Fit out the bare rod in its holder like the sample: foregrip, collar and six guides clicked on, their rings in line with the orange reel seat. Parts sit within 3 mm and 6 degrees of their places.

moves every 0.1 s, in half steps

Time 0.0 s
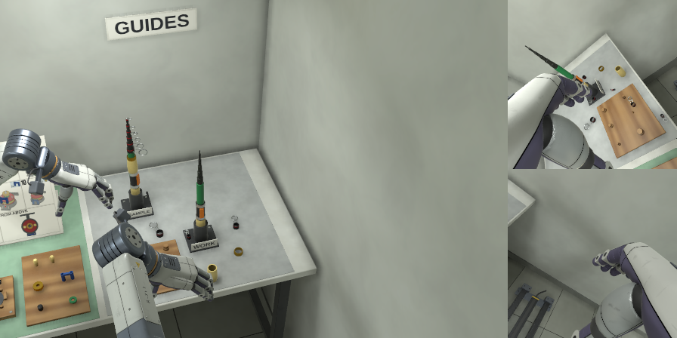C543 R471769443500600500595500530096t515488623i521606624m504606625r487607622l472604602e468731355 L410777509500600500404500470096t515512623i521394624m504394625r487393622l472396602e327785515

hold
R500496500 L500496500
R500484500e500484500 L500484500e500484500
R500470500e500468500 L500468500e500468500
R500454500e500456500 L500454500e500454500
R498446499e500450500 L498446499e502448504
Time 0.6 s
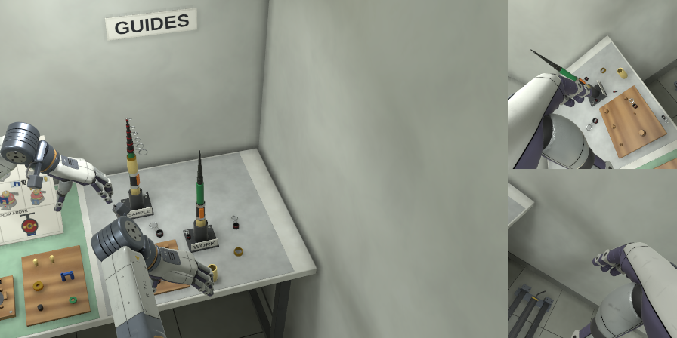C543 R471764443500600500595500530096t515488623i521606624m504606625r487607622l472604602e468726355 L410772509500600500404500470096t515512623i521394624m504394625r487393622l472396602e327779516

R500444500e499450502 L500446500e502448504
R500452500e500454500 L500452500e502452501
R500454500e500454500 L500454500e500454500
R500458500e500456500 L500456500e500456500
R500456500e500456500 L500456500e500456500
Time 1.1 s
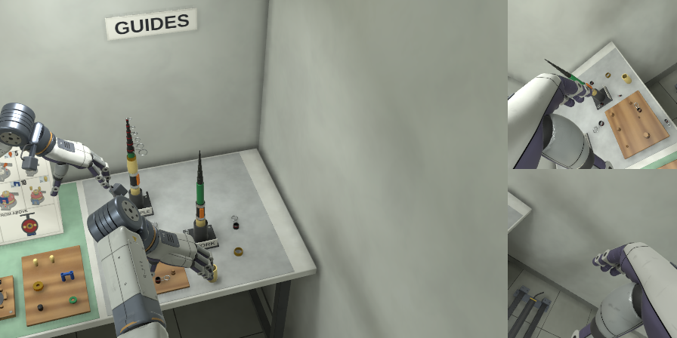C543 R471751443500600500595500530096t515488623i521606624m504606625r487607622l472604602e468714355 L410759509500600500404500470096t515512623i521394624m504394625r487393622l472396602e328767516

R500458500e500458500 L500458500e500458500
R500458500e500458500 L500458500e500458500
R500462500e500460500 L500462500e498460499
R500468500e503464500 L500470500e497468495
R500482500e503474500 L500482500e498480493
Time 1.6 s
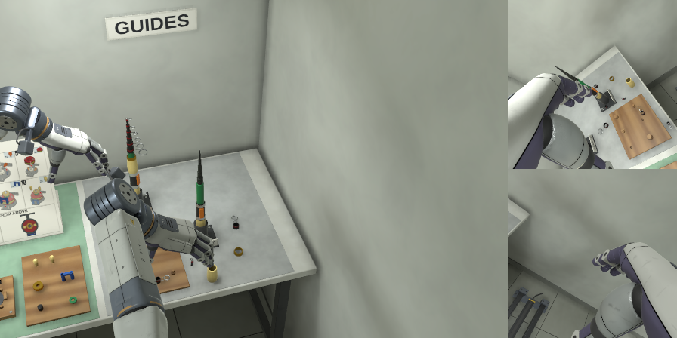C543 R471741443500600500595500530096t515488623i521606624m504606625r487607622l472604602e468703355 L410749509500600500404500470096t515512623i521394624m504394625r487393622l472396602e327757516

hold
hold
hold
hold
hold
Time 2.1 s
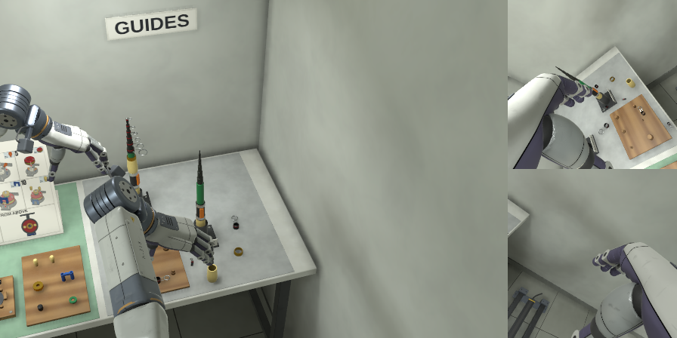C543 R471740443500600500595500530096t515488623i521606624m504606625r487607622l472604602e469702355 L410748509500600500404500470096t515512623i521394624m504394625r487393622l472396602e327756515

B501500501
L500500500 B507500504
B518500509
B530500514
B541500519
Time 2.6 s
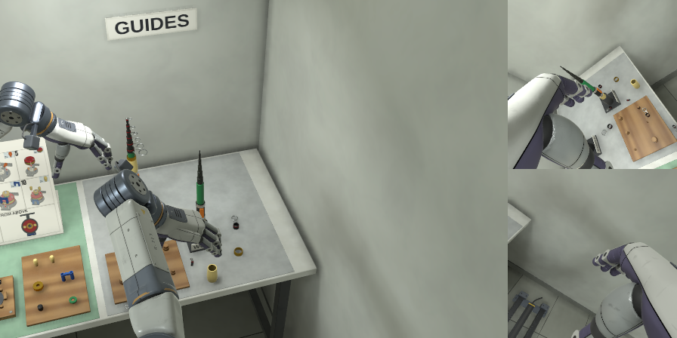C543 R476740449500600500595500533096t515488623i521606624m504606625r487607622l472604602e476702360 L413748513500600500405500467096t515512623i521394624m504394625r487393622l472396602e330756517

B550499524
B557498528
B562497531
B566495532
B567493533
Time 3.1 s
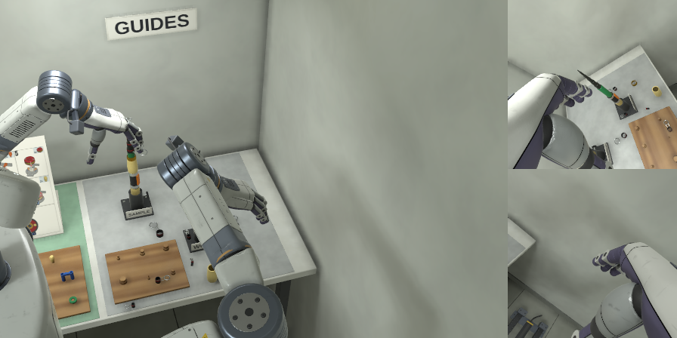C543 R500740471500600500590500543096t515488623i521606624m504606625r487607622l472604602e507702381 L430748528500600500410500457096t515512623i521394624m504394625r487393622l472396602e346756522

B566492533
B563491531
B558490529
B551490526
B543491522
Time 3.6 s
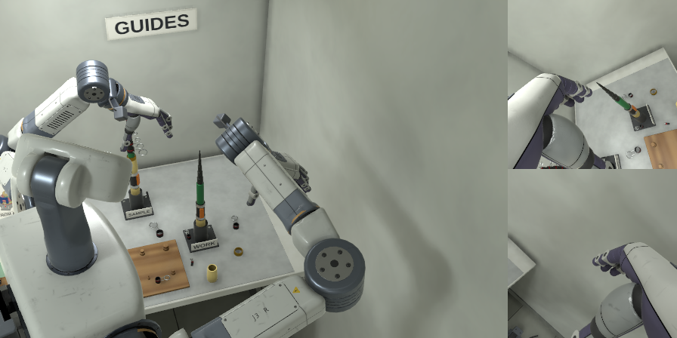C543 R522741492500600500585500552096t515488623i521606624m504606625r487607622l472604602e539702404 L446749541500600500415500448096t515512623i521394624m504394625r487393622l472396602e363756526

B533492517
B523494512
B511497506
hold
hold
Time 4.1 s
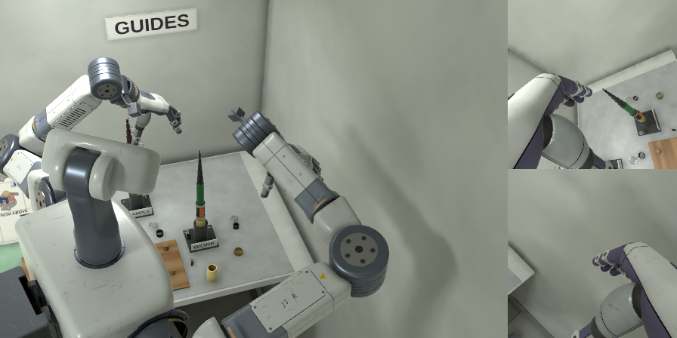C543 R527740497500600500584500555096t515488623i521606624m504606625r487607622l472604602e549702412 L450749544500600500416500445096t515512623i521394624m504394625r487393622l472396602e369756527

hold
hold
hold
hold
Li499500500m500508500r500503501
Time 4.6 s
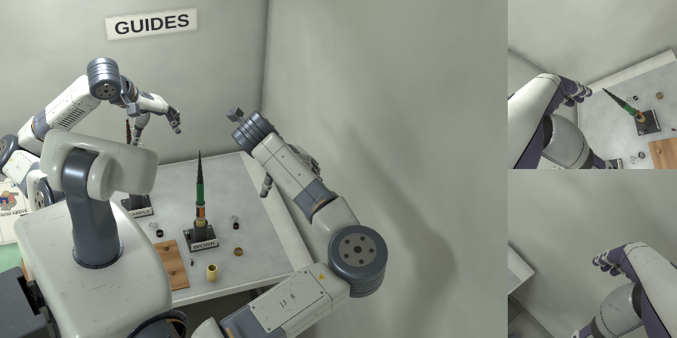C543 R527740497500600500584500555096t515488623i521606624m504606625r487607622l472604602e549702411 L450749544500600500416500445096t515512623i521394624m504394625r487393622l472396602e369756527

Li497500500m500530494r500525500l501510505
Li495500500m501553474r501555484l504540505
Li495500500m502551453r502559458l507562483
Lm502529457r502537446l506551456
Lr501512463l503524456
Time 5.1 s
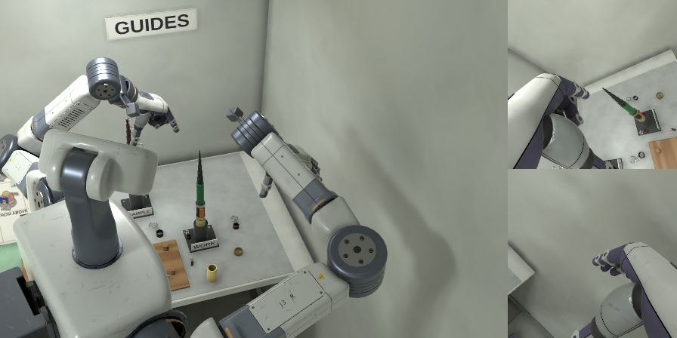C543 R527740497500600500584500555096t515488623i521606624m504606625r487607622l472604602e549702411 L450748544500600500416500445072t515512623i515395624m506456578r489460574l479462576e369756527

Lr501501485l500502474
Lr501500496l500500494
Ll501500498
Lr500500499l501500498
hold
L501504498t500495502i500510502
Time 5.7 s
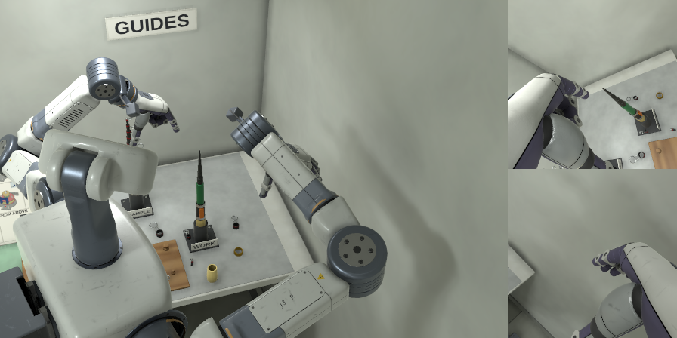C543 R527740497500600500584500555096t515488623i521606624m504606625r487607622l472604602e549702411 L450748544500600500416500445072t515512623i515395624m506456575r490460566l479461560e369756527

L509528495497502498500t500488502i500517502
L520556488492504497500t500489501i500516501
L529580482490506497500t500488500i500511500
L535592479488508496500t500490500i500511500
L537600479488508493500t500489500i500505500
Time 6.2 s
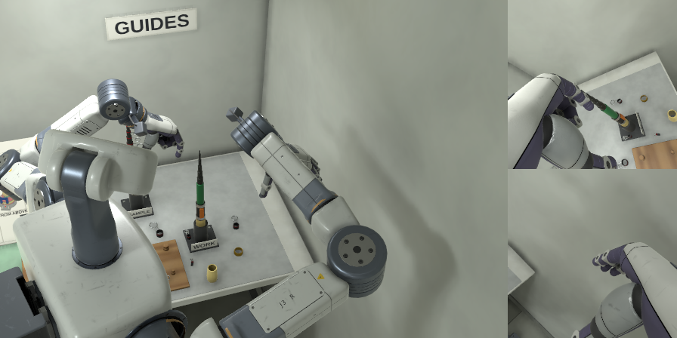C543 R527740497500600500584500555096t515488623i521606624m504606625r487607622l472604602e549702411 L456765540503600492414498449042t515494625i515418626m506456575r490460566l479461560e368764522

L537600479486508492500t500489500i500504500
L537600479483508492500t500496500i500506500r500500499
L535598479483508492500t501480498i502524496m500500497r500500498l500499498
L536600480483510492500t500496499i500506499m500501500r500500499l500500499
L536600480485510490500t500501500i500494500r500500501
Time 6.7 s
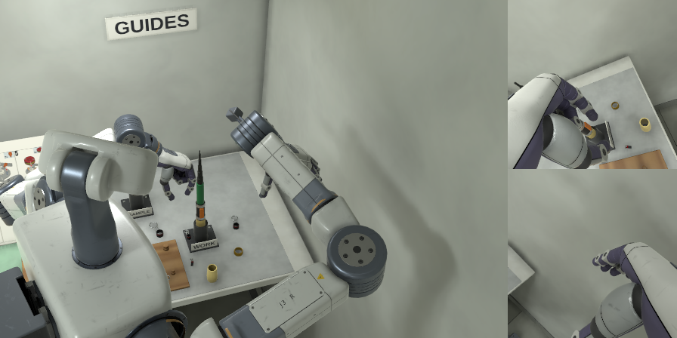C543 R527740497500600500584500555096t515488623i521606624m504606625r487607622l472604602e549702411 L466791534508597478410497457020t516479624i516432624m506457573r490460565l479461559e368775512

L537600479485508490500l500500501
L537600479486508492500
L536598480485510493500
L536598480485510493500
L537600479483508492500
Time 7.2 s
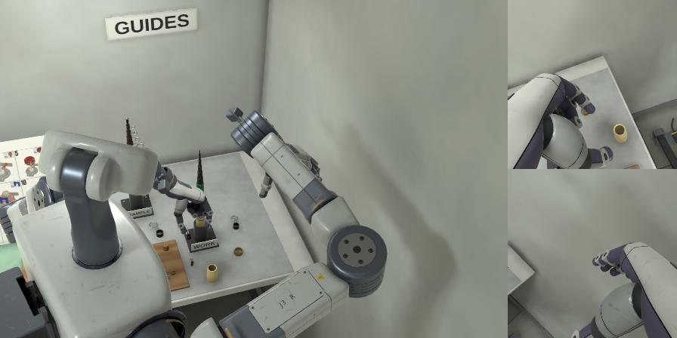C543 R527740497500600500584500555096t515488623i521606624m504606625r487607622l472604602e549702411 L475816528512593464407498465030t515485625i515422625m506457574r490460566l479461560e372784505

L537600479486506492500
L535600479488506493500
L531598481489506494500
L523588487491506495500
L513572493
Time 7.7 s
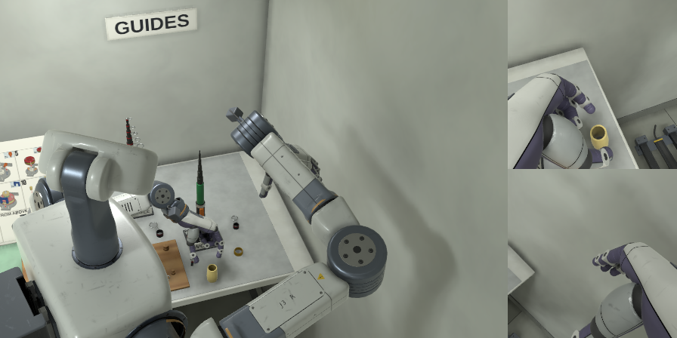C543 R527740497500600500584500555096t515488623i521606624m504606625r487607622l472604602e549702411 L483839523514588454405500470030t515485625i515422625m506457574r490460566l479461560e381792500

L504542498
hold
hold
hold
hold
hold
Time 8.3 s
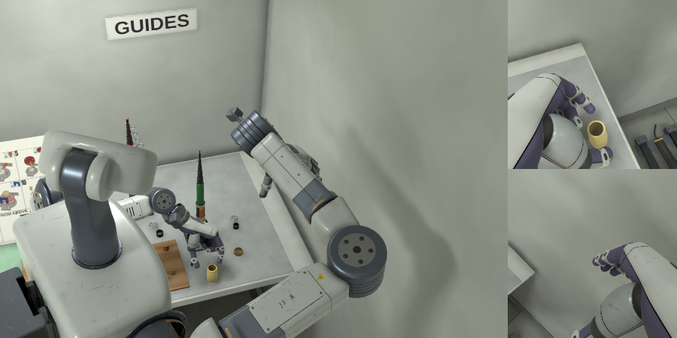C543 R527740497500600500584500555096t515488623i521606624m504606625r487607622l472604602e549702411 L483843523514588454405500470030t515485625i515422625m506457574r490460566l479461560e383794499

L506516502498500499500
L510532503
L513540503
L512538504
L508534503
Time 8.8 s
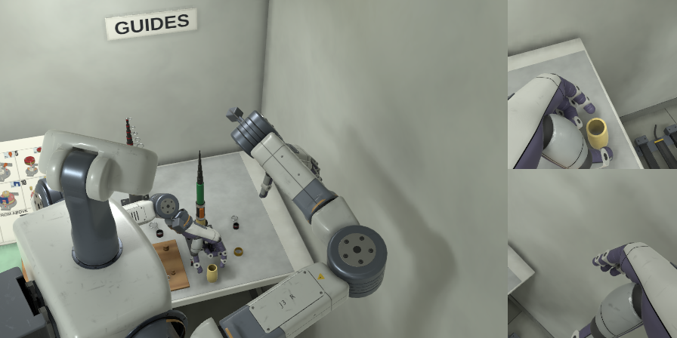C543 R527740497500600500584500555096t515488623i521606624m504606625r487607622l472604602e549702411 L485850524515587453405500470030t515485625i515422625m506457574r490460566l479461560e387796498

L503526502
L500514500
hold
hold
Lt500493500i500505500
hold
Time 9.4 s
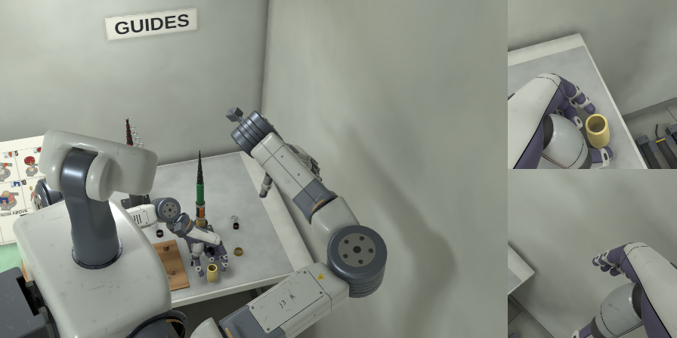C543 R527740497500600500584500555096t515488623i521606624m504606625r487607622l472604602e549702411 L486853524515587453405500470029t515484625i515423625m506457574r490460566l479461560e388797498

Lt500493500
Lt500495500i500504500
Lt500496500i500504500
Lt500496500
Lt499495499i499504500
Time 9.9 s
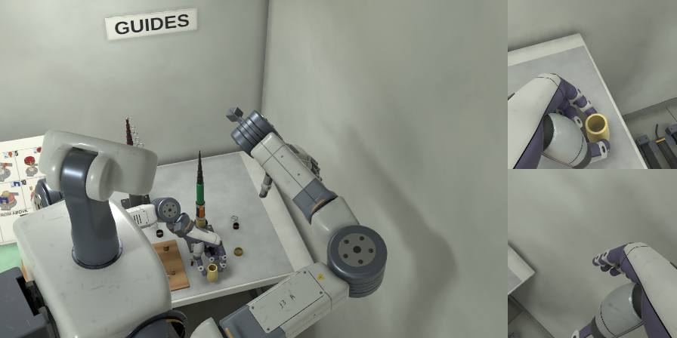C543 R527740497500600500584500555096t515488623i521606624m504606625r487607622l472604602e549702411 L486853524515587453405500470017t515475625i516430625m506457574r490460566l479461560e388797498

Lt499495499i499504500
Lt500495500i500504500
Lt501497499
Lt501490497i501510497m500500498r500500497l500500498
Lt501484495i502517495m500500497
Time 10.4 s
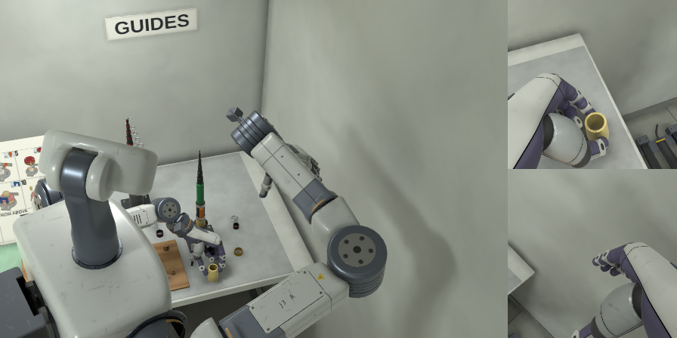C543 R527740497500600500584500555096t515488623i521606624m504606625r487607622l472604602e549702411 L486853524515587453405500470012t515472624i515432625m506457574r490460566l479461559e388797498

Lt501483495i502518495m500500497r500500497l501500497
L500496500t501482495i503517495m500500497r500500497
L500490500m500500497r500500497l501499497
L500480500m500500497r500500497
L500472500m500500497r500500497l500500498
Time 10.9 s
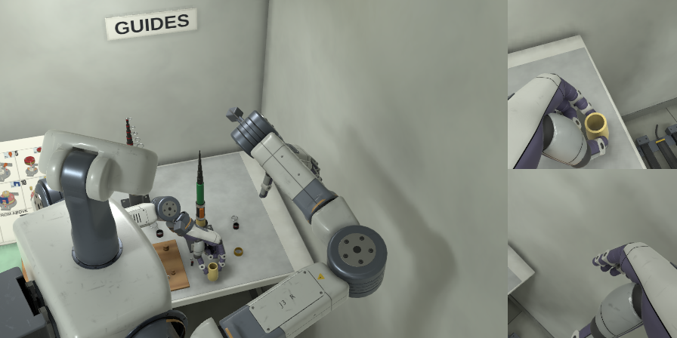C543 R527740497500600500584500555096t515488623i521606624m504606625r487607622l472604602e549702411 L486851524515587454405500470011t515471624i516433625m507457569r490460561l479460555e387796498

L500468500m500500497r500500497l500500498
L500468500
L498478499m500500497r500499498l500499498
hold
hold
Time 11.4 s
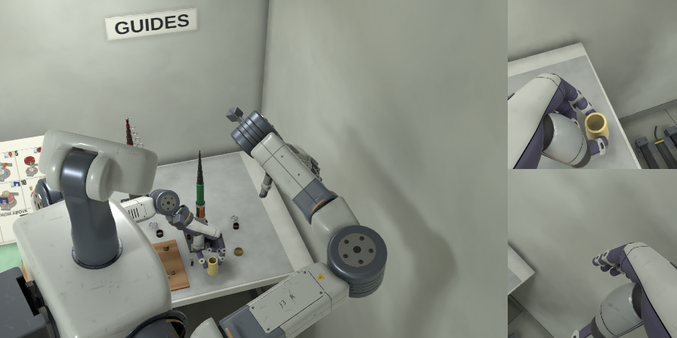C543 R527740497500600500584500555096t515488623i521606624m504606625r487607622l472604602e549702411 L486845524515587454405500470011t515471624i516433625m507457565r491459557l479459552e385795499

L502500501m500499499r499499499l500499499
hold
L499486504500496500500e497502495
L493460509500490500500m500499499r500498499
L486432517500482500500
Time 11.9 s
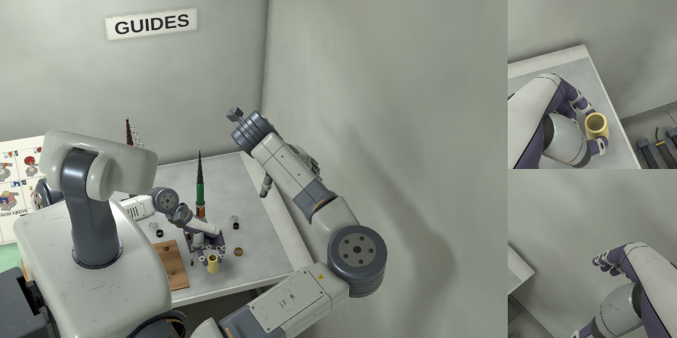C543 R527740497500600500584500555096t515488623i521606624m504606625r487607622l472604602e549702411 L485842525516587454406500467012t515471624i516433625m507456563r490458556l478458551e384795499

L483412522500476500500
L483400525500472500500
L483398525500470500500
L483398525500466500500e481490495
L483398525498464499500
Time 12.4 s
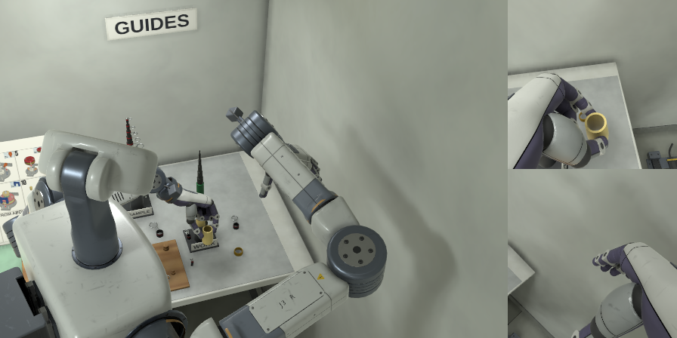C543 R527740497500600500584500555096t515488623i521606624m504606625r487607622l472604602e549702411 L481818531527588460417500445012t515471624i516433625m507455563r490457556l478458551e377790499

L481398523498464499500
L483398525500464500500
L484398526500464500500
L484398530500464500500
L485398534499466502500
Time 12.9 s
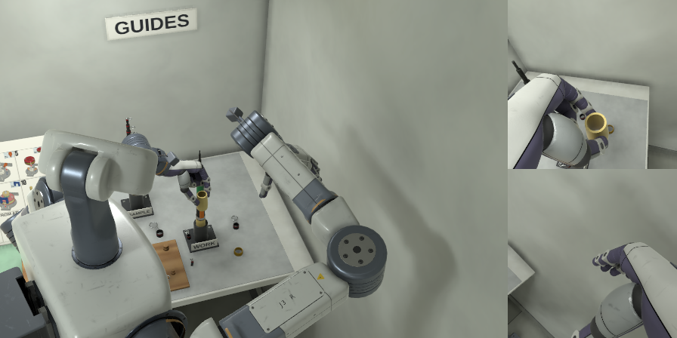C543 R527740497500600500584500555096t515488623i521606624m504606625r487607622l472604602e549702411 L477792538539587470438501421012t515471624i516433625m507455563r490457556l478458551e376788502

L489402540499466502500
L493406548500466500500
L495410555500466500500
L498414560500468500500
L500418564500472500500
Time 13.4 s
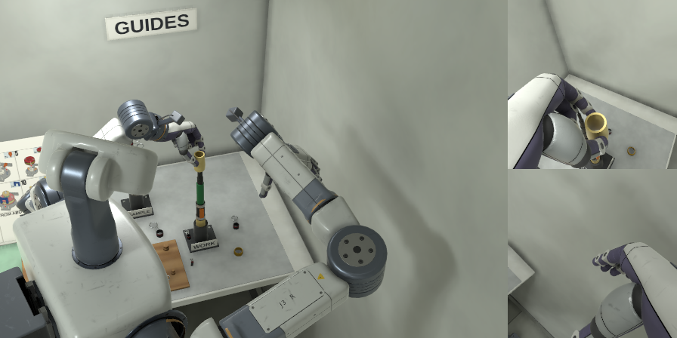C543 R527740497500600500584500555096t515488623i521606624m504606625r487607622l472604602e549702411 L476768551546587483464500407012t515471624i516433625m507455563r490457556l478458551e384781518

L500442558500478500500
L501482544500486500500
L500506526500492500500
L500510510
L500504503
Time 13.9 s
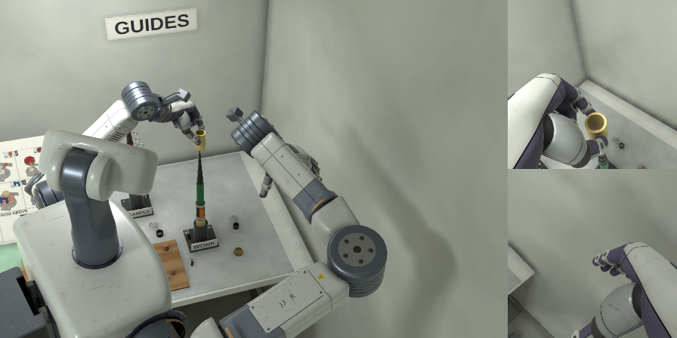C543 R527740497500600500584500555096t515488623i521606624m504606625r487607622l472604602e549702411 L476762561547587488475500403012t515471624i516433625m507455563r490457556l478458551e387776524

hold
Lt502482495
hold
L498504496
L497512495
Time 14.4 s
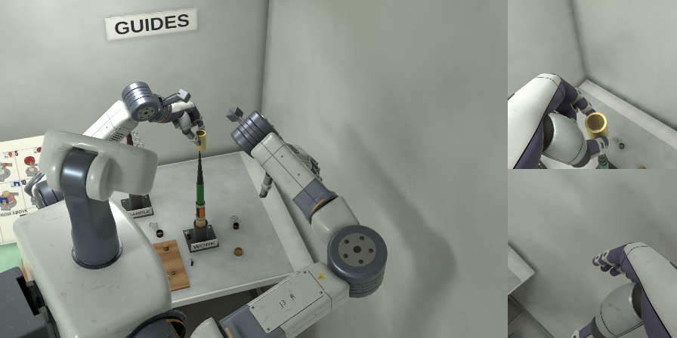C543 R527740497500600500584500555096t515488623i521606624m504606625r487607622l472604602e549702411 L476762561547587488475500403012t516471624i516433625m507455563r490457556l478458551e387776524

L498530496
L500548500
L500568500
L500582500
L500588500
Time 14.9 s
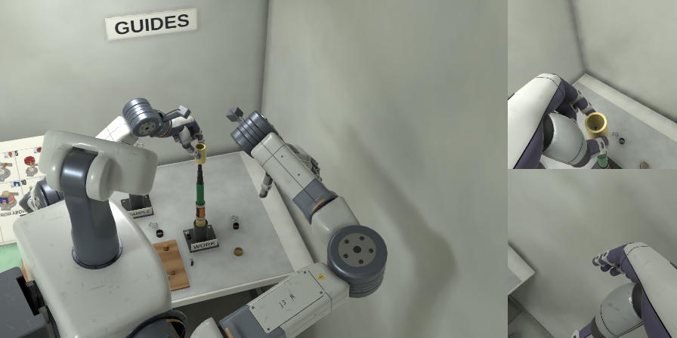C543 R527740497500600500584500555096t515488623i521606624m504606625r487607622l472604602e549702411 L476776560547587488475500403012t516471624i516433625m507455563r490457556l478458551e384783516

L500588500
L501590498
L500590500
L500588500
L500584500
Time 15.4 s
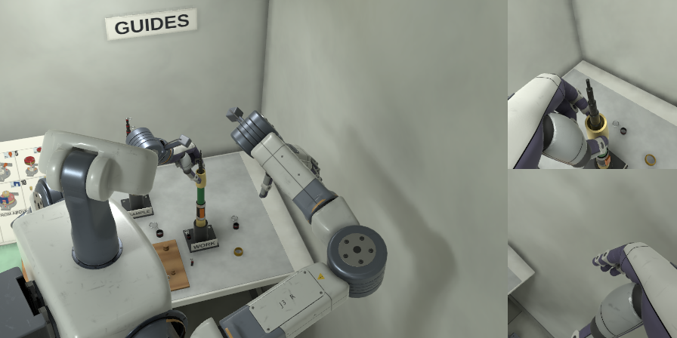C543 R527740497500600500584500555096t515488623i521606624m504606625r487607622l472604602e549702411 L476798560547587488475500403012t516471624i516433625m507455563r490457556l478458551e381790503

L498574499
L498562499
L500546500
L500532500
L500518500
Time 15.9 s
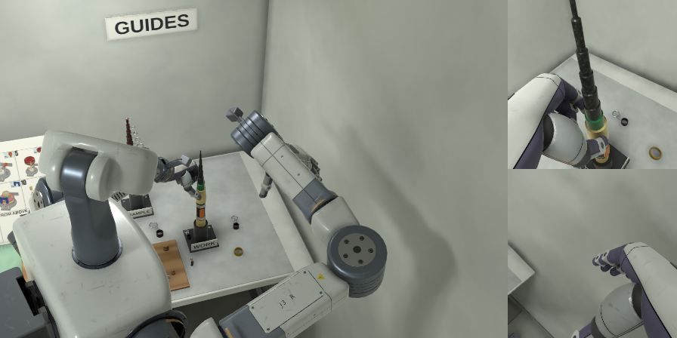C543 R527740497500600500584500555096t515488623i521606624m504606625r487607622l472604602e549702411 L476812560547587488475500403012t516471624i516433625m507455563r490457556l478458551e380794496

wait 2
Lt501487496i502513497
Lt500495499i500504499
Lt500501500i500499500
Lt500503500i500497500
Lt500505500i500495500
Lt499511500i500491500m500501505r500502504l500502504
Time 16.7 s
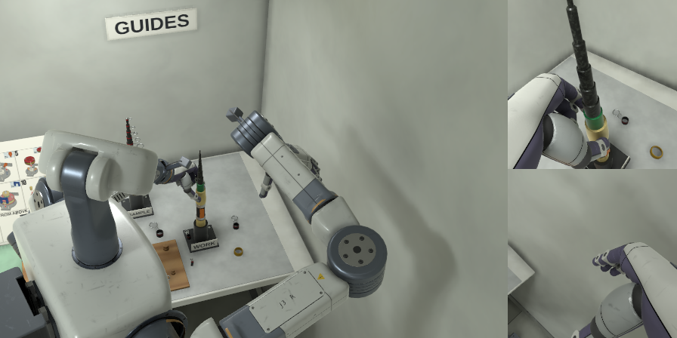C543 R527740497500600500584500555096t515488623i521606624m504606625r487607622l472604602e549702411 L475813560547587488475500403017t516474624i516429625m507455563r490457556l478458551e380794496

Lt499509500i499494500m500501506l500501503
Lt499505500i499498500m500500506r500502507l501502506
Li500501500m500500506r500500504
Lm500500505r500500504l501501504
Lr500500502
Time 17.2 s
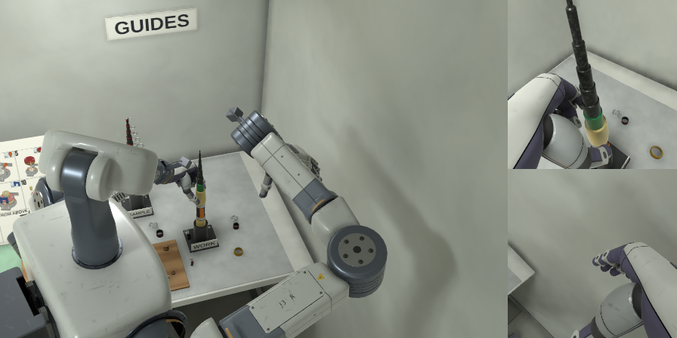C543 R527740497500600500584500555096t515488623i521606624m504606625r487607622l472604602e549702411 L476813560547587488475500403027t515482624i515424625m507456572r490459563l479461558e380794496

Lm500500502r500500502l500500502
hold
L500498500r500501501
L496496502
L477492507
L456490511
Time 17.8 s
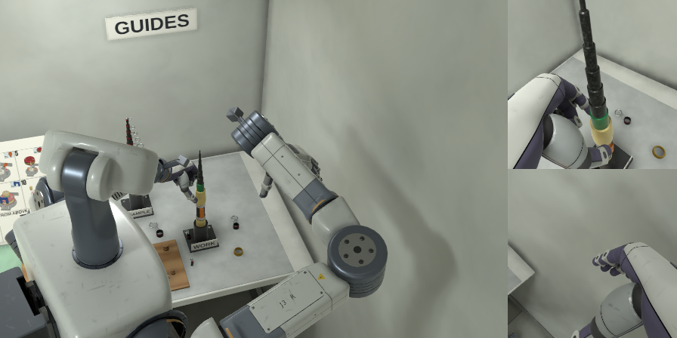C543 R527740497500600500584500555096t515488623i521606624m504606625r487607622l472604602e549702411 L473812561547587488475500403027t515482624i515424625m507456574r490460566l479461560e379793496

L442488512
L443488514
L464490510
L486496504
hold
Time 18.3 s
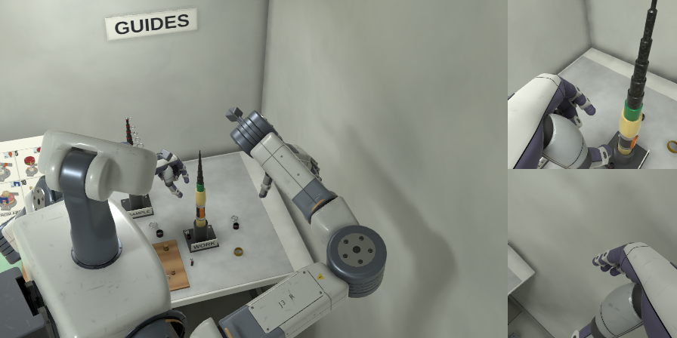C543 R527740497500600500584500555096t515488623i521606624m504606625r487607622l472604602e549702411 L463810563547587488475500403027t515482624i515424625m507456574r490460566l479461560e371789494

hold
hold
hold
hold
L498500499
hold
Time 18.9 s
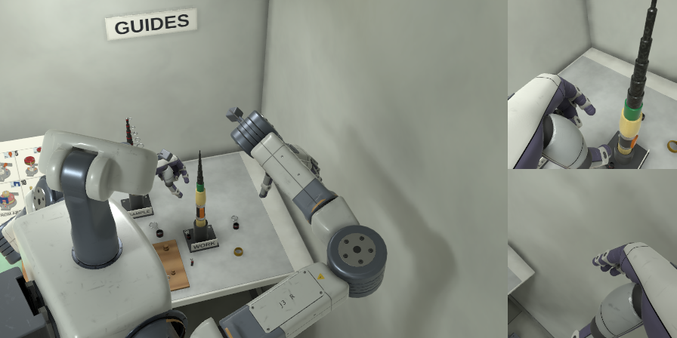C543 R527740497500600500584500555096t515488623i521606624m504606625r487607622l472604602e549702411 L463810563547587488475500403027t515482624i515424625m507456574r490460566l479461560e371789494

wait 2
Lt500501500i500498500
Lt500507501i499491501
Lt500518501i500481501
Lt500525499i500475499
Lt500522497i500480497
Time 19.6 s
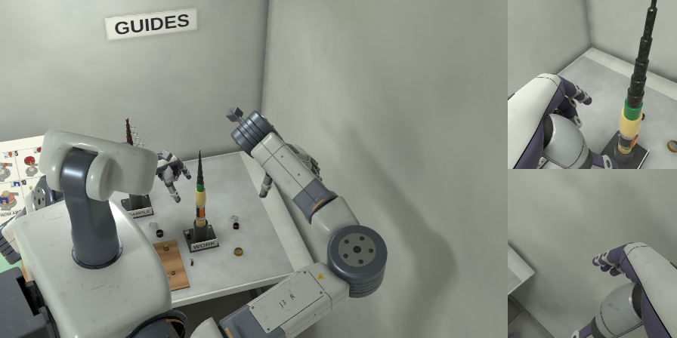C543 R527740497500600500584500555096t515488623i521606624m504606625r487607622l472604602e549702411 L463810563547587488475500403059t515503625i515400626m507456574r490460566l479461560e371789494

Li500489497
Lt500506499
hold
hold
hold
hold
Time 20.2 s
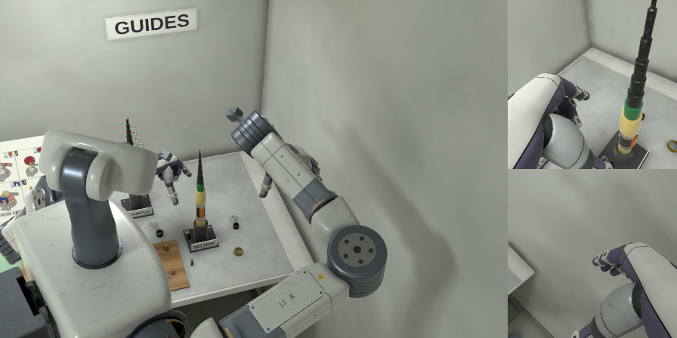C543 R527740497500600500584500555096t515488623i521606624m504606625r487607622l472604602e549702411 L463810563547587488475500403070t515512623i515397624m507456574r490460566l479461560e371789494

L501502496t500498501i500501501
L504504473500502503500t500485501i500512501e492500488
L508506442502504504500e488504473
L512506415502506507500i500512495e488510457
L514508399503506510500t500493496i500511488e491514450
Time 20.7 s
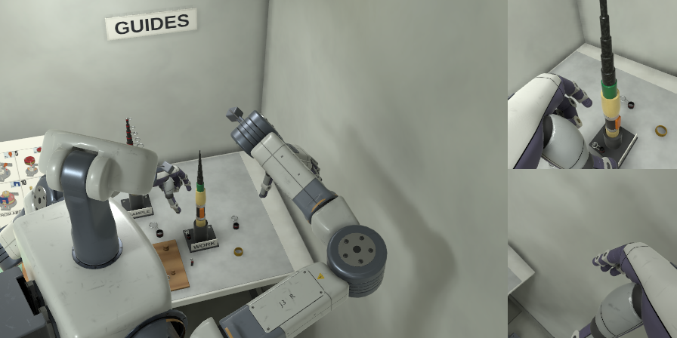C543 R527740497500600500584500555096t515488623i521606624m504606625r487607622l472604602e549702411 L465811550544589488472501404048t515497624i515413623m507456574r490460566l479461560e370790489

L522514395504508511500t501490489i501512483e499516450
L530524401504508511500t501489483i501510487e509518456
L547540422504508511500t501491486i501503494
L561556446503510510500t500496493i501503499
L571568482501510511500t500497498i500502500
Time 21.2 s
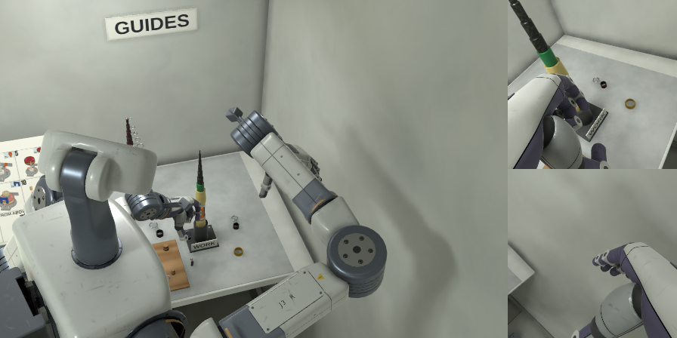C543 R527740497500600500584500555096t515488623i521606624m504606625r487607622l472604602e549702412 L475821531535593488465501406028t516483607i516424608m507456574r490460566l479461560e374796480

L574572510503510512500i500503499
L575572531504510511500t500495499i501505499m500500499r500499499l500500499
L574572539504510511500t500498499i500499500m499500500r500500501l501500500
L572570542504508511500i500498500r500500501
L570568543505508509500t500501500m500500501
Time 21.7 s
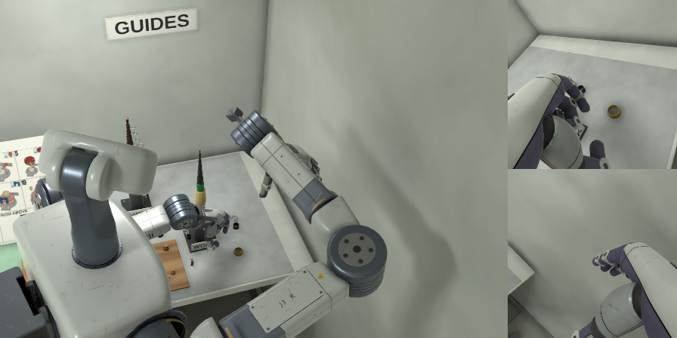C543 R527740497500600500584500555096t515488623i521606624m504606625r487607622l472604602e549702411 L493839539524596489458500409024t516480606i517426607m506456574r490460566l479461560e393802488

L567570541504506508500
L563572537504506508500
L544570525503504505500
L523562516502502504500
L508540506
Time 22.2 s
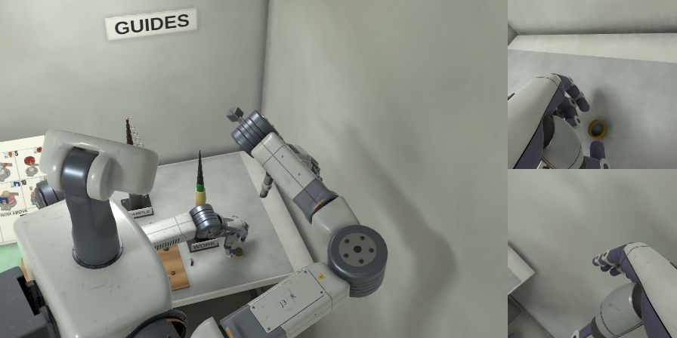C543 R527740497500600500584500555096t515488623i521606624m504606625r487607622l472604602e549702412 L505856546518598490454499411025t516481606i517425607m506456574r490460566l479461560e409803492

L502514501
L498502499501500498500
hold
hold
L498516509502500501500
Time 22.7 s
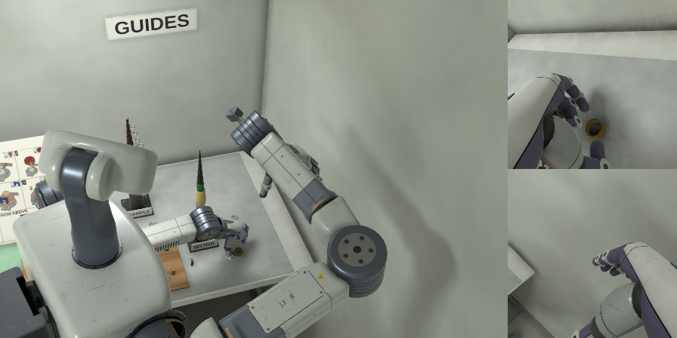C543 R527740497500600500584500555096t515488623i521606624m504606625r487607622l472604602e549702411 L505857546518598490454500411025t516481606i517425607m506456574r490460566l479461560e410804492

L496532515
L497534513
L498526506
L500516500
hold
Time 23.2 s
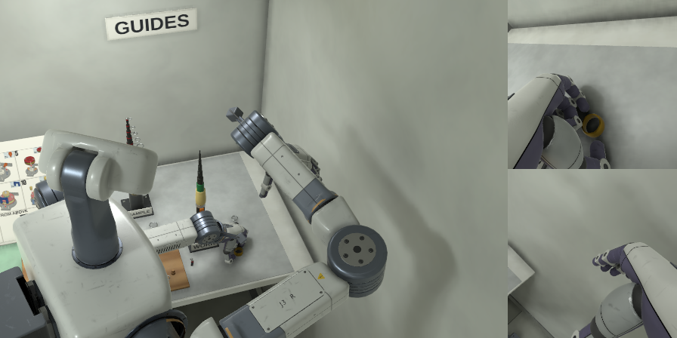C543 R527740497500600500584500555096t515488623i521606624m504606625r487607622l472604602e549702411 L504864548518598491454500411025t516481606i517425607m506456574r490460566l479461560e411804492

L500502500
L500502500
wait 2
L500500500
L500498500t501496500i500505500
hold
L500498500
Lt500498500i501504500
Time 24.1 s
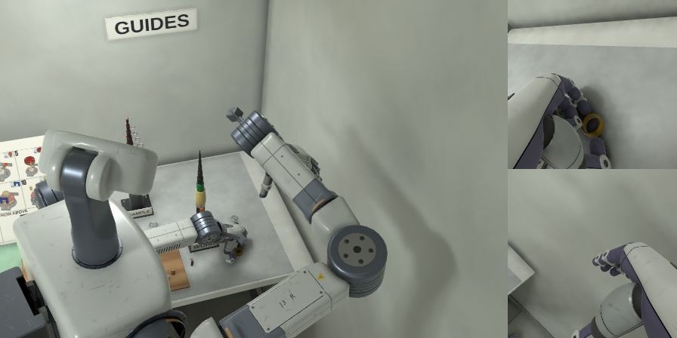C543 R527740497500600500584500555096t515488623i521606624m504606625r487607622l472604602e549702411 L504864548518598491454500411019t517477606i517430607m506456574r490460566l479461560e411804492

Li501504500
Lt500498500i500504500
Lt500497500i500504501
Lt500496500i500504500
Lt500498500i500502500
Lt500499499i500502499m500500499r500500499
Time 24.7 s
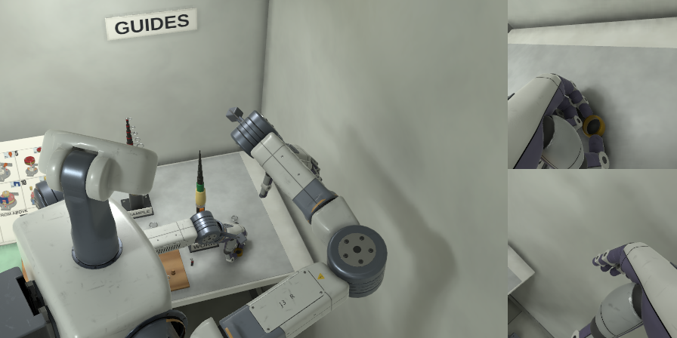C543 R527740497500600500584500555096t515488623i521606624m504606625r487607622l472604602e549702411 L504863548518598491454500411013t517474607i517435608m506456574r490460566l479461560e411804492

Lt501497498i501504498m500500497r500500497l500500498
L500500500t501495498i501506497l500500497
Lm500500497r500500497
L500494500t500494498i501507497m500500497r500500497l501500497
L500488500m500500497r500500497
L500480500m500500497r500500497l501499498
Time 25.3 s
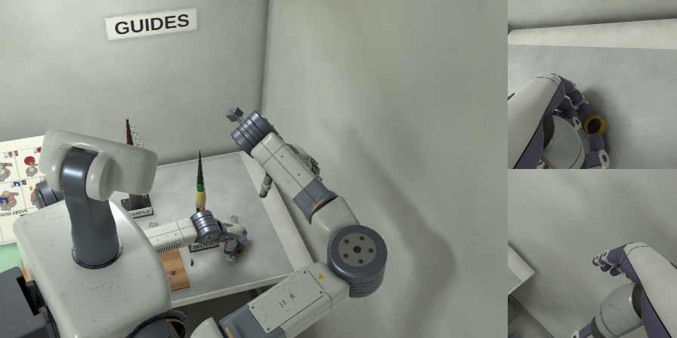C543 R527740497500600500584500555096t515488623i521606624m504606625r487607622l472604602e549702411 L504862548518598491454500411012t518473607i518435607m506456569r490460561l479461555e411804492

L500474500m500500497r500500497l500500498e491496511
L500468500
L500468500m500500497r500499497l500500498
L501478498
Lm500500497
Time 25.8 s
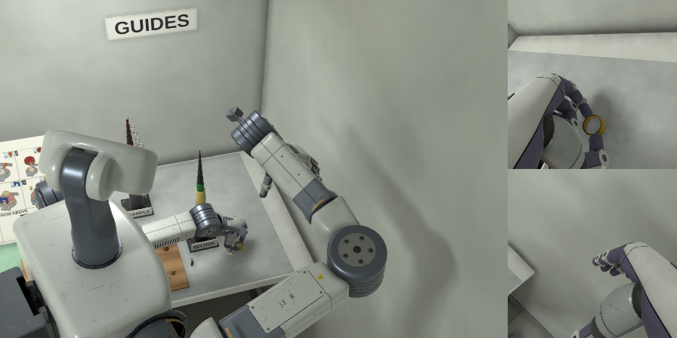C543 R527740497500600500584500555096t515488623i521606624m504606625r487607622l472604602e549702411 L504856548518598491454500411012t518473607i518435608m506456565r491460557l479460552e409803494

Lm500499498r499499499l500499499
hold
hold
L499472502500504500500r500498499l500499499
L499442502498508499500
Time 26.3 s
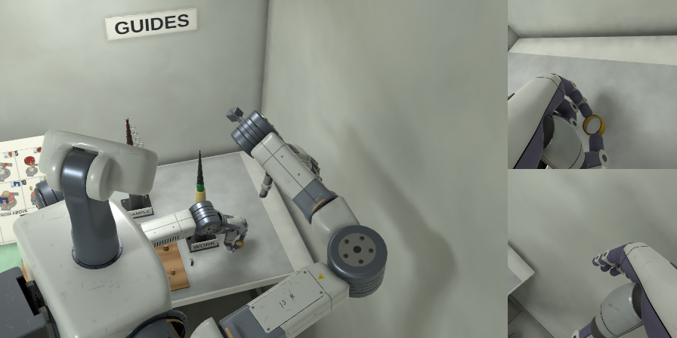C543 R527740497500600500584500555096t515488623i521606624m504606625r487607622l472604602e549702411 L504852548518598491453500412012t518473607i518435608m506455563r490458556l478459551e409803495

L500412503498512499500
L502400501497514498500
L502392504497516498500
L502390504497518498500
L502390504498518496500
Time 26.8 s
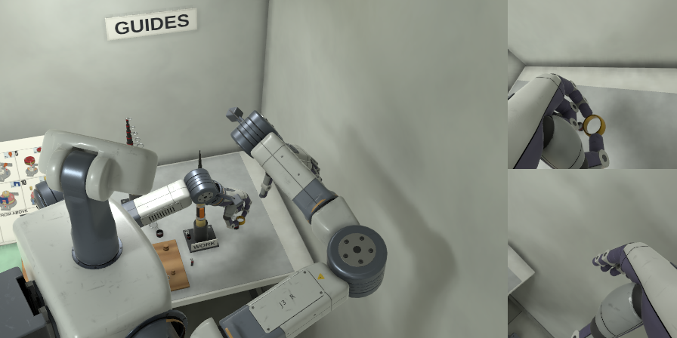C543 R527740497500600500584500555096t515488623i521606624m504606625r487607622l472604602e549702411 L505826548518597486441500419012t518473607i518435608m506455563r490457556l478459551e405798504

L500392503497520495500
L496390505495520496500
L488390508497520498500
L480394512497520498500
L471396518495520496500
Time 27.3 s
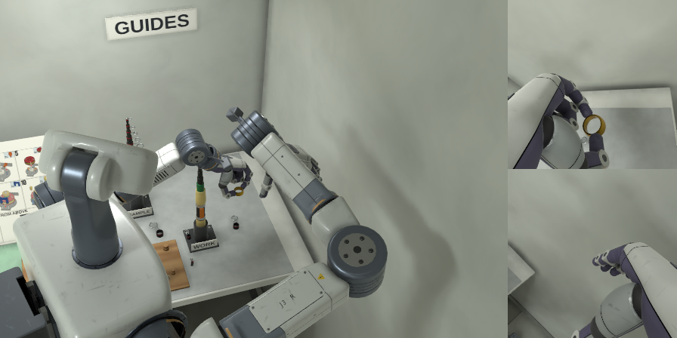C543 R527740497500600500584500555096t515488623i521606624m504606625r487607622l472604602e549702411 L502799550519596481428500430012t518473607i518435608m506455563r490457556l478459551e404789517

L458402520495518496500
L447408524497518498500
L438416527498518496500
L432420530498518496500
L429428531497516498500
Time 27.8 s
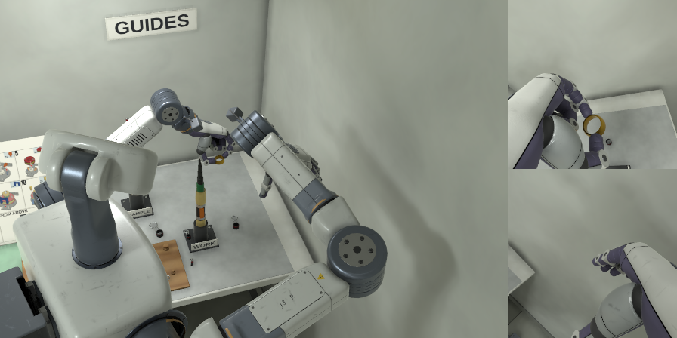C543 R527740497500600500584500555096t515488623i521606624m504606625r487607622l472604602e549702411 L487777556518595476418501442012t518473607i518435608m506455563r490457556l478459551e397779526

L431434532496514499500
L446468523497510498500
L463500517498506499500
L481514508
hold
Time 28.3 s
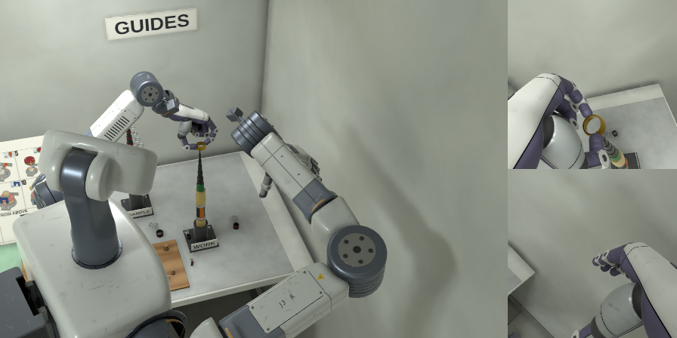C543 R527740497500600500584500555096t515488623i521606624m504606625r487607622l472604602e549702411 L477772561518595473415501447012t518473607i518435608m506455563r490457556l478459551e391775527

hold
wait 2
L498504499
L496512499500502503500
L497528500
L500544500
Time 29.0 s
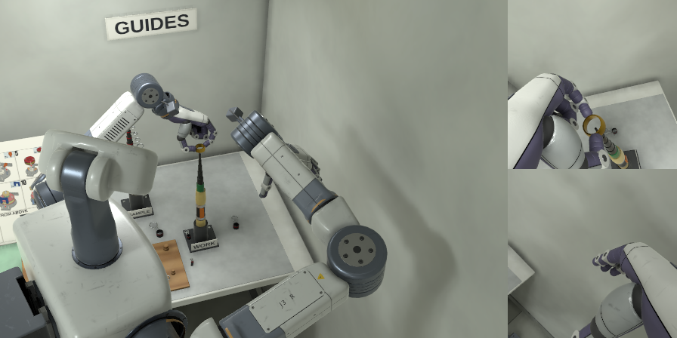C543 R527740497500600500584500555096t515488623i521606624m504606625r487607622l472604602e549702411 L476774561516595473415500448012t518473607i518435608m506455563r490457556l478459551e390776526

L501564498
L500576500
L500582500
L500582500t498494497i501507498
L500580500
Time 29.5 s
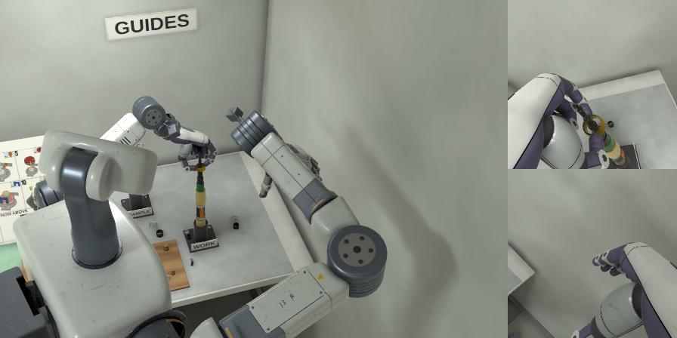C543 R527740497500600500584500555096t515488623i521606624m504606625r487607622l472604602e549702411 L476791561516595473415500448012t518473607i518435608m506455563r490457556l478459551e388783518

L500578500
L500566500
L500556500
L498542499
L500530500t501495498
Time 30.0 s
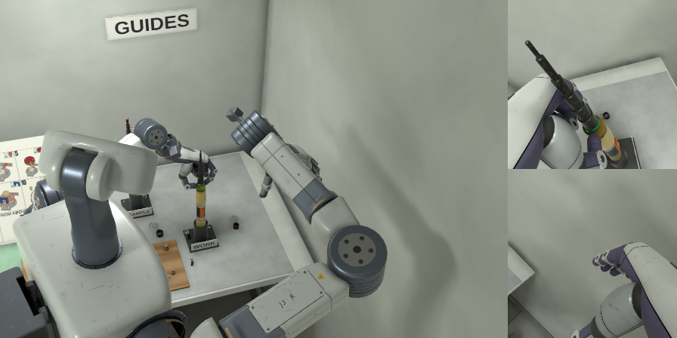C543 R527740497500600500584500555096t515488623i521606624m504606625r487607622l472604602e549702411 L476808561516595473414500448012t515472606i517435608m506455563r490457556l478459551e387787512

L500514500
hold
hold
hold
Lt501496498i501506498
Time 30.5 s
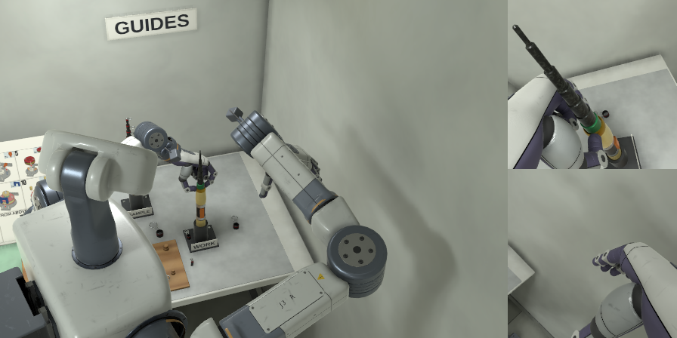C543 R527740497500600500584500555096t515488623i521606624m504606625r487607622l472604602e549702411 L476810561516595473415500448012t516472607i517435608m506455563r490457556l478459551e387788511

Lt500499499i500502499
Lt500501500i500499500
Lt499504501i500496500
Lt499506501i499494500m500500501
Lt499510500i499491499m500501505r500501502l501502502
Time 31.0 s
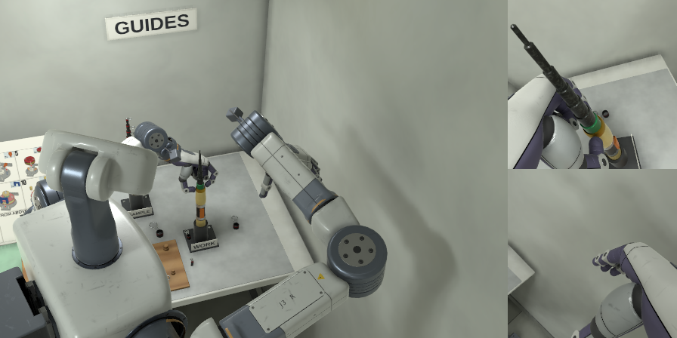C543 R527740497500600500584500555096t515488623i521606624m504606625r487607622l472604602e549702411 L476811560516595473415500448019t516477607i517430608m506455563r490457556l478459551e387788511

Lt500505499i499494499m500502507r500502506l500502505
Lm500501507r500501505l500501504
Lm500500506r500501503l500501503
L500498500r500502503l500499503
L496496505m500500503r500502504
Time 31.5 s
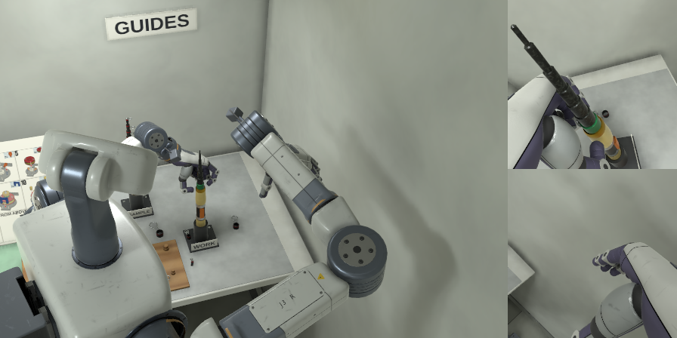C543 R527740497500600500584500555096t515488623i521606624m504606625r487607622l472604602e549702411 L476810560516595473415500448025t516481606i516425607m506456573r490460563l478460557e387788511

L484490526r500501503l500500503
L466494542
L446514529506500502500r500499501
L434542499511500506500t500497500i500502500r500499501l501500501e460508460
L437562473514500508500t500498500m500500499l501500500
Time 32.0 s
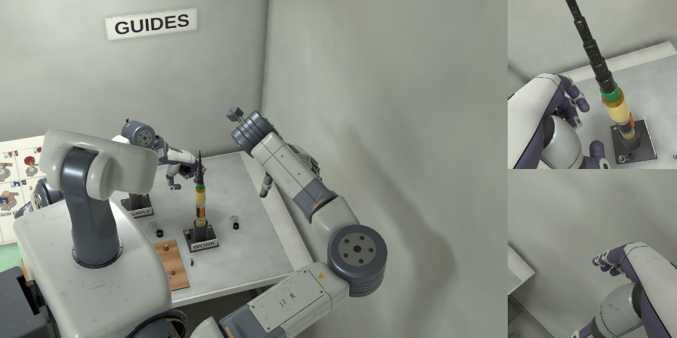C543 R527740497500600500584500555096t515488623i521606624m504606625r487607622l472604602e549702411 L465815565514596478415500448023t516480606i516426607m506457574r490460565l479461559e382787510

L441574465515500510500t501497500i501504500m500499500l501500500
L446584472515502510500t500499500i500502500m500500499
L448588484515502510500t501498500i500502500m500500501
L451592497517500511500t500499500i500503500m500501500
L452592503517500511500t500501500i500501500m500500501
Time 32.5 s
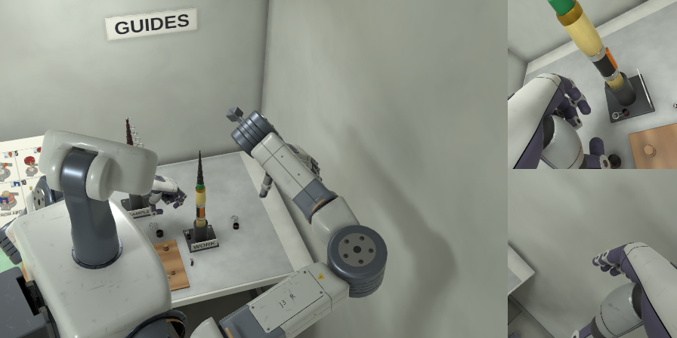C543 R527740497500600500584500555096t515488623i521606624m504606625r487607622l472604602e549702411 L451836561506599491414500449018t517477606i517430607m506457574r490460566l479461559e373790495

L452592505515502510500t500498499i500503499m500500499
L458588508514502508500t500499500i500499500m500499500
L472580503508500506500
L486564502505500504500t500501501m500500501
L496536502
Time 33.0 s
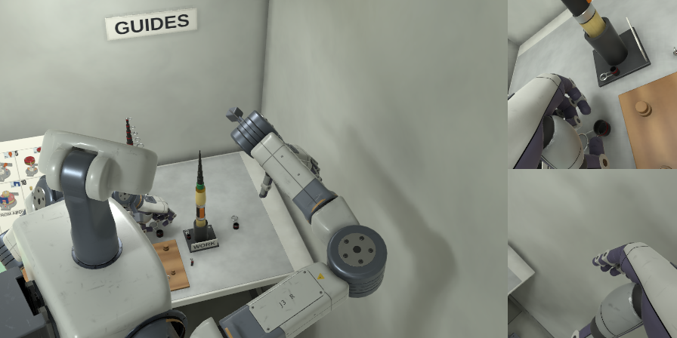C543 R527740497500600500584500555096t515488623i521606624m504606625r487607622l472604602e549702411 L444856562500600499414500450018t517476606i517430607m506456574r490460566l479461559e373792489

hold
hold
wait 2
L500504500500502500500
L503520505500514500500
L505534509502524501500
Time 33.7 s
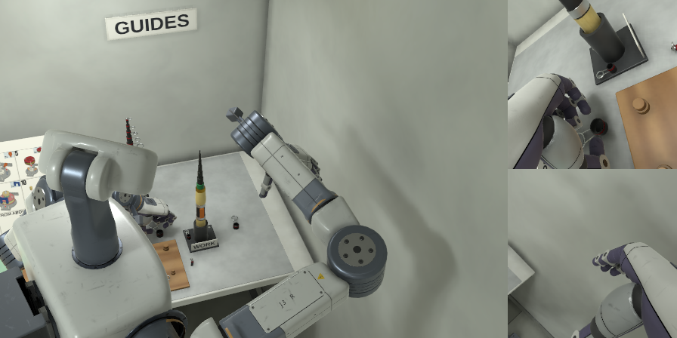C543 R527740497500600500584500555096t515488623i521606624m504606625r487607622l472604602e549702411 L444858563500600499412500453019t517477607i517430607m506456575r490460566l479461559e373792490

L503534510503520500500
L502526504
L500514500
hold
hold
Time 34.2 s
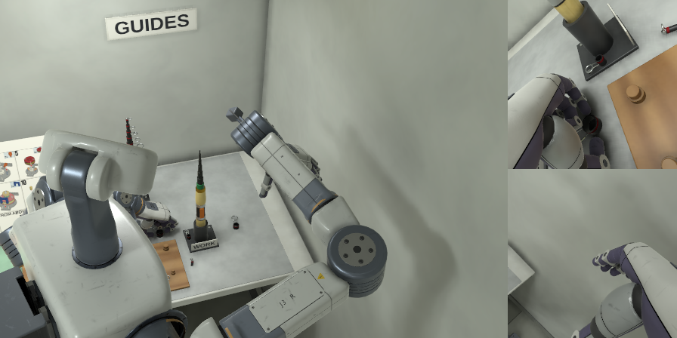C543 R527740497500600500584500555096t515488623i521606624m504606625r487607622l472604602e549702411 L444863564500600500408500460019t517477607i517430607m506456575r490460566l479461559e375792493

L500500500t501495500i501505501
hold
Li501505500
Lt500498500i500506500
Li500506500
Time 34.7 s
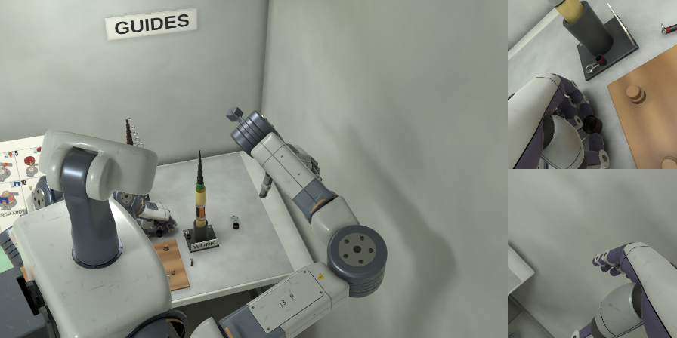C543 R527740497500600500584500555096t515488623i521606624m504606625r487607622l472604602e549702411 L444863564500600500408500460010t517472607i518436608m506456575r490460566l479461559e375792493

Lt500498500i500505500
Lt500501499i500501499
Lt500498498i500502498m500500498r500500499l500500499
Lt500495498i501505497m500500497r500500497l500500497
Lt501494498m500500497
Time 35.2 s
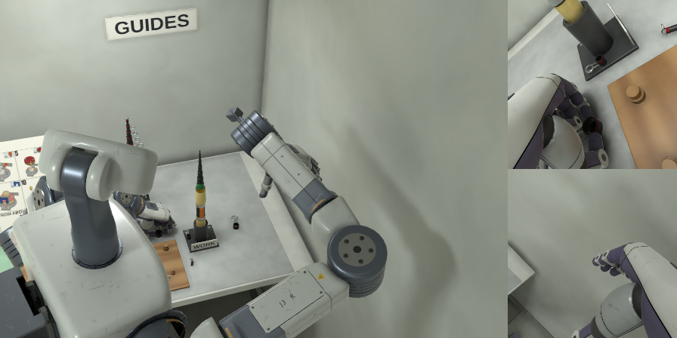C543 R527740497500600500584500555096t515488623i521606624m504606625r487607622l472604602e549702411 L444863564500600500408500460008t517471606i518439608m506456573r490460564l479461558e375792493

Lt501495498i501507497m500500497r500500497
L500496500t500495498m500500497r500500497l501499498
L500490500m500500497l501499498
L500480500m500500497r500500497l500499498
L500472500
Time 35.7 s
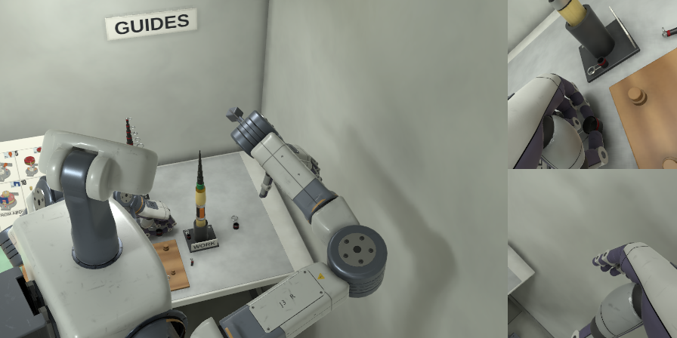C543 R527740497500600500584500555096t515488623i521606624m504606625r487607622l472604602e549702411 L444861564500600500408500460007t518469606i518438608m507456568r491460560l479460555e375792493

L500466500m500500497r500499497l500500498
L500468500e492496501
L500478500m500500497l500499498e497500500
Lr499499499
hold
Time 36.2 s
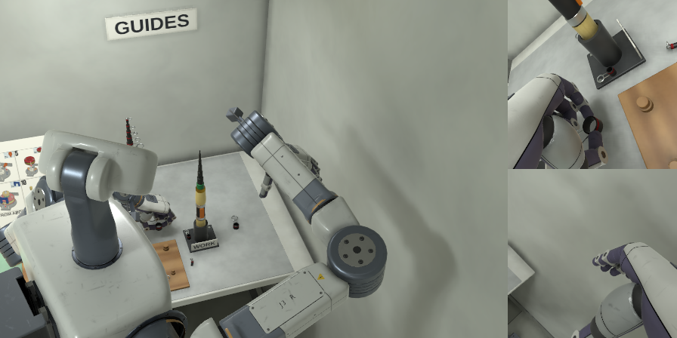C543 R527740497500600500584500555096t515488623i521606624m504606625r487607622l472604602e549702411 L444855564500600501408500460007t518469606i518438608m507456564r490459557l478459552e373791493

Li502508496m500499498r499499499l500499499
hold
L509496489500496500500
L526488467500490500500
L545480441499482502500
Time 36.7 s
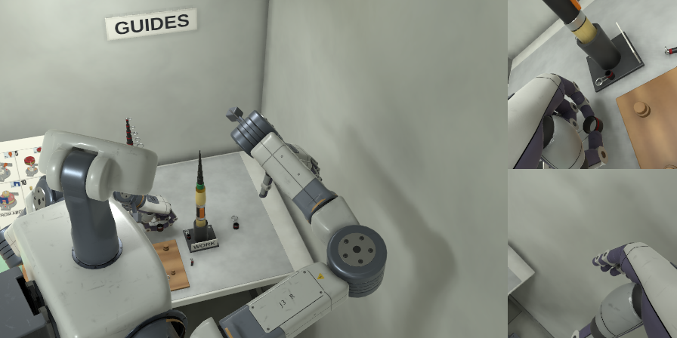C543 R527740497500600500584500555096t515488623i521606624m504606625r487607622l472604602e549702411 L446854561500600500409500458007t518469606i519438608m507455562r490458556l478458551e373792491

L558474424499474502500
L569474420500468500500e547548415
L578478424500464500500
L588488432500462500500
L595498442500462500500e586538443
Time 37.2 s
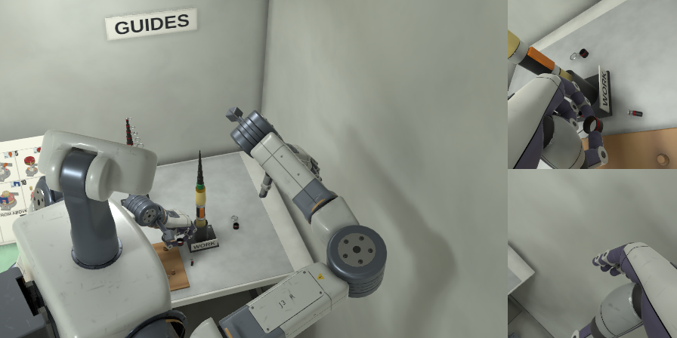C543 R527740497500600500584500555096t515488623i521606624m504606625r487607622l472604602e549702411 L464849542500600500424500435007t518469606i519438608m507455562r490458556l478458551e386803471

L600510454500464500500e574526477
L605520468500464500500e572520506
L604528478500466500500e574516523
L602530484500468500500e575510534
L585534486500474500500e561504536
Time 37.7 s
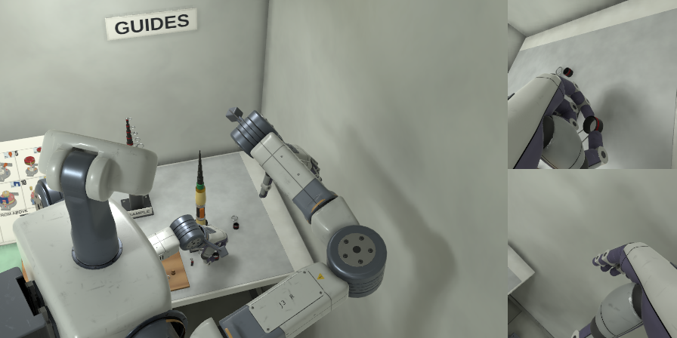C543 R527740497500600500584500555096t515488623i521606624m504606625r487607622l472604602e549702411 L490854534500600499447499415007t518469606i519438608m507455562r490458556l478458551e405808472

L556540491500482500500e538500533
L524540496e514498527
L506532499e498496522
L500522500e493496518
L500514500e493496518
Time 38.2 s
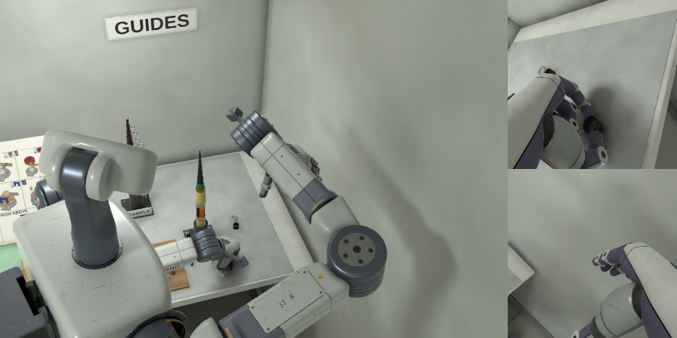C543 R527740497500600500584500555096t515488623i521606624m504606625r487607622l472604602e549702411 L497862533500600499454499411007t518469606i519438608m507455562r490458556l478458551e409807479

L500508500e494498513
Le497498508
Lt500498499i500504498
Lt500499500i500500501
L500502500t500502500i500498500
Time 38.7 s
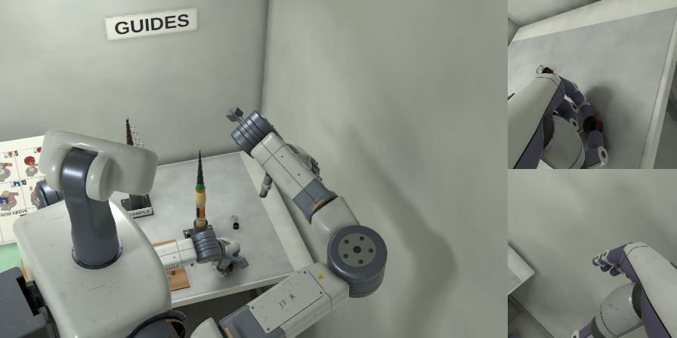C543 R527740497500600500584500555096t515488623i521606624m504606625r487607622l472604602e549702411 L497863533500600499454500411008t518469607i518438609m507455562r490458556l478458551e409807480

Lt500505502i500496500
Lt499509500i499491499m500501503r500501502l500501501
Lm500501507l501502505
Lt499503499i499496499m500501509r500501506l500501503
Lr500501504l501502505
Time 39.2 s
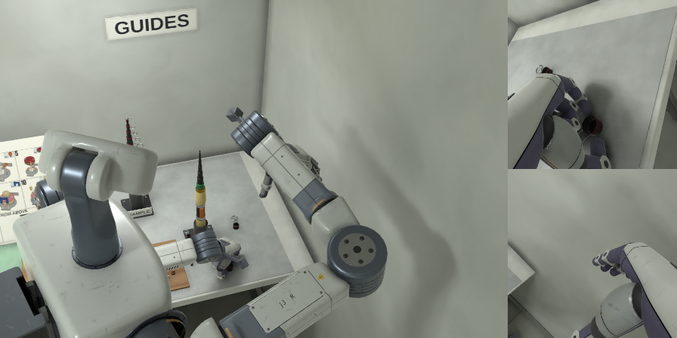C543 R527740497500600500584500555096t515488623i521606624m504606625r487607622l472604602e549702411 L497863533500600499454499411020t517478607i517429608m507457569r490459559l478459555e409807480

L500496500m500500505
L500490500t500499500r500500502
L500488500r500500502l500500502
Lr500500502
Lr500500502l500500502
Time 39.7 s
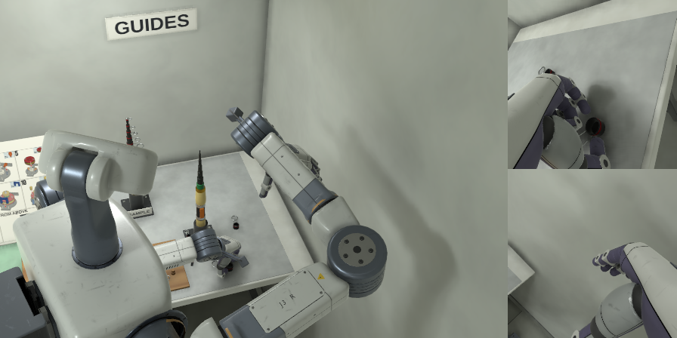C543 R527740497500600500584500555096t515488623i521606624m504606625r487607622l472604602e549702411 L498862533500600499454499411019t517477607i517429608m507457574r490460564l478461559e409807480

Lr500500502
Lr500500502
L500500500500502500500
L504496495500514500500
L509494492499528502500
L513492490496538502500
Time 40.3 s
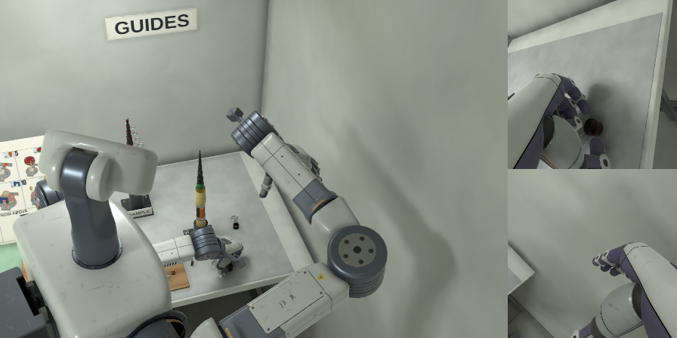C543 R527740497500600500584500555096t515488623i521606624m504606625r487607622l472604602e549702411 L499861532499600499443499418019t517477607i517429608m507457574r490460566l478461560e407806483

L513492490496540502500
L513494490496540502500
L512494492496540502500
L512492492494540501500
L510492490494540501500
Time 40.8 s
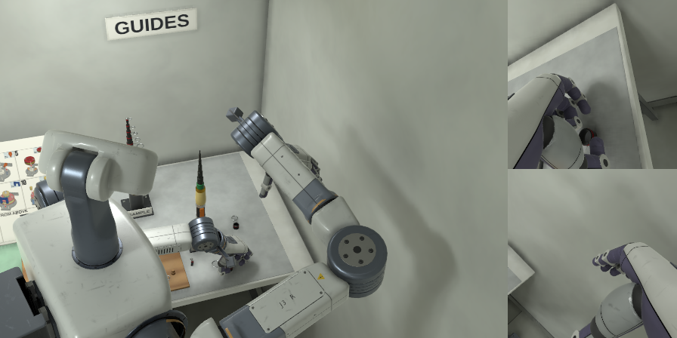C543 R527740497500600500584500555096t515488623i521606624m504606625r487607622l472604602e549702411 L501859530497600496421495439019t517477607i517429608m507457574r490460566l478461560e404802495

L512494492496540502500
L512494492496540502500
L511494493496538502500
L511494493494538501500
L509494492494538501500
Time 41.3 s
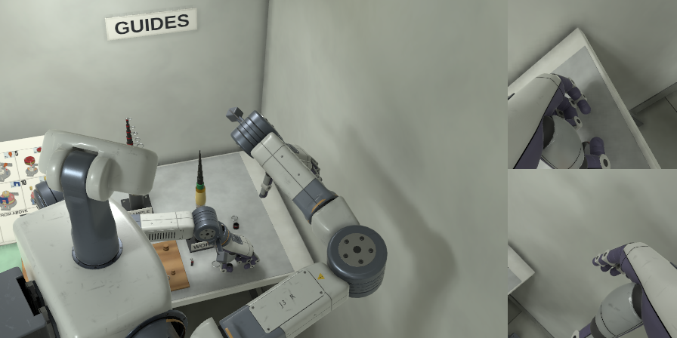C543 R527740497500600500584500555096t515488623i521606624m504606625r487607622l472604602e549702411 L504858527493600494404492473019t517477607i517429608m507457574r490460566l478461560e404796507

L509494492496540502500
L510494490496540502500
L511494493496540502500
L512494492494540501500
L511494493496540502500
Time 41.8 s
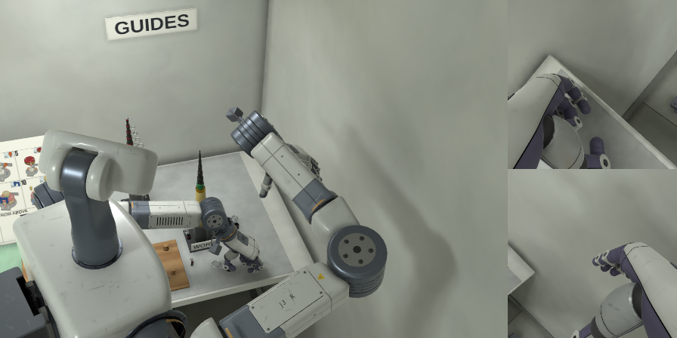C543 R527740497500600500584500555096t515488623i521606624m504606625r487607622l472604602e549702411 L507856525490599494401490509019t517477607i517429608m507457574r490460566l478461560e409791515

L509494492496538502500
L509494492496538502500
L511494493496540502500
L511492493496540502500
L507492498496540502500
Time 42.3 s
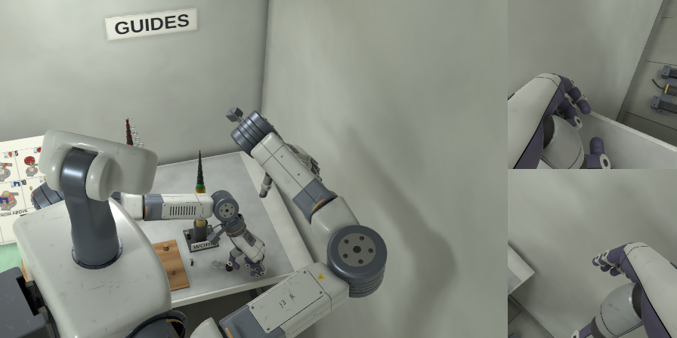C543 R527740497500600500584500555096t515488623i521606624m504606625r487607622l472604602e549702411 L509855523486599495410489542019t517477607i517429608m507457574r490460566l478461560e417788520

L502494501496538502500
L496496505496540502500
L494498508496540502500
L493500509496540502500
L493502509496538502500
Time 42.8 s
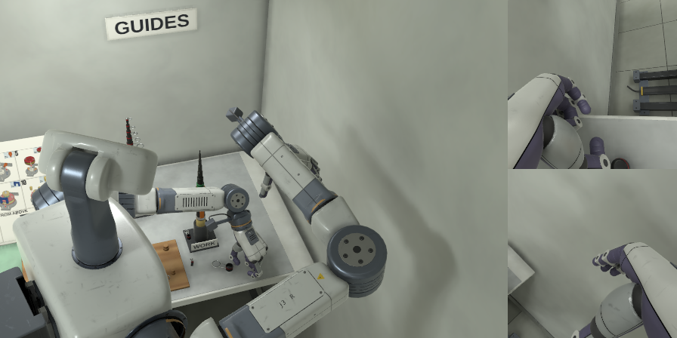C543 R527740497500600500584500555096t515488623i521606624m504606625r487607622l472604602e549702411 L508854525483599497430490570019t517477607i517429608m507457574r490460566l478461560e426785522

L493502509496538502500
L491502508496540502500
L490502510496540502500
L490504510496540502500
L493504509496540502500
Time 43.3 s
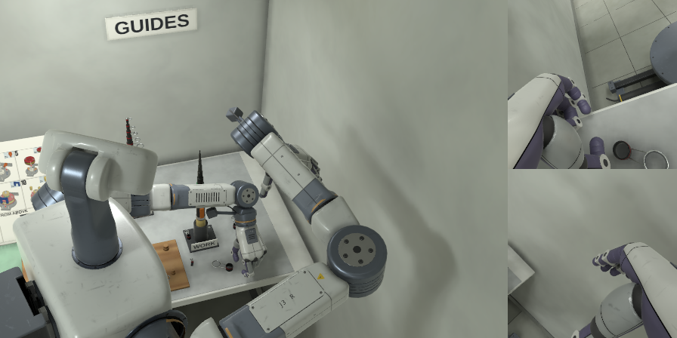C543 R527740497500600500584500555096t515488623i521606624m504606625r487607622l472604602e549702411 L505855527481598499458492590019t517477607i517429608m507457574r490460566l478461560e435782523

L491502511496540502500
L490502510498540503500
L490502510498540503500
L491504508496538502500
L491502511496538502500
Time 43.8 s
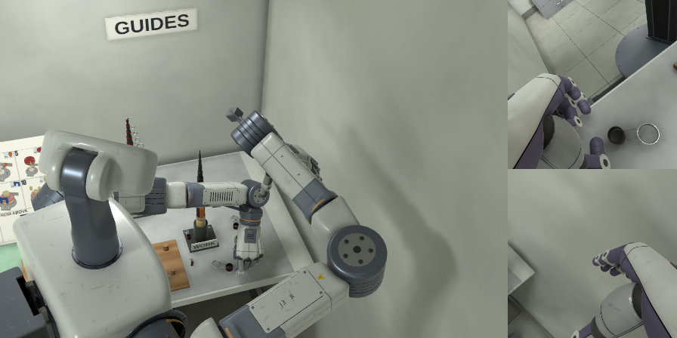C543 R527740497500600500584500555096t515488623i521606624m504606625r487607622l472604602e549702411 L503855530480598503491495599019t517477607i517429608m507457574r490460566l478461560e446779522

L488504511496540502500
L488502511498540503500
L488504511498540503500
L488502511496540502500
L488504511496540502500
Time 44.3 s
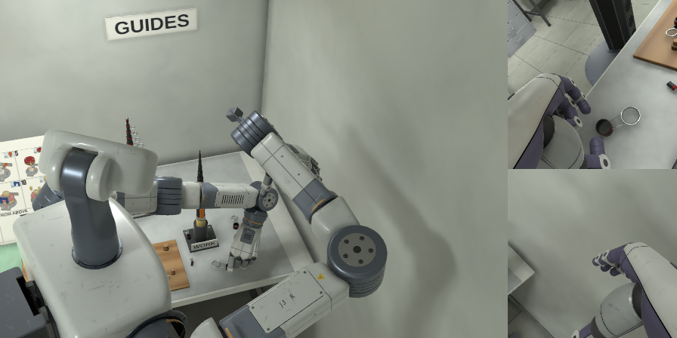C543 R527740497500600500584500555096t515488623i521606624m504606625r487607622l472604602e549702411 L500856533480598506526499597019t517477607i517429608m507457574r490460566l478461560e455775519

L488502511496536502500
L491502508499524502500
hold
hold
hold
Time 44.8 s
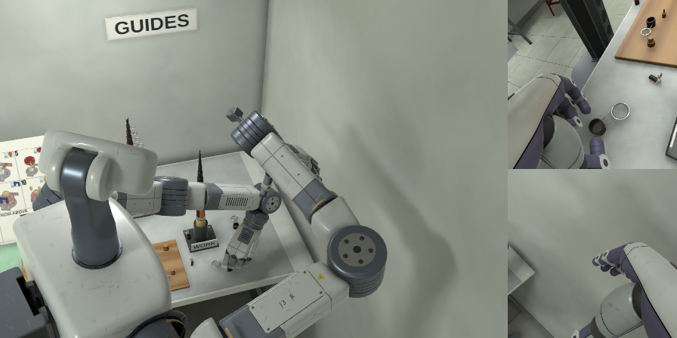C543 R527740497500600500584500555096t515488623i521606624m504606625r487607622l472604602e549702411 L498856534481598508539500592019t517477607i517429608m507457574r490460566l478461560e459774518

L498520493502504501500
L497538488502508501500
L498540486
L499526494500504500500
L500514500
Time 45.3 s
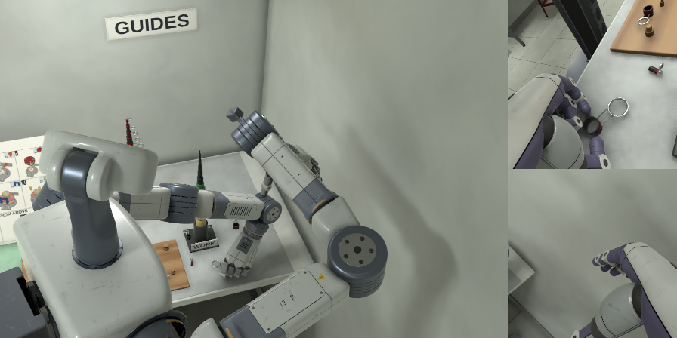C543 R527740497500600500584500555096t515488623i521606624m504606625r487607622l472604602e549702411 L498863532481598509543500590019t517477607i517429608m507457574r490460566l478461560e465774512

hold
hold
Lt500495500i500505500
hold
Li500505500
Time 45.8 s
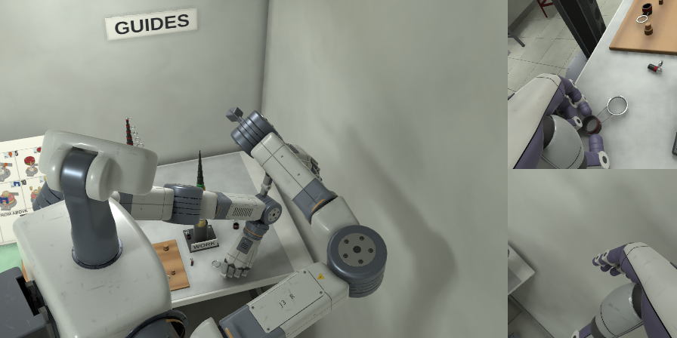C543 R527740497500600500584500555096t515488623i521606624m504606625r487607622l472604602e549702411 L498864533481598510543500590012t517473607i517433608m507457574r490460566l478461560e468773510

Li500505500
Li500505500
Lt501498500i501505500
Lt501497500i501505500
Lt500500499i500501499
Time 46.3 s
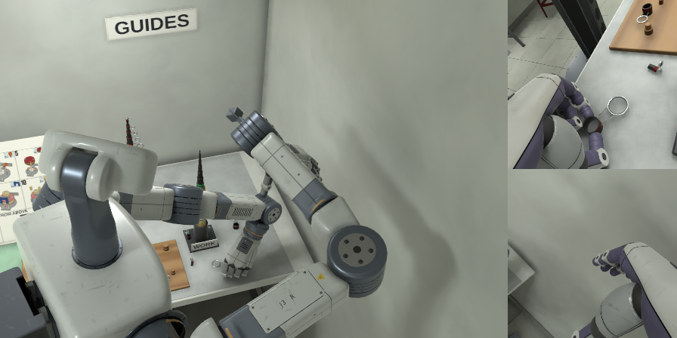C543 R527740497500600500584500555096t515488623i521606624m504606625r487607622l472604602e549702411 L498864533481598510543500590008t518471607i518439608m507457574r490460566l478461560e468773510

Lt500498498i501503498m500500499r500500498l501500498
Lt500495497i501505497m500500497r500500497l501500497
hold
L500496500t500494498i501507497m500500497r500500497l501500497
L500490500m500500497r500500497
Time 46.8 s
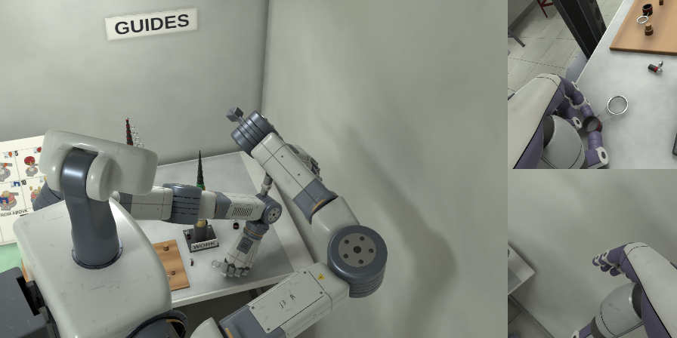C543 R527740497500600500584500555096t515488623i521606624m504606625r487607622l472604602e549702411 L498863533481598510543500590007t518470606i518438608m507457570r490460562l479461556e467773511

L500480500m500500497l501500498
L500472500m500500497r500500497l500500498
L498466499
L498468499m500500497r500499497l500500498
L500480500
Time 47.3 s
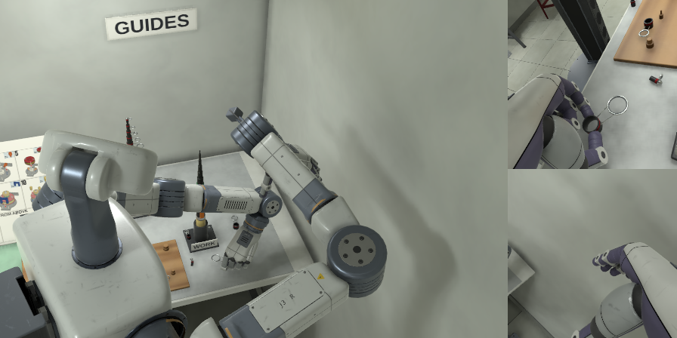C543 R527740497500600500584500555096t515488623i521606624m504606625r487607622l472604602e549702411 L498856533481598510543499590007t518469607i518438608m507457566r490460558l479461553e457775518

L500492500
Lm500499498r500499499l500499499
hold
hold
L508474493500488500500m500499499r499499499l500499499e486494517
L517446485499476502500e474490526
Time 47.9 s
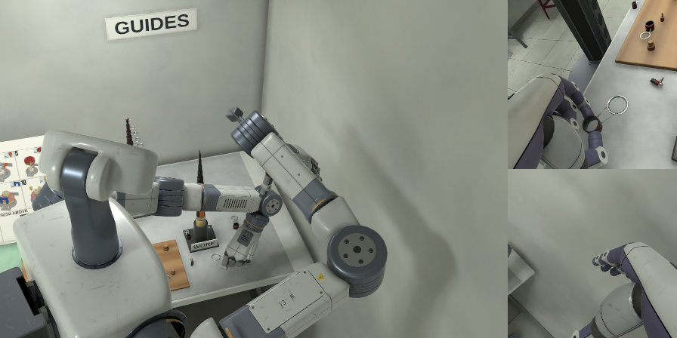C543 R527740497500600500584500555096t515488623i521606624m504606625r487607622l472604602e549702411 L498854532480598509541500591007t518469607i518438608m507455563r490459557l478459552e455775519

L523426480499466502500
L525426479496462502500r500498499l500499499
L523426480497460500500
L523428480499460502500
L522428482498460503500
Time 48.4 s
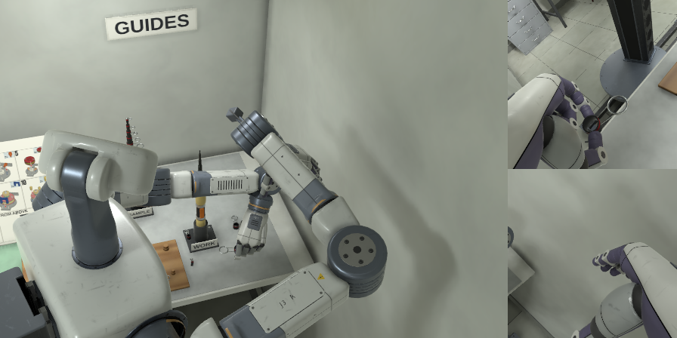C543 R527740497500600500584500555096t515488623i521606624m504606625r487607622l472604602e549702411 L504836527478598501510501599008t518469607i518438608m507455563r490457556l478458551e447774525

L522430482496460502500
L519434482497460500500
L517434485499460502500
L513432490498460503500
L509434495496460502500e468492518
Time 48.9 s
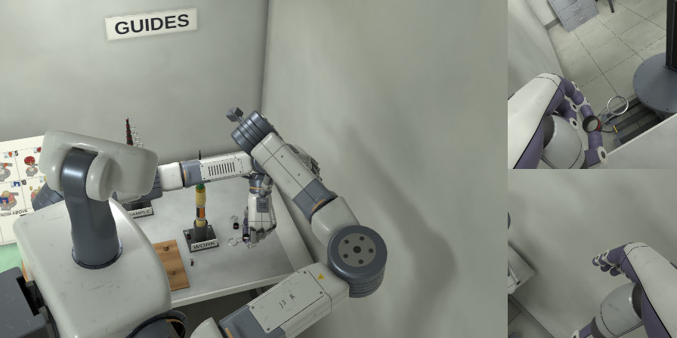C543 R527740497500600500584500555096t515488623i521606624m504606625r487607622l472604602e549702411 L509818523478597492476503597008t518469607i518438608m507455563r490457556l478458551e441773528

L503434500497460500500
L497434508499462502500
L490436515499462502500
L484440523496460502500
L476444530496460502500
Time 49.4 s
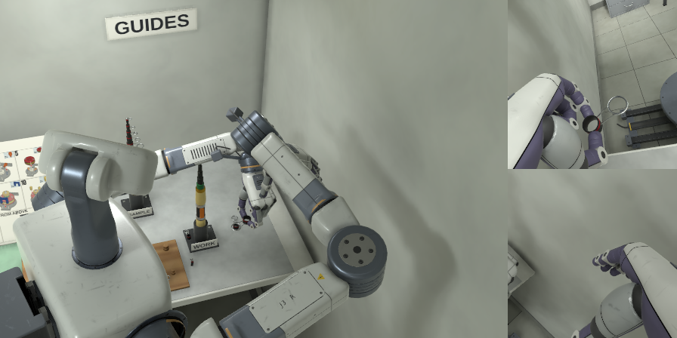C543 R527740497500600500584500555096t515488623i521606624m504606625r487607622l472604602e549702411 L508802525481597483444504583008t518469607i518438608m507455563r490457556l478458551e430771533

L471448533497460500500
L467454538499462502500
L465458541499462502500
L462460544499460502500
L462462544499460502500
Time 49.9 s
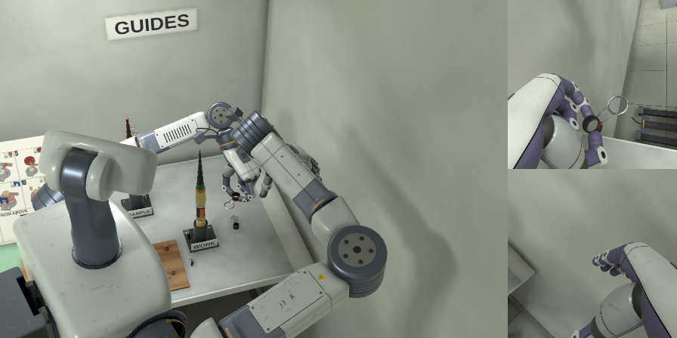C543 R527740497500600500584500555096t515488623i521606624m504606625r487607622l472604602e549702411 L500790534487596476419504559008t518469607i518438608m507455563r490457556l478458551e415767537

L461462546496462502500
L458462546496462502500
L457460548499462502500
L457458548499460502500
L457456550499460502500
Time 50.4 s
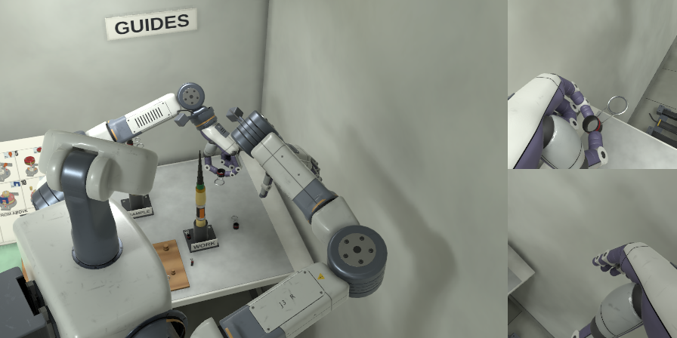C543 R527740497500600500584500555096t515488623i521606624m504606625r487607622l472604602e549702411 L490780546495596471404504528008t518469607i518438608m507455563r490457556l478458551e399760539

L455456551499462502500
L452454554499462502500
L452458554499462502500
L461482546499470502500
L471508533499482502500
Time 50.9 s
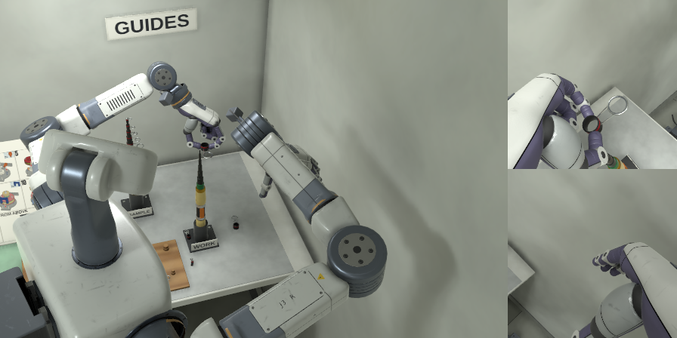C543 R527740497500600500584500555096t515488623i521606624m504606625r487607622l472604602e549702411 L479770558504595470400503496008t518469607i518438608m507455563r490457556l478458551e385750538

L485516516499492502500e481490495
hold
L500502500
hold
hold
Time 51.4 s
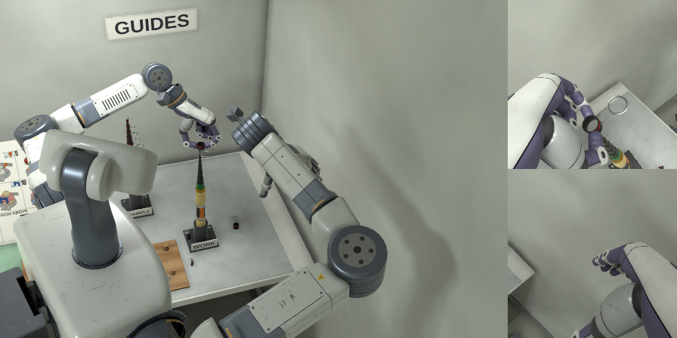C543 R527740497500600500584500555096t515488623i521606624m504606625r487607622l472604602e549702411 L477772560504595469400502493008t518469607i518438608m507455563r490457556l478458551e382749538

L498508499501498498500
L497516500
L497530500
L498546499
L500566500
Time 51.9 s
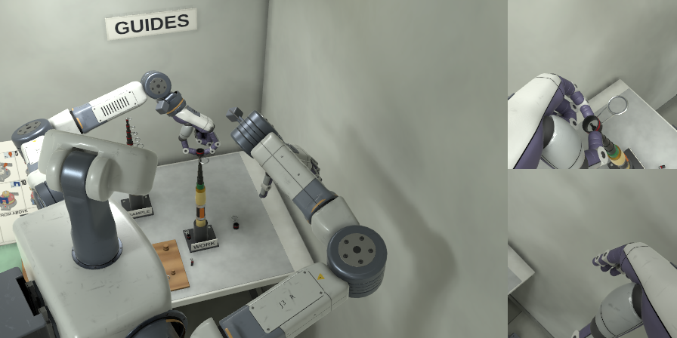C543 R527740497500600500584500555096t515488623i521606624m504606625r487607622l472604602e549702411 L477780560505595470400503492008t518469607i518438608m507455563r490457556l478458551e381751536

L500578500
L500582500
L500580500
L500568500
L500558500
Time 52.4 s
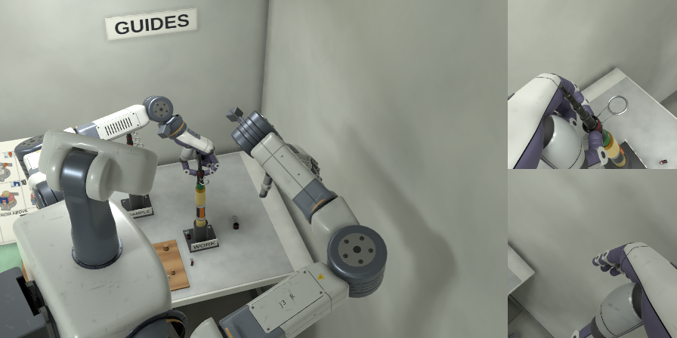C543 R527740497500600500584500555096t515488623i521606624m504606625r487607622l472604602e549702411 L477799560505595470400503492008t518469607i518438608m507455563r490457556l478458551e381760533

L500542500
L500530500
L500516500
hold
hold
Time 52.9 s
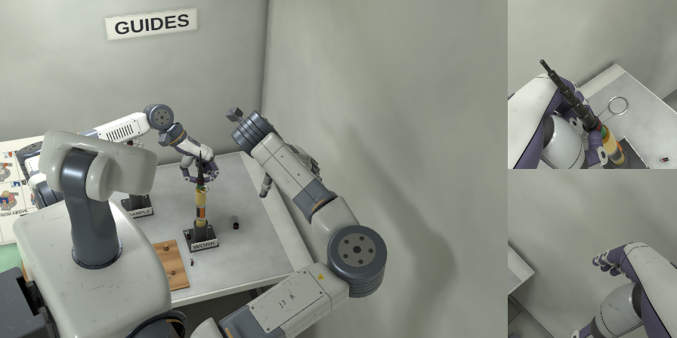C543 R527740497500600500584500555096t515488623i521606624m504606625r487607622l472604602e549702411 L477804560505595470400503492008t518469607i518438608m507455563r490457556l478458551e382763531

Lt500496498
hold
L500502500
L500504500498502499500
L500506500
hold
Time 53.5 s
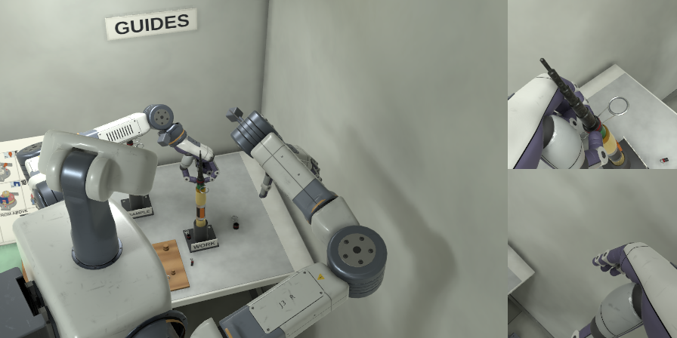C543 R527740497500600500584500555096t515488623i521606624m504606625r487607622l472604602e549702411 L477804560506595469400504493008t518469606i518438608m507455563r490457556l478458551e382763531

Lt500498499i501504498
Lt499500500i500501500
Lt500502500i500498500
Lt499505500i499496500
Lt499506502i499494500m500501503r500501502l500501501
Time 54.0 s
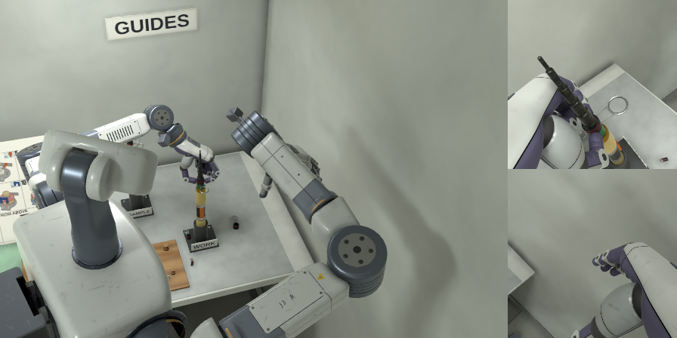C543 R527740497500600500584500555096t515488623i521606624m504606625r487607622l472604602e549702411 L477805560506595469400504493013t518473606i518435608m507455563r490457556l478458551e382763531

Lt499504500m500501506r500504504l501503503
Lt500501500r500501504l500501504
Lt500499499m500500506r500502504l501501503
L500490500500500503500m500500505r500500506l501501506
L502474501501500506500m500501505
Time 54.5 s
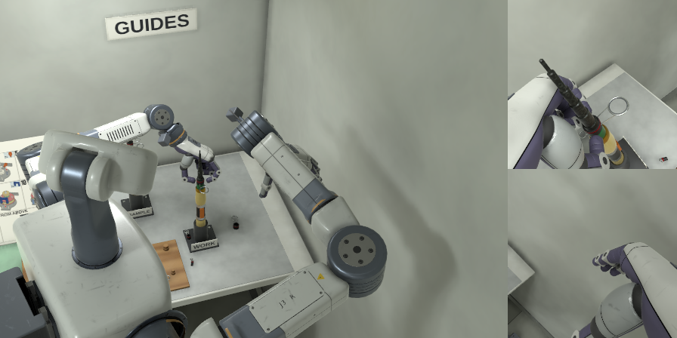C543 R527740497500600500584500555096t515488623i521606624m504606625r487607622l472604602e549702411 L477803560505595469400502493016t517475607i517431608m507456572r490460563l479461557e382763531

L502468501499500507500r500500504
L500480500
L500494500
hold
hold
L499502502
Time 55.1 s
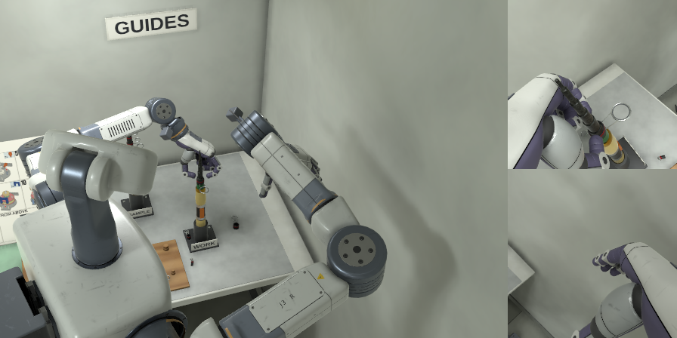C543 R527740497500600500584500555096t515488623i521606624m504606625r487607622l472604602e549702411 L477800561502595469400500493015t517474606i517431608m507457574r490460566l479461559e383760533

Lt500495500i500506500
hold
Li500506500
Li501506500
Li501506500
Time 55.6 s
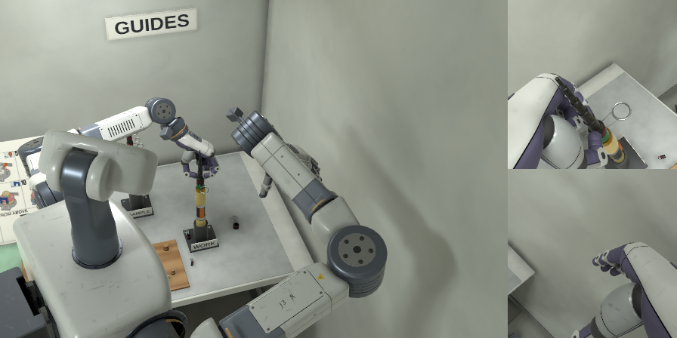C543 R527740497500600500584500555096t515488623i521606624m504606625r487607622l472604602e549702411 L476800561502595469400500493006t517469607i518440608m507457574r490460566l479461559e383761533

Lt501498500i501506500
Lt501500500i500501499
Lt500498499i500502498m500500499r500500499l500499499
Lt500498498m500500497r500500497l500500498
L497510500t500497498i501504498l501500497
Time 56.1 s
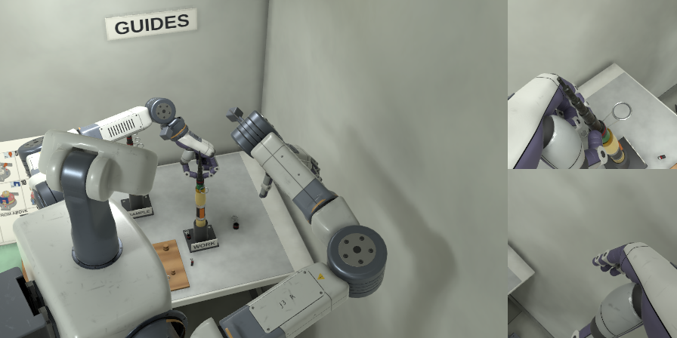C543 R527740497500600500584500555096t515488623i521606624m504606625r487607622l472604602e549702411 L477800561502595469400500493004t518469606i518441608m507457572r490460564l479461558e383761533

L497520500m500500497r500500497l501500497
L496528499m500500497r500500497
L496536499500500500500t499499500m500500497l500499498
L496538499m500500497r500499498
L496542499
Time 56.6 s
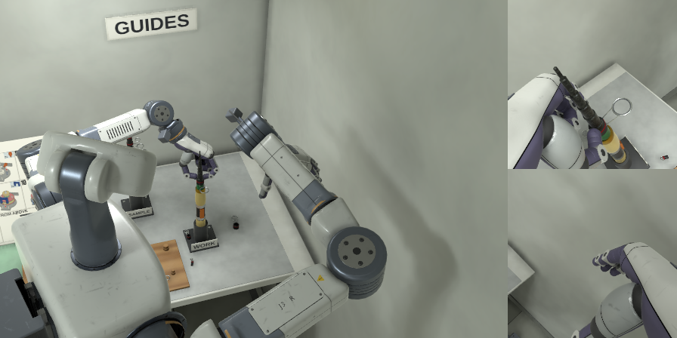C543 R527740496500600500584500555096t515488623i521606624m504606625r487607622l472604602e549702411 L476802561504595470400502493004t518467604i519440606m507457568r490459560l479460554e383762532

L497542498
L497538498
L500522497
L500504497i500505500m500499499r500499499l500499499
L501492498t500499500i500502500m500499500r500500499l500500499
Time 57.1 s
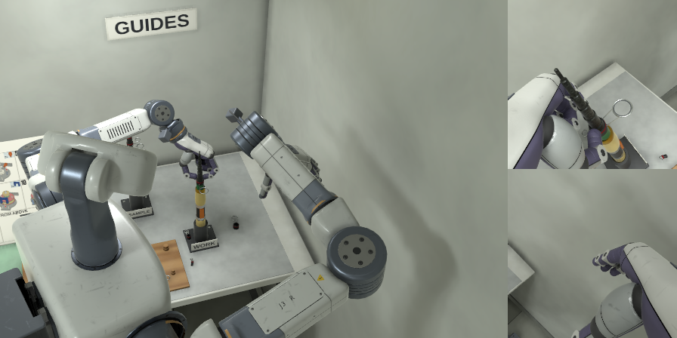C543 R527740496500600500584500555096t515488623i521606624m504606625r487607622l472604602e549702411 L476801561503595470400501493004t518467605i518440607m507456566r490458560l479459554e383761532

L503486500t500501499i500498499m500500501r500501500l500500501
L502486497t500503499i500496499m500501501r500500501l500501501
Lt500506500i500494500
Li499494501m500500502r500500502l500500501
Lt499504501m500500504l501501502
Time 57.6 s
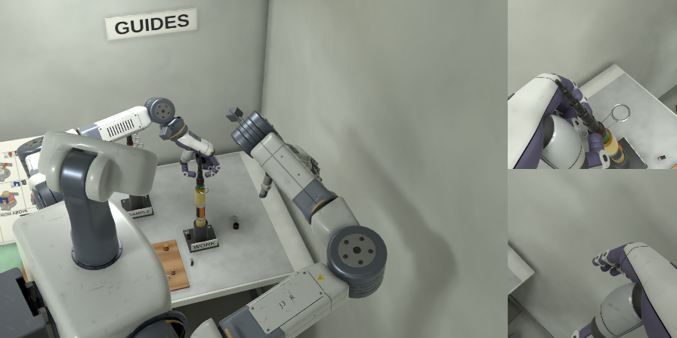C543 R527740496500600500584500555096t515488623i521606624m504606625r487607622l472604602e549702411 L476799560503595469400500493012t518473605i518434607m507457569r490459561l478460555e382761533

Lt499502501i499497501m500500505r500500502l501501503
Lt499501501m499500504r500500502
L500498500r500500502l500500502
Lm500500502r500500502
L501494506t500501500i500499500r500500502l500500502
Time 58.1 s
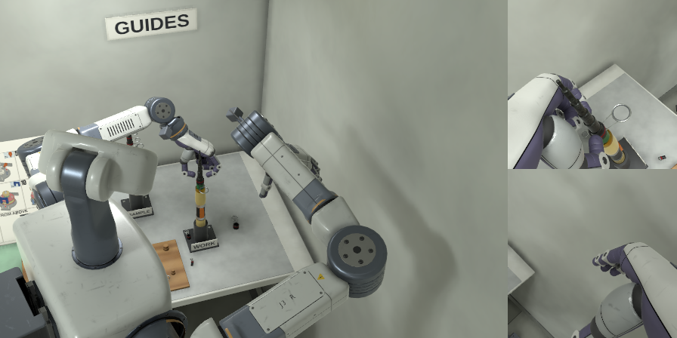C543 R527740497500600500584500555096t515488623i521606624m504606625r487607622l472604602e549702411 L476799561503595469400500493015t517474606i517432608m506457574r490459564l479461558e383760533

L502490530500498500500
L507482552500492500500r500501501
L522482553498480499500
L536482539500468500500
L544486522500460500500
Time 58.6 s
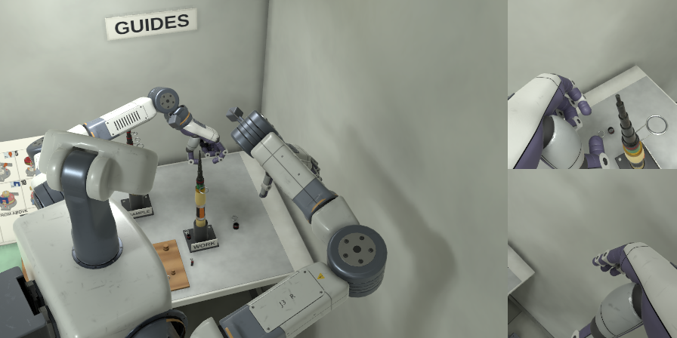C543 R527740497500600500584500555096t515488623i521606624m504606625r487607622l472604602e549702411 L482795571508595470403500477016t517475606i517431608m506457574r490460566l479461560e388760535

L546484516500458500500
L548488510500460500500
L547490509500460500500
L547492505501460498500
L546492503500458500500
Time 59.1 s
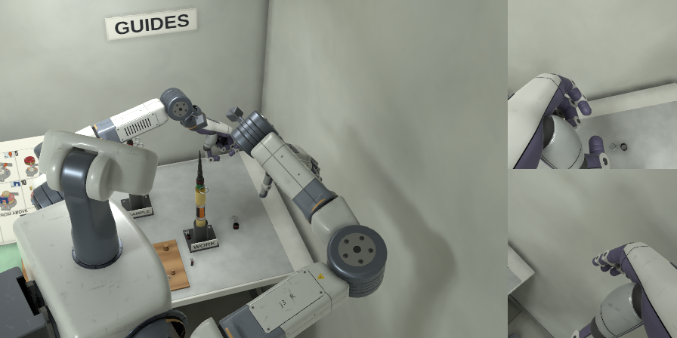C543 R527740497500600500584500555096t515488623i521606624m504606625r487607622l472604602e549702411 L494792573518595474417501445016t517475606i517431608m506457574r490460566l479461560e392761536

L546492503500458500500
L543496504500458500500
L542504502500460500500
L542510502500460500500
L537518501500460500500
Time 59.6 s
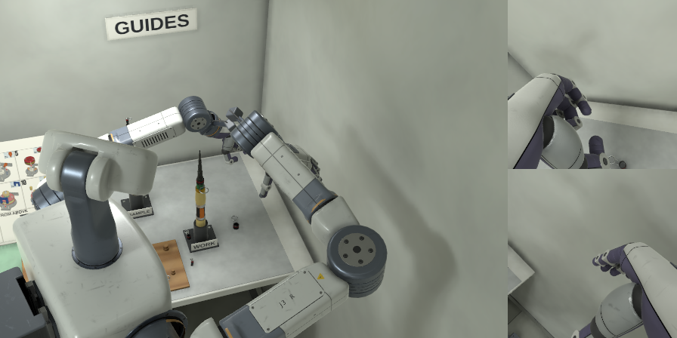C543 R527740497500600500584500555096t515488623i521606624m504606625r487607622l472604602e549702411 L505793574526595481441500419016t517475606i517431608m506457574r490460566l479461560e401766536

L532524502500460500500
L526532500500460500500
L518538499502458501500
L512542497502458501500
L508542499500460500500
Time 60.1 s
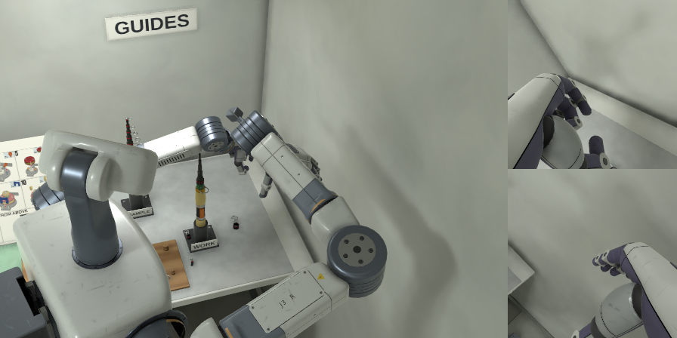C543 R527740497500600500584500555096t515488623i521606624m504606625r487607622l472604602e549702411 L510801575530595492473500404016t517475606i517431608m506457574r490460566l479461560e410774532

L504542498500460500500
L500542497500460500500
L497542498500460500500
L495544496500458500500e527524478
L495542496502458501500
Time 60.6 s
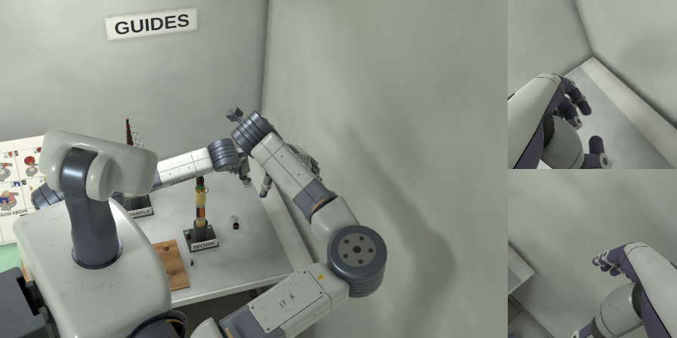C543 R527740497500600500584500555096t515488623i521606624m504606625r487607622l472604602e549702411 L510812574532595503508500400016t517475606i517431608m506457574r490460566l479461560e417782526

L495542496502460501500
L497542498500460500500
L494544498499460502500
L495542496499460502500
L495542496500460500500
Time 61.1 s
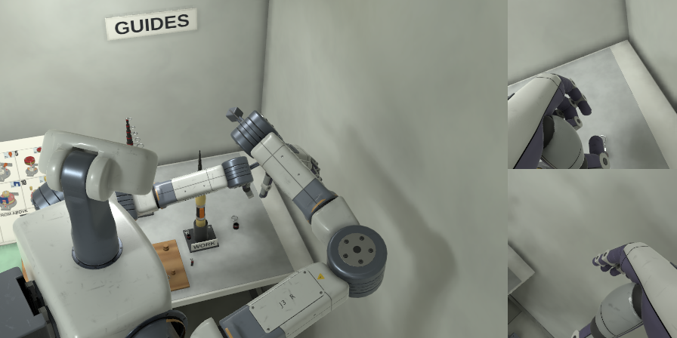C543 R527740497500600500584500555096t515488623i521606624m504606625r487607622l472604602e549702411 L508823574529595513542500409016t517475606i517431608m506457574r490460566l479461560e425788519

L497544498500460500500
L497546498500460500500
L495546496500458500500
L495546496500458500500
L494546498499460502500e547498483
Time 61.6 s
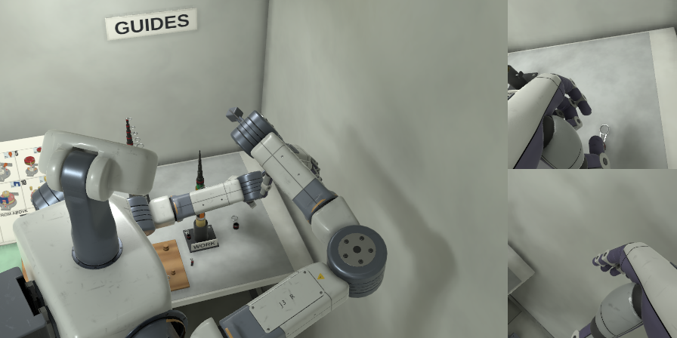C543 R527740497500600500584500555096t515488623i521606624m504606625r487607622l472604602e549702411 L507834574522595522571499430016t517475606i517431608m506457574r490460566l479461560e437790513

L496548499499460502500e550492486
L494550498502460501500
L495552496500460500500
L497554498500460500500
L498554499500462500500
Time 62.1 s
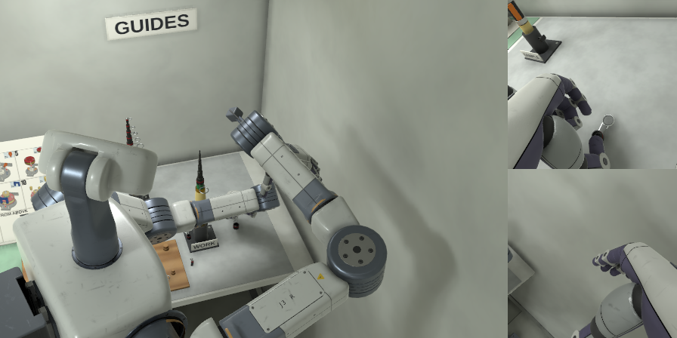C543 R527740497500600500584500555096t515488623i521606624m504606625r487607622l472604602e549702411 L506847574513595528591500459016t517475606i517431608m506457574r490460566l479461560e451787509

L498558499500470500500
L498556499500478500500
L498538499
hold
L497502500
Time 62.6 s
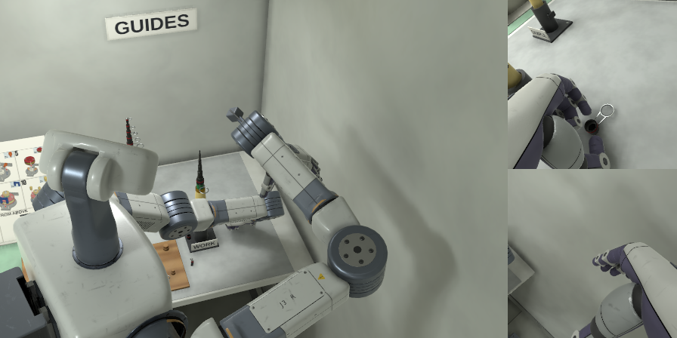C543 R527740497500600500584500555096t515488623i521606624m504606625r487607622l472604602e549702411 L505857573509595530596500471016t517475606i517431608m506457574r490460566l479461560e463780507

hold
hold
L488518498500492500500
L480534497500488500500
L483534496499490502500e553446501
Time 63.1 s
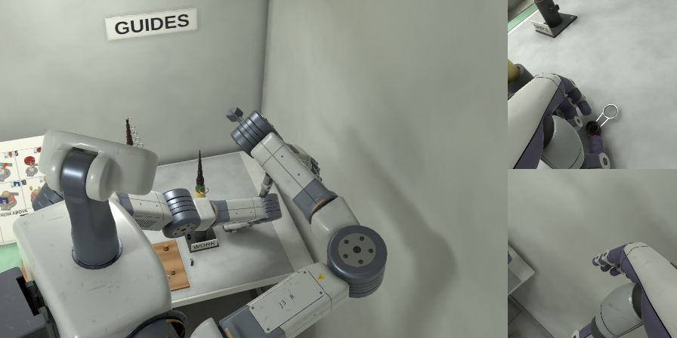C543 R527740497500600500584500555096t515488623i521606624m504606625r487607622l472604602e549702411 L502861573508595530597500476016t517475606i517431608m506457574r490460566l479461560e465778507

L491518498e560436502
L500504497e541452500
hold
L500500500500500500500
L497500500
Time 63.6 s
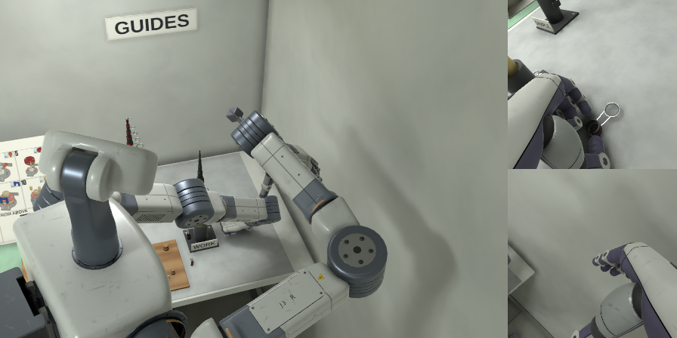C543 R527740497500600500584500555096t515488623i521606624m504606625r487607622l472604602e549702411 L502862573507595530597500477016t517475606i517431608m506457574r490460566l479461560e473770508

hold
hold
hold
R500502500 L500502500
R500506500e500506500 L500506500e497508500
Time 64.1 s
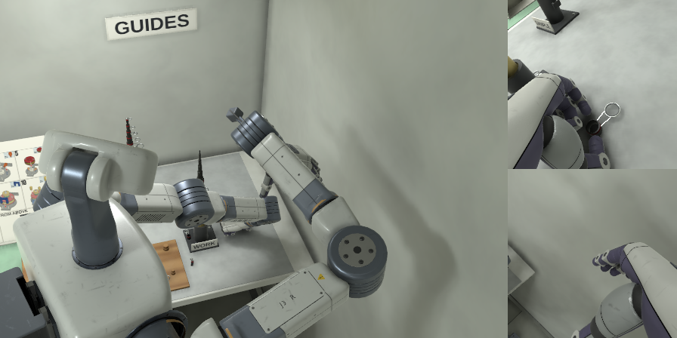C543 R527740497500600500584500555096t515488623i521606624m504606625r487607622l472604602e549702411 L502862573507595530597500477016t517475606i517431608m506457574r490460566l479461560e473770507

R500510500e500510500 L500510500e500508500
R500506500 Le503504500
hold
hold
hold
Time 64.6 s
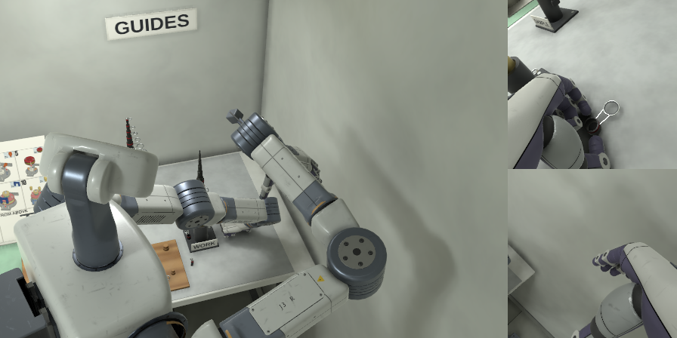C543 R527741497500600500584500555096t515488623i521606624m504606625r487607622l472604602e549703411 L502863573507595530597500477016t517475606i517431608m506457574r490460566l479461560e473771508

hold
hold
Le487514500
Lt500495500i500505500e477528500
hold
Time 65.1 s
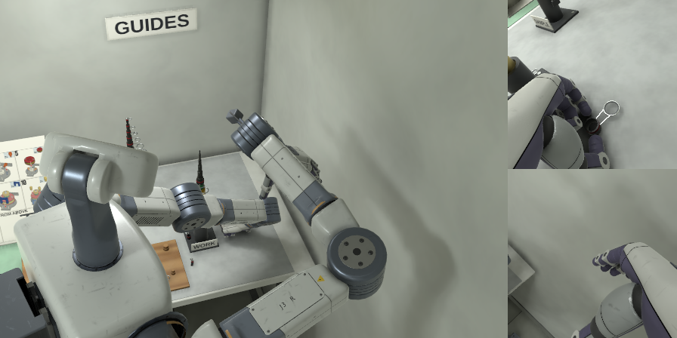C543 R527742497500600500584500555096t515488623i521606624m504606625r487607622l472604602e549703411 L502864573507595530597500477013t517473606i517433608m506457574r490460566l479461560e471773508

L500498500i500505500
Li501505500
Li500505500
Lt501498500i501505500
Lt500497500i500505500
Lt501500500i500501499
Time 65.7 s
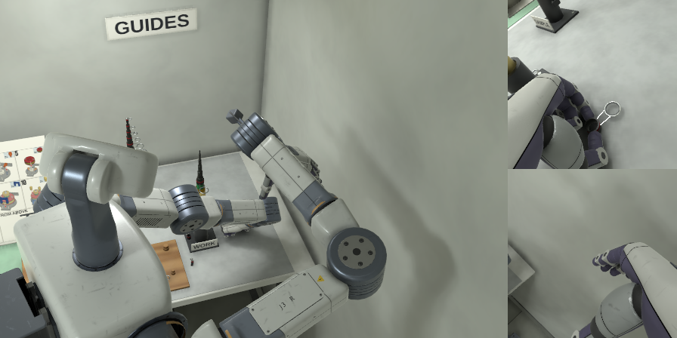C543 R527741497500600500584500555096t515488623i521606624m504606625r487607622l472604602e549703411 L502863573507595530597500477006t517470606i518440608m507457574r490460566l479461560e470775507

Lt500498499i500503498m500500498r500500499l500499499
Lt500495498i501505497m500500497r500500497l501500497
Lm500500497l501500497
L500496500t500494498i501507497m500500497r500500497l501500497
L502492501m500500497r500500497l501500497
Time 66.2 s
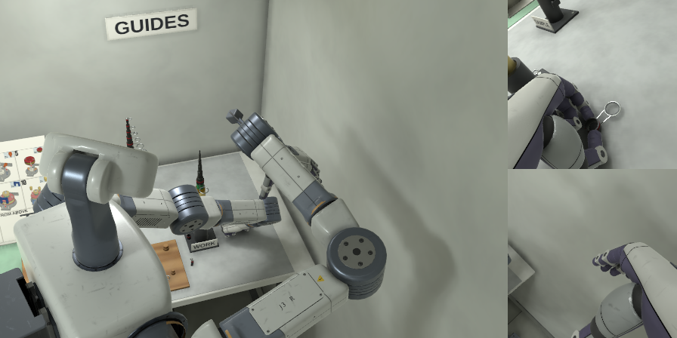C543 R527741497500600500584500555096t515488623i521606624m504606625r487607622l472604602e549703411 L502863573507595530597500477005t518468606i518440608m507457571r491460563l479461557e469776507

L500482503m500500497
L502472501m500500497r499500497l500500498
L498468499
L498468499m500500497r500499497l500500498
L500480500
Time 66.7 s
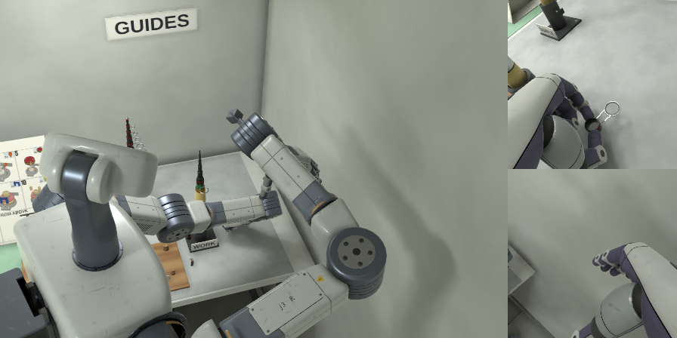C543 R527741497500600500584500555096t515488623i521606624m504606625r487607622l472604602e549703411 L502857573507595530597500477005t518468607i518440608m507457567r490460559l479461553e461783507

L500492500m500500497r500499498l500499498
hold
hold
Lm500499499r499498499l500499499
L502488497500506500500
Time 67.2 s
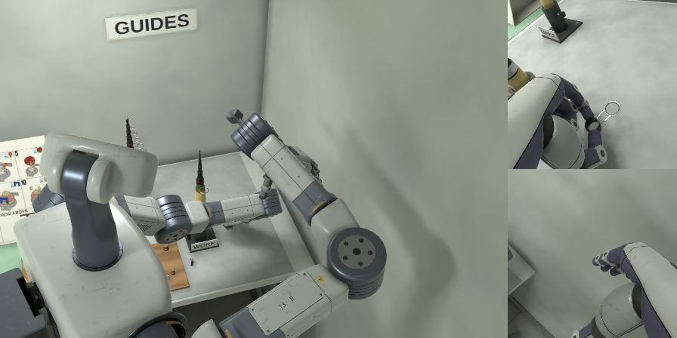C543 R527741497500600500584500555096t515488623i521606624m504606625r487607622l472604602e549703411 L502855573507595530597500477005t518468607i518440608m507456563r490458556l478459551e460784507

L506468489500520500500
L504452483500534500500e423546500
L502444478501540498500
L502444478501542498500
L503448480500542500500
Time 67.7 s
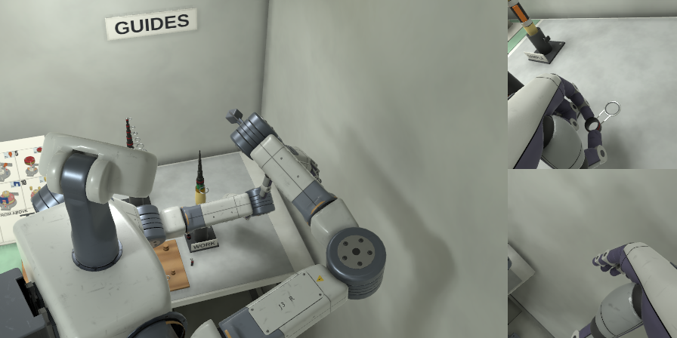C543 R527741497500600500584500555096t515488623i521606624m504606625r487607622l472604602e549703411 L503843568517595527586500449005t518468607i518440608m507456563r490458556l478459551e444793507

L505450484502542501500
L505450484503542500500
L505450484501542498500
L504452483500542500500e447496522
L504454485500542500500e452492525
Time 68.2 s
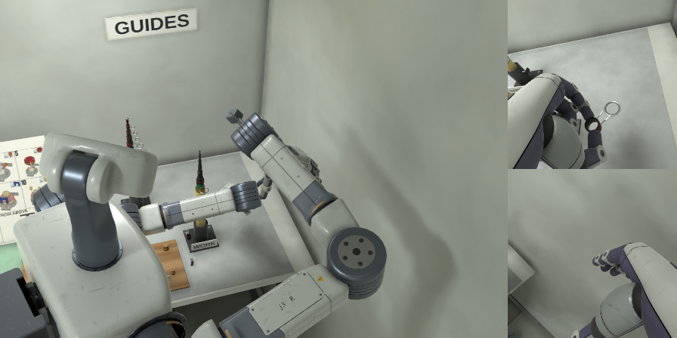C543 R527741497500600500584500555096t515488623i521606624m504606625r487607622l472604602e549703411 L505830564525595520562501421005t518468607i518440608m507456563r490458556l478459551e430795511

L504454485500542500500e452490525
L504454485501540498500e456488524
L504456485501540498500
L506456487500542500500
L506456487500542500500
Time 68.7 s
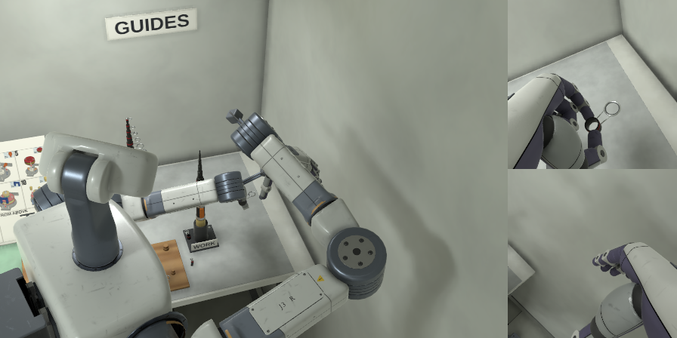C543 R527741497500600500584500555096t515488623i521606624m504606625r487607622l472604602e549703411 L506819560531594511530501404005t518468607i518440608m507456563r490458556l478459551e419791517

L504456488500542500500
L503456487500542497500
L504456488500542497500
L504456485500542500500
L503456487500542500500e468466531
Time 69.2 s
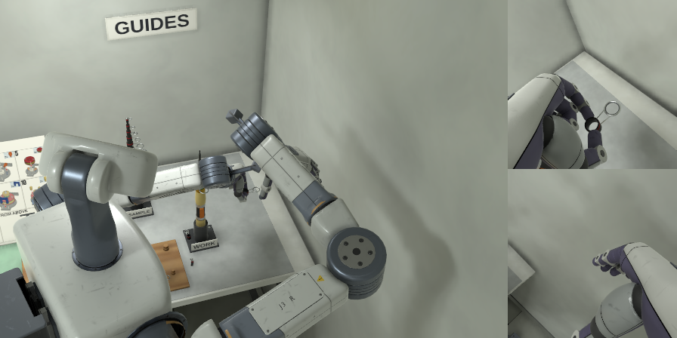C543 R527741497500600500584500555096t515488623i521606624m504606625r487607622l472604602e549703411 L507808556533594499494501400005t518468607i518440608m507456563r490458556l478459551e410786523

L502456488501542498500e465464531
L499456492501540498500e466462529
L497456490500540500500
L493454492500542500500
L492456494498542499500
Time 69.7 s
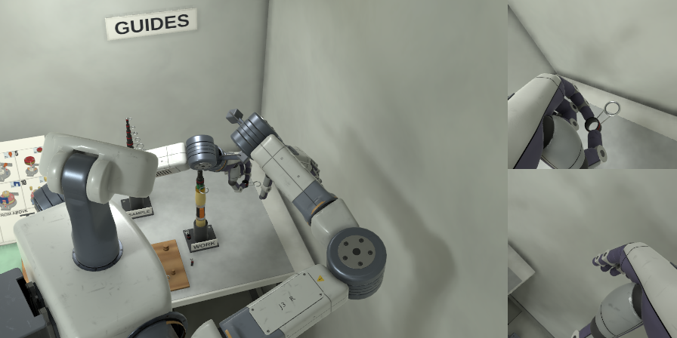C543 R527741497500600500584500555096t515488623i521606624m504606625r487607622l472604602e549703411 L507797553531594488459502409005t518468607i518440608m507456563r490458556l478459551e402776530

L487456497498542499500
L483456499501542498500
L479456501501542498500
L478458503500542500500
L473460504500540500500
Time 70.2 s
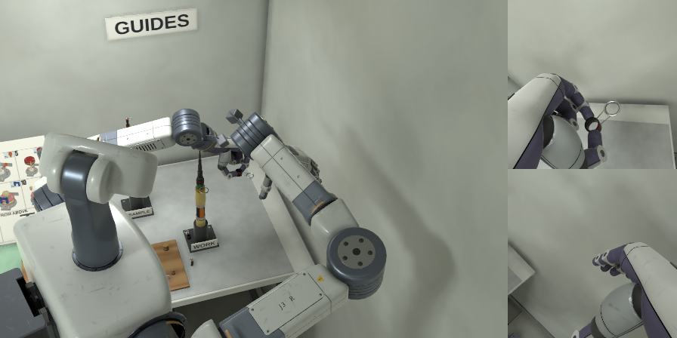C543 R527741497500600500584500555096t515488623i521606624m504606625r487607622l472604602e549703411 L502786552525594478429502430005t518468607i518440608m507456563r490458556l478459551e393765536

L471462508498540499500
L467466509498542499500
L466468511501542498500
L463468514501542498500
L460470514500542500500
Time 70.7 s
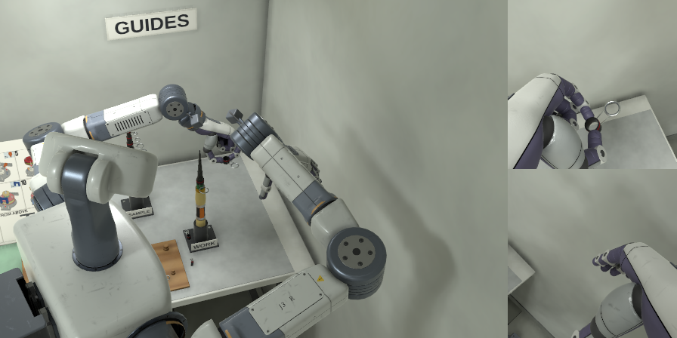C543 R527741497500600500584500555096t515488623i521606624m504606625r487607622l472604602e549703411 L493777555517594471409504459005t518468607i518440608m507456563r490458556l478459551e386754538

L459470516500542500500
L458470515500542500500
L455470515500542500500
L453468517500542500500
L455480515500538500500
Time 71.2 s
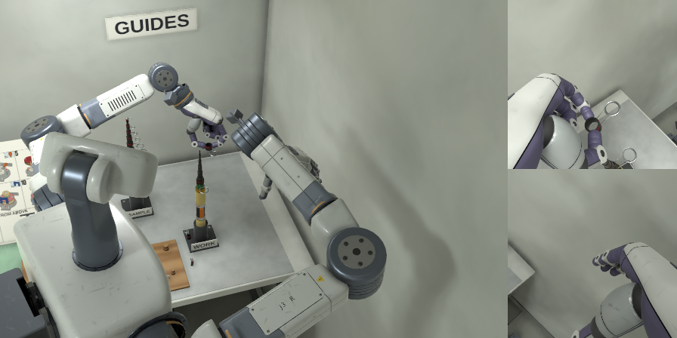C543 R527741497500600500584500555096t515488623i521606624m504606625r487607622l472604602e549703411 L481770559506594467400504494005t518468607i518440608m507456563r490458556l478459551e386751539

L463502514500530500500
L474518510500520500500
hold
L496506502
hold
hold
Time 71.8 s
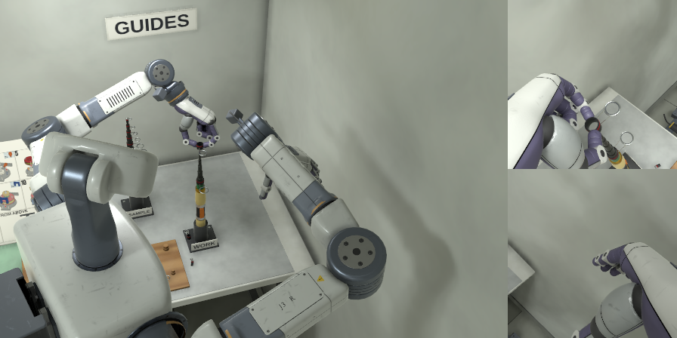C543 R527741497500600500584500555096t515488623i521606624m504606625r487607622l472604602e549703411 L477772560502594467400504506005t518468607i518440608m507456563r490458556l478459551e386751539

L498506499503498502500
L498514499503496502500
L498528499
L501540498
L501556498
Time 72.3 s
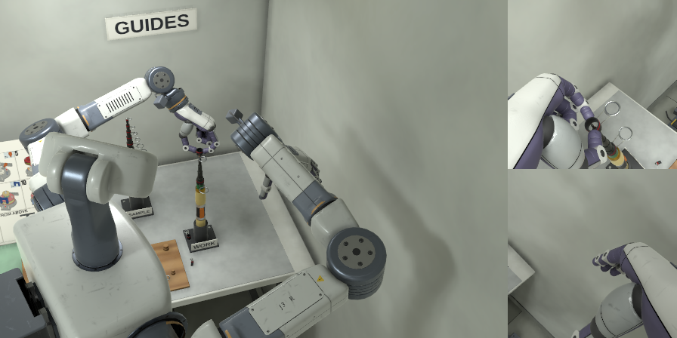C543 R527741497500600500584500555096t515488623i521606624m504606625r487607622l472604602e549703411 L476778560502595468400503504005t518468607i518440608m507456563r490458556l478459551e385752538

L500564500503500500500
L500568500t499495497m500499500r500499500l500499500
L500564500
L500556500
L500548500
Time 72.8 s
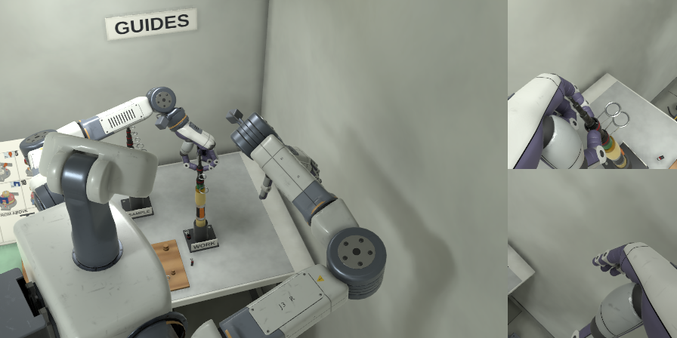C543 R527741497500600500584500555096t515488623i521606624m504606625r487607622l472604602e549703411 L476794560502595469400503504005t517468606i518440608m507455563r490457556l478458551e384758535

L500534500500500500500
L500522500
L500512500
hold
hold
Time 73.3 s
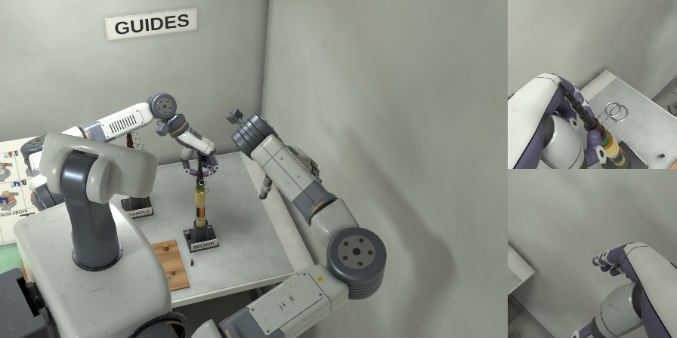C543 R527741497500600500584500555096t515488623i521606624m504606625r487607622l472604602e549703411 L476798560502595469400503504005t517468606i518440608m507455563r490457556l478458551e384760534

hold
L500500500500494500500
L500500500500490500500
L500502500500490500500
L500504500
hold
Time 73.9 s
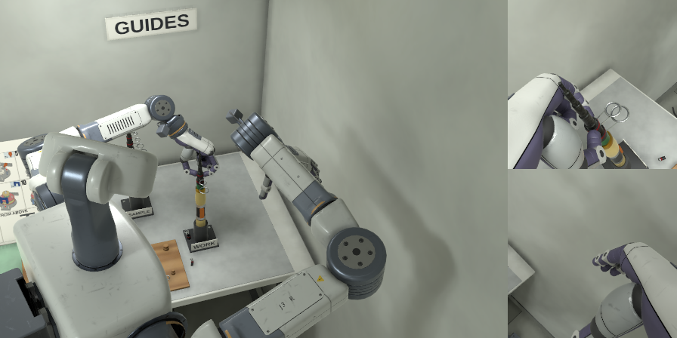C543 R527741497500600500584500555096t515488623i521606624m504606625r487607622l472604602e549703411 L476798560503595469400503499005t517468606i518440608m507455563r490457556l478458551e383760534

Lt500496498i501506497
Lt500499499i500502499
Lt500501500i500499500
Lt500504500i500497500
Lt500506502i500495500
Lt500506500i499494499m500501505r500502503l501502503
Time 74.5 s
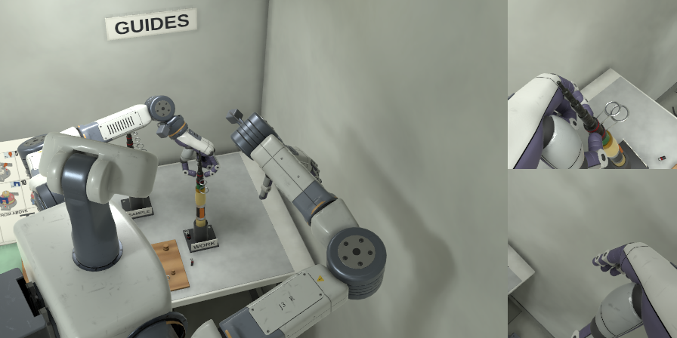C543 R527741497500600500584500555096t515488623i521606624m504606625r487607622l472604602e549703411 L476798560503595469400503499012t517472607i518435608m507455563r490457556l478458551e383760534

L500500500t500502500m500500506r500503504l500501503
Li499499499m500500506r500502507l501502506
L500498500m500500506l500501504
L502484501500500503500i500501500r500501503
L500472503499500507500m500501504r500500502l500500502
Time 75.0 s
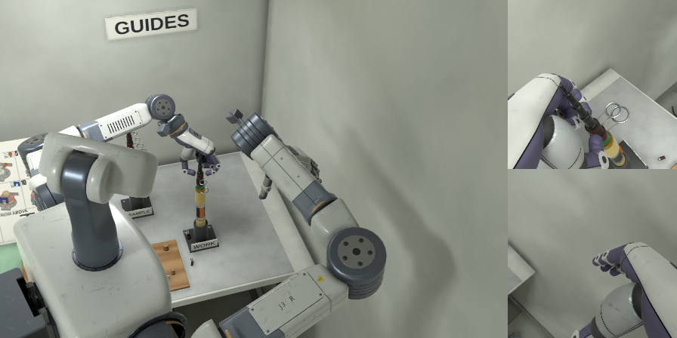C543 R527741497500600500584500555096t515488623i521606624m504606625r487607622l472604602e549703411 L477796560502595469400502499014t517473607i517433607m507456573r490460564l478461557e383760534

L500476503r500500502
Ll501500502
Lr500500502
Lr500500501
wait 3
Lt501495500i501505500
hold
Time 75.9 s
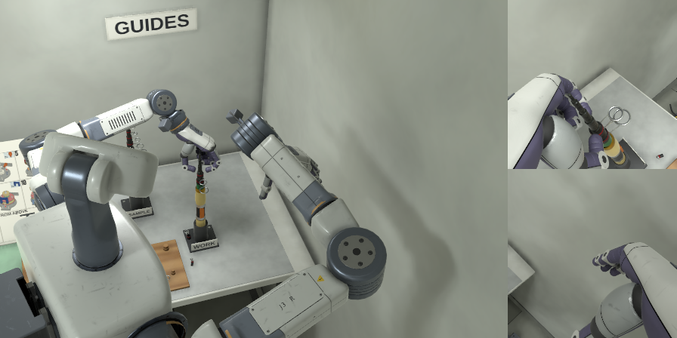C543 R527741497500600500584500555096t515488623i521606624m504606625r487607622l472604602e549703411 L476794561500595469400500499012t517472607i517434608m507457574r490460566l479461559e384758535

Li501505500
Lt500498500i500505500
Li500505500
Lt500498500i500505500
Lt500497500i501505500
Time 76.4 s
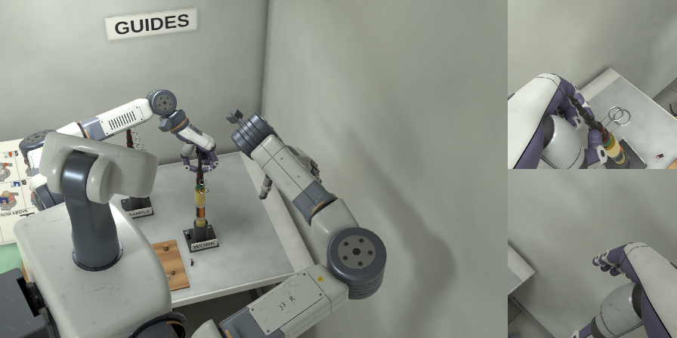C543 R527741497500600500584500555096t515488623i521606624m504606625r487607622l472604602e549703411 L476794561500595469400500499003t517468607i518442608m507457574r490460566l479461559e384758535

Lt500500499i500501500
Lt500498498i500502498m500500499r500500499l500500499
Lm500500497r500500497l500500497
L498506499t501496499i501503499
L497516500t500497499m500500497r500500497
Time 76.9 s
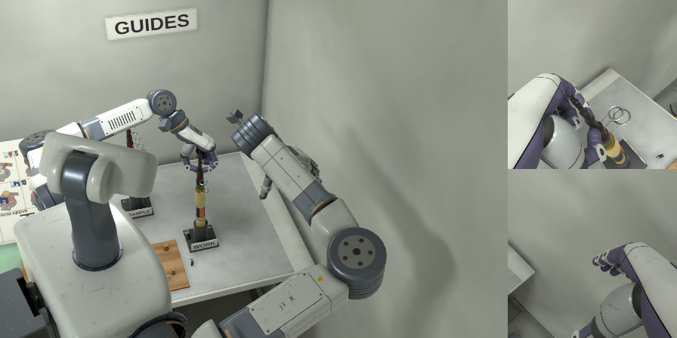C543 R527741497500600500584500555096t515488623i521606624m504606625r487607622l472604602e549703411 L476794561501595469400500499002t518466606i519442608m507456571r490460563l478461557e383758535

L496524499t500498499m500500497r500500497l501499498
L496534499m500500497l501499498
L497534500m500500497r500499498l500499498
L496542499
L496544499
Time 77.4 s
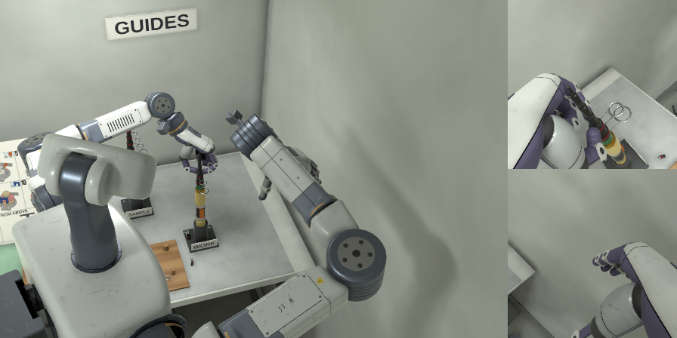C543 R527741496500600500584500555096t515488623i521606624m504606625r487607622l472604602e549703411 L476796561502595470400502498002t518465604i519441606m507456567r490459560l478459554e383759534

Lm500499499r500499499
L497532500
L500512500
L501498498i500503500
L502490497t500500499i500500499m500501501
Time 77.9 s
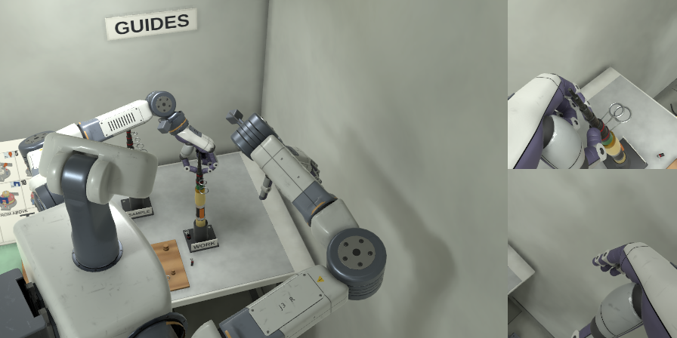C543 R527742497500600500584500555096t515488623i521606624m504606625r487607622l472604602e549703411 L476796561500595469400500499002t518466605i519442607m507455566r490458560l478459554e383759535

L501488498t500502499i500497499
L501488498t500504499i500495499
Lt500506502i499493501m500500502r500500502l500500501
Lt500505501m500500504r500502503l500500502
Lt500503501i499496501m500500505r500501505l500500503
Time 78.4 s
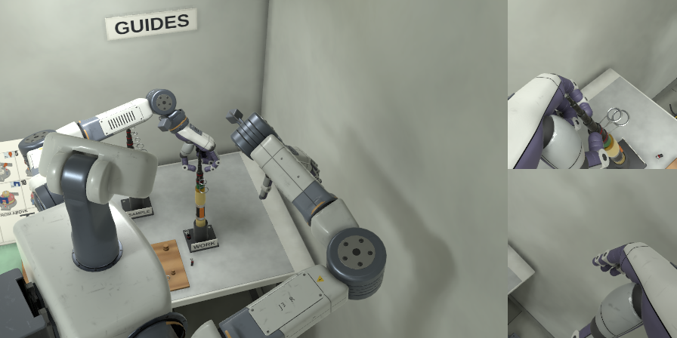C543 R527741497500600500584500555096t515488623i521606624m504606625r487607622l472604602e549703411 L476794560500595469400500499011t518472605i518434607m507457570r490460562l478459555e383758535

Lm499500504r500501504l500500502
L500500500t499501501m499500503r500500502l500500502
Lr500500502
Lm500500501
L500502500l501502502
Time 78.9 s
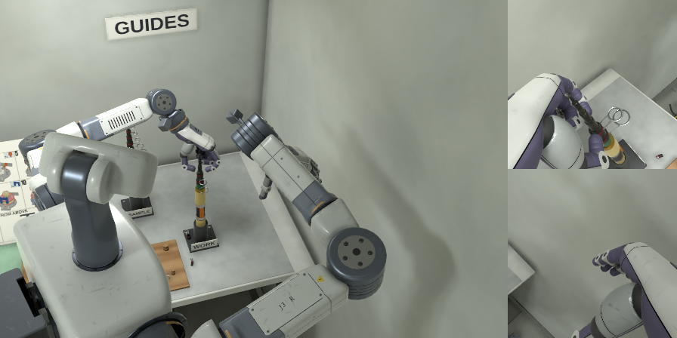C543 R527741497500600500584500555096t515488623i521606624m504606625r487607622l472604602e549703411 L476794560500595469400500499013t517473606i518433607m506457574r490460566l478459558e383758535

L500504500t501495500i500504500
Ll501501501
Li500504500
Lt500498500i500504500
Li500504500
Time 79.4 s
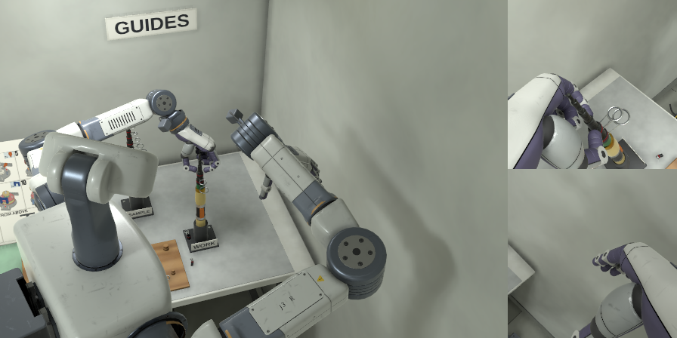C543 R527741497500600500584500555096t515488623i521606624m504606625r487607622l472604602e549703411 L476794560500595469400500499006t518468606i518438608m506457574r490460566l479461559e383758535

Lt500499500i501505500
Lt500498500i501505500
Lt500497500i501505500
Lt500497500i500505500
Lt500499499i500501499r500500499
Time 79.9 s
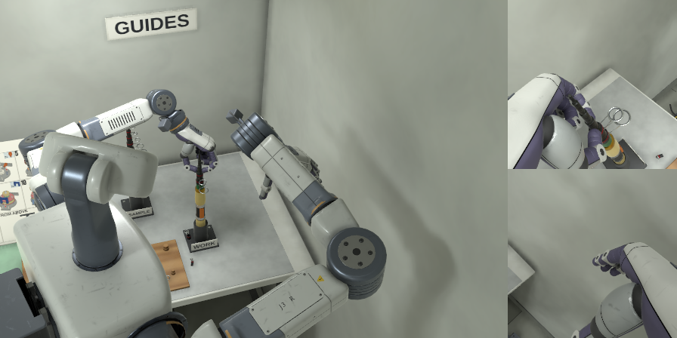C543 R527741497500600500584500555096t515488623i521606624m504606625r487607622l472604602e549703411 L476794560500595469400500499002t518467607i518443609m506457574r490460566l479461559e383758535

L500504500t500498498i500502498m500500497r500500497l500500498
L499514502
L497524500t500496499i500504499m500500497r500500497l500500497
L496534499t500497499i501505499m500500497r500500497
L496540499m500500497r500500497l501499498
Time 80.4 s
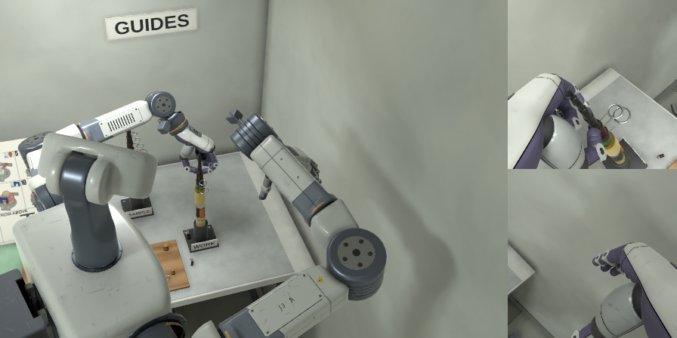C543 R527741496500600500584500555096t515488623i521606624m504606625r487607622l472604602e549703411 L476796560502595469400501499002t518466605i519442607m506457570r490460562l479461556e383759535

L494546501m500500497l500499498
L494552501
Lm500499498r500499499l500499498
L496544499
L498524499
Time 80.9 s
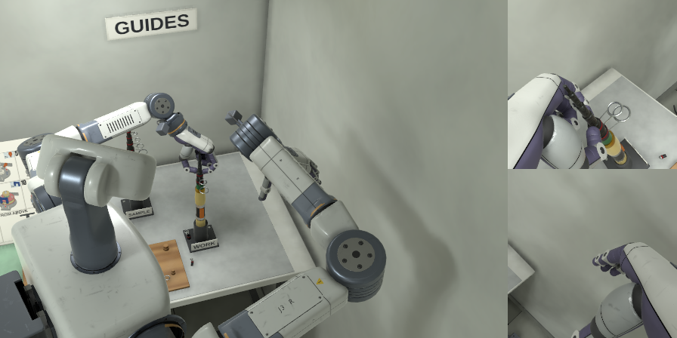C543 R527741495500600500584500555096t515488623i521606624m504606625r487607622l472604602e549703411 L476796561502595470400502498002t519465603i519440606m506456566r490459560l479459553e383759534

L501504498t499499501i500504500r500499499
L503492500t500499500i500501500r499500500
L503486500t500501499i500498499r500501500l500500501
L501486498t501504500i500496499
Lt500506501i500495500
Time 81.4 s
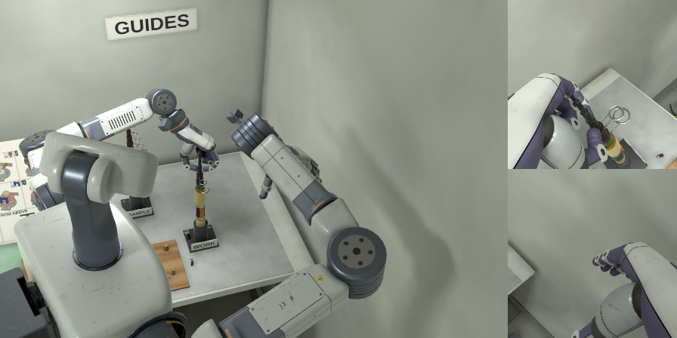C543 R527741497500600500584500555096t515488623i521606624m504606625r487607622l472604602e549703411 L476794561500595469400500499006t519468604i519438606m506456566r490460560l478459554e384758535

Li499495501m500501503r500500502l500501501
Lt499504501i499496501m500501505l501502503
Lm500500506r500500502l500501504
Lt499502501i499498501m500500505r500500502l500501504
Lr500500502l500500502
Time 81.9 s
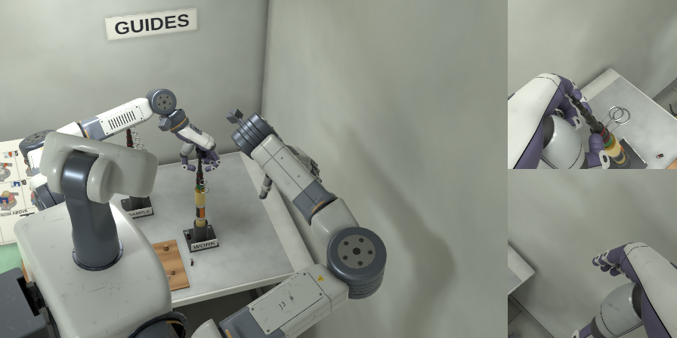C543 R527741497500600500584500555096t515488623i521606624m504606625r487607622l472604602e549703411 L476794561500595469400500499013t518473606i517433607m506456573r490460563l478461558e384758535

L501502498r500500502l501500501
L501504498t500495500i501505500m500500501r500500503l501500501
hold
Lt500496500i500505500
Lt500498500i500505500
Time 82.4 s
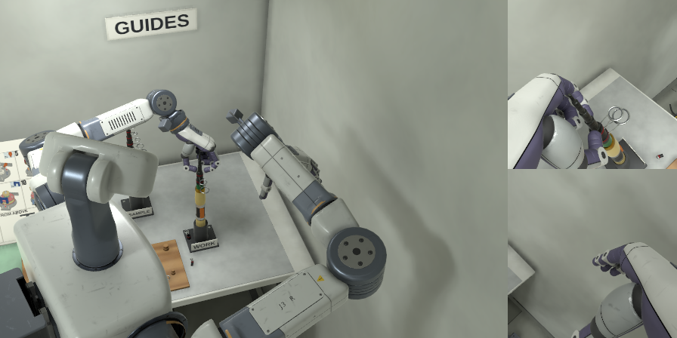C543 R527741497500600500584500555096t515488623i521606624m504606625r487607622l472604602e549703411 L476794561500595469400500499006t517469606i518438608m506457574r490460566l479461560e384758535

Li500505500
Lt500498500i501505500
Lt500497500i501505500
Lt500497500i501505500
Lt500500499i500501499
Lt500498498i500503497m500500498r500499498l500500498
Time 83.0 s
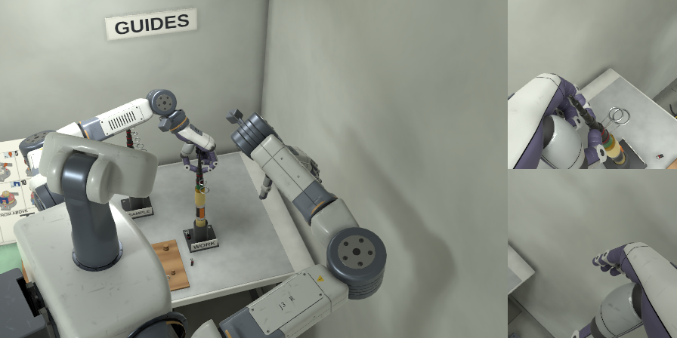C543 R527741497500600500584500555096t515488623i521606624m504606625r487607622l472604602e549703411 L476794560500595469400500499002t517467607i519443609m506457574r490460566l479461560e384758535

L499506502m500500497r500500497l500500497
L499516502t501496499m500500497
L497528500i501504499m500500497r500500497l500500497
L496538499t500498499m500500497r500500497e497506495
L494542501m500500497l500499498
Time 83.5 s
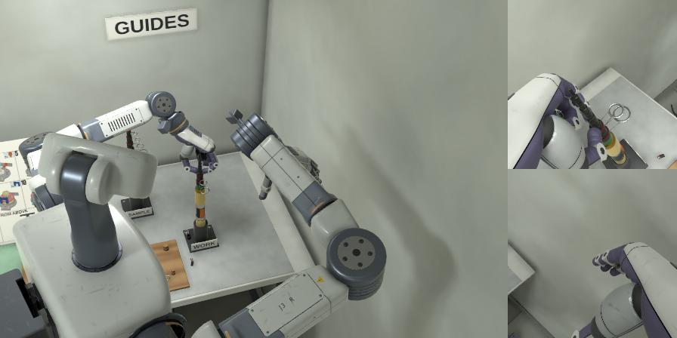C543 R527741496500600500584500555096t515488623i521606624m504606625r487607622l472604602e549703411 L476796561501595469400501499002t519466605i519442607m506456570r491460562l479461555e384759535

L493552499m500500497r499499498
L494558498
L494556498
L496548499
L498526499
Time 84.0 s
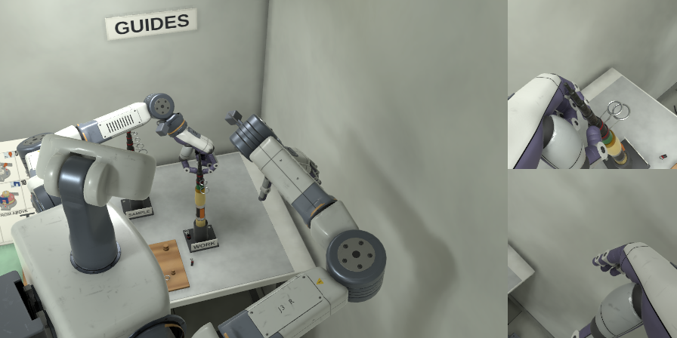C543 R527741495500600500584500555096t515488623i521606624m504606625r487607622l472604602e549703411 L476797561503595470400503498002t519465603i519440605m506456567r490459560l478460554e383759534

L501506498i500505501l500500499
L504492498t500499500i500501500l500500499
L502484497t500501499i500498499l500500501
L501484498t501503499i500496499l500500501
Lt500505499i500495499
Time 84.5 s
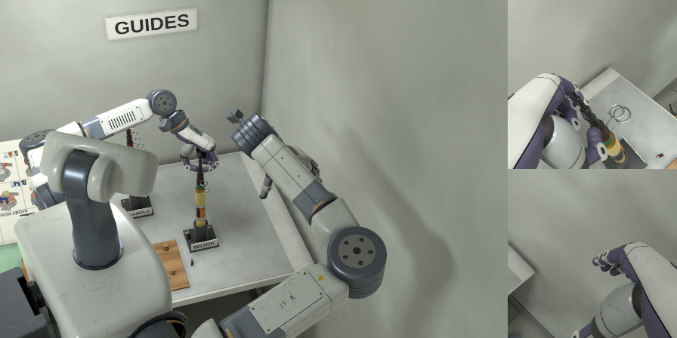C543 R527742497500600500584500555096t515488623i521606624m504606625r487607622l472604602e549703411 L476794561500595469400500499003t519466604i519439605m506456567r490459560l478460555e383758535

Lt499505501i499495501m500500503r500500502l501500501
Lt499504502m500500505l501500502
L502502501t499503502i499497502m500500505l500500502
Lt499502502m500500504r500500502l500500502
Lr500500502
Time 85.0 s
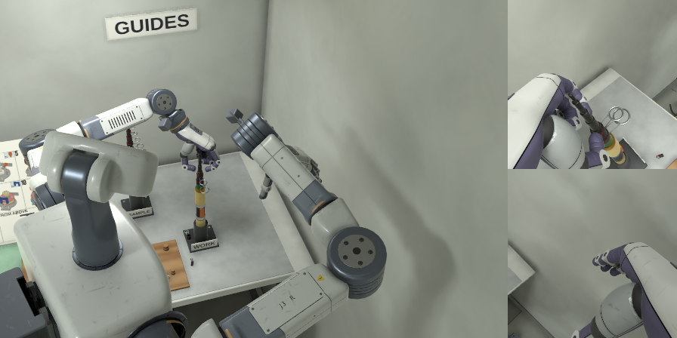C543 R527741497500600500584500555096t515488623i521606624m504606625r487607622l472604602e549703411 L476794561500595469400500499013t518473606i518434607m506457572r490459562l478460557e384757535

Lm500500502r500500502l501500502
L501500498r500500502
Lr500500502
Ll500501501
Lr500501501
hold
L500498500
L499496502l501500500
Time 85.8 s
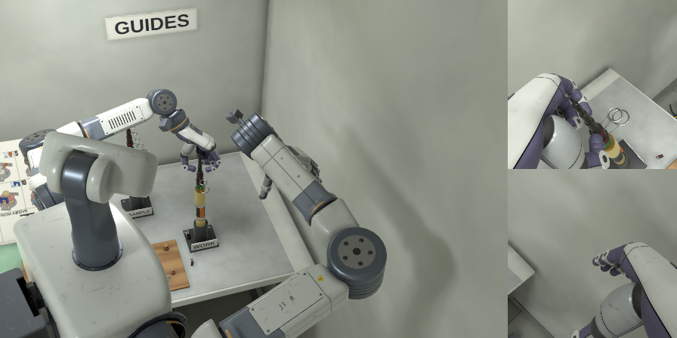C543 R527741497500600500584500555096t515488623i521606624m504606625r487607622l472604602e549703411 L477794560500595469400500499013t518473606i518433607m506457574r490460566l478461559e384758535

L499486517
L502470542
L505446532
L509422495503500500500
L507410452
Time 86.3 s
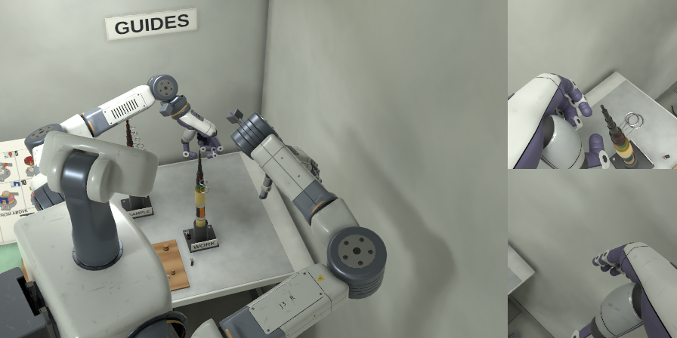C543 R527742497500600500584500555096t515488623i521606624m504606625r487607622l472604602e549703411 L477784565501595469400500499013t518473606i518433607m506457574r490460566l479461559e387755538

L504414424504500501500
L494444408
L482480401503500500500e448488479
L470520402503502500500e449524465
L466552411503502500500
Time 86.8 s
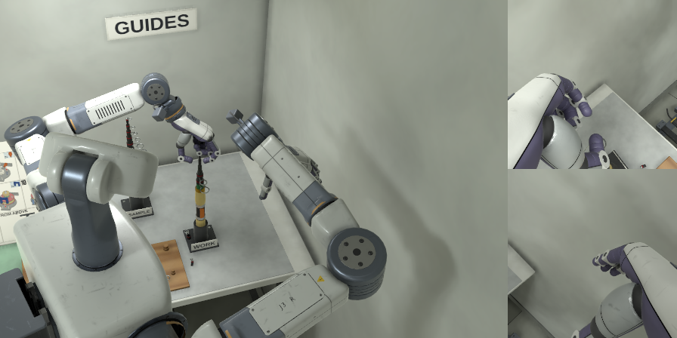C543 R527742497500600500584500555096t515488623i521606624m504606625r487607622l472604602e549703411 L475773543500596473400500499013t518473606i518433607m506457574r490460566l479461559e376750535

L466574424503500500500
L469590439
L473598450503500500500
L476604460504500501500
L477608464
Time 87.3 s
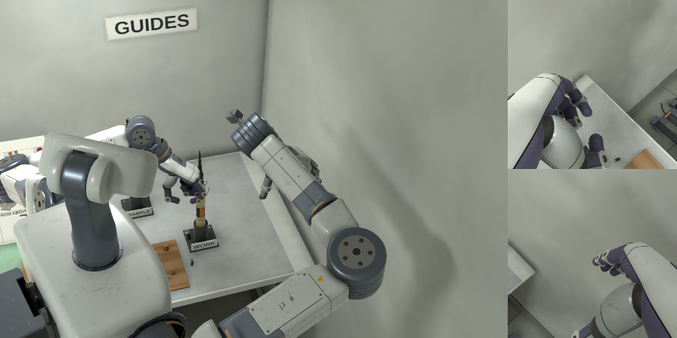C543 R527741497500600500584500555096t515488623i521606624m504606625r487607622l472604602e549703411 L467795528501597476400500499013t518473606i518433607m506457574r490460566l479461559e367767519

L479610468503500500500
L479608468503500500500
L478606470504500501500
L481598472
L484586475503500500500
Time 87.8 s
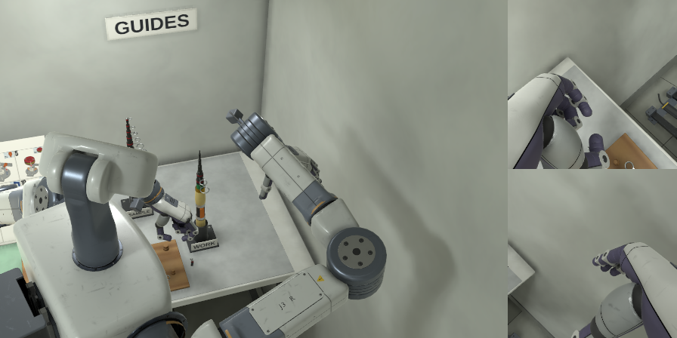C543 R527741497500600500584500555096t515488623i521606624m504606625r487607622l472604602e549703411 L462822520500598478400500499013t518473606i518433607m506457574r490460566l479461559e361775505

L490558484
L495526491
L498506499
hold
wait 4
L499498502
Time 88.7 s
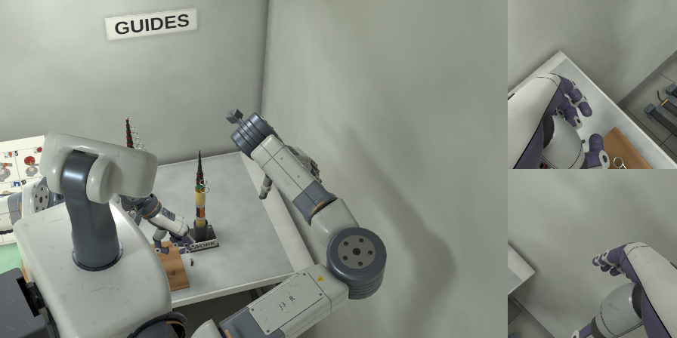C543 R527741497500600500584500555096t515488623i521606624m504606625r487607622l472604602e549703411 L461830518500598479400500499013t518473606i518433607m506457574r490460566l479461559e360777501

hold
hold
hold
B501500506
B505499520
B510497538
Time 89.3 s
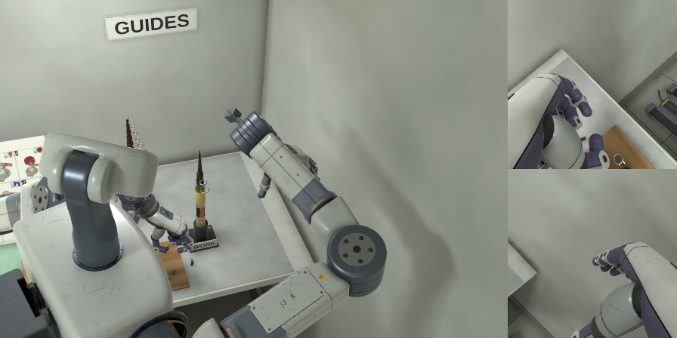C543 R526741499500600500582500557096t515488623i521606624m504606625r487607622l472604602e549703415 L458829519501598479400500497013t518473606i518433607m506457574r490460566l479461559e359777500

B514496552
L503502502 B516495560
B516494560
B514494553
B509495537
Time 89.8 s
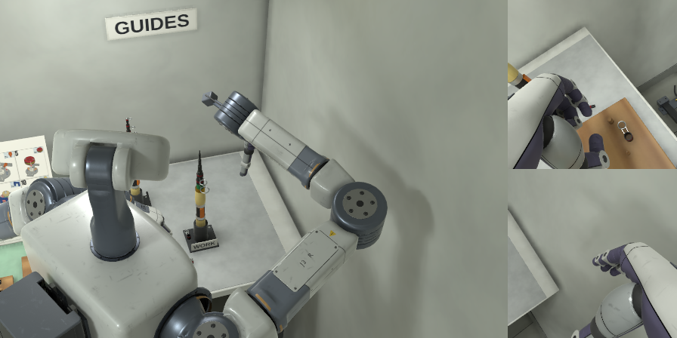C543 R513742519500600500569500572096t515488623i521606624m504606625r487607622l472604602e553703440 L444830525505598479403500476013t518473606i518433607m506457574r490460566l479461559e350777486

B504497518
hold
hold
hold
hold
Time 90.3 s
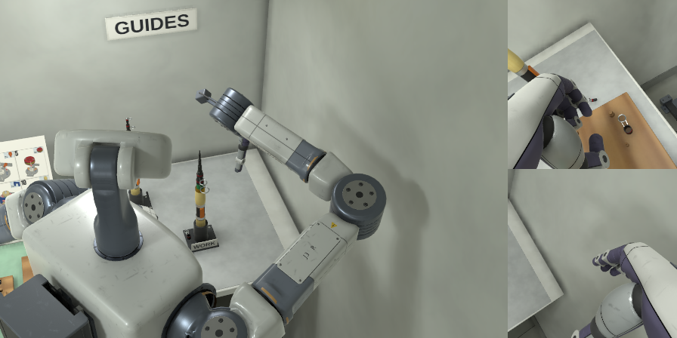C543 R511741521500600500567500574096t515488623i521606624m504606625r487607622l472604602e554703444 L441830525506598480404500473013t518473606i518433607m506457574r490460566l479461559e349777483

L504512495500484500500t500501500i500499500
L507524491500470500500
L508532486500462500500
L507528488500460500500
L506528489500460500500
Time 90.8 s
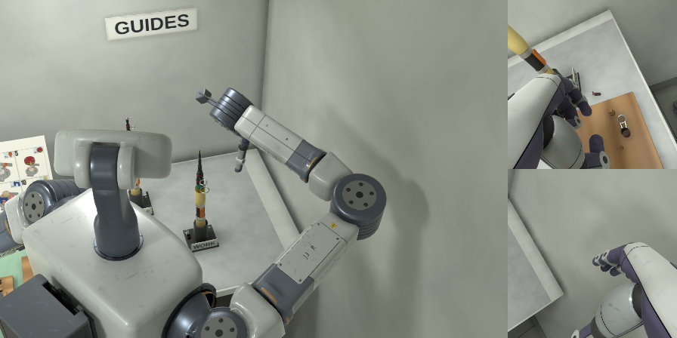C543 R511741521500600500567500574096t515488623i521606624m504606625r487607622l472604602e554703444 L443835523510598481412500452014t518474606i518432607m506457574r490460566l479461559e351783473

L506526492500460500500
L507526491502462501500
L507526491502462501500
L506524489500462500500
L506524489500460500500
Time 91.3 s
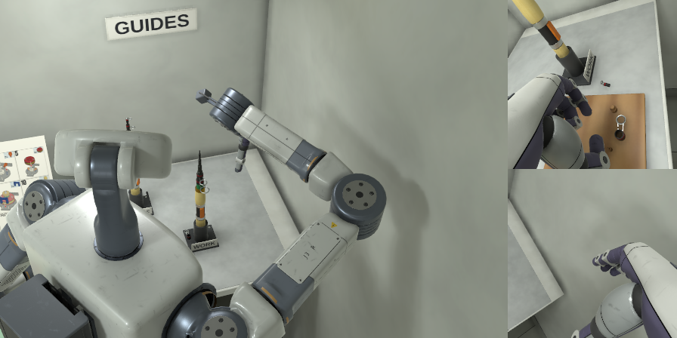C543 R511741521500600500567500574096t515488623i521606624m504606625r487607622l472604602e554703444 L445841521516598486434500425015t518474606i518432607m506457574r490460566l479461559e360792454

L506524489500462500500
L507526491502462501500e559522429
L507526491500462503500e552516441
L507526491499460502500e550512447
L507526491500460500500e550508450
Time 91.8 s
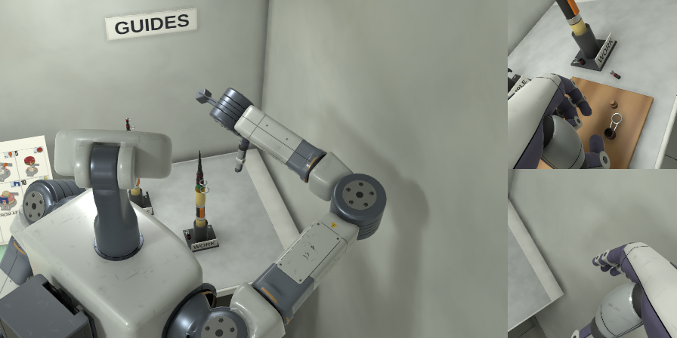C543 R511741521500600500567500574096t515488623i521606624m504606625r487607622l472604602e554703444 L446848519519598492463499407015t518474606i518432607m506457574r490460566l479461559e374797437

L507528491502462501500e551506451
L509530489502462501500e555506454
L509530489500464500500e554506458
L506520492500476500500e537502473
L502508497e516500490
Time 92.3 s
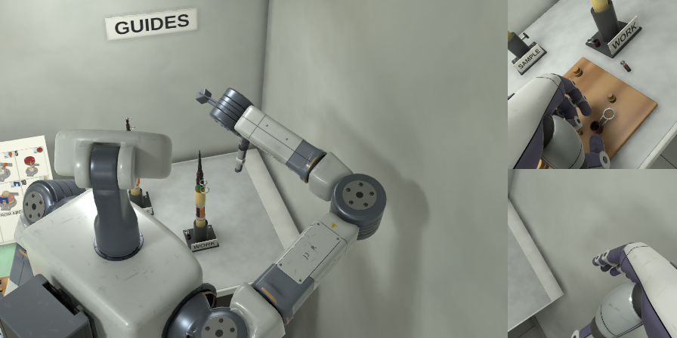C543 R511741521500600500567500574096t515488623i521606624m504606625r487607622l472604602e554703444 L449855516521598498492500400015t518474606i518432607m506457574r490460566l479461559e386798427

hold
hold
L497518508500502500500e483504522
L496536515e468506541
L496540515501502498500e469504539
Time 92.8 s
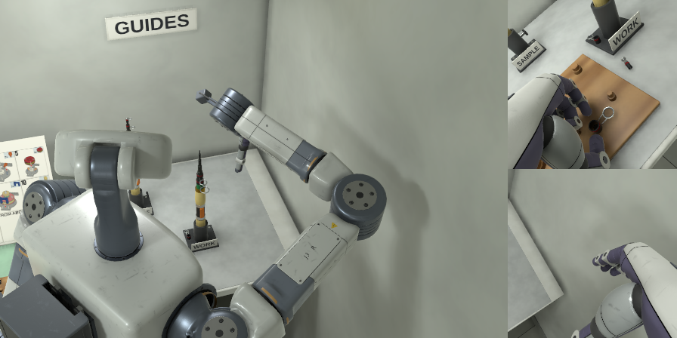C543 R511741521500600500567500574096t515488623i521606624m504606625r487607622l472604602e554703444 L448858518521598498492500400015t518474606i518432607m506457574r490460566l479461559e384799430

L498528506e481502523
L500514500e491500511
Le496500505
L500500500
Lt500495500i500505500
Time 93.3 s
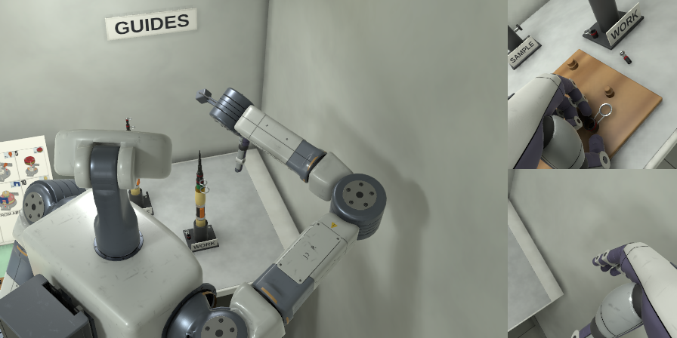C543 R511741521500600500567500574096t515488623i521606624m504606625r487607622l472604602e554703444 L448862518522598499492501400015t518474606i518432607m506457574r490460566l479461559e381799434

hold
hold
Lt500498500i501505500
hold
Lt500498500i501505500
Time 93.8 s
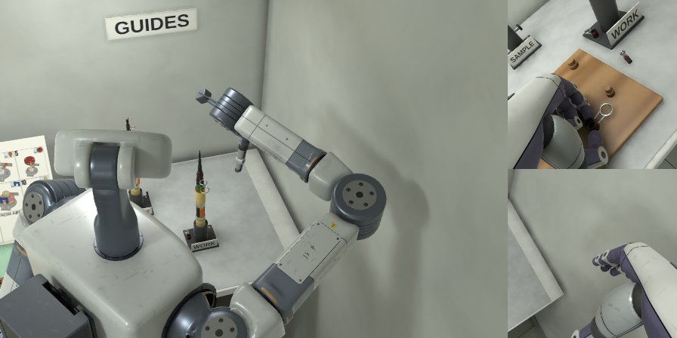C543 R511741521500600500567500574096t515488623i521606624m504606625r487607622l472604602e554703444 L448862518521598499492501400006t518469606i518439608m506457574r490460566l479461559e381799434

Lt500497500i500505500
Lt500499500i499500500
Lt500499499i500501499m500500499
Lt500497498i501504497m500500497r500500497l500500498
L500500500t500495497i501506497l501500497
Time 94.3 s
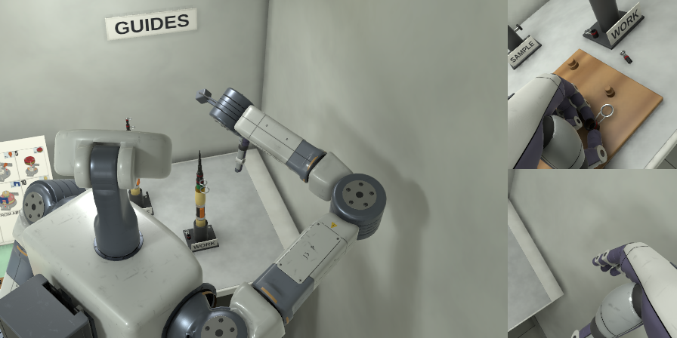C543 R511741521500600500567500574096t515488623i521606624m504606625r487607622l472604602e554703444 L448862518521598499492501400003t518468606i518441608m506457573r490460565l479461559e381799434

L500494500m500500497r500500497
L500488500t500495498i501507497m500500497r500500497l501499497e486498512
L500480500m500500497e473496522
L500472500t500497499i501505498m500500497r500500497l500500498e465494531
L500468500t500499499i501504498m500500497r500499497l500500498e464492533
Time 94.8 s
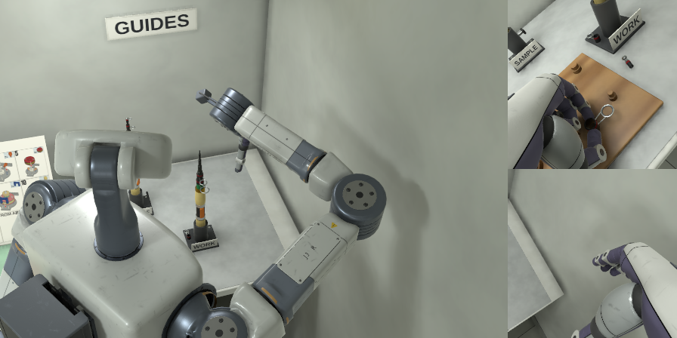C543 R511741521500600500567500574096t515488623i521606624m504606625r487607622l472604602e554703444 L448858518521598499492501400003t518467606i518441608m506457568r490460561l479460555e376798437

L500468500r500499498l500499498e465492534
L500480500m500499499r500498499l500499499e477494523
Le491498511
L500500500497500500500
hold
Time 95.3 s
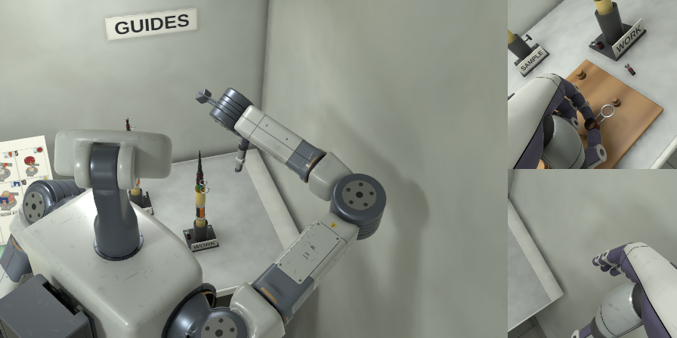C543 R511741521500600500567500574096t515488623i521606624m504606625r487607622l472604602e554703444 L448854518521598498492500400003t518467606i519441608m506456566r490458559l479459553e372797442

hold
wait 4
L502500501
hold
hold
hold
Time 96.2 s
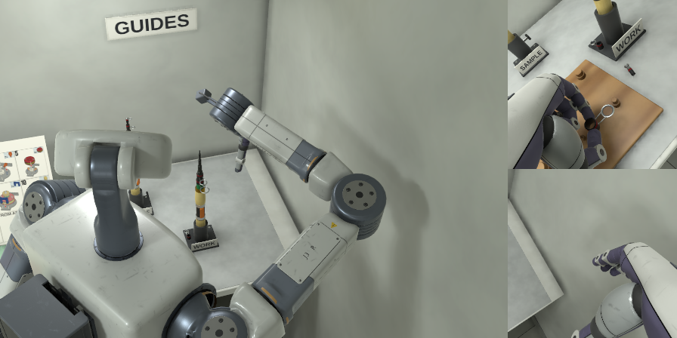C543 R511741521500600500567500574096t515488623i521606624m504606625r487607622l472604602e554703444 L448854519521598498492500400003t518467606i519441608m506456566r490458559l479459553e372798442

L508474506501510498500
L516444515501520498500
L523420523501528498500
L524410527500534500500
L526408526498538499500
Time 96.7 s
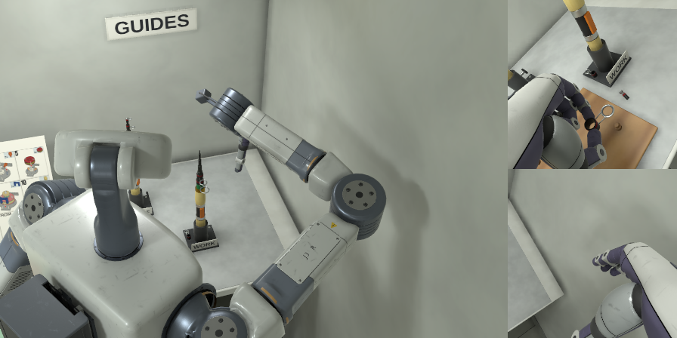C543 R511741521500600500567500574096t515488623i521606624m504606625r487607622l472604602e554703444 L453837523521598494471501404003t518467606i519441608m506456566r490458559l479459553e366796455

L527406527498540499500r500500501l500500501
L526412526498538499500t500498499
L524414524501538498500r499500500
L523418523501538498500r500500499l500500499e484456607
L523418523500538497500m500500499
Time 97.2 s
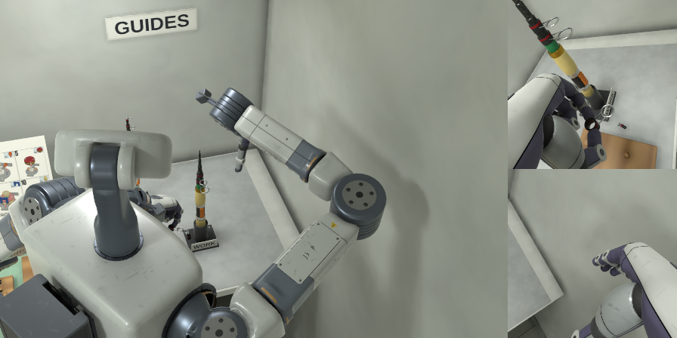C543 R511741521500600500567500574096t515488623i521606624m504606625r487607622l472604602e554703444 L459815529519597488441501419003t518467606i519441608m506456566r490458559l478459553e360789483

L523420523498538499500
L523422523498538499500
L524420524500538497500i500505498
L524420524500538497500m500500499r500499499l501499499
L524420524500538497500
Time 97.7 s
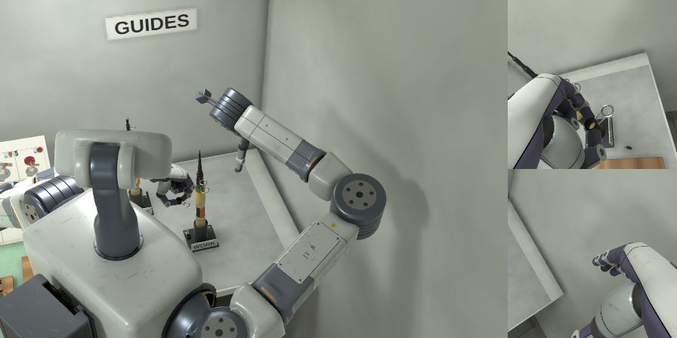C543 R511741521500600500567500574096t515488623i521606624m504606625r487607622l472604602e554703444 L464795535515597482418502443003t518467606i518442608m507456565r490458558l478459552e361776506

L526420526498538499500i501505497
L526420531498538499500
L527422540498538499500
L529424551500540497500e568480562
L530430562500540497500e581486559
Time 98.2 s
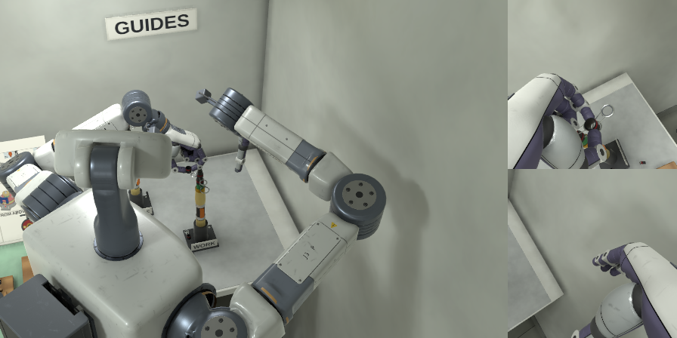C543 R511741521500600500567500574096t515488623i521606624m504606625r487607622l472604602e554703444 L471776545509597478404503474003t518467606i518442608m507456565r490457558l479458552e372767523

L531444576500538497500
L531460583501534498500t500496498i501506497m500500499r499500499
L525490568501526498500l500500499
L516518544500514500500t500495497i501507496m500499499
L507524521500506500500r500499499
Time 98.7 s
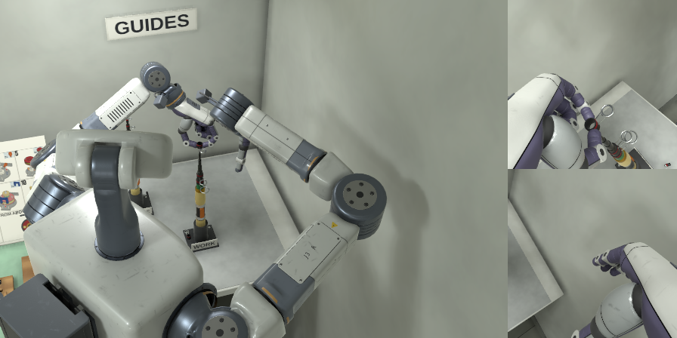C543 R511742521500600500567500574096t515488623i521606624m504606625r487607622l472604602e554703444 L477772560504597475400504496003t518467606i518442608m507455563r490457557l478458551e390764533

L499510507
Lt500497498i501505497m500500499
Lt500499499i501504498m500501501r500501500l500500501
Lm500501502r500501502
L500504500m500501503l501501502
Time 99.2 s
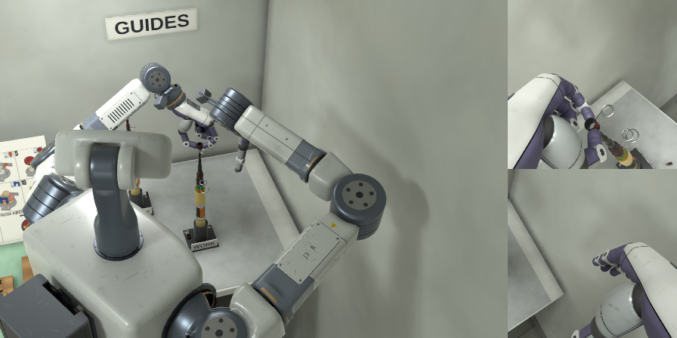C543 R511741521500600500567500574096t515488623i521606624m504606625r487607622l472604602e554703444 L477772560505597476400504496003t518467606i519441608m507456565r490458557l478458552e391764533

L500508500500502500500
L500520500
L500534500
L500550500
L500560500m500500501r500501501l500500501
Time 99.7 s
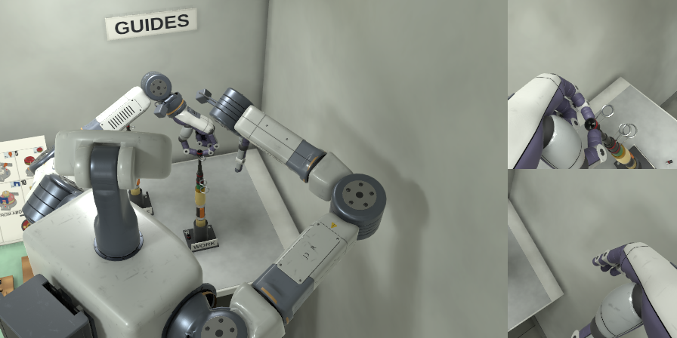C543 R511741521500600500567500574096t515488623i521606624m504606625r487607622l472604602e554703444 L477780560504597476400504497003t518467606i519441608m507456566r490458558l479459553e390767532

L500562500
L500556500
L500544500
L500534500
L500520500
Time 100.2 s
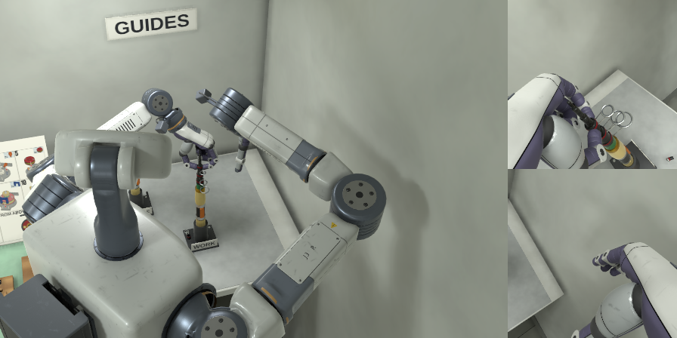C543 R511741521500600500567500574096t515488623i521606624m504606625r487607622l472604602e554703444 L476792561505597476400504497003t518467606i519441608m507456567r490459559l478459554e388771528

hold
hold
hold
L500504500
L500508500
hold
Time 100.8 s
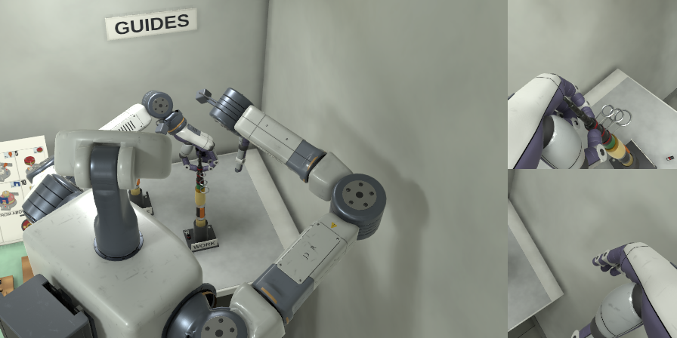C543 R511741521500600500567500574096t515488623i521606624m504606625r487607622l472604602e554703444 L476793560505597476400504497003t518467606i519441608m507456567r490459559l478459554e388772528

Lt500499500i501503499
Lt500499500i500501500
Lt500501500i500499500
Lt500504501i499497500
Lt500506501i500495500
hold
Lt500501499i500496500m500500503r500500502l500500502
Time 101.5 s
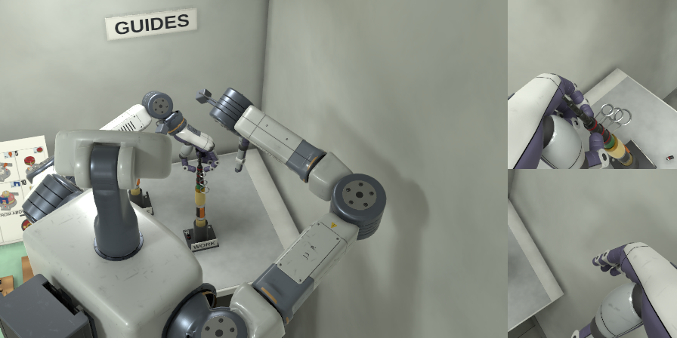C543 R511741521500600500567500574096t515488623i521606624m504606625r487607622l472604602e554703444 L476794560504597476400504497011t518472607i518437608m507456567r490459559l478459554e388772528

Li499498500m500500505r500501504
L500496500m500500505r500501505
L500482500500502503500m500500504r500501503l500500502
L499468502501500508500r500500502
L499472502m500500502r500500502l500500502
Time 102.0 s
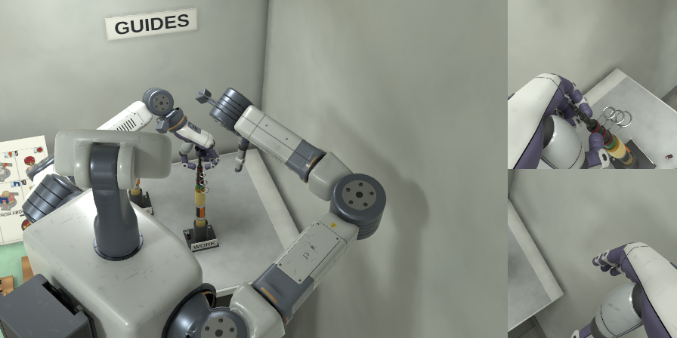C543 R511741521500600500567500574096t515488623i521606624m504606625r487607622l472604602e554703444 L476790561502597476400502498011t518472606i518435608m507456573r490460564l478460557e389770529

L500486500500500503500
L500498500
Ll501501501
Ll501501501
L502500501
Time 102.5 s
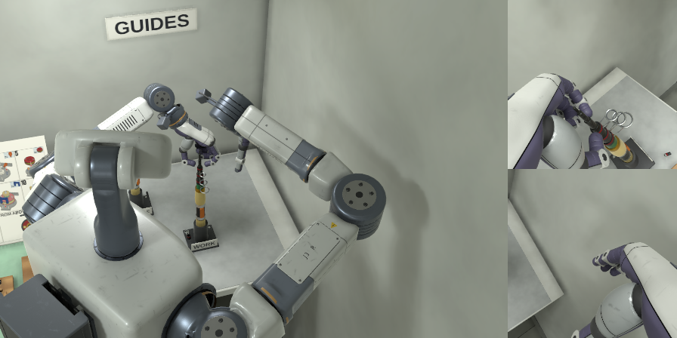C543 R511741521500600500567500574096t515488623i521606624m504606625r487607622l472604602e554703444 L476789561501597476400500498011t518472606i518435608m507456574r490460566l479460559e389770530

hold
L502500501t500495500i501505500
hold
Li500505500
Li500505500
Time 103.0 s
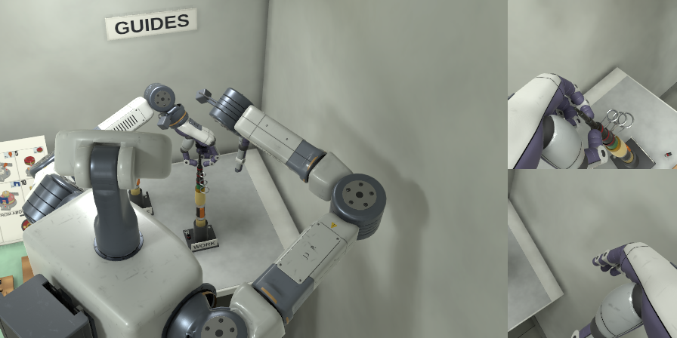C543 R511741521500600500567500574096t515488623i521606624m504606625r487607622l472604602e554703444 L476789561501597476400500498004t518467606i518439608m507456574r490460566l479460559e390770530

Lt499499500i500505500
Lt500498500i501505500
Lt500497500i501505499
Lt500497500i501505499
Lt500500499i500502499
L500502500499500502500t500498498i500503498m500500497r500500497l500500498
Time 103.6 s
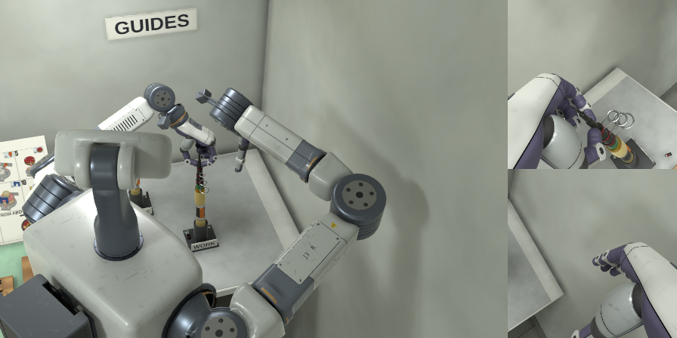C543 R511741521500600500567500574096t515488623i521606624m504606625r487607622l472604602e554703444 L476789561501597476400500498000t518466607i519445609m507456574r490460566l479460559e390770530

L500508500
L497518500t501496498i501504498m500500497r500500497l500500497
L496530499m500500497r500500497
L494538501t500497499m500500497r500500497l500499498
L494542501m500500497l500499498
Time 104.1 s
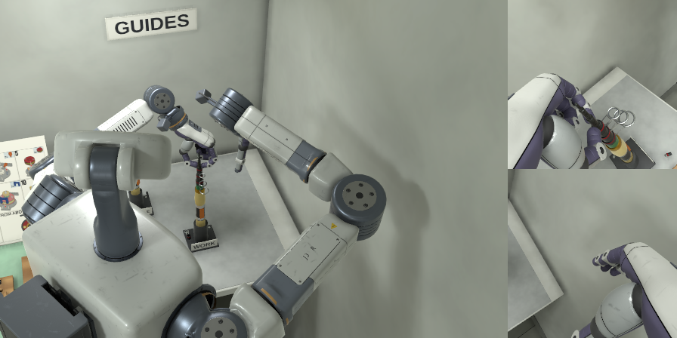C543 R511741520500600500567500574096t515488623i521606624m504606625r487607622l472604602e554703444 L476790561502597476400501497000t518465605i519444607m507456569r490460562l478460556e389770529

L494550501
L496554499m500500498r500499498
hold
L497538500
L500516500
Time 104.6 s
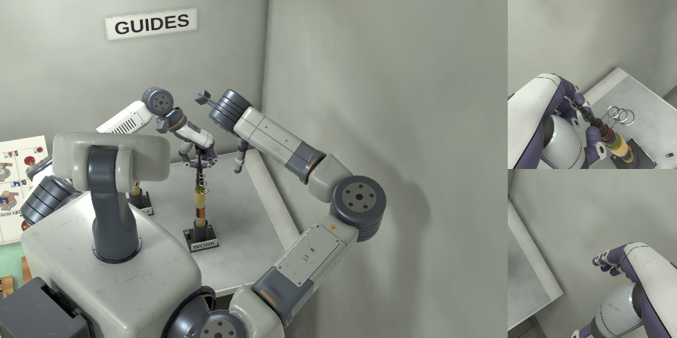C543 R511741520500600500567500574096t515488623i521606624m504606625r487607622l472604602e554703444 L476791561502597477400502497000t518465603i519443605m507456567r490459559l478459554e389771529

L502498501t500499501i500503501
L503488500t500500499i500500499
L503484500t500502500i500497499
Lt500504500i500495499
L500494497t500505500i499493500m500500502r500500502l500500501
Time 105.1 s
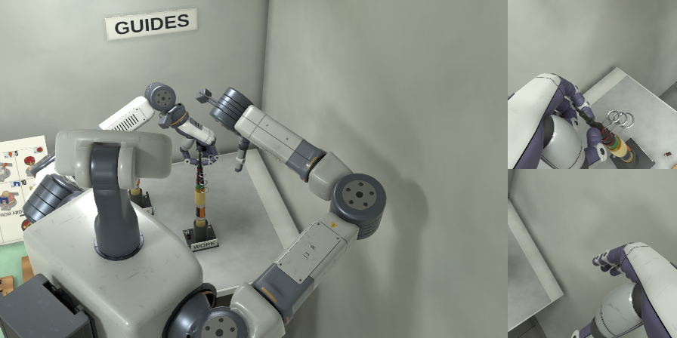C543 R511741521500600500567500574096t515488623i521606624m504606625r487607622l472604602e554703444 L476789561500597476400500497003t518467605i519442606m507456567r490459559l478459554e390769530

Lt500504500i499494501m500500504r500500503l500501502
Lt499503501m500500506r500500504l500501504
Li499497502l501502503
Lm500500503r500500502l501501503
L500498500t500500501r500500502
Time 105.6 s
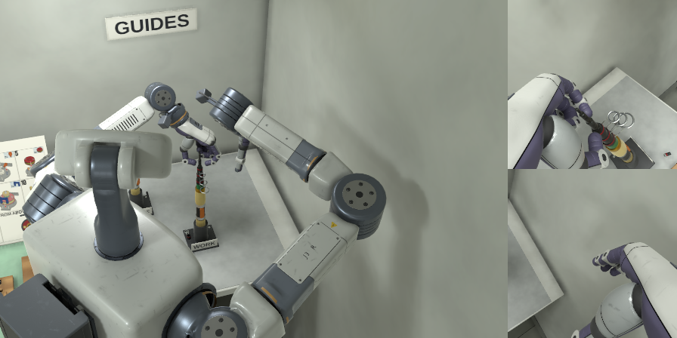C543 R511741521500600500567500574096t515488623i521606624m504606625r487607622l472604602e554703444 L476789561500597476400500498011t517472605i518435608m507456573r490459564l479461558e390769530

L500496500t500500501m499500501
L500494510r500500502
L499490530m500500501r500501501
L498486547
L499484553
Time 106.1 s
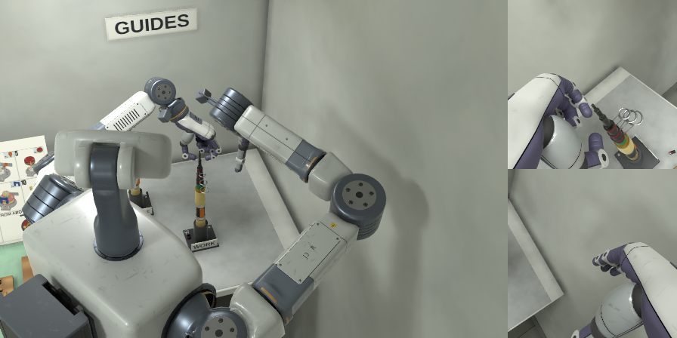C543 R511741521500600500567500574096t515488623i521606624m504606625r487607622l472604602e554703444 L476786566500597476400500498011t517472606i517434608m506456574r490460566l479461559e393768532

L500488541
L501494521
hold
hold
hold
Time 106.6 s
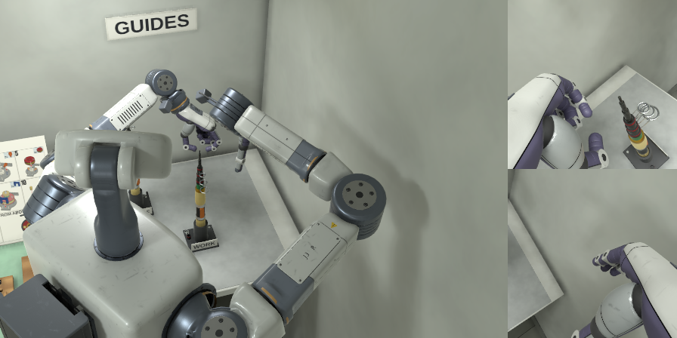C543 R511741521500600500567500574096t515488623i521606624m504606625r487607622l472604602e554703444 L476785571500597476400500498011t517472606i517434608m506456574r490460566l479461559e396766534

Lt500503504i499496506
Lt500513514i497484515
Lt501526518i498470516
Lt499534512i499467508
Lt499527503
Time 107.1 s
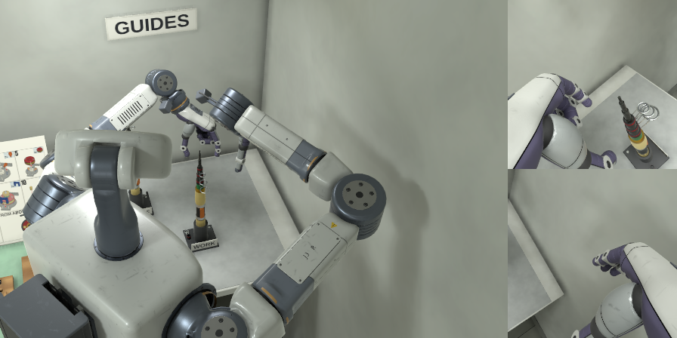C543 R511741521500600500567500574096t515488623i521606624m504606625r487607622l472604602e554703444 L476785571500597476400500498052t518497625i514403625m506456574r490460566l479461559e396766534

Lt498515498i501491498
Lt498506498
hold
Lt499501500
hold
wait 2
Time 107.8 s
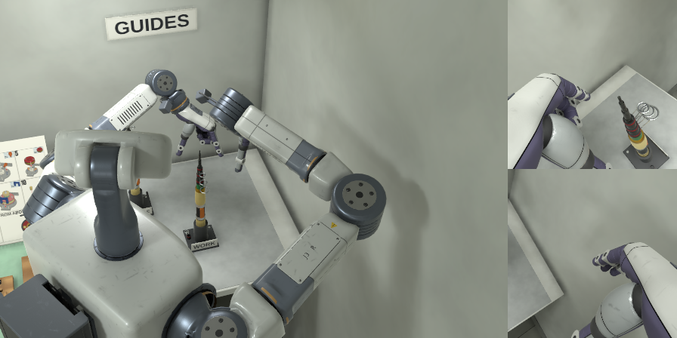C543 R511741521500600500567500574096t515488623i521606624m504606625r487607622l472604602e554703444 L476785571500597476400500498070t515512623i515398625m506456574r490460566l479461559e396766534

L494522495498486496500t500486501i499509500
L487542490497470495500t500484501i499511500
L481554485495460493500t500486501i500511500
L483550486496460492500t500488500i500511500
L484550488496460492500t500487500i500512500
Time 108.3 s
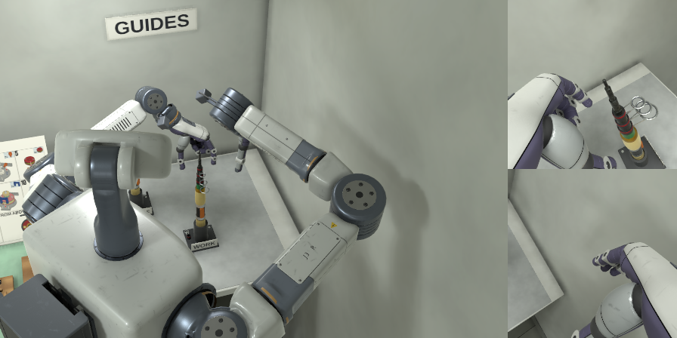C543 R511741521500600500567500574096t515488623i521606624m504606625r487607622l472604602e554703444 L474794569511596474403504474046t515495624i515412625m506456574r490460566l479461559e385771527

L486548489496460492500t500488500i500512500
L487546487495460493500t500497500i500502500m500500499
L487544487495462493500t501495500i501504500m500500497r500500498l500499498
L487544487495460493500t500498500i500502500m499500500r499500500l500500501
L487542487496460492500t500498500i500505500l500499500
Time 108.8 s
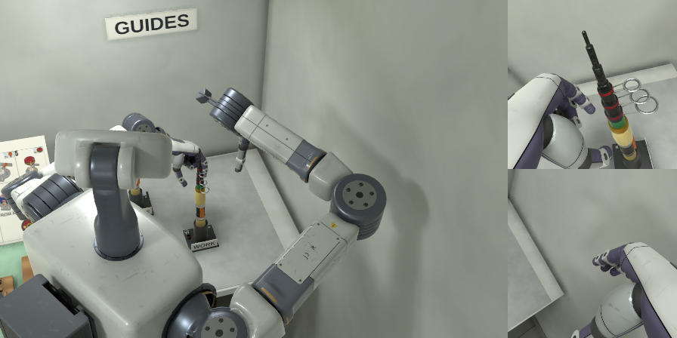C543 R511741521500600500567500574096t515488623i521606624m504606625r487607622l472604602e554703444 L471805566525594477418507443028t515483624i515423625m506456572r490460565l479461558e374777516

L487542487496460492500t500501500i500501500m500500502r500500501l500500501
L489542488495460493500t500499500
L489542488495460493500t500499500e494542444
L492542488495462493500t500499500e503546438
L492544488495462493500
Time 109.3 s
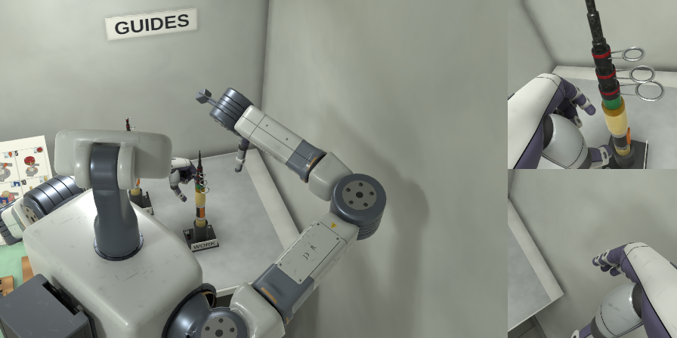C543 R511741521500600500567500574096t515488623i521606624m504606625r487607622l472604602e554703444 L469816563538591484444509418027t515483624i515424626m506456574r490460566l479461559e370786503

L490542490497460495500
L490544490497460495500
L493544489495460493500
L495544491496460492500
L495544491498460493500
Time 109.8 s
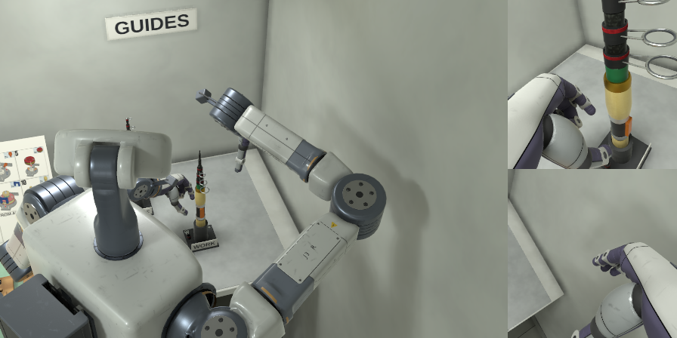C543 R511741521500600500567500574096t515488623i521606624m504606625r487607622l472604602e554703444 L467827561547588495476508403027t515483624i515424626m506456574r490460566l479461559e376798485

L493546492497462495500
L497546495495462493500
L498548496495460493500
L499550494495460493500e561526439
L501552496497460495500e546516458
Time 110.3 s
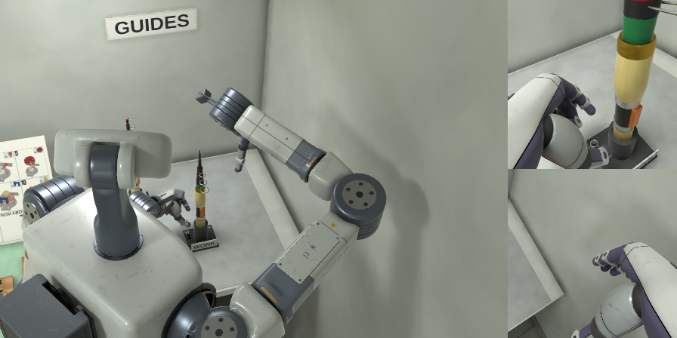C543 R511741521500600500567500574096t515488623i521606624m504606625r487607622l472604602e554703444 L466838560552585509510504401027t515483624i515424626m506456574r490460566l479461559e391807467

L501554498497460495500e538510471
L503554500495460493500e540508476
L503552500495464493500e543508478
L503534500498478496500e530506485
Le513502493
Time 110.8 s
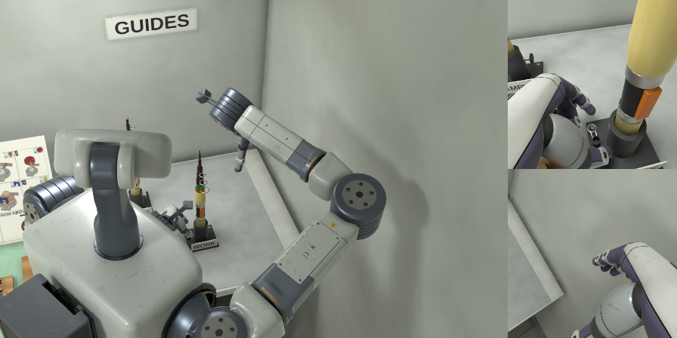C543 R511742521500600500567500574096t515488623i521606624m504606625r487607622l472604602e554703444 L467851560552583522539500408027t515483624i515424626m506456574r490460566l479461559e400809461

hold
hold
hold
L495520506500498500500e487498513
L490538510e479496524
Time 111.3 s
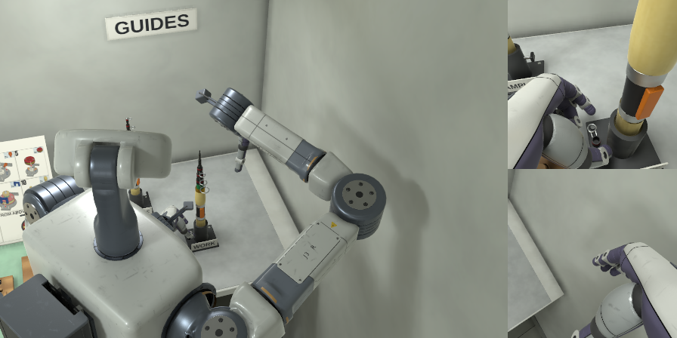C543 R511741521500600500567500574096t515488623i521606624m504606625r487607622l472604602e554703444 L466852561552583523540500408027t515483624i515424626m506456574r490460566l479461559e400809462

L491540508e479496524
L495528503e485498516
L500514500
hold
Lt499500500
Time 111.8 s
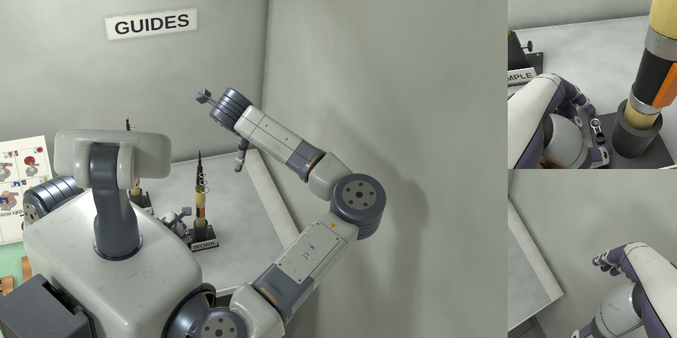C543 R511741521500600500567500574096t515488623i521606624m504606625r487607622l472604602e554703444 L465858562552583523541500409027t516482624i515424626m506456574r490460566l479461559e397809465

L500502500t499495500i500505500
hold
Li500505500
Lt499495500i500505500
Li500505500
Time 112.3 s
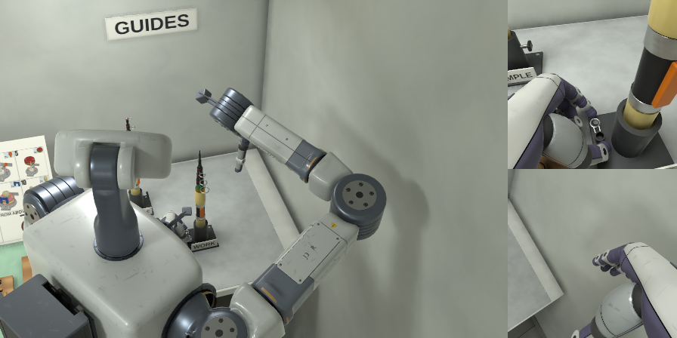C543 R511741521500600500567500574096t515488623i521606624m504606625r487607622l472604602e554703444 L465858562552583523540500409020t516478625i515429626m506456574r490460566l479461559e397809465

Lt499495500i499500500
Lt499495500
Lt499498499i500505499
Lt499494498i501510498m500500498r500499498l500500499
Li501511498m500500497r500500497l501500497
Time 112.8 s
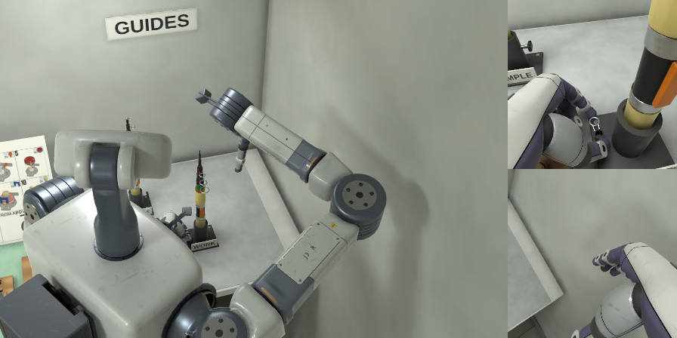C543 R511741521500600500567500574096t515488623i521606624m504606625r487607622l472604602e554703444 L465858562551583523541500409017t516475624i515429626m506456574r490460565l479461559e397809465

L500500500m500500497
L501494498i501509498m500500497r500500497l501499497e490498510
L501486498m500500497r500500497e478494518
L501474498m500500497r500500497l500500498e475492518
L500468500t500499500i500502500m500500497r500499498l500499498e483494512
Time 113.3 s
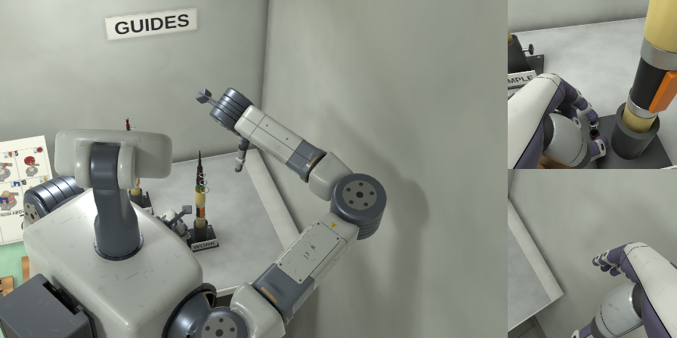C543 R511741521500600500567500574096t515488623i521606624m504606625r487607622l472604602e554703444 L465855562551583523541500409011t515471623i516435625m506456569r490460561l479460555e393808468

L500466500
L500472500t500498500m500500499
Lt500497500m500500501r499499501l500500501
Li500503500l500501501
hold
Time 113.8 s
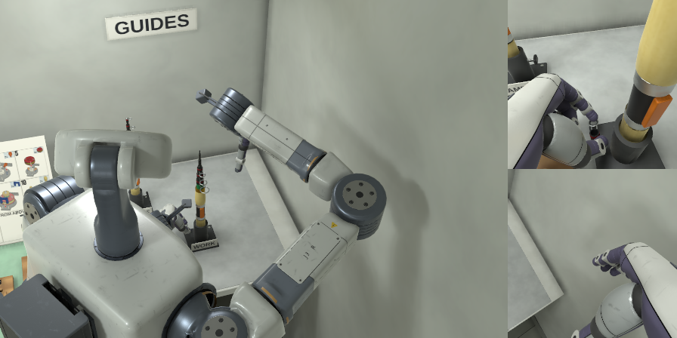C543 R511741521500600500567500574096t515488623i521606624m504606625r487607622l472604602e554703444 L465850562551583523541500409011t515471624i515435625m507456567r490459560l479459554e392807468

Lt500497499i500504499
L501498498499502502500i500505499
L501494486492512507500t500496500
L501490473484522513500
L502490466481528518500
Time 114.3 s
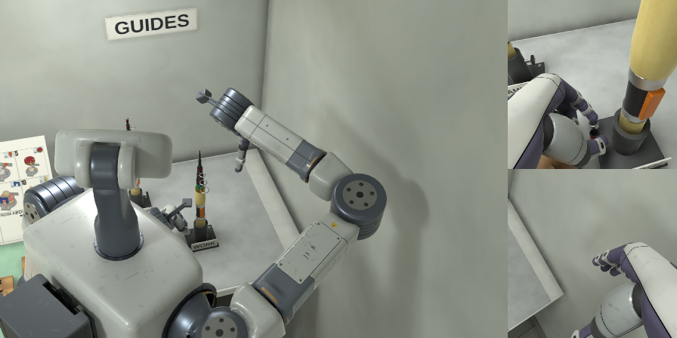C543 R511741521500600500567500574096t515488623i521606624m504606625r487607622l472604602e554703444 L465849559549586515534497406010t515471624i515435626m507456568r490458560l478460555e389806471

L503488467479530519500i501505499
L504488470482532516500
L502490471482534513500
L502492471481534511500
L504492473483536509500
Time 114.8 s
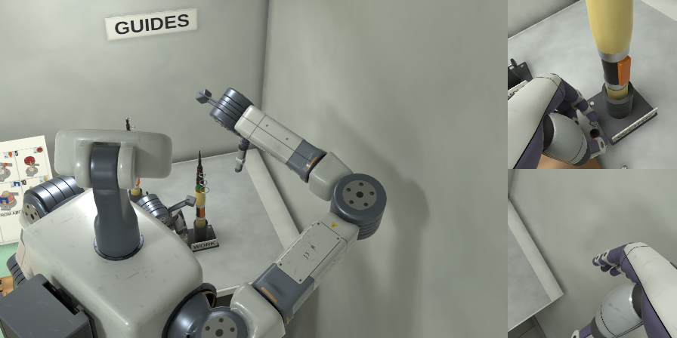C543 R511741521500600500567500574096t515488623i521606624m504606625r487607622l472604602e554703444 L465847550537592488508484402010t515471625i515435626m507456568r490458560l478460555e381801482

L504492473485536506500
L504492473485538503500
L504492473486538502500
L506494474487538500500
L508496473488538498500e483476538
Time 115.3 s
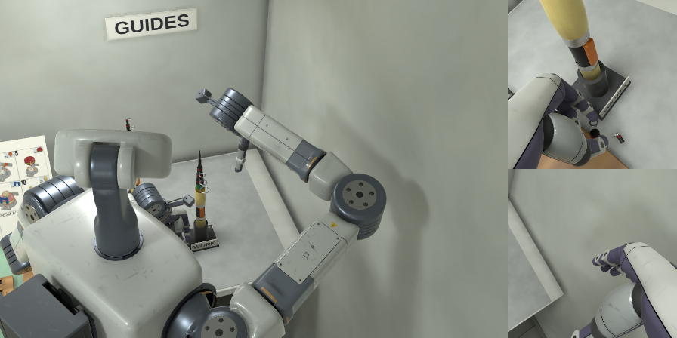C543 R511741521500600500567500574096t515488623i521606624m504606625r487607622l472604602e554703444 L466845542526591467477472407010t515471625i515435626m507456568r490458560l478460555e376795492

L508498473491538495500
L510498472492538494500
L513498474492538491500
L516500474493538489500
L517504475496538486500
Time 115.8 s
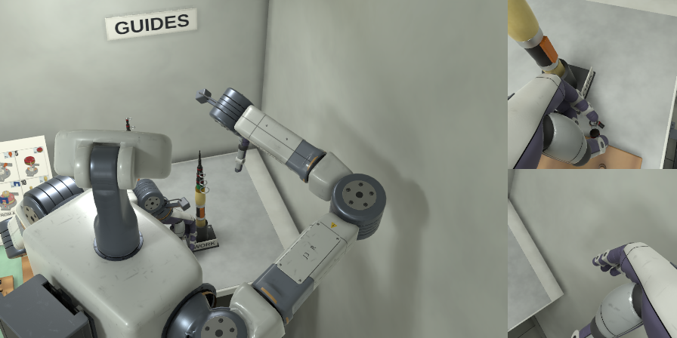C543 R511741521500600500567500574096t515488623i521606624m504606625r487607622l472604602e554703444 L469844535518586453446469422010t515471625i515435626m507456568r490458560l478460555e374791499

L521508476497536485500
L523508480498536483500
L525512484501536483500
L528514487502536481500
L530516488502534478500
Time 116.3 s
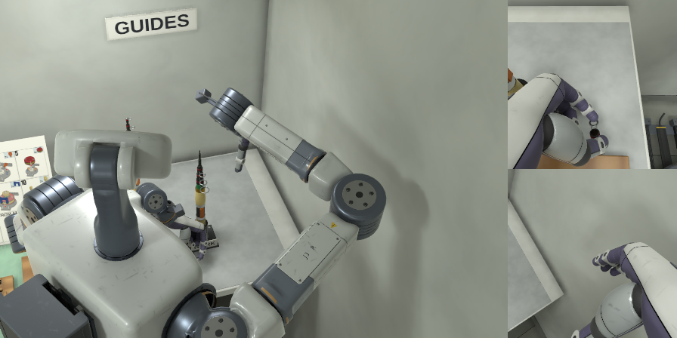C543 R511741521500600500567500574096t515488623i521606624m504606625r487607622l472604602e554703444 L474846530514584448423477441010t515471625i515435626m507456568r490458560l478460555e377791502

L530516491503532477500
L530520491504530475500
L529524490506530477500
L522532492505524481500
L515536494504516485500t500494498i501507498
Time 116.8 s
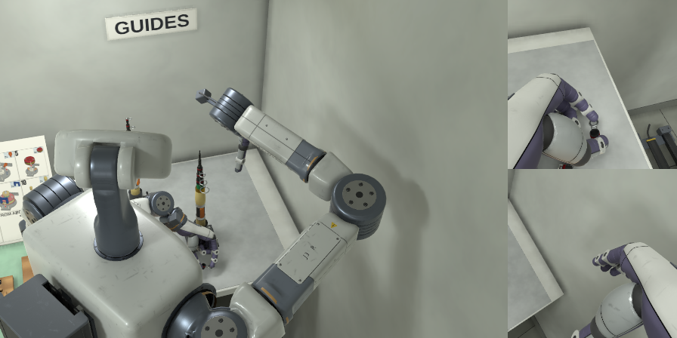C543 R511741521500600500567500574096t515488623i521606624m504606625r487607622l472604602e554703444 L482852527516583446406496466010t515471625i515435626m507456568r490458560l478460555e385795502

L507534498502508491500t500493498i501508498m500500499r500500499
L503528500t500494498i501507498l500500499
L499518502t500496499i501506499
L500512500l501500500
L500506500i500502500m500500501
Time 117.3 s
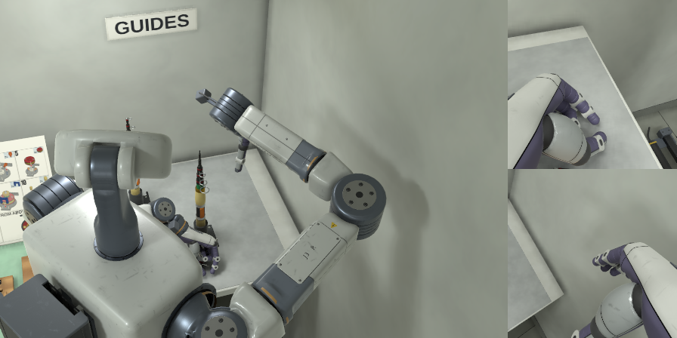C543 R511741521500600500567500574096t515488623i521606624m504606625r487607622l472604602e554703444 L483858527518583446405500469003t516466623i516440625m507456567r490459560l478460554e388797500

Lr500500501
Lt499504501i499496500m500500502r500500502l500500502
Lt500511501i499488501m500501503r500501504l500501504
Lt500516501i499484501m500502504r500501505l500501504
Li499487500m500501504r500501503
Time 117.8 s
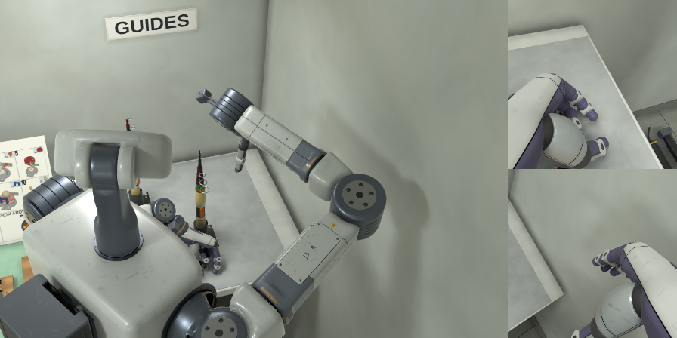C543 R511741521500600500567500574096t515488623i521606624m504606625r487607622l472604602e554703444 L483859527518583446405500469016t515476624i515430626m507458570r490459564l478461558e389797500

Lr500500502l500500502
Lm499498503
Li500499500r500500501
Lm500499501l501500500
hold
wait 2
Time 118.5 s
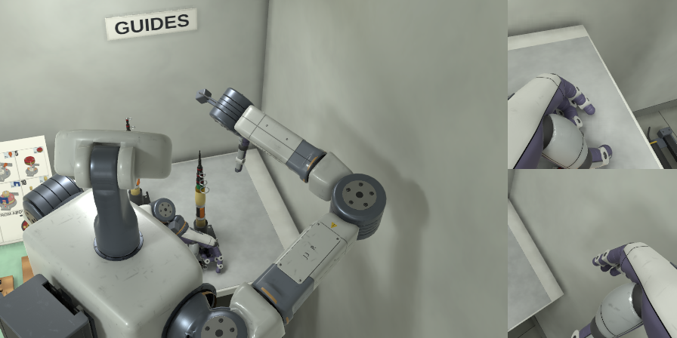C543 R511741521500600500567500574096t515488623i521606624m504606625r487607622l472604602e554703444 L483859527518583446405500469028t515483624i515423625m506456574r490460566l479461559e389797500

L500498500
L500492500
L500488500
hold
L500496500
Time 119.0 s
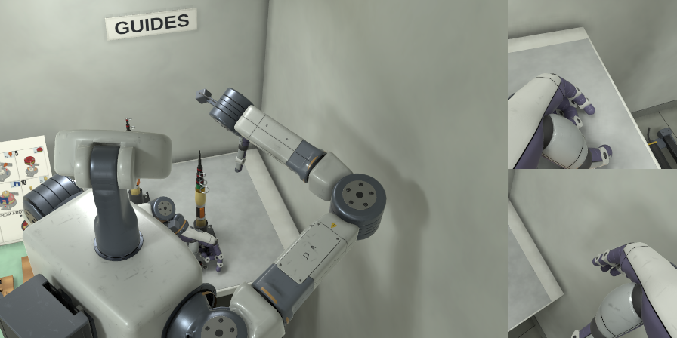C543 R511741521500600500567500574096t515488623i521606624m504606625r487607622l472604602e554703444 L483857527518583446405500469028t515483624i515423625m506456574r490460566l479461559e388796501

hold
hold
hold
L482482503
L464464507
L450464511
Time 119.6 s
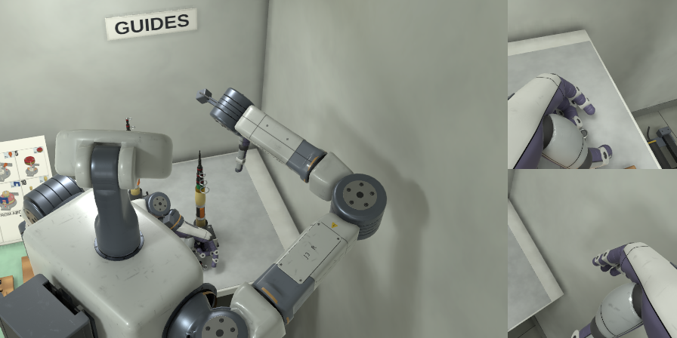C543 R511741521500600500567500574096t515488623i521606624m504606625r487607622l472604602e554703444 L478853528518583447405500469028t515483624i515423625m506456574r490460566l479461559e384795501

L453480508
L469492506
hold
L499500502
hold
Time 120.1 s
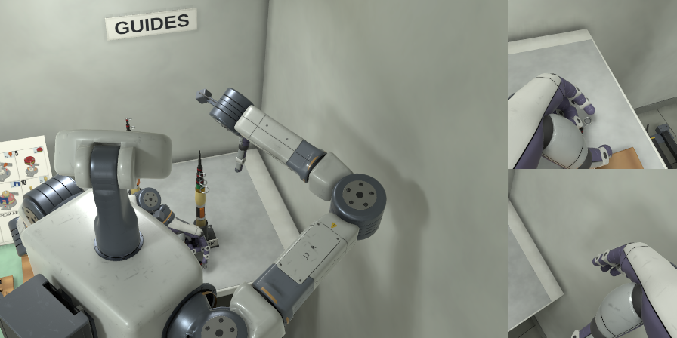C543 R511742521500600500567500574096t515488623i521606624m504606625r487607622l472604602e554703444 L473851529518583446405500469028t515483624i515423625m506456574r490460566l479461559e379792501

hold
Lt500501500i500499501
Lt500507501i500492501
Lt500517501i500482501
Lt499525499i500476498
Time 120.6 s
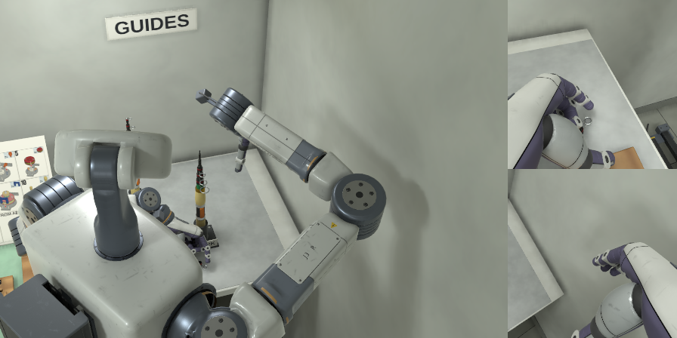C543 R511741521500600500567500574096t515488623i521606624m504606625r487607622l472604602e554703444 L473851529518583446405500469046t515494626i515410627m506456574r490460566l479461559e379792501

Lt500522497i501480497
hold
Lt500506499
Li500499500
hold
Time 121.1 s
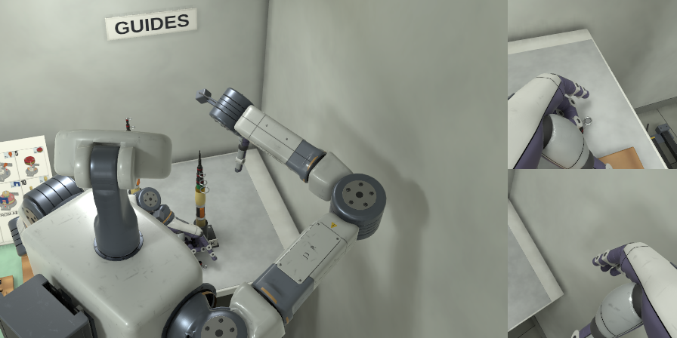C543 R511741521500600500567500574096t515488623i521606624m504606625r487607622l472604602e554703444 L473851529518583446405500469072t515512623i516394624m506456574r490460566l479461559e379792501

hold
hold
L502504501509492507500t500487502i499508502
L502506504519484515500t500484501i499512502
L503506502525478517500t500486498i500513501
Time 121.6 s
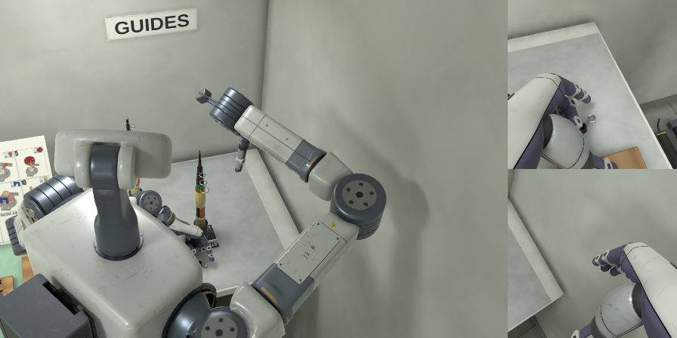C543 R511741521500600500567500574096t515488623i521606624m504606625r487607622l472604602e554703444 L473852530515588454407497462054t515499625i515404626m506456574r490460566l479461559e377791501

L503504502526478516500t500490493i500511495
L504506501528478517500t501489486i500510490
L505506504526478518500t501490485i501512483
L506506502525478517500t501489489i501510487
L505506504525478517500t501488495i501510493
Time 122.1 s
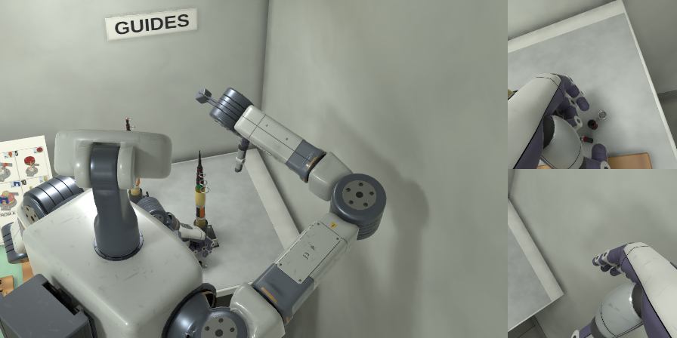C543 R511741521500600500567500574096t515488623i521606624m504606625r487607622l472604602e554703444 L474854531509597477417494444027t516482608i516423609m506456574r490460566l479461559e375793496

L505506504526478518500i501510498
L505506504526478518500t501497499i501506499
L506506505528478517500i501505500
L503508505528476517500t500501500
L503510505526478518500t500499500i500502500
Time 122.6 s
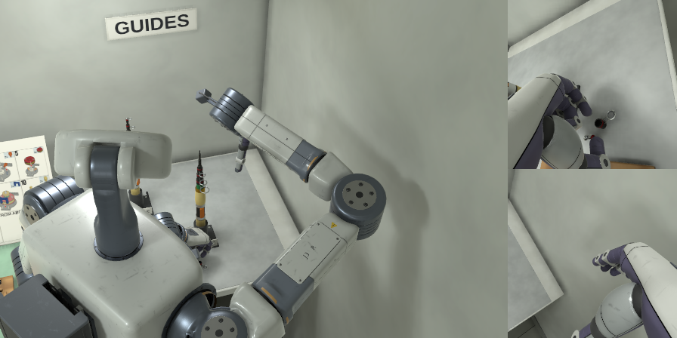C543 R511741521500600500567500574096t515488623i521606624m504606625r487607622l472604602e554703444 L475855533496600500431497428017t517477607i517433608m506456574r490460566l479461559e382801484

L506510505525480517500t500496500
L505506504517486511500t500498499i500503499m500500499
Lt500498500i500501500m499500500
Lt500499499i500502499m500500499r500500499
Lt500499500i500499500m500500501r500500501
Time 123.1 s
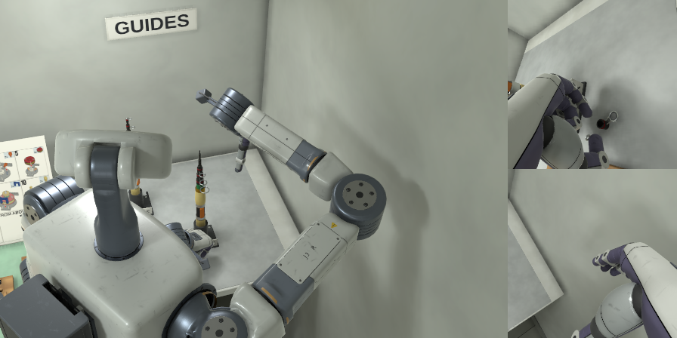C543 R511741521500600500567500574096t515488623i521606624m504606625r487607622l472604602e554703444 L475856534489599509437500423013t517473606i517434607m506457574r490460566l479461559e388805478

Lr500500501
L502510504
L504526511499498502500
L506536512
L502532507r500500499
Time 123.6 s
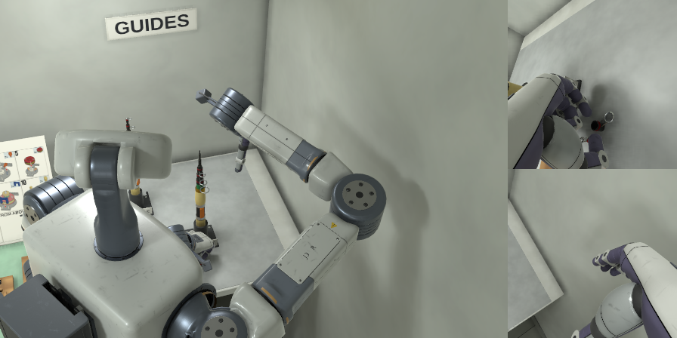C543 R511741521500600500567500574096t515488623i521606624m504606625r487607622l472604602e554703444 L476861536489599508437499422012t517473606i517434607m506457575r490460567l479461559e390805479

L499522502
hold
hold
hold
Lt500495500i500505500
hold
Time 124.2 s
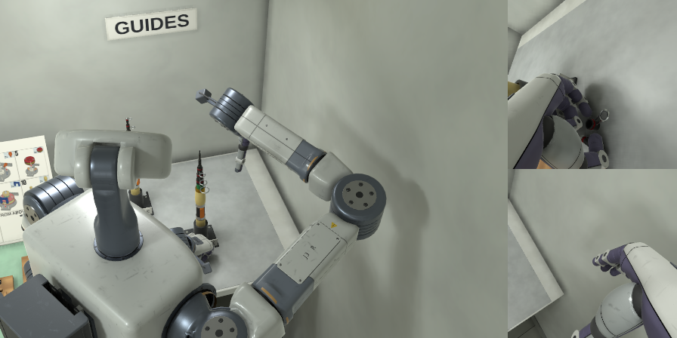C543 R511741521500600500567500574096t515488623i521606624m504606625r487607622l472604602e554703444 L475863536489599508437499422011t517472606i517434608m506457575r490460566l479461559e390806478

hold
Li500505500
Lt500499500
Lt500498500i500505500
Lt501497500i501505500
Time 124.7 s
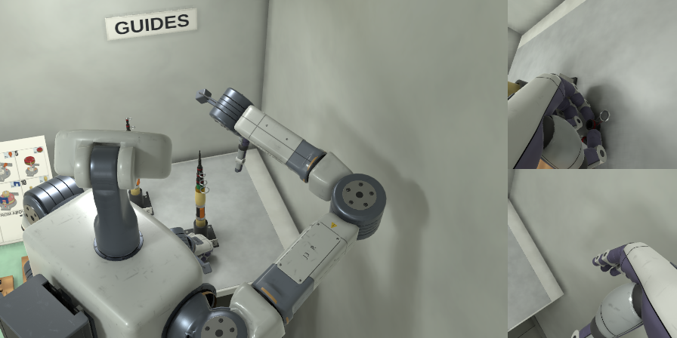C543 R511741521500600500567500574096t515488623i521606624m504606625r487607622l472604602e554703444 L475863536489599508437499422003t517467606i518441608m506457575r490460566l479461559e390806478

Lt501500500i500501500
Lt501499499i501502498m500500499
Lt500496498i501504497m500500497r500500497l500500498
Lt500494497i501505497
Lm500500497r500500497l501500497
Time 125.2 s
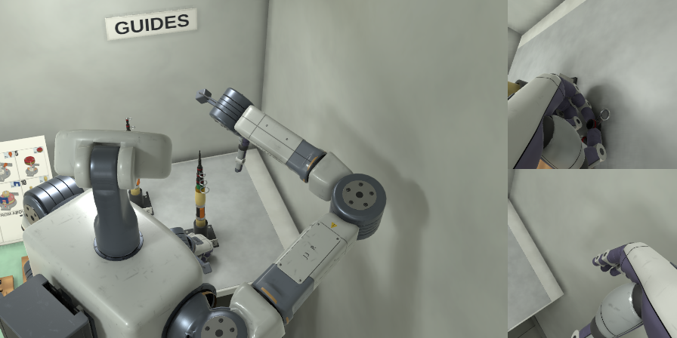C543 R511741521500600500567500574096t515488623i521606624m504606625r487607622l472604602e554703444 L475863536489599508437499422001t518466606i519443607m506456572r490460564l479461558e390806478

L500498500t501494498i501506498m500500497r500500497
L500492500m500500497l501499497
L500484500m500500497r500500497
L500476500m500500497r500500497l500500498
L500470500t500494497m500500497l500500498
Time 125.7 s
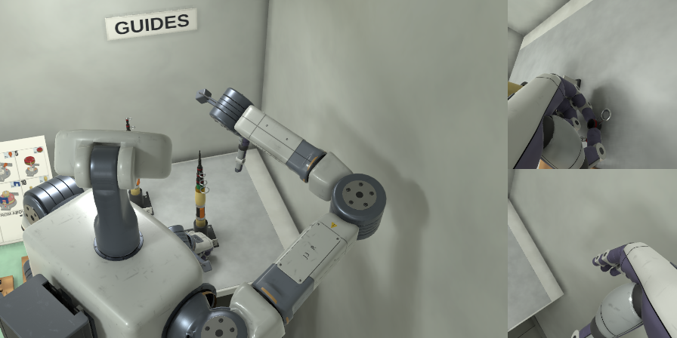C543 R511741521500600500567500574096t515488623i521606624m504606625r487607622l472604602e554703444 L475860536489599508437500422001t518466606i519443608m506456568r490460560l479460554e390805479

L500466500m500500497r500499497l500500498
L500472500
Lm500499497l500499499
hold
Lr499499499l500499499
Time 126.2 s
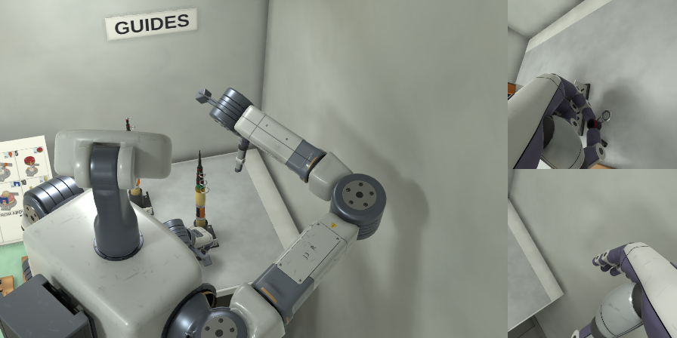C543 R511741521500600500567500574096t515488623i521606624m504606625r487607622l472604602e554703444 L475855536489599508437499422001t517466606i519443608m506455563r490459557l478459552e389805479

hold
L503494500
L511470496498504499500r500498499l500499500
L522442492498508496500
L530416491497512495500t501495498
L537400489495514496500t501497499i500503498
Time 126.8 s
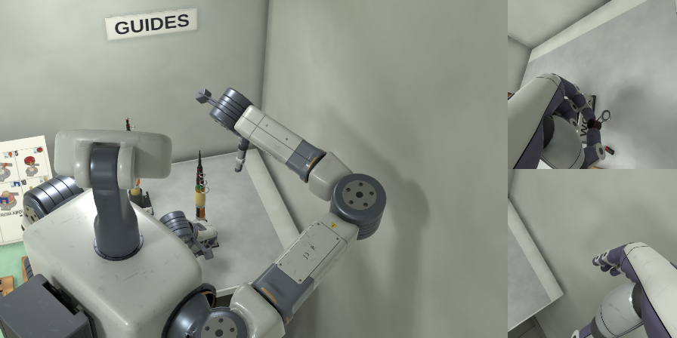C543 R511741521500600500567500574096t515488623i521606624m504606625r487607622l472604602e554703444 L479845535491599508434500425001t517466606i519443608m506455563r490457556l478458551e390805482

L540392488494516495500t501498499m500500502r500501502l501501501
L538392487494518495500l501501502
L537392489495520493500t500497498
L536390490495520493500t500497499
L530390498492518494500m500500501r500500501
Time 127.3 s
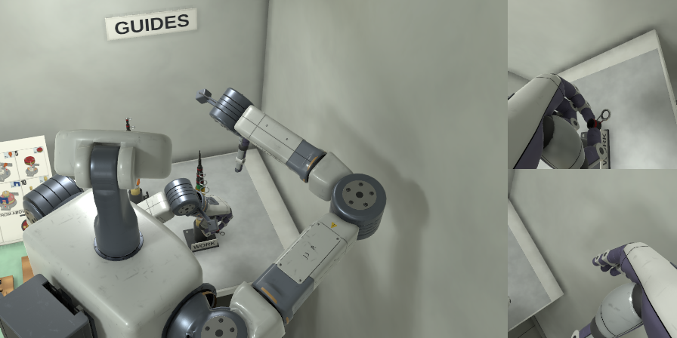C543 R511741521500600500567500574096t515488623i521606624m504606625r487607622l472604602e554703444 L489818532497600504423501436001t518466606i519443608m506455565r490458558l478459553e399803493

L524388509492518494500t500498500
L508390525492520494500t500497499m500500501
L496394537493520492500m500500501
L479402552493520492500
L467412563495518493500
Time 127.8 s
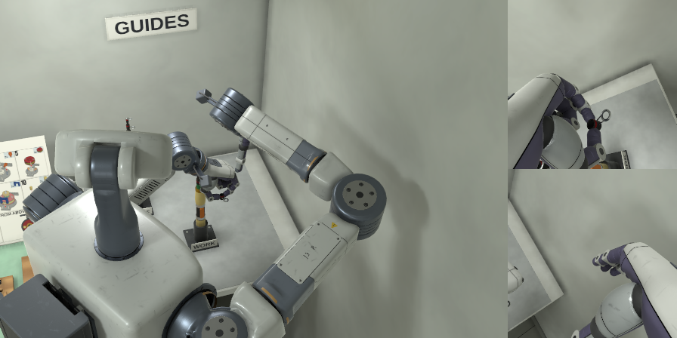C543 R511741521500600500567500574096t515488623i521606624m504606625r487607622l472604602e554703444 L491793537503600499414502449002t518466606i519443608m506456566r490458559l478459553e407795509

L457418573494518495500
L455422576494518495500
L453426575495516493500
L454436574495514493500e476446550
L463466560495510496500t501496498i501504498m500500499r500500499e460454537
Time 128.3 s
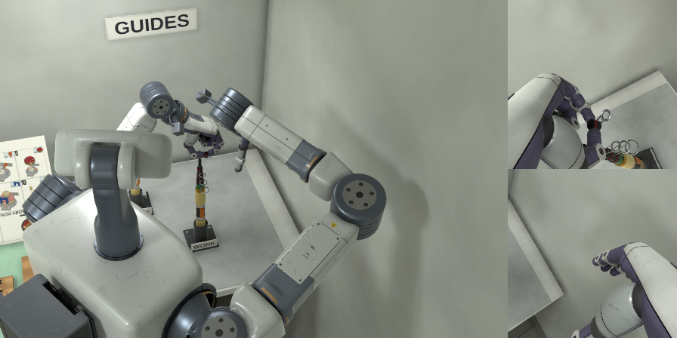C543 R511741521500600500567500574096t515488623i521606624m504606625r487607622l472604602e554703444 L480772556508599493407505463002t517466606i519443608m506456566r490458559l478459553e404783523

L474498543498506499500t501495498i501505498m500500498l500500499e463474517
L487512520t501494497r500499498l500499498e479494501
Lt500497499i500503499m500500498
L501502498500500500500t500498499m500500501r499500500l501500500
Lr500501501l501501501
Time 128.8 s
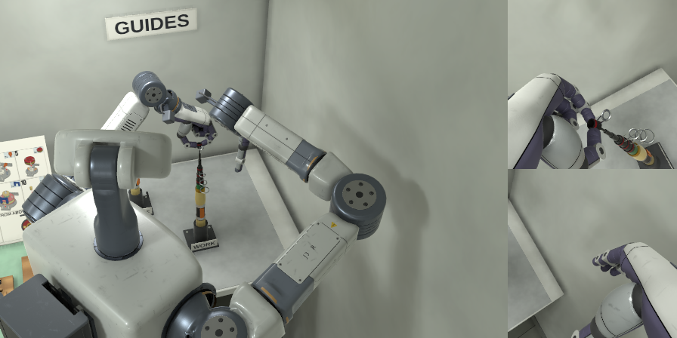C543 R511741521500600500567500574096t515488623i521606624m504606625r487607622l472604602e554703444 L476772562508599492406505466001t518466606i518443608m506456564r490457557l478458552e399780525

Lm500500502r500501502l501501502
Lm500500502
hold
L500506500501502498500
L500514500500502497500
L498530499500502497500
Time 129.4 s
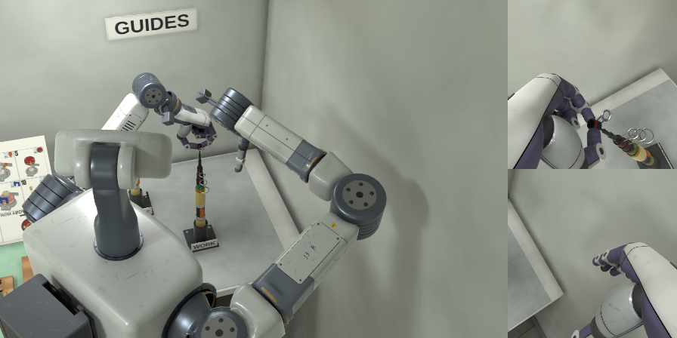C543 R511741521500600500567500574096t515488623i521606624m504606625r487607622l472604602e554703444 L476773562509599492406506467001t518466606i518443608m506456567r490458559l479459553e398780524

L500544500
L500554500
L500554500
L500544500
L500530500
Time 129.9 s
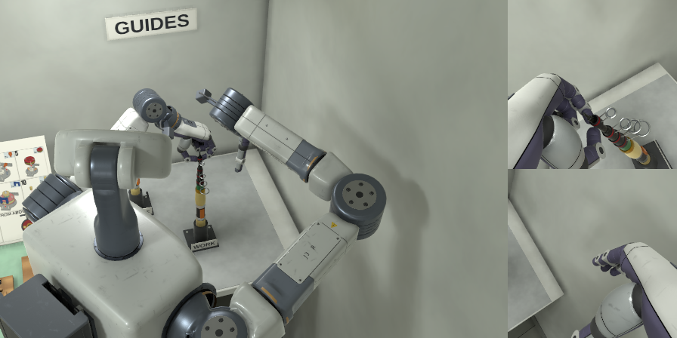C543 R511741521500600500567500574096t515488623i521606624m504606625r487607622l472604602e554703444 L476785561510599492406507467000t518464605i519445607m506456567r490458559l479459553e395785519

L500516500t500498500i500502500r500500501
Lt500498500i500502500
Lt499497501i500503501m500501508r500502507l500502506
Lt499496501
Lt500501500i500500499r500501505
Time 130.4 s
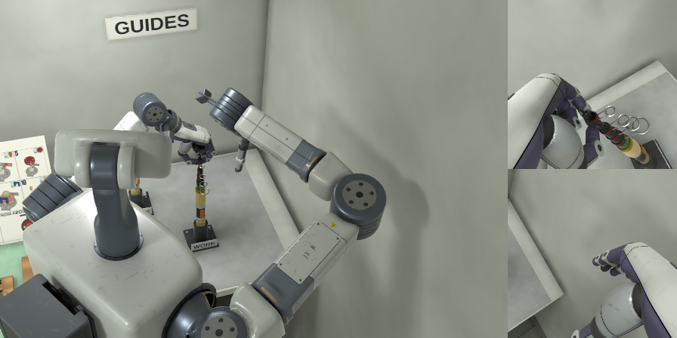C543 R511741521500600500567500574096t515488623i521606624m504606625r487607622l472604602e554703444 L476787562510599492406507467000t517462606i519448608m507457573r490460565l479461558e395786518

Lt501501499i500500499m500500499r500499499l500499499
Lr500498497l500499496
Lt500502500i500498500r500499497
Lt500505500i499495500m500500498r500500498
Lt500509500i499488500r500501500l501500501
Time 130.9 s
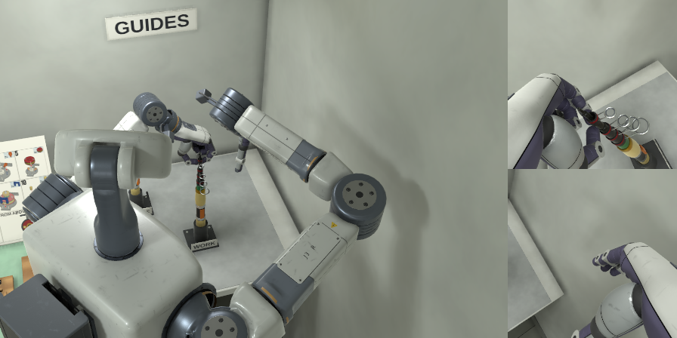C543 R511741521500600500567500574096t515488623i521606624m504606625r487607622l472604602e554703444 L476787561510599492406507467000t517464606i519445607m507457571r490459562l478460555e395786518

Lt500506501m500500501r500501502l500500502
Lr500500502
Lm500500503r500500502l500500502
Lr500500502
hold
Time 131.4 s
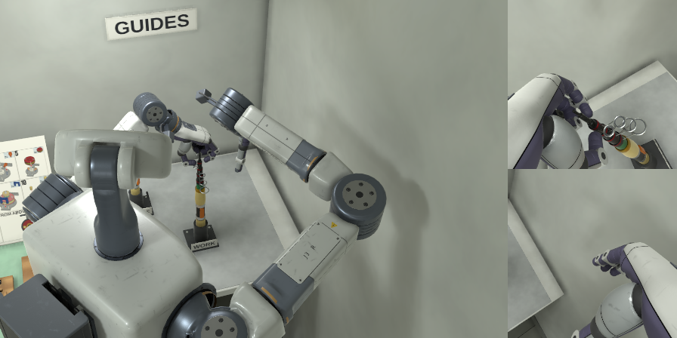C543 R511741521500600500567500574096t515488623i521606624m504606625r487607622l472604602e554703444 L476787561510599492406507467009t517470607i518435607m507457574r490460565l478460558e395786518

Ll500500501
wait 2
L500498500500512503500i500501501
L501498498499524504500
L501498498498530506500i500501500
L501500498498530506500
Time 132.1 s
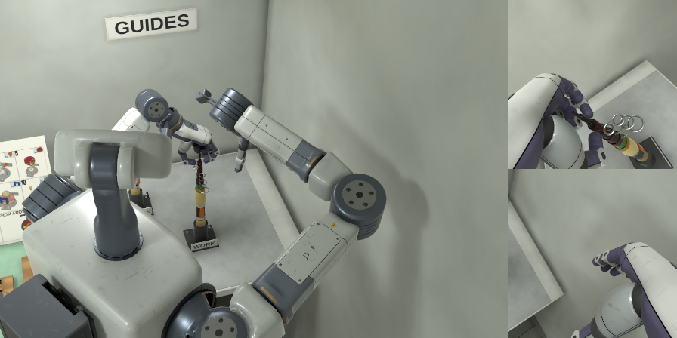C543 R511741521500600500567500574096t515488623i521606624m504606625r487607622l472604602e554703444 L476787561506599491402504479009t517470607i518436608m507457574r490460566l478461559e396784520

L501498498499530507500
L501498496501528506500
L500502497499518504500
L500506500
L500506500
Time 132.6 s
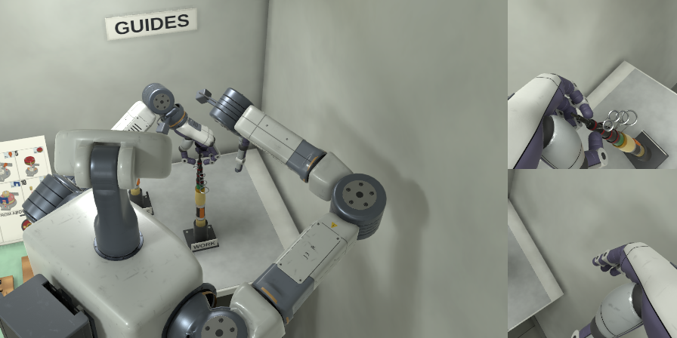C543 R511741521500600500567500574096t515488623i521606624m504606625r487607622l472604602e554703444 L476787561500599489400500498009t517470607i518436608m507457574r490460566l478461559e398780524

hold
hold
Lt500495500i500505500
hold
Li500505500
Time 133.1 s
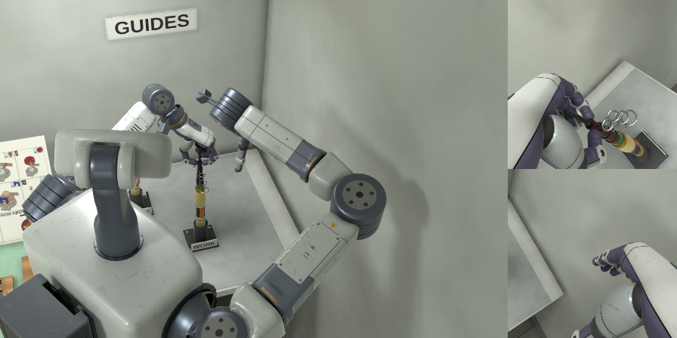C543 R511741521500600500567500574096t515488623i521606624m504606625r487607622l472604602e554703444 L476787561500599489400500498003t517466607i518440608m507457574r490460566l478461559e398781524

Lt500498500i501505500
Li500503500
Lt500501499i500501499
Lt501498497i501503497m500500498r500500498l501500499
Lt501496497i501505497m500500497r500500497l501500497
Li501504498m500500497
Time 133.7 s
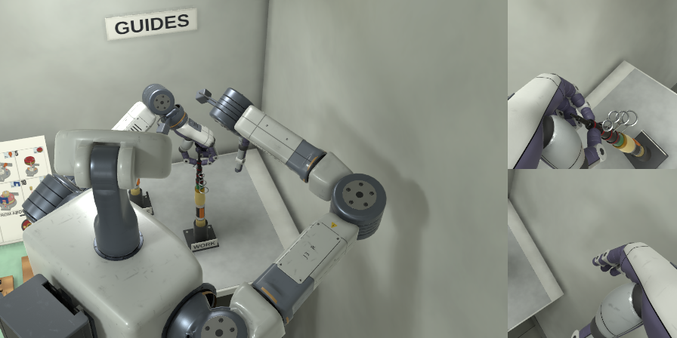C543 R511741521500600500567500574096t515488623i521606624m504606625r487607622l472604602e554703444 L476787561500599489400500498001t518466605i519443607m507457572r490460564l479460558e398781524

L500498500t500495498i501506498m500500497r500500497
Lm500500497r500500497l500500498
L500498500m500500497l501499498
L500498500t500494498m500500497r500500497l501499498
Lm500500497l500499498
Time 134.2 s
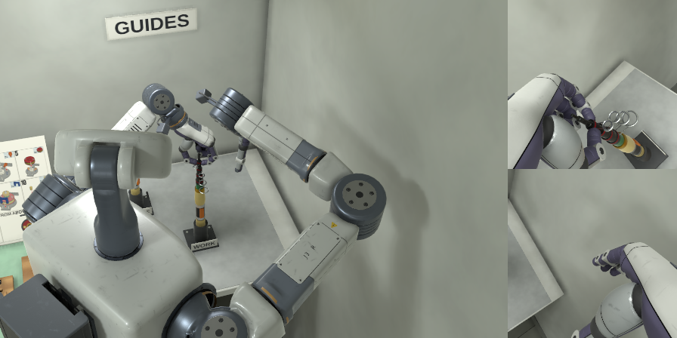C543 R511741521500600500567500574096t515488623i521606624m504606625r487607622l472604602e554703444 L476787561500599489400500498001t518466606i519443608m507457567r490460560l479460554e398780524

Li501506497m500500497r500499497l500500498
hold
L500500500500492500500m500499498l500499498
L500500500500478500500r499499498
L497500500500468500500
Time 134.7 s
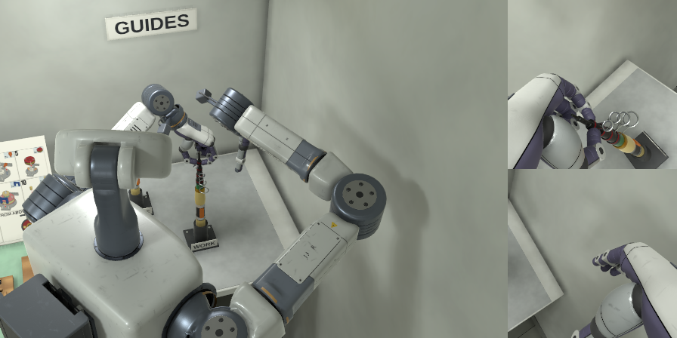C543 R511741521500600500567500574096t515488623i521606624m504606625r487607622l472604602e554703444 L476787561500599489400500491001t517465606i519443608m507456564r490459557l479459551e397781523

L497498500501462498500e492518481
L497498500501462498500
L498500499500462500500
L500500500500462500500
L500500500500462500500
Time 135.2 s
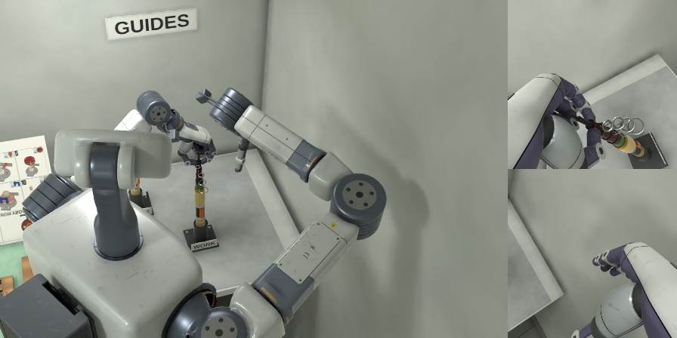C543 R511741521500600500567500574096t515488623i521606624m504606625r487607622l472604602e554703444 L476787561505599490409500459001t517465606i519443608m507456564r490458556l478458551e395785519

L498500499500462500500
L498500499500462500500
L498500499500462500500
L500502500500462500500
L500502500500470500500
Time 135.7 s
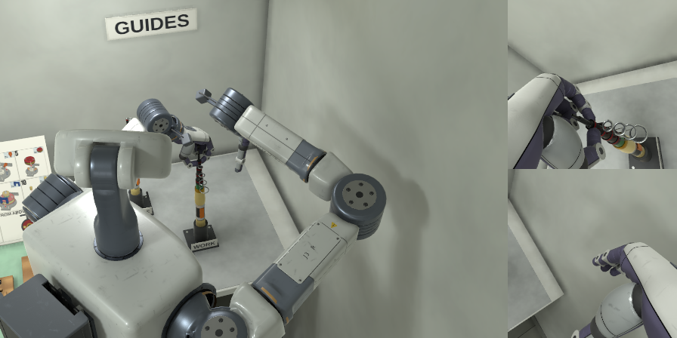C543 R511741521500600500567500574096t515488623i521606624m504606625r487607622l472604602e554703444 L475787561508599492427501432001t517465606i519443608m507456564r490458556l478458551e396788516

L500506500
L500506500
hold
L500502500499500502500t501497499i501503498r500499500
Lt500500501i500500501r500500499
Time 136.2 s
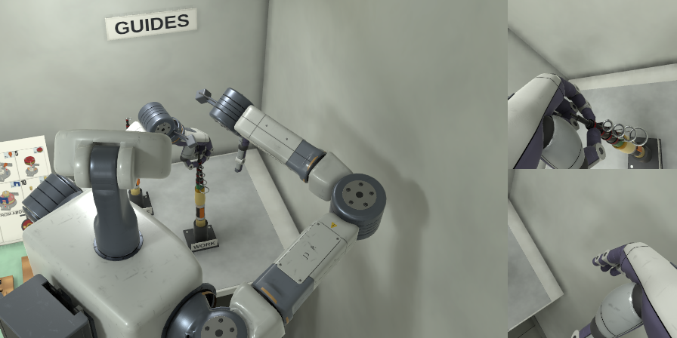C543 R511741521500600500567500574096t515488623i521606624m504606625r487607622l472604602e554703444 L475788561508599493432500427001t518466606i519443608m507456564r490458556l478458551e397789515

Lt500502500i500498500r500501500
L500502500t500504500i499496500r500501500
Lt500506501i499493500m500501503r500501502l500501501
Lt500504500i499494500m500500506r500501504l501503503
Lt500501500i499497500m500501507r500501507l500502505
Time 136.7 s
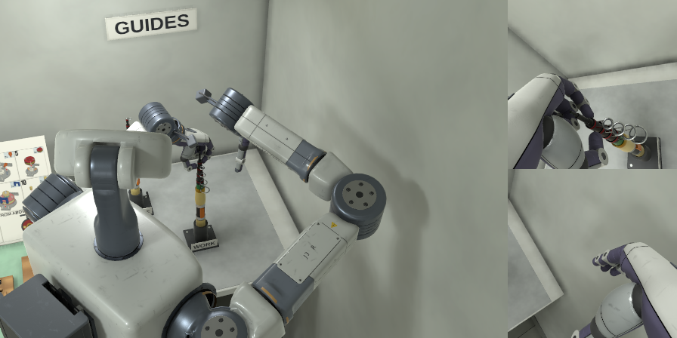C543 R511741521500600500567500574096t515488623i521606624m504606625r487607622l472604602e554703444 L475788561508599492432500427010t518471607i518436608m507456566r490460558l478460552e397789515

Lm499500506l500501503
L500490500m499500505l500500502
L500474500r500500502l501500502
L499470502503500500500r500500502
L498482499r500500502
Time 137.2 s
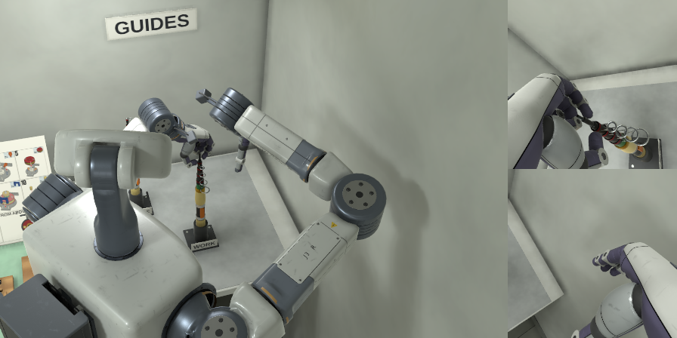C543 R511741521500600500567500574096t515488623i521606624m504606625r487607622l472604602e554703444 L475784561508599493432500427009t518471607i517435608m506457574r490460564l479461557e397787517

Lr500500502l500500502
hold
Ll500500502
L500500503
L502500504497500500500
L505500504
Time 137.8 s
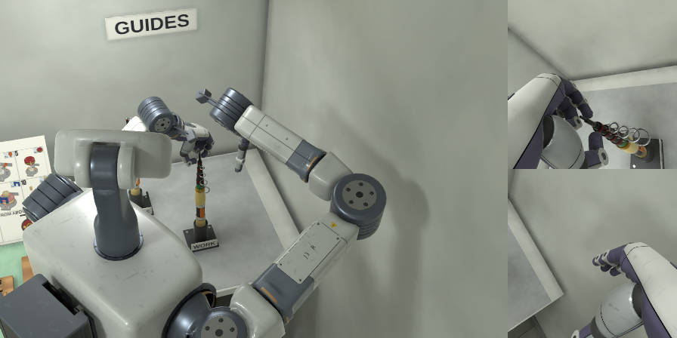C543 R511741521500600500567500574096t515488623i521606624m504606625r487607622l472604602e554703444 L475783561508599493432500427009t518471607i517435608m506457574r490460566l479461560e398787517

hold
hold
L500502500
Lt500495500i501505500
hold
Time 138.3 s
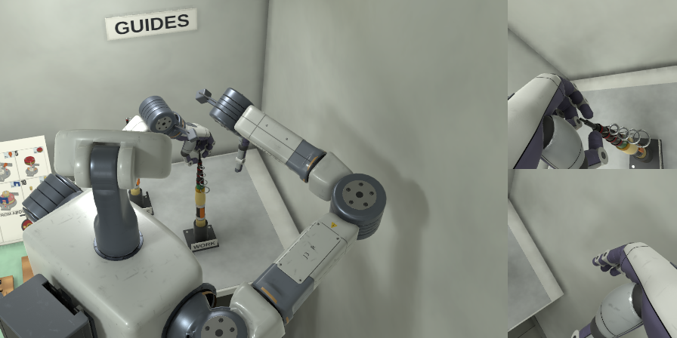C543 R511741521500600500567500574096t515488623i521606624m504606625r487607622l472604602e554703444 L476784561508599492432500427006t518468607i518438608m506457574r490460566l479461560e398787518

Li501506500
Lt500498500i501506500
Li500506500
Lt500503500i500506500
Lt500502499i500501499
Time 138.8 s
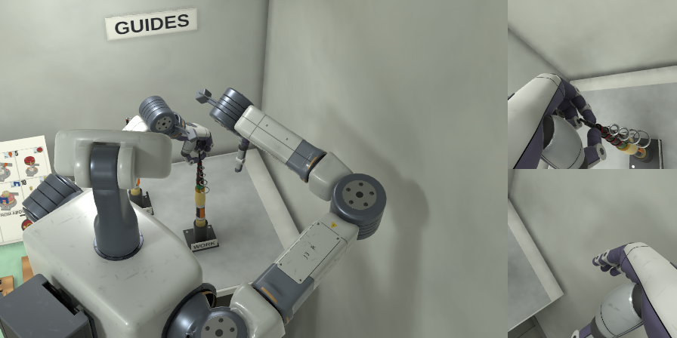C543 R511741521500600500567500574096t515488623i521606624m504606625r487607622l472604602e554703444 L476784561508599492432500427000t518467607i519446609m506457574r490460566l479461560e398787518

Lt500498499i501503498m500500499r500499499l500500499
L500506500t500496499i501503498m500500497r500500497l501500497
L498516499
L497528498m500500497r500500497l501500497
L495538496m500500497r500500497l500500498
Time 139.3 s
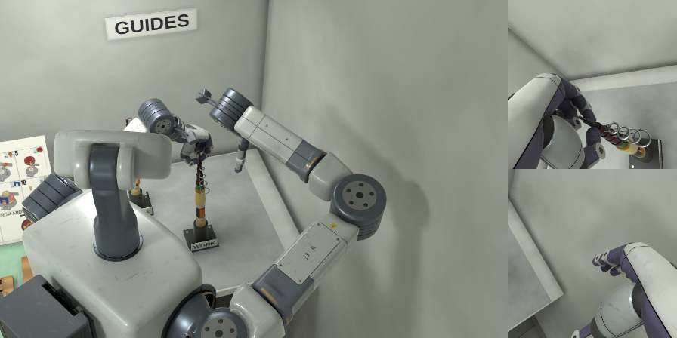C543 R511741520500600500567500574096t515488623i521606624m504606625r487607622l472604602e554703444 L476785561509599493432501427000t518465605i520446607m506457570r490460563l479461556e397788517

L497542498m500500497r500500497l500499498
L497548498m500500497r500499498
L498550499
hold
L502536501m500499499r500499498l500499499
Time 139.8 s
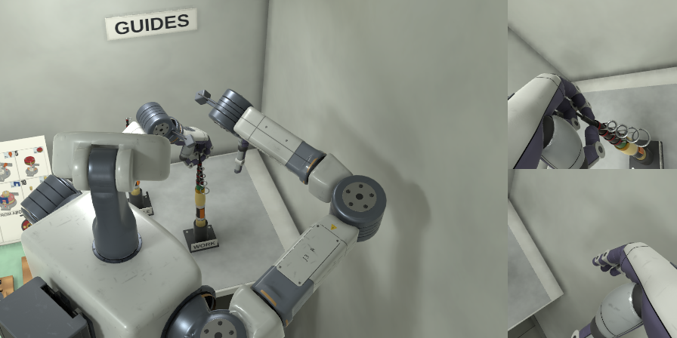C543 R511741520500600500567500574096t515488623i521606624m504606625r487607622l472604602e554703444 L475786560510599495432503427000t518464603i520444605m506456567r490459560l479460554e396789515

L502514504
L503496505t500500501i500503501r500500499
L503486505t500500499i500500499m500501501r500501501l500501501
L502482501t500501498i500497498
Lt500504499i500494499r500500501
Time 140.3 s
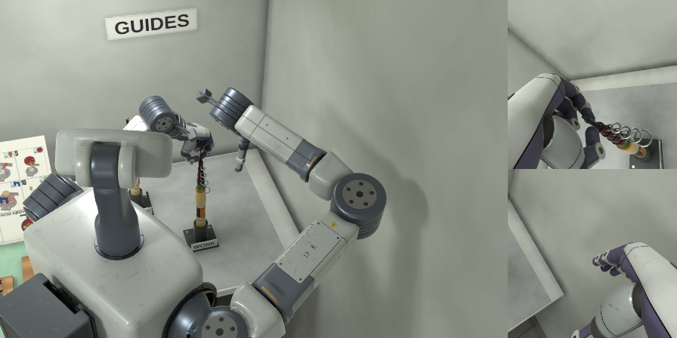C543 R511742521500600500567500574096t515488623i521606624m504606625r487607622l472604602e554703444 L476783561508599492432500427000t517465603i520444605m506457567r490460560l478460554e398787518

Li499494501m500500501r500500501l500500501
Lt500503502i499495502m500500503r500500502l500500502
Lt500502502i499496502m500500505r500500504l501501503
Lt500502502m500500505r500500504
Li499498501m500500504r500500502l501501502
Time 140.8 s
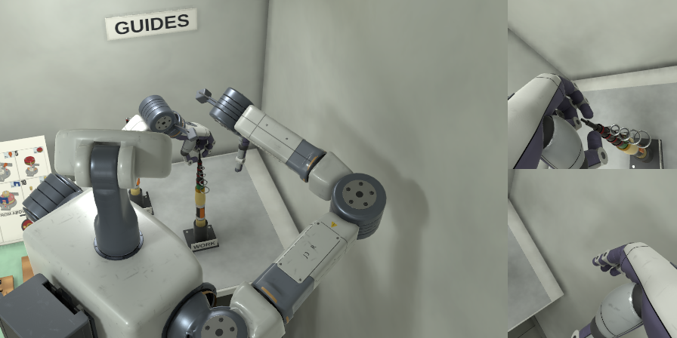C543 R511741521500600500567500574096t515488623i521606624m504606625r487607622l472604602e554703444 L476783561508599492432500427008t517470605i518437607m506457572r491460564l479461558e398787518

L500498500t500501501r500500502l500500502
L500496500
L494494508
L478490521
L467486532
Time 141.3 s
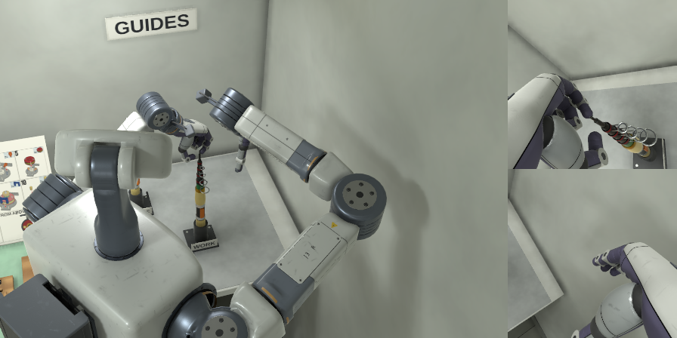C543 R511741521500600500567500574096t515488623i521606624m504606625r487607622l472604602e554703444 L473781564508599492432500427009t517470606i518436608m506457574r491460566l479461559e397786519

L461484536e484490508
L468488528e489492504
L483494515
hold
hold
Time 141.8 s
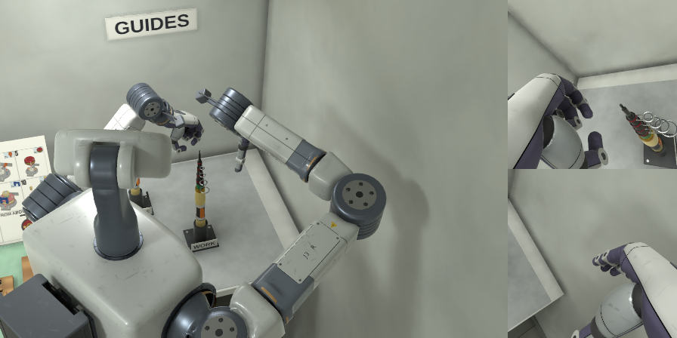C543 R511741521500600500567500574096t515488623i521606624m504606625r487607622l472604602e554703444 L468779568508599492432500427009t517470606i518436608m506457574r491460566l479461559e395784520

hold
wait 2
Lt500501501i499498502
Lt501507509i498490511
Lt501522517i497475517
Lt498534516i497468513
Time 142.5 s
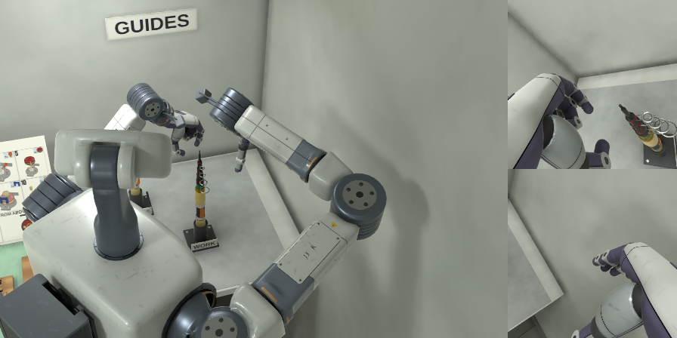C543 R511741521500600500567500574096t515488623i521606624m504606625r487607622l472604602e554703444 L468780568508599492432500427033t518485620i515417623m506457574r491460566l479461559e395784520

Lt498532508i500474505
Li501484499
Lt498509498
Lt499503499
hold
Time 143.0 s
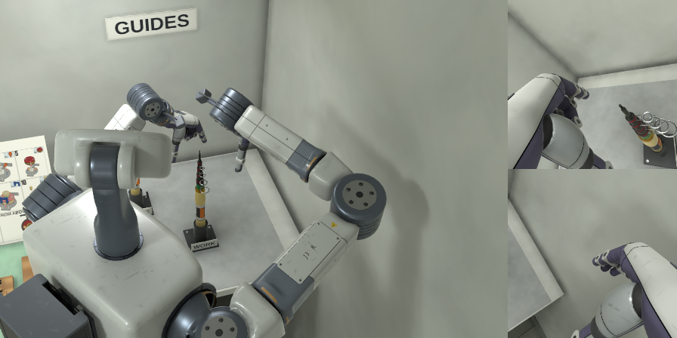C543 R511741521500600500567500574096t515488623i521606624m504606625r487607622l472604602e554703444 L468780568508599492432500427071t515512623i515395624m506457574r491460566l479461559e395784520

L493506489502508504500t500489501i500512501
L481518472501520511500t500488501
L471526459502528517500t500486501i500513501
L466528455502534520500t500488500i500512500
L466526455502534520500t500488500i500513500
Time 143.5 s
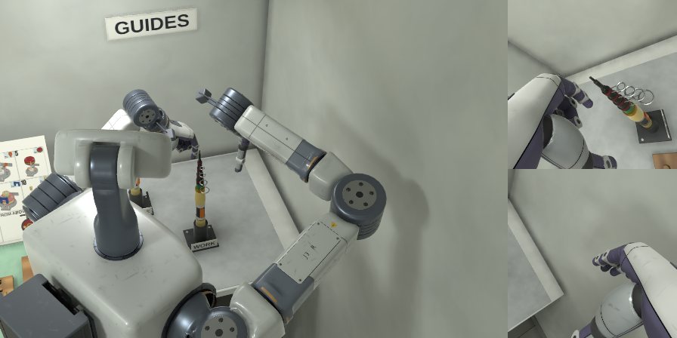C543 R511741521500600500567500574096t515488623i521606624m504606625r487607622l472604602e554703444 L462785560495600494419492442043t515494625i515414625m506457574r491460566l479461559e389783518

L469526455502536520500t500488500i500511500
L471526456502536517500t500489500i500512500
L471526459502536517500t500490500i500512500
L471524459500536516500t500491500i500512500
L473524460499536514500t500491500i500505500
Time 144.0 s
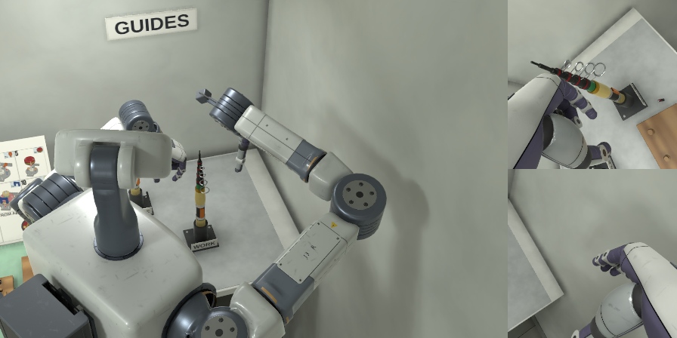C543 R511741521500600500567500574096t515488623i521606624m504606625r487607622l472604602e554703444 L454791550479598500407480470018t515478625i515432626m506457574r491460566l479461559e379781516

L474522462499536514500t500491500i500506500e457474499
L473524463499536514500t500498499i500505499e455466502
L473522463499536514500t500496498i501509498m500500498r499500497l500500498
L474522462499536514500t500499500i500502500m500500501r499500500l500500501
L474522462498538512500t500494499i500503499m500500499r500500499l500500499
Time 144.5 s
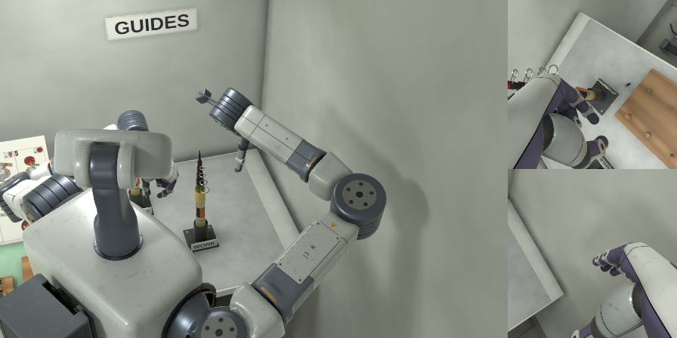C543 R511741521500600500567500574096t515488623i521606624m504606625r487607622l472604602e554703444 L447796541468594508405468500008t515471624i516439625m506457573r490460565l479461559e370775515

L473524463497538510500m500500497r500499498l500499498
L472522465495538509500t500501500i500499500m500499501r500500501l500500501
L473522463494538508500t500499500i500502500m500499500r500500501l501500500
L473522463494538508500t500501501i500498501m500500503r500501502l501501502
L473522463497538508500t500496500i500502500m500500499r500500499l500500499
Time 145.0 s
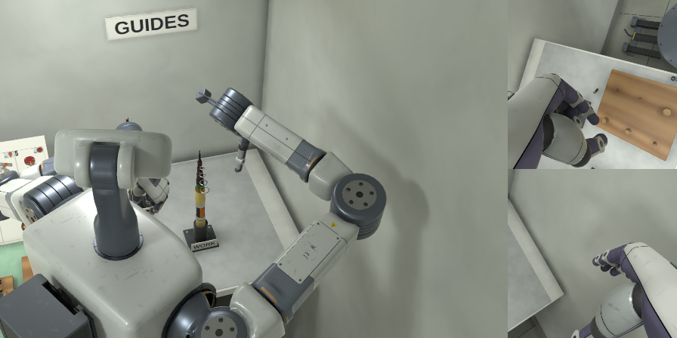C543 R511741521500600500567500574096t515488623i521606624m504606625r487607622l472604602e554703444 L440802532465592516413462532005t515469624i516440625m506456573r490460565l479461559e364772513

L473522463495540506500t499501501i499496501m500500501r500500501l500500501
L475522464493540505500m500500501
L475524464492538504500e484494488
L475526464492538504500i500499500
L476526466492538504500t500501500
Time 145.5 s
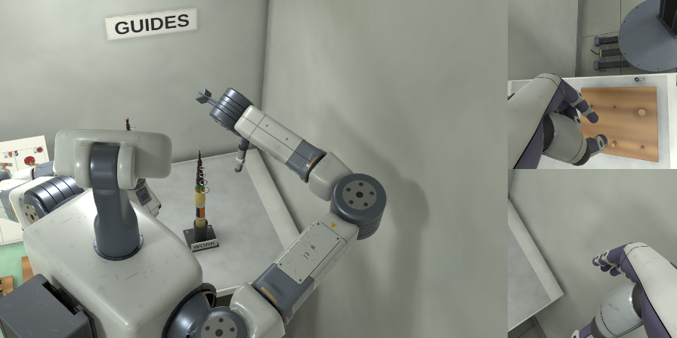C543 R511741521500600500567500574096t515488623i521606624m504606625r487607622l472604602e554703444 L434808523468592523431461562007t515469625i515437625m506456574r490460566l479461560e358769510

L479528468492538504500
L482530468490538503500
L483534466489538501500
L485536468490538500500
L488538467488536498500
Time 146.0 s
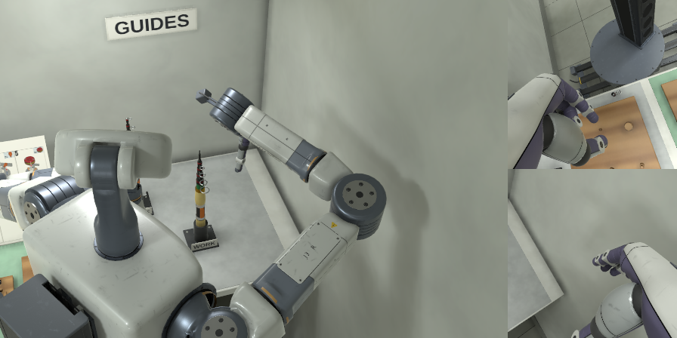C543 R511741521500600500567500574096t515488623i521606624m504606625r487607622l472604602e554703444 L429816515475594525456467584008t515470624i515437625m506456574r490460566l479461560e356768508

L491540470487536497500
L497542472485538496500
L500544474487538497500
L503546477487536497500e519530492
L506546477485536496500
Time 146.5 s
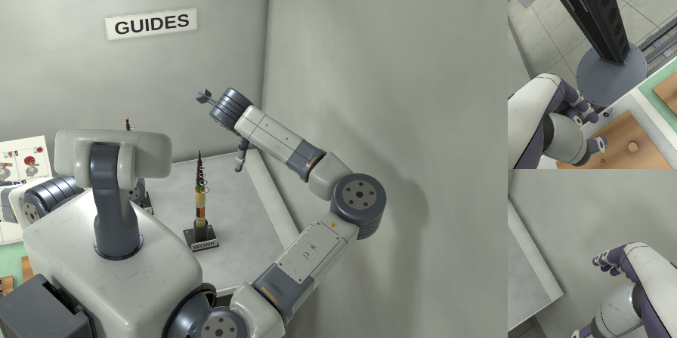C543 R511741521500600500567500574096t515488623i521606624m504606625r487607622l472604602e554703444 L429828508485597519485478596008t515470624i515437625m506456574r490460566l479461560e358772507

L507548478484534495500
L509550479483534492500
L511554480482534491500
L511556480482534491500
L509558482482534491500
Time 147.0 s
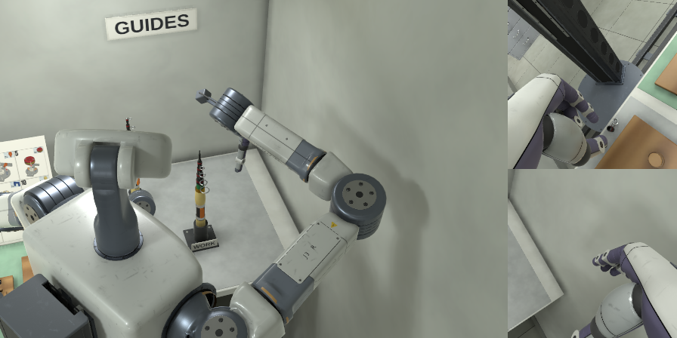C543 R511741521500600500567500574096t515488623i521606624m504606625r487607622l472604602e554703444 L432841502496600507514493599008t515470624i515437625m506456574r490460566l479461560e364779505

L508560483485530493500
L506562489488522496500
L503550492492514497500
L501526498
hold
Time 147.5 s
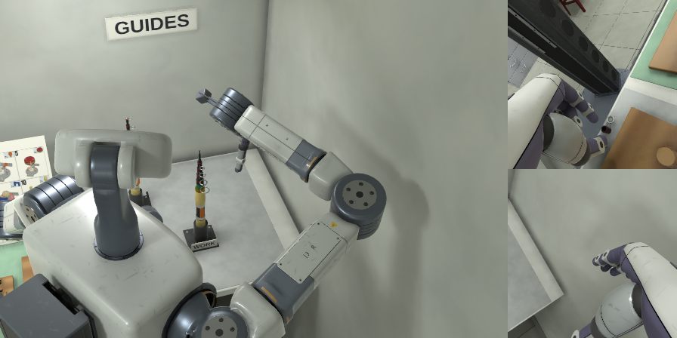C543 R511741521500600500567500574096t515488623i521606624m504606625r487607622l472604602e554703444 L433852500500600500528500596008t515470624i515437625m506456574r490460566l479461560e369784504

hold
hold
L498518493502512501500
L497534488500524503500
L499536489500522503500
L501526496
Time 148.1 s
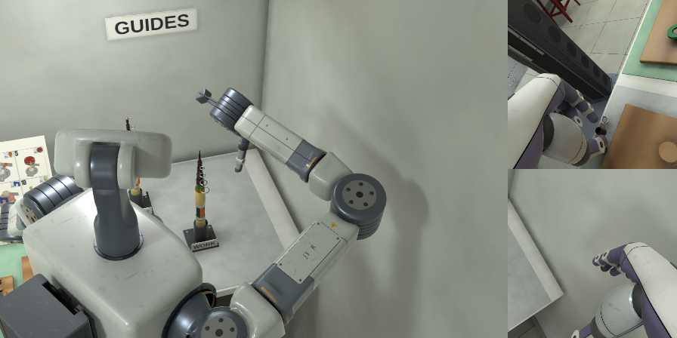C543 R511741521500600500567500574096t515488623i521606624m504606625r487607622l472604602e554703444 L433858498499600500539500592008t515470624i515437625m506456574r490460566l479461560e372786504

L498514499
L498506499
hold
Lt500495500i500504500
hold
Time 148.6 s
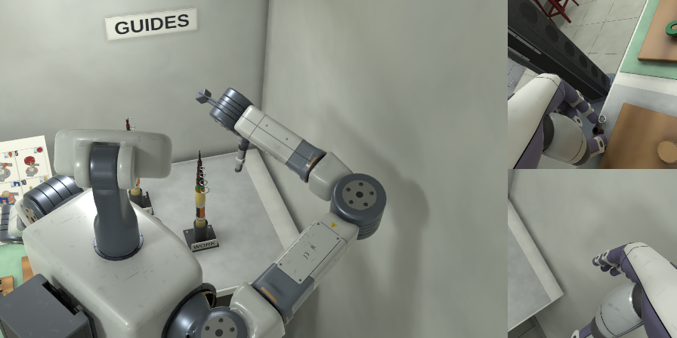C543 R511741521500600500567500574096t515488623i521606624m504606625r487607622l472604602e554703444 L433859498499600501539500592005t514468625i515439625m506456574r490460566l479461560e372787503

Lt500495500i500504500
Lt501495500i501505500
Lt501495500
Lt500495500i500499500
Lt500497499i500504499
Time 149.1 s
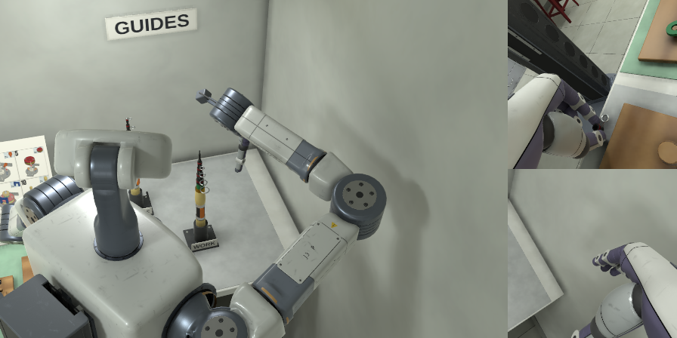C543 R511741521500600500567500574096t515488623i521606624m504606625r487607622l472604602e554703444 L433859498499600501539500592000t515463625i516441626m506456574r490460566l479461560e372787503

Lt501493497i501508497m500500498r500500498l500500498
Lt501492496i502511496m500500497r500500497
L500496500t501490497i502513496m500500497l501500497
L502490501t501489497i502513496m500500497r500500497
L502480501t501492498i501508498m500500497r500500497l501499497
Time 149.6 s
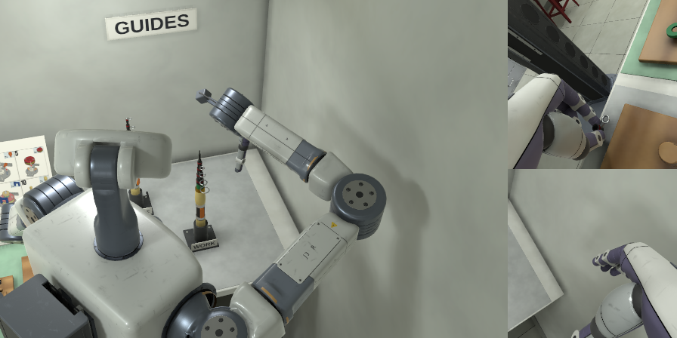C543 R511741521500600500567500574096t515488623i521606624m504606625r487607622l472604602e554703444 L433858498499600501539500592000t515463624i516444625m506456570r490460562l479461556e372787504

L500472500t501494498i501505498m500500497
L500466500m500500497r500500497l500500498e490494500
L500468500m500500497r500499498l500499498
L500480500l500499499
hold
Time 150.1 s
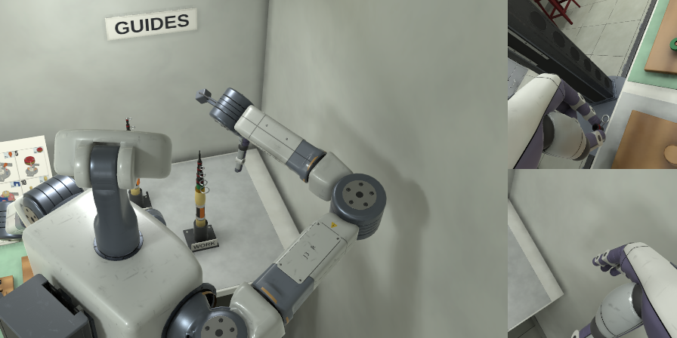C543 R511741521500600500567500574096t515488623i521606624m504606625r487607622l472604602e554703444 L433851498499600501539500592000t515463624i516443625m506456566r490459559l479459553e371785504

hold
hold
L509474515498488499500e496488515
L516448528498476499500e494470533
L522430540497466500500m500500501e491464537
L524426544497462500500t502493498i501507498m500499500e494472526
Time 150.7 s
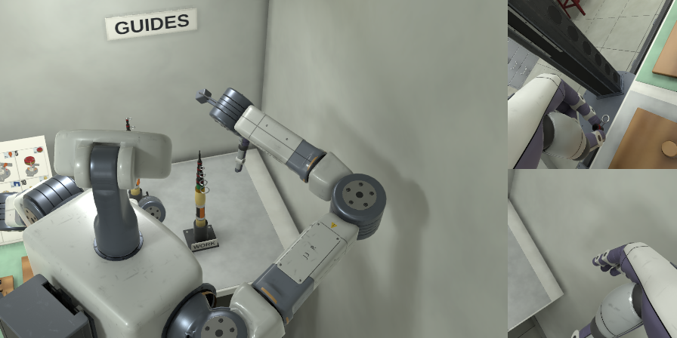C543 R511741521500600500567500574096t515488623i521606624m504606625r487607622l472604602e554703444 L436843502499600500526501597000t515463624i516443625m507456566r490459559l479459554e369781509

L524426544497460500500t502494498i501506498
L522428543499460502500t501493498i501507498m500500499r500499499
L522432540499460502500t501492498i501509498m500500499l500500499
L521434537497460500500t501490497i501510497m500500498r499499498l500499498
L521434537497460500500t501492497i501508497
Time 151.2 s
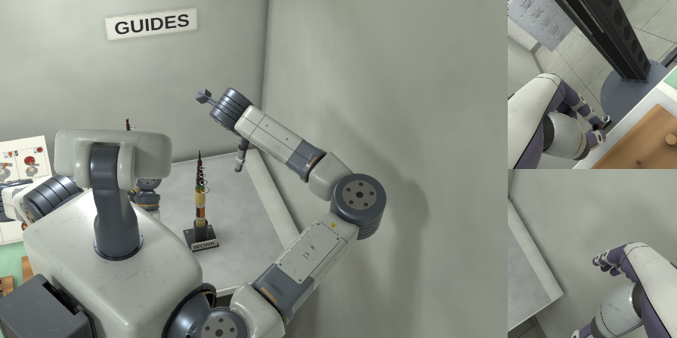C543 R511741521500600500567500574096t515488623i521606624m504606625r487607622l472604602e554703444 L441825513499600497491503600000t515463624i516443626m507455565r490458558l478459553e368776513

L521436537497462500500t501494498i501505498
L520436539497460500500m500500501r500500501l500501501
L519438538497460500500
L520440536499460502500m500501502r500500502l501501502
L521440535499460502500
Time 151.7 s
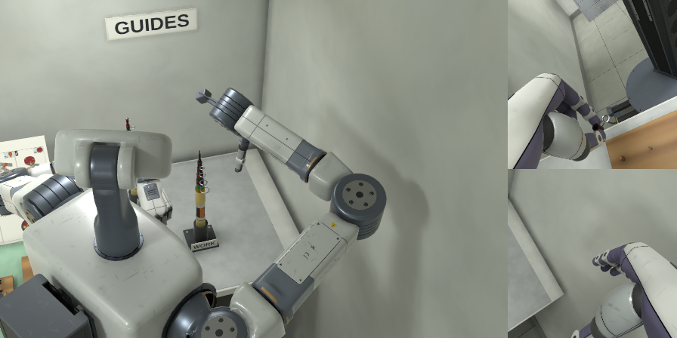C543 R511741521500600500567500574096t515488623i521606624m504606625r487607622l472604602e554703444 L446809522500600495458504591000t515463624i516443626m507456566r490458558l478459553e367771516

L521440537500460500500
L523442539498460499500
L526444538497462500500
L527444540497460500500
L529446541497460500500
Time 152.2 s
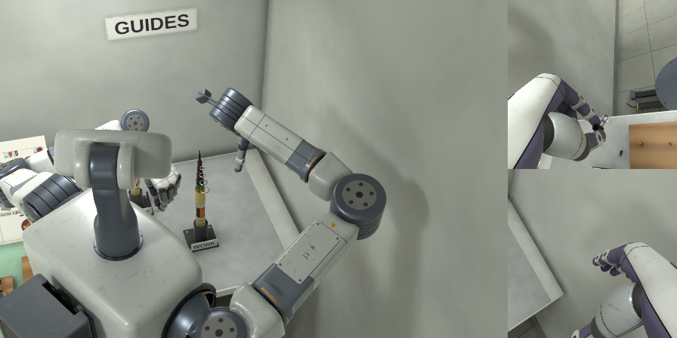C543 R511741521500600500567500574096t515488623i521606624m504606625r487607622l472604602e554703444 L453794532501600493429506571000t515463624i516443626m507456566r490458559l479459554e368768520

L529448541497460500500
L532448543499462502500
L535448546500460500500
L538448548500460500500
L539448547497460500500
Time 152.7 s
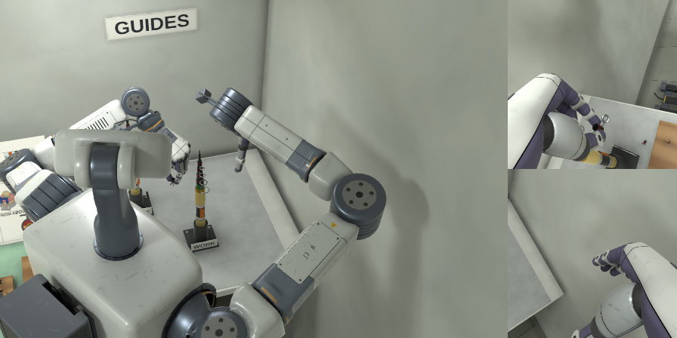C543 R511741521500600500567500574096t515488623i521606624m504606625r487607622l472604602e554703444 L461780543503600492410506542000t515463624i516443626m507456566r490458559l479459554e373765525

L543448549497460500500
L544448553498460499500
L548444556500460500500
L548448556499462502500
L539474547499470502500
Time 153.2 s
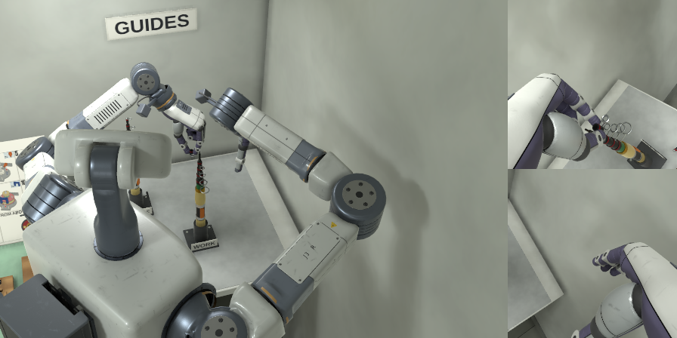C543 R511741521500600500567500574096t515488623i521606624m504606625r487607622l472604602e554703444 L472767556505600492401506509000t515463624i516443626m507456566r490458559l479459554e384761533

L528504532500480500500
L513514516
L503508505
hold
hold
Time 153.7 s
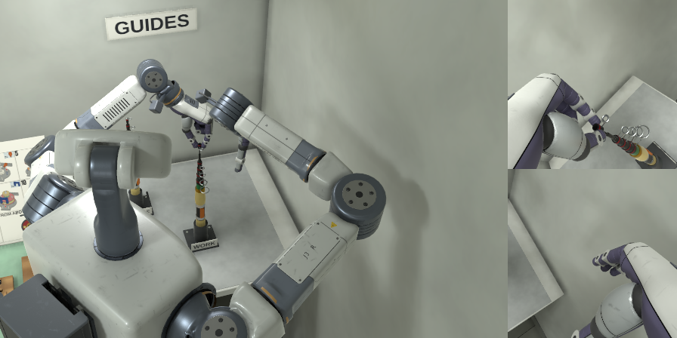C543 R511741521500600500567500574096t515488623i521606624m504606625r487607622l472604602e554703444 L476768560506600492400506500000t515463624i516443626m507456567r490458559l479459554e387762534

L500500500
L499502502501500498500
L499508502502502497500
L498518499
L498528499501502498500
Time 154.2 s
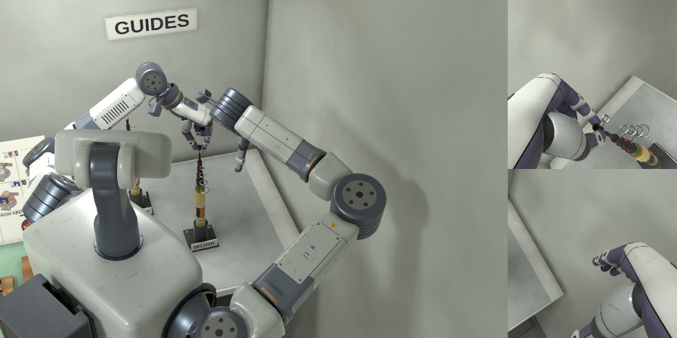C543 R511741521500600500567500574096t515488623i521606624m504606625r487607622l472604602e554703444 L476770561507600493400507501000t515463624i516443626m507456567r490458559l479459554e386763533

L500534500
L500534500
L500528500
L500520500
L500514500
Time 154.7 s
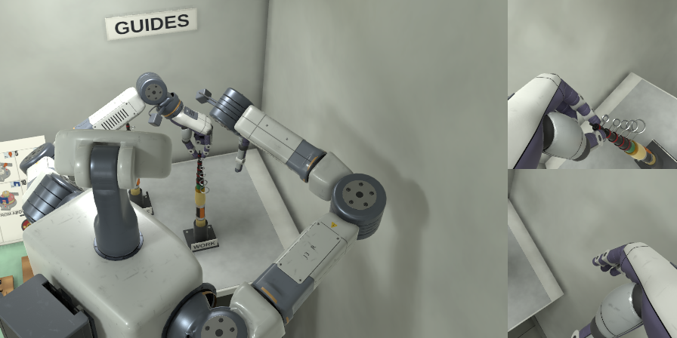C543 R511741521500600500567500574096t515488623i521606624m504606625r487607622l472604602e554703444 L476777561507600493400507502000t515463624i516443626m507456567r490458559l479459554e385765531

hold
hold
hold
L500502500
L500504500
hold
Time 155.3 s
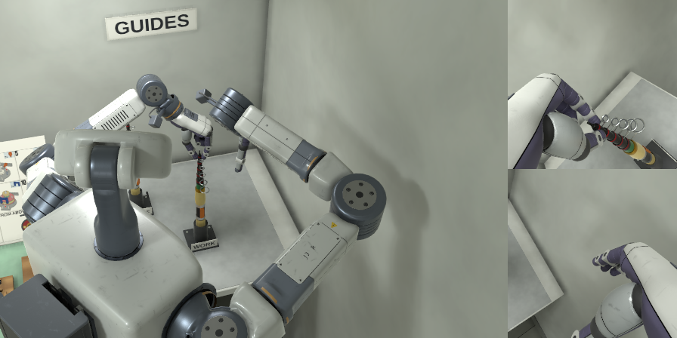C543 R511741521500600500567500574096t515488623i521606624m504606625r487607622l472604602e554703444 L476778561507600493400507502000t515463624i516443626m507456567r490458559l479459554e384766530

Lt500496499i500505499
Lt500499500i500502500
Lt500501500i500499500
Lt500503500i500497500
Lt500505500i499495500
Lt500506500i499494500m500500502r500501503l500500502
Lt500504500i499496500r500501504l500500503
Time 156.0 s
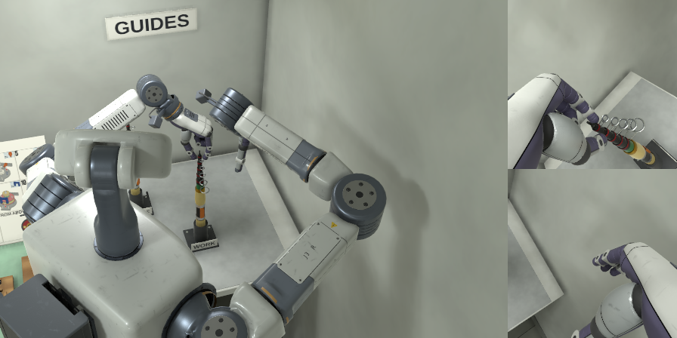C543 R511741521500600500567500574096t515488623i521606624m504606625r487607622l472604602e554703444 L476778561507600493400507502007t515469624i515437626m507456568r490459561l478460555e384766530

Lm500500502r500501504
Lm500500502r500501503
Lm500500502r500500502l500500502
Lm500500502r500500502
L500492500m499500502
L500484500m499500502l500501501
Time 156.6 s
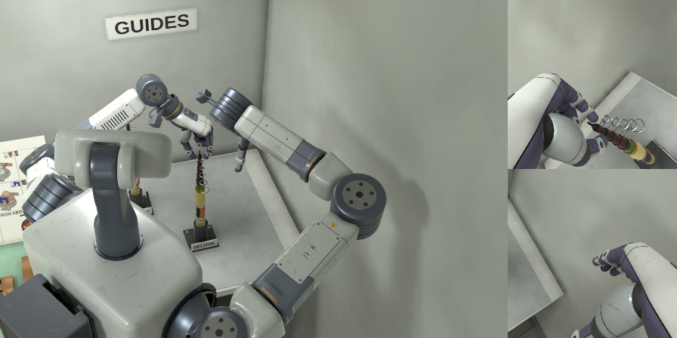C543 R511741521500600500567500574096t515488623i521606624m504606625r487607622l472604602e554703444 L476777561507600493400507502009t515470624i515436626m506456571r490459566l478460558e384766530

L500472500m500500502
L500468500m500500502
L500476500m500500502l501501501
hold
hold
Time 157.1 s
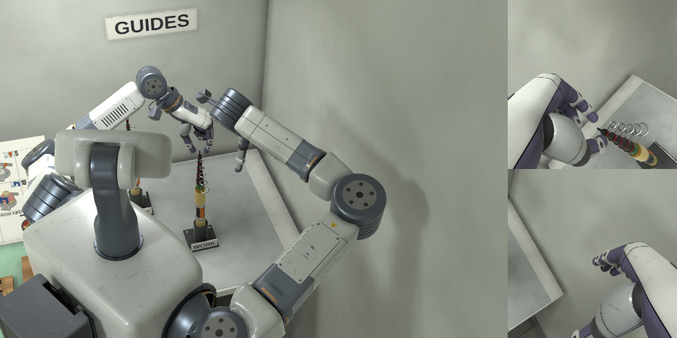C543 R511741521500600500567500574096t515488623i521606624m504606625r487607622l472604602e554703444 L476772561507600493400507502009t515470624i515436626m506457574r490459566l479461560e385764532

hold
Lt500502500i500498500
Lt500510502i499488502
Lt500525502i499473501
Lt500535499i500465498
Lt500532497i501472496
hold
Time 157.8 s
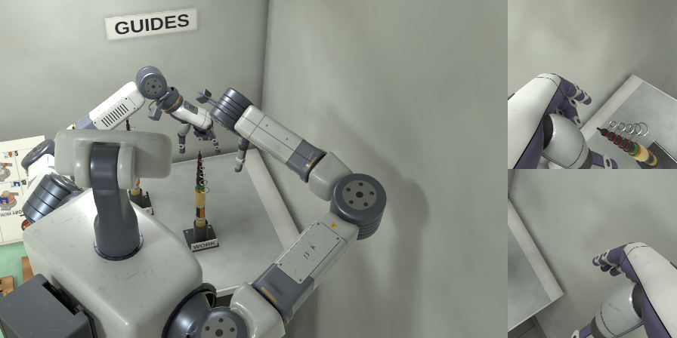C543 R511741521500600500567500574096t515488623i521606624m504606625r487607622l472604602e554703444 L476772561507600493400507502061t515504625i515400625m506456574r490459566l479461560e385764532

hold
hold
Li500499500
hold
L500500500499498502500t500488502i500511502
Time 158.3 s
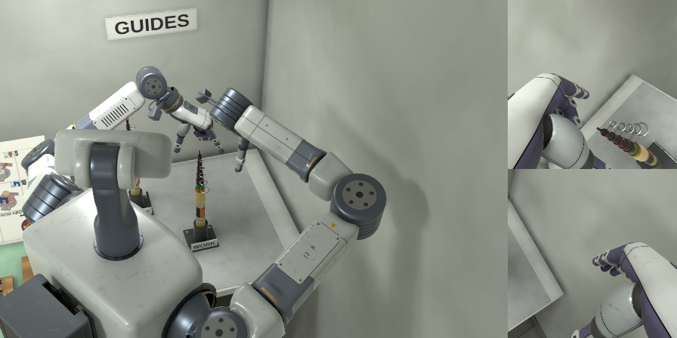C543 R511741521500600500567500574096t515488623i521606624m504606625r487607622l472604602e554703444 L476772561507600493400507501071t515512623i515396624m506456574r490459566l479461560e385764532

L500500500498484503500t501484500i500512501
L502500501499472504500t500485498i500512500
L500500503498464506500t500490493
L502500501498462506500t500489487i500509488
L502500501499462507500t501490485i501512482
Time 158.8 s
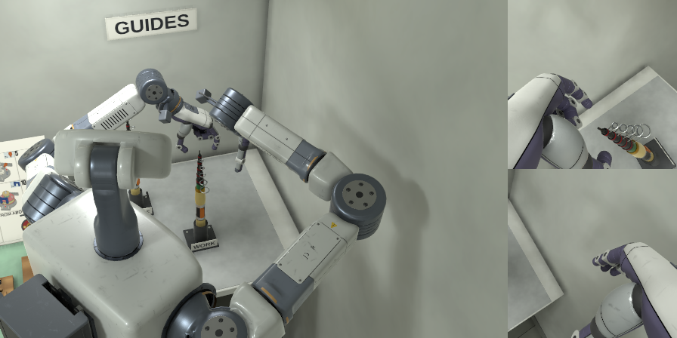C543 R511741521500600500567500574096t515488623i521606624m504606625r487607622l472604602e554703444 L476772561505600493403503476037t515488615i515417619m506456574r490459566l479461560e384763532

L502500501499466507500t501488489i501510484
L502500501499478504500t501488494i501509492
L500500500t501490498i501510499
Lt501491499i501512500
Lt500501500i500500499l500500499
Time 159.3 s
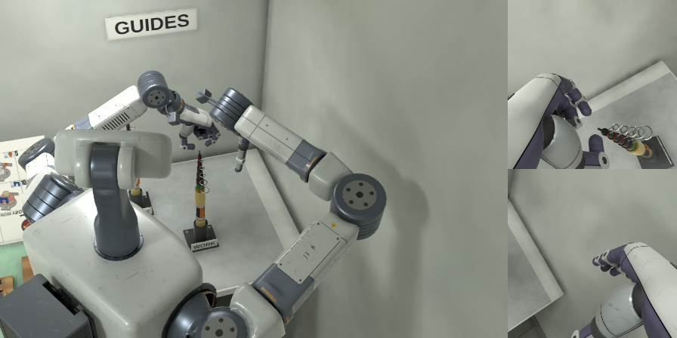C543 R511741521500600500567500574096t515488623i521606624m504606625r487607622l472604602e554703444 L476772561503600493407500463013t517473606i517433608m506457574r490459566l479461560e384763532

Lt500502500i501504500
Lt500502501
Lt500502499i501506499m500500499r500500499
Lt501496500i500502500m500500501r500501500l500500501
Lt500499500m500500501
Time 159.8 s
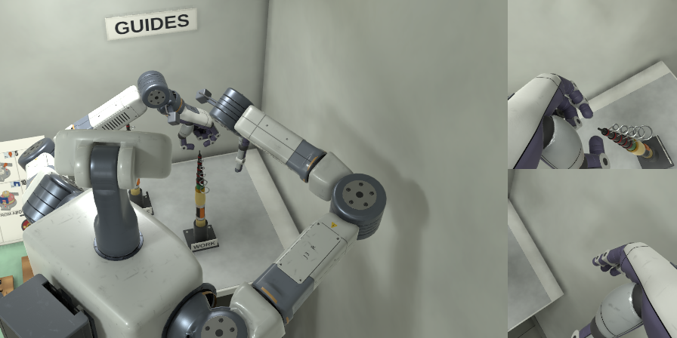C543 R511741521500600500567500574096t515488623i521606624m504606625r487607622l472604602e554703444 L476772561503600493407500463013t517474606i518436607m506457574r490460566l478461559e384763532

Lt500496499i500502499m500500499r500500499l500500499
Lt500498500i499500500m500499500r500499500l501500500
Lt500498499i500502499m500500499l501500499
Lt500499501i500499501m500500501r500500501l500500501
Lt500499500i500501500
Li500499501
hold
L500514500
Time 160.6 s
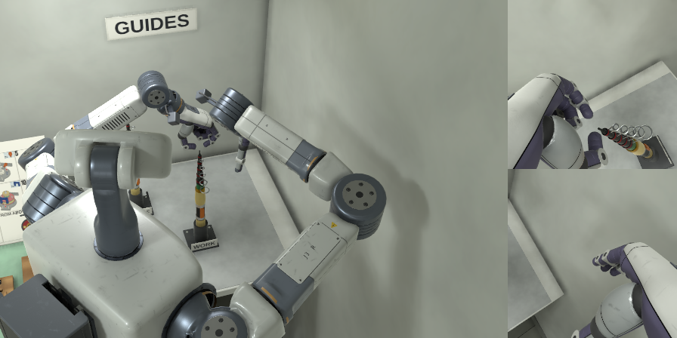C543 R511741521500600500567500574096t515488623i521606624m504606625r487607622l472604602e554703444 L476772561503600493407500463009t517470606i518436608m506457574r490460566l478461560e384763532

L500530500
L500534500
L499524502
L500512500
hold
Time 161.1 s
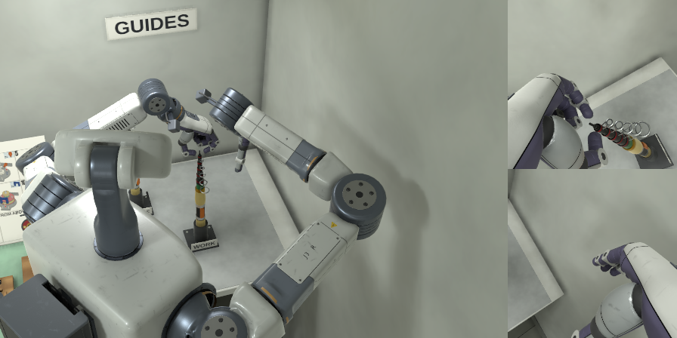C543 R511741521500600500567500574096t515488623i521606624m504606625r487607622l472604602e554703444 L476778561503600493407500463009t517470606i518436608m506457574r490460566l478461560e382764530

hold
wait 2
Lt500495501i500505500
hold
Lt500496500i500505500
Li501506500
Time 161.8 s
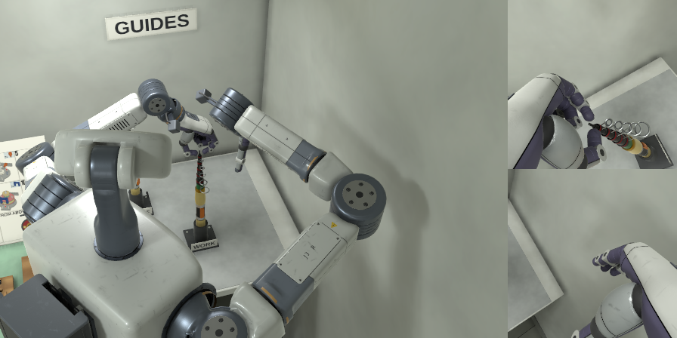C543 R511741521500600500567500574096t515488623i521606624m504606625r487607622l472604602e554703444 L476778561503600493407500463003t517466607i518440608m506457574r490460566l478461560e382765530

L500502500t500499500i501506500
Lt500498500i501506500
Lt500497500i500505499
Lt500497500
Lt500501499i500501499
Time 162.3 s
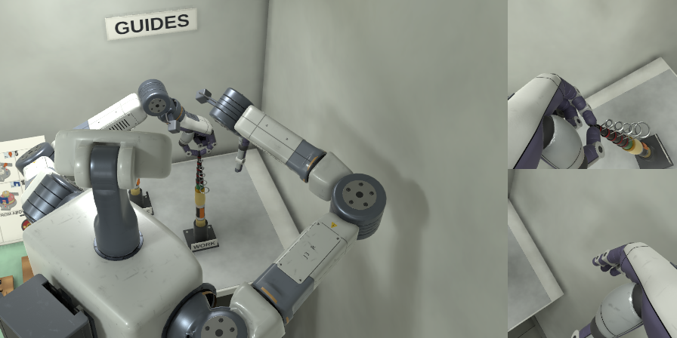C543 R511741521500600500567500574096t515488623i521606624m504606625r487607622l472604602e554703444 L476778561503600493407500463000t517464607i519447608m506457574r490460566l478461560e382765530

L498512499t501499498i501503498m500500499r500500499l501500499e499510494
L497524498m500500497r500500497l501500497
L496532499t500498499
L496538499t500498500m500500497r500500497l501500497
L496546499i500503500m500500497r500500497l501500497
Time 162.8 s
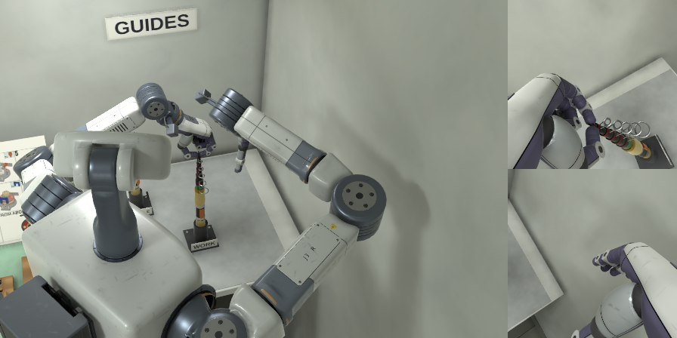C543 R511741520500600500567500574096t515488623i521606624m504606625r487607622l472604602e554703444 L476780561505600494407502463000t518464604i520447605m506456571r490460563l479461556e381766529

L496552499m500500497
L496552502
L496546502m500500497r500499498l500499499
L499526502
L502504504t500499502i500504502m500500499r500499499
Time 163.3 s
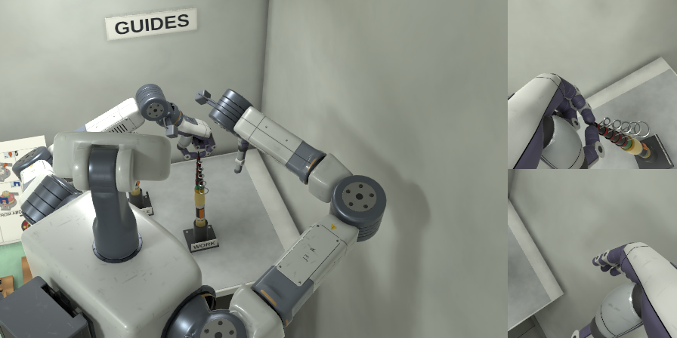C543 R511741520500600500567500574096t515488623i521606624m504606625r487607622l472604602e554703444 L475781560504600494407502463000t517464604i519447605m506456566r490459560l479460554e381766529

L503492505t500499500i500501500m500500501r500500501l500501500
L503484502t500501499i500498499m500500502r500501501
L501484498t500503499i500496498
Lt500504500i500496499
Lt500503501i499494501m500500502r500500502l501500502
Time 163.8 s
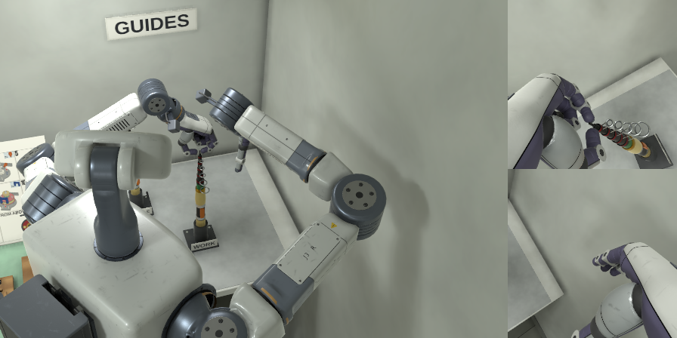C543 R511741521500600500567500574096t515488623i521606624m504606625r487607622l472604602e554703444 L476778561503600493407500463002t517467604i519443605m506456568r490460561l479461554e383765530

Lt500502502i499494502m500500502r500499503l500500503
Li499495502m500500505r500499503
Lt500501502i499497502r499500503l500500503
hold
L500496500r500500502
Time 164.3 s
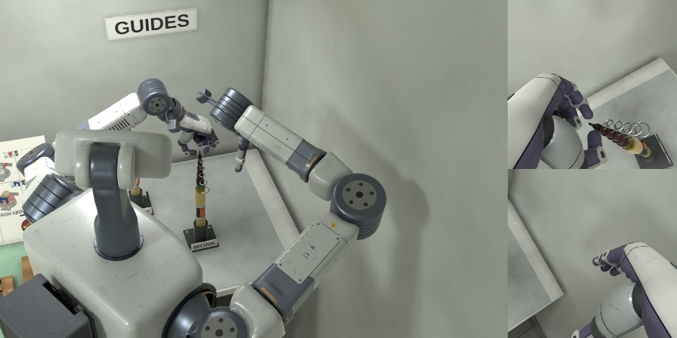C543 R511741521500600500567500574096t515488623i521606624m504606625r487607622l472604602e554703444 L476778561503600493407500463007t517469606i518437608m506457573r490460565l479461559e383765530

L498496503t500501500m500500501l500500501
L484496526500498500500
L471504543500492500500
L458530530500480500500
L454560499500468500500t500495500i500505500
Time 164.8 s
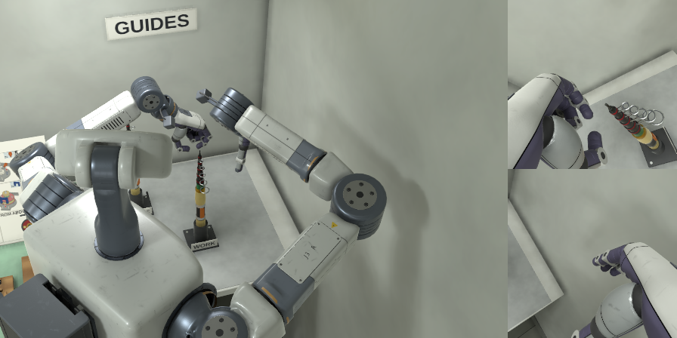C543 R511742521500600500567500574096t515488623i521606624m504606625r487607622l472604602e554703444 L470781567503600493411500455008t517470606i518437608m506457574r490459566l478461559e379764529

L457576474500460500500
L463572466500460500500i501505500
L470568464500460500500i501505500
L475568467500460500500t500499500i500505500e471530456
L478568467500458500500t500499500i500505500
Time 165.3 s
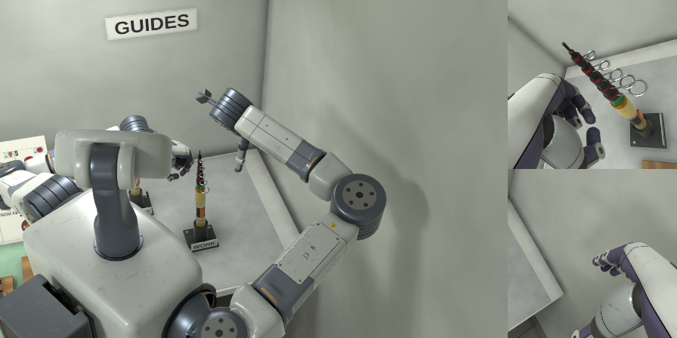C543 R511742521500600500567500574096t515488623i521606624m504606625r487607622l472604602e554703444 L461799558506600495432500427000t517464606i519445608m507457574r490460566l478461559e366768518

L482566468500458500500t500498500i500505500
L486566466502460501500t500497500
L489568466500460503500t500497500
L496568466499460502500t500496500
L501568467500458500500t500496500
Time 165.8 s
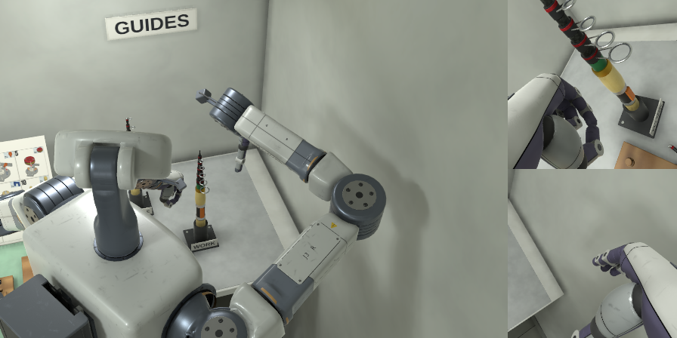C543 R511741521500600500567500574096t515488623i521606624m504606625r487607622l472604602e554703444 L459816550507600497462500408000t517461607i519448609m507457574r490460566l478461559e366781506

L506568467500458500500t500498500i500501499
L509566469502460501500t501498499i501503498m500500499r500500499l501499499
L515568468500460503500t501498498m500500497r500500497l501499498
L518568468500460500500l501500497
L525570466500460500500m500500497r500500497l500500498
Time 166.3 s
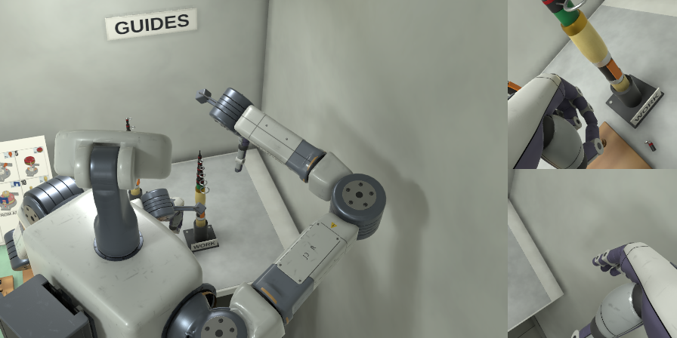C543 R511741521500600500567500574096t515488623i521606624m504606625r487607622l472604602e554703444 L462833542508600499497500400000t517460606i520449608m507457571r490460563l479461557e377796493

L526574464500458500500m500500497l500499498
L527576466502458501500r500499498e564540449
L525582466502460501500
L518580474500470500500m500500499
L511572483499480502500
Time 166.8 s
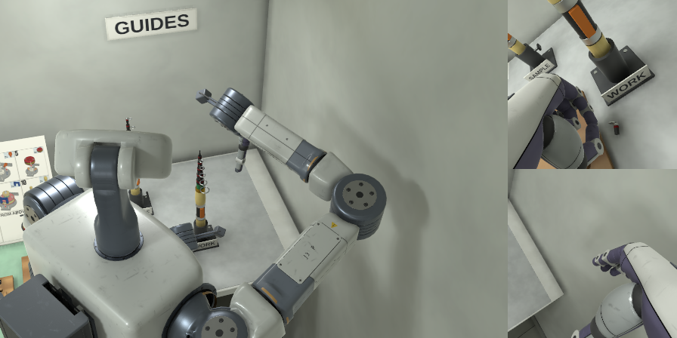C543 R511741521500600500567500574096t515488623i521606624m504606625r487607622l472604602e554703444 L468853534507600502528500404000t517460606i520449608m507457569r490459561l479460555e392806480

L504544495t500499499
L501516498500498500500
L500502500
hold
hold
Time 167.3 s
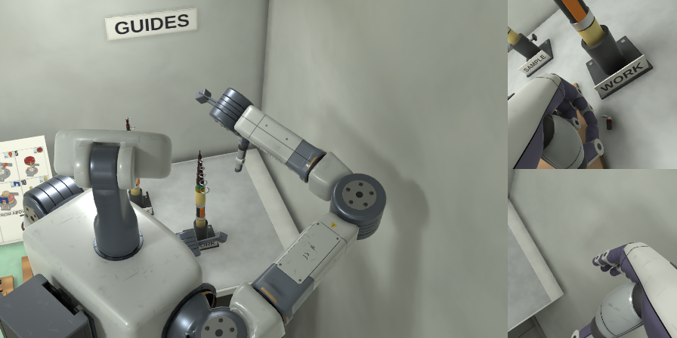C543 R511741521500600500567500574096t515488623i521606624m504606625r487607622l472604602e554703444 L468856534507600502530500405000t517461606i520449608m507457568r490459561l479460555e394806478

L495520506
L490538513
L490538510
L495526503
L500512500i500501499
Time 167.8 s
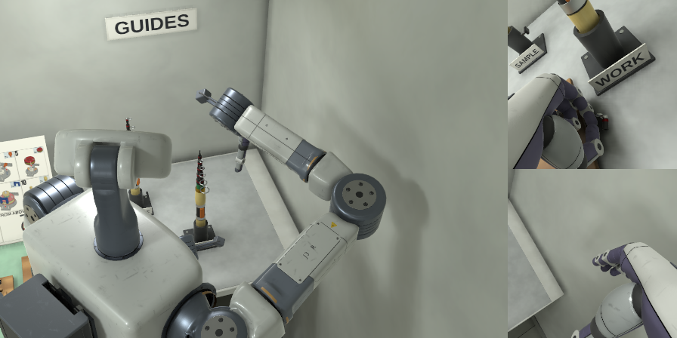C543 R511741521500600500567500574096t515488623i521606624m504606625r487607622l472604602e554703444 L467863536507600502530500405000t517461606i520449608m507457568r490459561l479460555e394806478

L501504498
L507500495
L512500489e507500501
L517500485e510502500
L521500483502504501500
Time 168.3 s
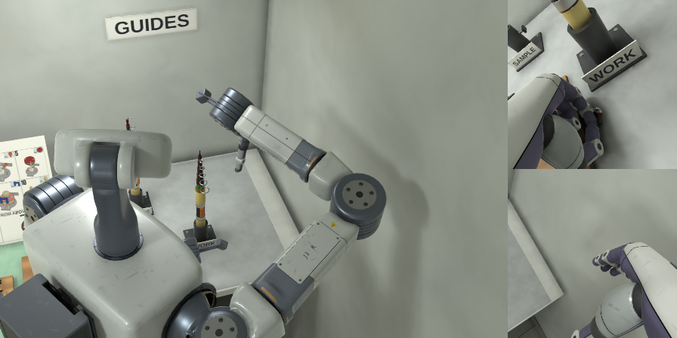C543 R511741521500600500567500574096t515488623i521606624m504606625r487607622l472604602e554703444 L469864533507600502530500405000t517461606i519449608m507457568r490459561l479460555e395807478

L524500486500512500500
L526500487500522500500i500502499
L526500490500526500500
L523500493500528500500
L524498496500528500500
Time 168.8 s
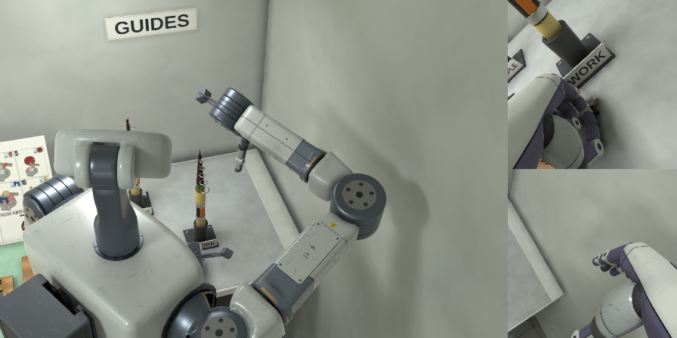C543 R511741521500600500567500574096t515488623i521606624m504606625r487607622l472604602e554703444 L475864531506600501511500401000t517461606i519449608m507457568r490459561l479460555e396806479

L522500497500526500500
L518500499501518498500
L512500502498510499500
hold
L502498501500500500500
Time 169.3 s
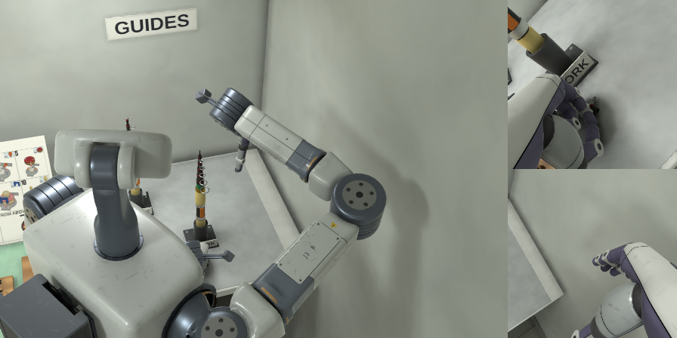C543 R511741521500600500567500574096t515488623i521606624m504606625r487607622l472604602e554703444 L479864531507600500499500400000t517461606i519449608m507457568r490459561l479460555e395806482

L497492500
L496484499
L496478499t500501500i500498500m500500501r500500501
L498476499t500506501i499492500m500500502r500501503l500500502
L507476501t500509501i498488500r500502503e501498511
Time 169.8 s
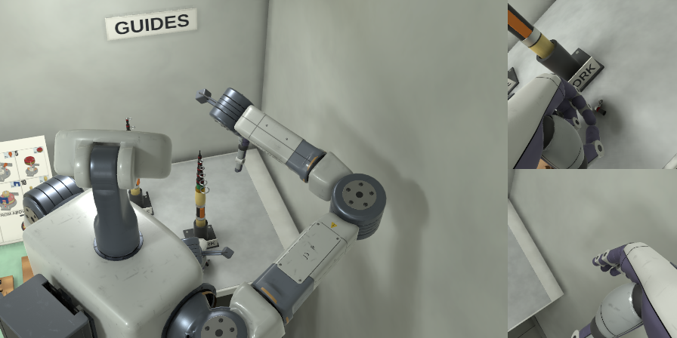C543 R511741521500600500567500574096t515488623i521606624m504606625r487607622l472604602e554703444 L478859530507600500500500400000t517464606i519444608m507457570r491459563l479460556e394805482

L514478501t500508501i498489500m500500502r500501503
Lt500504500i499494500m500500502l500500502
L506494499m500500502r500500502
Lm500500503l500501501
Ll500501501
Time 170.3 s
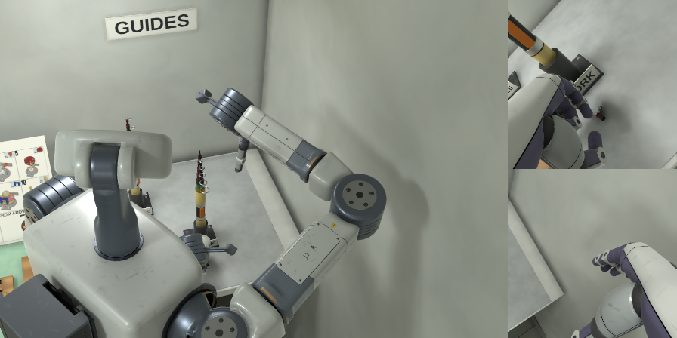C543 R511741521500600500567500574096t515488623i521606624m504606625r487607622l472604602e554703444 L480856531507600500500500400008t517470607i518436608m507457573r491460566l479460559e396805483

Li500501500
L499502502500508500500
L499502504502522501500
L501500506502534504500
L501500506502536504500
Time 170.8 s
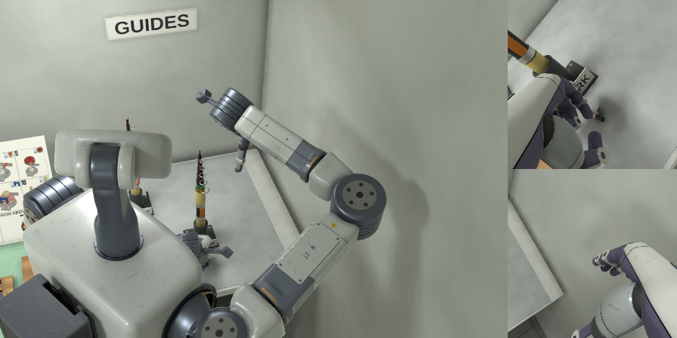C543 R511741521500600500567500574096t515488623i521606624m504606625r487607622l472604602e554703444 L480857531505600500484501401008t517470607i518437608m507457574r491460566l478461559e392804486

L501500506502536504500
L501500506502538504500
L501500506502538504500
L499500504503538502500
L499500504502536501500
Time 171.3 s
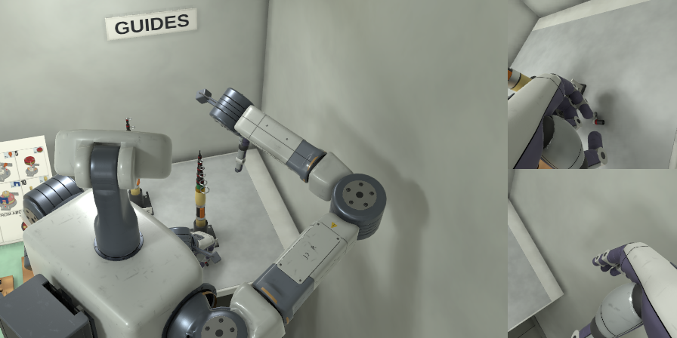C543 R511741521500600500567500574096t515488623i521606624m504606625r487607622l472604602e554703444 L480857533502600501453502412008t517470607i518437608m507457574r491460566l478461559e386799494

L500500503500536503500e479472539
L501500506502536504500
L501500506502536504500
L499500504502536504500
L499500504502536504500
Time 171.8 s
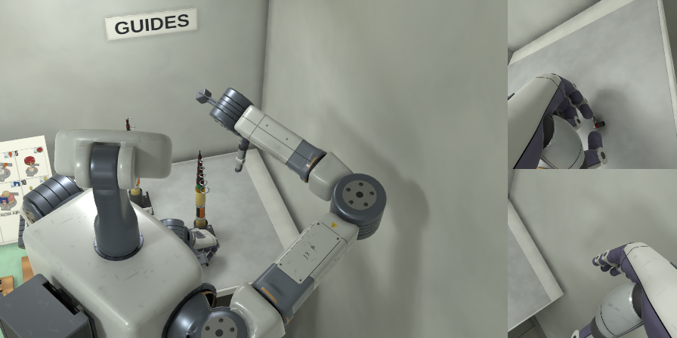C543 R511741521500600500567500574096t515488623i521606624m504606625r487607622l472604602e554703444 L480857534499600503428501431008t517470607i518437608m507457574r491460566l478461559e382792504

L499500504502536504500
L501500506500538503500
L501500506500530503500
hold
L500500500500504500500
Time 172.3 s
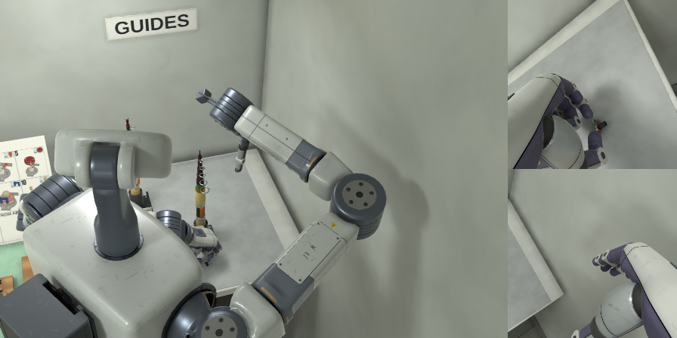C543 R511742521500600500567500574096t515488623i521606624m504606625r487607622l472604602e554703444 L480857535497600504414500449008t517470607i518437608m507457574r491460566l478461559e381786511

hold
hold
hold
hold
L506518505500502500500
L511536512501506498500
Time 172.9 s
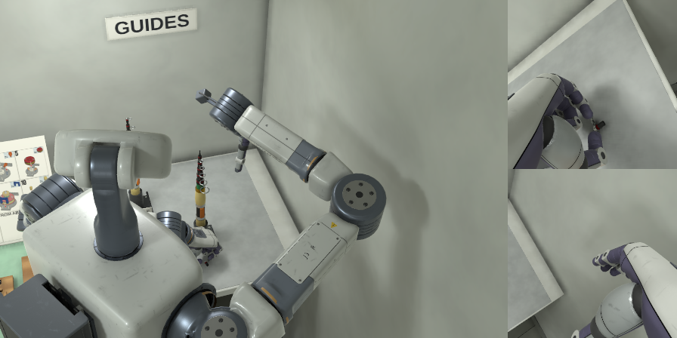C543 R511741521500600500567500574096t515488623i521606624m504606625r487607622l472604602e554703444 L480859535497600504413500450008t517470607i518437608m507457574r491460566l478461559e381786511

L510538510
L503526505
L500512500
hold
L500500500
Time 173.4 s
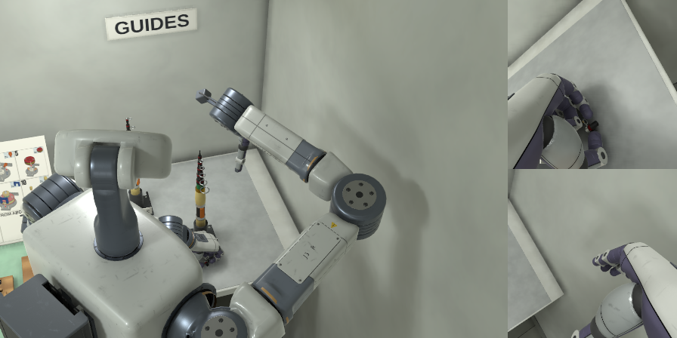C543 R511741521500600500567500574096t515488623i521606624m504606625r487607622l472604602e554703444 L481864536498600505412501452008t517470607i518437608m507457574r491460566l478461559e383788510

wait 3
L500502500
hold
L500504500
Lt500495500i500505500
hold
hold
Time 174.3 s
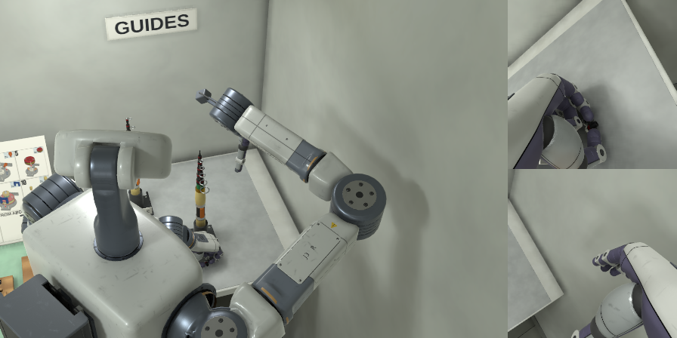C543 R511741521500600500567500574096t515488623i521606624m504606625r487607622l472604602e554703444 L481864536498600505413501452002t517466607i518441607m507457574r491460566l478461559e384788510

Li500504501
Lt500499500i500504501
Lt500503500i500504501
Li500505500
L498502499t500502500i500503500
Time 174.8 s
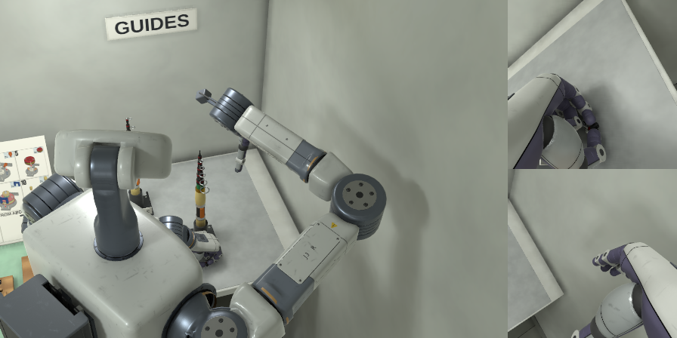C543 R511741521500600500567500574096t515488623i521606624m504606625r487607622l472604602e554703444 L481864537498600505413501452000t517467606i519446608m507457574r491460566l478461559e384788510

Lt500497499i500501499r499499499
Lt501493498i501503498m500500497r500500497l501500497
Lr500500497
L500502500m500500497r500500497
Li500504498m500500497r500500497l501500498
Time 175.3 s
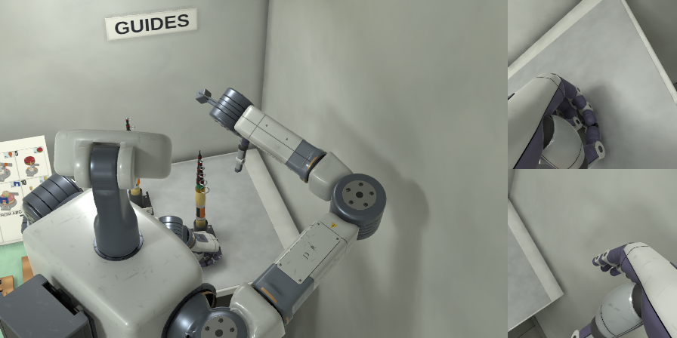C543 R511741521500600500567500574096t515488623i521606624m504606625r487607622l472604602e554703444 L481864536498600505413501452000t518464606i519447607m507457571r490460563l479461557e384788510

Lm500500497r500500497l500500498
Lm500500497r500500497l500500498
Lm500500497r500500497l500500498
hold
Lm500500497r500499498l500499498
hold
L500500500
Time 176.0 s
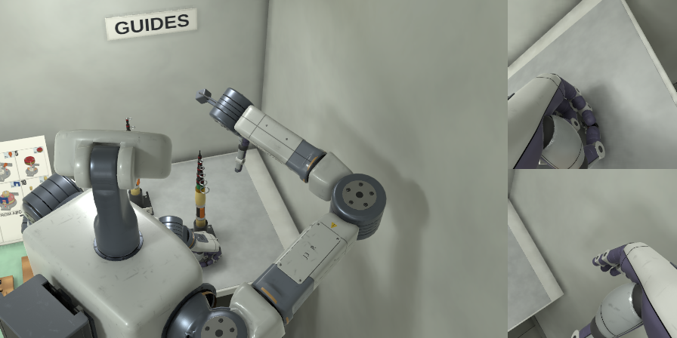C543 R511741521500600500567500574096t515488623i521606624m504606625r487607622l472604602e554703444 L481864536498600505413501452000t518464606i519447607m507457565r491460558l479460552e384788510

L500496500m500499498r499499499l500499499
L499490502
L499482502
L500474500t500496498r500499499l500499499
L501468498
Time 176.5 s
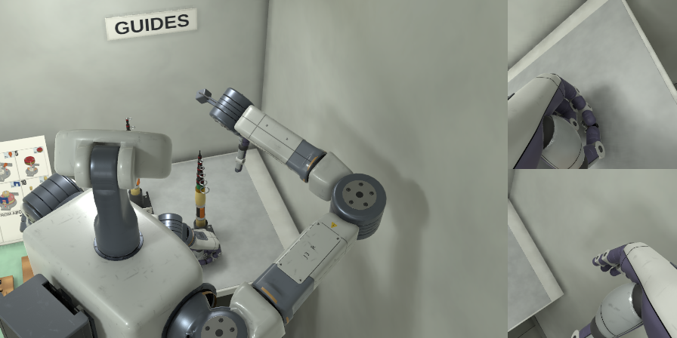C543 R511741521500600500567500574096t515488623i521606624m504606625r487607622l472604602e554703444 L481861536498600505413500452000t518464606i519447607m507456563r490459557l478459551e382787511

L502466501
L502478501i501505498m500499500r500498499
hold
L498500499
hold
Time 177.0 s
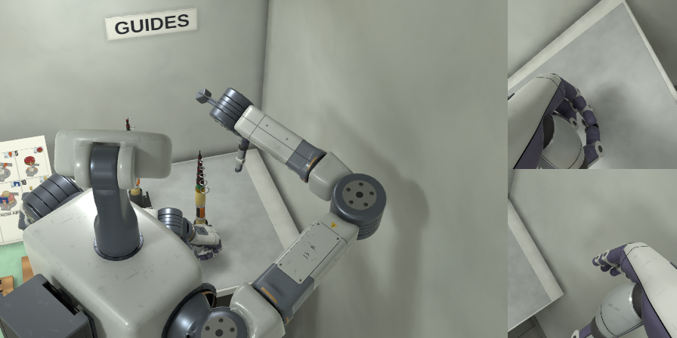C543 R511741521500600500567500574096t515488623i521606624m504606625r487607622l472604602e554703444 L481856536498600505413501452000t517463606i519447608m507455563r490457556l478458551e382786512

hold
hold
L497470498508502503500
L495438496519504508500
L493412492531506509500
L492404491534508512500
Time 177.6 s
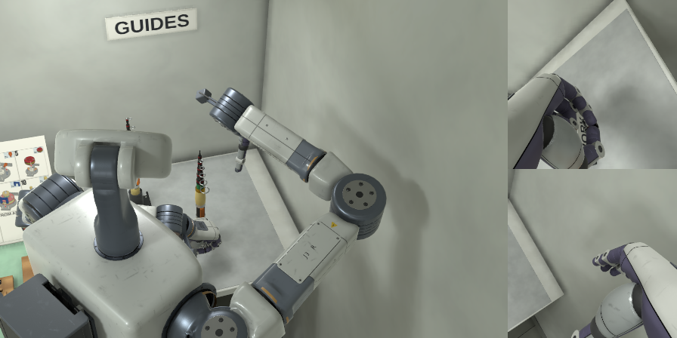C543 R511741521500600500567500574096t515488623i521606624m504606625r487607622l472604602e554703444 L480846536494599516411502454000t517463606i519447608m507455563r490457556l478458551e379784513

L492400491537508511500
L492404494537508511500
L491410493538508513500e503488515
L492412494538508513500
L492416497537508514500
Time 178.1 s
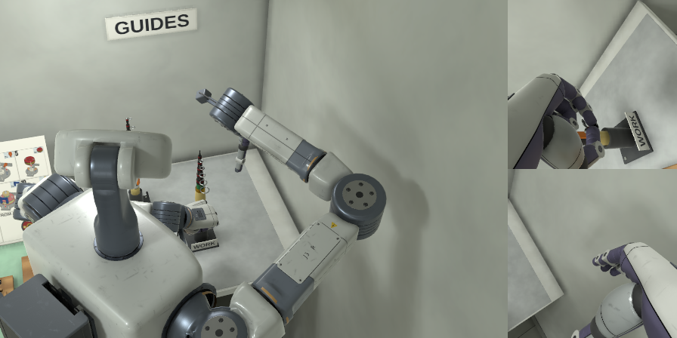C543 R511741521500600500567500574096t515488623i521606624m504606625r487607622l472604602e554703444 L478821535487587547408507462000t517463606i519447608m507455563r490457555l478458551e379781516

L494418501537508514500
L495418509538508513500
L496420515537508511500
L495420522538508513500t500496499i501505496
L496424527538508513500
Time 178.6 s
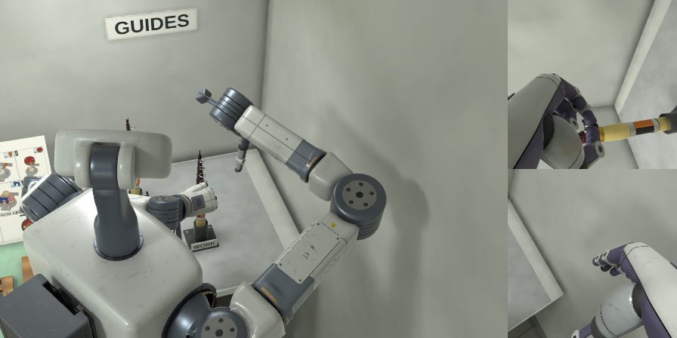C543 R511741521500600500567500574096t515488623i521606624m504606625r487607622l472604602e554703444 L476800539483565574405508471000t517463606i519447608m507455563r490457555l478458551e382779520

L498426534537508511500e504472527
L500426541537508511500
L501428550538508513500
L500430554537508514500
L500426561537508511500
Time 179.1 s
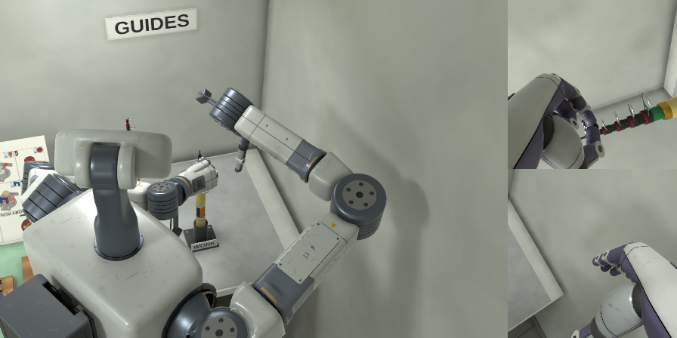C543 R511741521500600500567500574096t515488623i521606624m504606625r487607622l472604602e554703444 L476780550484536592402505480000t517463606i519447608m507455563r490457555l478458551e382771526

L500428561535508510500
L500458551527506508500
L501490537516504505500
L501506521508502503500
hold
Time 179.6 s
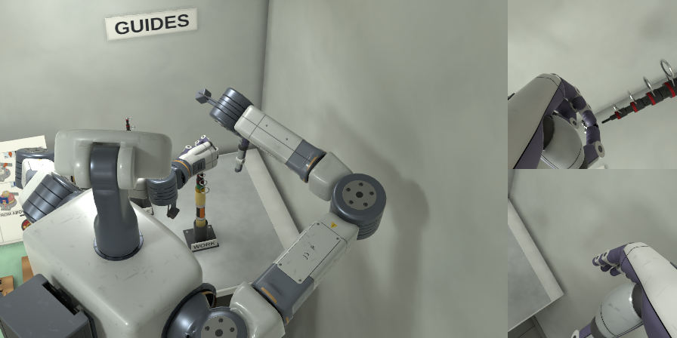C543 R511741521500600500567500574096t515488623i521606624m504606625r487607622l472604602e554703444 L476771562486516598401502486000t517463606i519447608m507455563r490457555l478458551e379765529

hold
hold
hold
L500502500498500503500
L503504500498500506500
L503508500
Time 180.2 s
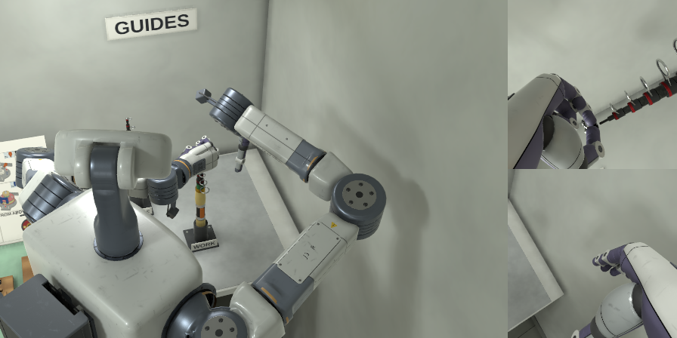C543 R511741521500600500567500574096t515488623i521606624m504606625r487607622l472604602e554703444 L476771562486516598401499486000t517463606i519447608m507455563r490457555l478458551e379764529

L501512498499500502500
L500510500
L500504500
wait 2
L500502500
L500504500
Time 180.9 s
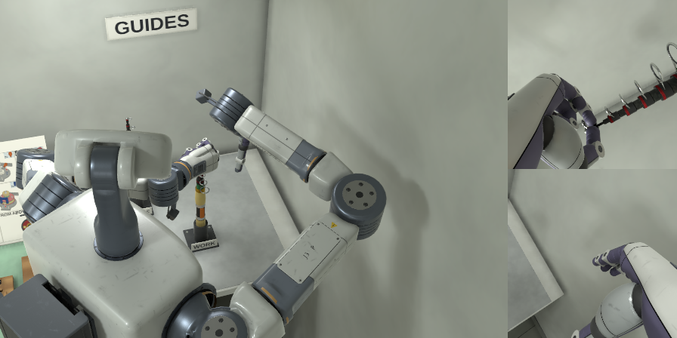C543 R511741521500600500567500574096t515488623i521606624m504606625r487607622l472604602e554703444 L477773562486517598401499486000t517463606i519447608m507455563r490457555l478458551e379765529

L500506500
L500506500
hold
hold
hold
Lt500499500i501503498
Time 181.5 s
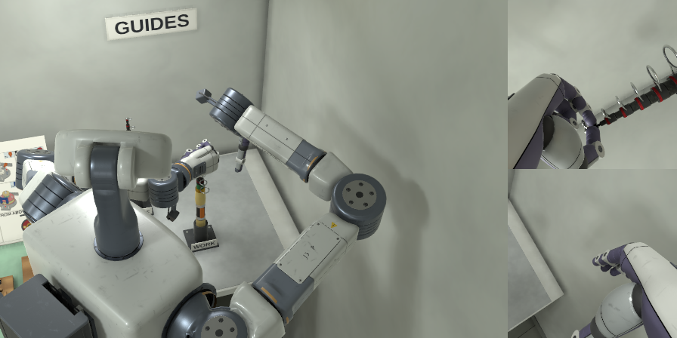C543 R511741521500600500567500574096t515488623i521606624m504606625r487607622l472604602e554703444 L477774562486517598401499486000t517463606i519447608m507455563r490457555l478458551e379765528

Lt500500499i500501500
Lt500502500i500498500
Lt500505501i499495500
Lt500511500i498486499m500501503r500501502l500501501
Lt499512500i498483500m500501506r500504504l501503503
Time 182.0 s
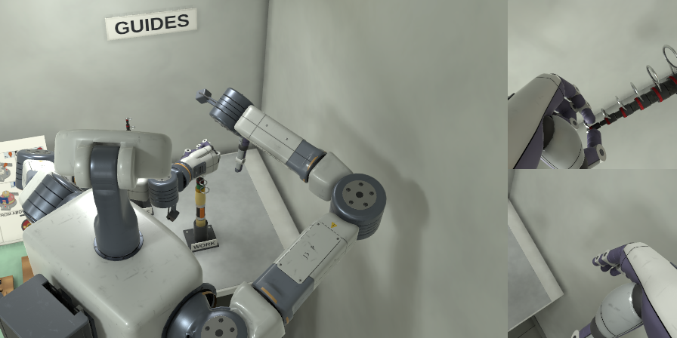C543 R511741521500600500567500574096t515488623i521606624m504606625r487607622l472604602e554703444 L476774562486517598401499486006t517469607i518441608m507455563r490457556l478458551e379765528

Lr500501505l500501504
Li499494500m499500506r500501503l500501503
Lt500501500m499500505r500500506l501501505
Lm500501505
Lr500501504l501500504
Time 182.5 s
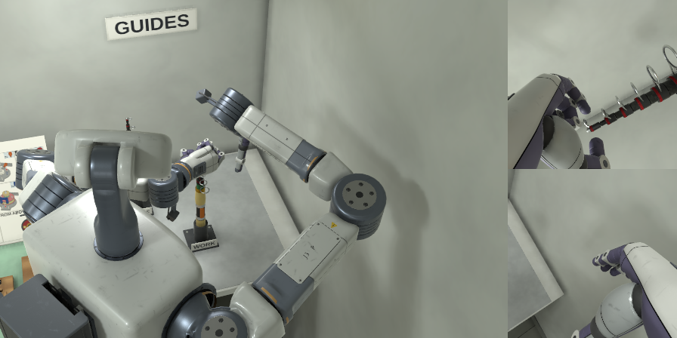C543 R511741521500600500567500574096t515488623i521606624m504606625r487607622l472604602e554703444 L476774562486517598401499486020t517477606i517429608m506456573r490460564l479461558e379765528

Lr500500502l500500502
L501496496
L503486487
L502478484492498497500
L502474491482492491500e518494512
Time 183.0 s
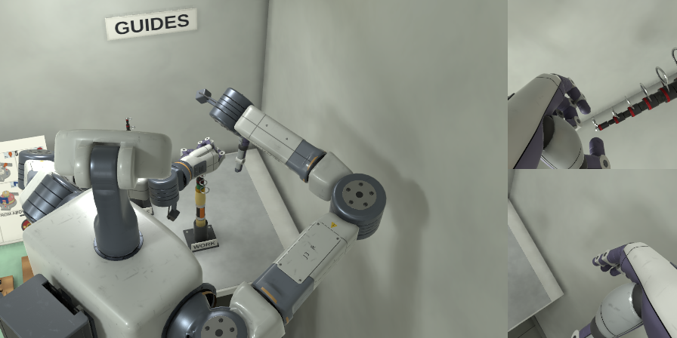C543 R511741521500600500567500574096t515488623i521606624m504606625r487607622l472604602e554703444 L477771560485520597401500485019t517477606i517429608m507457574r490460566l479461560e380766529

L500478500473488486500
L500484503468486485500
L500490503467486484500
L500492503468484482500
L499494502468484482500
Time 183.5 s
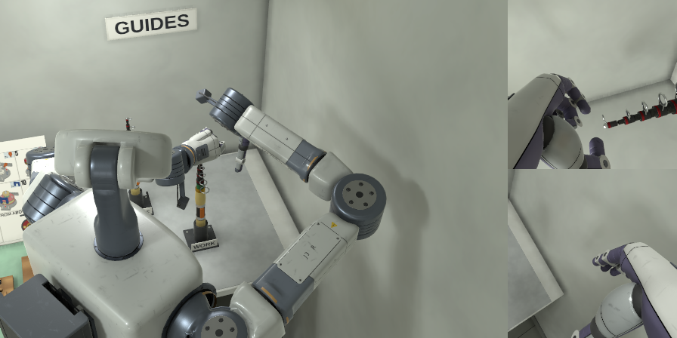C543 R511741521500600500567500574096t515488623i521606624m504606625r487607622l472604602e554703444 L477769560478548585405508471019t517477606i517429608m507457574r490460566l479461560e386766531

L500496503467486484500
L499498504467486484500
L499498504468486482500
L499500504470486484500
L499500507470486484500
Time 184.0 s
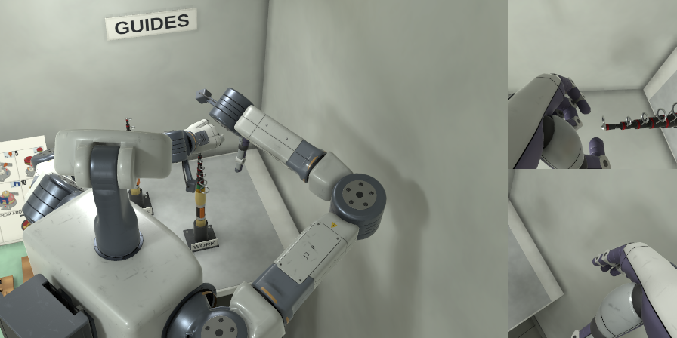C543 R511741521500600500567500574096t515488623i521606624m504606625r487607622l472604602e554703444 L476769560478572565410511457019t517477606i517429608m507457574r490460566l479461560e390767531

L499502507468484485500
L499502507467484484500
L499502504467486484500t501495500i501505500
L498502506468486482500
L499502507470486484500i500505500
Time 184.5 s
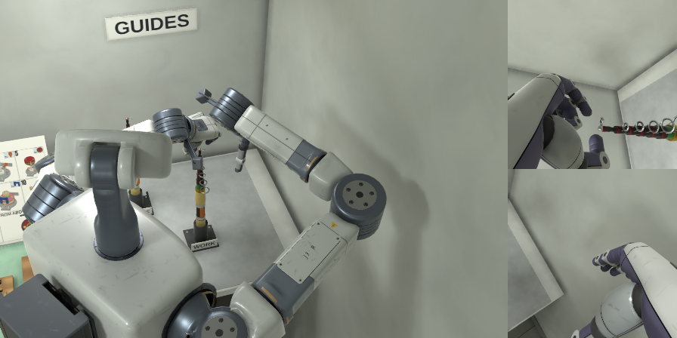C543 R511741521500600500567500574096t515488623i521606624m504606625r487607622l472604602e554703444 L476771561483590540418510443013t518473606i518433608m507457574r490460566l479461560e392769531

L499502507470486484500t500498500i500503500
L499502507467486484500i500502500
L499504507467486484500t500498500
L498504509467486484500t500501500i501502500
L498502509470484484500t500498499i501505499m500500498r500500498l500500498
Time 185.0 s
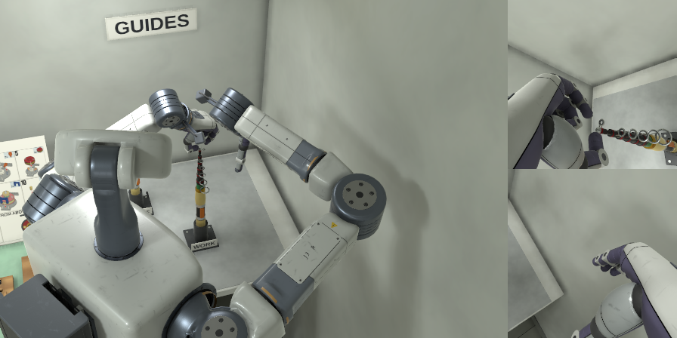C543 R511741521500600500567500574096t515488623i521606624m504606625r487607622l472604602e554703444 L476772562494599511427503431010t517471606i518436608m507457574r490460566l479461560e394771530

L499500507476488486500t500500499i500501500m499500500r499500500l501500500
L500500503488494493500t500499500i499499500r500500501
Lm500500501r500500501l500500501
hold
hold
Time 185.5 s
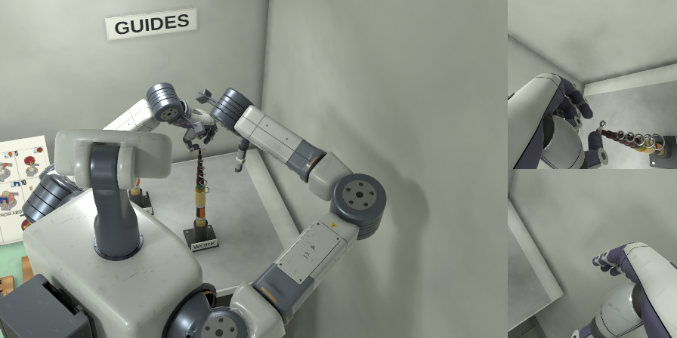C543 R511741521500600500567500574096t515488623i521606624m504606625r487607622l472604602e554703444 L477772562498600503430500428009t517470606i518436608m506457574r490460566l479461560e395772530

L497504498500508500500
L494508495499514502500
L494516495
L497520498
L501516493500502500500
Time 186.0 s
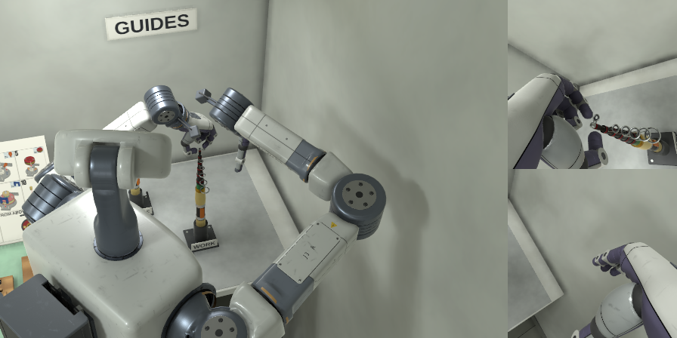C543 R511741521500600500567500574096t515488623i521606624m504606625r487607622l472604602e554703444 L476775561497600502426500433009t517470606i518436608m506457574r490460566l479461560e392773529

L502506488500504500500
L503502487
L503500490500502500500
L502500491
L499500492
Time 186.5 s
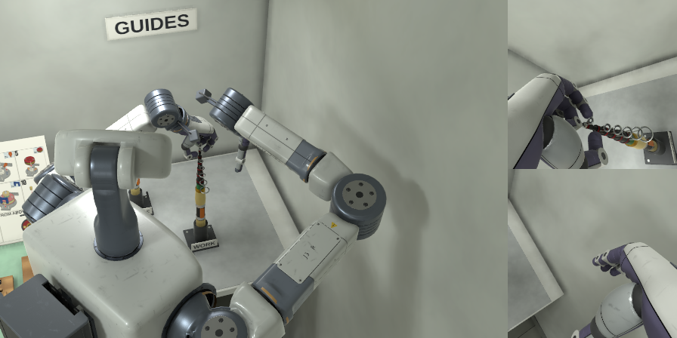C543 R511741521500600500567500574096t515488623i521606624m504606625r487607622l472604602e554703444 L476775558497600502424500435009t517470606i518436608m506457574r490460566l479461560e392774528

L499500492
L499500492
L499500494
hold
hold
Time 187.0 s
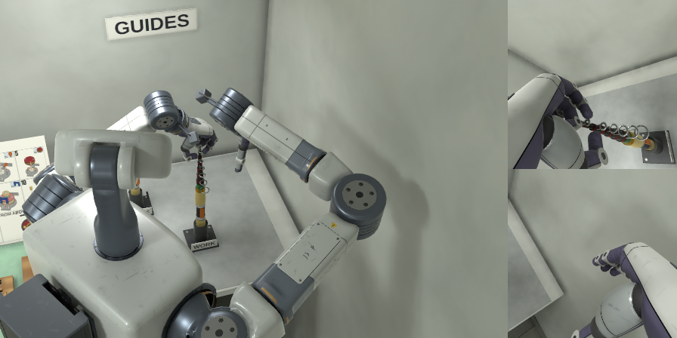C543 R511741521500600500567500574096t515488623i521606624m504606625r487607622l472604602e554703444 L476775557497600502424500435009t517470606i518436608m506457574r490460566l479461560e392774528

hold
L503498502
L506496502
L506488502
L503480502
L499482517
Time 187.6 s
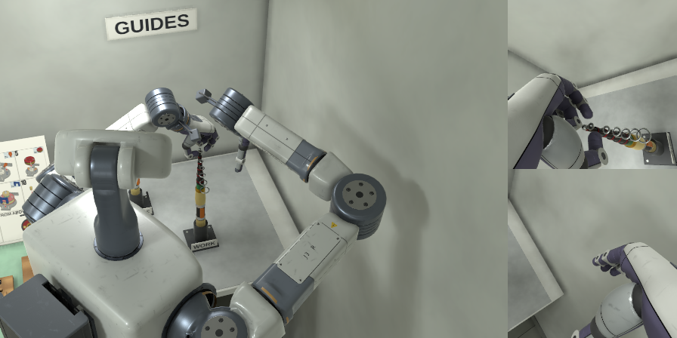C543 R511741521500600500567500574096t515488623i521606624m504606625r487607622l472604602e554703444 L477773557497600502424500434009t517470606i518436608m506457574r490460566l479461560e393773529

L498490532
L498496529
hold
hold
hold
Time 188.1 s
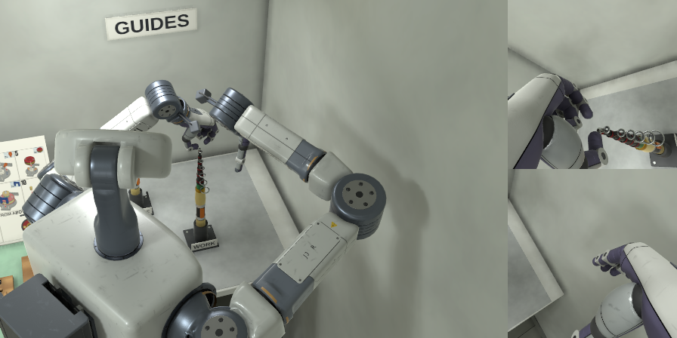C543 R511741521500600500567500574096t515488623i521606624m504606625r487607622l472604602e554703444 L476772562497600502424499435009t517470606i518436608m506457574r490460566l479461560e394772530

hold
hold
L498506493
L496510489501500498500
L496518489
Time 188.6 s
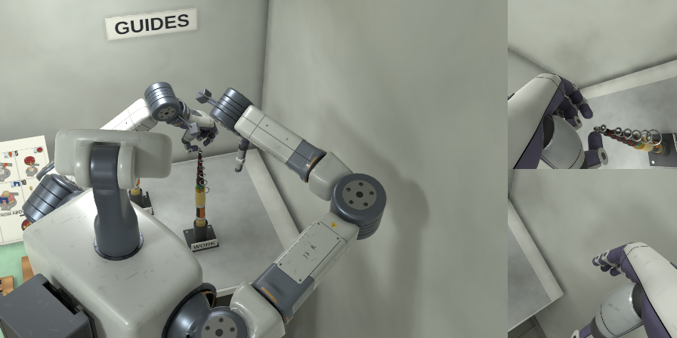C543 R511742521500600500567500574096t515488623i521606624m504606625r487607622l472604602e554703444 L476773561498600503424500435009t517470606i518436608m506457574r490460566l479461560e393772529

L498520496
L504516498
L507508501
hold
hold
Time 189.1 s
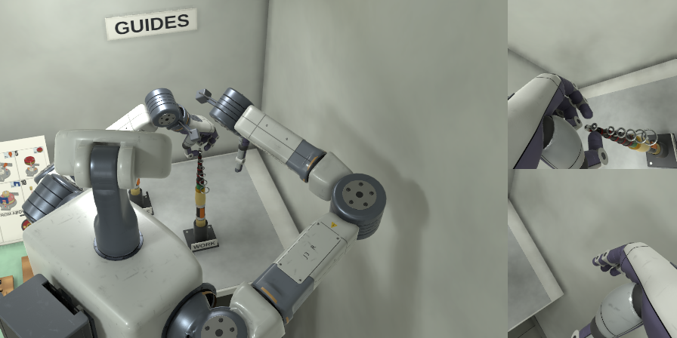C543 R511741521500600500567500574096t515488623i521606624m504606625r487607622l472604602e554703444 L477776560498600503424500435009t517470606i518436608m506457574r490460566l479461560e392774528

hold
hold
L497498498
L494496498
L494488498
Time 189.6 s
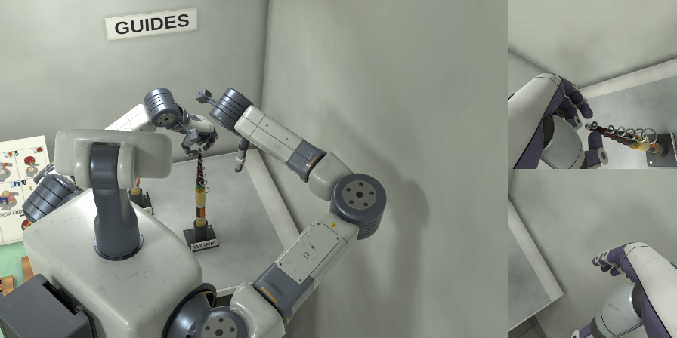C543 R511741521500600500567500574096t515488623i521606624m504606625r487607622l472604602e554703444 L476775560498600503424500435009t517470606i518436608m506457574r490460566l479461560e392773528

L497480500
L502480507
L506488515
hold
L503498505500502500500
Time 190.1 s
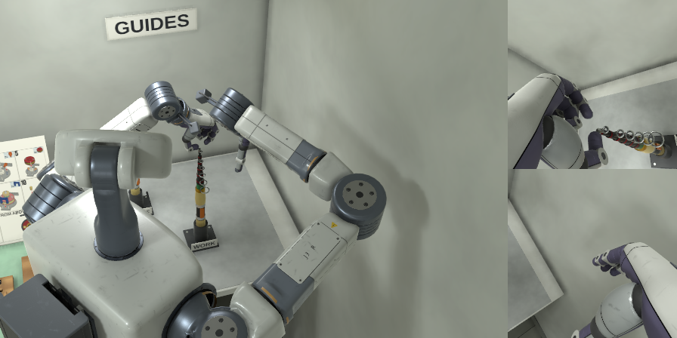C543 R511741521500600500567500574096t515488623i521606624m504606625r487607622l472604602e554703444 L477772562498600503424500435009t517470606i518436608m506457574r490460566l479461560e394772530

L500500500
hold
hold
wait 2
L500500503t500495500i501505500
L500500503499500502500
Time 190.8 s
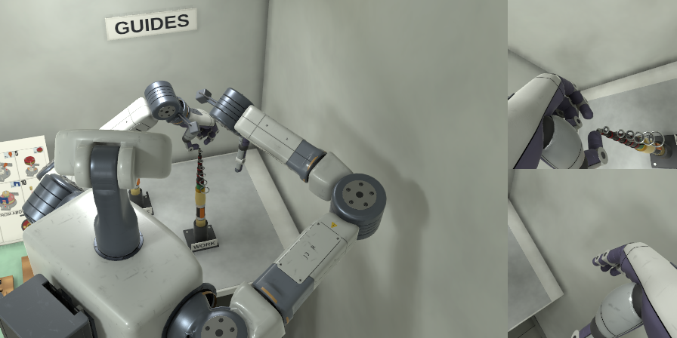C543 R511741521500600500567500574096t515488623i521606624m504606625r487607622l472604602e554703444 L477772562498600503424500435005t517468606i518439608m506457574r490460566l479461560e394772530

Li501505500
Li500505500
Lt500499500i500505500
Lt500498500i500505500
Lt500497500i501505500
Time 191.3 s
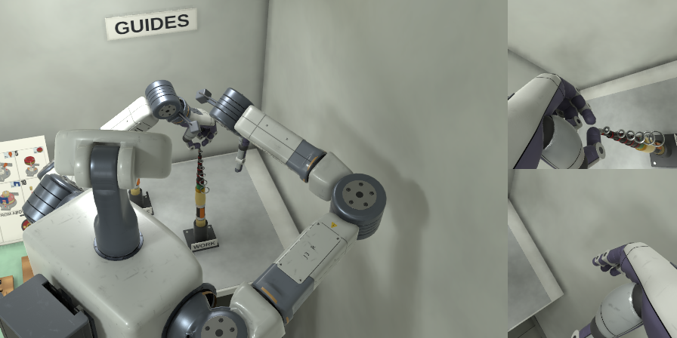C543 R511741521500600500567500574096t515488623i521606624m504606625r487607622l472604602e554703444 L477772562497600502424500435000t517464606i519446608m506457574r490460566l479461560e394771530

Lt500497500
Lt500497500
Lt500496500
L498502499t500496500
L498514499t500496500
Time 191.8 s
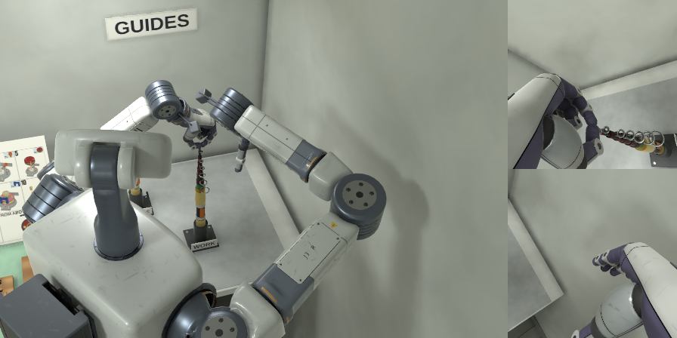C543 R511741521500600500567500574096t515488623i521606624m504606625r487607622l472604602e554703444 L477772562497600502424500435000t517460607i519448608m506457574r490460566l479461560e394772530

L497526498t500499498i500503498r500500499l500500499
L497532498t500499498i500504498m500500497r500500497l501499498
L497540498t501497498i501507496l501500497
L497548500t502493498i502510495m500500497r500500497l501500497
L497552500m500500497r500500497l500500498
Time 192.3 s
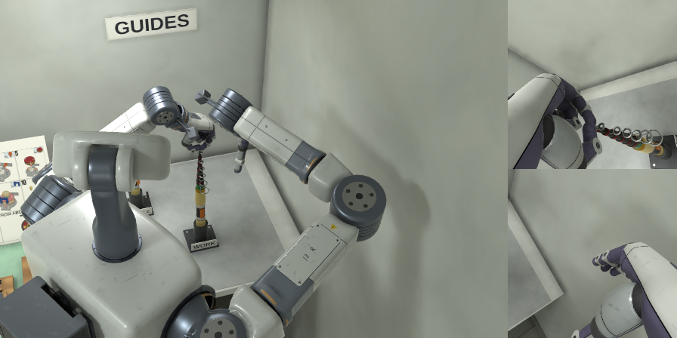C543 R511741520500600500567500574096t515488623i521606624m504606625r487607622l472604602e554703444 L476775561499600504424502435000t517458601i519447607m507457571r490460562l479461556e392773528

L498552503m500500497r500500497l500500498
L498546503496500505500m500500497r500500497l501499498
L501526506m500500497r500500497l501499498
L502502507l500500498
L505488507t501498503i501506497m500500501r500500501l501500500
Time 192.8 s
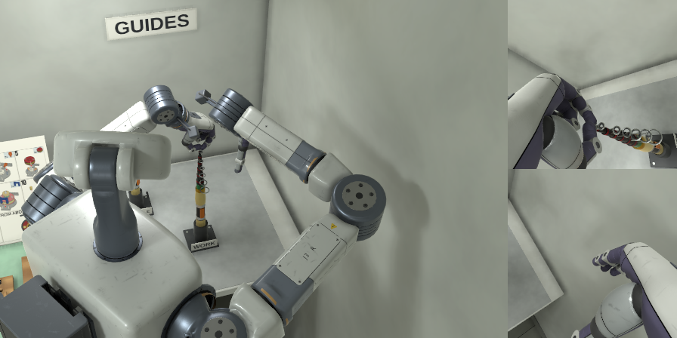C543 R511742521500600500567500574096t515488623i521606624m504606625r487607622l472604602e554703444 L476774562498600503424500435000t517458602i519448609m507457566r490460559l479460553e392773529

L503480505t501505504i500497498m500501503l501501502
L502482501t501509504i499490499m499500507r499499505l500501506
L500488497t501510504
Lt500506501m500499504r500500504l500500503
Lr500500502l500500501
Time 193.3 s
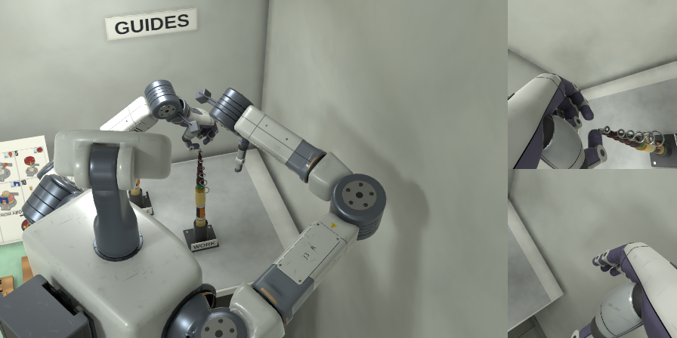C543 R511741521500600500567500574096t515488623i521606624m504606625r487607622l472604602e554703444 L477771562498600503424500435005t518468607i518438607m506457574r490460565l479461559e394771530

L500502503r500500502l500500501
hold
hold
L500498500
L496496505t499506500i499494500
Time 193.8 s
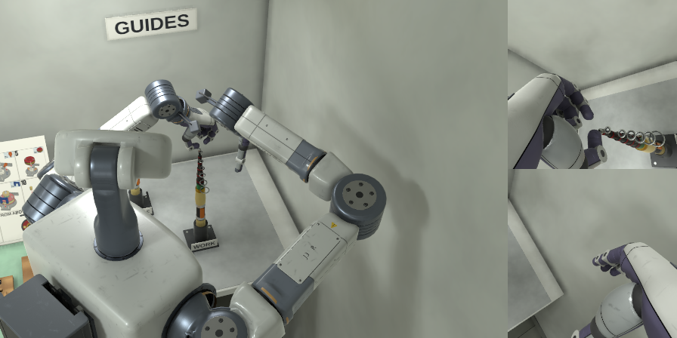C543 R511741521500600500567500574096t515488623i521606624m504606625r487607622l472604602e554703444 L477771562498600503424500435006t518468606i518438608m507456574r490459566l478461560e394771530

L480488525t498517502i497483501
L460482547t498515503
L442480566t499511501
L437482573
L442484566
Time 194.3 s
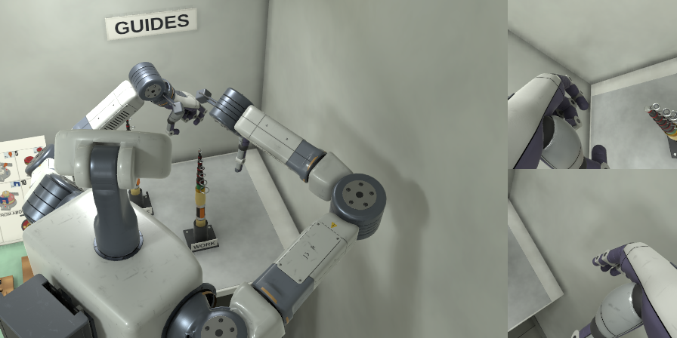C543 R511741521500600500567500574096t515488623i521606624m504606625r487607622l472604602e554703444 L465767576498600502424500435031t516485608i516421609m507456574r490459566l478461560e387767531

L456490552
L474496530
hold
hold
hold
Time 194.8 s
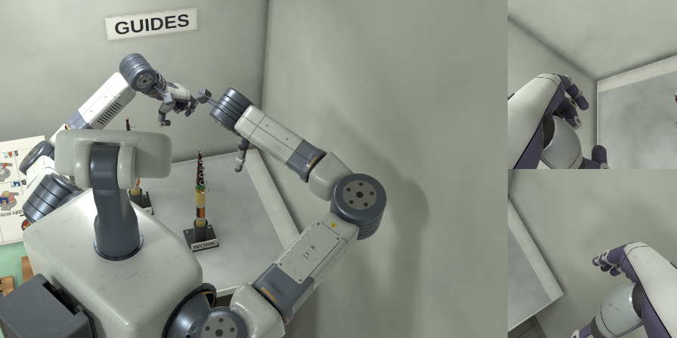C543 R511741521500600500567500574096t515488623i521606624m504606625r487607622l472604602e554703444 L460766581498600503424500435032t516485608i516421609m507456574r490459566l478461560e384764531

hold
hold
hold
hold
hold
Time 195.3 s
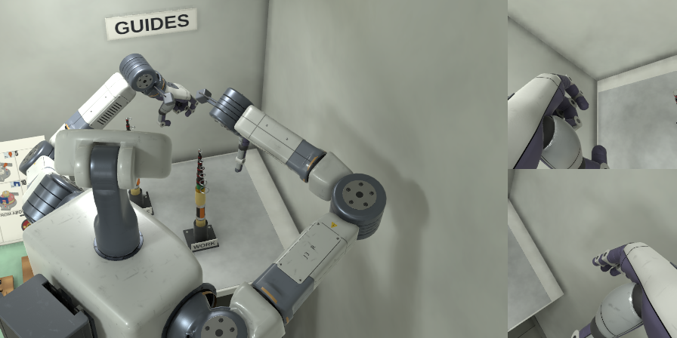C543 R511741521500600500567500574096t515488623i521606624m504606625r487607622l472604602e554703444 L460766581498600503424500435032t516485608i516421609m507456574r490459566l478461560e384764531

hold
hold
hold
hold
hold
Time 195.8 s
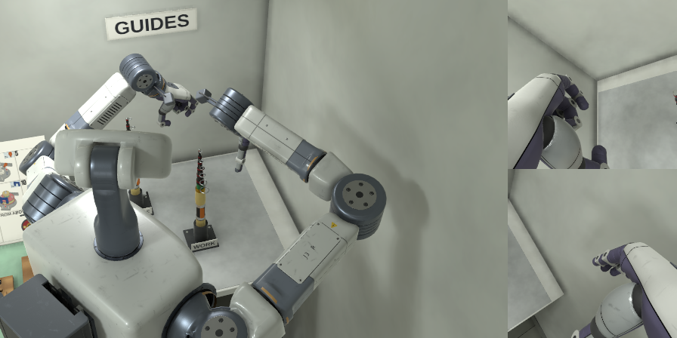C543 R511741521500600500567500574096t515488623i521606624m504606625r487607622l472604602e554703444 L460766581498600503424500435032t516485608i516421609m507456574r490459566l478461560e384764531

done
